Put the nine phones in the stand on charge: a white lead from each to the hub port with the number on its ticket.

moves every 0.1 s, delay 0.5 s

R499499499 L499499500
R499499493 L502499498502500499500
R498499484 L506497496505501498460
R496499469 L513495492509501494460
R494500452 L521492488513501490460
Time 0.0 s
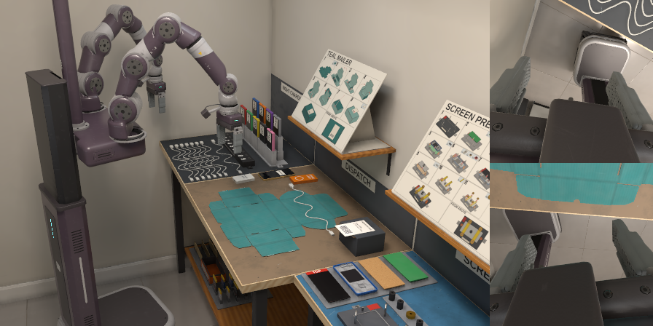C524 R487690711501600500557500418094e438584710 L397704862499600499558500418094e372592827

R490500441 L526491484514501486469
R486499437 L529490483513500482500
R480499438 L529490483511500481500
R475499440 L529490482510501481500
R471499443499500500500 L528491480509501481500
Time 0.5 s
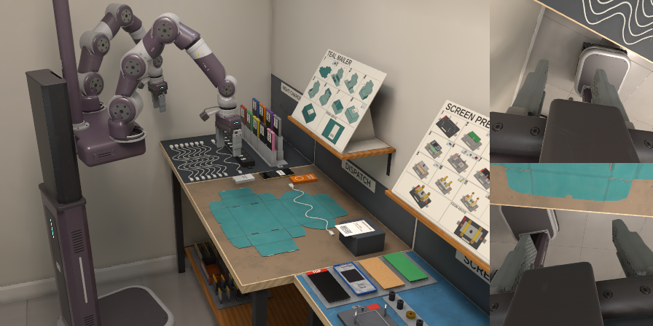C524 R486690701501600500557500418094e437583706 L402703860505599510557505418040e372590824

R468499447 L527491479507501481500
R472500457 L521492484506501484500
R479499471 L514494489504501489500
R487499485 L507497495502501494500
L502499499
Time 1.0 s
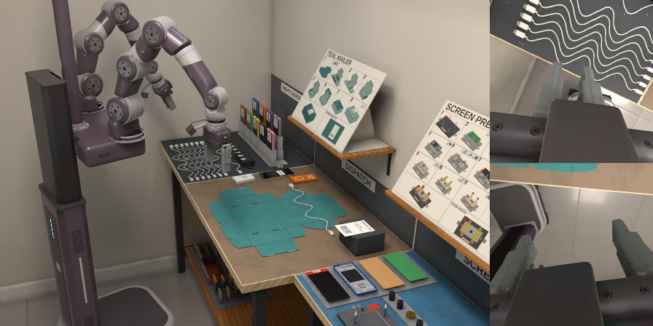C524 R477690668501600501557500418094e434584691 L418698851536588531558505419023e372586812

hold
R499499501
R498499500500500500500
hold
hold
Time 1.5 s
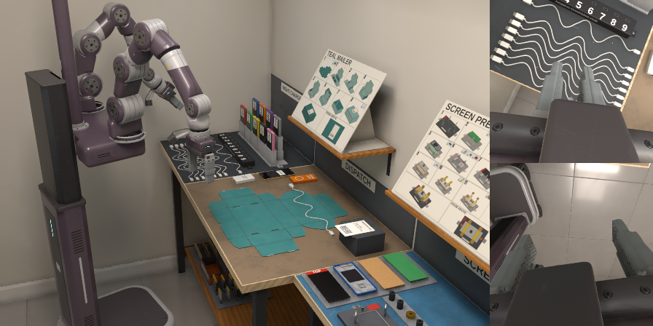C524 R466690651501600500557500418094e428584682 L426695845554575538557500418023e374587808

L498499501
hold
hold
hold
B503503497
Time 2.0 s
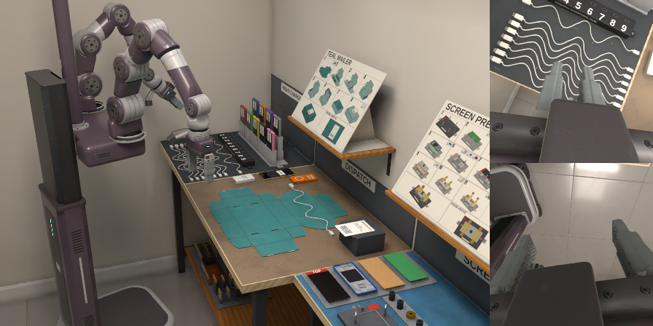C524 R466690651501600500557500418094e428584682 L427695845554575538557500418023e374587808

B512509488
B524517477
B534525467
B542531459
B547534455
B548534454
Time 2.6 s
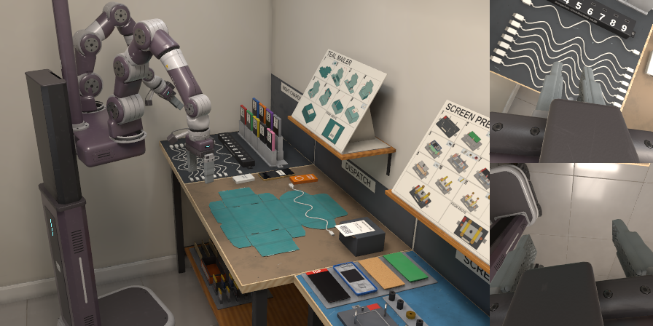C524 R466690651501600500557500418094e428584683 L427695845554575538557500418023e374587808

B544531457
B538527463
B529521471
B518513482
B507505493
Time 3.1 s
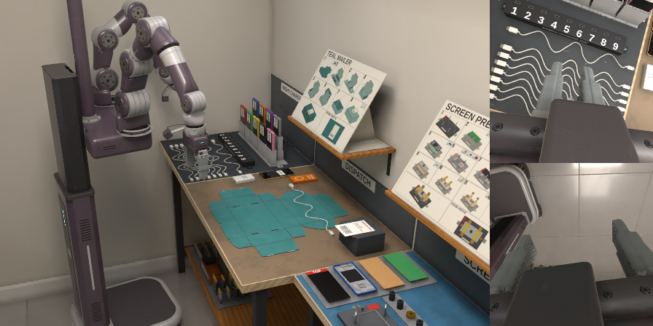C524 R462690660501600500546499411094e428584697 L448695858558575530546500411023e391587828

hold
hold
hold
hold
hold
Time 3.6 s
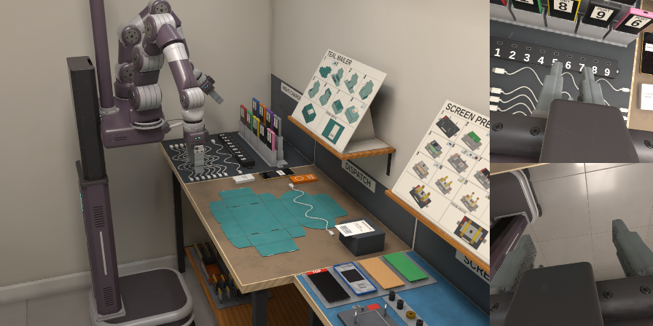C524 R460690670501600499534499406094e431584709 L472696867562576522534500406023e410587844

R500499502
hold
hold
L499499500500502501500
L499500502500504503500
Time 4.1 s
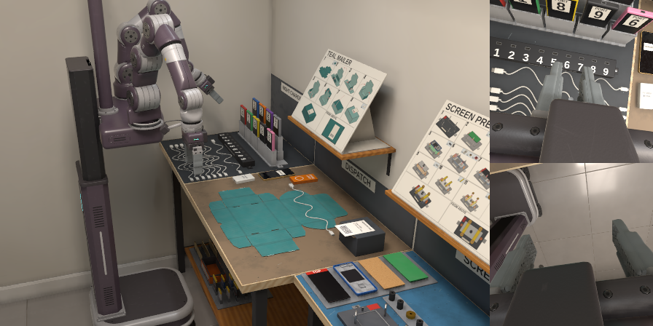C524 R459690668501600500534500406094e431584709 L471695866562575523534500406023e410587844

L498502506500508506500
L496505509502512511500
L493511514505515515500
L492518518508517518500
L492525521510518521500
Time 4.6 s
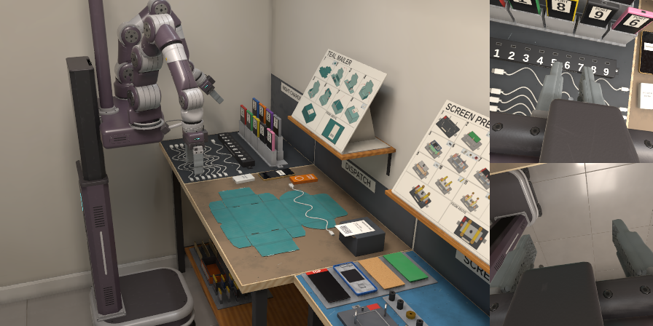C524 R459690668501600500534500406094e431584709 L471695866561576522533500406023e410587844

L492530524511518522500
L492534526510518522500
L492536527510518522500
L492538528510518521500
L492540528510518521500
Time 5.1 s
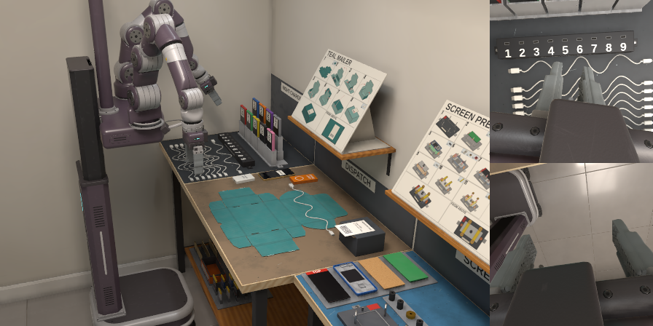C524 R459690669501600500534500406094e431584709 L469700872547587514508511401023e413588850

L492541527511518522500
L494540525511518522500
L495538523511519521500
L495536521512519520500
L496534518512520519500
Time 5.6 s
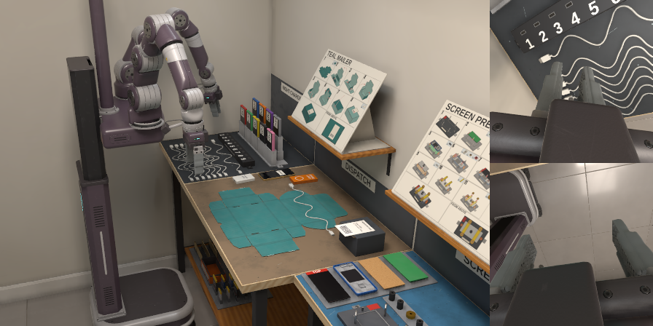C524 R459690669501600500534500406094e431584709 L464722887510597521462524411023e431606860

L497531515513520519500
L498527511513519517500
L499522508512518515500
L500515505510514511500
L499509502507509507500
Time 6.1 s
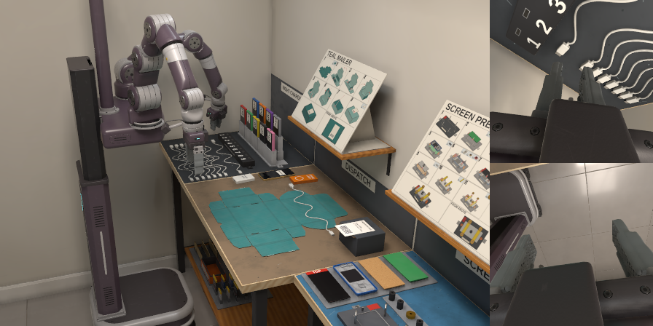C524 R460690669501600500534500406094e431584709 L461742899484591539428517432023e441627862

L499504500503505504500
hold
hold
hold
hold
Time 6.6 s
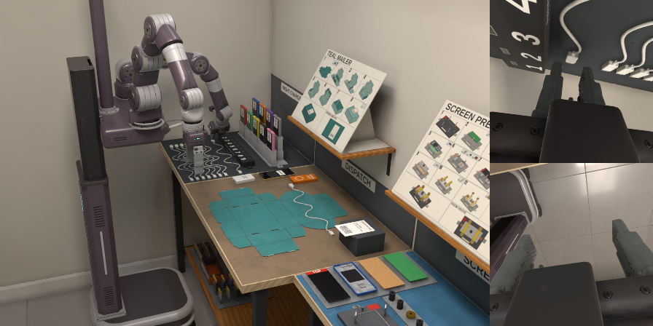C524 R459690669501600500534500406094e431584709 L460755906476573564407502462023e447649858

L496502505
L493505510500499499500
L493507513500498499500
L494508514
L494508512
L496507509500500500500
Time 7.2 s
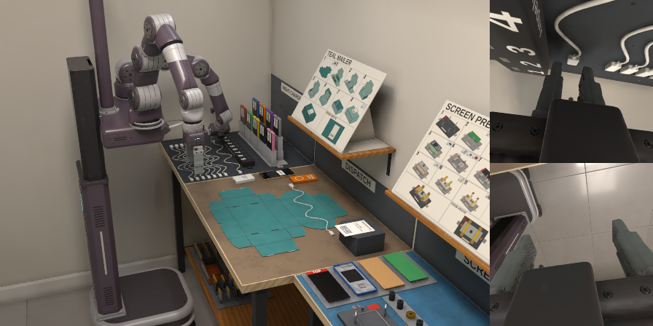C524 R459690669501600500534500406094e431584709 L460756906476571567406500467023e447652857

L496505506
L498503504
L499501502
hold
L499500501500500500477
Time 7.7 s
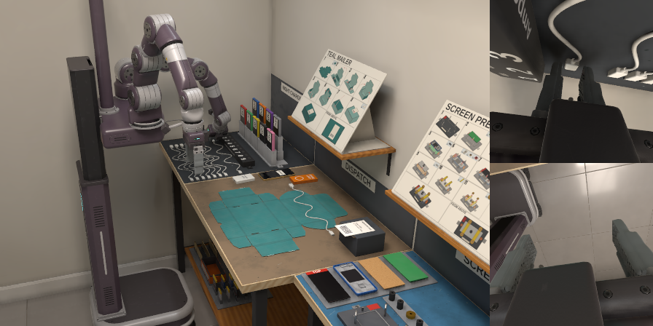C524 R459690669501600500534500406094e431584709 L457761912475571566406500465023e445657862

hold
hold
hold
hold
hold
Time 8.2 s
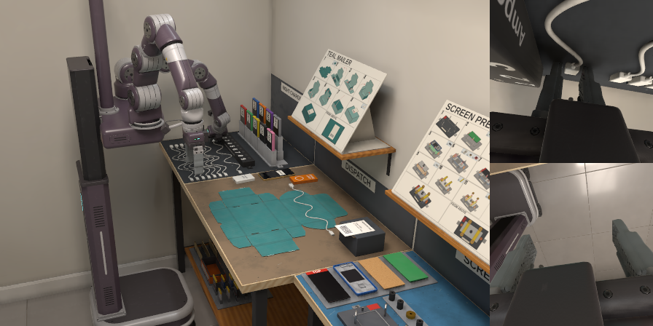C524 R459690669501600500534500406094e431584709 L457762914475571566406500465023e445658863

L499495500500500499500
L499489500499499498500
L500481501496495494500
L500478501493491490500
L501478502491488485500
L502481503489485480500
L504483504488483478500
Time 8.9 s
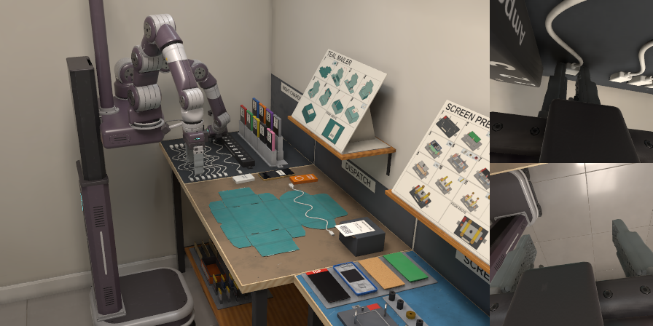C524 R460690669501600500534500406094e431584709 L457761914475571566406501465015e445657863

L505485504489483478500
L506486504489483478500
L507488504489483478500
L507489504489483478500
L508491504489483478500
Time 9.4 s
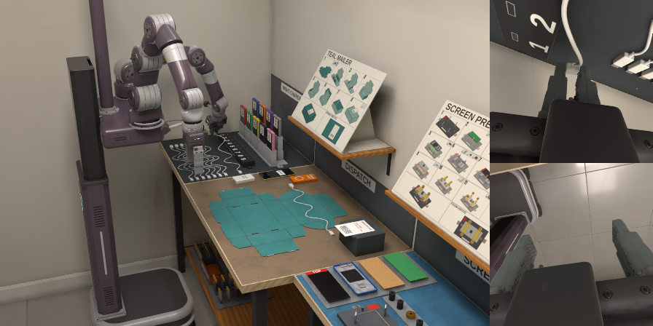C524 R459690669501600500534500406094e431584709 L458751914483583552416516448015e441640868

L509493504490483478500
L509495504490482478500
L509497504489483478500
Re500499500 L510499504489483478500e486507511
L509502504490483478500e487512509
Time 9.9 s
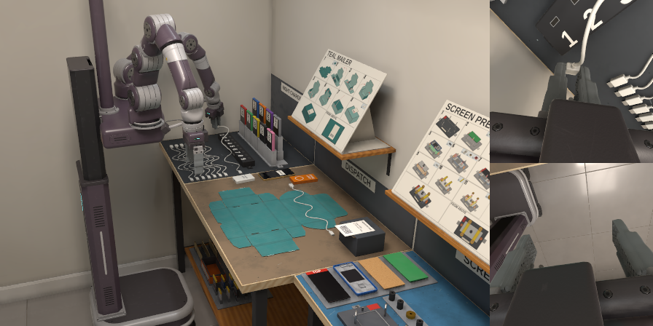C524 R459690669501600500534500406094e431584709 L462744916507594532449531420015e432628876

L509503504490483478500e490515510
Re499501502 L509506505490483478500e491520511
L508509505489484479500
L507511504491487482500
L504513503494490486500
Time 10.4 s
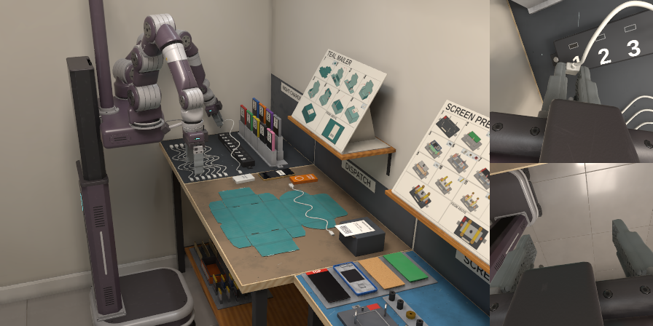C524 R459690669501600500534500406094e431584709 L468742918540589521496524403015e423629884

L502511501497494492500
L500508500499498497500
L499504499
L499500500500500500500
hold
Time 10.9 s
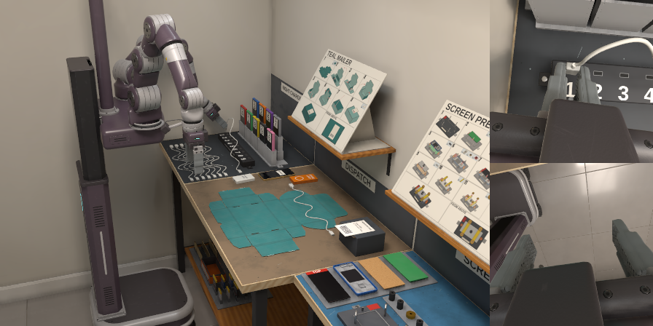C524 R459690669501600500534500406094e431584709 L473746921563575521528504404015e420638888

hold
hold
hold
hold
L499500499
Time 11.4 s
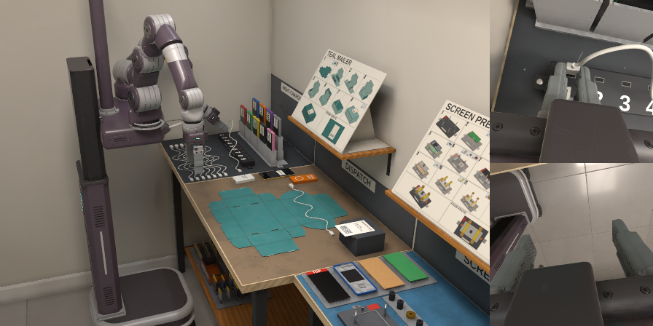C524 R459690669501600500534500406094e431584709 L474750921567571523534499406015e420644889

L499501498499499500500
L499501498
L499501498
L499503498
L499504499
L499504500
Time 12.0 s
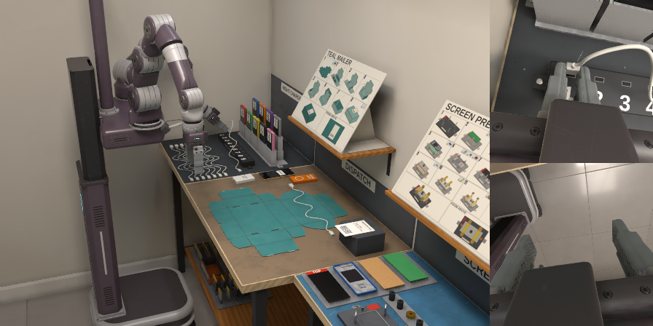C524 R459690669501600500534500406094e431584709 L474750921567571523534499406015e420644889

L499504500
L499505500
L499507500
L499508500
L499510500
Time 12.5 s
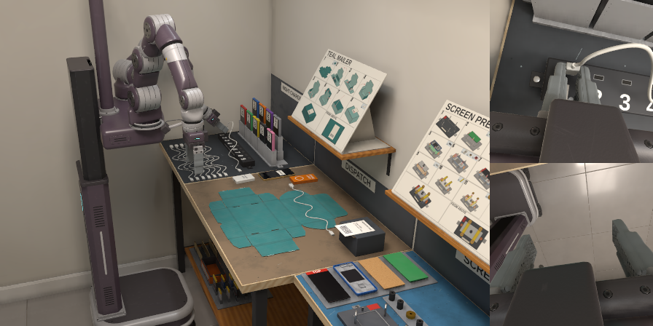C524 R459690669501600500534500406094e431584709 L474752920567571523534498406015e420645889

L499512500499499501500
L499514500
L500515500
L500514500
L500501501499500501500
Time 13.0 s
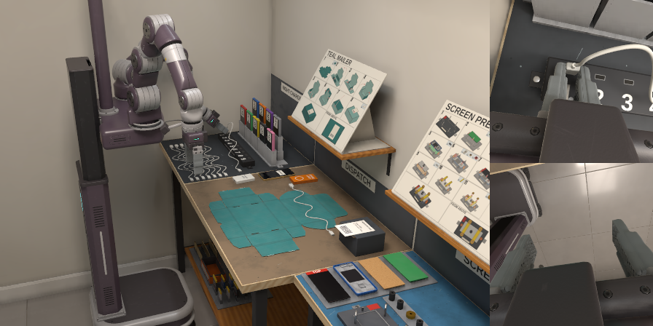C524 R459690668501600500534500406094e431584709 L474753920568570523534498406015e420647889

R501499503 L499501501499500502500
hold
hold
hold
hold
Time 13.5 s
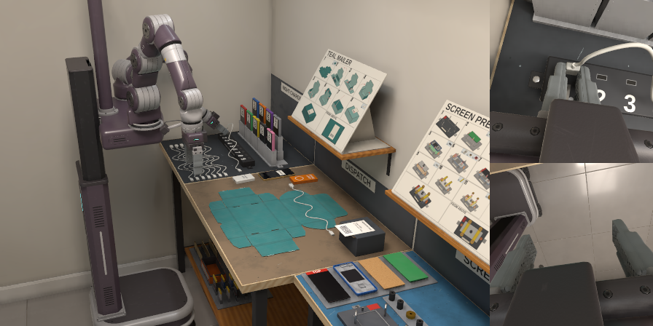C524 R459690668501600500534500406094e431584709 L474754920569569524535498406015e420649889

L499500499499500501500
L499499499
L499498499
hold
hold
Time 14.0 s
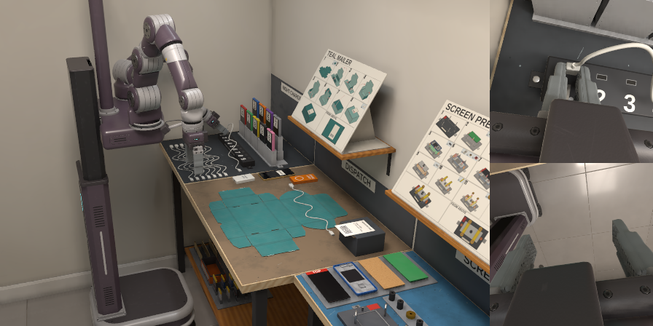C524 R459690669501600500534500406094e431584709 L474754920568569524535498406015e420648889

L498498499500500500510
L498498499500500500509
hold
hold
L497499500
L493496498
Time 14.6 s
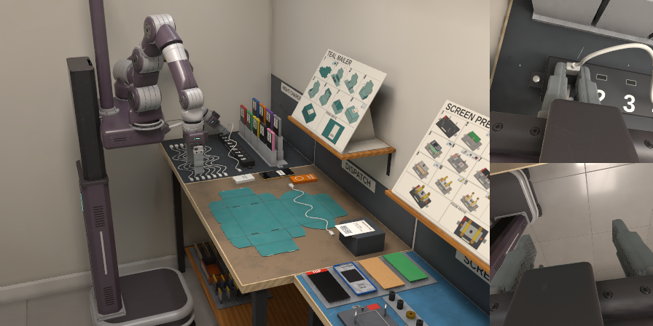C524 R459690669501600500534499406094e431584709 L474754920567570523535498406015e421648889

L488493496500499501500
L483490494501498502500
L483490493503496504500
L488492492504494508500
L493495491503492510500
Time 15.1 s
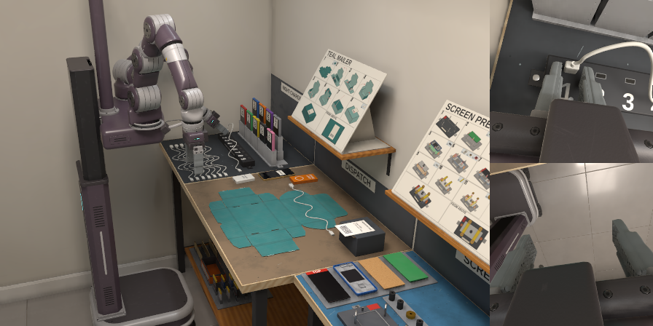C524 R459690669501600500534500406094e431584709 L473754920567571523535498406024e420647889

L496497489501491511500
L498497485499490511500
L499496479496488511500
L501496470491487510496
L504496460486485508500
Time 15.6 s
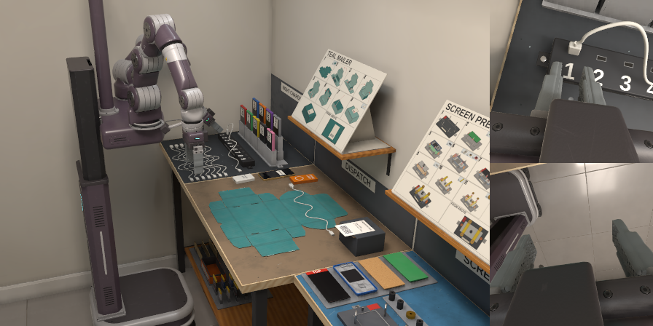C524 R459690669501600500534499406094e431584709 L466750917560574530540504409024e420639886

L508497453482483507500
L512498444478482506500
L515499439476482504500
L516500438476482504500
L518501438475482504500
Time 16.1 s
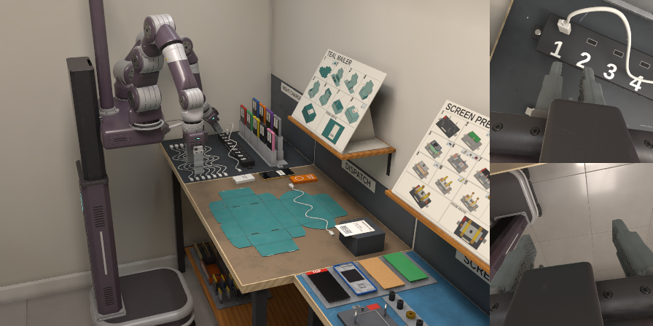C524 R459690669501600500534499406094e431584709 L465748907537586535557509418024e428631874

L519502440475481504500
L519502443475481505500
L517504448475481505500
L516506454476481505500
L515506460476481506500
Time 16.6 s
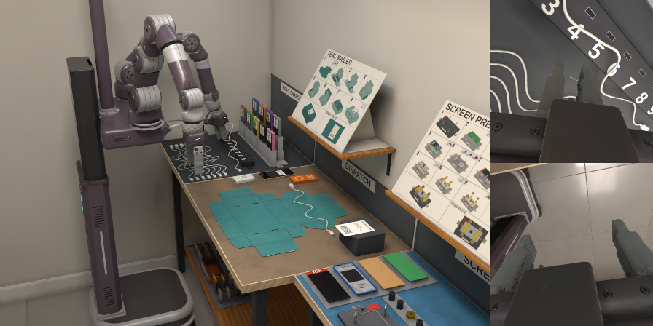C524 R459690669501600500534500406094e431584709 L473747873519598505583487446020e440625859

L513507467476481506500
L511508474477481505500
L508509481477480505500
L506509487478481505500
L505508492482484504500
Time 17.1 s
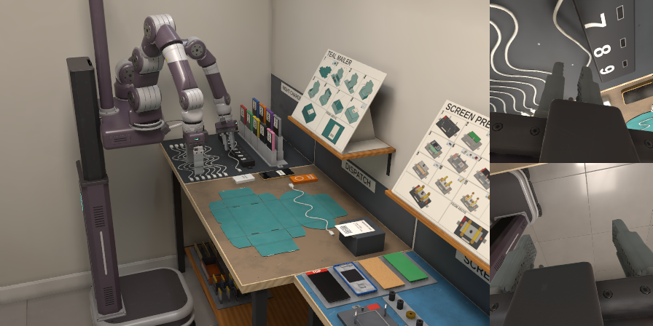C524 R459690669501600500534500406094e431584709 L482750847514595471597481483020e445632854

L503506497487488503500
L500503499493493502500
L499501500
hold
hold
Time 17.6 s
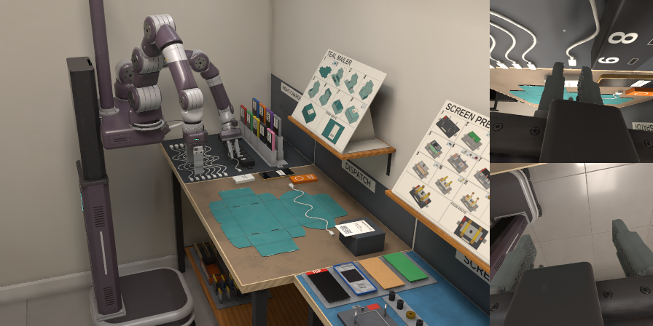C524 R459690669501600500534500406094e431584709 L488754833520578441597494525020e447646857

L501502495499499499500
L503504487499498499500
L503506482500498499500
L504508481500498499500
L504509484
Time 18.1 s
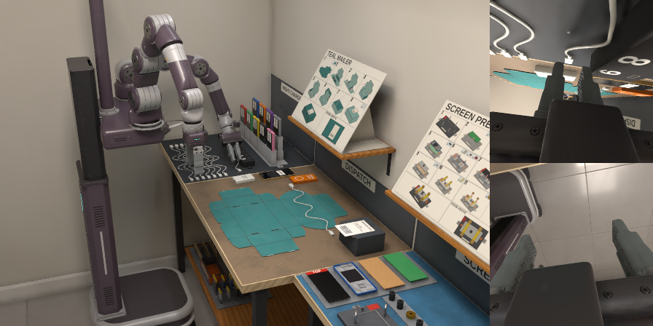C524 R459690669501600500534500406094e431584709 L489756832525571434593501536020e447652859

L503508489
L502506494
L501504497
hold
hold
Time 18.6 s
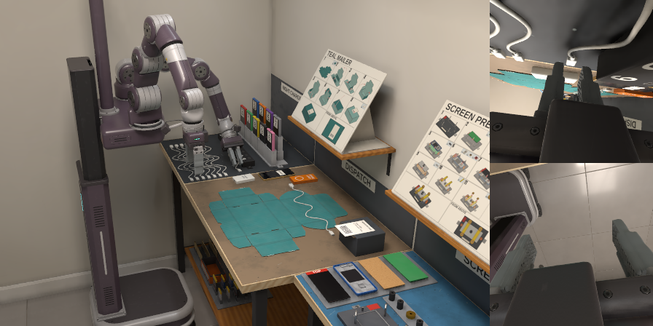C524 R459690669501600500534500406094e431584709 L491759825528570435592500539020e448655854

L500501499
L500501499500500500480
hold
hold
hold
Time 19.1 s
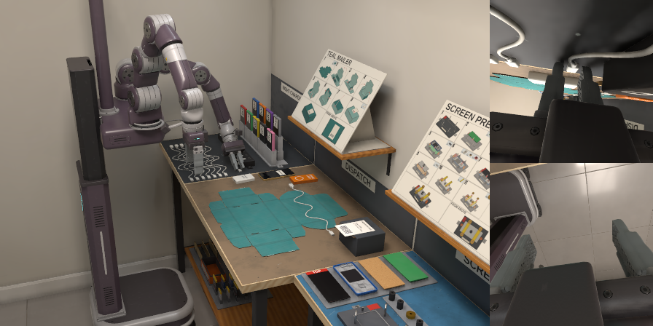C524 R459690669501600500534500406094e431584709 L492762821528570435592500539020e449658852

hold
hold
L499495500
L499489500502501499500
L499479502505505497500
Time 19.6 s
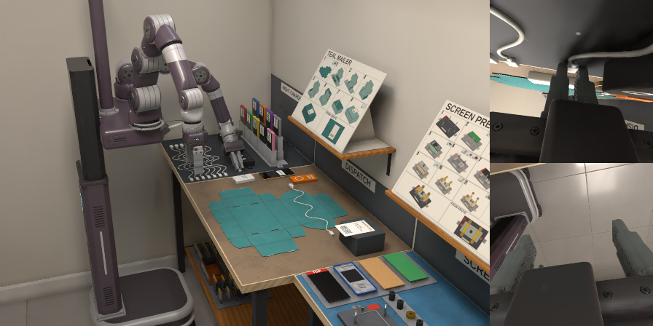C524 R459690669501600500534500406094e431584709 L493762821528570435592500539011e449658852

L499471505509510496500
L499468510515515494500
L500467516519517492500
L501467524521518490500
L501466531522518490500
L501467539522516490500
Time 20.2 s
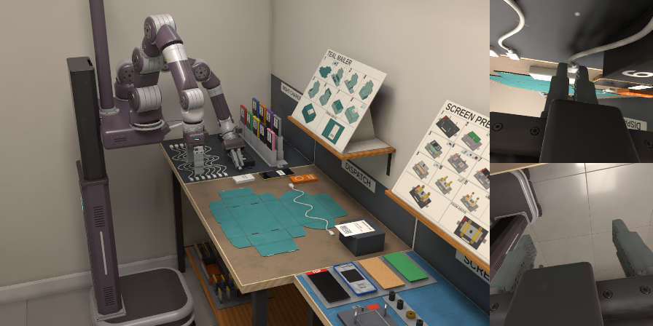C524 R460690669501600500534500406094e431584709 L493757821528572437593496537011e449652851

L501468546523515490500
L501470552524514490500
L502472555525514490500
L502475558525513490500
L503477560525512491500
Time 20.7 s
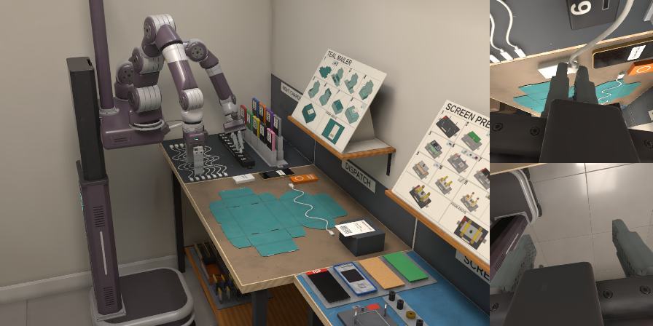C524 R459690669501600500534500406094e431584709 L494740832524587457597474502011e446629849

L503479561525512493500
L503481561525512494500
L504484560526512494500
L504488558526513495500
L504491552525514496500
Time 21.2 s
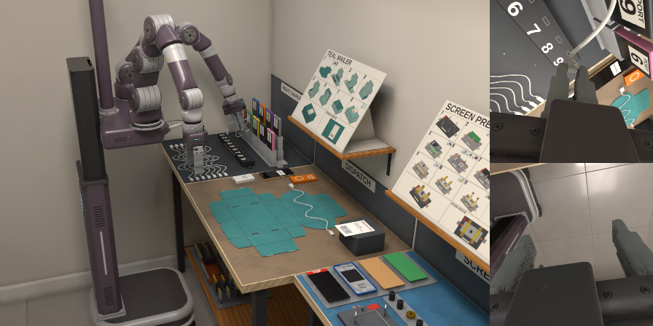C524 R459690669501600500534500406094e431584709 L495725859534593489586464463011e437613853

Re500499500 L505493546524513496500e486521506
Re500498500 L504497536520512496500e482528502
Re500498500 L503499526515511496500e478534499
Re500498500 L503500517510509496500e474542494
Re501499499 L500501511505506497500e473543491
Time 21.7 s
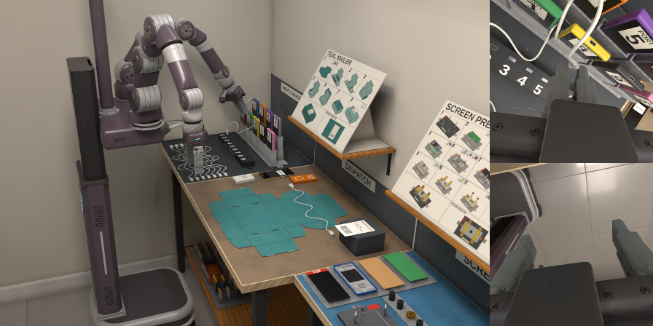C524 R459690669501600500534500406094e431584709 L498716891546586521569481430011e432611859

L499500508503505498500
L499501507502506498500
Re500499500 L501501506500507497500e489524501
Re500498500 L502501504499507498500e495514505
L502501504498507498500e499508508
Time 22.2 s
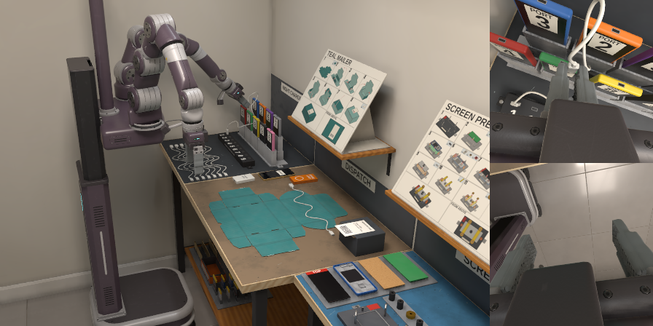C524 R459690669501600500534499406094e431584709 L501715908558573535550502414011e422628860

Re499500501 L501504503498506498500e500507508
L500506503498504499500
L500505501
L499505501500501500500
hold
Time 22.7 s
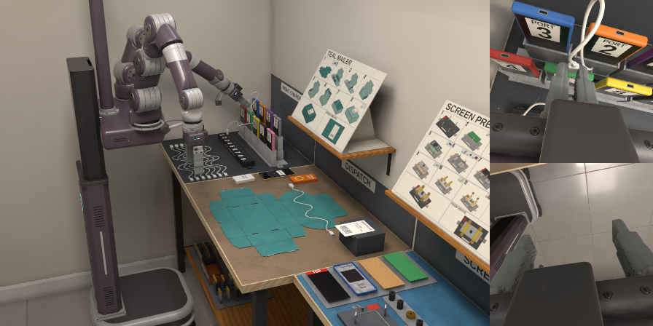C524 R459690669501600500534500406094e431583708 L502716912565571528539501408011e414643860

hold
L499499500
hold
hold
L499500500
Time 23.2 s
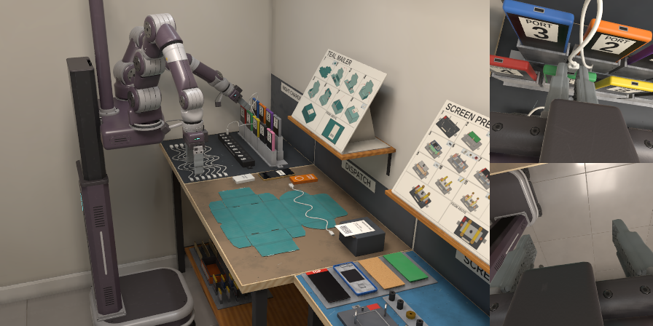C524 R459690669501600500534500406094e431583708 L502719912567571523534499406011e415646862

L500501499
L500501499e501499500
Re501500499 L499501499501500500500e502497500
L499502499e501499500
L499504499e501502501
L499504500e501502501
L499505500e501502501
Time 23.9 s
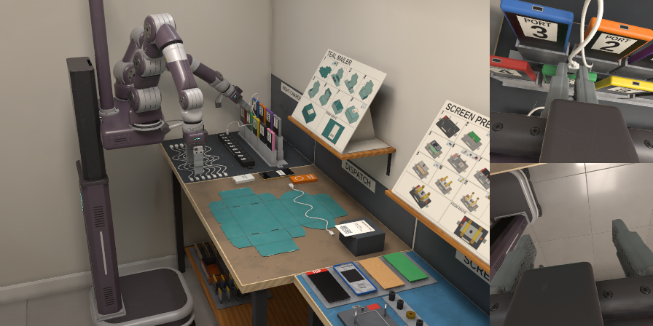C524 R459690669501600500534500406094e431583708 L503720912567571523534499406011e415646862

L499506500e501502502
L499508500e502502502
L499510500e503502502
L499512500e503502502
L499513500e504503503
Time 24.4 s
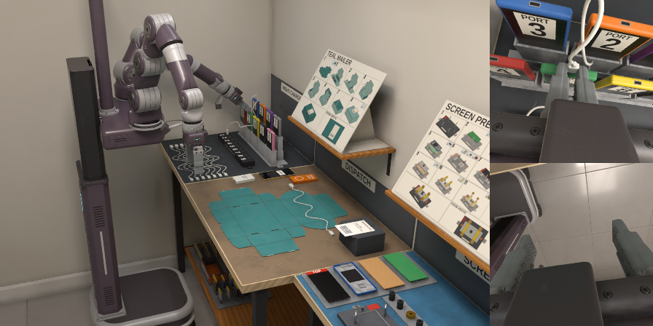C524 R459690669501600500534500406094e431583708 L503721912567570524534500406011e416646862

L499515500e504503503
L499517500e505504503
L500501501499500501500e500497500
hold
hold
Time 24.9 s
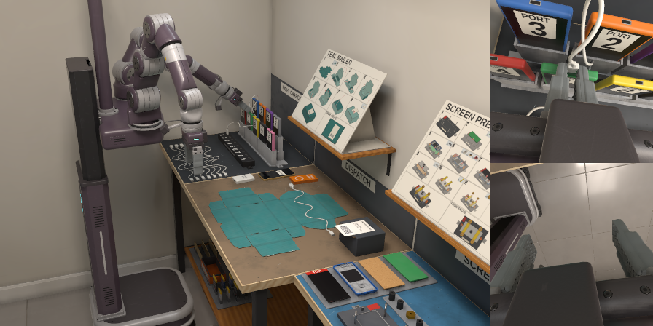C524 R459690668501600500534500406094e431583708 L503722912568569525534500406011e416647862

L499499500500500500500
hold
hold
L498497499499500501500
L498496499
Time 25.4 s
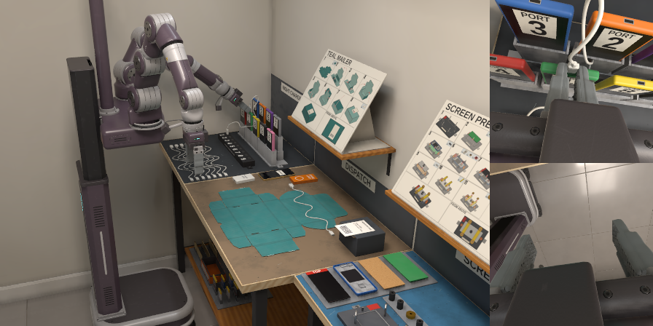C524 R460690669501600500534500406094e431583708 L503723912568570524534499406011e416646862

hold
hold
hold
L499498501500500500510
L499499501500500500509
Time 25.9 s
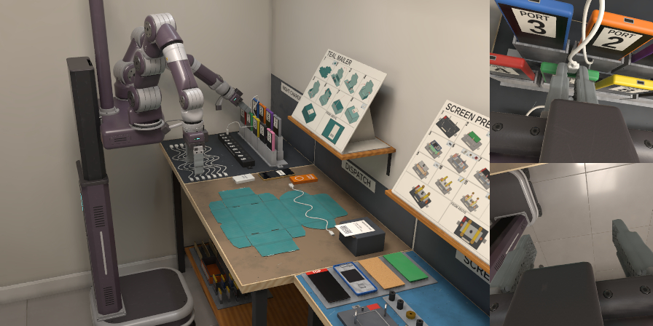C524 R459690669501600500534500406094e431583708 L503723912567571523534499406011e417645863

hold
hold
L497497499
L493493498
Re500501500 L487488496501501501500e493483497
Re500501501 L481484495503504504500e494470498
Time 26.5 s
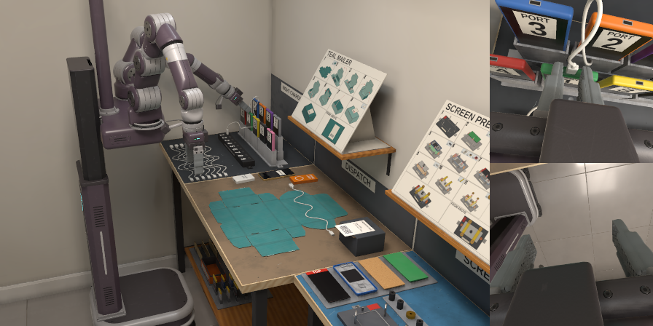C524 R459690669501600500534500406094e431583708 L503722912567571523534499406020e417644863

Re501501501 L477485494505507509500e497463500
L474488494507511515500
L472494493509515519500
L471501492510517521500
L469506492511516521503
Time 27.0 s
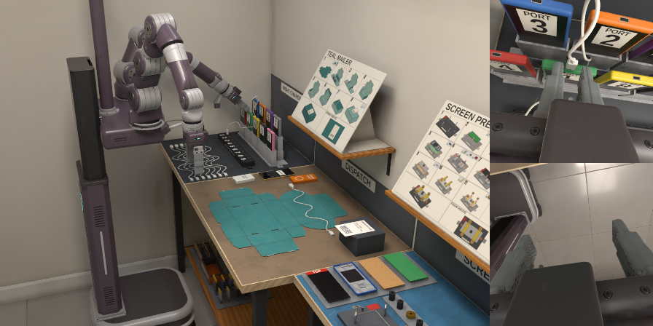C524 R459690669501600500534500406094e431583708 L500719911566571524533500406020e415641862

L469511492510515520500
L470514491509515520500
Re500500500 L471517491509515519500e509496497
L471519492509515519500
L469522492510515520500
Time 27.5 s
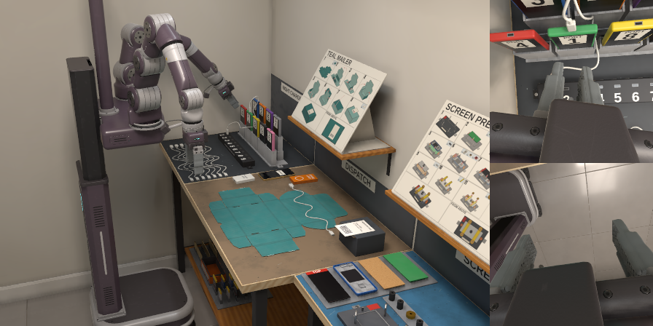C524 R459690669501600500534500406094e431583708 L487715907550584521508520402020e416620863

L468525492511516521500
L469528492512517521500
L471529492512517521500
L473530492511517521500
L476530493511516521500
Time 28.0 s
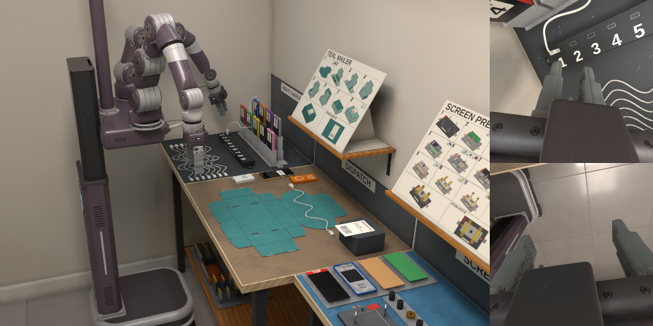C524 R459690669501600500534500406094e431583708 L469724901522594527467533412023e420616861

L480529495511517521500
L483528496511517521500
L487526498511516520500
L491522500510515519500
L494516500508512515500
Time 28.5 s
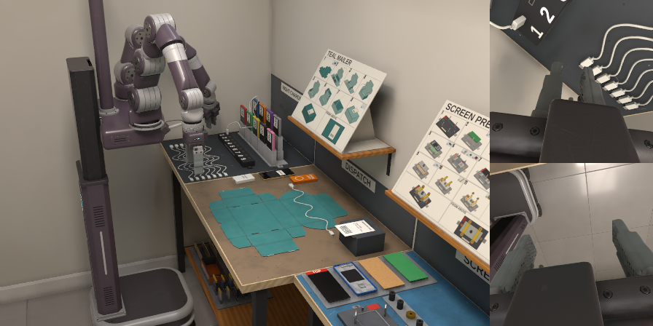C524 R459690669501600500534500406094e431583708 L454740897496590544429528435023e424631854

L497510500505508510500
L498505501503505505500
hold
L499500500
hold
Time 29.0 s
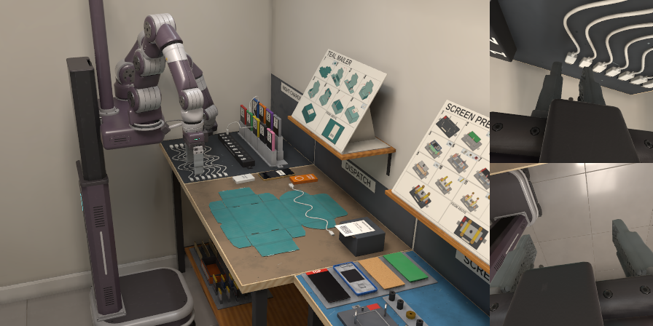C524 R459690669501600500534500406094e431583708 L447754895480574564407506464023e431649849

L499500502
L496504514499498500500
L493510528499496500500
L494512526500497500500
L496509515
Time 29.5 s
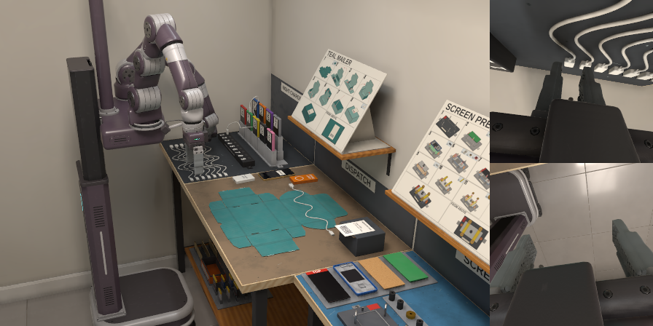C524 R459690669501600500534500406094e431583708 L446756895479570568404501470023e432651848

L498505505
L499503501
L503501502
L507500503
L503500502
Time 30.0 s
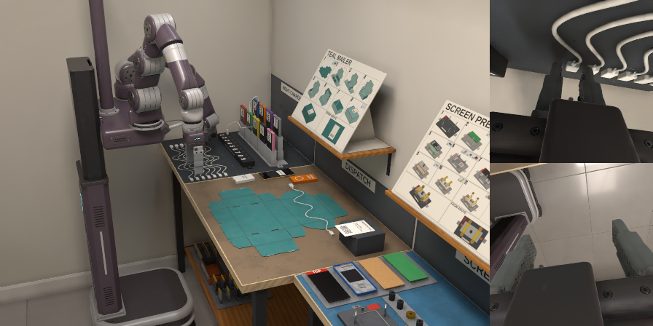C524 R459690669501600500534500406094e431583708 L444760904476571567406500466023e432655854

L496500500
L493500500
L496499503
L497499506
L497500507
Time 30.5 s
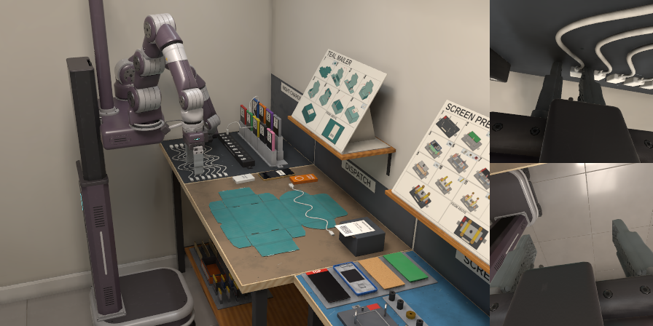C524 R459690669501600500534500406094e431583708 L446762906476571567406500467023e432658855

L497501506
L498501505
hold
L498501502500500500476
hold
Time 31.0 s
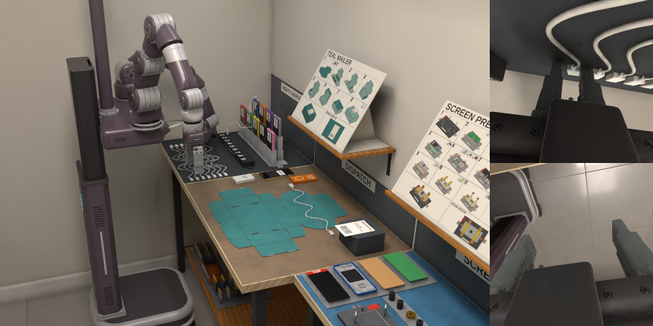C524 R459690669501600500534500406094e431583708 L444762907477571567406500467023e431658856

hold
L499501501
hold
hold
L499495501499499499500
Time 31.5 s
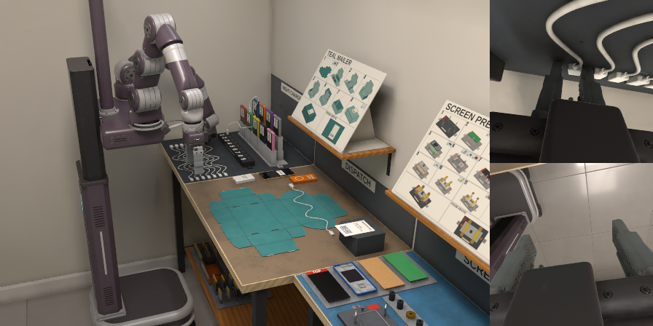C524 R459690669501600500534500406094e431583708 L444762909476571567406500467015e431658857

L499489501499498498500
L500482501497495494500
L502478501495492489500
L505477501492488484500
L508480501490484480500
L511482501489483479500
L514484501489483478500
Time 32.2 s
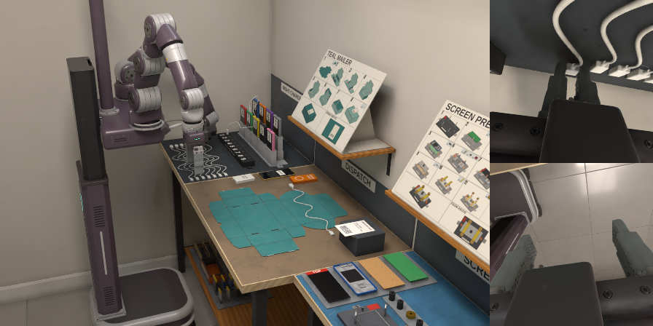C524 R459690669501600500534500406094e431583708 L444759909477572565407502464015e431656857

L517486501489483478500
L519487500488483478500
L520489500488483478500
L521491501489483478500
L521493500489483478500
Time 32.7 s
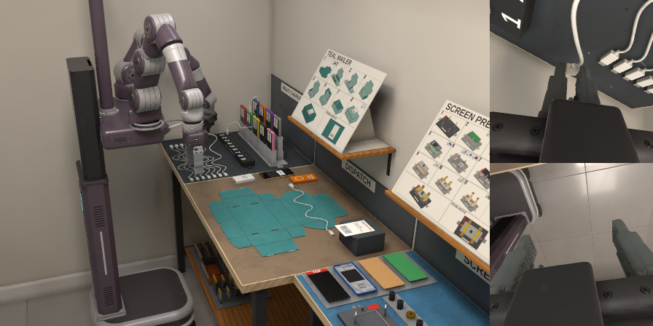C524 R459690669501600500534500406094e431583708 L449748909489587548424524440015e425639861

L521495500489483477500
L521498501489483477500
L520500502489483478500
L518502501489483478500
L517504501489483477500
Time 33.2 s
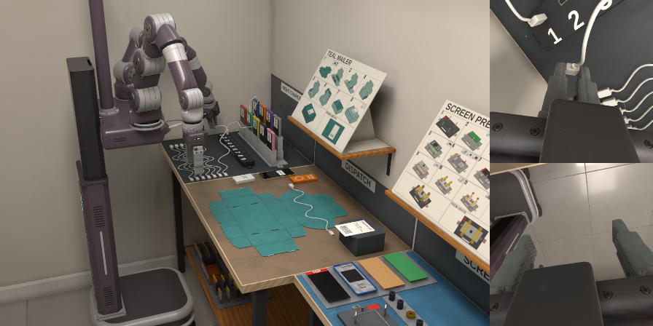C524 R459690669501600500534500406094e431583708 L460742909515594529461533414015e422630867

L514506501489484477500
L512508502490484478500
L509511502491487482500
L505513501493490487500
L502511500496494492500
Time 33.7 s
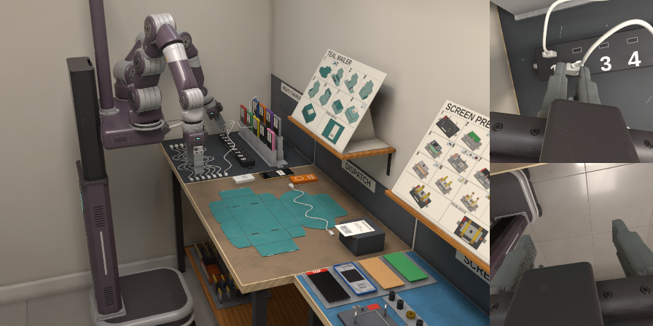C524 R459690669501600500534500406094e431583708 L473742910548585521509519402015e426628879

L500508500499498496500
hold
hold
hold
hold
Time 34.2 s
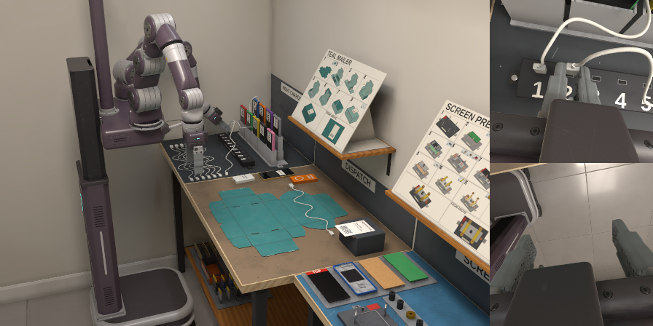C524 R459690669501600500534500406094e431583708 L477748911566571523534499406015e425640883

hold
L499500499
hold
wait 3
L499501500499499500500
L499502500
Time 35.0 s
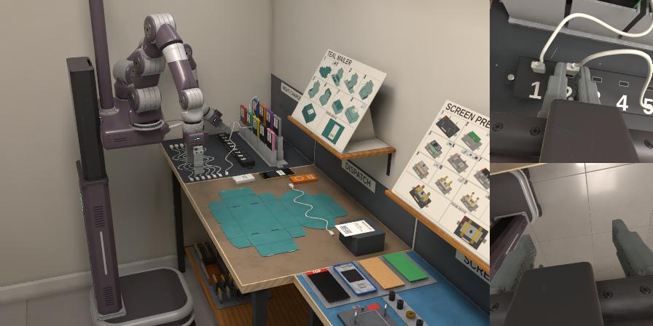C524 R459690669501600500534500406094e431583708 L477749911567570523534499406015e425641884

L499502500
L499502500
L499503500
L499504500499499499500
L499505500
L499505500500500500500
L499505500
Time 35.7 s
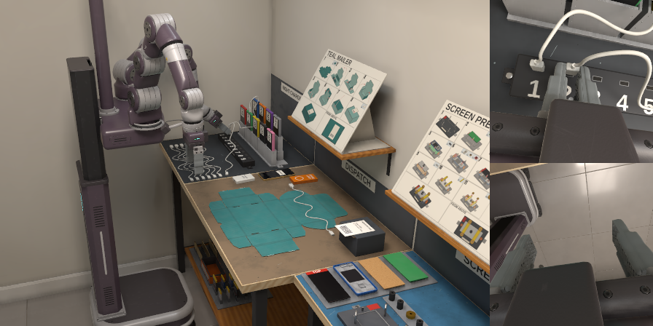C524 R459690669501600500534500406094e431583708 L477750911567571523535498406015e425642884

L499507500
L499509500
L500510500
L500511500
L500511500
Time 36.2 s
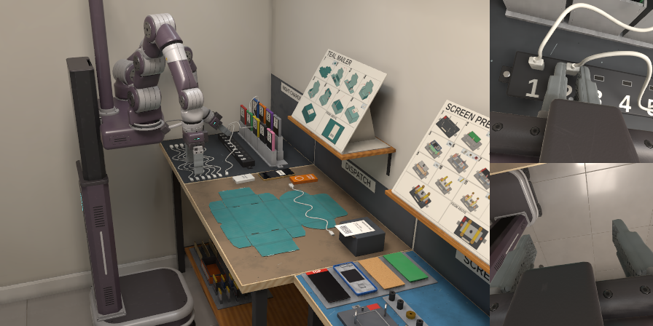C524 R459690669501600500534500406094e431583708 L477752911567570523535497406015e426645884

L499512500
L499514500
R501499503 L499517500
L500502501499500502500
L499501501
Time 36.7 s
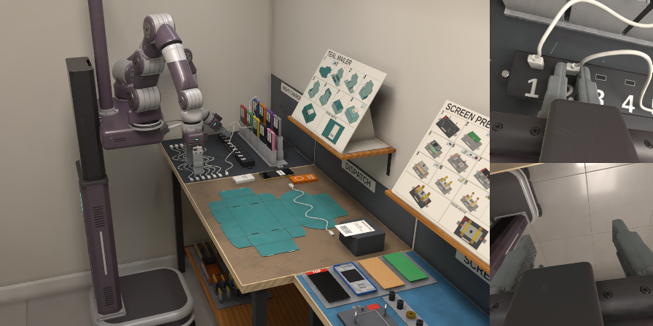C524 R459690668501600500534500406094e431583708 L477754911568569524535498406015e426647884

hold
hold
hold
hold
L498500500499499502500
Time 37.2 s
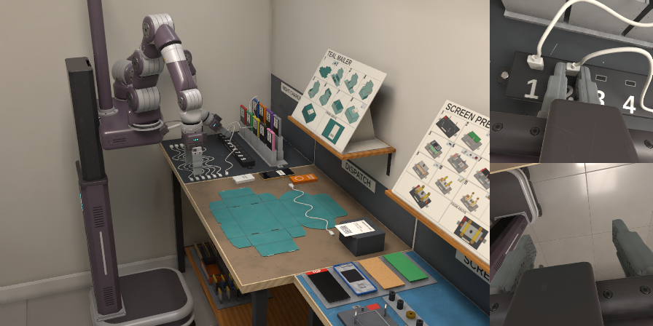C524 R459691668501600500534500406094e431583708 L477754911569568524535498406015e425648884

L498498500
L498498500499500501500
hold
hold
hold
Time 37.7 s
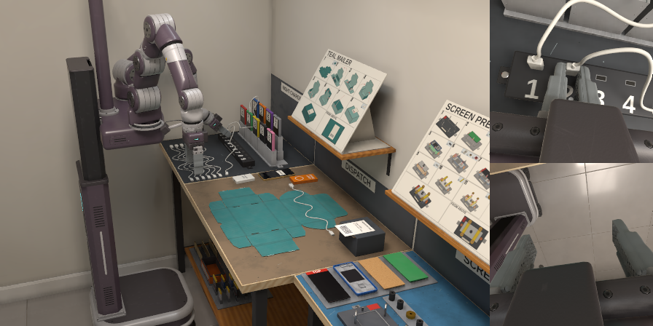C524 R459690669501600500534500406094e431583708 L477754911568569524535498406015e426647884

L499499500
hold
hold
hold
L499499500500500500510
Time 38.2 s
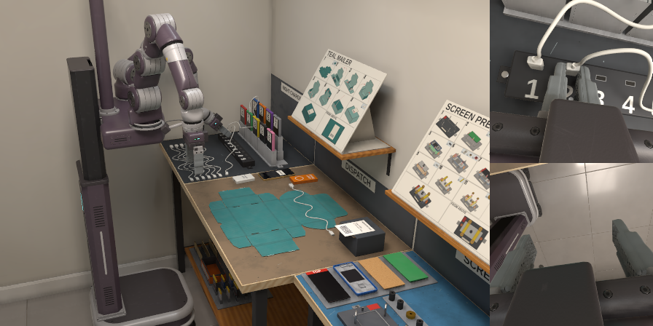C524 R459690669501600500534500406094e431583708 L478754911567570523535498406015e426646884

L499499500500500500509
hold
hold
L499499500
L495497499
L490494497
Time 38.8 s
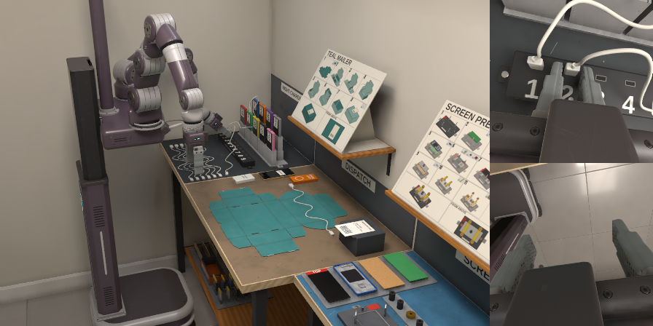C524 R459690669501600500534500406094e431583708 L478754911567570523535498406025e426646884

L484491494499498502500
L480489490498496505500
L482489483495492510500
L486491475492488515496
L492493464489486518500
L496494452485486519500
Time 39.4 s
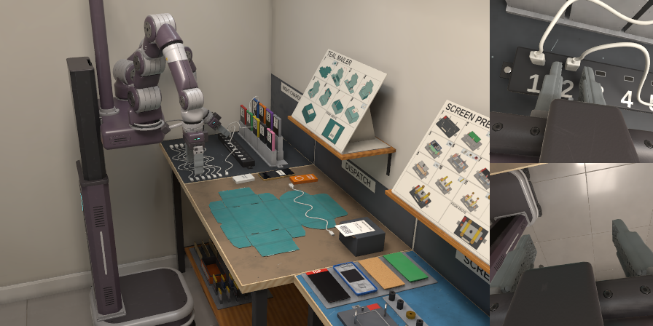C524 R459690669501600500534500406094e431583708 L475752910567571523535498406024e425644884

L499495443484486518500
R499499500 L502497437484487517500
Re499500500 L505499434484488516500e524491465
Re500500501 L506501434484488516500e527496468
L508503434484488516500
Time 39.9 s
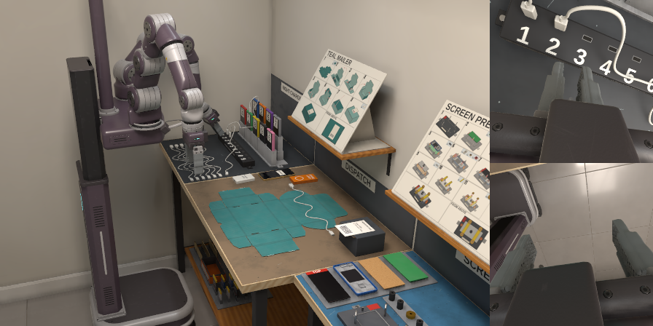C524 R459690669501600500534499406094e431583708 L468748896543588523553496416020e429630875

L510504434484487515500
L509505437483486514500
L508506443482484513500
L508507451480483512500
L507508460479482511500
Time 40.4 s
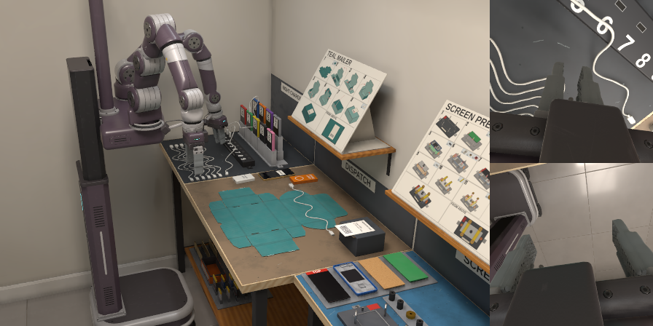C524 R459690669501600500534499406094e431584709 L470747862510599502574494433020e442623856

L507508470478481509500
L505508478478481507500
L504507485478481505500
L503506490479482503500
L502505495483485502500
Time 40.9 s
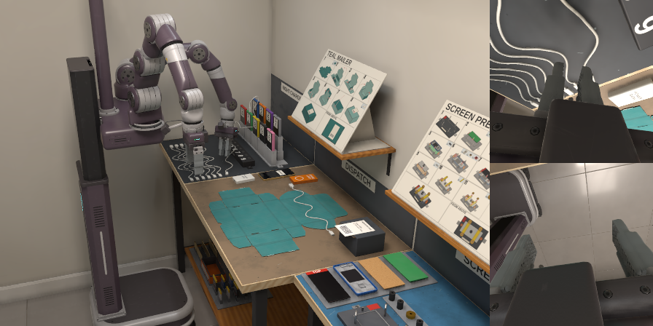C524 R459690669501600500534500406094e431584709 L475751832489595471591498459020e449632844

L501504498489490501500
L500502499494495500500
hold
hold
hold
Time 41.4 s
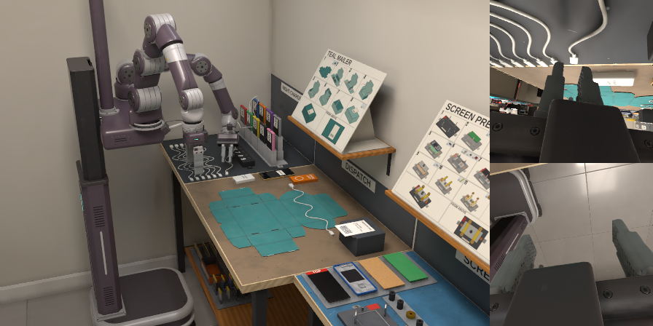C524 R459690669501600500534500406094e431584709 L478755823495576435600500493020e450648851

L499502495500498500500
L498505489500496500500
L498508485500496500500
L499509484500497500500
L499509486500498500500
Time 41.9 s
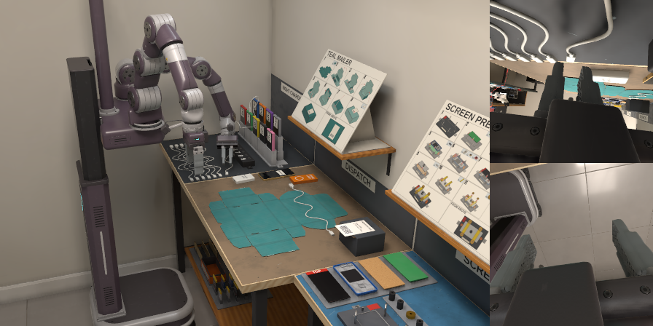C524 R459690669501600500534500406094e431584708 L478756822499571429600500499020e449652854

L499508490
L499505494
L499503496
hold
hold
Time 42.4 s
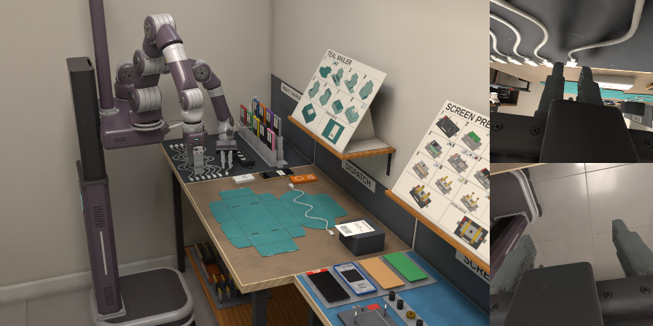C524 R459690669501600500534500406094e431584709 L478760815503571429600501505020e450654850

L499501499500500499480
hold
hold
hold
hold
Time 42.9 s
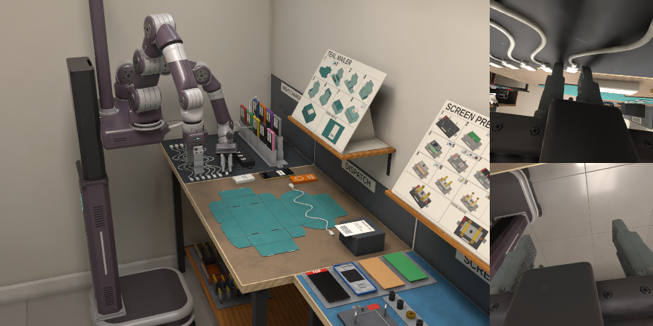C524 R459690669501600500534500406094e431584709 L478762813503571429600501505020e450657848

hold
L500495499501500500500
L500489499502501500500
L500482501505506500500
L500476502509511500500
L502474504515516500500
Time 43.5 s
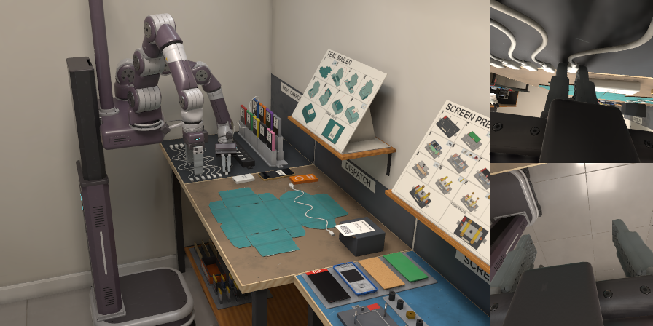C524 R459690669501600500534500406094e431584709 L478762813503571429600500505011e450657848

L503474506519519499500
L505474510522520497500
L506473514523519495500
L508471520523517493500
L510469527522516491500
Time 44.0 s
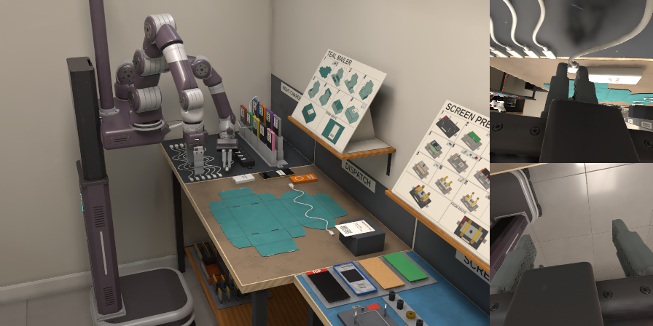C524 R459690669501600500534500406094e431584709 L478755812498576435600500497011e451648845

L512468534521515490500
L514467541520513488500
L516467547518511486500
L518467552515510486500
L519468555513508486500
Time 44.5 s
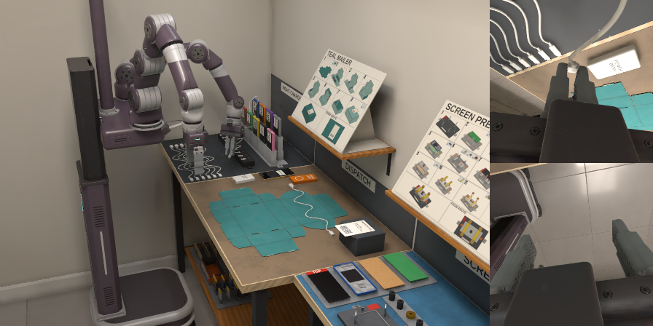C524 R459690669501600500534500406094e431583709 L483739820489597477592501460011e449624833

L520471556512507486500
L521473558511507486500
L521475559510507486500
L521476559510508486500
L522477560511510486500
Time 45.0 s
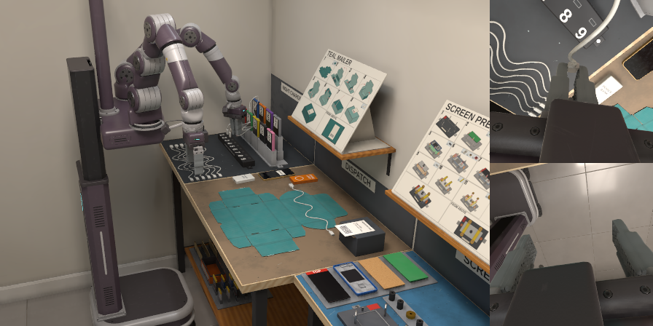C524 R459690669501600500534500406094e431583709 L492722844511599508580496441011e441609837

L524480560512511487500
L524484559513513487500
L524489554514516488500
L522494546514518490500
L516500533511516492500
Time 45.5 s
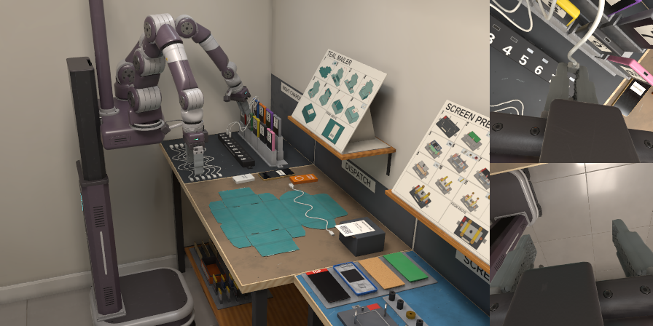C524 R459690669501600500534500406094e431584709 L502710872535591521570489430011e436606847

L510505521507512495500
L505506510504507498500
L501505504502503499500
L499503501
hold
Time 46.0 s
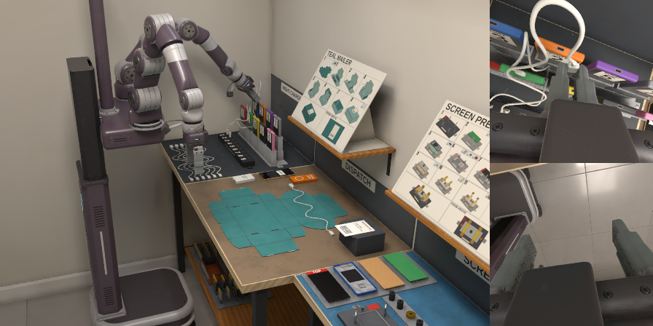C524 R459690669501600500534500406094e431584708 L515705900560576527546495411011e435612861

hold
hold
hold
L500500500
L500501500
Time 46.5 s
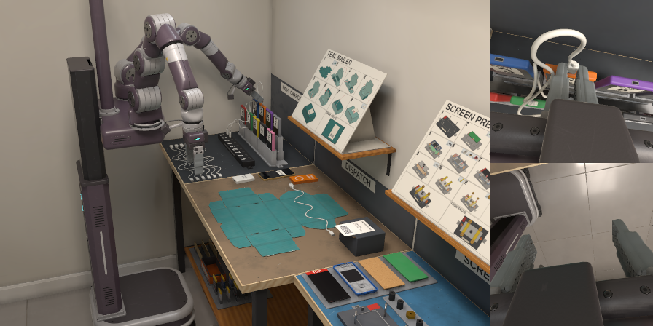C524 R459690669501600500534500406094e431584709 L518708905566571524534499406011e436618866

L500501500
L500502500501501500500
L500503500
L499504500
L498504500
L499504500
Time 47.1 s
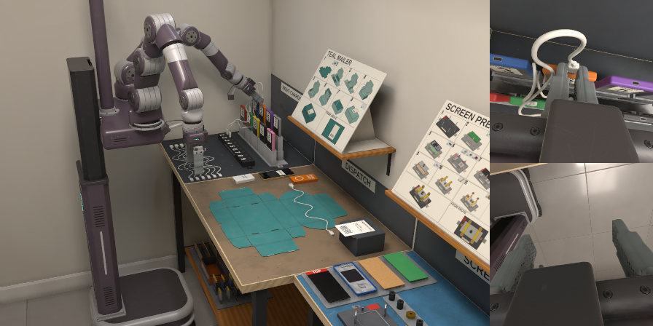C524 R459690669501600500534500406094e431584709 L518708905566571524535499406011e436618866

L499506500
L499507500
L499509501
L499511501
L499511501
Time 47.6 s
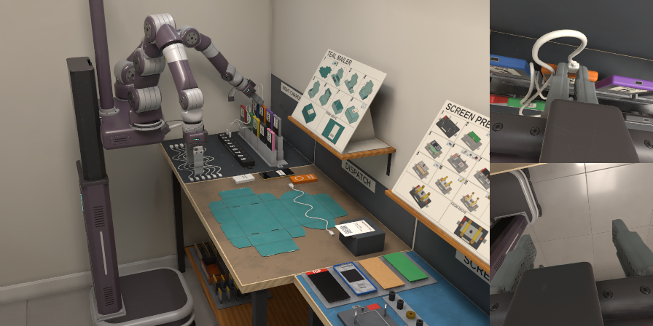C524 R459690669501600500534500406094e431584708 L519710905567571524534500406011e436621866

L499513501
L499512500
L499515500
L499517500
L500502502499500501500
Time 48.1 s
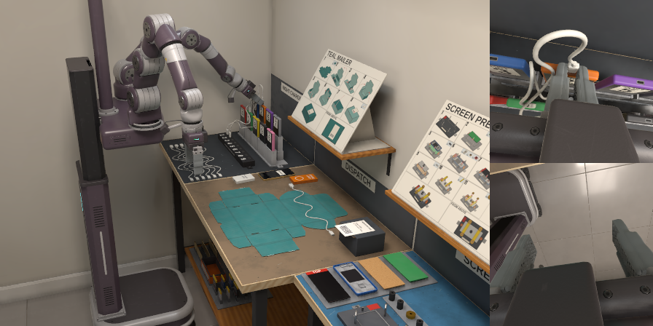C524 R459690668501600500534500406094e431584708 L518711905568570524534500406011e437623866

L500502501499500502500
hold
hold
hold
hold
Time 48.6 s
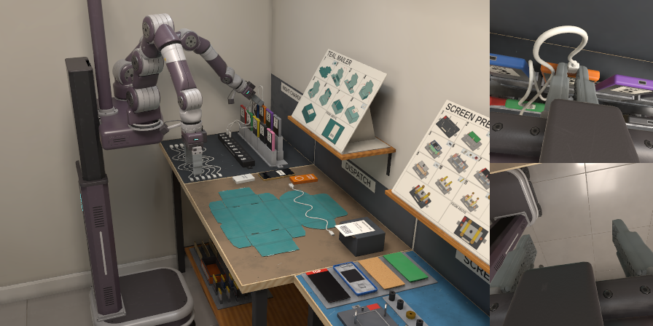C524 R458690668501600500534500406094e431584708 L519712905569568525534500406011e436624866

L498501500499499502500
L498500500
L498500500
hold
hold
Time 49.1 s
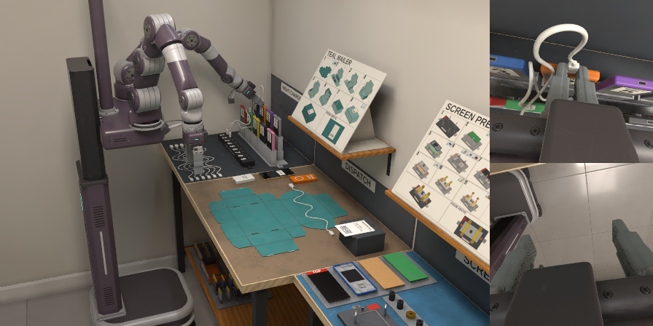C524 R459690669501600500534500406094e431584709 L519712905568569524534500406011e436623866

L498500500500500500510
L498500500500500500509
hold
hold
L497496499
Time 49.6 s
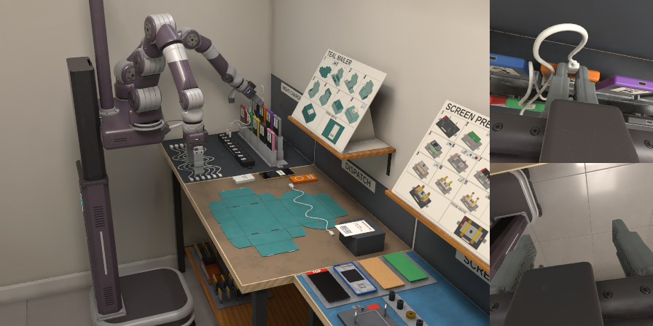C524 R459690669501600500534500406094e431584709 L519712905567570524534500406011e437622866

L493493498
L487488497501501502500
L479485495503503505500
L472485493507506509500
L466491492510509514500
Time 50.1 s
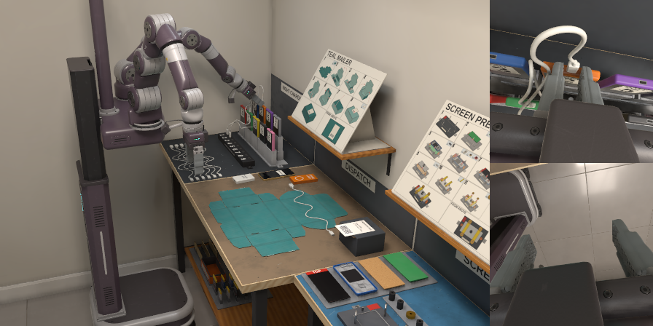C524 R459690669501600500534500406094e431584709 L518711905567571524534500406020e436622866

L461500492512511519503
L457509492513512523500
L454516492512512524500
L452522492511512524500
L450527493510513525500
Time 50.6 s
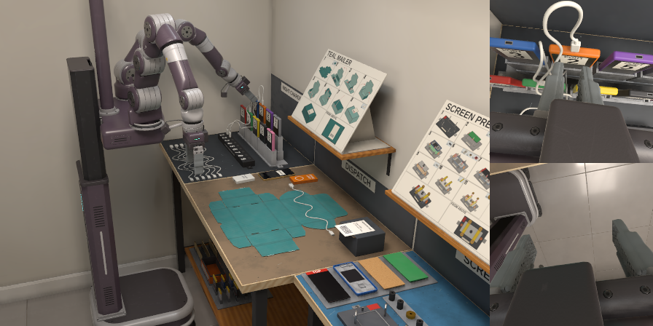C524 R459690669501600500534500406094e431584709 L508705902561575526527510404020e431613864

L450530493509514526500
L451532493508514526500
L453534494507514526500
L457534495507515525500
L459534495507515524500
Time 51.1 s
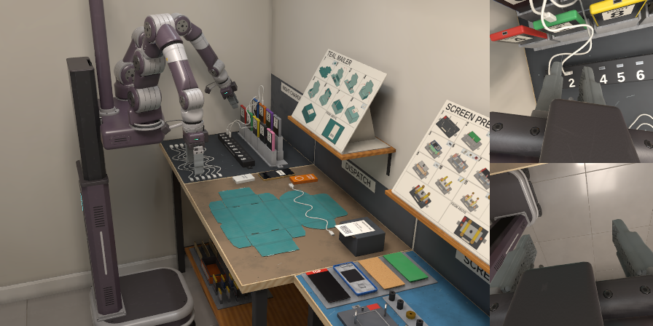C524 R459690669501600500534500406094e431584709 L485712898533589533495536407023e428606859

L462534496506516524500
L466533497506517523500
L470531498506517522500
L474530499507518522500
L480528500507519520500
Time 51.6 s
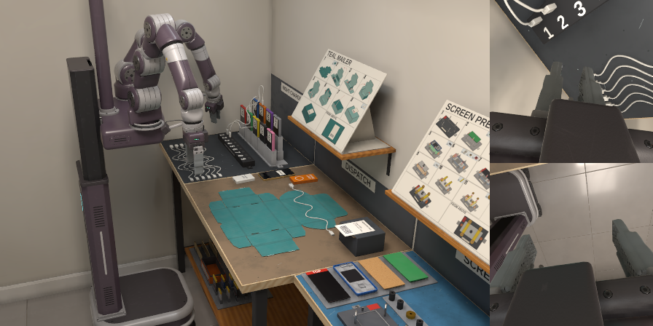C524 R459690669501600500534500406094e431584709 L460730894499591541452536420023e433613858

L485525501507519518500
L490519501506516514500
L495513501504512510500
L497507501503507505500
hold
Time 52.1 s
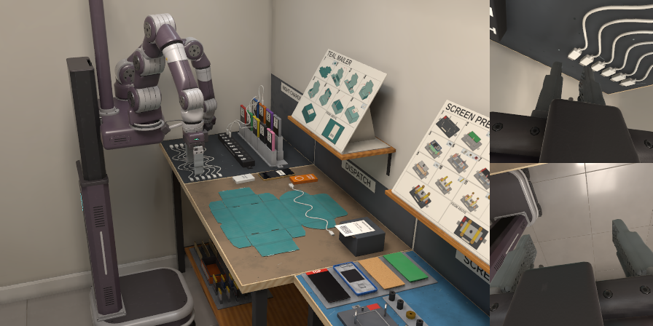C524 R459690669501600500534500406094e431584709 L444748893478580555417514446023e441631855

L498500501500500500500
hold
hold
L496505516
L493511530
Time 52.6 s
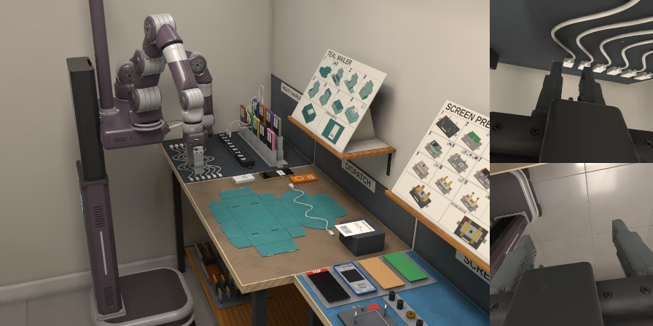C524 R459690669501600500534500406094e431584709 L440756893476571567406500467023e445646851

L494511525
L496509513
L498505504
L500503501
L504501502
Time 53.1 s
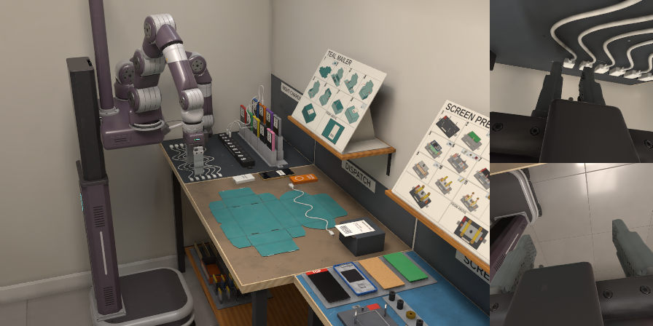C524 R459691668501600500534500406094e431584709 L439758898476571566406500466023e445647854

L506500503
L501500501
L495500499
L495499501
L496499505
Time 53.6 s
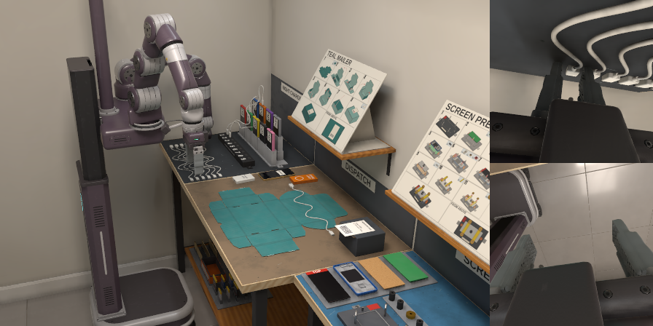C524 R459690669501600500534500406094e431584709 L438762903476571566406500466023e443652860

L497500507
L497500507
L497500506
L498501504
L498501502
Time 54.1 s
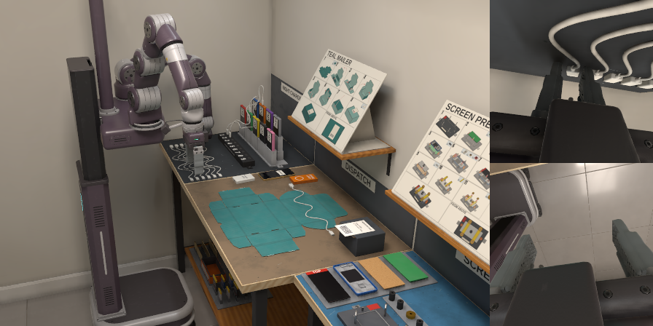C524 R459690669501600500534500406094e431584709 L438762904476571566406500466023e442652860

hold
hold
L499500502500500500477
hold
hold
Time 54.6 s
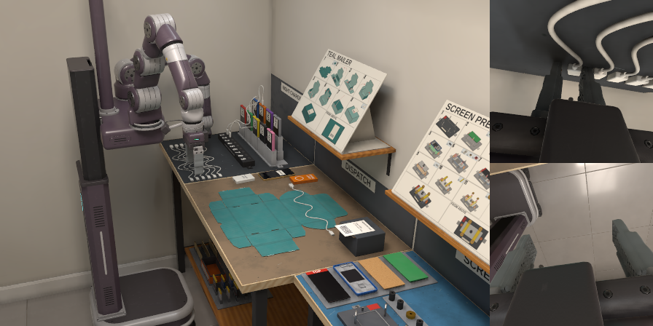C524 R459690669501600500534500406094e431584709 L438762906476571566406500466023e442652862

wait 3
L498495501
L499489501499498499500
L501484500496494498500
L502481500493489496500
L504482502489483493500
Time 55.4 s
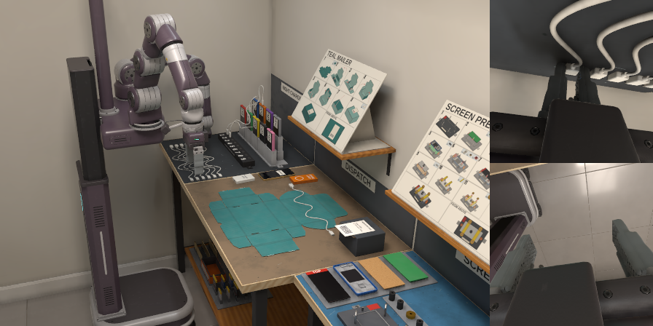C524 R459690669501600500534500406094e431584709 L438762906476571566406500466015e441652862

L506484502486480490500
L509485502485479486500
L511485501486479483500
L514485499488479480500
L517486498490480478500
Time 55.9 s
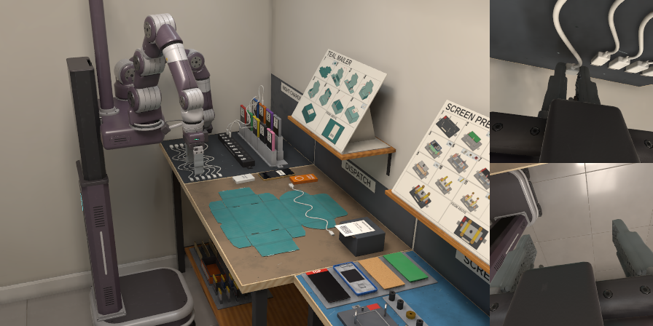C524 R459690669501600500534500406094e431584709 L438756906473575560409501458015e441644864

L521487497492481476500
L523488495493482475500
L526490493494482475500
L529492493494482475500
L531494492494482474500
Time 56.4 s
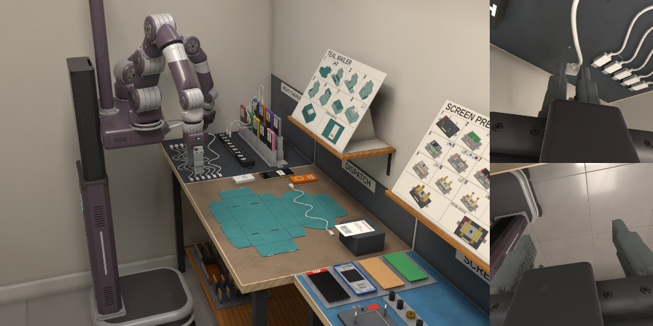C524 R459690669501600500534500406094e431584708 L444748907479593530433509426015e435629874

Re500499500 L532497492494482474500e496505499
L532500493494482474500e500512498
Re501500500 L530502493494482475500e503517500
L527506495493482475500
L523508498493482476500
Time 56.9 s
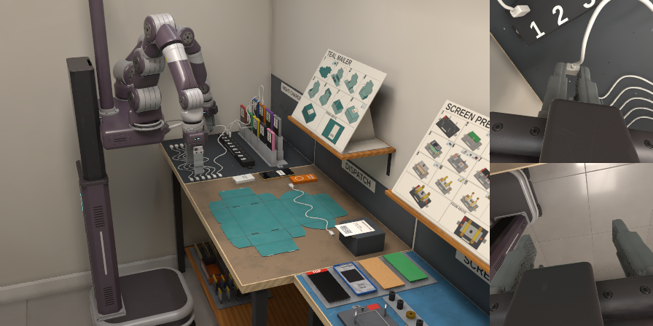C524 R459690669501600500534500406094e431584709 L458742904515597517471521407015e429621877

L516511500494485480500
L510513500495488485500
L505511501497493491500
L501508500499497496500
L499504500499499498500
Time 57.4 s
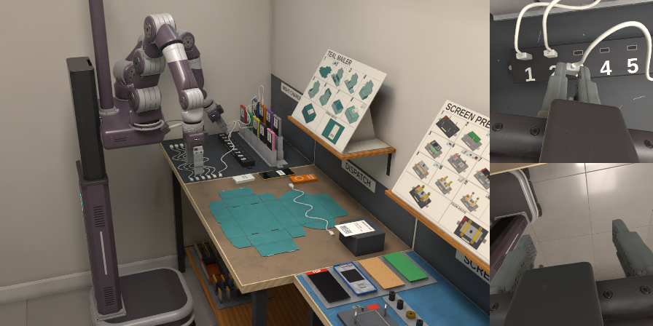C524 R459690669501600500534500406094e431583708 L475743901552583519514514402015e430628877

hold
L499499500
hold
hold
L499500500
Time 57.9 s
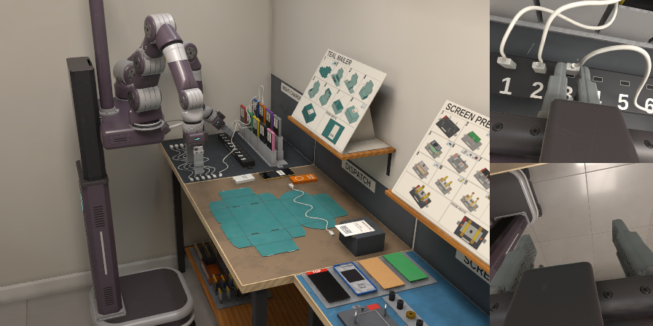C524 R459690669501600500534500406094e431583708 L481749901566571525534502406015e432640878

L499501500
L499502500
L499502500499499499500
L499503500
L499504500
L499505500
L499505500
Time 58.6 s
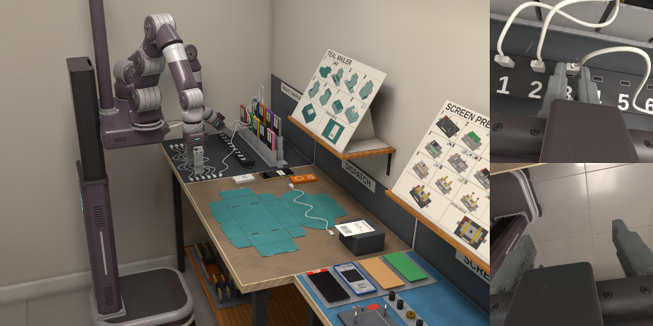C524 R459690669501600500534500406094e431583708 L481750901566571524534501406015e432640878

L499505500
L499507500500500501500
L499509500
L499510500
L499511500
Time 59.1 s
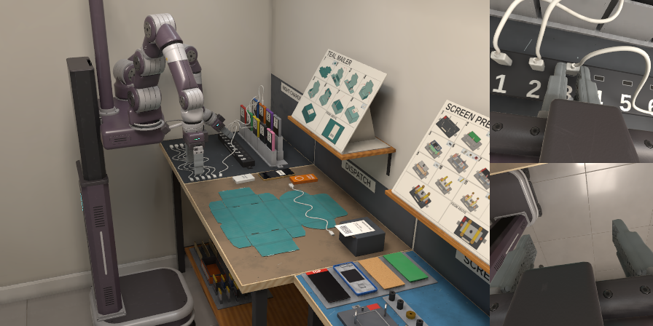C524 R459690669501600500534500406094e431583708 L481752901567570524535500406015e432643878

L499512500
L499512500
L499514500
L501501502500500500500
L499501501499500502500
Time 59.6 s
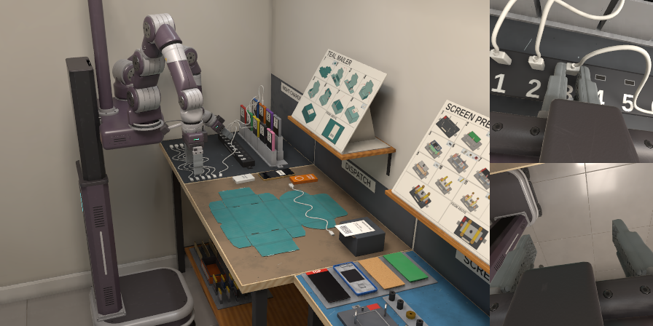C524 R459690668501600500534500406094e431583708 L481753901568569525535501406015e432645878

hold
hold
hold
hold
L498500500499500502500
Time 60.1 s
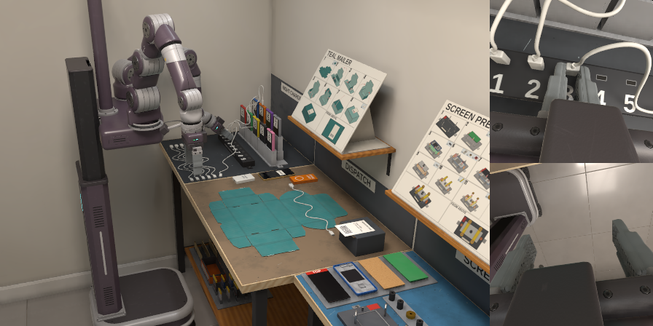C524 R459691668501600500534500406094e431584708 L481754901569568526535501406015e432646878

L498499500
L498498500
hold
hold
L498498500499500500510
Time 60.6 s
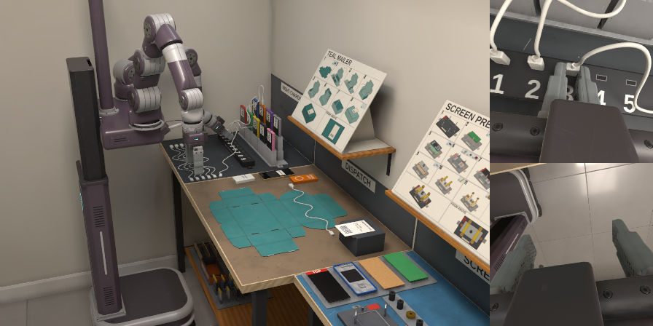C524 R459690669501600500534500406094e431583708 L481754901568569525534500406015e432646878

L498498500499500500509
hold
hold
L497499499
L493496498
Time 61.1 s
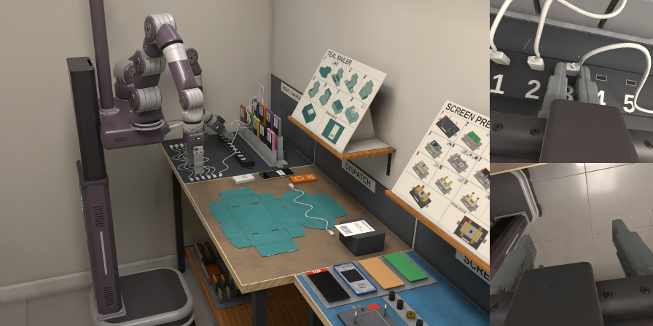C524 R459690669501600500534500406094e431583708 L481754901567570524534500406022e432645878

L487492495500499502500
L482489492499497504500
L481489486497494508500
L483491479494490513500
L486493469490488517496
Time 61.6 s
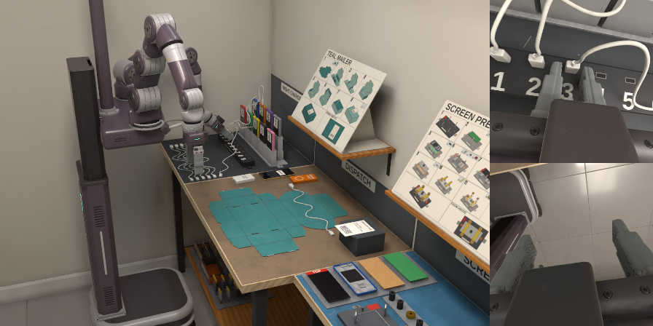C524 R459690669501600500534500406094e431583708 L480753900566571524534500406024e432644878

L489494458486487519500
L492495449484486519500
L494497441483487518500
L495499436482487517500
L497500435482487516500
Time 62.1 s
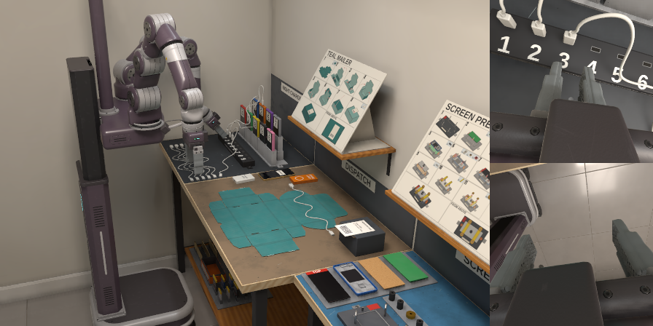C524 R459690669501600500534499406094e431583708 L470748891548584525547499412024e434630870

L499502436483487516500
L502503438483487516500
L503504441482485515500
L502506446481484514500
L502507454480483513500
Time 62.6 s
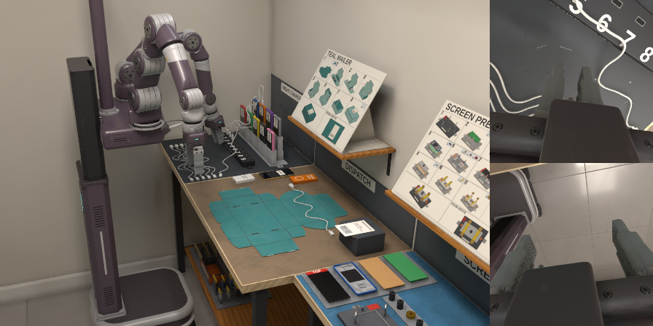C524 R459690669501600500534500406094e431583708 L468747863517598508567494426020e440622855

L502507464480482512500
L502508472479481510500
L503508479479481508500
L503507485480481506500
L502507490481481504500
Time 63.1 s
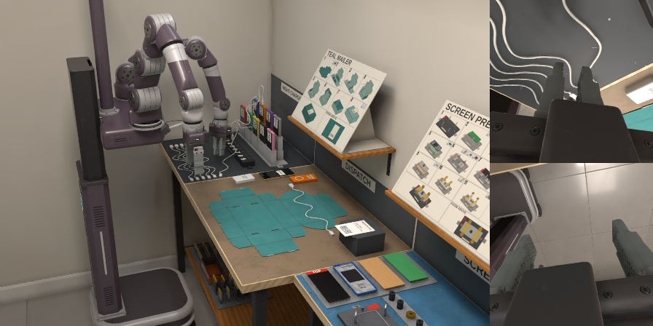C524 R459690669501600500534500406094e431583709 L469750832491597478587496450020e447627842

L501506495484484502500
L501504498488488501500
L500502499493492500500
L499501500497497500500
hold
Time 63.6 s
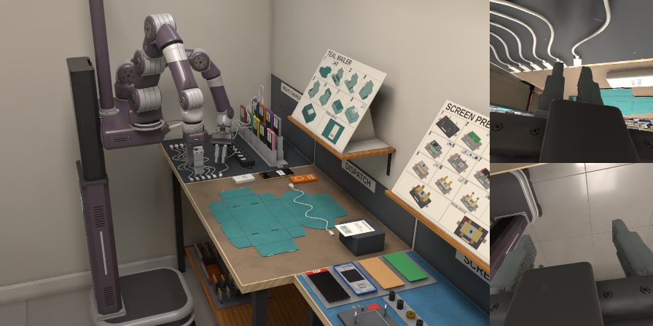C524 R459690669501600500534500406094e431583709 L470754819491580441599500484020e450642847

hold
hold
hold
hold
hold
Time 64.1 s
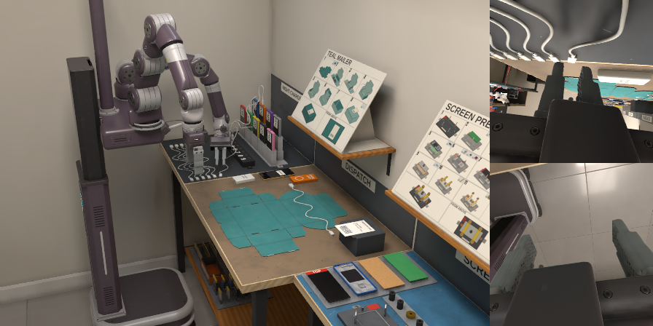C524 R459690669501600500534500406094e431583708 L471756818499570429600501500020e448649853

hold
L499499504500499500500
L499499508
L499500509500499499500
L499500508500498499500
L499500505
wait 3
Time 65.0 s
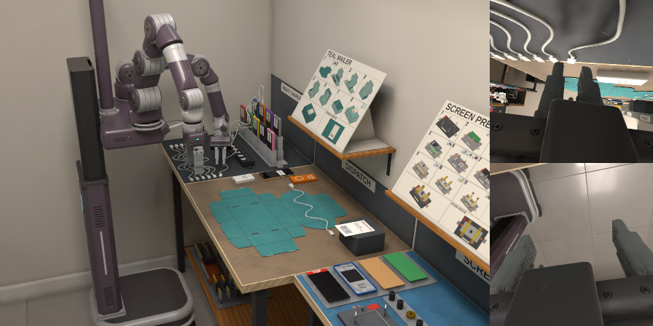C524 R459690669501600500534500406094e431583708 L471756819500571429600501501020e448650854

L499501492
L499503484
L500505479
L500506476
L500508479
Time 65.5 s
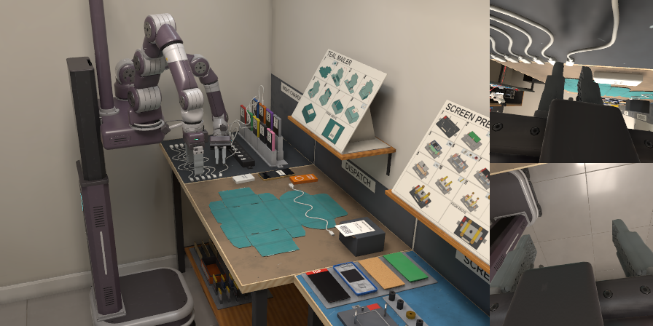C524 R459690669501600500534500406094e431583708 L471756821502571429600500502020e447650855

L500509485
L499507491
L499504495
hold
hold
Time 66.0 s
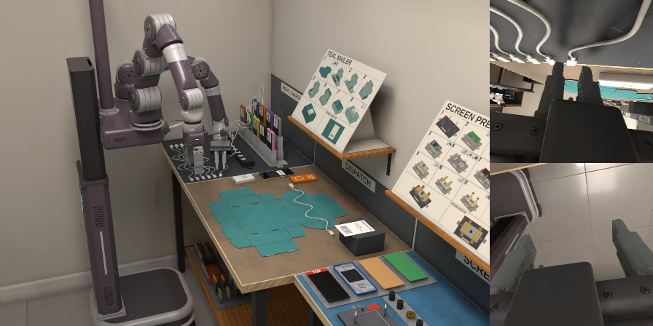C524 R459690669501600500534500406094e431583708 L471759811501571429600500502020e449651849

L499500500500500500480
hold
hold
hold
hold
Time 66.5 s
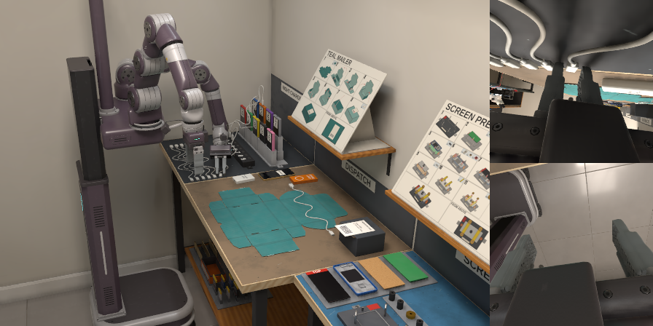C524 R459690669501600500534500406094e431583709 L471762808502571429600500502020e450655845

hold
L499494501500500499500
L499487501501501498500
L499479503504503494500
L500471506507505489500
L502467513511507484500
L504465521515509481500
L507464531518510481500
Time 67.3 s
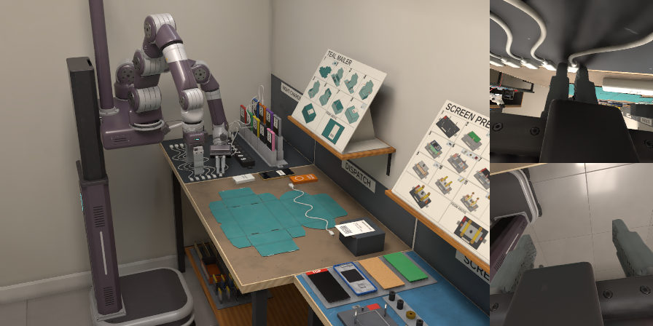C524 R459690669501600500534500406094e431583708 L471761808502571429600500502011e450654845

L510464540520510481500
L512465548521508483500
L513467553520507485500
L515469556519506487500
L516471557519504488500
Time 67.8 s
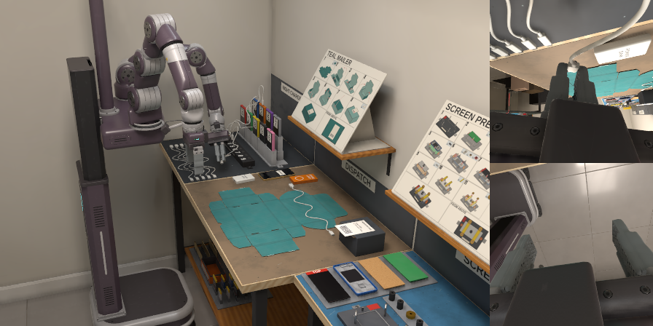C524 R459690669501600500534500406094e431583708 L473744815515582444596474487011e443628844

L517473558519503489500e484484512
L517476559518503490500e487488514
L517477561517503491500e490493515
L518478562517503491500e492496515
Re501500500 L519479561517504492500e493501515
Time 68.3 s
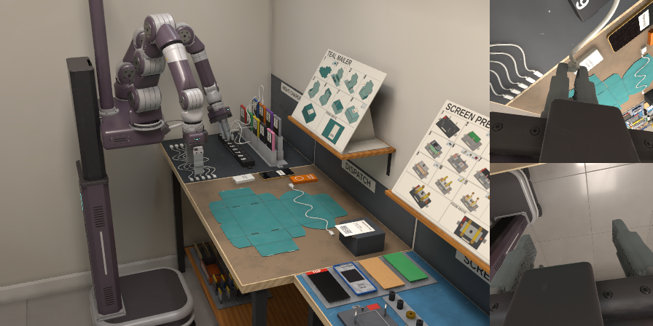C524 R459690669501600500534500406094e431583708 L480728839533589470583457463011e432613848

L519480562517504493500e495504515
L519481561517505493500
L519482562517506493500
L520484562518508494500
L522487561519510495500
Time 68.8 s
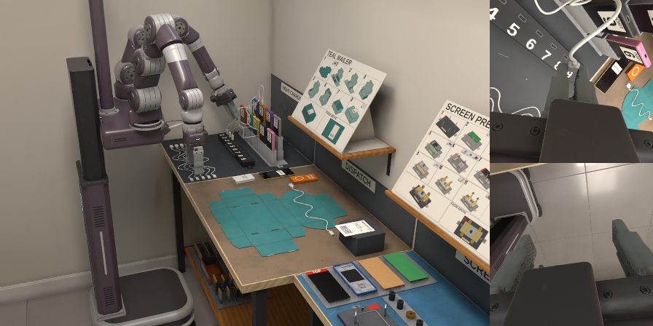C524 R459690669501600500534500406094e431583708 L490714874549587498570459442011e425607858

L522491557520513496500
L521495551520515497500
L516501537517514498500
L511506523513512499500
L506507512508507500500
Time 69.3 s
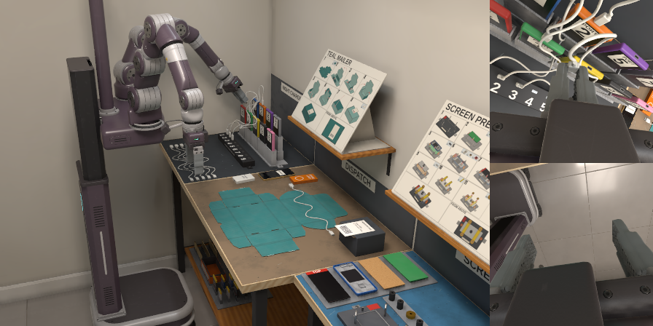C524 R459690669501600500534500406094e431583708 L501706907559579517557473422011e425614868

L502506504504503500500
hold
L499500500
hold
hold
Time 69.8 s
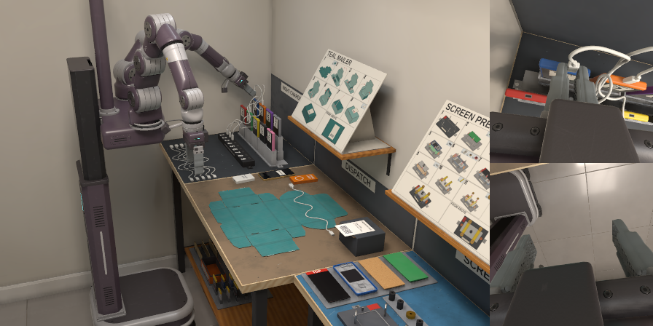C524 R459690669501600500534500406094e431583708 L510707927566571523535497406011e427628876

L499500500
L499501500
L499502500501500500500
L499503500
L499503500
L499504500500499500500
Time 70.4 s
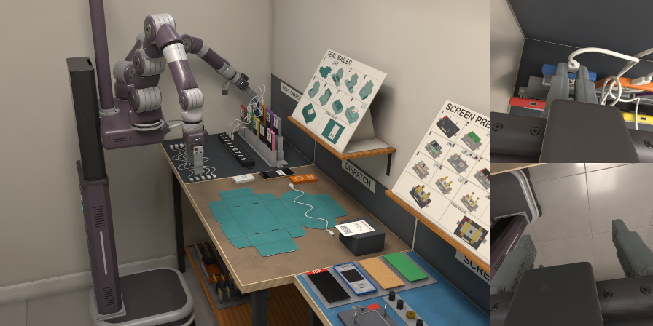C524 R459690669501600500534500406094e431583708 L510708927567571524534499406011e427629876

L499504500
L499504500
L498505500
L498507500
L498509500
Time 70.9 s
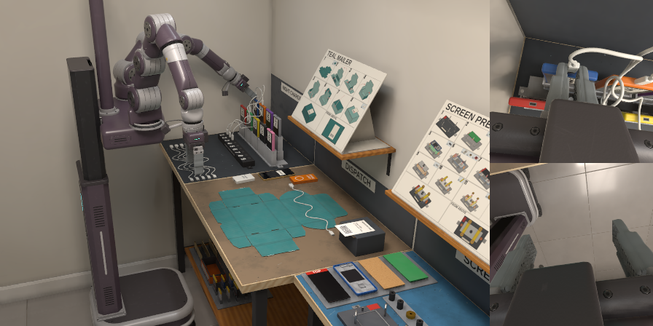C524 R459690669501600500534500406094e431583708 L510710928567571524534500406011e427631876

L498510500
L498512500
L498515500
L498516500
L498518500
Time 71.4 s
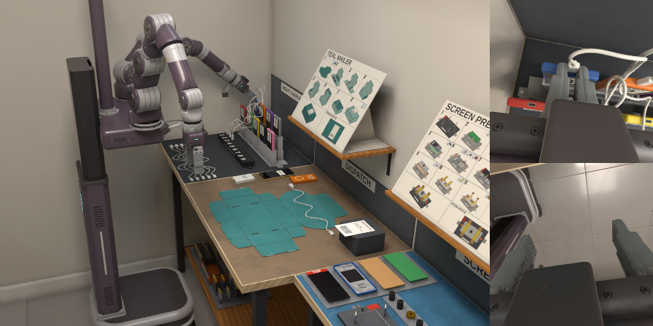C524 R459690669501600500534500406094e431583708 L510711928567570525535500406011e427632876

L501501502500500500500
hold
hold
L500499502500500500500
hold
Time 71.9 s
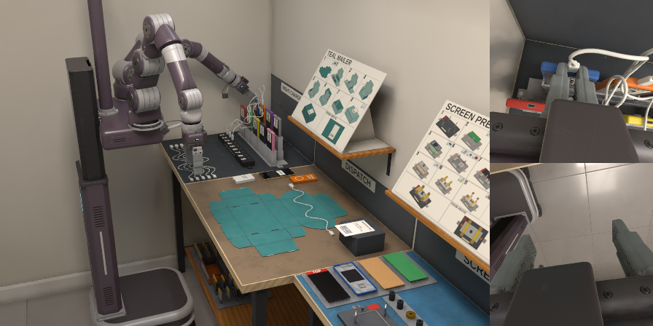C524 R459691668501600500534500406094e431583708 L511711927568568526535501406011e427635875

hold
L500498501
L500497501
hold
hold
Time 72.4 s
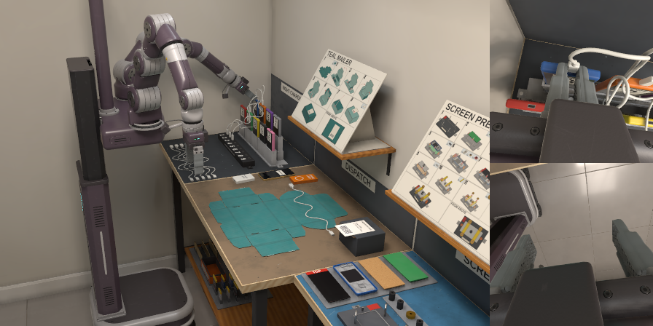C524 R459690669501600500534500406094e431584709 L511712928568569525534500406011e427634875

L499499500500500500500
hold
hold
hold
L499499500
hold
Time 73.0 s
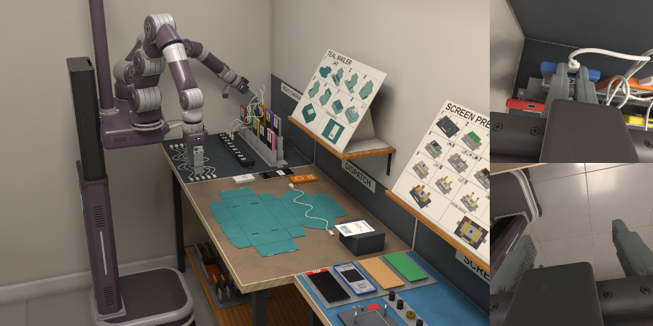C524 R459690669501600500534500406094e431583708 L511712928568569525534500406011e427634875

hold
hold
L499499500500500500510
L499499500500500500509
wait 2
L498499500
L496496500
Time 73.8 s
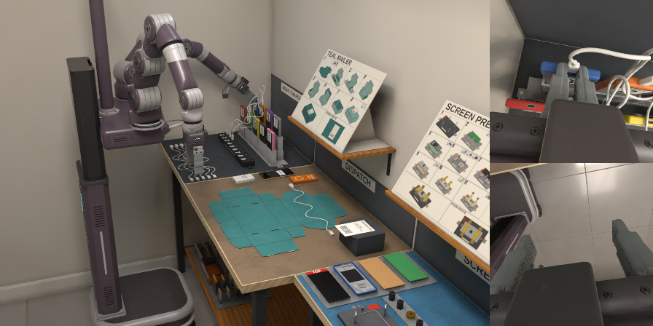C524 R459690669501600500534500406094e431583708 L511712928568569525534500406011e427634875

L493491499500500499500
L487486496502500501500
L480482494504501504500
L472485490505505509500
L465493486506508514503
L458503482506511518500
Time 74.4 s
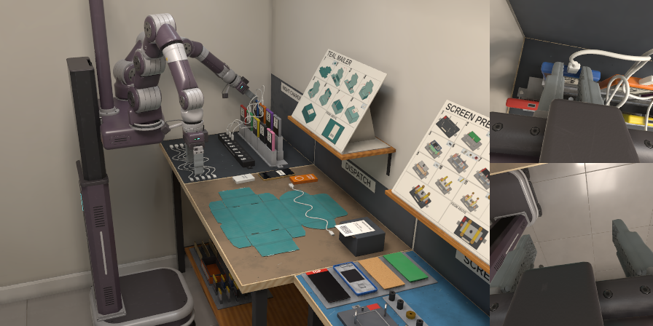C524 R459690669501600500534500406094e431583708 L510711928568569525534501406020e427633875

L451513478504514520500
L448521476502514520500
L447528475500514520500
L448533474499514520500
L450535474498514519500
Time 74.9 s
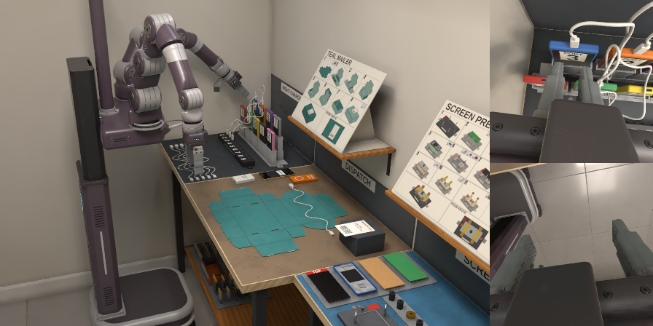C524 R459690669501600500534500406094e431583708 L498705923561575526527511404023e421620871

L451537475497515518500
L452539476497515518500
L455540478496515517500
L457541479495516517500
L462538482494517518500
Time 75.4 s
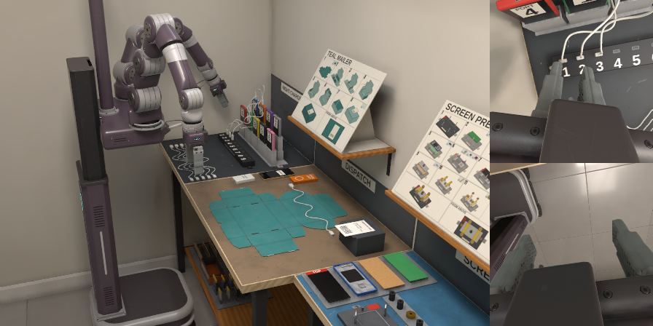C524 R459690669501600500534500406094e431583708 L472716910536592516496519402023e418610870

L470533486495517520500
L477527490498517521500
L484519494503517520500
L489513496508517518500
L493510498512518516500
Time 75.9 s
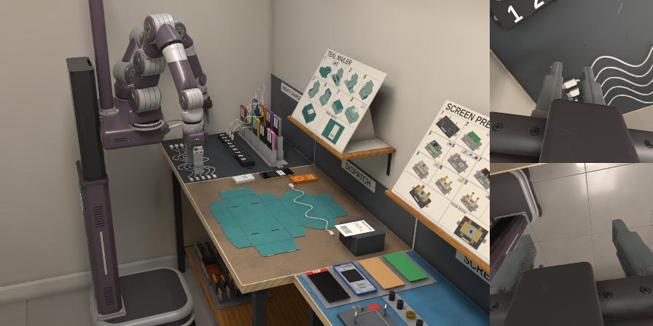C524 R459690669501600500534500406094e431583708 L447738896508600503463505407023e421617874

L496507499514518514500
L498506499516518511500
L499505500517519508500
L499504500517519505500
L500503500517518502500
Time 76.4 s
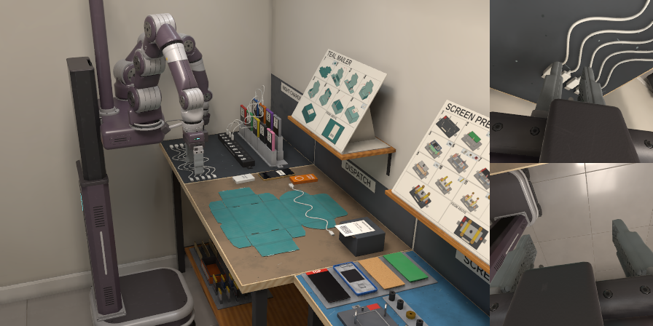C524 R459690669501600500534499406094e431583708 L436751891472596506437486423023e431631872

L500502499515517499500
L500502499512514499500
L500501500508510499500
L499501501505506499500
hold
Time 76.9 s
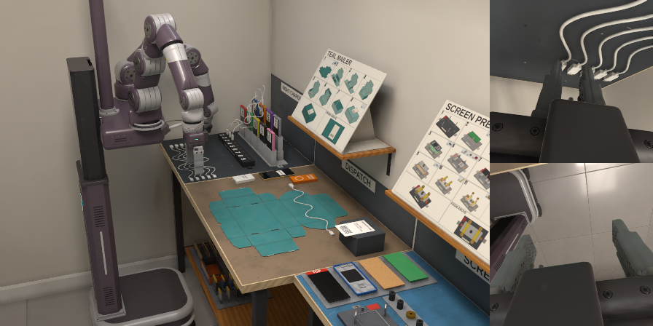C524 R460690669501600500534500406094e431583708 L435755891463582544416491446023e438641857

hold
hold
L493505516499500501500
L487511529499501501500
L489511524
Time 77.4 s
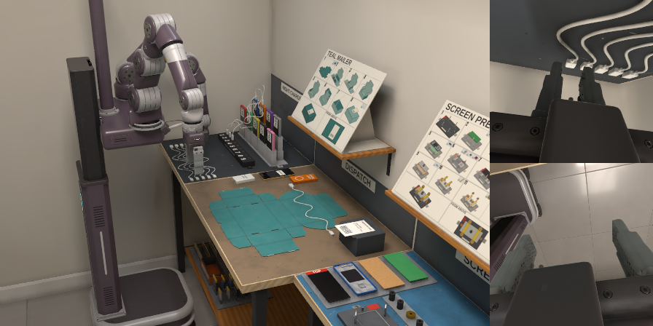C524 R459690669501600500534500406094e431583708 L435756891476571566406501466023e437647848

L495508512
L498505504
L500503501
L504501502
L506500503
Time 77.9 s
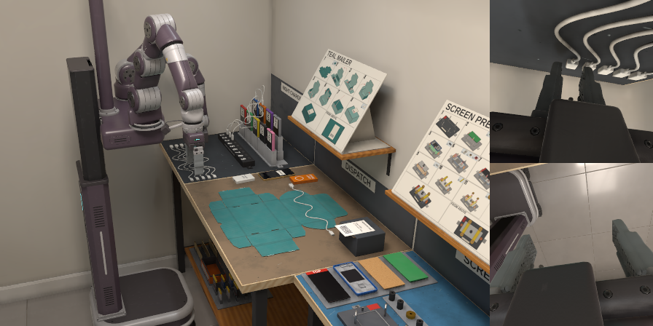C524 R459691668501600500534500406094e431583708 L433758897476571566406500466023e435649854

L501500502
L495500500500500500500
L494500502
L496500505
L497500506
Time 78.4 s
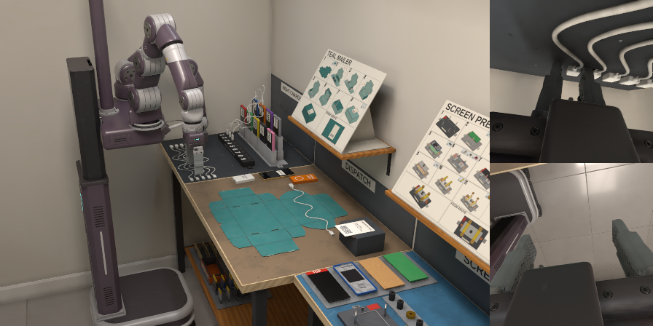C524 R459690669501600500534500406094e431583708 L433761901476571566406500467023e435652856

L498500506
L498500506
L498501505
hold
hold
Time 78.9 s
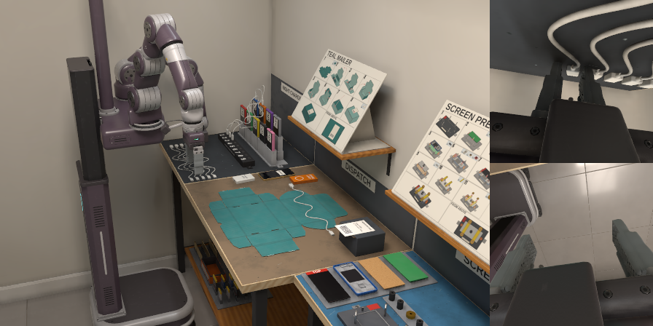C524 R459690669501600500534500406094e431583708 L432762902476571566406500467023e434652857

hold
L498500501500500500477
hold
L499500501
hold
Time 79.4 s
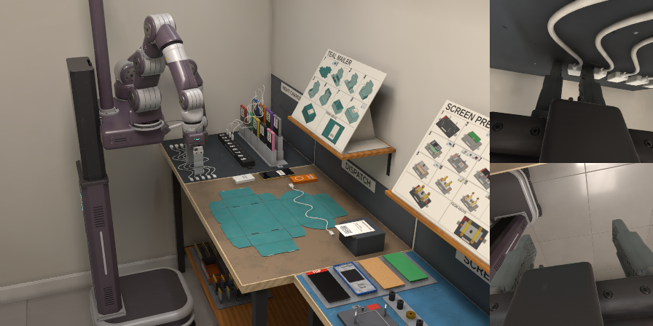C524 R459690668501600500534500406094e431583708 L432762904476571566406500467023e433653859

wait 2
L499495501
L500489501499498499500
L501484501496493498500
L502481501492488496500
L505482501489483493500
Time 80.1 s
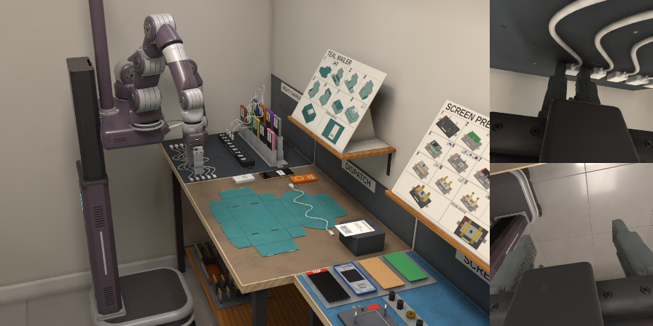C524 R459690669501600500534500406094e431583708 L431762904476571566406500467015e433653859

L507484501487479490500
L510485500486478486500
L514485499486478482500
L517486497488479480500
L521486495490480478500
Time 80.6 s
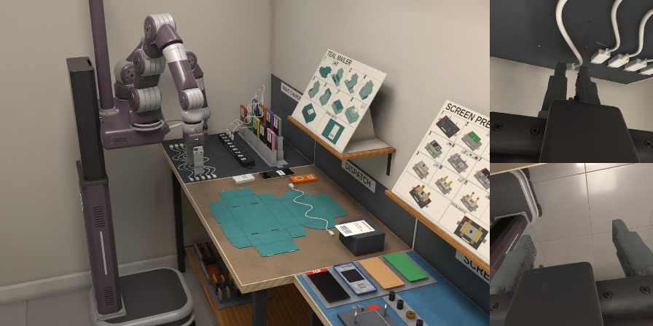C524 R459690669501600500534500406094e431583708 L433755904472577557411501455015e433645861

L525487492492481477500
L530488490493481476500
L534490488494482475500
L538492487495482474500
L539495486495483474500
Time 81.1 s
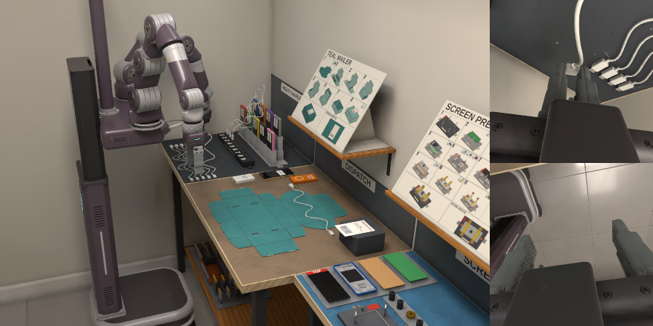C524 R459690669501600500534500406094e431584708 L442746903485596525441512420015e428627871

L539497486494483474500
Re501500500 L539500486494482474500e504512495
L537503488494482474500
L533505491493482475500
L527508494492483476500
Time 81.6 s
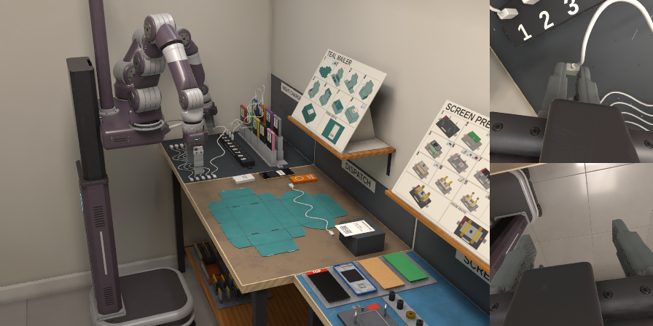C524 R459690669501600500534500406094e431583708 L459742897519597517476521405015e426622871

L519512497493485480500
L511513499495489485500
L505511500497493491500
L501508500498497496500
hold
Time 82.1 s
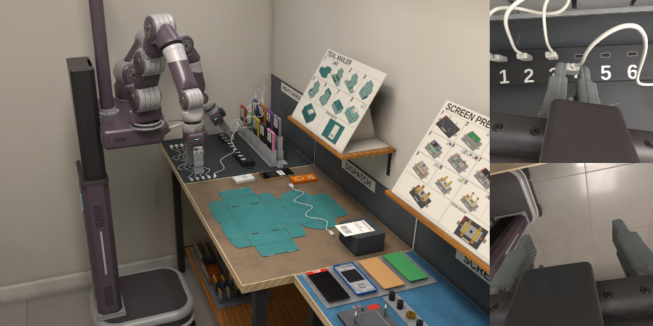C524 R459690669501600500534500406094e431583708 L479743891555581520518512402015e429629868

hold
hold
L499500500
L499502500500499499500
L499502500
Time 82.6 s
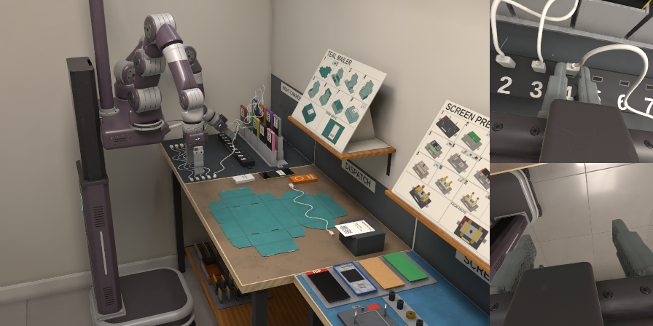C524 R459690669501600500534500406094e431583708 L484749891566571524534500406015e431640868

L499502500
L499503500
L499504500
L499504500
L499504501
L499505501499500500500
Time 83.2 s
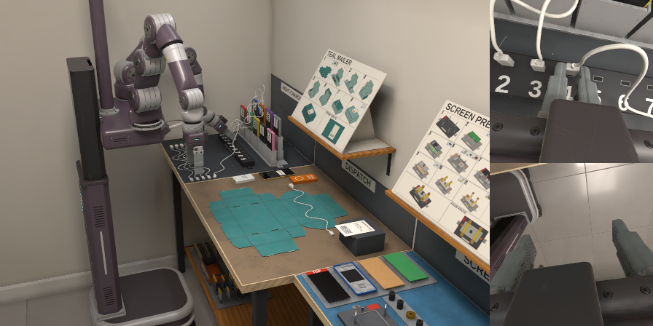C524 R459690669501600500534500406094e431583708 L484750891566571524534500406015e432641868

L499506500
L499508500
L499509500
L499511500
L499513500
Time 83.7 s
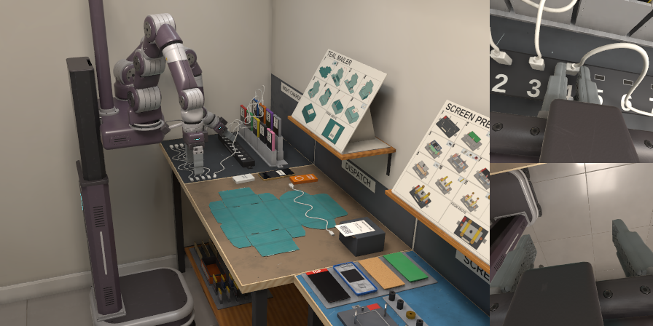C524 R459690669501600500534500406094e431583708 L484752891567570524534500406015e432644868

L499513500
L499513500
L498515500
L500501501499500501500
L499501501499500503500
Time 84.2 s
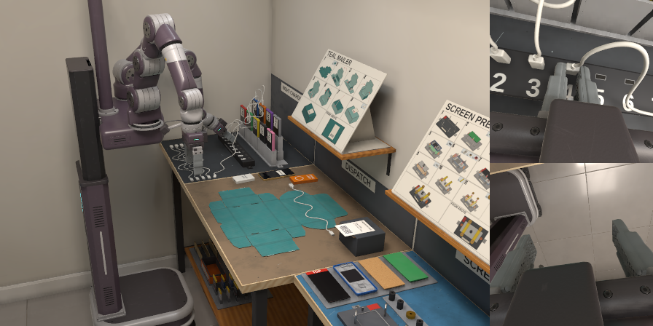C524 R459691668501600500534500406094e431583708 L484754891568569525535499406015e432646868

hold
hold
hold
hold
L498500500499499502500
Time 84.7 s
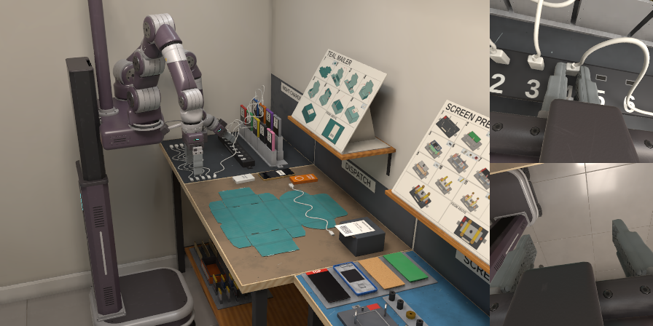C524 R459691669501600500534500406094e431583708 L484754891568569525534499406015e432647869

L497498500
hold
hold
hold
L498499500
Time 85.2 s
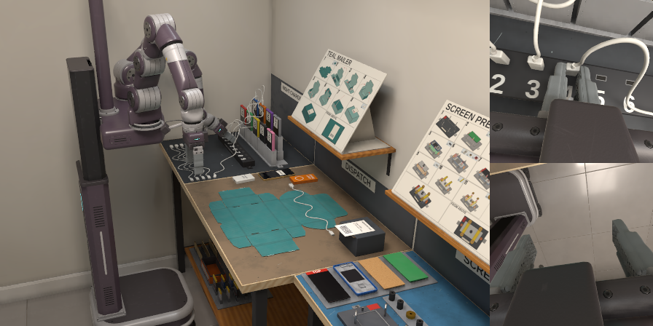C524 R459690669501600500534500406094e431583708 L484754891568570524534499406015e432646868

L498499500500500500500
hold
hold
L499499500
hold
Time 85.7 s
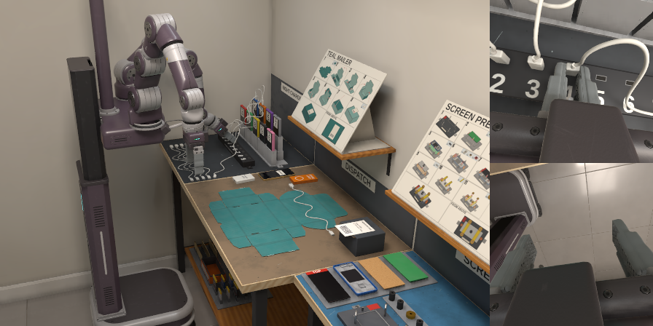C524 R459690669501600500534500406094e431583708 L484754891566571524535499406015e432645868

hold
hold
L499499500500500500510
L499499500500500500509
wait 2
L498499500
L493496499
L487493497
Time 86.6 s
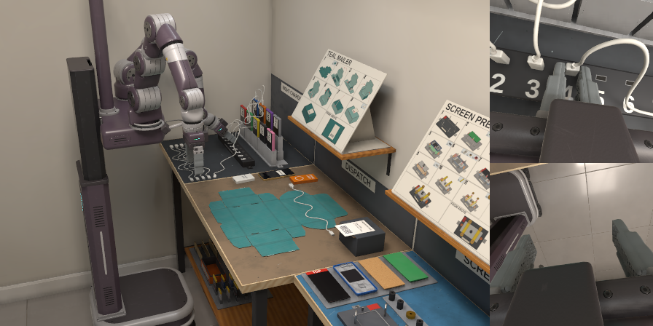C524 R459690669501600500534500406094e431583708 L484754891566571524535500406025e432645868

L482491495501500502500
L482489494503499504500
L485491493505497508500
L488494492505495511500
L490496490504494513500
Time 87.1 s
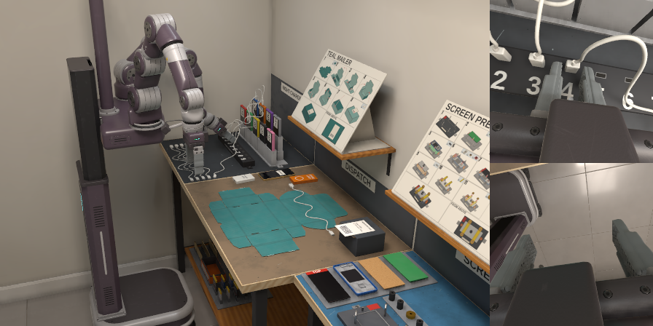C524 R460690669501600500534500406094e431583708 L482752890566571524535500406024e431643868

L491496486501493514500
L490496479495491514500
L489496471489489514496
L489497462484487513500
L489498455479485511500
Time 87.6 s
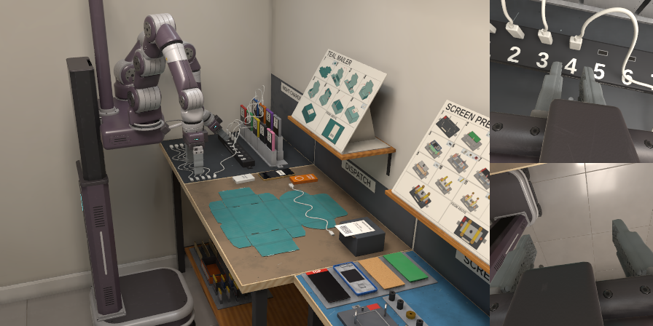C524 R459690669501600500534500406094e431583708 L474748886552578534540513409024e433635861

L489499450476484510500
L490500449475484509500
L491501449475484509500
L493502449475484509500
L493504452475483510500
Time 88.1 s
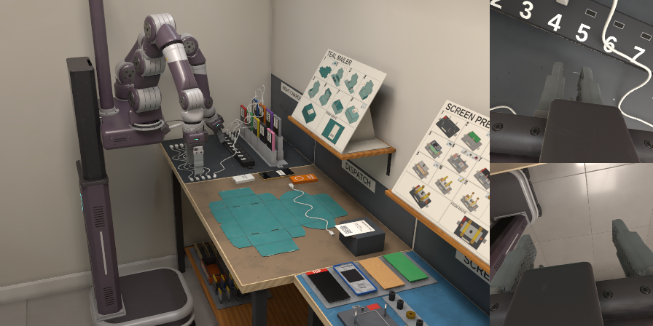C524 R459690669501600500534500406094e431583708 L469747871527593526554507416020e437626852

L495504455476483510500
L496505460476483510500
L497507464477483511500
L498509469477482512500
L499509475478482512500
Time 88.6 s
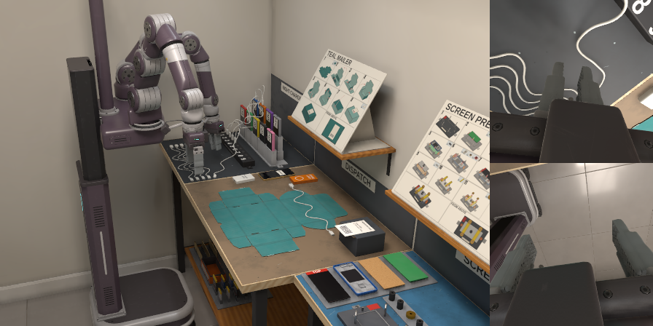C524 R459690669501600500534500406094e431583708 L465747844508599488578486439020e440623846

L500510482480483513500
L501510487482484512500
L500508492486487509500
L500505496491492505500
L500502499496496502500
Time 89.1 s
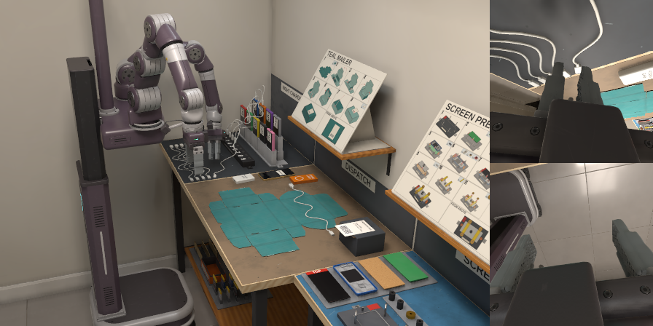C524 R459690669501600500534500406094e431583708 L463752824499586450596487475020e444633848

L499501500
hold
hold
L500501493499501500500
L501503485
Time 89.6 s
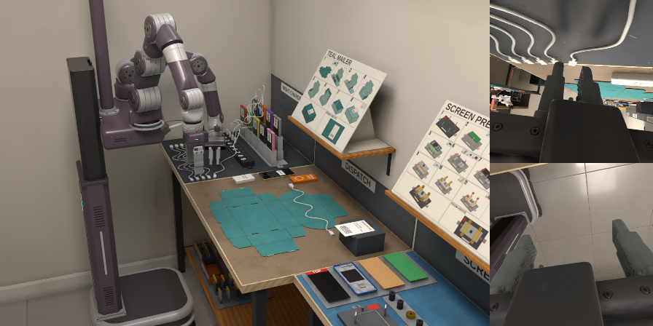C524 R459690669501600500534500406094e431583708 L464756818499571430600500499020e446647853

L502505480500501499500
L501506477500502499500
L500507480
L500508486
L499507492
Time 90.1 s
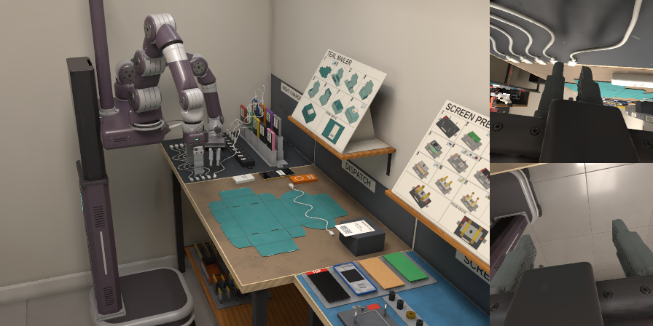C524 R459690669501600500534500406094e431583708 L465757815499570429600500499020e447649851

L499505496
hold
hold
L499500500500500500480
hold
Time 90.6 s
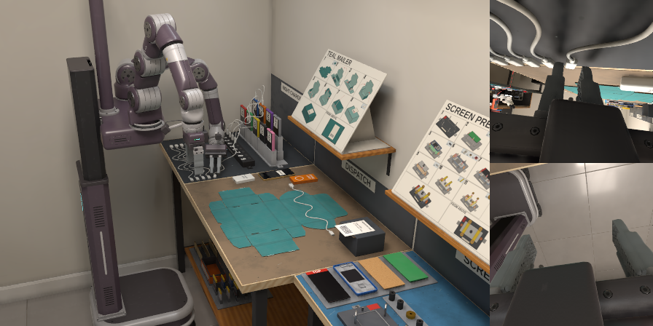C524 R459690669501600500534500406094e431583708 L465761806498571429600500497020e448653845

hold
hold
hold
hold
L499495500
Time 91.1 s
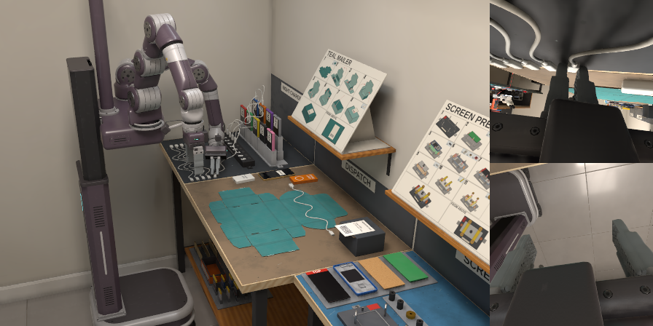C524 R459690669501600500534500406094e431583708 L465762805498571429600500497011e448654844

L499489500501502500500
L499483500504506500500
L499480501508511501500
L501480502512516501500
L501482503516520501500
L501483506519520500500
L502483508520519498500
L502482512520519496500
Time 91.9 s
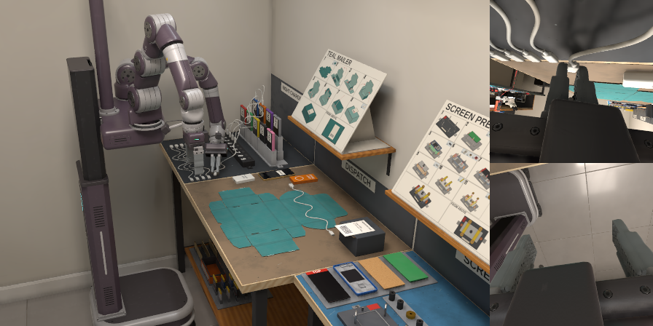C524 R459690669501600500534500406094e431583708 L465757805493574433600500491011e449646841

L503481516520518495500
L504481521520516493500
L504481526519515492500
L505479533517513490500
L506478540515511489500
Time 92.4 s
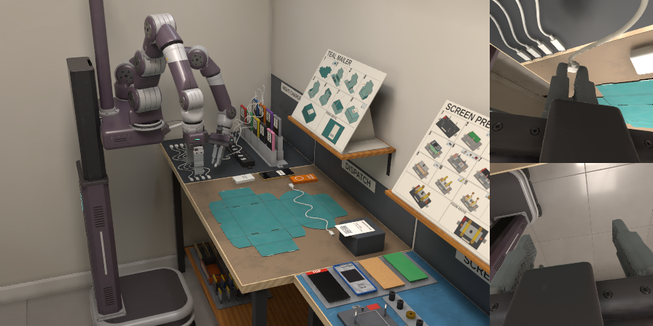C524 R460691669501600500534500406094e431583708 L467748808477589461592507461011e449634831

L508478548513509489500
L509478555510507489500
L509479560508505488500
L510480562506503488500
L511481563505501488500
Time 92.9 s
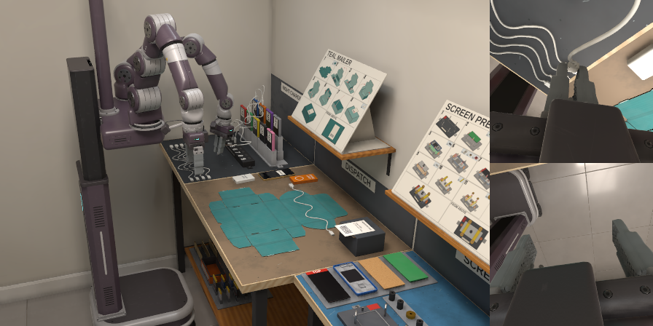C524 R459691669501600500534500406094e431583709 L469738820484599500578513439011e445620824

L511482564504500488500
L511484564504500488500
L511485565504501489500
L512486566505502488500
L512488565506503488500
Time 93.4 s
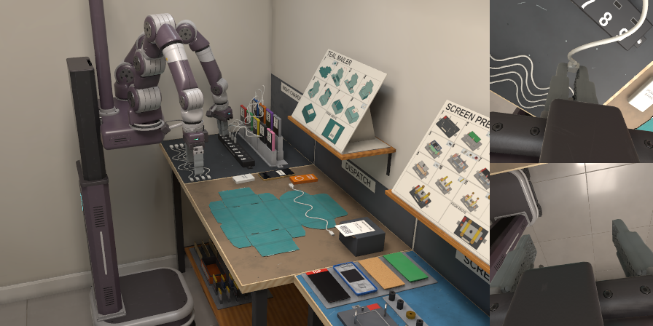C524 R459690669501600500534500406094e431583708 L475726853509598517573505432011e436607840

L513488565507505488500
L513489566508506489500
L514491566509508489500
L515493565510511488500
L516496561511516489500
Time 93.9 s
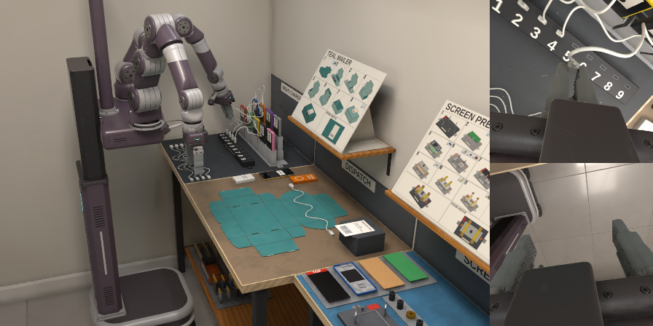C524 R459690669501600500534500406094e431583708 L481719883528593522571495430011e430606855

L515500553512518490500
L511505538510516492500
L507508523507513495500
L503508511504509497500
L500506504
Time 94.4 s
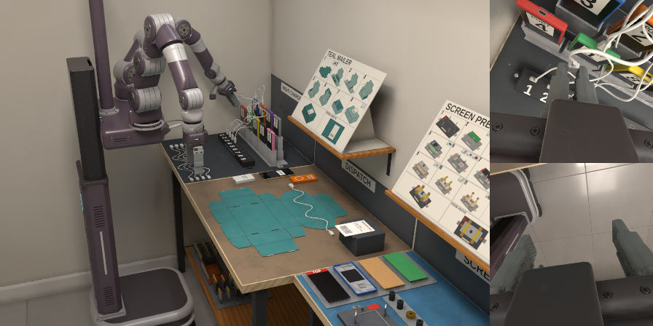C524 R459690669501600500534500406094e431583708 L489715917551582528559491420011e426613873

L499503501
hold
hold
hold
hold
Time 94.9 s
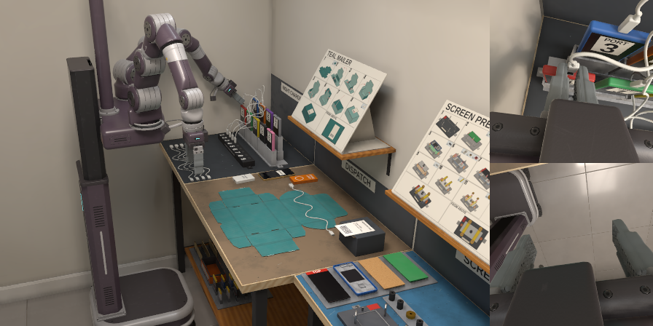C524 R459690669501600500534500406094e431583708 L495719934567571523534498406011e424626886

L499500499500500501500
L498501498
L498501498
L499502499
L499503500
L499504500
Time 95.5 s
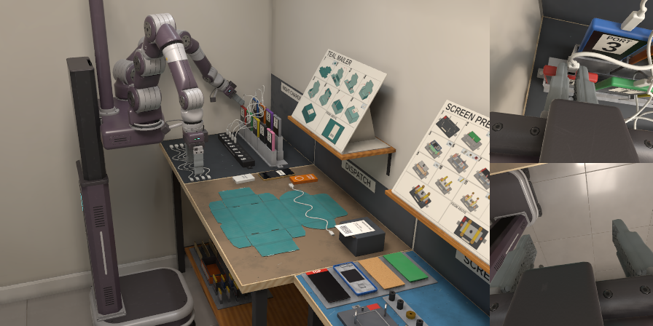C524 R459690669501600500534500406094e431583708 L495720935567571523534499406011e424627886

L499504500
L499505500500500501500
L499507500
L498509499
Re500500500 L498510499e499509498
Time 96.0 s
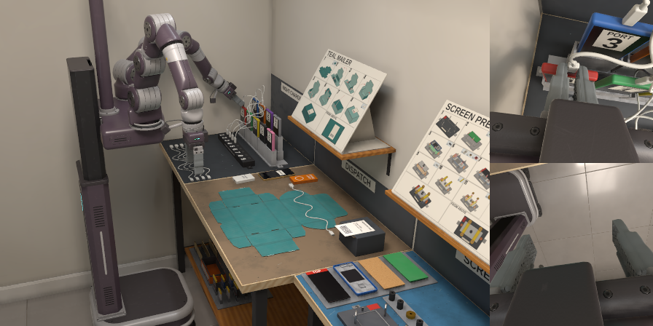C524 R459690669501600500534500406094e431583708 L495721934566571523534499406011e425628886

L498512500e500510498
L498514500e502509501
L499514500
L498515500
L498517500
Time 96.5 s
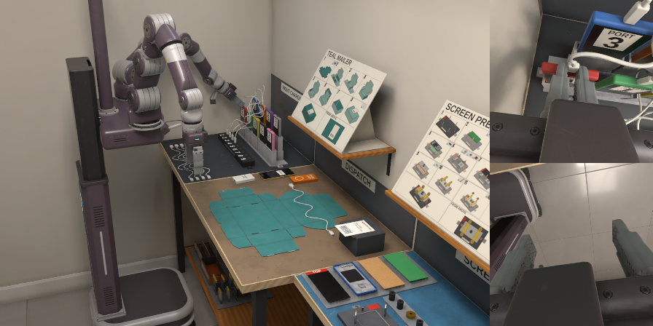C524 R459690668501600500534500406094e431583708 L495722934567570524534500406011e425630886

L501502502500500500500
hold
hold
hold
hold
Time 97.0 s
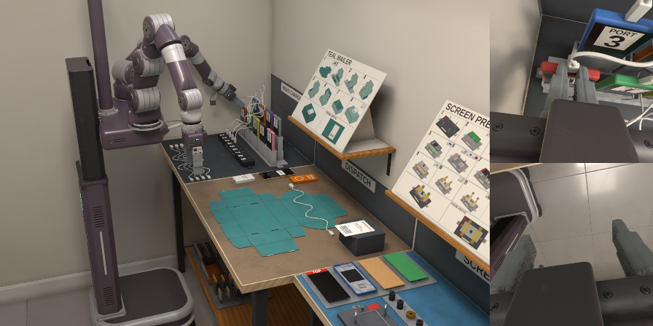C524 R459691668501600500534500406094e431583708 L495723934568569524533500406011e425632886

hold
L500501502
L500500502
hold
hold
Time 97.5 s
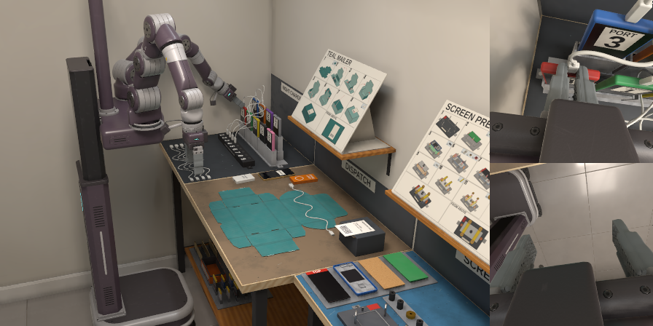C524 R459690669501600500534500406094e431583708 L495723934568569524533500406011e424632886

L499500501
hold
L499500500500500500500
hold
L499499500
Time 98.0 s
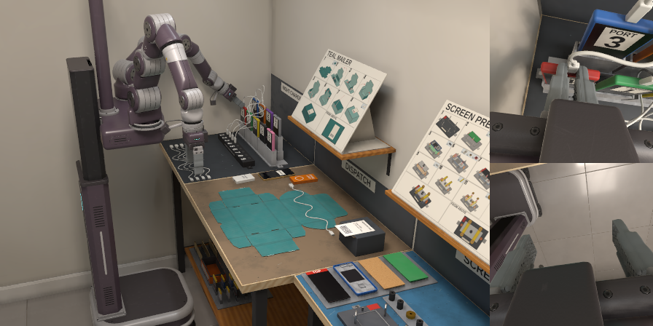C524 R459690669501600500534500406094e431583708 L495723934568570523533500406011e424631886

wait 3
L499499501500500500510
L499499501500500500509
hold
hold
L498498499
L495495498
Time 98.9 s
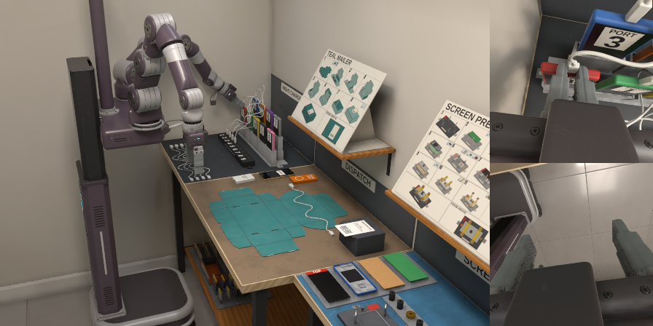C524 R459690669501600500534500406094e431583708 L495723934568570524533500406011e424631886

L490491497500500501500
L483485495502501504500
L475483491505502508500
L469486485508505515500
L464493480510508521503
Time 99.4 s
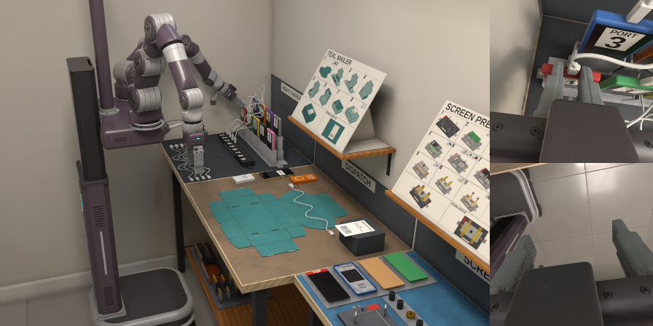C524 R459690669501600500534500406094e431583708 L495723934568570524533500406020e424631886

L460502475510509524500
L457510471509510526500
L455516469508512527500
L455521468507513527500
L457524468507514526500
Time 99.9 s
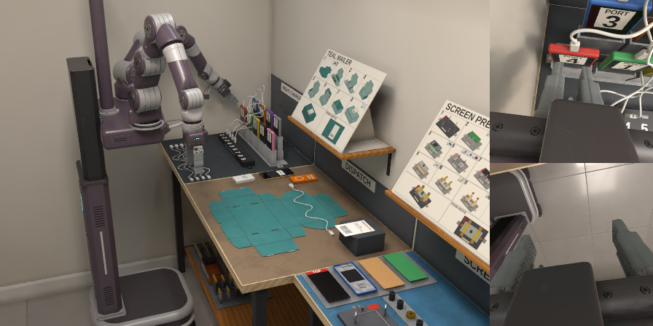C524 R459690669501600500534499406094e431583708 L485716930559576526529511405020e420619881

L458526468506515526500
L461526470505516525500
L463527472505517525500
L467527475505518524500
L470526477505519523500
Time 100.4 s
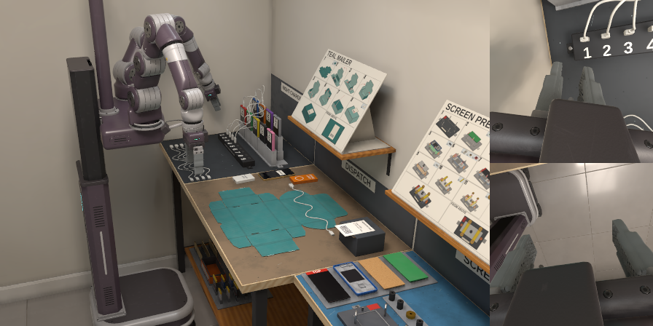C524 R459690669501600500534499406094e431583708 L462722915526591531498533406023e421609872

L474525480505519521500
L477524482506520521500
L481523486506521520500
L485522489506521519500
L489521492507520518500
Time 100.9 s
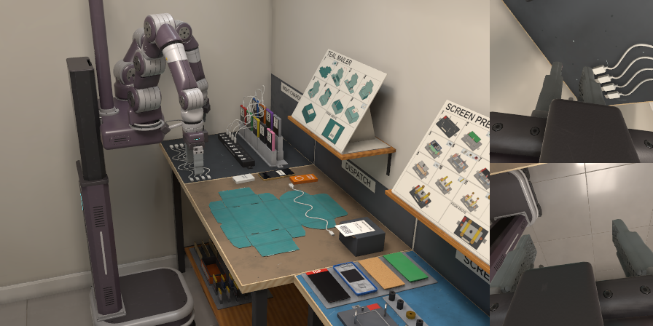C524 R459690669501600500534500406094e431583708 L442736899493592538453531417023e429616866

L492518496507518515500
L495513498506513511500
L497507499504508507500
L499503500502504503500
hold
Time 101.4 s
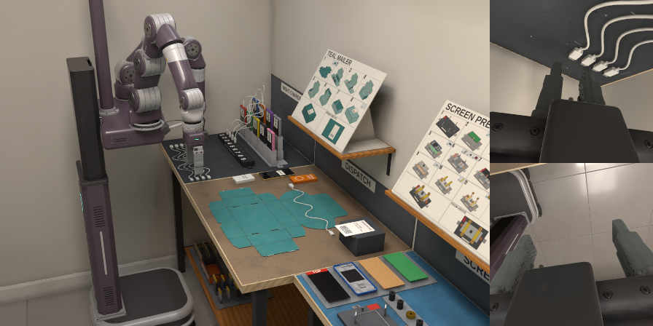C524 R459690669501600500534500406094e431583708 L430750890476579556414510449023e442637854

hold
L498501503
L494506517500501499500
L490512529500501498500e493511531
L491512523
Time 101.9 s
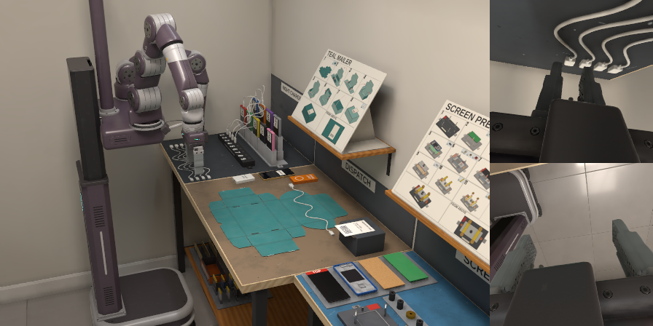C524 R459690669501600500534500406094e431583708 L429755889475570566406499466023e445645850

L495509512
L499505504
L500503501
L504501502
L507500503
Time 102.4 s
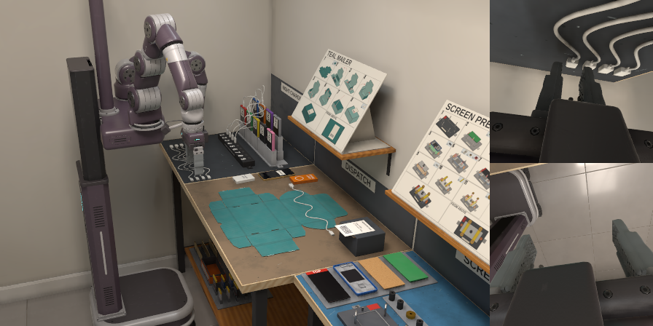C524 R459691668501600500534500406094e431583708 L427758895477571567406500467023e443648857

L502500502
L494500500
L493500501
L496500504
L497500507
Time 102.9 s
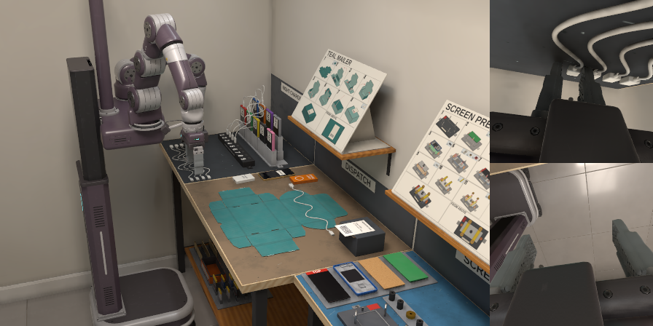C524 R459690669501600500534500406094e431583708 L427761898477571567406501467023e442651860

L497500507
L497501506
L498501504
hold
L499501502
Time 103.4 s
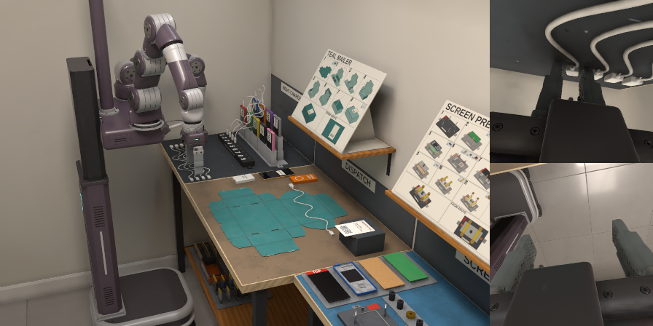C524 R459690669501600500534500406094e431583708 L426761900477571567406501467023e442651861

L499500502500500500477
hold
hold
hold
hold
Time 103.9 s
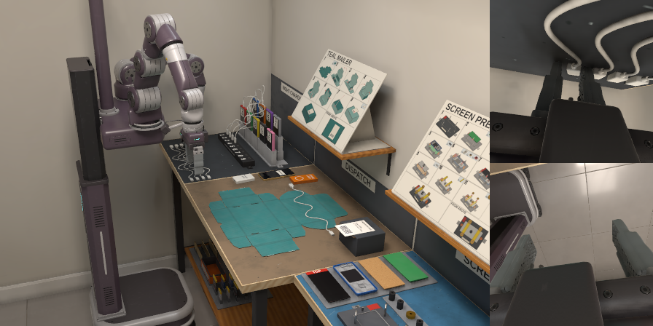C524 R459690669501600500534500406094e431583708 L425762902477571567406501467023e441651863

hold
L499495501
L499490501499499500500
L500486500498495500500
L502484501496490500500
L503485501494486500500
L505488501491482498500
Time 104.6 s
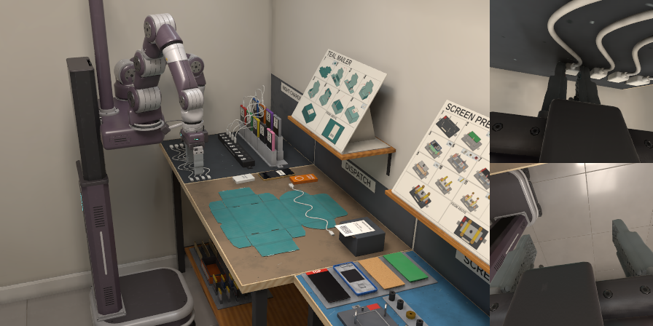C524 R459690669501600500534500406094e431583708 L425762902477571567406500467015e440651864

L507489500489479494500
L510489500488478490500
L513488499488478486500
L515488497489479483500
L518487495490480481500
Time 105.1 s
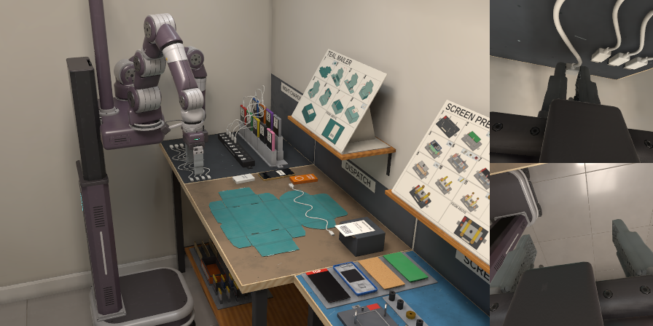C524 R459690669501600500534500406094e431583708 L427755902469575559411499454015e441642865

L522487493491480479500
L528488490493481477500
L533489486494482476500
L538490483495482475500
L541491481496483474500
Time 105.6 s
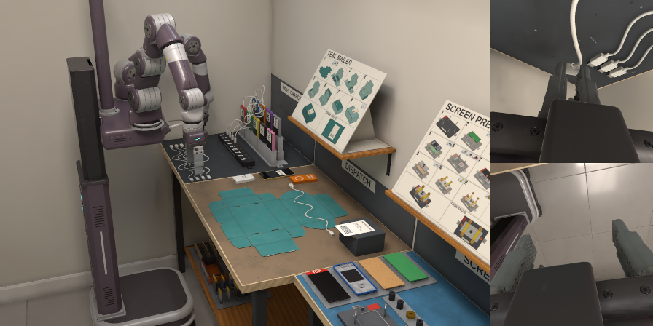C524 R459690669501600500534500406094e431583708 L433749901468591528436502423015e436629873

L543494479496484474500
L545496479495484474500
L545500479495483474500
L544502481495483474500
L539506485496483475500
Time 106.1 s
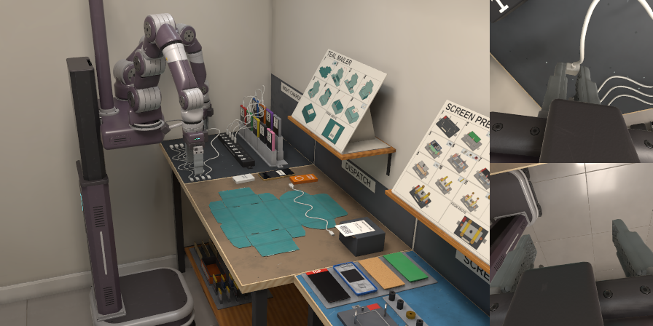C524 R459690669501600500534500406094e431583708 L453742894507599511474513404015e431618874

L533509488497483476500
L524511492499486480500
L515513495500489484500
L507512497500493491500
L501508499500497496500
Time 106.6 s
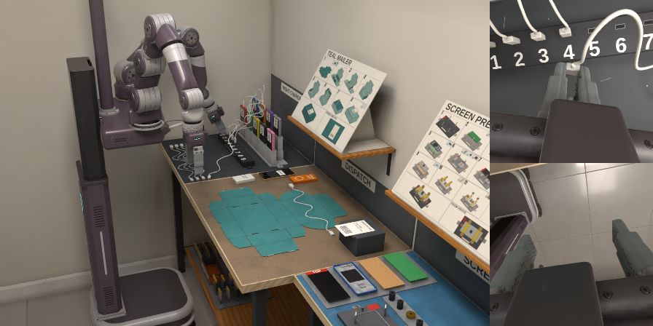C524 R459690669501600500534500406094e431583708 L475741885544589513508511401015e436622869

L498504499
hold
hold
hold
hold
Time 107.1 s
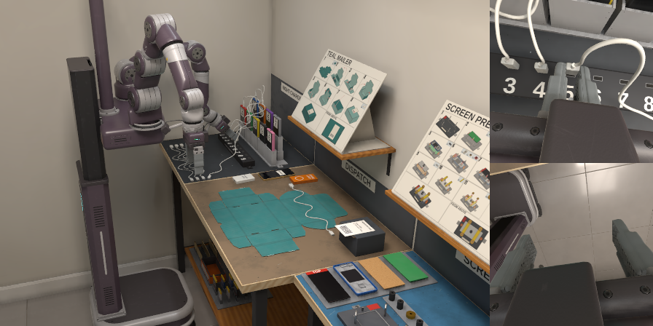C524 R460690669501600500534500406094e431583708 L488747882566571525533503406015e443637864

L499500500
L500501500
L500503500499500500500
L500503500
L500503501
L499504501
L499505500
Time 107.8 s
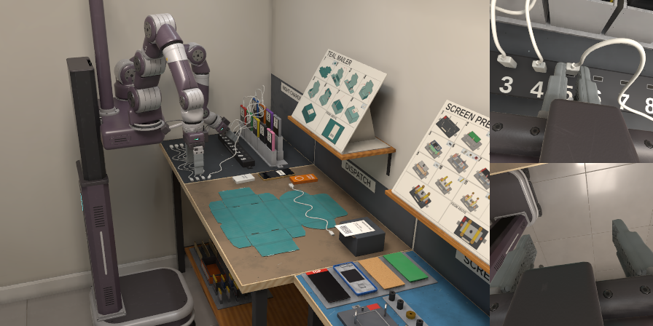C524 R459690669501600500534500406094e431583708 L487749881566571525534502406015e443639864

L499504500
L499504500
L499506500
L499507500
L499508500499500501500
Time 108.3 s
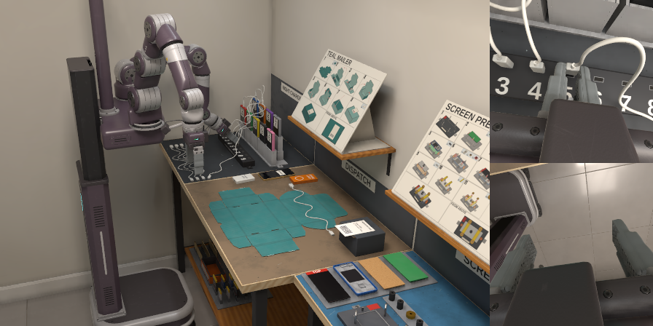C524 R459690669501600500534500406094e431583708 L488751881566571525534502406015e444641864

L499510500
L499511500
L499510500
L499513500
L499515500
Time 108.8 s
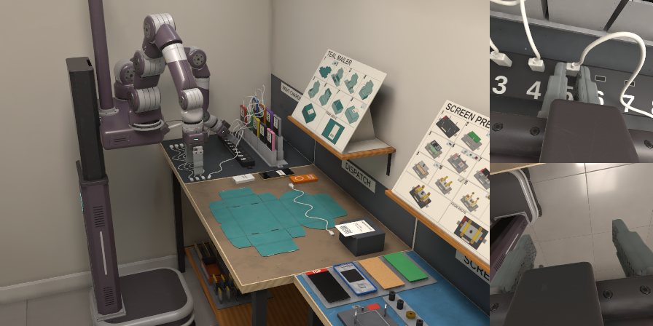C524 R459690668501600500534500406094e431583708 L488753881567570525534502406015e444643864

L500501501499500502500
hold
hold
hold
hold
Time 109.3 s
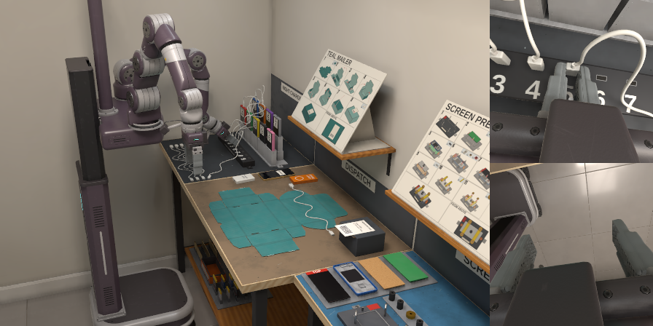C524 R459690668501600500534500406094e431583708 L488754881568568526534501406015e444645864

hold
L500499500499500502500
L499498500
L499498500
hold
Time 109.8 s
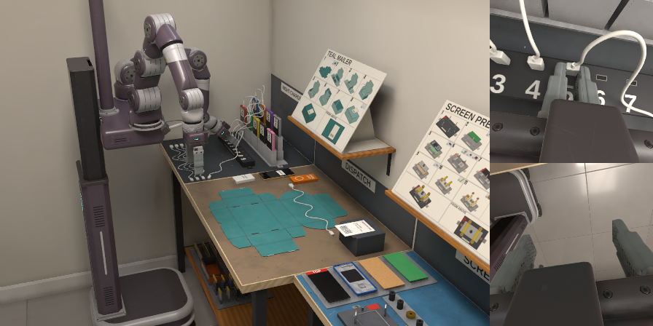C524 R459690669501600500534500406094e431583708 L488754881567570525534501406015e444644864

hold
L499498500500501499510
L499498500500501499509
L498499500500500500500
hold
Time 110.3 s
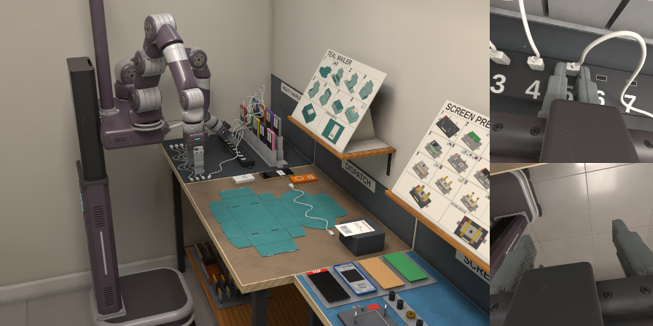C524 R460690669501600500534500406094e431583708 L488754881566571525534501406015e444643864

L497498499
L492496498
L486492495500499502500
L480489492499497504500
L477489487496495509500
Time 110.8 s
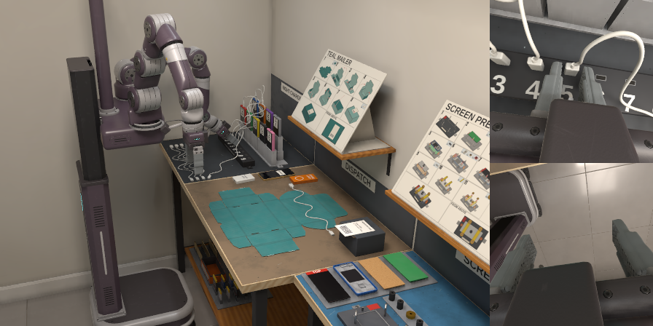C524 R459690669501600500534500406094e431583708 L488753881566571524534501406024e444643864

L478491481493492515500
L479492472490490519496
L480494463487489520500
L480496456484488520500
L480499450483487521500
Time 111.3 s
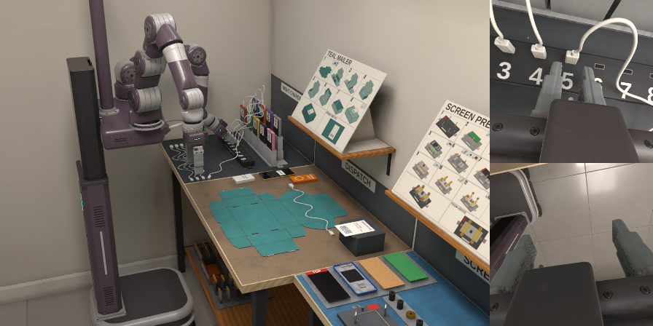C524 R459690669501600500534500406094e431583708 L483750879563573525536502407024e443638863

L481500447482487521500
L482502445481487520500
L484504447481486520500
L487505450481485520500
L489507455481485519500
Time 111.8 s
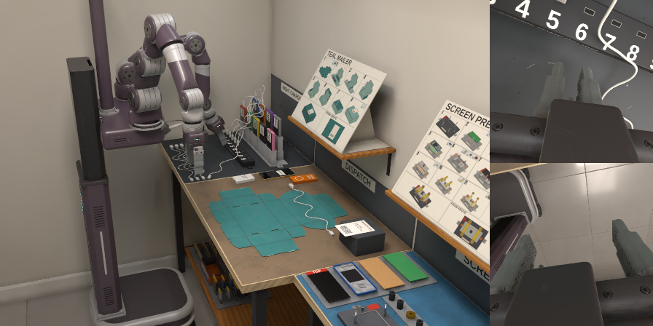C524 R459690669501600500534500406094e431583708 L472747862532593517552498415020e444624850

L492508462480484517500
L494509471479482515500
L496510478479481513500
L498509484479481510500
L499509489480480507500
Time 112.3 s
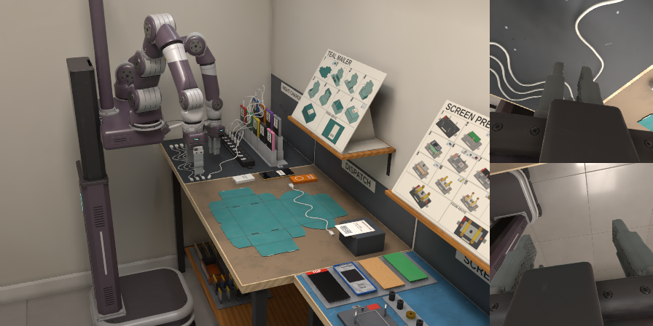C524 R459690669501600500534500406094e431583709 L463749834494599488574497433020e448624839

L499507494483483505500
L500505497488488503500
L500503499493492501500
hold
L498499500499499500500
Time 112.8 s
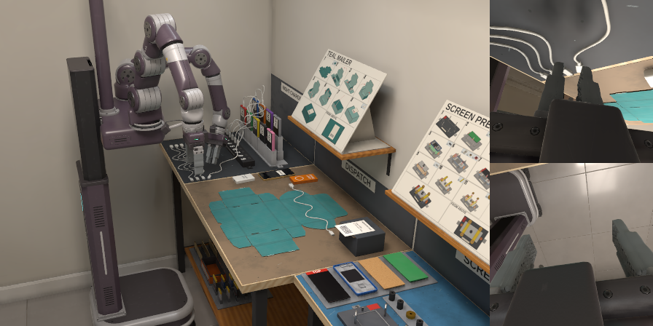C524 R459690669501600500534500406094e431583709 L460754818479583449593500462020e451639845

hold
hold
L498501493
L497503485500499500500
L496505479500498500500
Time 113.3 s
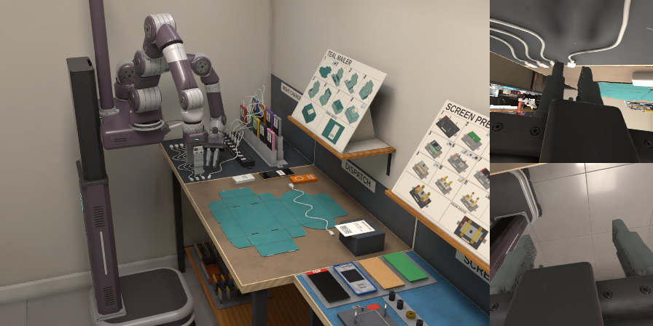C524 R459690669501600500534500406094e431583708 L460756816487571431598500482020e450648852

L496506477
L497507481499499500500
L497508487
L498506492
L498504496
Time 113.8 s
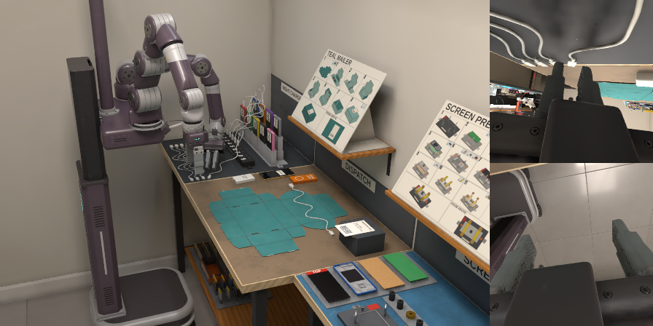C524 R459690669501600500534500406094e431583708 L460757812488571431599500483020e451648849

L499502498
hold
L499500500500500500480
hold
hold
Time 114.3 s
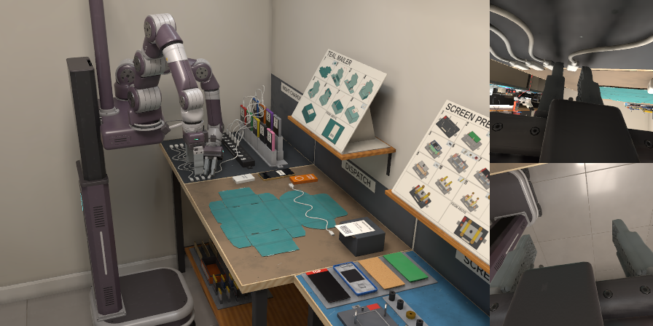C524 R459690669501600500534500406094e431583709 L459762803489571430599500484020e452652842

L500500500500500499500
hold
hold
L499494500
L500487500501502499500
L501478502504506497500
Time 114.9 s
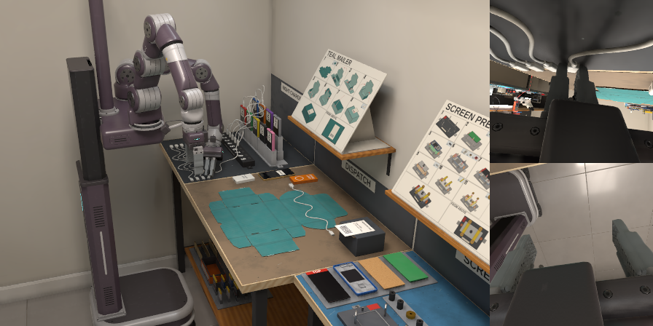C524 R459690669501600500534500406094e431583708 L458762803488571430599500484011e452653842

L503470505507511495500
L507464510511516491500
L513461516515518488500
L520459524516517485500
L525459531516515484500
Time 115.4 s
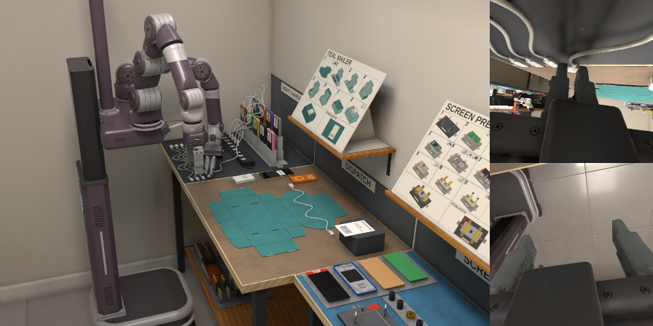C524 R459690669501600500534500406094e431583708 L459759803489571431599499483011e452650842

L529461538516512483500
L531464541515510482500
L533467543515508482500
L534469544514506483500
L535471545514505483500
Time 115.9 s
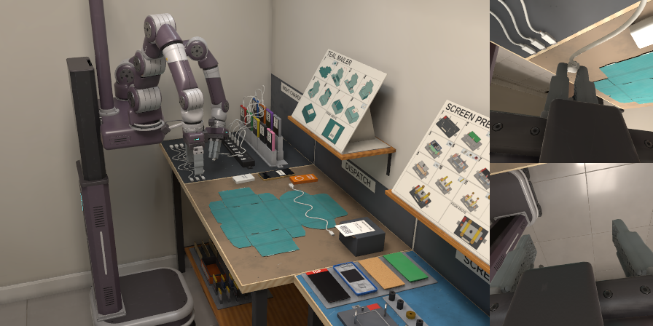C524 R459691669501600500534500406094e431583708 L465740810488587452589488456011e448625837

L536473546514504483500
L536475547514504484500
L537477547515505484500
L538479547515505484500
L538481547516506485500
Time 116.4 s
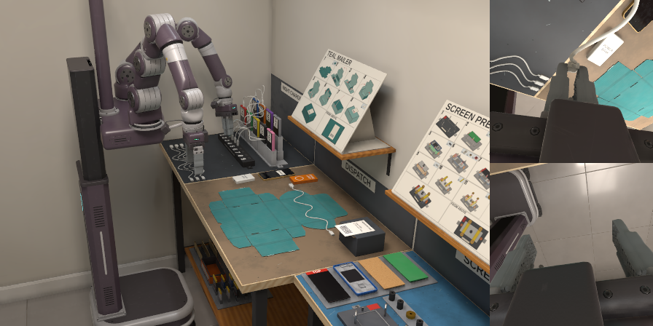C524 R459690669501600500534500406094e431583709 L483722832512597478573476436011e439607840

L538484547518507485500
L539486546520508485500
L535492540520510486500
Re500499500 L529497533519510488500e506523509
L520503523515509491500
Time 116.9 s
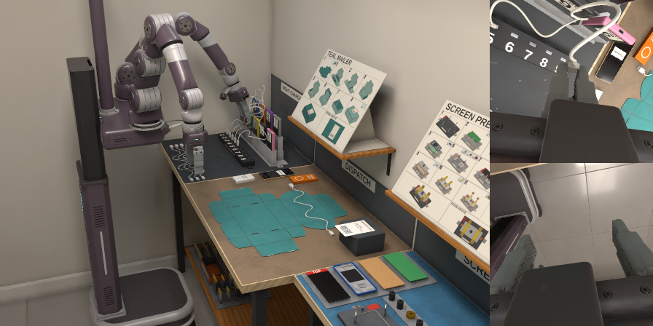C524 R459690669501600500534500406094e431583708 L503709857539592500559475423011e436603846

L511507513510507494500
L504508506505504497500
L501506503
L499503502
hold
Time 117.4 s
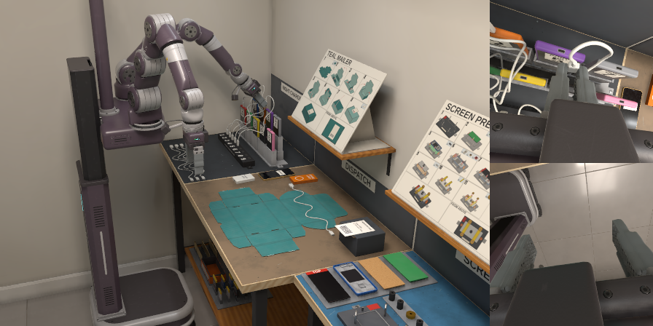C524 R460690669501600500534500406094e431583708 L523704879561576520540492409011e439611851

hold
hold
L499500501
L499501501501500500500
L499502502
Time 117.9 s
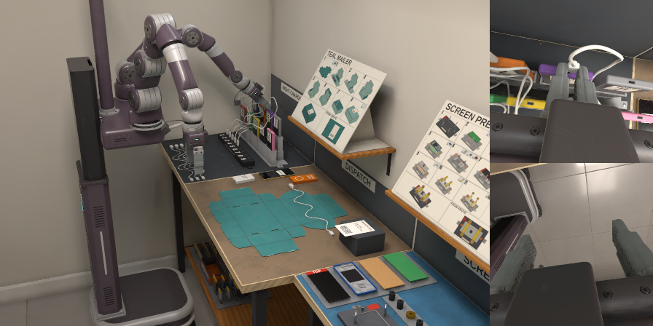C524 R459690669501600500534500406094e431583708 L527708882567571523533499406011e441617853

L499502502
L499502502
L498503501
L498504501
L499504501
L499505501
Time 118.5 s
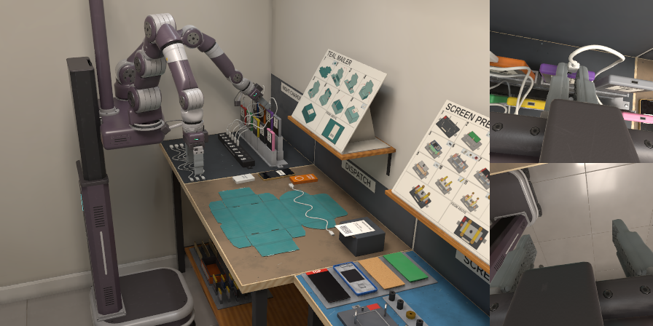C524 R459690669501600500534500406094e431583708 L527709882567571523533500406011e441618853

L498506500
L498508500500499501500
L498510500
L499511500
L499512500
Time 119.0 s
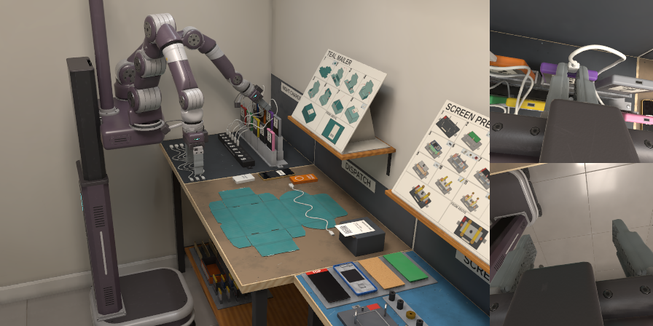C524 R459690669501600500534500406094e431583708 L527710883567570524533500406011e442619853

L499511500
L498513500
L498516500
L498518500
L501501502500500501500
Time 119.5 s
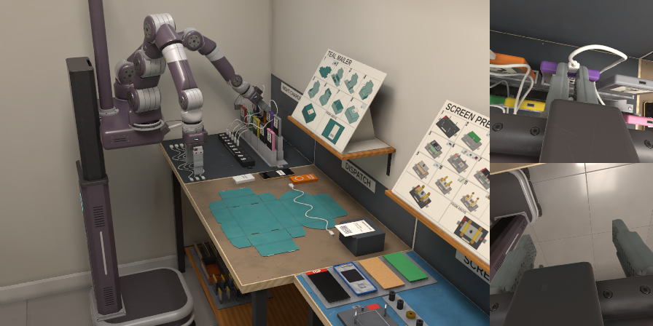C524 R459690669501600500534500406094e431583708 L527712883568569525534500406011e442621853

hold
L502501502499500501500
L500501501
hold
hold
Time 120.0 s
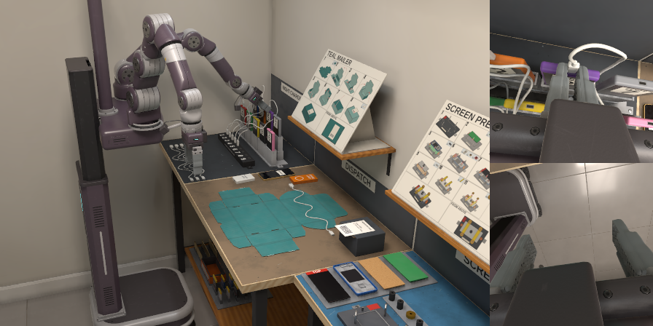C524 R459691668501600500534500406094e431583708 L526712883569568526535501406011e442621853

L500500501
L500499501
hold
hold
L500499501500500500510
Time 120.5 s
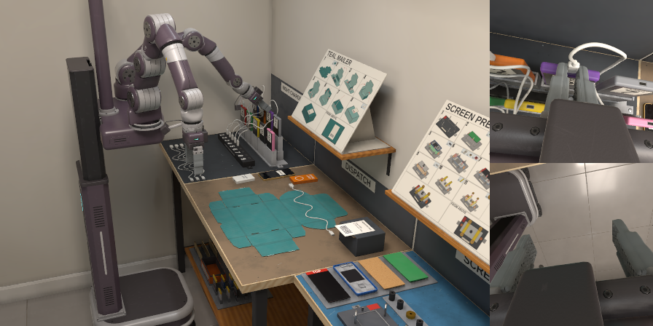C524 R459690668501600500534500406094e431583708 L527712883568568525534500406011e442621853

L500499501500500500509
hold
hold
L496496500
L493493499
L489489497
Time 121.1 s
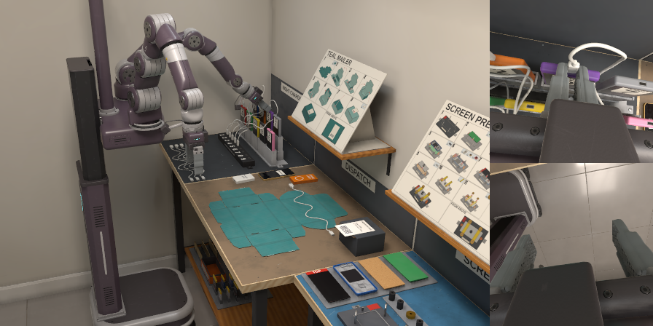C524 R459690669501600500534500406094e431583708 L527712883568569525535500406019e442621853

L485486496499501500500
L485487496498502501500
L488490498498503502500
L490494499498504503500
L491496499499505504500
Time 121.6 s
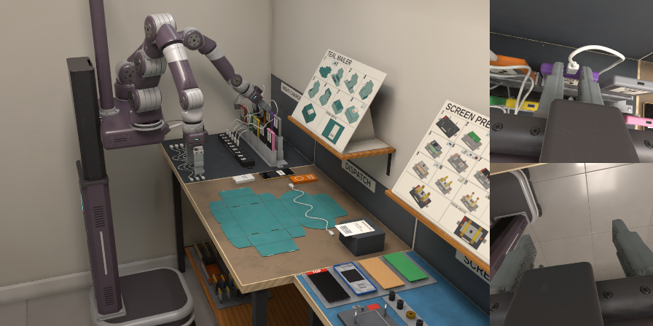C524 R459690669501600500534500406094e431583708 L526711883568569525534500406020e442619853

L488497499500505505500
L483498499501506508500
L474500500504507512500
L464505500508509516500
L454510500510510519503
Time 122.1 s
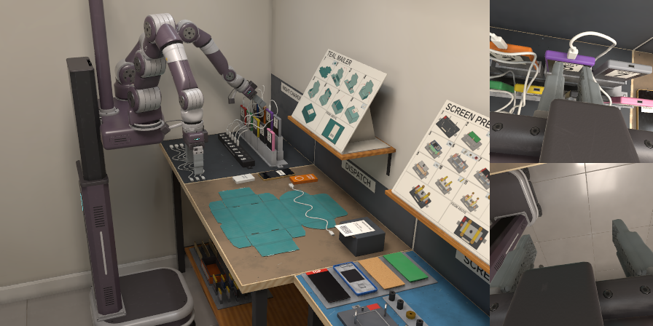C524 R459690669501600500534500406094e431583708 L520705881567571520530499405020e437612853

L445515500511511522500
L441520501511511524500
L438524502511511524500
L439527502509512524500
L440528502508512525500
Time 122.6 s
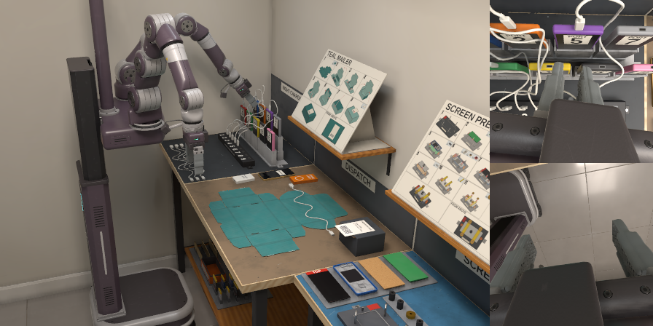C524 R459690669501600500534500406094e431583708 L508705880555582517517509402020e434604854

L441530503508512525500
L442531504507513525500
L444532505506514526500
L447532504506515525500
L450532505506516524500
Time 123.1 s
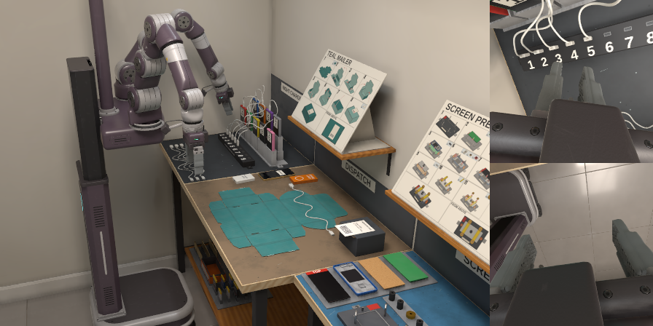C524 R459690669501600500534500406094e431583708 L474717881518595527484530406023e432602853

L453532505506517524500
L459531505507519522500
L464530505507521520500
L471529505506522518500
L477526505506523515500
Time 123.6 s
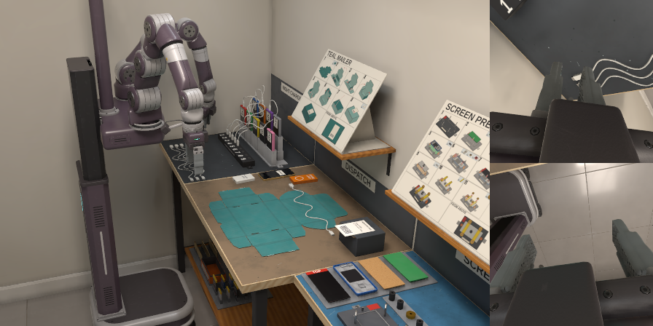C524 R459690669501600500534500406094e431583708 L448732883486592537450526417023e438612854

L484520504505521510500
L491514502503516506500
L496508501502509503500e503515496
L497503501e503506498
L498500501500501500500e501502499
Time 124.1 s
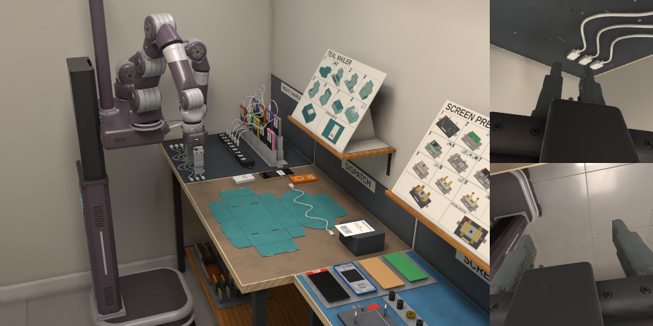C524 R459690669501600500534500406094e431583708 L427749885469577556417508444023e446634853

Le500500499
L499500500
L496503509
L492509524
L490512528500501500500
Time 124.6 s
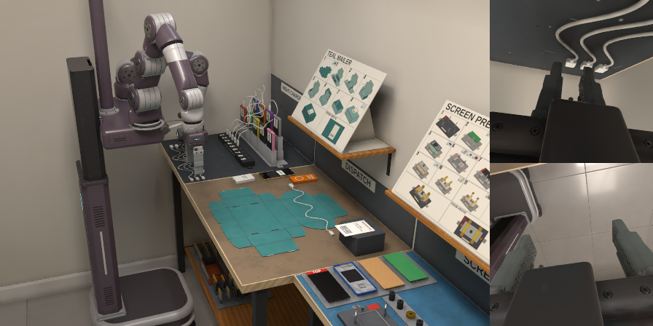C524 R459690669501600500534500406094e431583708 L423756887476571566406500466023e448646850

L493510518
L497507507
L499504502
L502502501
L506501502
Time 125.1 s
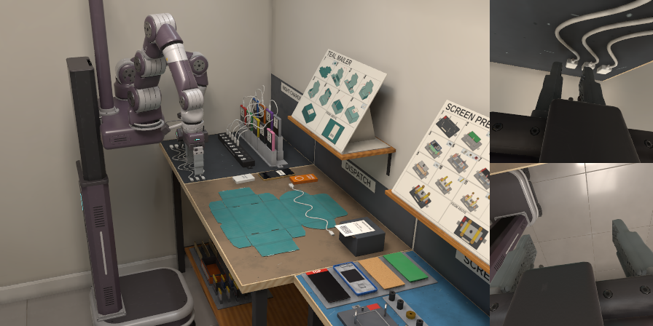C524 R459691668501600500534500406094e431583708 L422757891476571566406500466023e446648856

L505500502
L498500500
L494500501
L495499504
L496499506
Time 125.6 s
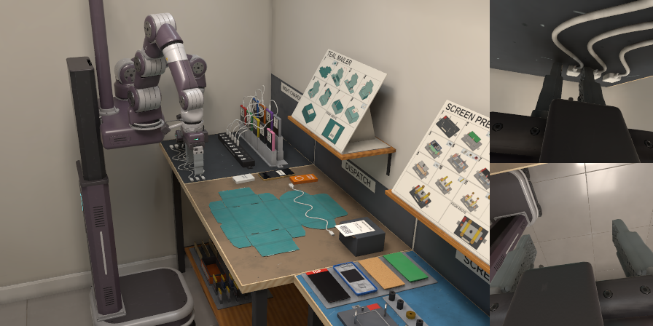C524 R459690669501600500534500406094e431583708 L421761896477571567406500467023e444652861

L497500507
L498501506
L498501505
L498501503
L498501502500500500477
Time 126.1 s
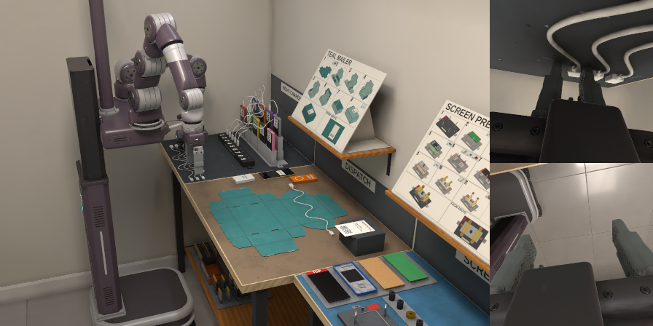C524 R459690669501600500534500406094e431583708 L421761897477571567406500467023e443652862

L498501502
hold
hold
hold
hold
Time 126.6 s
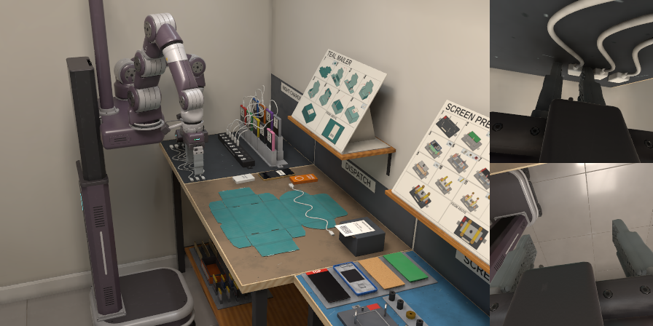C524 R459691668501600500534500406094e431583708 L420762899477571567406500467023e442652865

L498496501
L499491501500498500500
L501486501499495501500
L502483501498491501500
L504485500496486500500
L506488500494481498500
L509489499491478494500
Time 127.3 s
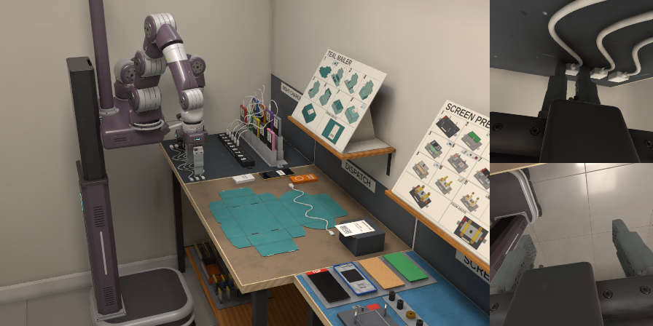C524 R459690669501600500534500406094e431583708 L419761900477571566406500467015e442650865

L513489498490477490500
L516489497490478487500
L518488495490479484500
L521488492490480481500
L525488490491480480500
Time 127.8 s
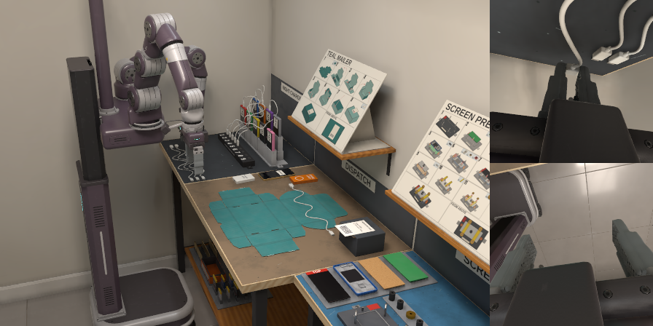C524 R459690669501600500534500406094e431583708 L422754900464574556415498448015e442641866

L530488487492481479500
L534489484493482477500
L538491481493483476500
L541492479493484476500
L544493478493484476500
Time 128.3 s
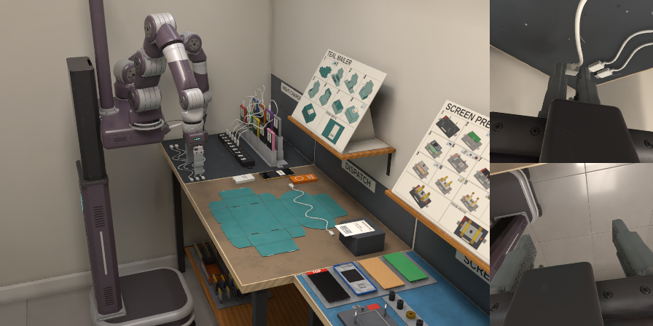C524 R459690669501600500534500406094e431583708 L433747897472593524447506416015e436624873

L545495477492484476500
L546498476492484475500
L547500476492484475500
L544503479493485476500
L540505481495485477500
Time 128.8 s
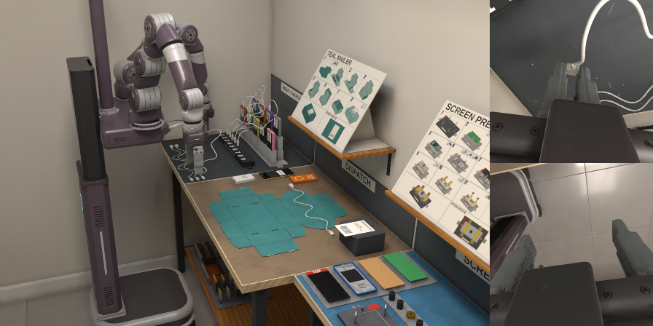C524 R459690669501600500534500406094e431583708 L452742888504599510478511403015e434617872

L534507484498485478500
L526509488502486481500
L516511493505490487500
L508512496505493492500
L503511497503496495500
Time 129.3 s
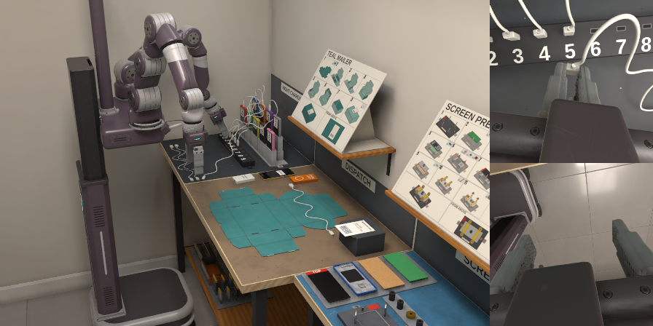C524 R459690669501600500534500406094e431583708 L478742877545589506511501401015e439622867

L500508498
hold
L498501500500500500500
hold
hold
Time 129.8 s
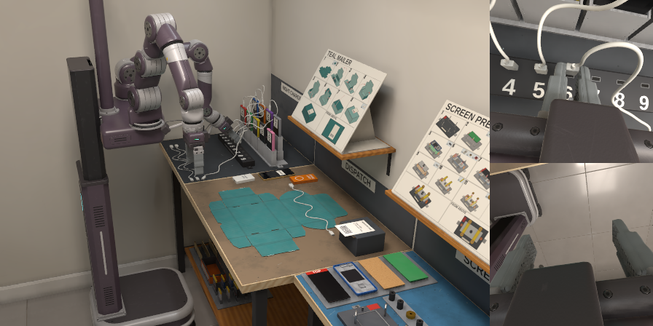C524 R459690669501600500534500406094e431583708 L492747872566572522533499406015e447637856

hold
L499500500
L499501501
L498502501499500500500
L498503500
L499503500
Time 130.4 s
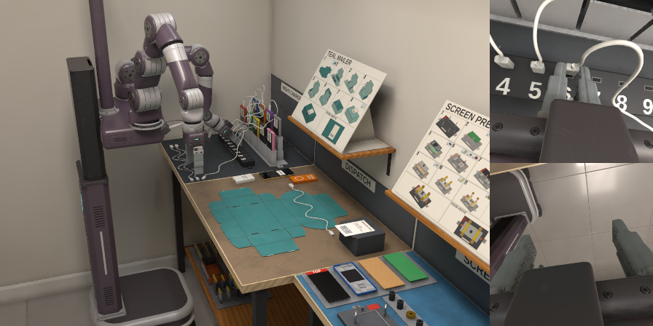C524 R459690669501600500534500406094e431583708 L491749871567571523534499406015e448639856

L499504501
L499505501
L498505500
L499505500
L499506500
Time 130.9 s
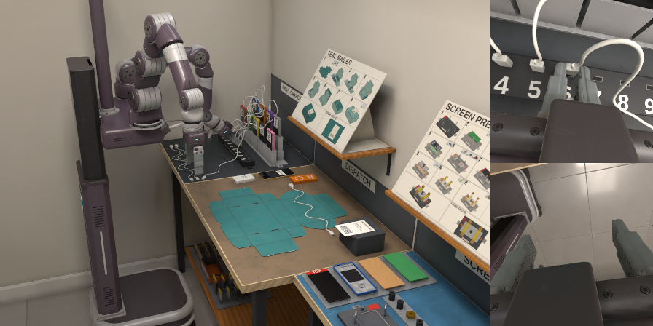C524 R459690669501600500534500406094e431583708 L491751871567571523534499406015e448640857

L499507501
L499509501
L499509501
L499510501
L499512501
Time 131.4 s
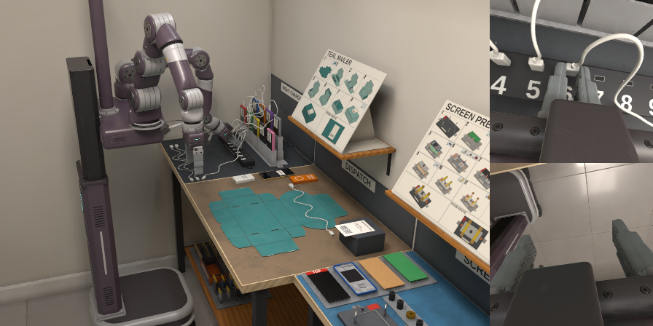C524 R459690668501600500534500406094e431583708 L491753872567570523534499406015e448643857

L499515501
L501501502500500501500
hold
L501500502499500501500
hold
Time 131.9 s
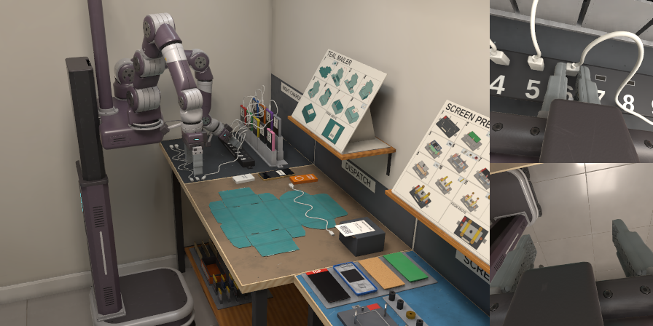C524 R459690668501600500534500406094e431583708 L491754872569569524534499406015e448645857

hold
hold
L501498501
L501497501
hold
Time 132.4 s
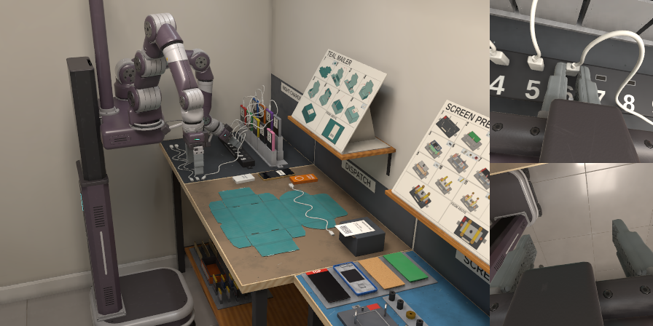C524 R459690669501600500534500406094e431583708 L491754872568569523533498406015e448644857

hold
L499499500500500500500
hold
hold
hold
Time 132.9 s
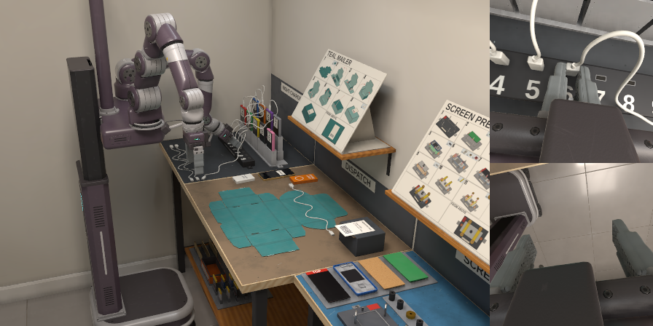C524 R459690669501600500534500406094e431583708 L492754872568570523533499406015e448644857

L499499500500500499510
L499499500500500499509
L498499500
L495497500
L492493499
L485490496500499502500
L479488492499497505500
L477490486497495511500
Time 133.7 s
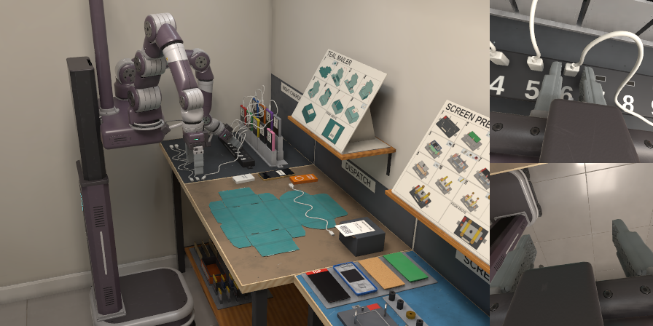C524 R459690669501600500534500406094e431583708 L492754871568570523534499406024e448644856

L477492480494493516496
L476493472490491520500
L474495465487490522500
L474497458486490522500
L473499454484489521500
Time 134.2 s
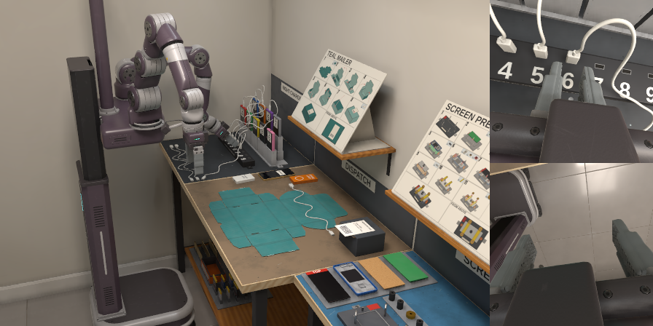C524 R459690669501600500534500406094e431583708 L486750869565572524535499407024e448638855

L474501451483489522500
L475503450483489522500
L477505451482488522500
L480506454482487522500
L484508460481485521500
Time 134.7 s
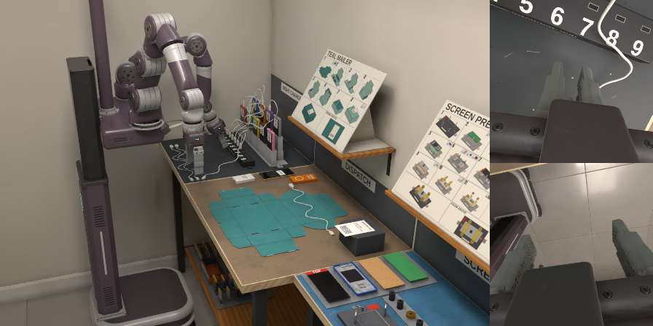C524 R459690669501600500534500406094e431583708 L473747853532593517551498414020e447623842

L486509466481484519500
L491509473480483516500
L494510480479481514500
L496510486479481511500
L498508491480481507500
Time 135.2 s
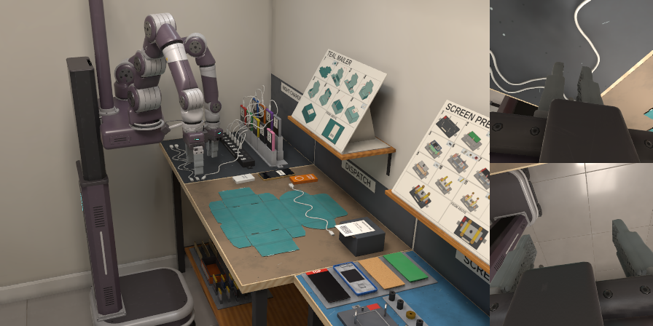C524 R459690669501600500534500406094e431583708 L459749825488598486572499431020e450626833

L500506495484484504500
L500504498489489503500
L499502500494494501500
L499500500498498500500
hold
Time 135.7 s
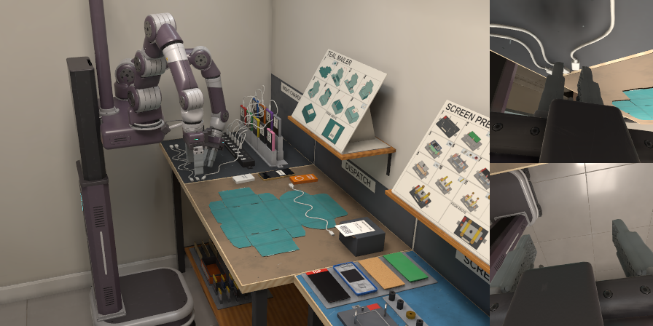C524 R459690669501600500534500406094e431583708 L456754813475583450590501456020e452639840

hold
L497502494
L494503488500501501500
L492505484500502501500
L493506483499502501500
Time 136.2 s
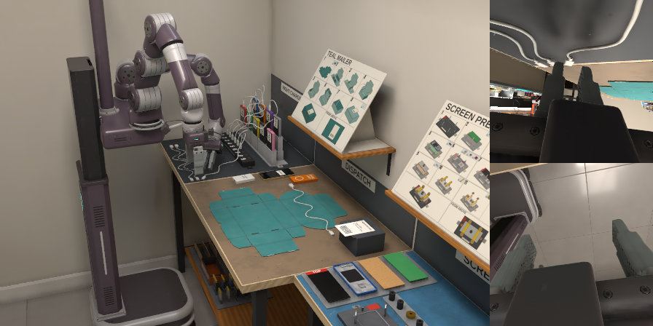C524 R459690669501600500534500406094e431583708 L456757812481571432596499472020e452647848

L494507485
L495508490
L496506494
L498503497
L499501498
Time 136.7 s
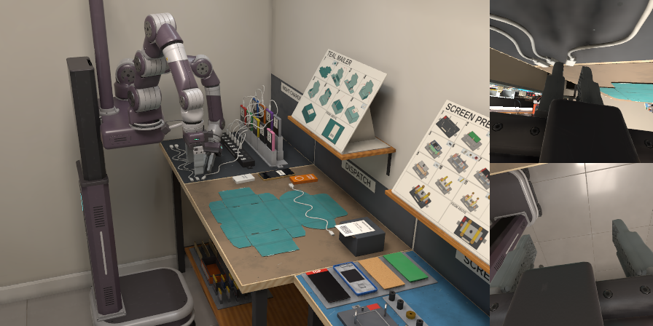C524 R459690669501600500534500406094e431583708 L454759806479571433595500470020e453650842

hold
hold
L499500499500500499480
hold
L499500500500500500500
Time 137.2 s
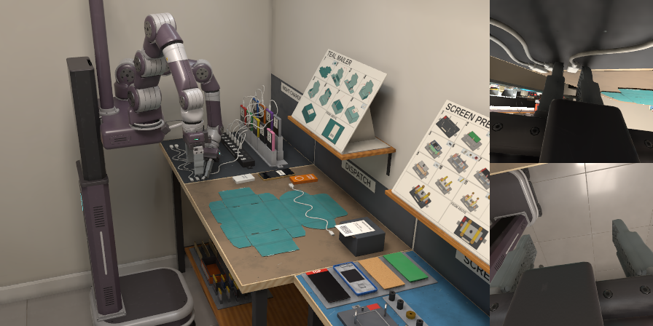C524 R459690669501600500534500406094e431583708 L452762801478571432595500470020e453652840

hold
hold
hold
L499494500500500499500
L499487501501502498500
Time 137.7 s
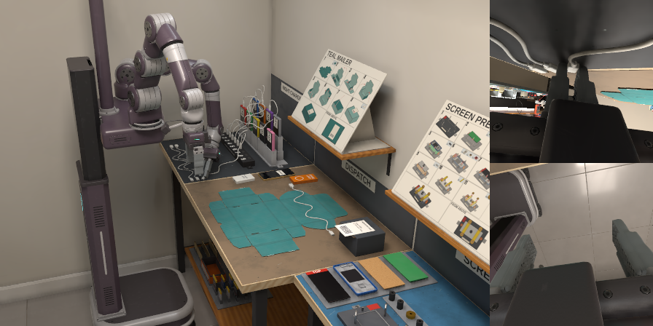C524 R459690669501600500534500406094e431583708 L452762801479571433595500470011e453652839

L502475502504505494500
L506465504507508490500
L512460508510511485500
L520458513513513481500
L528459518515513479500
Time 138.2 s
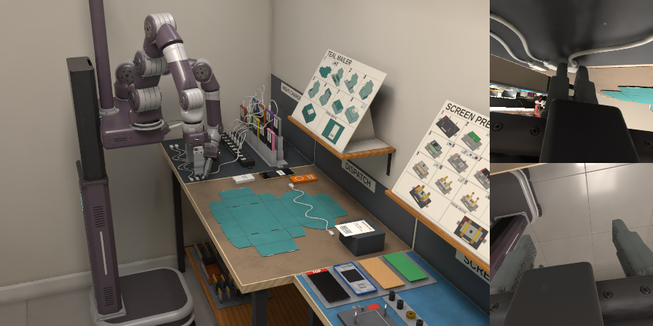C524 R459690669501600500534500406094e431583708 L452760801479571433595499469011e453651839

L535462522516512478500
L542465526516511477500
L546467529516509477500
L548471531517508478500
L550474531517507479500
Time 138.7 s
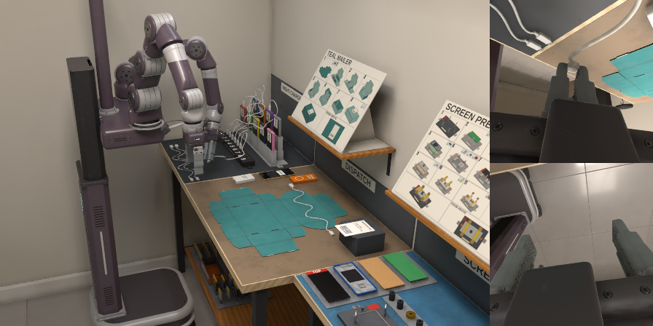C524 R459690669501600500534500406094e431583708 L460741806490586451585482451011e449626835

L552477532518506480500
L553479533519505480500
L553483532519505481500
L552486532520506482500
L551491530523507482500
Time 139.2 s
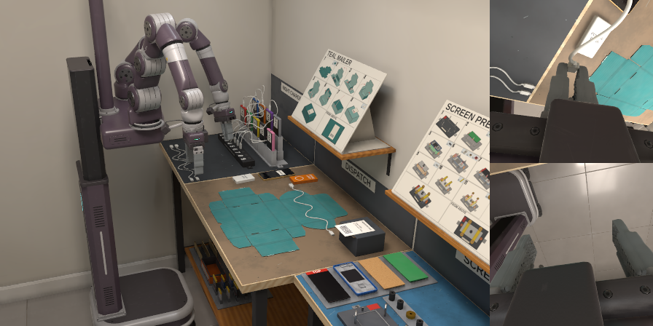C524 R459690669501600500534500406094e431583708 L484724821521595478564470429011e440607833

L546497526523507483500
L534503518520506487500
L523507511516505490500
L512508506510503494500
L504507503504502497500
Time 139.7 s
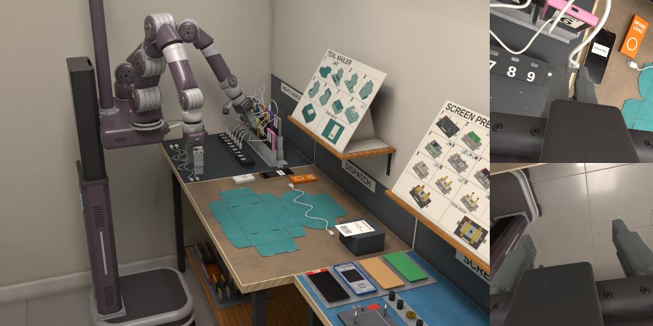C524 R459690669501600500534500406094e431583708 L513715838551586506545480413011e441608833

L500504502501501499500
hold
hold
hold
hold
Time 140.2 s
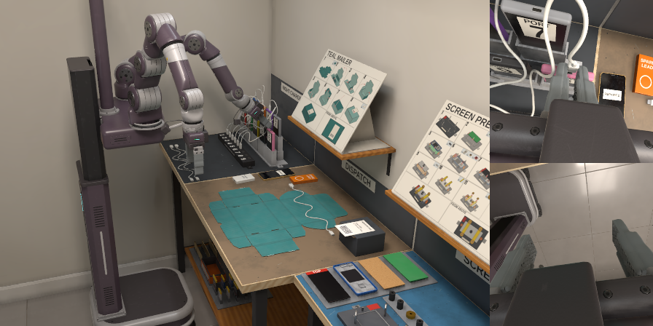C524 R459690669501600500534500406094e431583708 L527719845566571523534499406011e448620831

L498500501
L498501501
L499502501501500500500
L499502501
L499503501
L498504501
L498504500
L499505500
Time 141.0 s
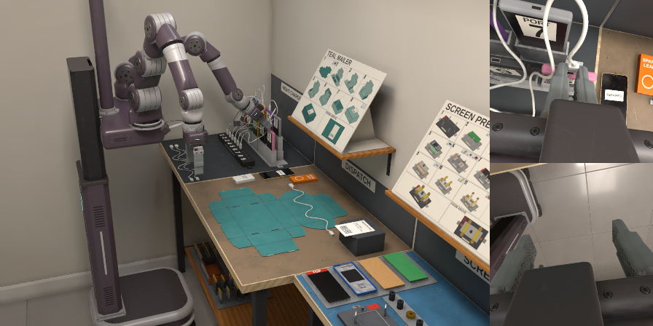C524 R459690669501600500534500406094e431583708 L527720845567571523534499406011e448621831

L499506500
L498507501
L498509501
L498511501
L498510501
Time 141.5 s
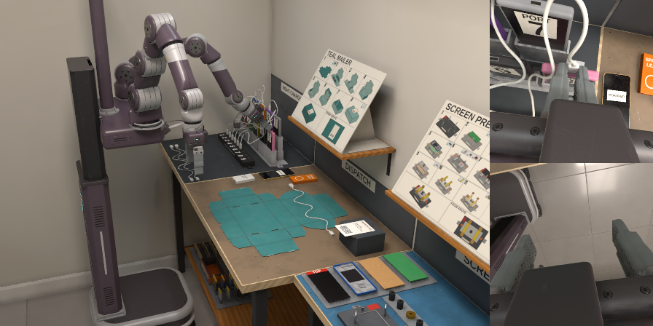C524 R459690669501600500534500406094e431583708 L527722845567570524534500406011e449623831

L498512501
L498514501
L501501501500500500500
L500501501499500502500
hold
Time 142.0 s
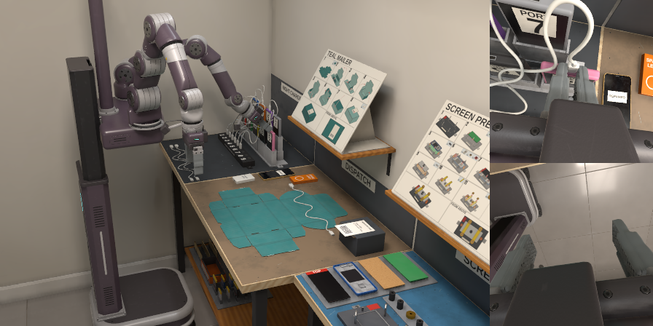C524 R459690668501600500534500406094e431583708 L527723845568569525534500406011e449625831

L499501501
hold
hold
L498501501499500501500
L498500501
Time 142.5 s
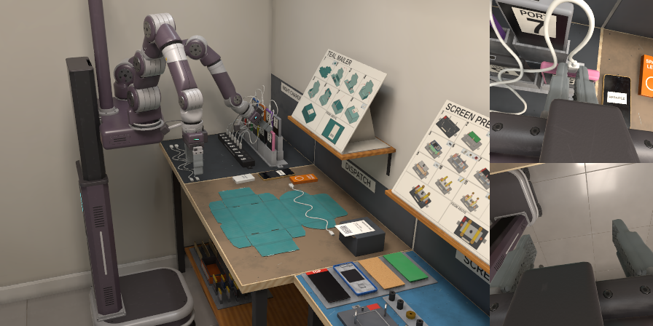C524 R459691669501600500534500406094e431583708 L527723845568569525534500406011e449625831

L497499501500500501500
hold
hold
hold
hold
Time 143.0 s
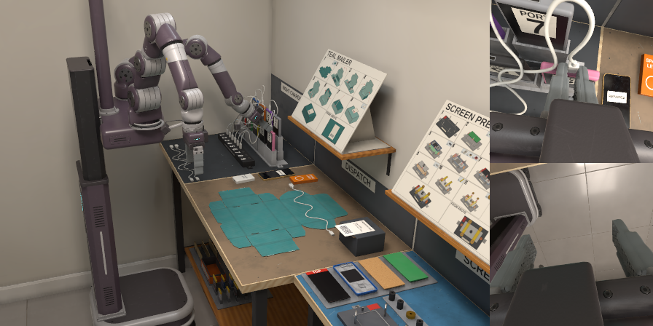C524 R459690669501600500534500406094e431583708 L527723845567570524534500406011e449624831

L499499501500500500510
L499499501500500500509
hold
hold
L498499500
L495495499
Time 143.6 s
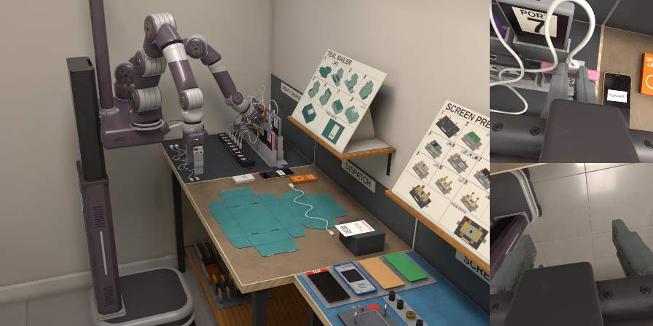C524 R459690669501600500534500406094e431583708 L527723845567570524534500406012e449624831

L490491498
L482486497503502502500
L474483497507506504500
L465486501512510506500
L456492507516514510503
L448500513518515514500
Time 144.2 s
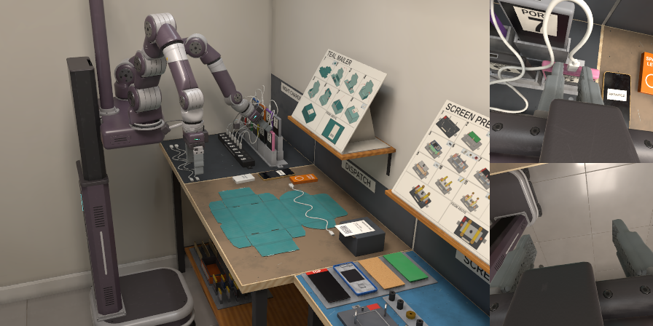C524 R460690669501600500534500406094e431583708 L526722845567570524534500406020e449623831

L443507518518514516500
L440512521517512517500
L439515523516511519500
L439517524515511520500
L439518524514510520500
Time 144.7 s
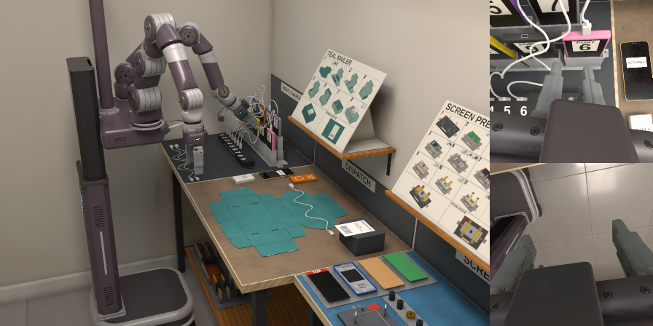C524 R459690669501600500534500406094e431583708 L504716846561574528512526404023e441609830

L441520524512508521500
L441521525511508522500
L442523525511508523500
L443524525510508523500
L444525525509509525500
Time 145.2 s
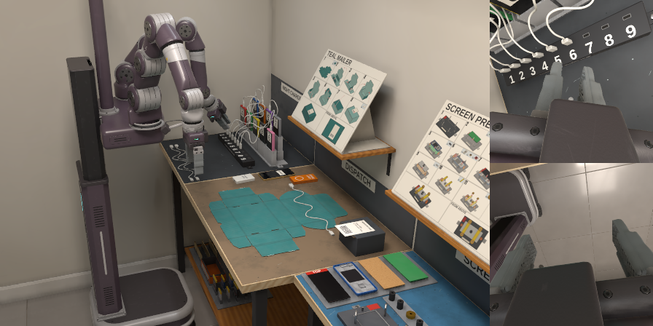C524 R459690669501600500534500406094e431583708 L475723857544582537481549415023e438606834

L446525525509509526500
L451525524508510526500
L456525522507510526500
L463524519506511525500
L470522516506512524500
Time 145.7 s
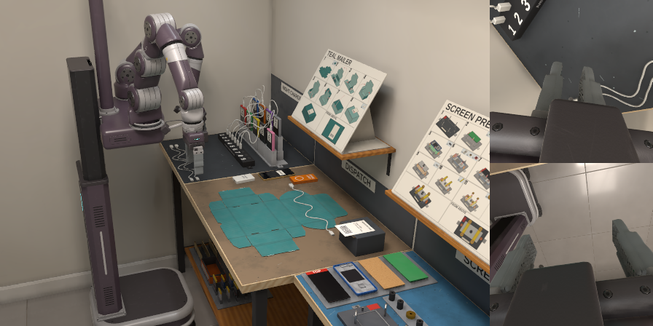C524 R459690669501600500534500406094e431583708 L445735869515586548447548430023e442614841

L478519513505512522500
L486517510504512520500
L492512506503510515500
L496507503502506509500
L497503501501503504500
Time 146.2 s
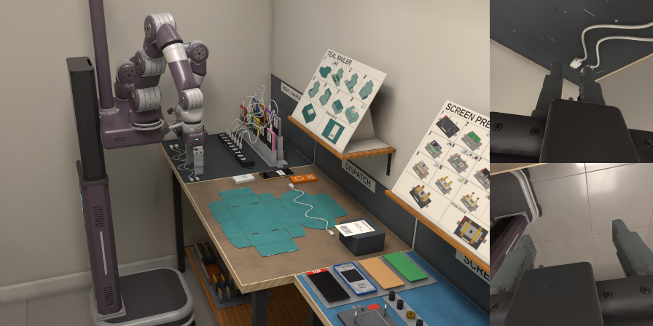C524 R459690669501600500534500406094e431583708 L421748880486580559417523449023e448633850

hold
L499500501500500500500
hold
hold
L496506517500501500500
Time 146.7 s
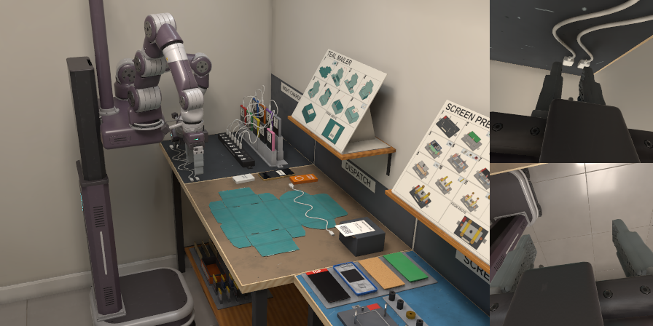C524 R459690669501600500534500406094e431583708 L416755884475571566406500466023e451648850

L493512532500501499500
L493513526500501499500
L496509513
L498505504
L500503501
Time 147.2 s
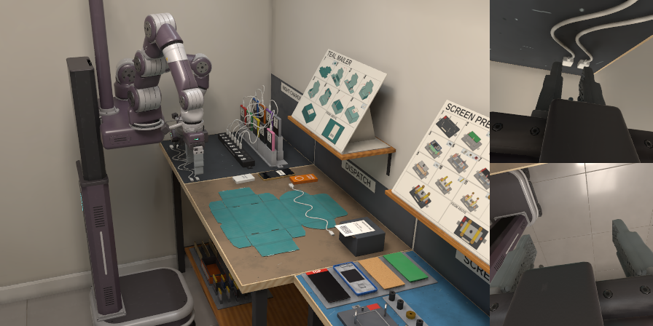C524 R459690669501600500534500406094e431583708 L416755885476571567406499466023e451648850

L504501501
L507500503
L502500502
L495500500
L494500501
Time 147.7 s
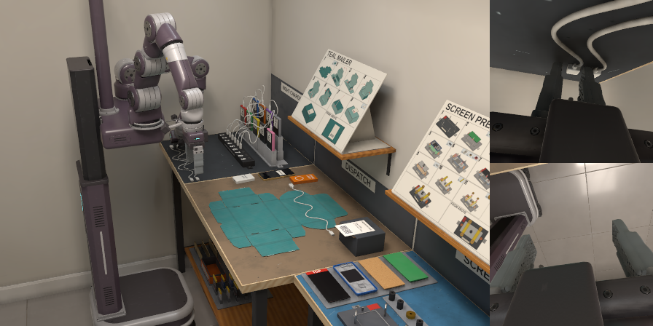C524 R459690669501600500534500406094e431583708 L414761894477571567406500467023e446653863

L496500505
L497500507
L497500507
L497501505
L498501504
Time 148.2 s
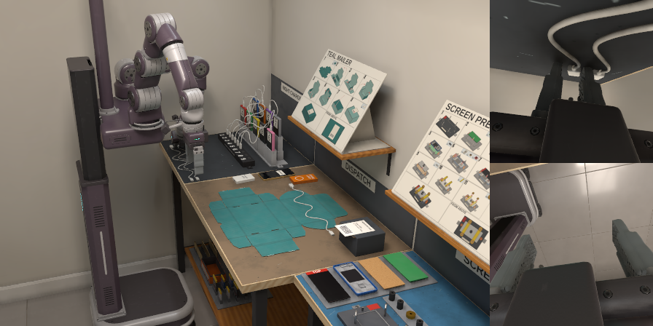C524 R459690669501600500534500406094e431583708 L415761895477571567406500467023e446654863

hold
hold
L498500501500500500477
hold
hold
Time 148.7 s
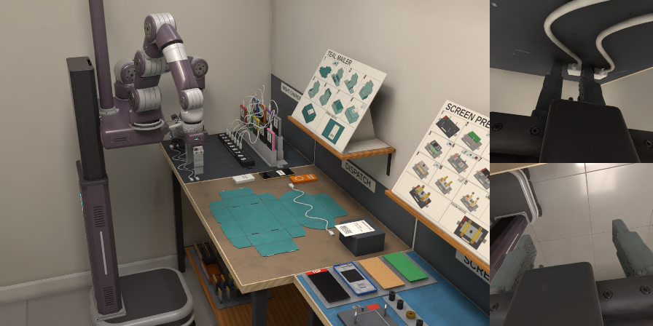C524 R459690669501600500534500406094e431583708 L414762897477571567406500467023e445654867

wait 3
L499495500
L499490500499498498500
L501485501498495493500
L502482500497492489500
L504483499496487484500
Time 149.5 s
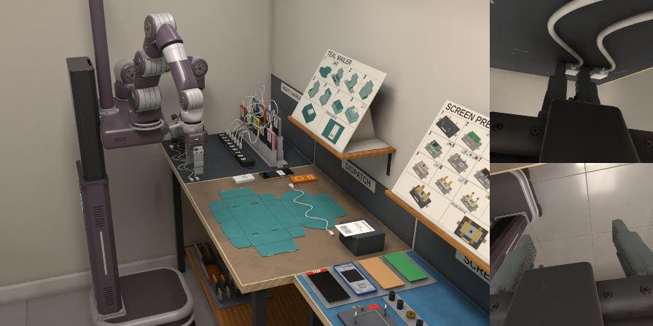C524 R459690669501600500534500406094e431583708 L413762898477571567406500467015e444654868

L508486498494484480500
L512487496493483478500
L516487493493483478500
L522487490493484479500
L529488486492485479500
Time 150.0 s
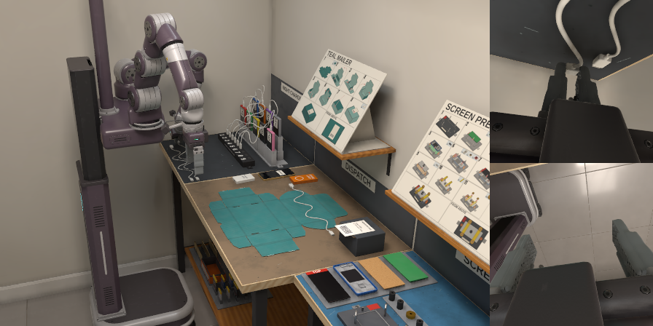C524 R459690669501600500534500406094e431583708 L414755897480576562410511458015e442642871

L536489481492487480500
L541489478492489481500
L547490475492490481500
L552492473493491481500
L554494472493493482500
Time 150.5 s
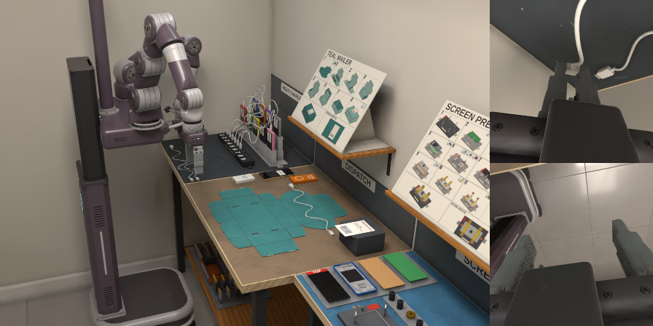C524 R459690669501600500534500406094e431583708 L423748894494587550435534432015e437630872

L555495471493493481500
L555497471493492480500
L554498473493492480500
Re500500500 L550500475491491480500e513511482
L547501478490490479500
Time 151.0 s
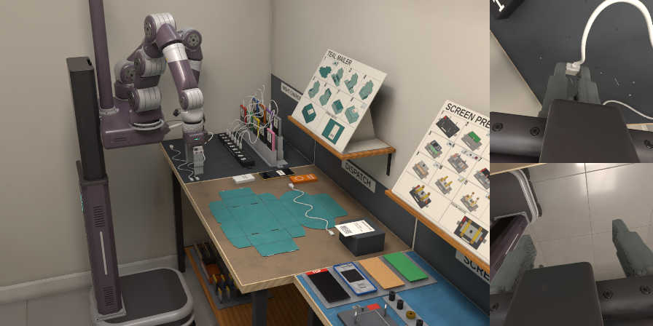C524 R459690669501600500534500406094e431583708 L446743882516591539466542416015e440621860

L540503483489490480500
L533505487487489481500
L525506492485488482500
L519507496485489483500
L513508499486491487500
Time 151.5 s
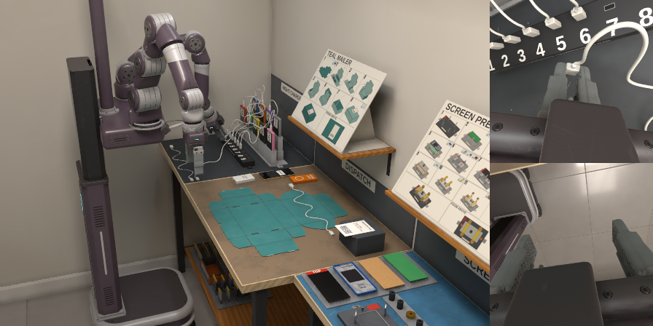C524 R459690669501600500534500406094e431583708 L476742868541585533496538407015e446623847

L507510501489493491500
L503509501494496495500
L500506501498498497500
L499503500
hold
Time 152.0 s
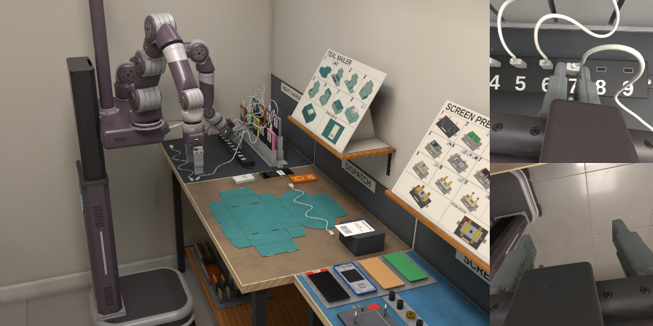C524 R459690669501600500534500406094e431583708 L493746861564573525528508404015e449635846

hold
L499499501
hold
hold
L499500501499500500500
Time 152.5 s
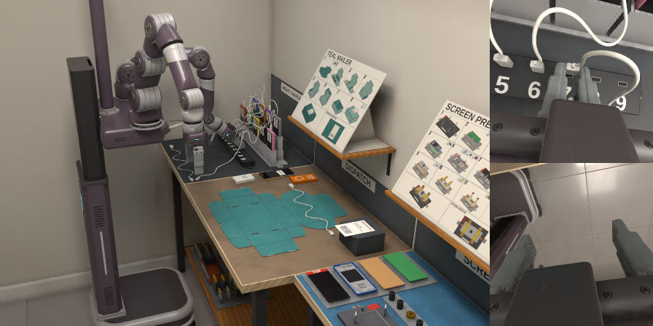C524 R459690669501600500534500406094e431583708 L495749861567570523534498406015e450639847

L499501501
L498502501499500500500
L498502501
L499502501499500500500
L499503500
L499504500
L498505501
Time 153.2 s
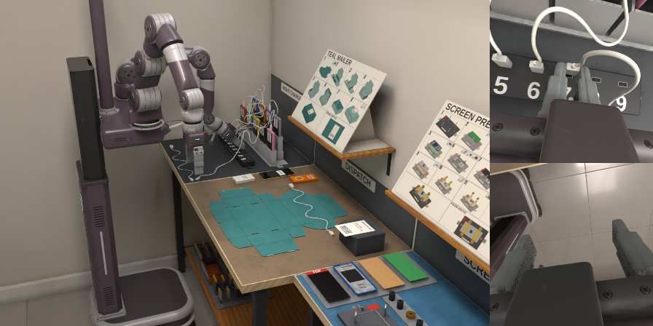C524 R460690669501600500534500406094e431583708 L495750862567571522534497406015e450639847

L499505501
L499506501
L499507500
L499508500
L499509501
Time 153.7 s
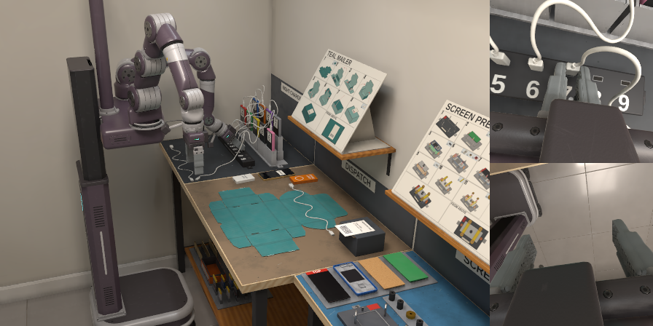C524 R459690669501600500534500406094e431583708 L495752862567571521534496406015e450642848

L499509501
L499510501499500502500
L499513501
L499515501
L501501501499500502500
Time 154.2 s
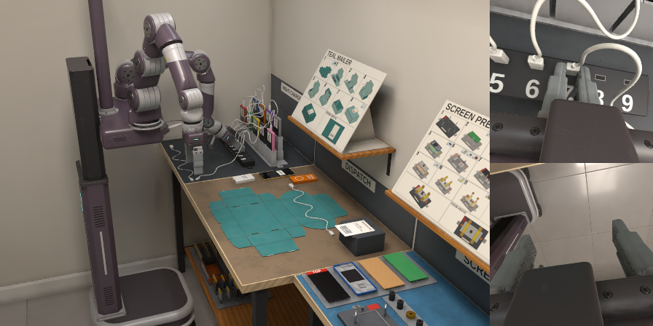C524 R459690669501600500534500406094e431583708 L495754862568570522534496406015e450644848

L500501501
hold
hold
hold
hold
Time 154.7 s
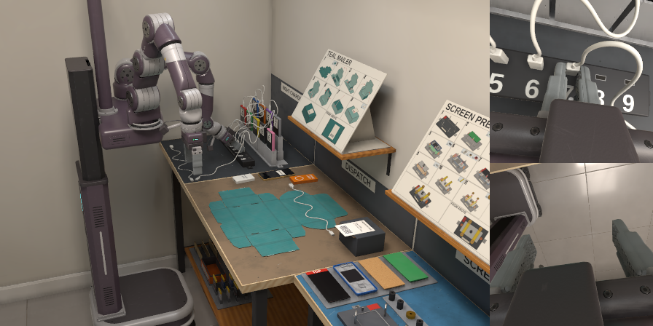C524 R458690668501600500534500406094e431583708 L495754862569568522534497406015e450646848

L499500501499500502500
L499498501
hold
hold
hold
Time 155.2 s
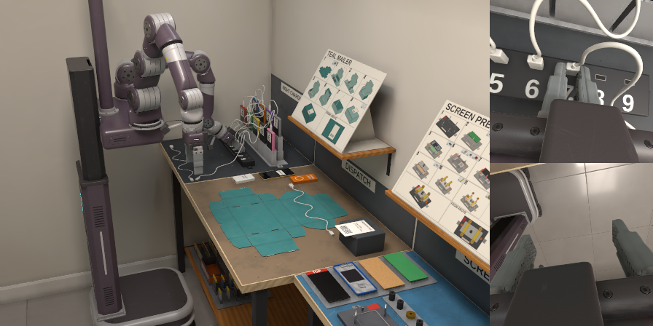C524 R459690669501600500534500406094e431583708 L495754862568570522534497406015e450644848

L499498500500500500510
L499498500500500500508
hold
hold
L496498500
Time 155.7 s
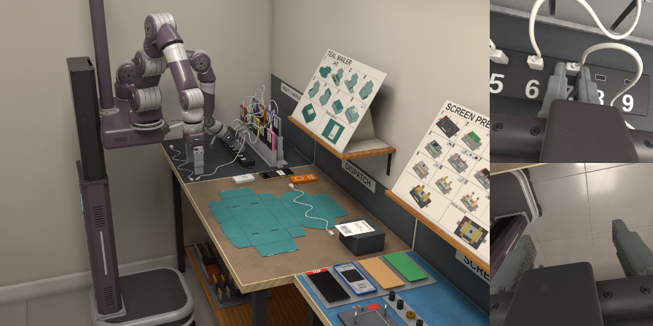C524 R460690669501600500534500406094e431583708 L495754862567572521534497406015e450643848

L492496499
L486493496499499501500
L480489493499498504500
L476489489498496509500
L475491484495494514500
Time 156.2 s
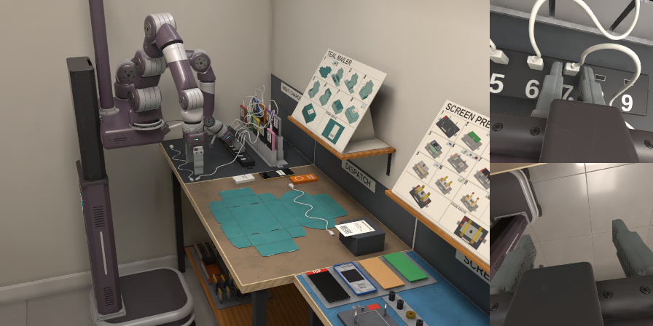C524 R460690669501600500534500406094e431583708 L495753862566572521534497406023e450643848

L473493479492493519497
L471494474490492521500
L469496468487491522500
L467497463485490523500
L467499461485490523500
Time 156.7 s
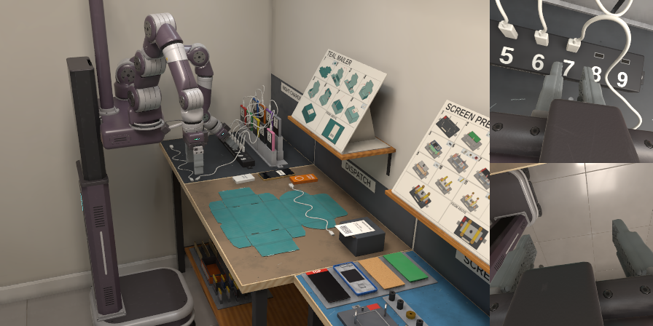C524 R459690669501600500534500406094e431583708 L485749857558578522538497408023e449636845

L467501460484490523500
L469504460484490523500
L472506462484489523500
L476507466483488521500
L480508470482486520500
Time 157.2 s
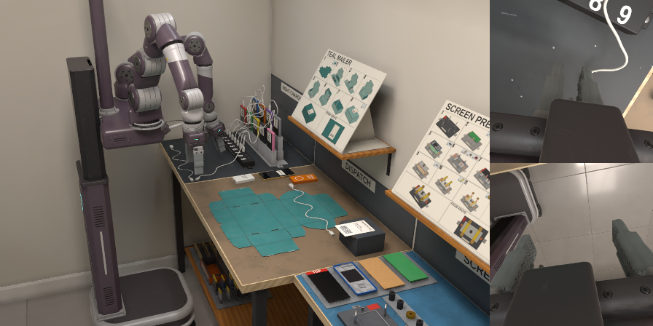C524 R459690669501600500534500406094e431583708 L470747841520597509555496416020e447622836

L484509476481485518500
L489509481480483516500
L493509486480482513500
L496509491481482509500
L497508495484484506500
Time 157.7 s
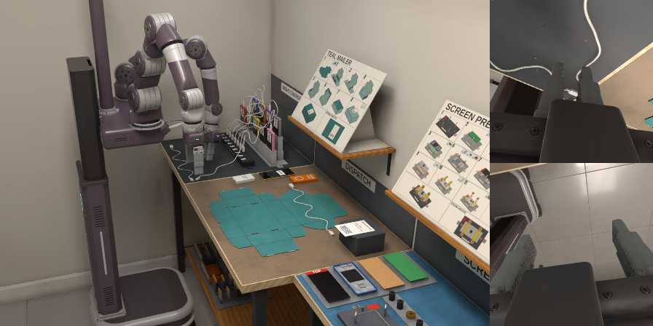C524 R459690669501600500534500406094e431583708 L454750819478595477574500433020e450628832

L498506497489488503500
L499503499493493502500
L499501500497497501500
hold
hold
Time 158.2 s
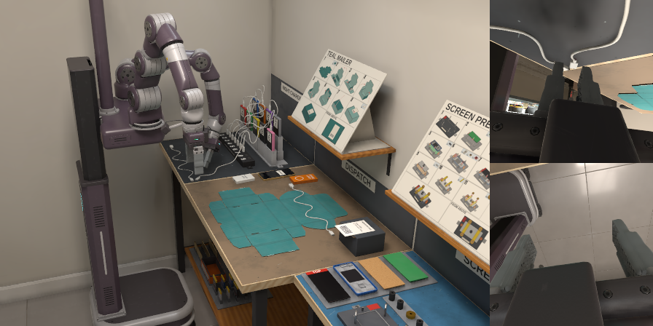C524 R459690669501600500534500406094e431583708 L450755812472577442590500457020e452641842

hold
L496500493500501499500
L494502485500503500500
L492503479500504500500
L492505477500505500500
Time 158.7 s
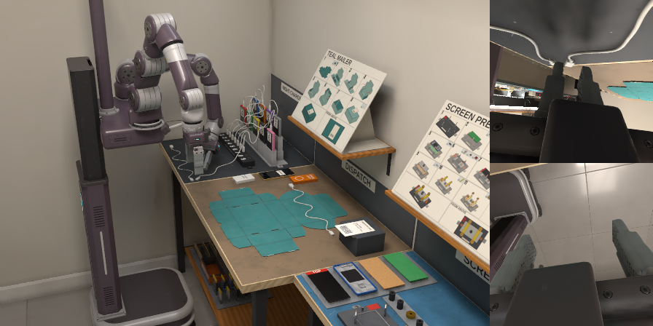C524 R460691669501600500534500406094e431583708 L450756811476571434594500465020e451647847

L492507482
L493508487
L495507492
L497505496
hold
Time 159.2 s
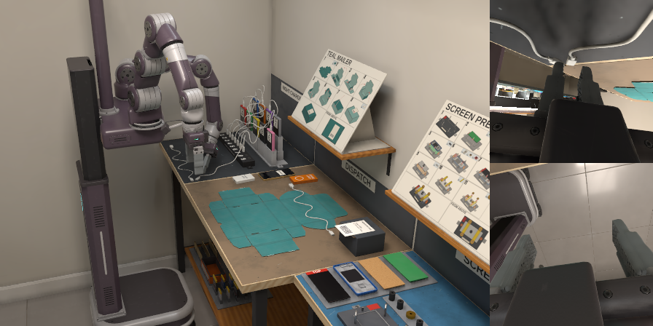C524 R459690669501600500534500406094e431583708 L448758804473571435592500461020e452648842

hold
L499499500500500499480
hold
hold
hold
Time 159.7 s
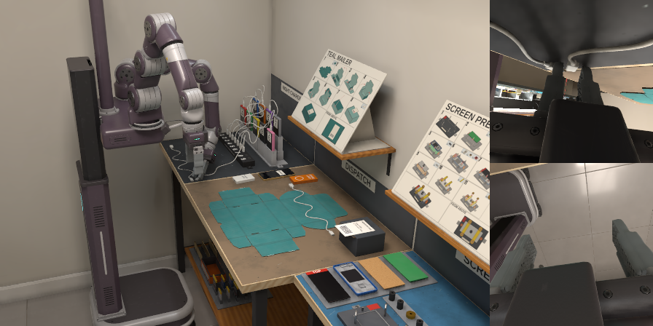C524 R459690669501600500534500406094e431583708 L446762798471571435591500459020e453651836

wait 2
L499493501500501500500
L500484501500502498500
L504472504502504493500
L509461508505506487500
L517455514508508482500
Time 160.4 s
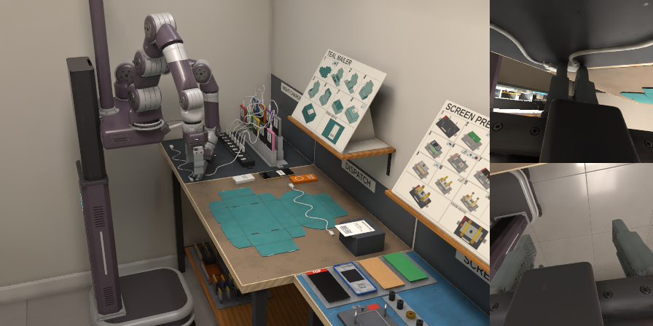C524 R459690669501600500534500406094e431583708 L446761798472571436591499459011e453651836

L526452521510509478500
L534455527511509477500
L540459531512507477500
L544464534513505478500
L546467534513505479500
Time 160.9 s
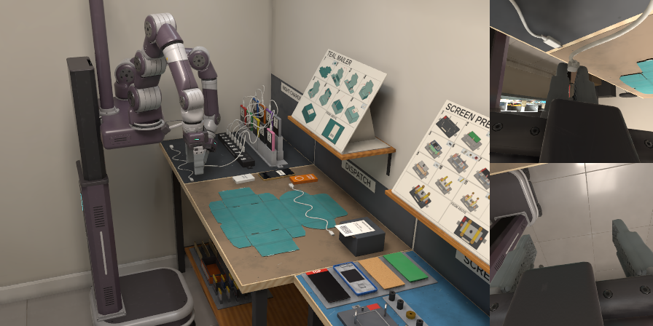C524 R459690669501600500534500406094e431583708 L450748801479578441587488453011e451637835

L547469535513504479500
L548471536514503480500
L549473536514503482500
L550475537515503483500
L551477538516503483500
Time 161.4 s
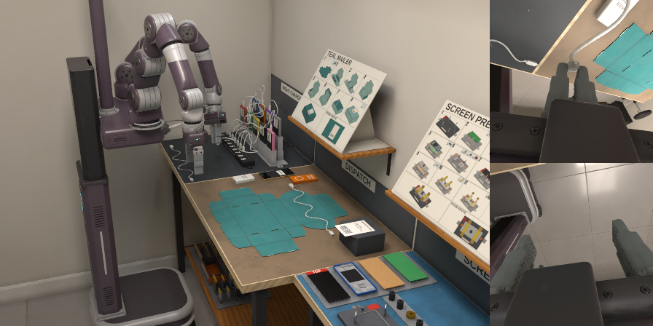C524 R459690669501600500534500406094e431583708 L470726817508592462570467437011e440609837

L551479537516503483500
L552481537518502484500
L552483537519502484500
L551487535521504485500
L547492531523505487500
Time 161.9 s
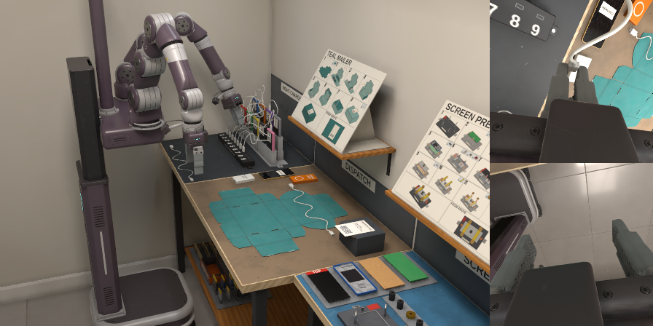C524 R459690669501600500534500406094e431583708 L497712836538591484553465423011e434602839

L537499523521504490500
L525505514516503494500
L513506507509502497500
L504506503504501498500
hold
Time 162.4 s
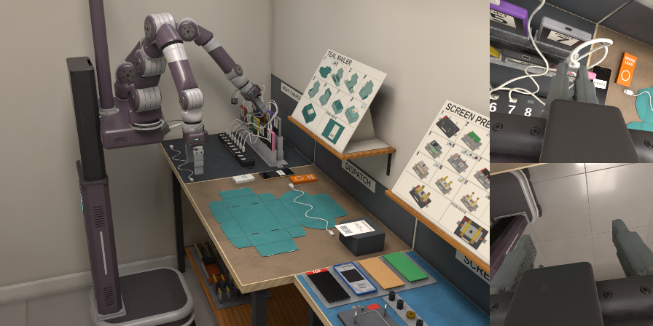C524 R459690669501600500534500406094e431583708 L527704857562577513538485408011e441611842

hold
hold
L499500501
hold
L500501500
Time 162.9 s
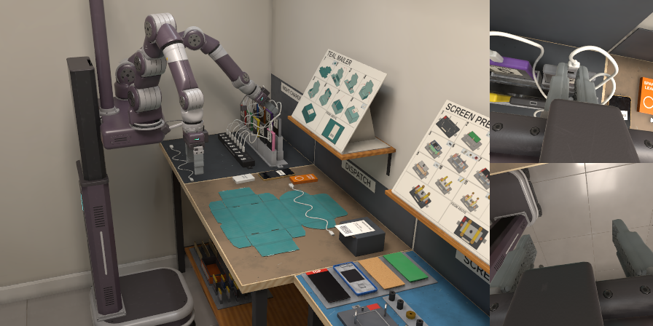C524 R459690669501600500534500406094e431583708 L534707861567570523534498406011e445617841

L500503500501500501500
L499504500
L499504500
L499504500
L499504501
L499504501
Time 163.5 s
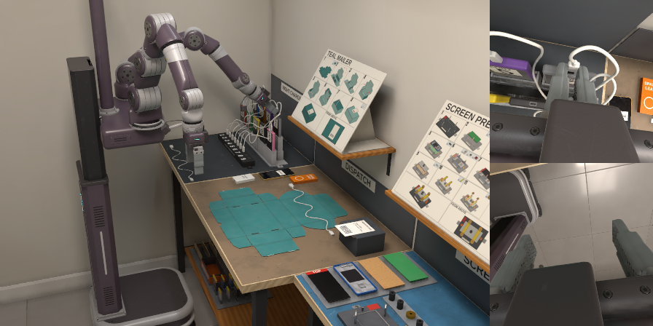C524 R459690669501600500534500406094e431583708 L534708861567570523534498406011e446618841

L498505501
L498507501
L499508501
L499510501
L499512501
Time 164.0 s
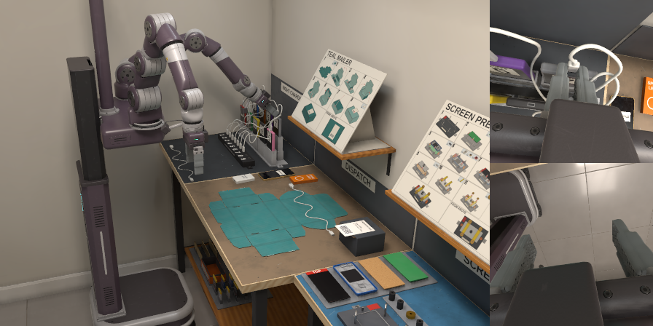C524 R459690669501600500534500406094e431583708 L535710861567571523534499406011e447620840

L498514501
L498516501
L499517501499500503500
L501501501500500500500
L500501501499500502500
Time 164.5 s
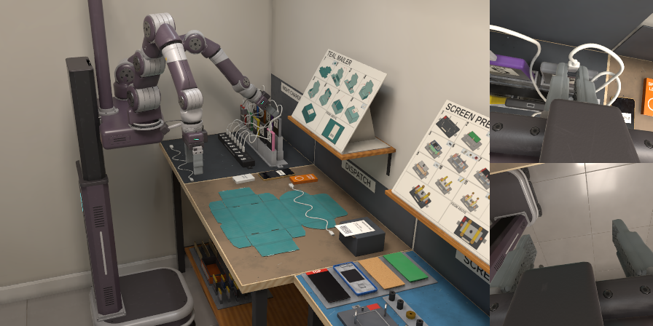C524 R459690668501600500534500406094e431583708 L535711861568570524534499406011e447621840

hold
hold
hold
hold
L499501501
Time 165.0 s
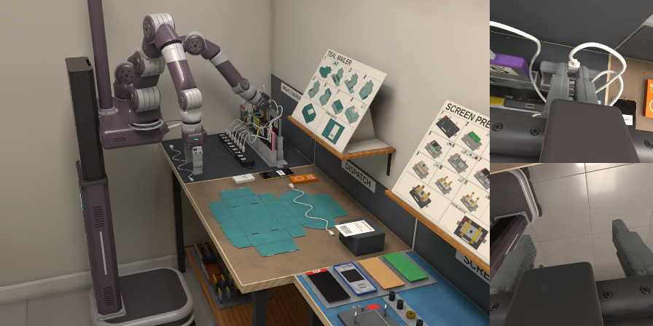C524 R459690668501600500534500406094e431583708 L535712861569568525534500406011e447623840

L498500500499501501500
hold
L498499501
hold
hold
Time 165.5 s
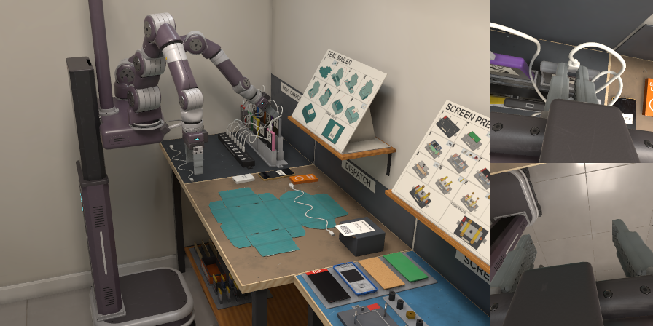C524 R459690669501600500534500406094e431583708 L535712861567570524534500406011e447622840

L498499500500499500510
L498499500500499500509
L499499501
hold
L498498501
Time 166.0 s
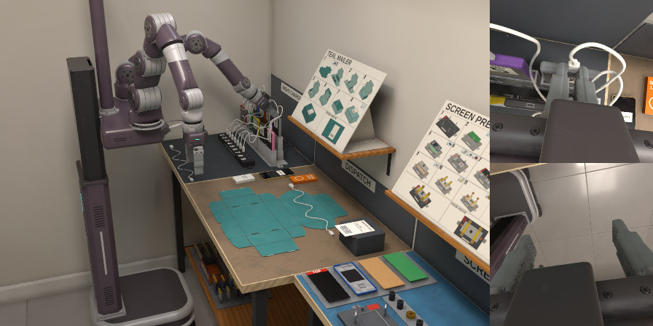C524 R459690669501600500534500406094e431583708 L535712861567571523534499406011e447621840

L494495499
L490491498500501500500
L482487497503503501500
L473484497507505503500
L461488499512508506500
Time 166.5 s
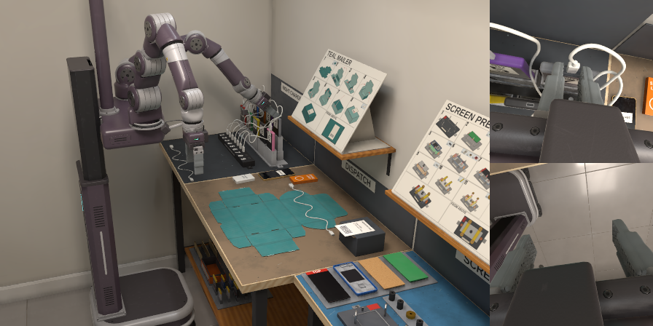C524 R459690669501600500534500406094e431583708 L535712861566571524534500406020e447621840

L452495503516511509503
L444504507517513512500
L440511510516512514500
L437515512515510516500
L437518513513509516500
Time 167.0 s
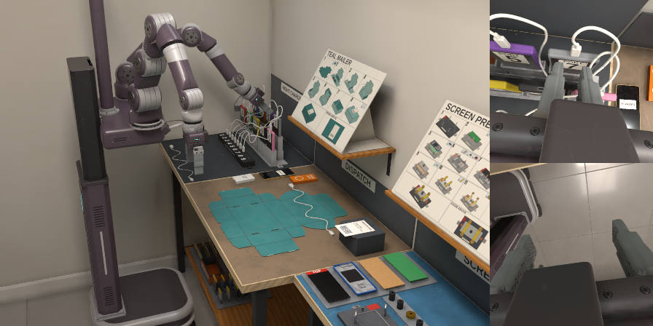C524 R459690669501600500534500406094e431583708 L526706859566571525529507405020e443613839

L438521513511508516500
L439522514511507517500
L440523515510507518500
L440523514509507518500
L440525514508507519500
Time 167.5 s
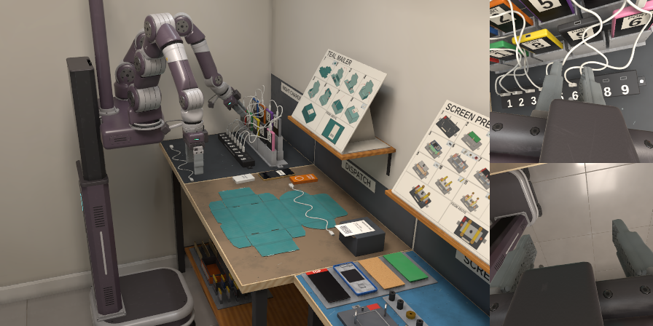C524 R459690669501600500534500406094e431583708 L495710863554577533502538408023e434603839

L442525515507506520500
L441526515507506521500
L442527515507507521500
L444528515507508522500
L445529515506509524500
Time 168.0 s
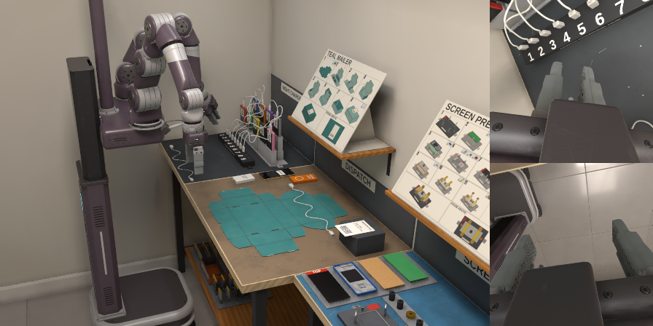C524 R459690669501600500534500406094e431583708 L462722869534585541474550417023e432603843

L449529515506510525500
L454528515506512525500
L461525513507514525500
L468523511507515525500
L478520508506515524500
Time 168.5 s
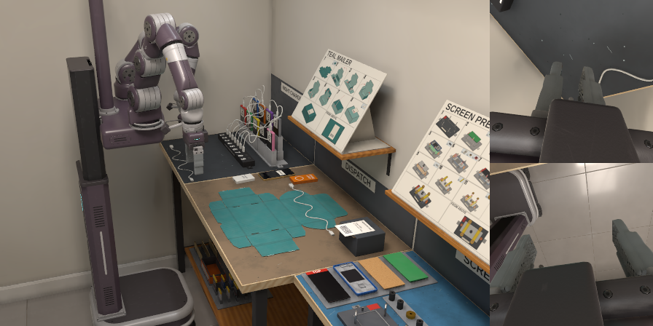C524 R459690669501600500534500406094e431583708 L429738877503587549441541431023e439619853

L486516506505515521500
L492511504504512515500
L496507503503508509500
L498503502502504505500
hold
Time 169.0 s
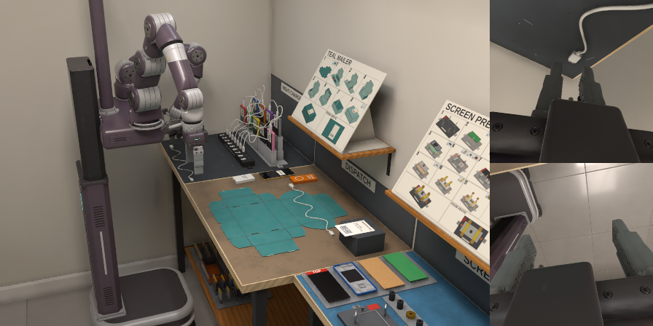C524 R459690669501600500534500406094e431583708 L411750883481578559414516451023e445637857

hold
L497502507
L495506513499501499500
L494509518
L494510519
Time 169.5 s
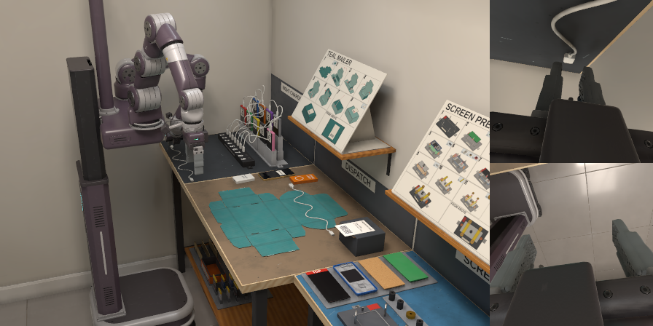C524 R459690669501600500534500406094e431583708 L409755885475570567406499466023e448649853

L494510515
L495509511
L497506507
L498504504
L499502502
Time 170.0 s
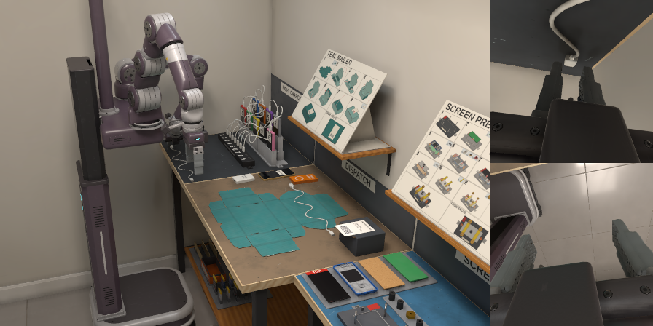C524 R459690669501600500534500406094e431583708 L407758891476571566406500467023e444653863

hold
L499501501500500499477
hold
hold
hold
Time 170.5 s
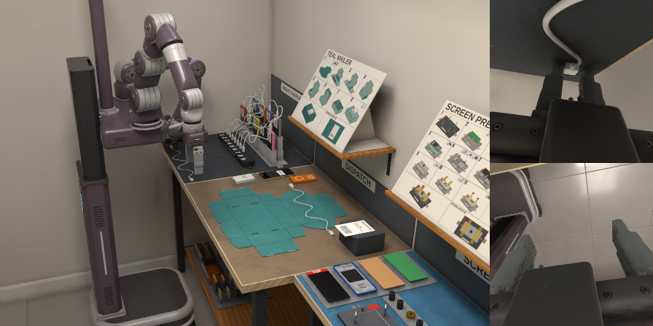C524 R459690669501600500534500406094e431583708 L406762895476571566406500467023e441656868

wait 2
L500495502
L501489502500499498500
L502484500500495493500
L504481497500492488500
L509481495500489482500
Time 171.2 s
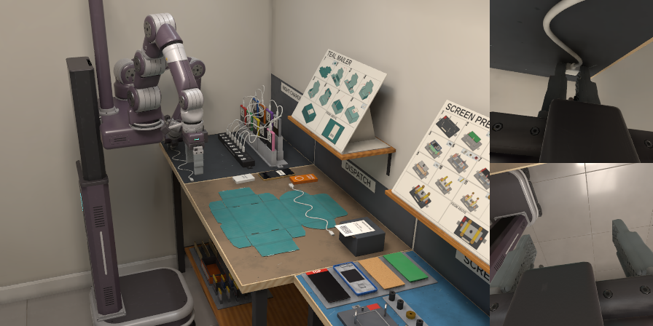C524 R459690669501600500534500406094e431583708 L405762895476571566406500466015e441656868

L516483492499487478500
L523485488497488476500
L530486484496490476500
L537488480495492476500
L543489477494493475500
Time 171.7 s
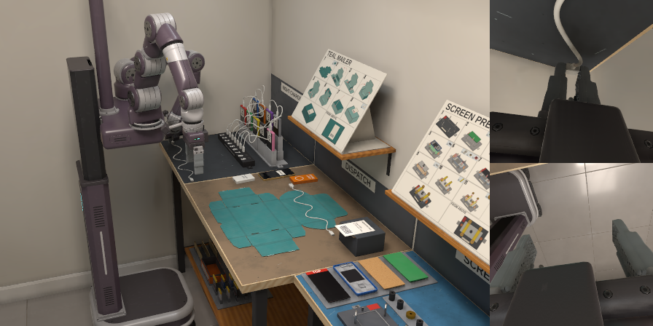C524 R459690669501600500534500406094e431583708 L407754894481574565410513458015e441648869

L547490474492494475500
L551491472491494475500
L554492471490494476500
L555493470488494476500
L556494471487493477500
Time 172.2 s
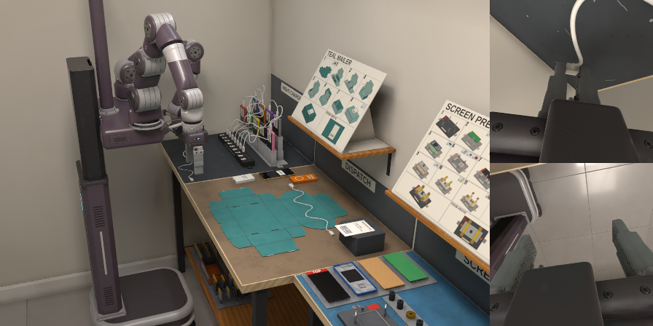C524 R459690669501600500534500406094e431583708 L424747886504581558434546440015e441634861

L557496471485492477500
L556498472484491478500
L556499474483490479500
L553501477481489480500
L549503479480487481500
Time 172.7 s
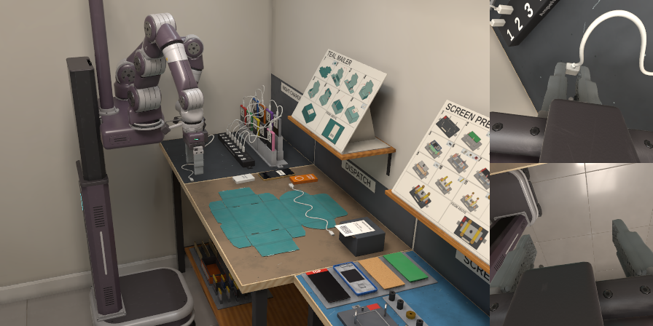C524 R459690669501600500534500406094e431583708 L453742870534582547468557424015e443627846

L542504484480486483500
L535507489480485485500
L525510494482487489500
L515511498487490492500
L507509500492494496500
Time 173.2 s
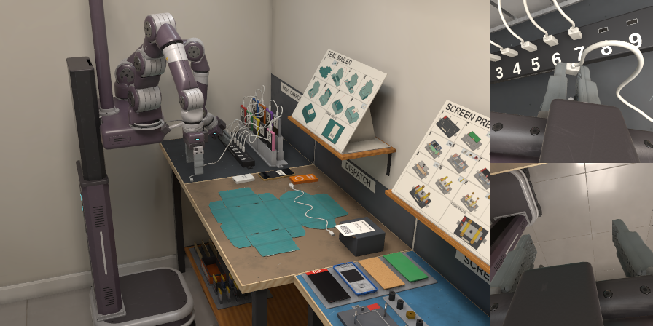C524 R459690669501600500534500406094e431583708 L483742856557575532505536407015e445629838

L502507500
L499504500499499499500
hold
L499499501
hold
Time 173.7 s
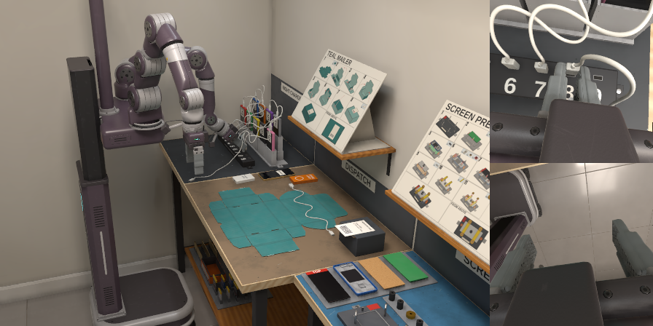C524 R459690669501600500534500406094e431583708 L498748852566571525533503406015e448637836

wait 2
L499500500
L499501500
L499502501499501501500
L499503501
L499503501
L499504501
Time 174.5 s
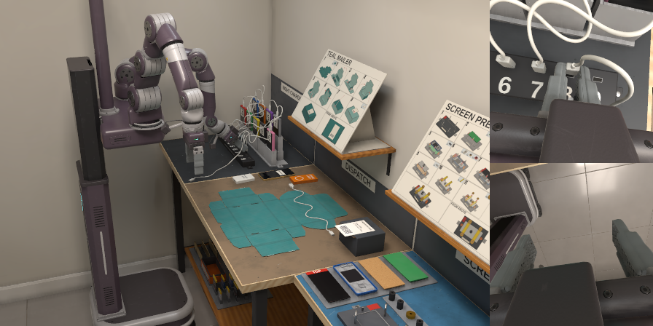C524 R459690669501600500534500406094e431583708 L498749852566571525534501406015e448639837

L499504500
L499504500
L499504500
L499505501499500500500
L499507501
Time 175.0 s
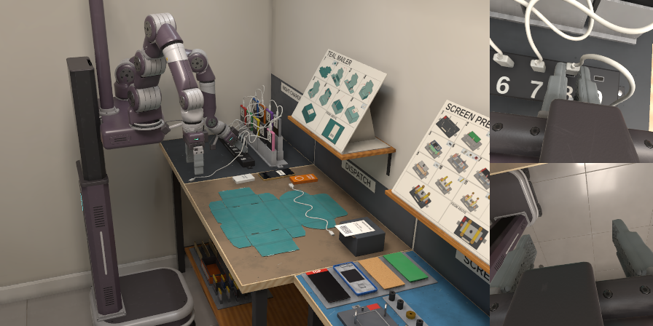C524 R459690669501600500534500406094e431583708 L498751852566571524533501406015e449641837

L499508501
L499509501
L499509501
L499510501
L499512501
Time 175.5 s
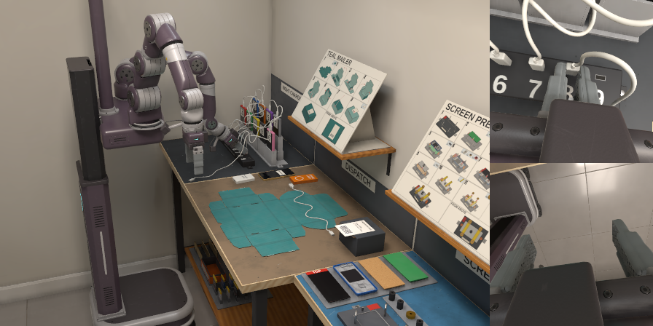C524 R459690669501600500534500406094e431583708 L498753852566571524533500406015e449643837

L499514501
L500501501499500501500
L500501501499500503500
hold
hold
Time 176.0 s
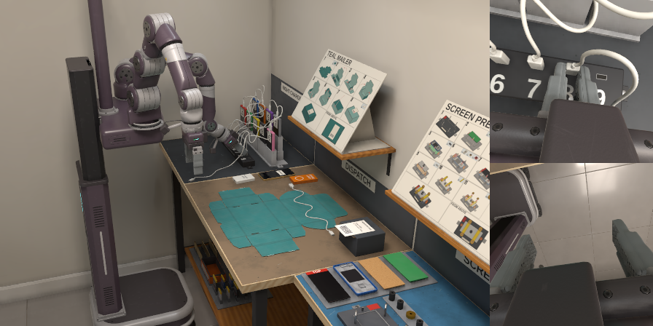C524 R459690668501600500534500406094e431583708 L498754852567570524533500406015e449645837

hold
hold
L499500501500500501500
L499498501
hold
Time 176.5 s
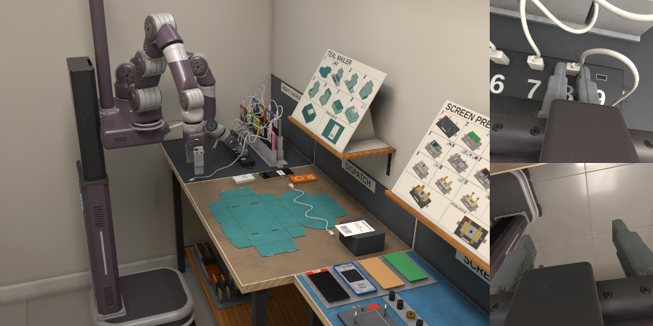C524 R460690669501600500534500406094e431583708 L498754852567571524534500406015e449644837

L498498501500500500500
hold
hold
L499499500
hold
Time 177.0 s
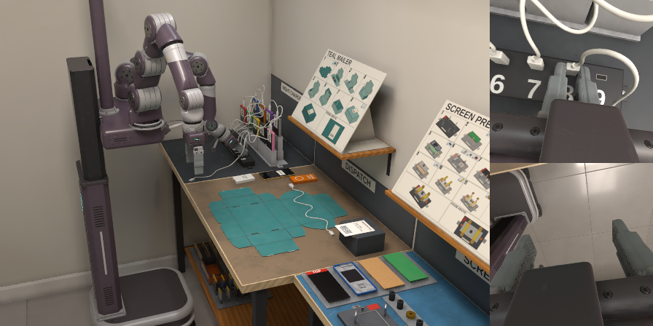C524 R460690669501600500534500406094e431583708 L498754852566571523533500406015e449644837

hold
hold
L499499501500500500510
L498499501500500500509
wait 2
L498498500
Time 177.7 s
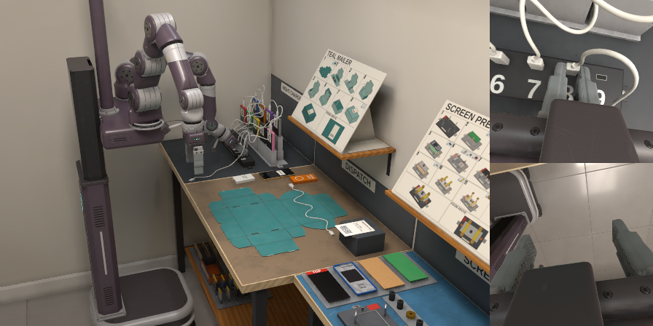C524 R459690669501600500534500406094e431583708 L498754852566571523533500406015e449644837

L493495498
L486492496500500501500
L480489493499499504500
L474489489498497509500
L470490485495494516500
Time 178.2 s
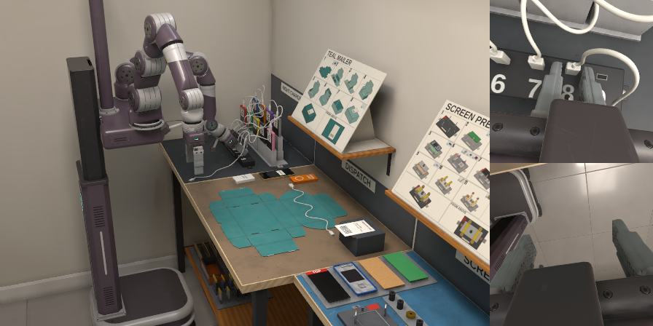C524 R459690669501600500534500406094e431583708 L498754852566571524533500406024e449644837

L467491479491492521496
L463494473487492523500
L461496468485492524500
L459498465483491525500
L458500462481491524500
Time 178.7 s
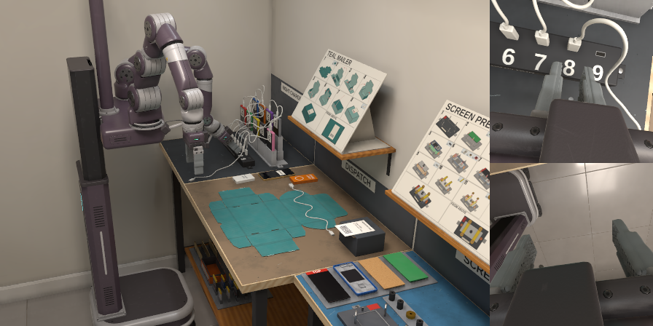C524 R459690669501600500534500406094e431583708 L488749848558578524536501407024e447636834

L459502463481491524500
L461504464481490524500
L465506467482489524500
L470508470482488523500
L475510475481487522500
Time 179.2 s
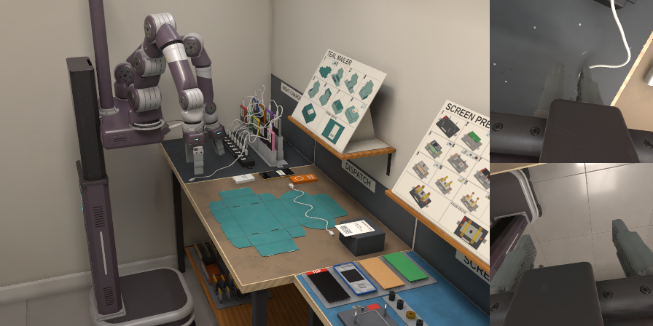C524 R459690669501600500534500406094e431583708 L466747829512599503553496415020e445621828

L480511480480486521500
L486512485481485518500
L491511490483485514500
L495508494487489510500
L498505497492493505500
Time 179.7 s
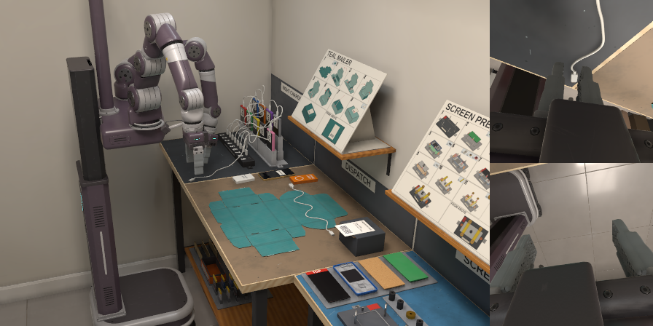C524 R459690669501600500534500406094e431583708 L450750813476593473570497429020e448626829

L499502499
L499500500499499500500
hold
L499500501
L499500501500500500500
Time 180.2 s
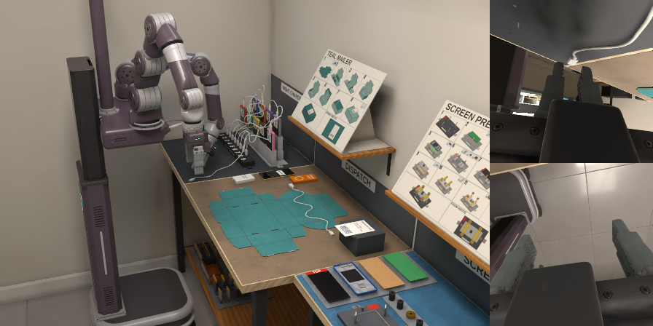C524 R459690669501600500534500406094e431583708 L445756806464572441585500448020e452645839

hold
L496501496500503500500
L493503489500508500500
L491504485500510500500
L490506484500510500500
L490508486500507500500
L491508491500503500500
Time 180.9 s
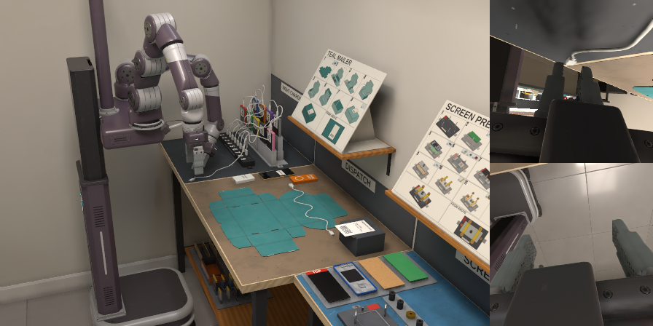C524 R459690669501600500534500406094e431583708 L445756806464571439586500450020e452647840

L494507495
L496504497
hold
L498500500
L499500500
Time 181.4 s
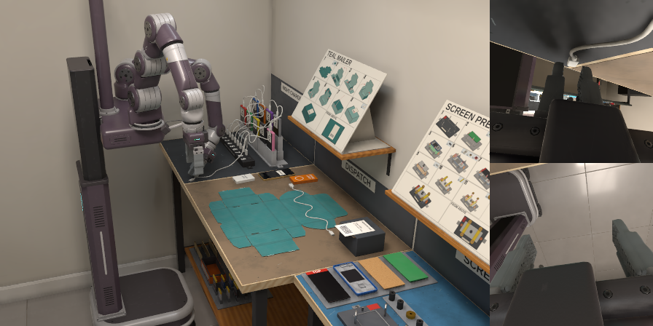C524 R459691668501600500534500406094e431583708 L441759799455571446577500437020e452650831

L499500500500500500480
hold
hold
hold
hold
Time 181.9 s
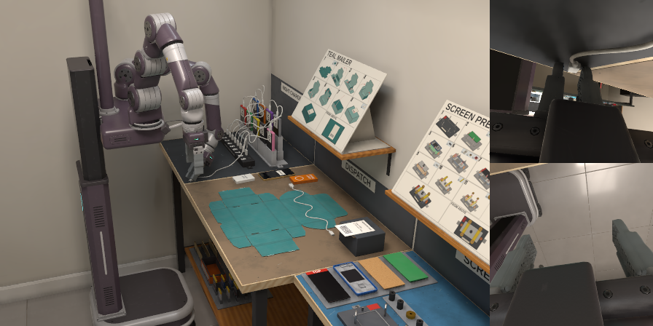C524 R459690669501600500534500406094e431583708 L439762797455571446577500436020e452652829

hold
L499494500
L500486501500502498500
L502476504503506494500
L505467508505509490500
L511460517508511485500
L517458526510511482500
L524461535510508480500
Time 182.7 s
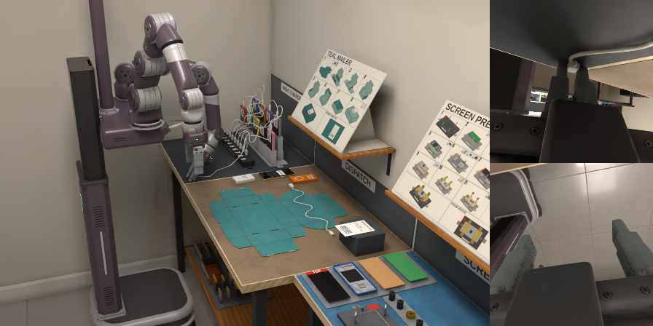C524 R459690669501600500534500406094e431583708 L439761797455571446577500436011e452651829

L530464543510505480500
L532469547510503481500
L534473549511501481500
L535476549511499481500
L535478550511499482500
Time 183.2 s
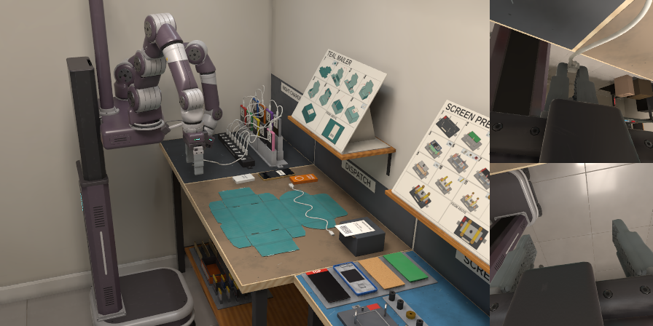C524 R459691668501600500534500406094e431583708 L444743804466585461565492425011e448626828

L536480551512500483500
L537482551512500483500
L537483551513500484500
L537485551514500484500
L538487551514501484500
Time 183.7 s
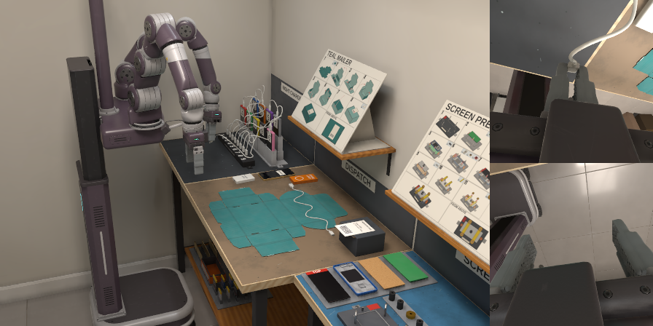C524 R459690669501600500534500406094e431583708 L462727829498598479558484420011e437606838

L538489551515502485500
L538491551516503485500
L538493549517504485500
L534496544516505486500
L528499537513505487500
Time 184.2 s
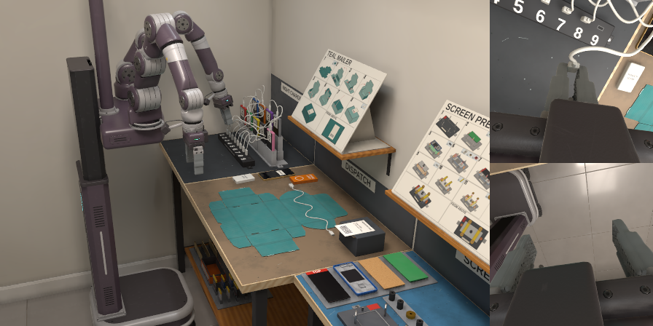C524 R459690669501600500534500406094e431583708 L482718856528596501552486416011e432602846

Re500500500 L521501526509506488500e500522511
L513503517505506490500
L507505509501505493500
L503508505499504495500
L502507503
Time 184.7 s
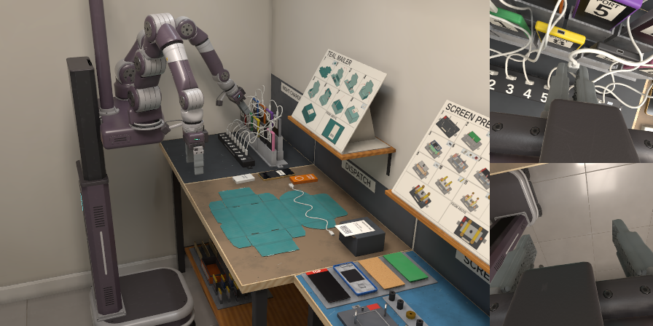C524 R459690669501600500534500406094e431583708 L503715882552582523543498410011e435610854

L500506502
hold
L498500500
hold
hold
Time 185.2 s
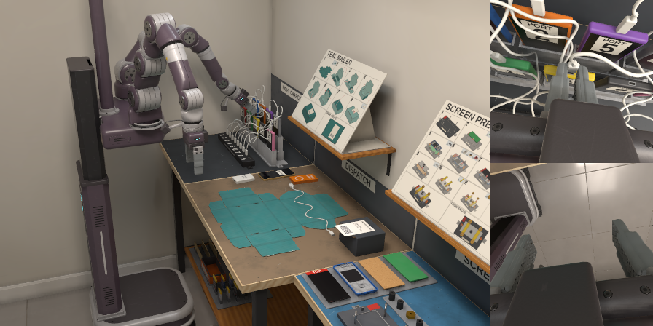C524 R459690669501600500534500406094e431583708 L510717890566571523534499406011e436619859

hold
L499501500
L499502500
L499502500
L499501499
L499502500
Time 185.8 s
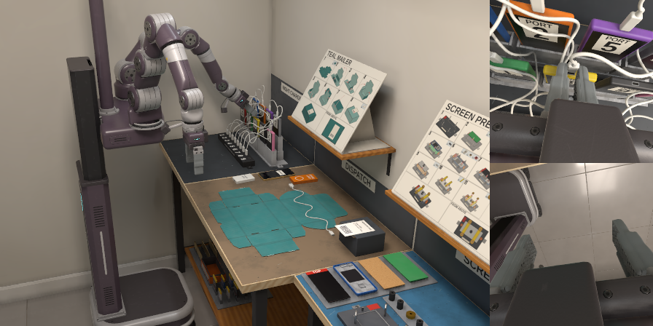C524 R459690669501600500534500406094e431583708 L510719890567571523534499406011e436620860

L499504500
L499504501
L498504501
L498506500
L498507500
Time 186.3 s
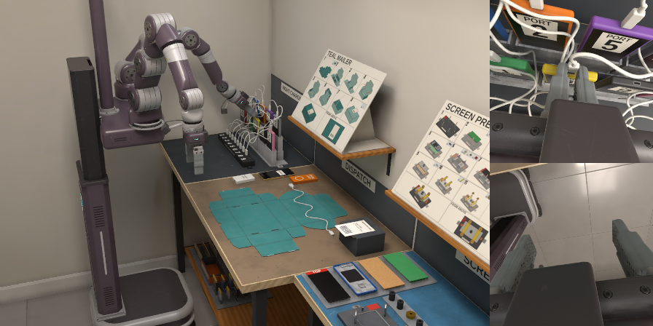C524 R459690669501600500534500406094e431583708 L511720890567571523534499406011e437621860

L498509500
L498511500
L498512501
L498514501
L498514501
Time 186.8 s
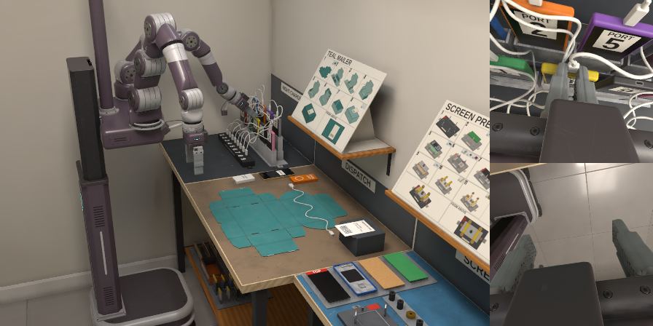C524 R459690669501600500534500406094e431583708 L511722890568570523534499406011e437623860

L500501501499500501500
R501499502 L499501501
hold
hold
hold
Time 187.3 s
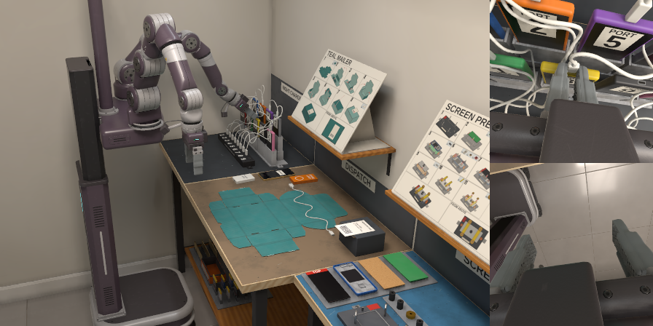C524 R459691668501600500534500406094e431583708 L511723890569569524534499406011e438625860

hold
L497500501499500502500
L497499501
hold
hold
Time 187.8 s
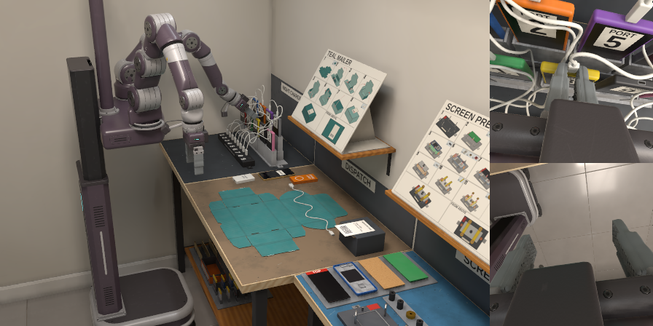C524 R459691669501600500534500406094e431583708 L511723890568569523534499406011e438624860

hold
L499499500500500499510
L499499500500500499509
hold
hold
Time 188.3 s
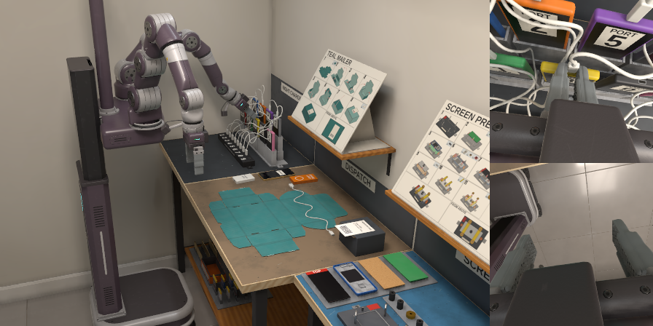C524 R460691669501600500534500406094e432583708 L511723890567571523534499406011e437623860

L497497500
L493494499
L488489497498498500500
L485484495496495499500
L484484493493490496500
L486487493489484494500
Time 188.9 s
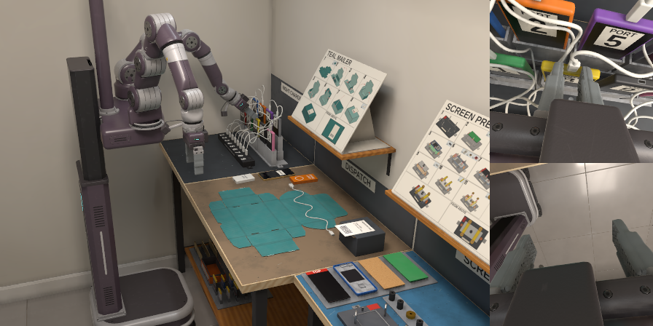C524 R459690669501600500534500406094e431583708 L510723890567570523534499406020e437623860

L490489494486480493500
L492491495484478492500
L492491496484477491500
L491490496484477490500
L491490496485477490500
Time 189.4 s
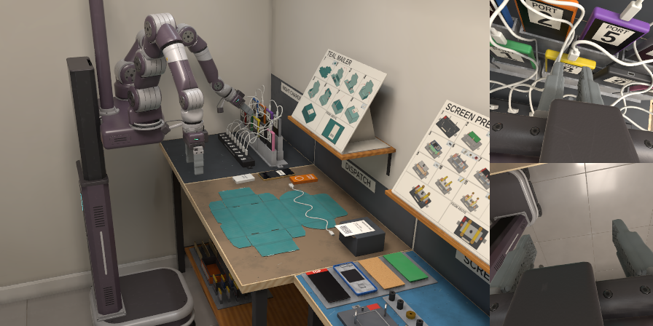C524 R459690669501600500534500406094e431583708 L505717887567570524541492409020e434616858

L491490496486477490500
L491491497486477489503
L491491498486477488500
L491490498486477488500
L491490499487477488500
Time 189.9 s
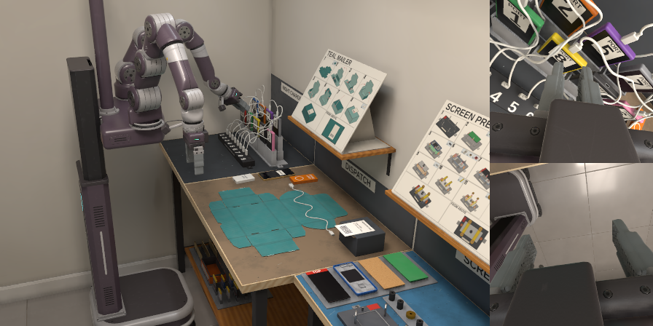C524 R460691669501600500534500406094e432583708 L500712884566567533570460440020e431611853

L492490499487477488500
L492491499488477487500
L491491500489477487500
L490492501489477487500
L491492501489477486500
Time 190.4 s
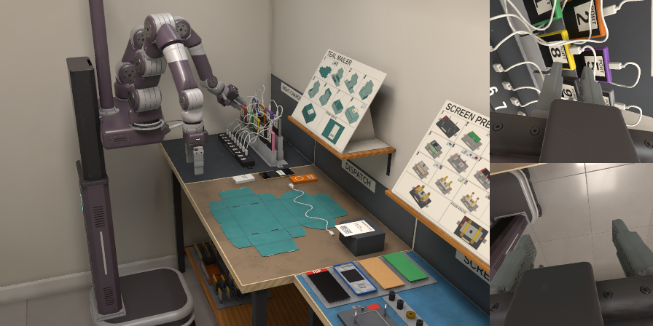C524 R459691669501600500534500406094e432583708 L495706882563563545574433493023e429607846

L491491501489477485500
L490491502490477485500
L490492502490477485500
L491492502491476485500
L491493502491477485500
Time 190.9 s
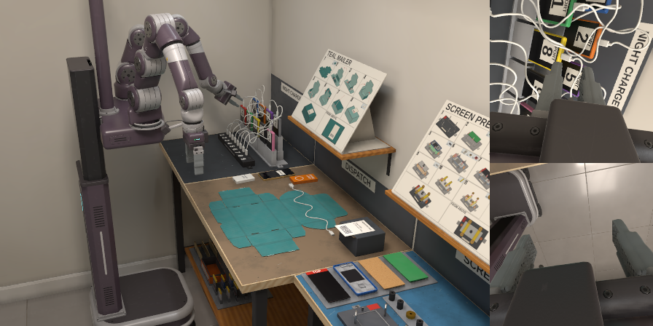C524 R459691669501600500534500406094e432583708 L491702882556560557551421534023e428605842

L490493503491477484500
L490493503492477484500
L490494503492477484500
L489495503492476485500
L490495502493476485500
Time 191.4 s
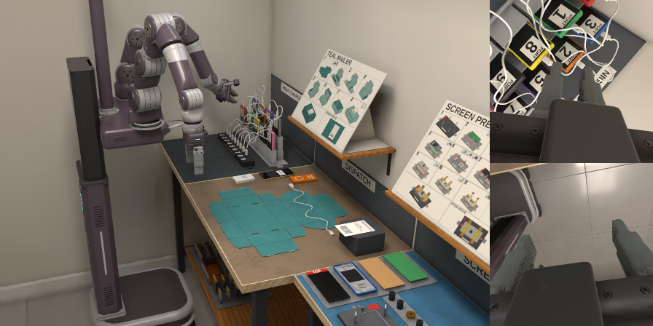C524 R459691669501600500534500406094e432583708 L487697882545558569506422562023e427603838

L490495502493476484500
L490496502493477484500
L490496502494476485500
L489497502494476485500
L490497502494476485500
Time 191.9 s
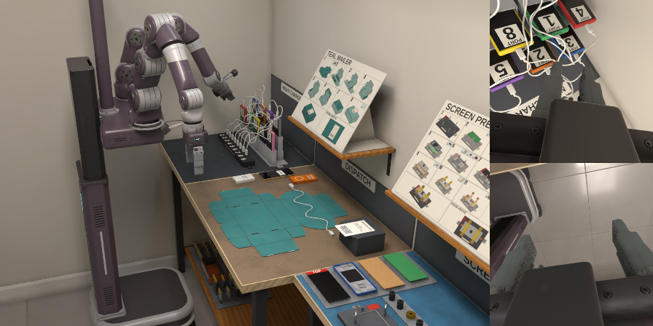C524 R459691669501600500534500406094e431583708 L482694883529558576454438564023e427602835

L490497501494475485500
L490498501494475486500
L491499501494476486500
L491499500495477487500
L492499500496481490500
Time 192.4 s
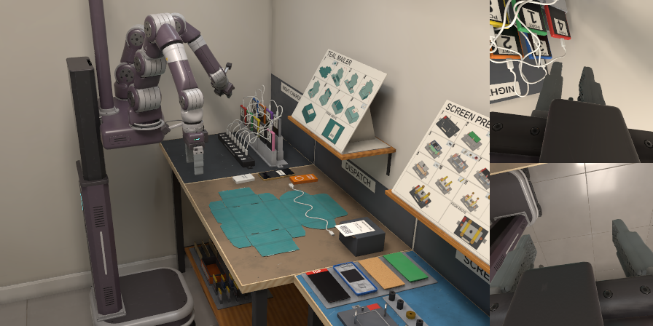C524 R459691669501600500534500406094e431583708 L477692884511561579415465539023e427602835

L494500500497486493500
L496500500498492496500
L498499501499497498500
L499499501
hold
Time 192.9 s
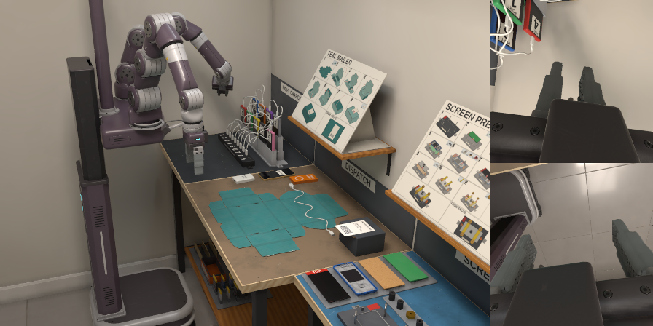C524 R459691669501600500534500406094e431583708 L472691884493568573400494497023e428602836

hold
B500498500
B500494500
B500487500
B500480500
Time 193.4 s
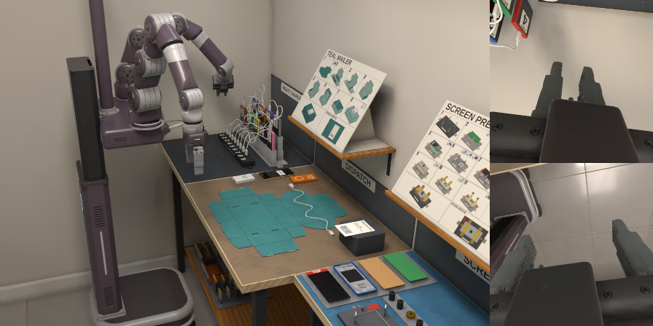C524 R459691669501600500534500406094e432583708 L471691884488571570401501483023e428602837

B501473499
B501467499
B501461500
B501456500
B501451499
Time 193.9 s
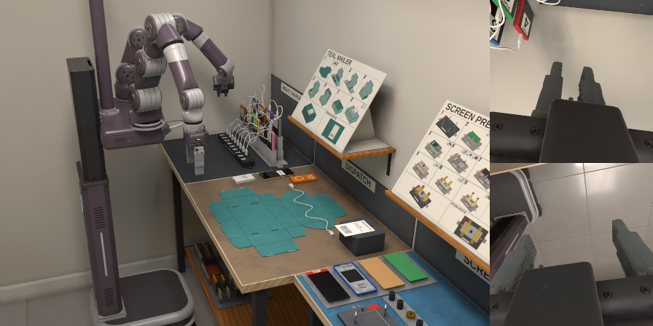C524 R460690666501600499534499406094e432583705 L472692881489571569401501483023e429602834

B501447499
B501442499
B501439499
B502438499
B502436499
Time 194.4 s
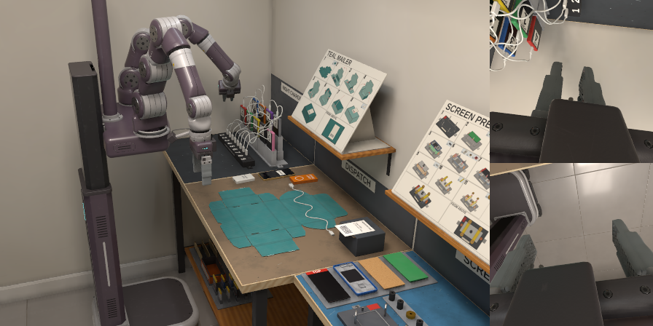C524 R469690643501600500534499406094e441583682 L481692858489571570401501483023e438602811

B501434499
B501433499
B502434499
B502436499
B501437499
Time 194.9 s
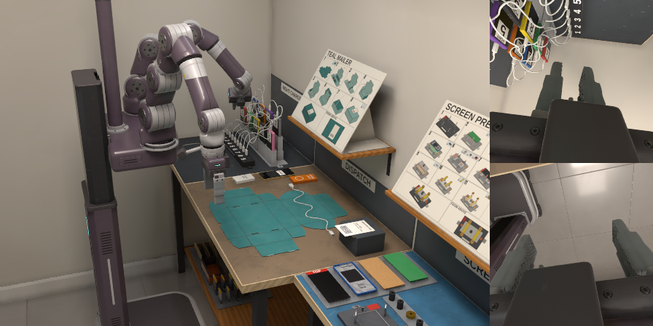C524 R480691614501600500534500406094e451583657 L492691829489571570401501484023e448602786

B501439499
B501442499
B501446499
B501450499
B501456499
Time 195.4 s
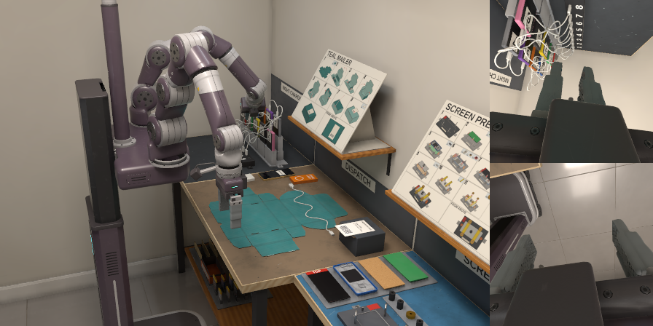C524 R492691580501600500533500406094e463583623 L506691795489571570401501484023e461602752

B501461500
B501467500
B501473500
B500480499
B500487499
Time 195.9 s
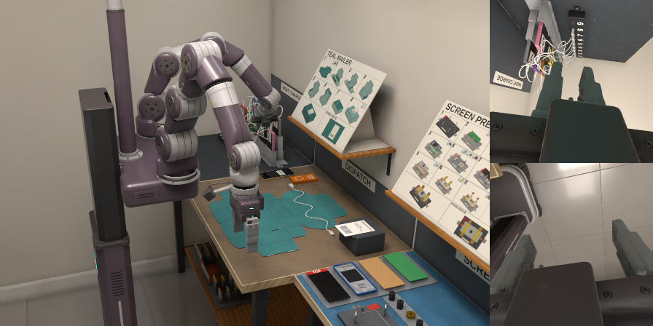C524 R502691551501600500533500406094e474583594 L517691766489571570401501484023e472602723

B500493500
hold
hold
hold
hold
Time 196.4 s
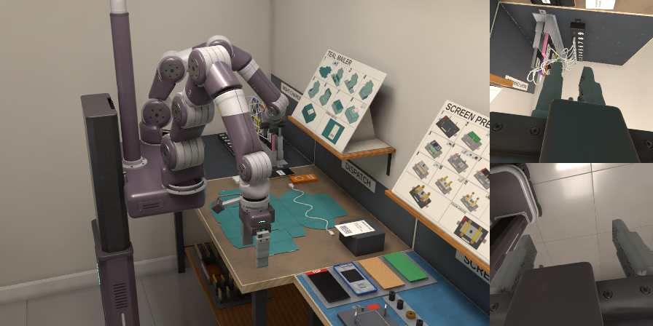C524 R508691537501600500533500406094e480583578 L522691752490571570401501485023e478602707

hold
hold
hold
hold
R499499501
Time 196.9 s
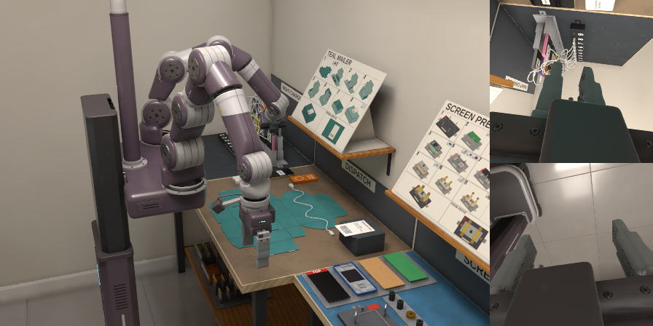C524 R508690537501600500533499406094e480583576 L522692752490571570401501485023e479602705

R499503500e500504499 L499503500e500504500
R499508500e500509500 L499508500e500509500
R498514501e500515500 L499514500e500515500
R498519501e500519500 L499519501e501519500
R499523501e501523498 L498524501e502523500
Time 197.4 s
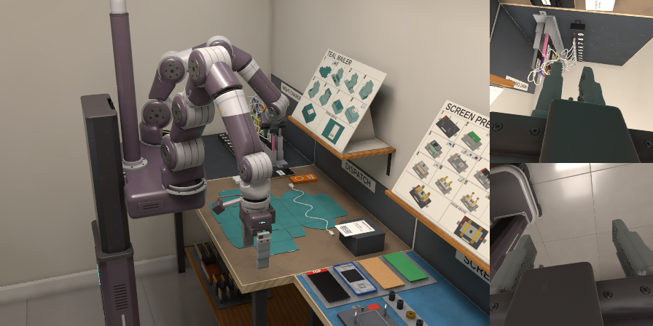C524 R508690536501600500533500406094e480583576 L522691751490571570401501485023e479602705

R499524501e502523498 L499525501e501524500
R499522501e501522499 L499522501e501522500
R499520501e500521499 L499521501e500521500
R498518501e500520500 L498520501e500520500
R498518501e500520500 L498519501e500519500
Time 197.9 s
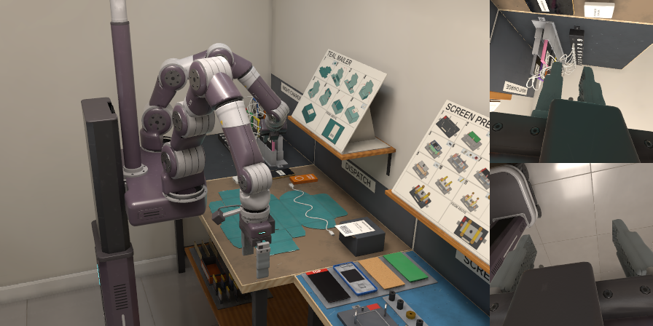C524 R508699536501600500533500406094e481589576 L523699751490571570401501485023e479608705

R499519500e500521500 L499519500e500520500
R499520500e500521500 L499519500e499521500
R499520501e500521500 L499520501e499521500
R498518501e500520501 L499520501e500520500
R498518501e500520500 L499520501e500520500
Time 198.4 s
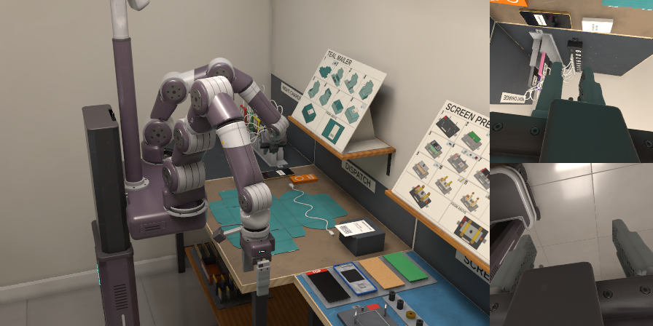C524 R508711536501600500533500406094e481601575 L523712751490571570401501485023e480620705

R499519501e500520499 L498520501e500520500
R499519501e500520500 L498518500e500519500
R499518500e500520500 L499518500e499520500
R499517500e499520501 L499518501e499520500
R499514501e498518503 L499514501e498517500
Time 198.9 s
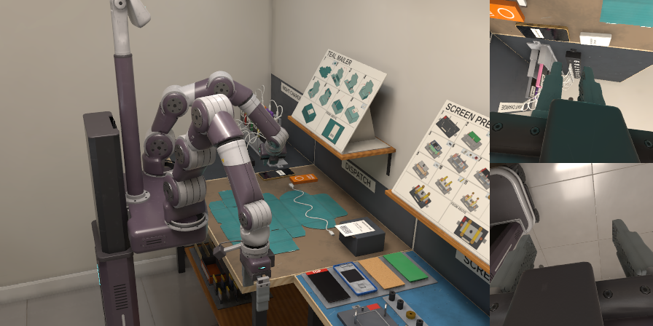C524 R508722536501600500533500406094e481613575 L523723751490571570401501485023e480632705

R499509501e498513503 L499509501e498512500
hold
hold
hold
hold
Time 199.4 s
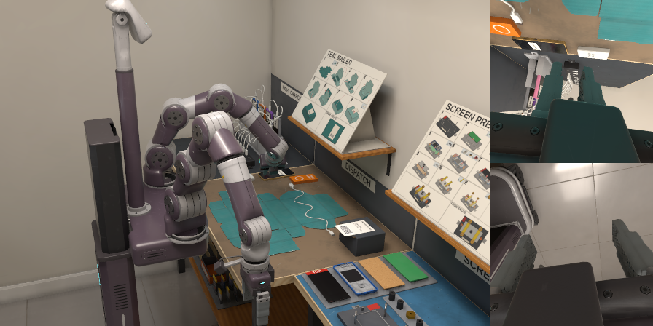C524 R508733536501600500533500406094e481624575 L522734751489571570401501485023e480643705

hold
L503506504
L509513508500499500500
R499499501 L519522514500498500500
L527528520500497500500
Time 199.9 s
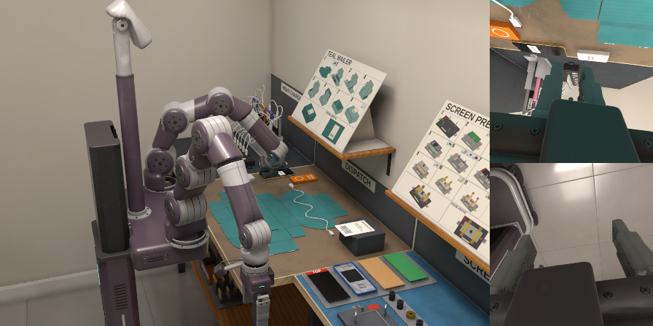C524 R508734536501600500533500406094e481627576 L523735751490571570401501485023e479646705

L532530525500496500500
L535528528500496499500
L536524529500497499500
L534519528500497499500
L525513522500497499500
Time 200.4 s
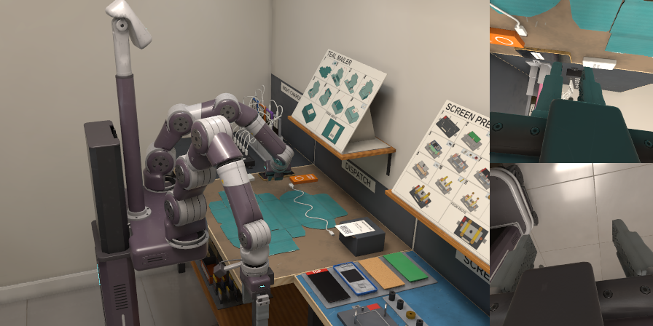C524 R508734536501600500533500406094e480627576 L529742756487571570402500482023e485652707

L516507516501498499500
L508502508
L502500503
hold
hold
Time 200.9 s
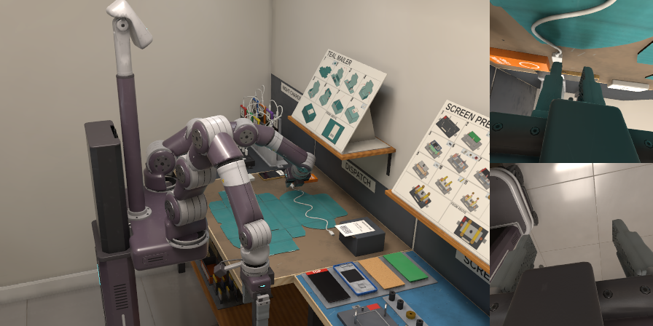C524 R508734536501600500533500406094e480627576 L547756770481571568404499474023e499677716

L497501507500500500500
L495503514500499500500
L494505517
L494506518500499500500
L495508515
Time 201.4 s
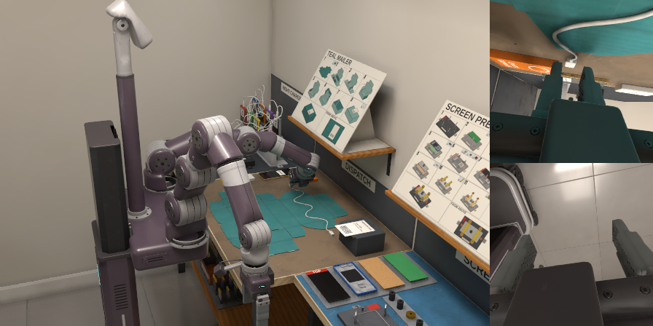C524 R508734536501600500533500406094e480627576 L550757773481571568404500473023e501686718

L496509511
L497507507
L498504504
hold
hold
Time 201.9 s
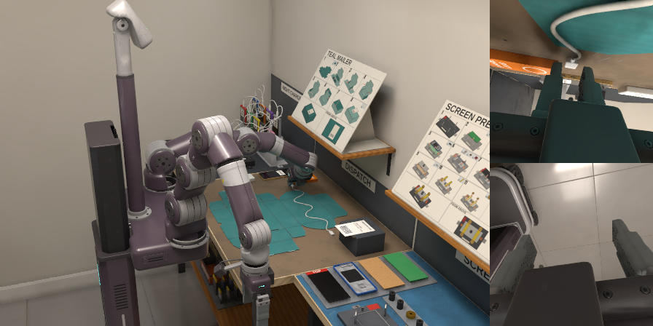C524 R508734536501600500533500406094e480627576 L548760781479571568404500471023e501688722

hold
L498502502500500500476
hold
hold
hold
hold
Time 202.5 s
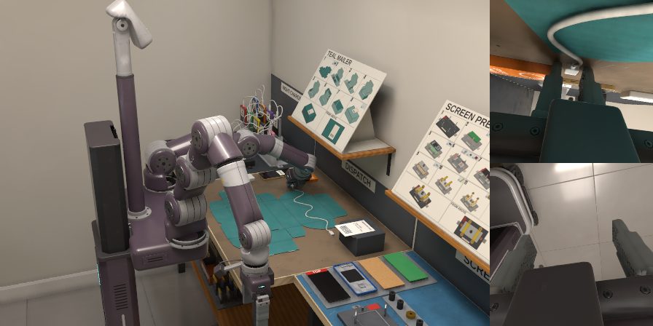C524 R508734536501600500533500406094e480627576 L548762783479571568404500471023e501691724

hold
L498496501500501500500
L495489500500501502500
L487480494500503507500
L477473486500507513500
L469470477501511520500
L465470470501514525500
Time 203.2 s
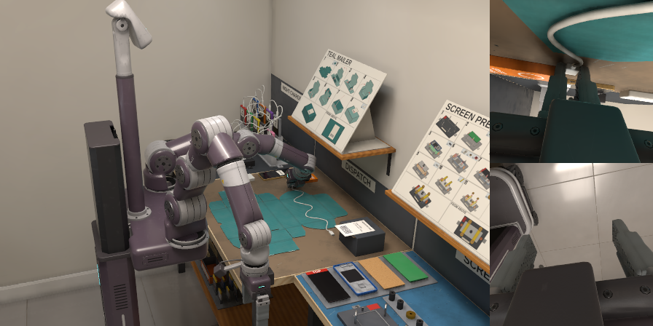C524 R508734536501600500533500406094e480627576 L547762783479571568404499471015e501691724

L467470465502516526500
L472469461503518525500
L476469459504520523500
L479470459504520522500
L482470458505521521500
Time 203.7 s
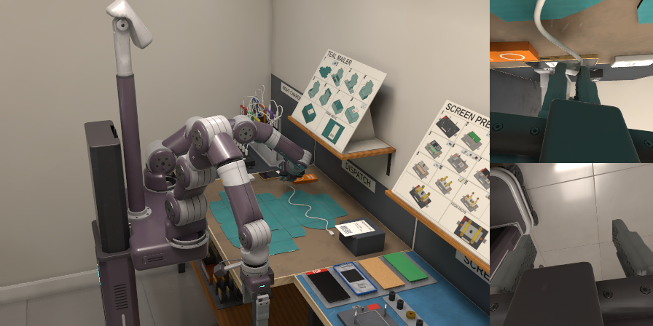C524 R508734536501600500533500406094e480627576 L535748774473563573405472488015e497671717

L486470457506523520500
L489471456507524518500
L491472456508524517500
L493472455510524516500
L495472454510525514500
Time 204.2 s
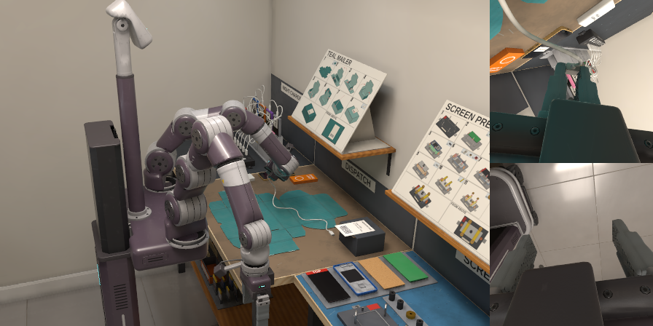C524 R508734536501600500533500406094e480627576 L524733754479548585423438516015e490657704

L498472452511526512500
L501472451512526511500
L505472448512526509500
L508473445513525507500
L510475445513523505500
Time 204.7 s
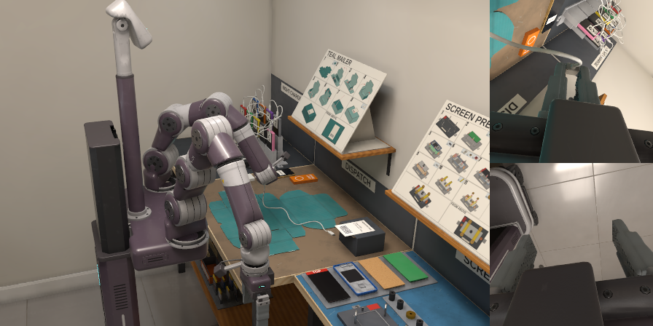C524 R508734536501600500533500406094e480627576 L520718729509531595459415532015e478645687

L512477449511521503500
L510483461508516501500
L507490474505510500500
L504495487503505500500
hold
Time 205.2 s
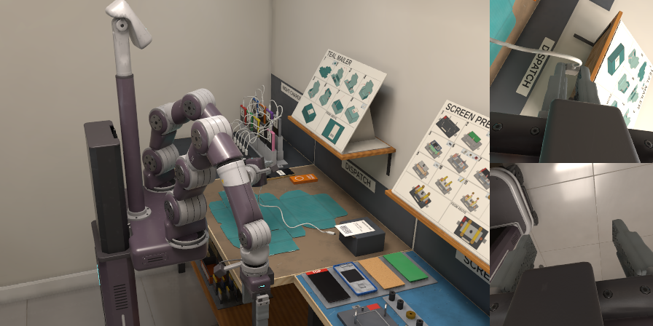C524 R508734536501600500533500406094e480627576 L523704700549516586489403524015e463638674

hold
L500499501
hold
hold
R499496501e500497499 L499496501e501496498
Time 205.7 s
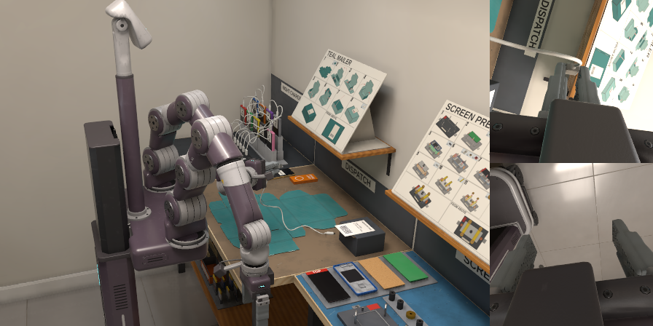C524 R508734536501600500533500406094e480627576 L527697685565508575496401514015e459637669

R499491501e500492499 L499491501e501491498
R500485501e501486499 L499486501e501486499
R500480501e501482499 L499481501e500482499
R499475501e499479500 L499476501e499478501
R499473500e498478502 L499473501e498477502
R499476501e499480501 L499476501e499479501
R499480501e501481499 L499480501e501482499
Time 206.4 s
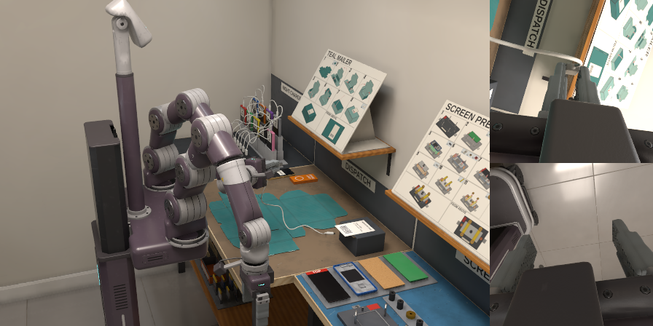C524 R508733536501600500533500406094e480625576 L528695685565508575495401514015e459635669

R500479501e501480499 L500479501e501480499
R500480500e501480498 L500480500e501480499
R499480501e501480498 L499480501e501481499
R499477501e500479500 L499477501e500479500
R499478501e500480500 L499479501e500479499
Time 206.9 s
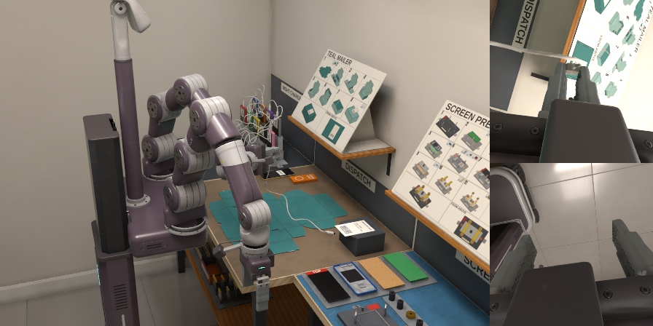C524 R508719536501600500533500406094e480611577 L527682685565508575495401514015e458621669

R499480501e501481499 L499481501e501481499
R499479501e500480499 L499479501e500480500
R500479501e501480499 L499479501e500480499
R500478501e501480499 L499479501e500480499
R499479501e501480499 L499479501e501480499
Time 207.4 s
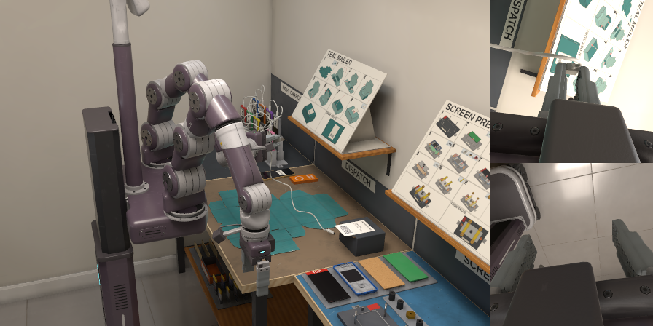C524 R508709536501600500533500406094e480602577 L528671684565508575495401514015e458612669

R499479501e500480499 L499479501e501480499
R499481501e501481498 L499482501e501482498
R499486501e503484496 L499487501e503485497
R499493501e502491496 L500492501e503491498
L500497501
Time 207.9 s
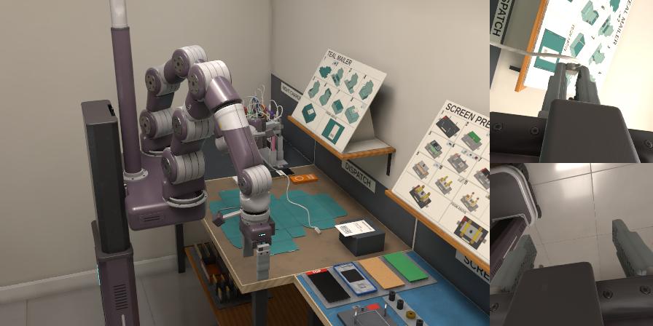C524 R508696536501600500533500406094e480589577 L527659684565508575495401514015e459598669

hold
hold
hold
hold
hold
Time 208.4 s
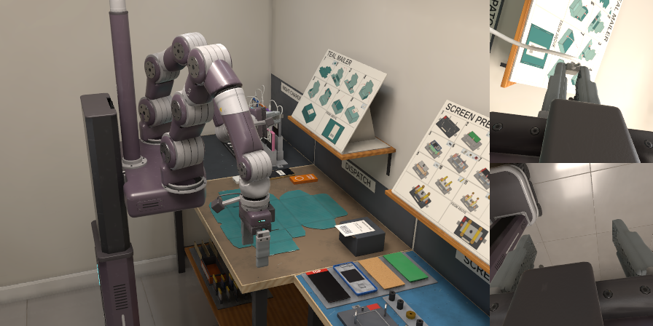C524 R508689536501600500533500406094e481582576 L527652684565508575495401514015e459592668

hold
hold
hold
B500504500
B499512500
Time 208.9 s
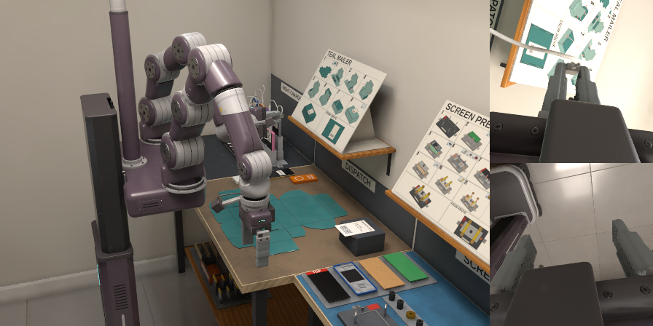C524 R508689536501600500533500406094e480582576 L527652685565508575495401514015e459592668

B498520500
R498496504 B497527500
B497534500
B496540501
B495546501
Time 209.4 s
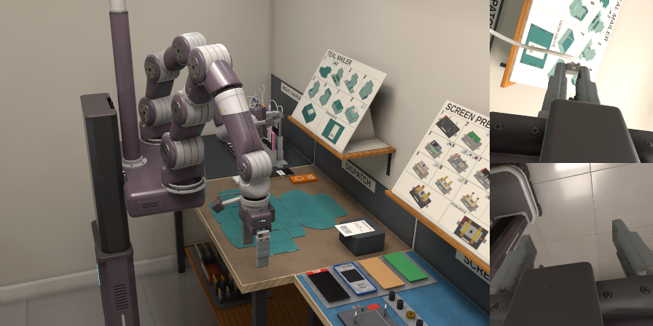C524 R508690536501600500533500406094e480582577 L527652685565508575496401514015e459592669

B495552500
B495557500
B494561501
B494564501
B494566500
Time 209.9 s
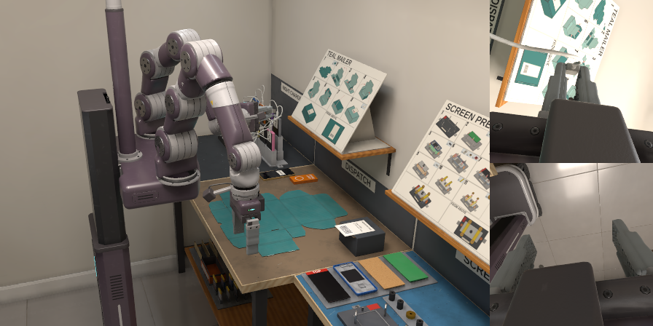C524 R501689552501600500533500406094e473582592 L520652700565508575495401514015e452592684

B493569500
B493571501
B493571501
B493569501
B493567500
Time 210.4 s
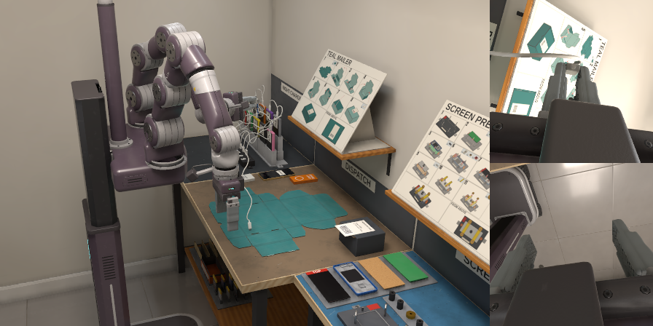C524 R486689584501600500533500406094e457582628 L505652733565508575495401514015e436592720

B494566500
B494562501
B494558501
B495554500
B496549500
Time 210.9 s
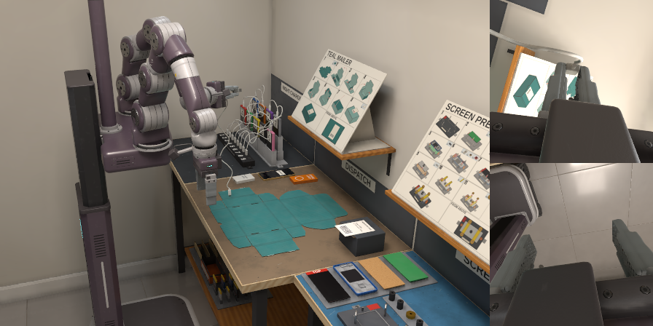C524 R470689620501600500533499406094e441582663 L489652768565508576495401514015e419592755

B496543500
B496536501
B497530501
B498523500
B499516500
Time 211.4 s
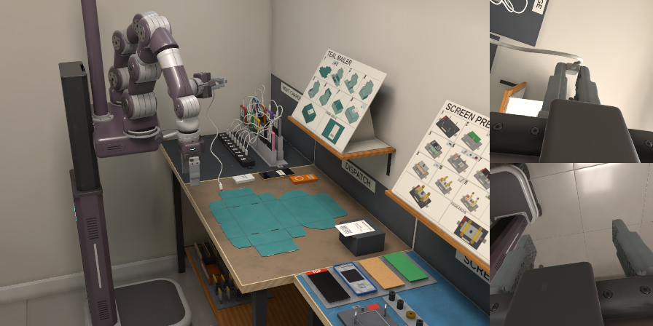C524 R457689647501600500533499406094e430582686 L476652795565508576495401514015e408592779

B499507500
hold
hold
hold
hold
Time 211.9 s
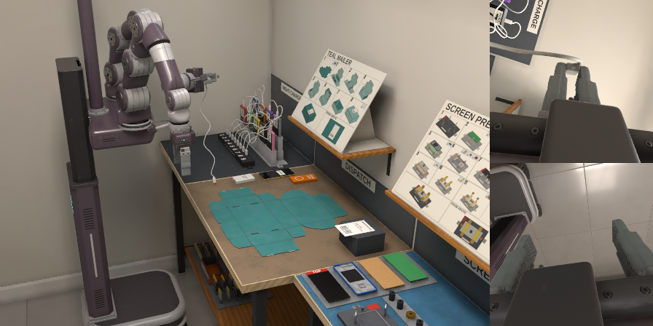C524 R449689664501600500534499406094e422582704 L468652813565508576495401514015e400592796

hold
hold
hold
hold
hold
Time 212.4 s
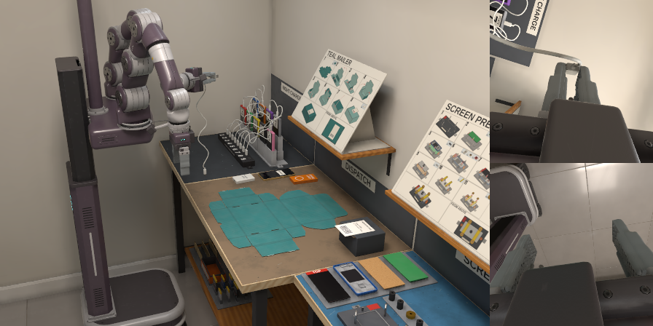C524 R449690665501600500534500406094e421582705 L467652813565508576495401514015e399592797

hold
L497502507504500502500
L494506515508499505500
L490511525514499509500
L486515533519499513500
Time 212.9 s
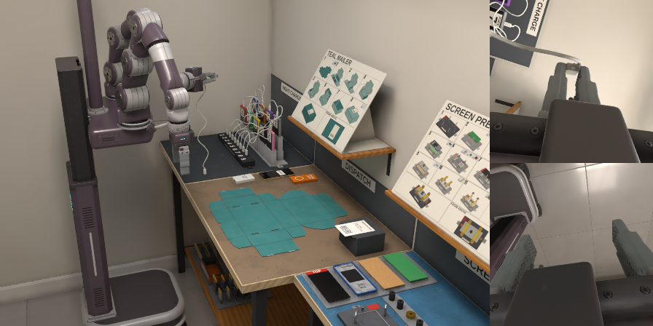C524 R449689666501600500534500406094e421582706 L467652814565508576495401514015e399592798

L483517539521498516500
L480518543522498519500
L477519546520498522500
L476519548518497523500
L475521550516495524500
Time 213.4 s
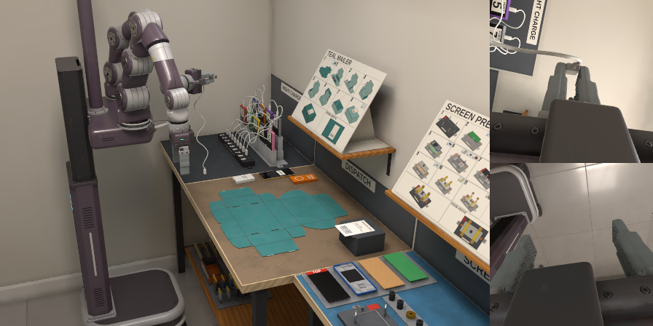C524 R449689666501600500534500406094e421582706 L465655820564503577503400502015e401593798

L474523552514494524500
L474527552511493524500
L474530550509491524500
L475535546507491523500
L477540543505492522500
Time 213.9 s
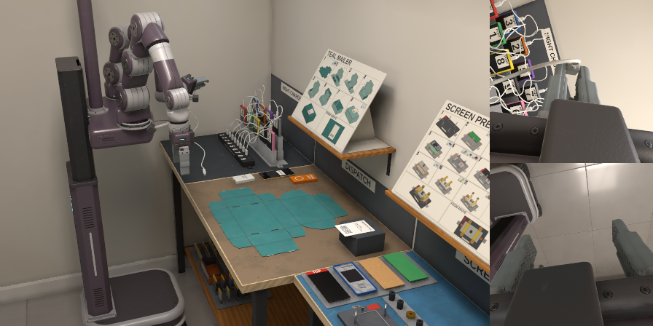C524 R449689666501600500534500406094e421582706 L454665843562497578539415466015e408599803

L478547537503493522500
L480553531501495522500
L483557524499498520500
L486560517498500519500
L491563509497503518500
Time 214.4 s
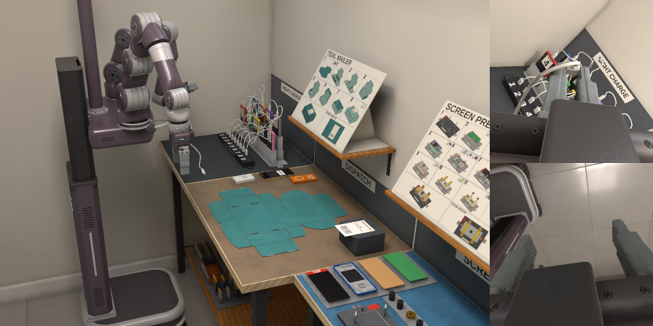C524 R449689666501600500534500406094e421582706 L440681870551506586576450459015e421609817

L498563501495506516500
L510558491493509513500
L521551482491512511500
L533537473490515510500
L542525466489517509500
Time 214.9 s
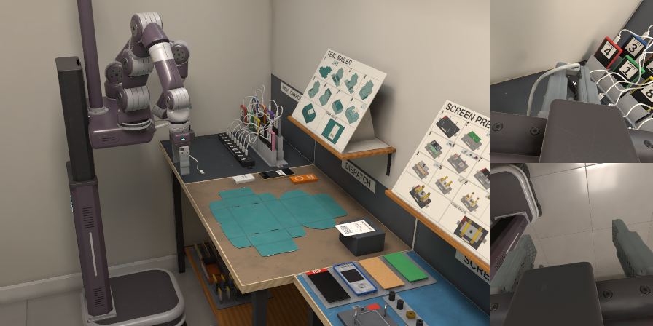C524 R449689666501600500534500406094e421582705 L430710885539521590592484464015e431633834

L548513463489517508500
L551504462490517507500
L553498462490518506500
L554496462490518506500
L555495462492518506500
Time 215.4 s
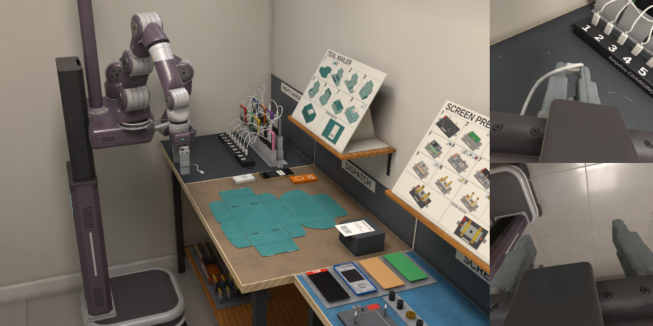C524 R449689666501600500534500406094e421582705 L441740877549544576584502445015e435649833

L556496464493518505500
L557500469494518505500
L556505475496517505500
L547509485497514503500
L536512493498510502500
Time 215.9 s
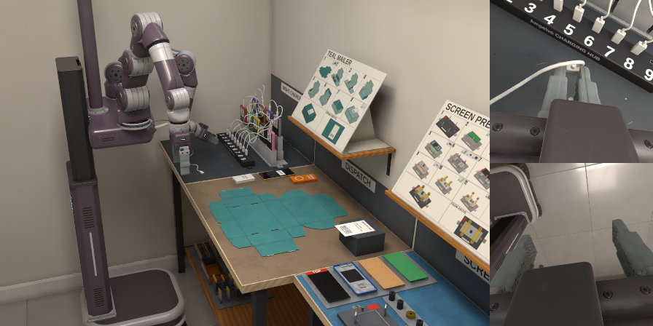C524 R449689666501600500534500406094e421582706 L469743856562562548562500421015e437637827

L521510498498505501500
L507506500499502500500
L501501500
hold
hold
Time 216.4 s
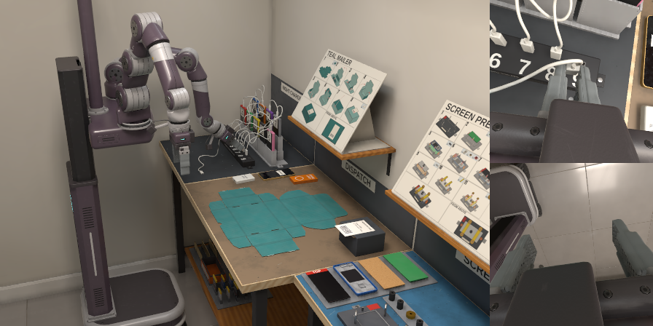C524 R449689666501600500534500406094e421582706 L496746843567570526538498408015e440638828

hold
L500501501
L499503501501500500500
L499503500502501500500
L499503500502501500500
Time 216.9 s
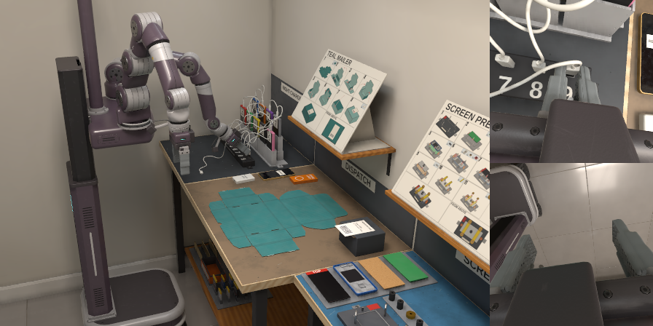C524 R449689666501600500534500406094e421582706 L502749843567571522534497406015e441642830

L499503500
L499503500
L499503501
L499503501
L499503501
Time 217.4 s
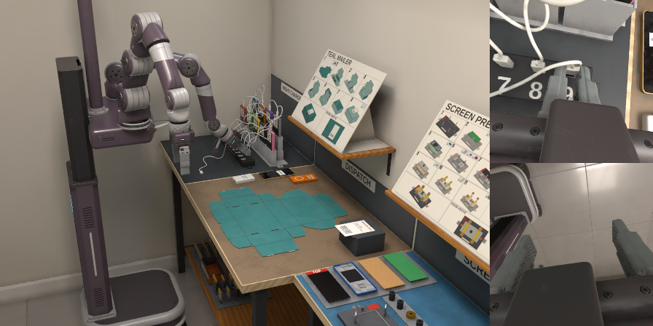C524 R449689666501600500534500406094e421582706 L502751843567571523533499406015e441644829

hold
hold
L499503501
L499506501
L499508501
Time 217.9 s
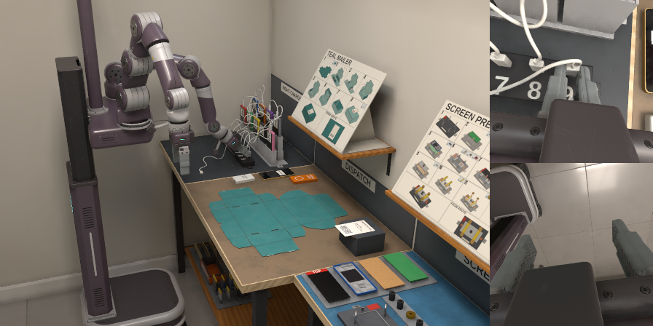C524 R449689666501600500534500406094e421582706 L502752842567570523533500406015e441645829

L499509502
L499511502
L499513502
L499515502
L499514502
L498515502
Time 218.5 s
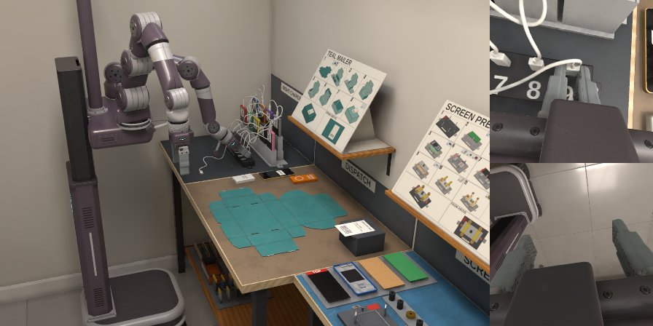C524 R448689666501600500534500406094e421582705 L502753842568569523533500406015e441647829

L498518502
L498520502
L502501502500500501500
hold
L502500502499500501500
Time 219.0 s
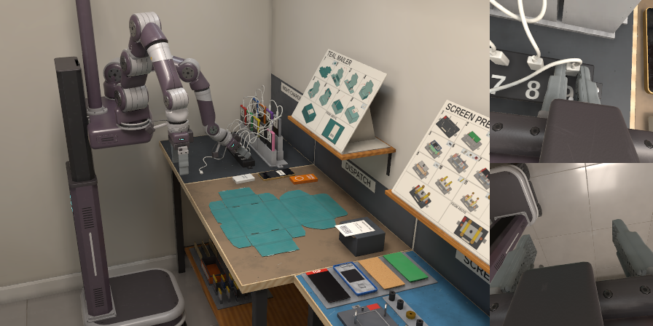C524 R448689665501600500534500406094e421582705 L502754842570568524533500406015e441649829

hold
hold
L502500501500500499500
hold
L502498501
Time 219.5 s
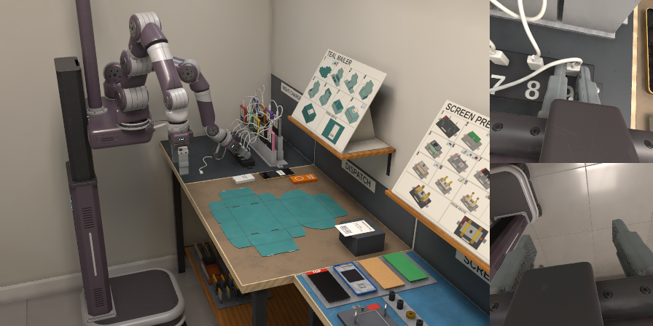C524 R448689666501600500534500406094e421582705 L502755842570567524533500406015e441649828

L502497501
hold
hold
L499499500500500500500
hold
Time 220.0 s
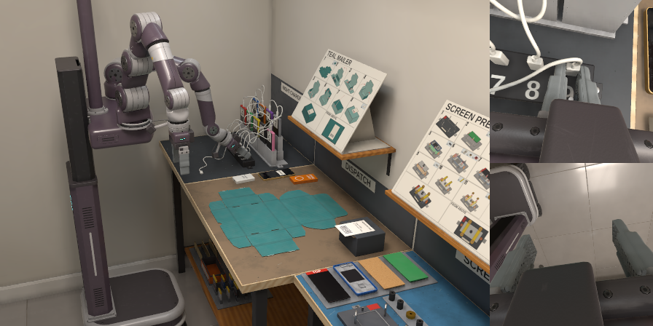C524 R448689666501600500534500406094e421582706 L502755842569568524533500406015e441649828

hold
hold
hold
hold
hold
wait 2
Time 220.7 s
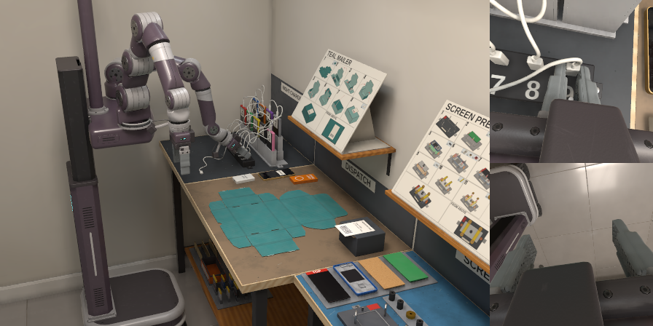C524 R449689666501600500534500406094e421582706 L502755842569569524533500406015e441648828

L499499500500500500510
L499499500500500500509
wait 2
L497497501
L493494500500500499500
L488491497500499500500
L482489494500498502500
L477489493499496507500
L476491494497492512500
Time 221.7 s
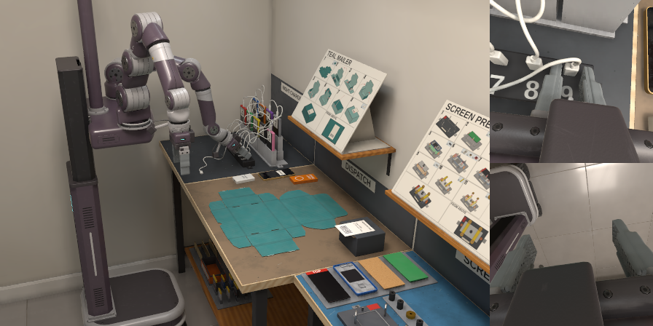C524 R449689666501600500534500406094e421582706 L502754842569569524533500406024e441648828

L474493493493489516496
L469494492487487518500
L466495492483485518500
L465497493481484517500
L465498493479484516500
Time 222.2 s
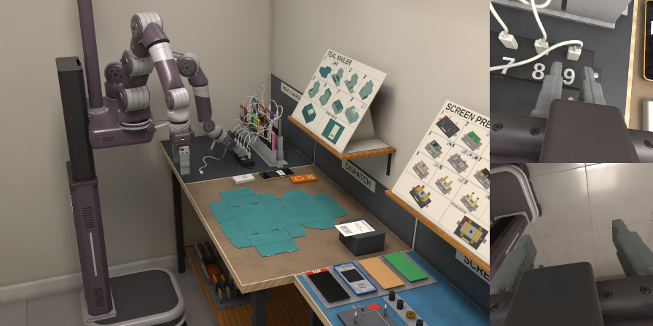C524 R449689666501600500534500406094e421582706 L495750840565572526536501407024e440641825

L465499493478483514500
L466501493478482513500
L467502493479482513500
L469503494479482513500
L472504495478481512500
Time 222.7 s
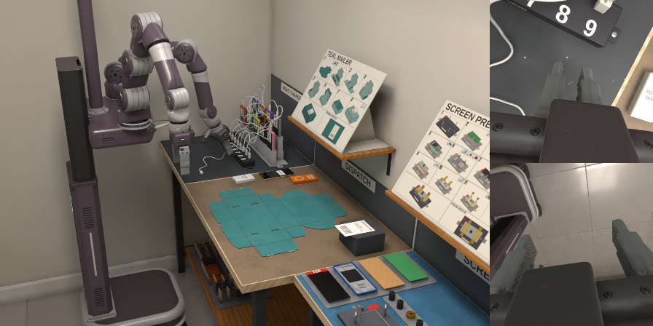C524 R449689666501600500534500406094e421582706 L478747836533593518559494419020e438627826

L476506495479481511500
L479507496479481511500
L482508496479480510500
L486508497479480509500
L489509497479480507500
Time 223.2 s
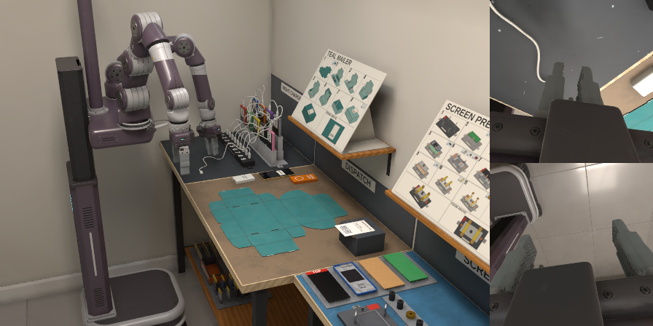C524 R449689666501600500534500406094e421582705 L461748831509599486585485449020e435624837

L493510498480481506500
L495510499483484504500
L497507500488489502500
L498504500494493501500
L499501500498497500500
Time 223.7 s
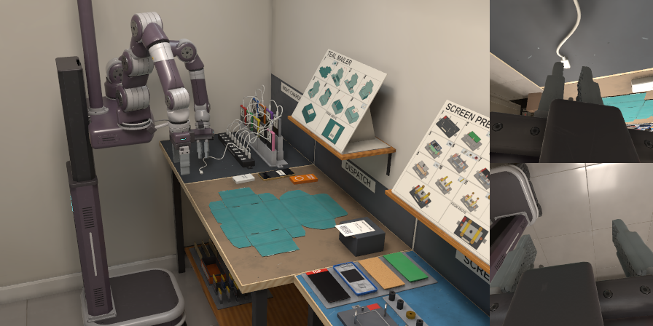C524 R449689666501600500534500406094e421582705 L450752828502587450599491489020e434634853

hold
hold
hold
L499501493500500500500
L499503485500500501500
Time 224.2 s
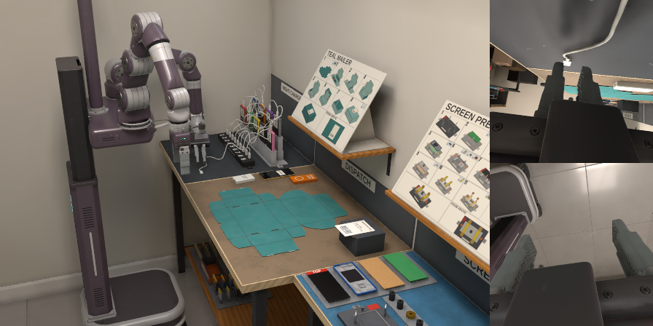C524 R449689666501600500534500406094e421582705 L449756828513571431599499517020e432646863

L500505480500499501500
L500506478
L500508482
L501508488
L500506493
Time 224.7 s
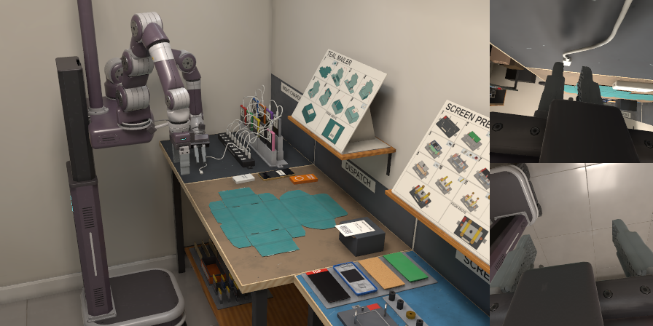C524 R449689666501600500534500406094e421582705 L449757825513571431599499517020e433647861

L499504496
L499502498
hold
hold
L499501499499500500480
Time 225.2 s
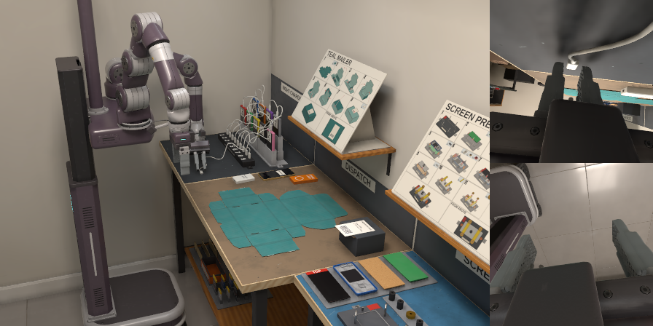C524 R449689666501600500534500406094e421582705 L449761816513571431598500518020e435651854

hold
hold
hold
hold
hold
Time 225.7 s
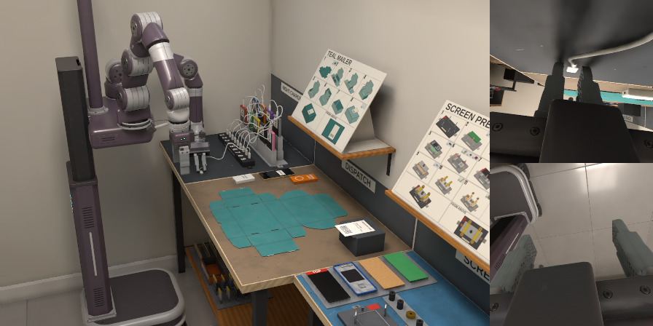C524 R449689666501600500534500406094e421582705 L450762815513571431598500518020e435651853

L500495500
L500488500501502499500
L501478501505506498500
L503471503508511496500
L508466506511517493500
L513465510515520491500
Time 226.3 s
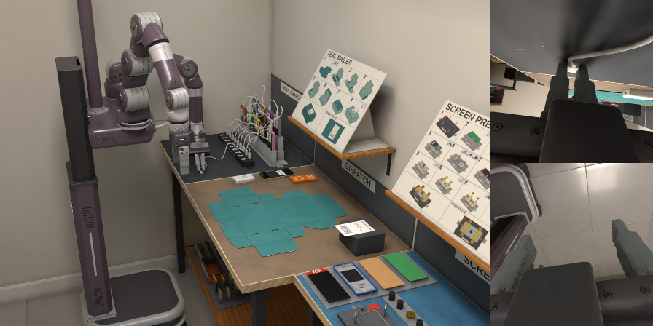C524 R449689666501600500534500406094e421582705 L449762815512571430598500518011e435652853

L519465515517520488500
L524466519517519486500
L530467524518517485500
L534468528519516484500
L538470531520514483500
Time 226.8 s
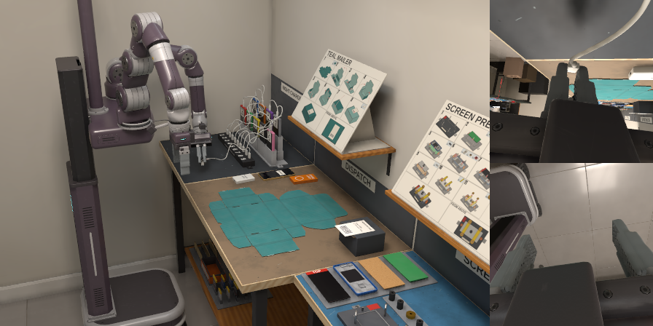C524 R449689666501600500534500406094e421582705 L452750816507578437600492502011e435636849

L542471534520513482500
L544474536520512482500
L546476537520512482500
L547479538521511483500
L548482538522510484500
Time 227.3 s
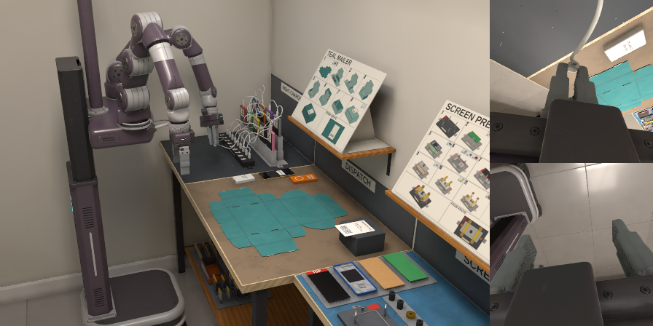C524 R449689666501600500534500406094e421582706 L466732828512592463589473463011e431615843

L547486537522511484500
L545489535523512485500
L540494531524512486500
L535499525523512488500
L526505518519510490500
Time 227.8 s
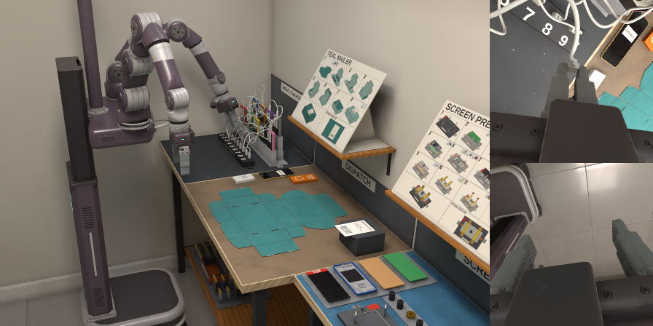C524 R449689666501600500534500406094e421582705 L493718849540592496564469430011e429610843

Re501500500 L516509512514508493500e503526500
L507509506508505496500
L501507503
L499504501501500499500
hold
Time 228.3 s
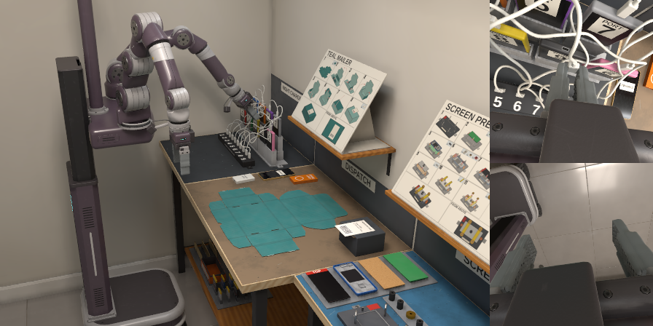C524 R449689666501600500534500406094e421582705 L514715864560578518541488410011e433618844

hold
hold
hold
L498500502
L498501502501500500500
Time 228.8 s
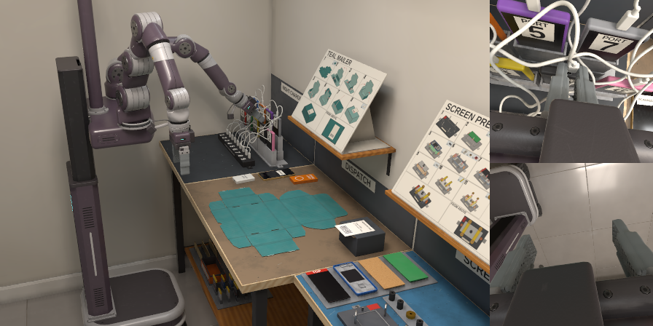C524 R449689666501600500534500406094e421582705 L519719867567571523534499406011e434626844

L498502502
L498503502
L498503502
L498504501
L498504500
L499504500
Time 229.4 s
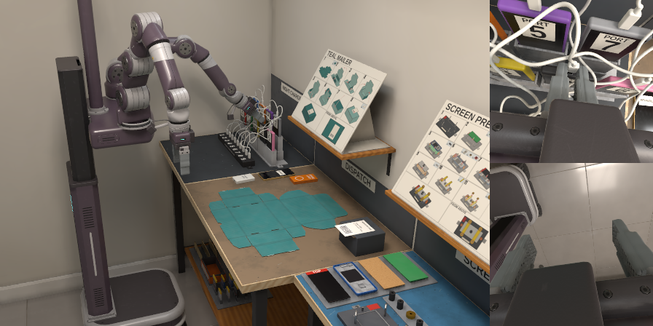C524 R449689666501600500534500406094e421582705 L519720867567571524534500406011e435627844

L499506500
L498507500
L498508501
L498510501
L498511501
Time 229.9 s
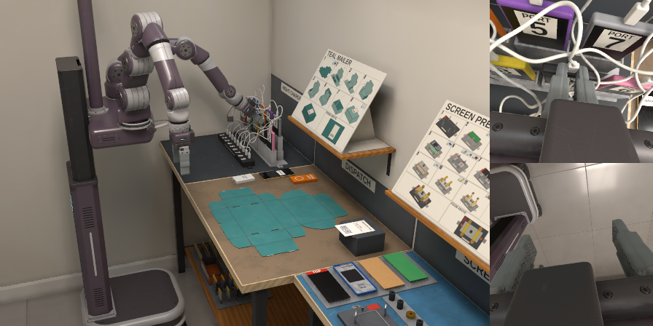C524 R449689666501600500534500406094e421582705 L519722868567570524534500406011e435628844

L498511501
L498514501
L498516501
L501501502500500501500
hold
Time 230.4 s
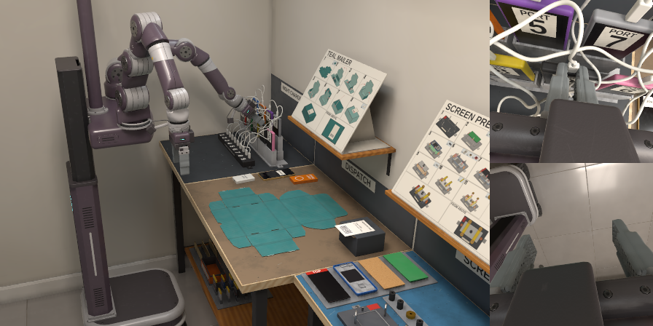C524 R448689666501600500534500406094e421582705 L519723868568569524534500406011e435630844

hold
L500501501
hold
hold
L500500501
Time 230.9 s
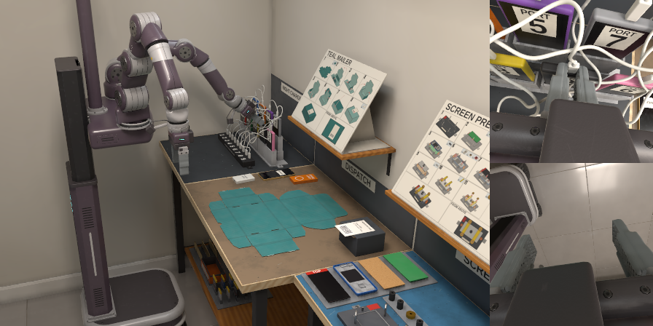C524 R448689666501600500534500406094e421582705 L519723868569568525534500406011e435631844

L500499501
hold
hold
L499499501
hold
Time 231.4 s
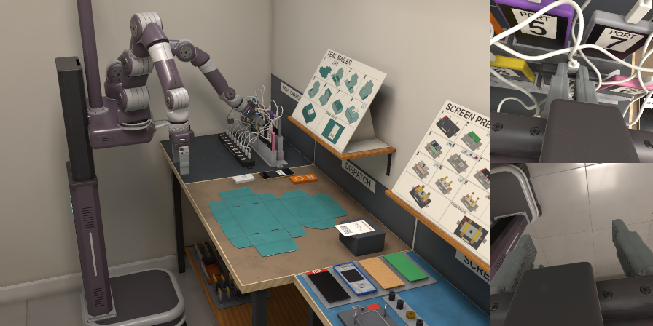C524 R449689666501600500534500406094e421582705 L519723868568569525534500406011e435630844

hold
hold
L499499501500500500510
L499499501500500500509
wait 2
L497498500
L494494499
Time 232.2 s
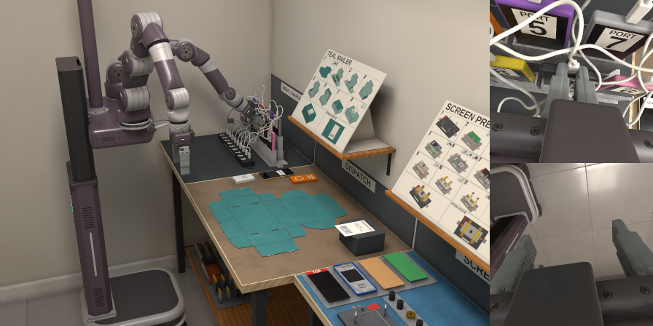C524 R449689666501600500534500406094e421582705 L519723868568569524534500406011e435630844

L489490497
L480486495499500500500
L468485493499500502500
L456486492498500504500
L448490492498500506500
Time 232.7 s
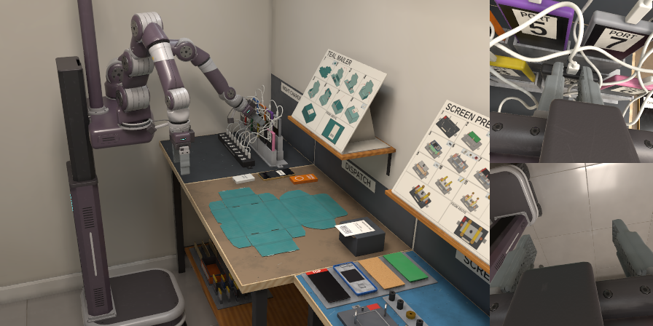C524 R449689666501600500534500406094e421582705 L519723868568569525534500406020e435630844

L444494495498500506500
L441496497498500506500
L441497499498500505500
L441499500498500505500
L443500501498500505500
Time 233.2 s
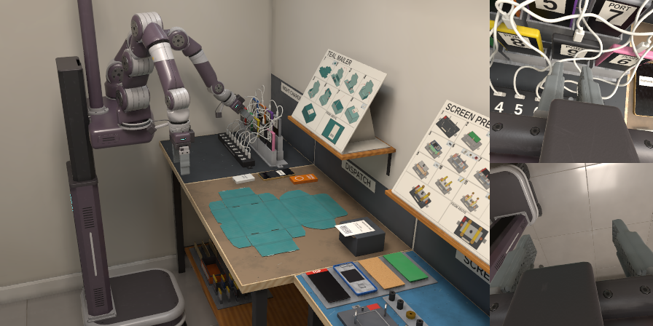C524 R449689666501600500534500406094e421582705 L503716864565572523534499406020e428618842

L451499502499500504500
L464499502
L478500501500500502500
L490501501
hold
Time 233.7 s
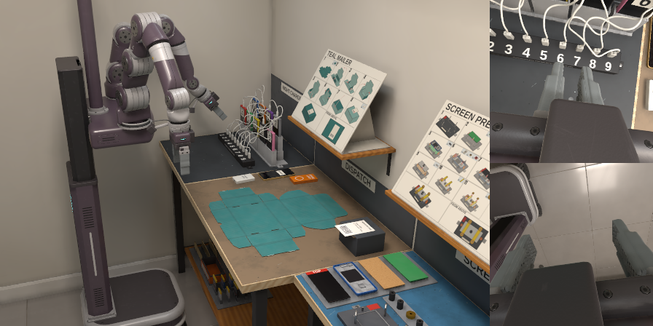C524 R449689666501600500534500406094e421582705 L471714862559578520533499406020e413605842

hold
hold
hold
L499499501499500500540
L499499501499500500540
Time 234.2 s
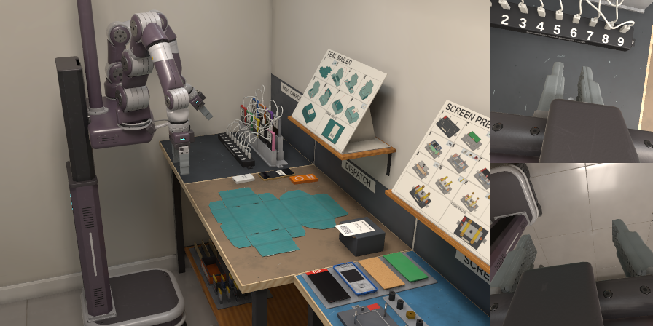C524 R449689666501600500534500406094e421582705 L458713862556580520533500406020e406600844

L499499501500500500540
L499500501500500500540
L499500500500500500534
hold
hold
hold
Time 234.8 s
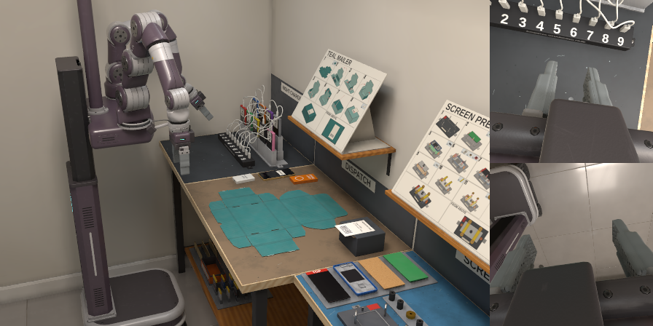C524 R449689666501600500534500406094e421582705 L458713862556581519533499406050e406600844

hold
hold
hold
hold
hold
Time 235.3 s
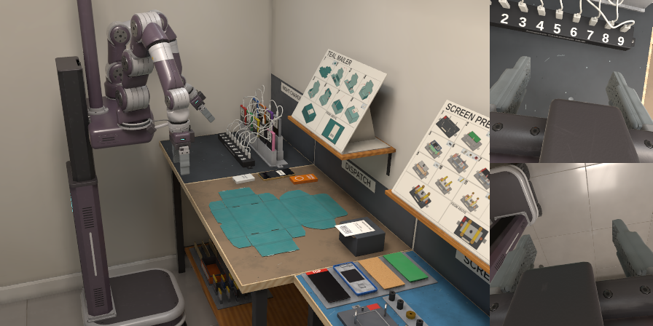C524 R449689666501600500534500406094e421582705 L458714862556581519533499406094e406600844

hold
hold
hold
hold
hold
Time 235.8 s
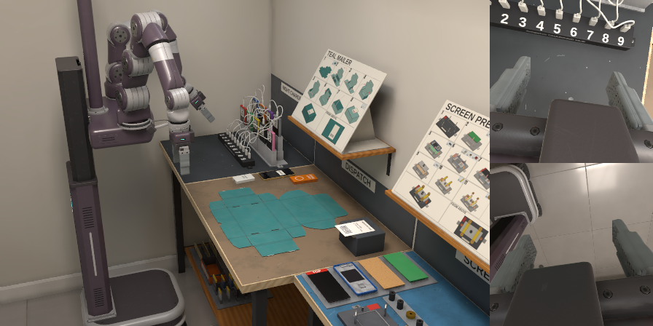C524 R449689666501600500534500406094e421582705 L458713862556581519533499406094e406600844

done
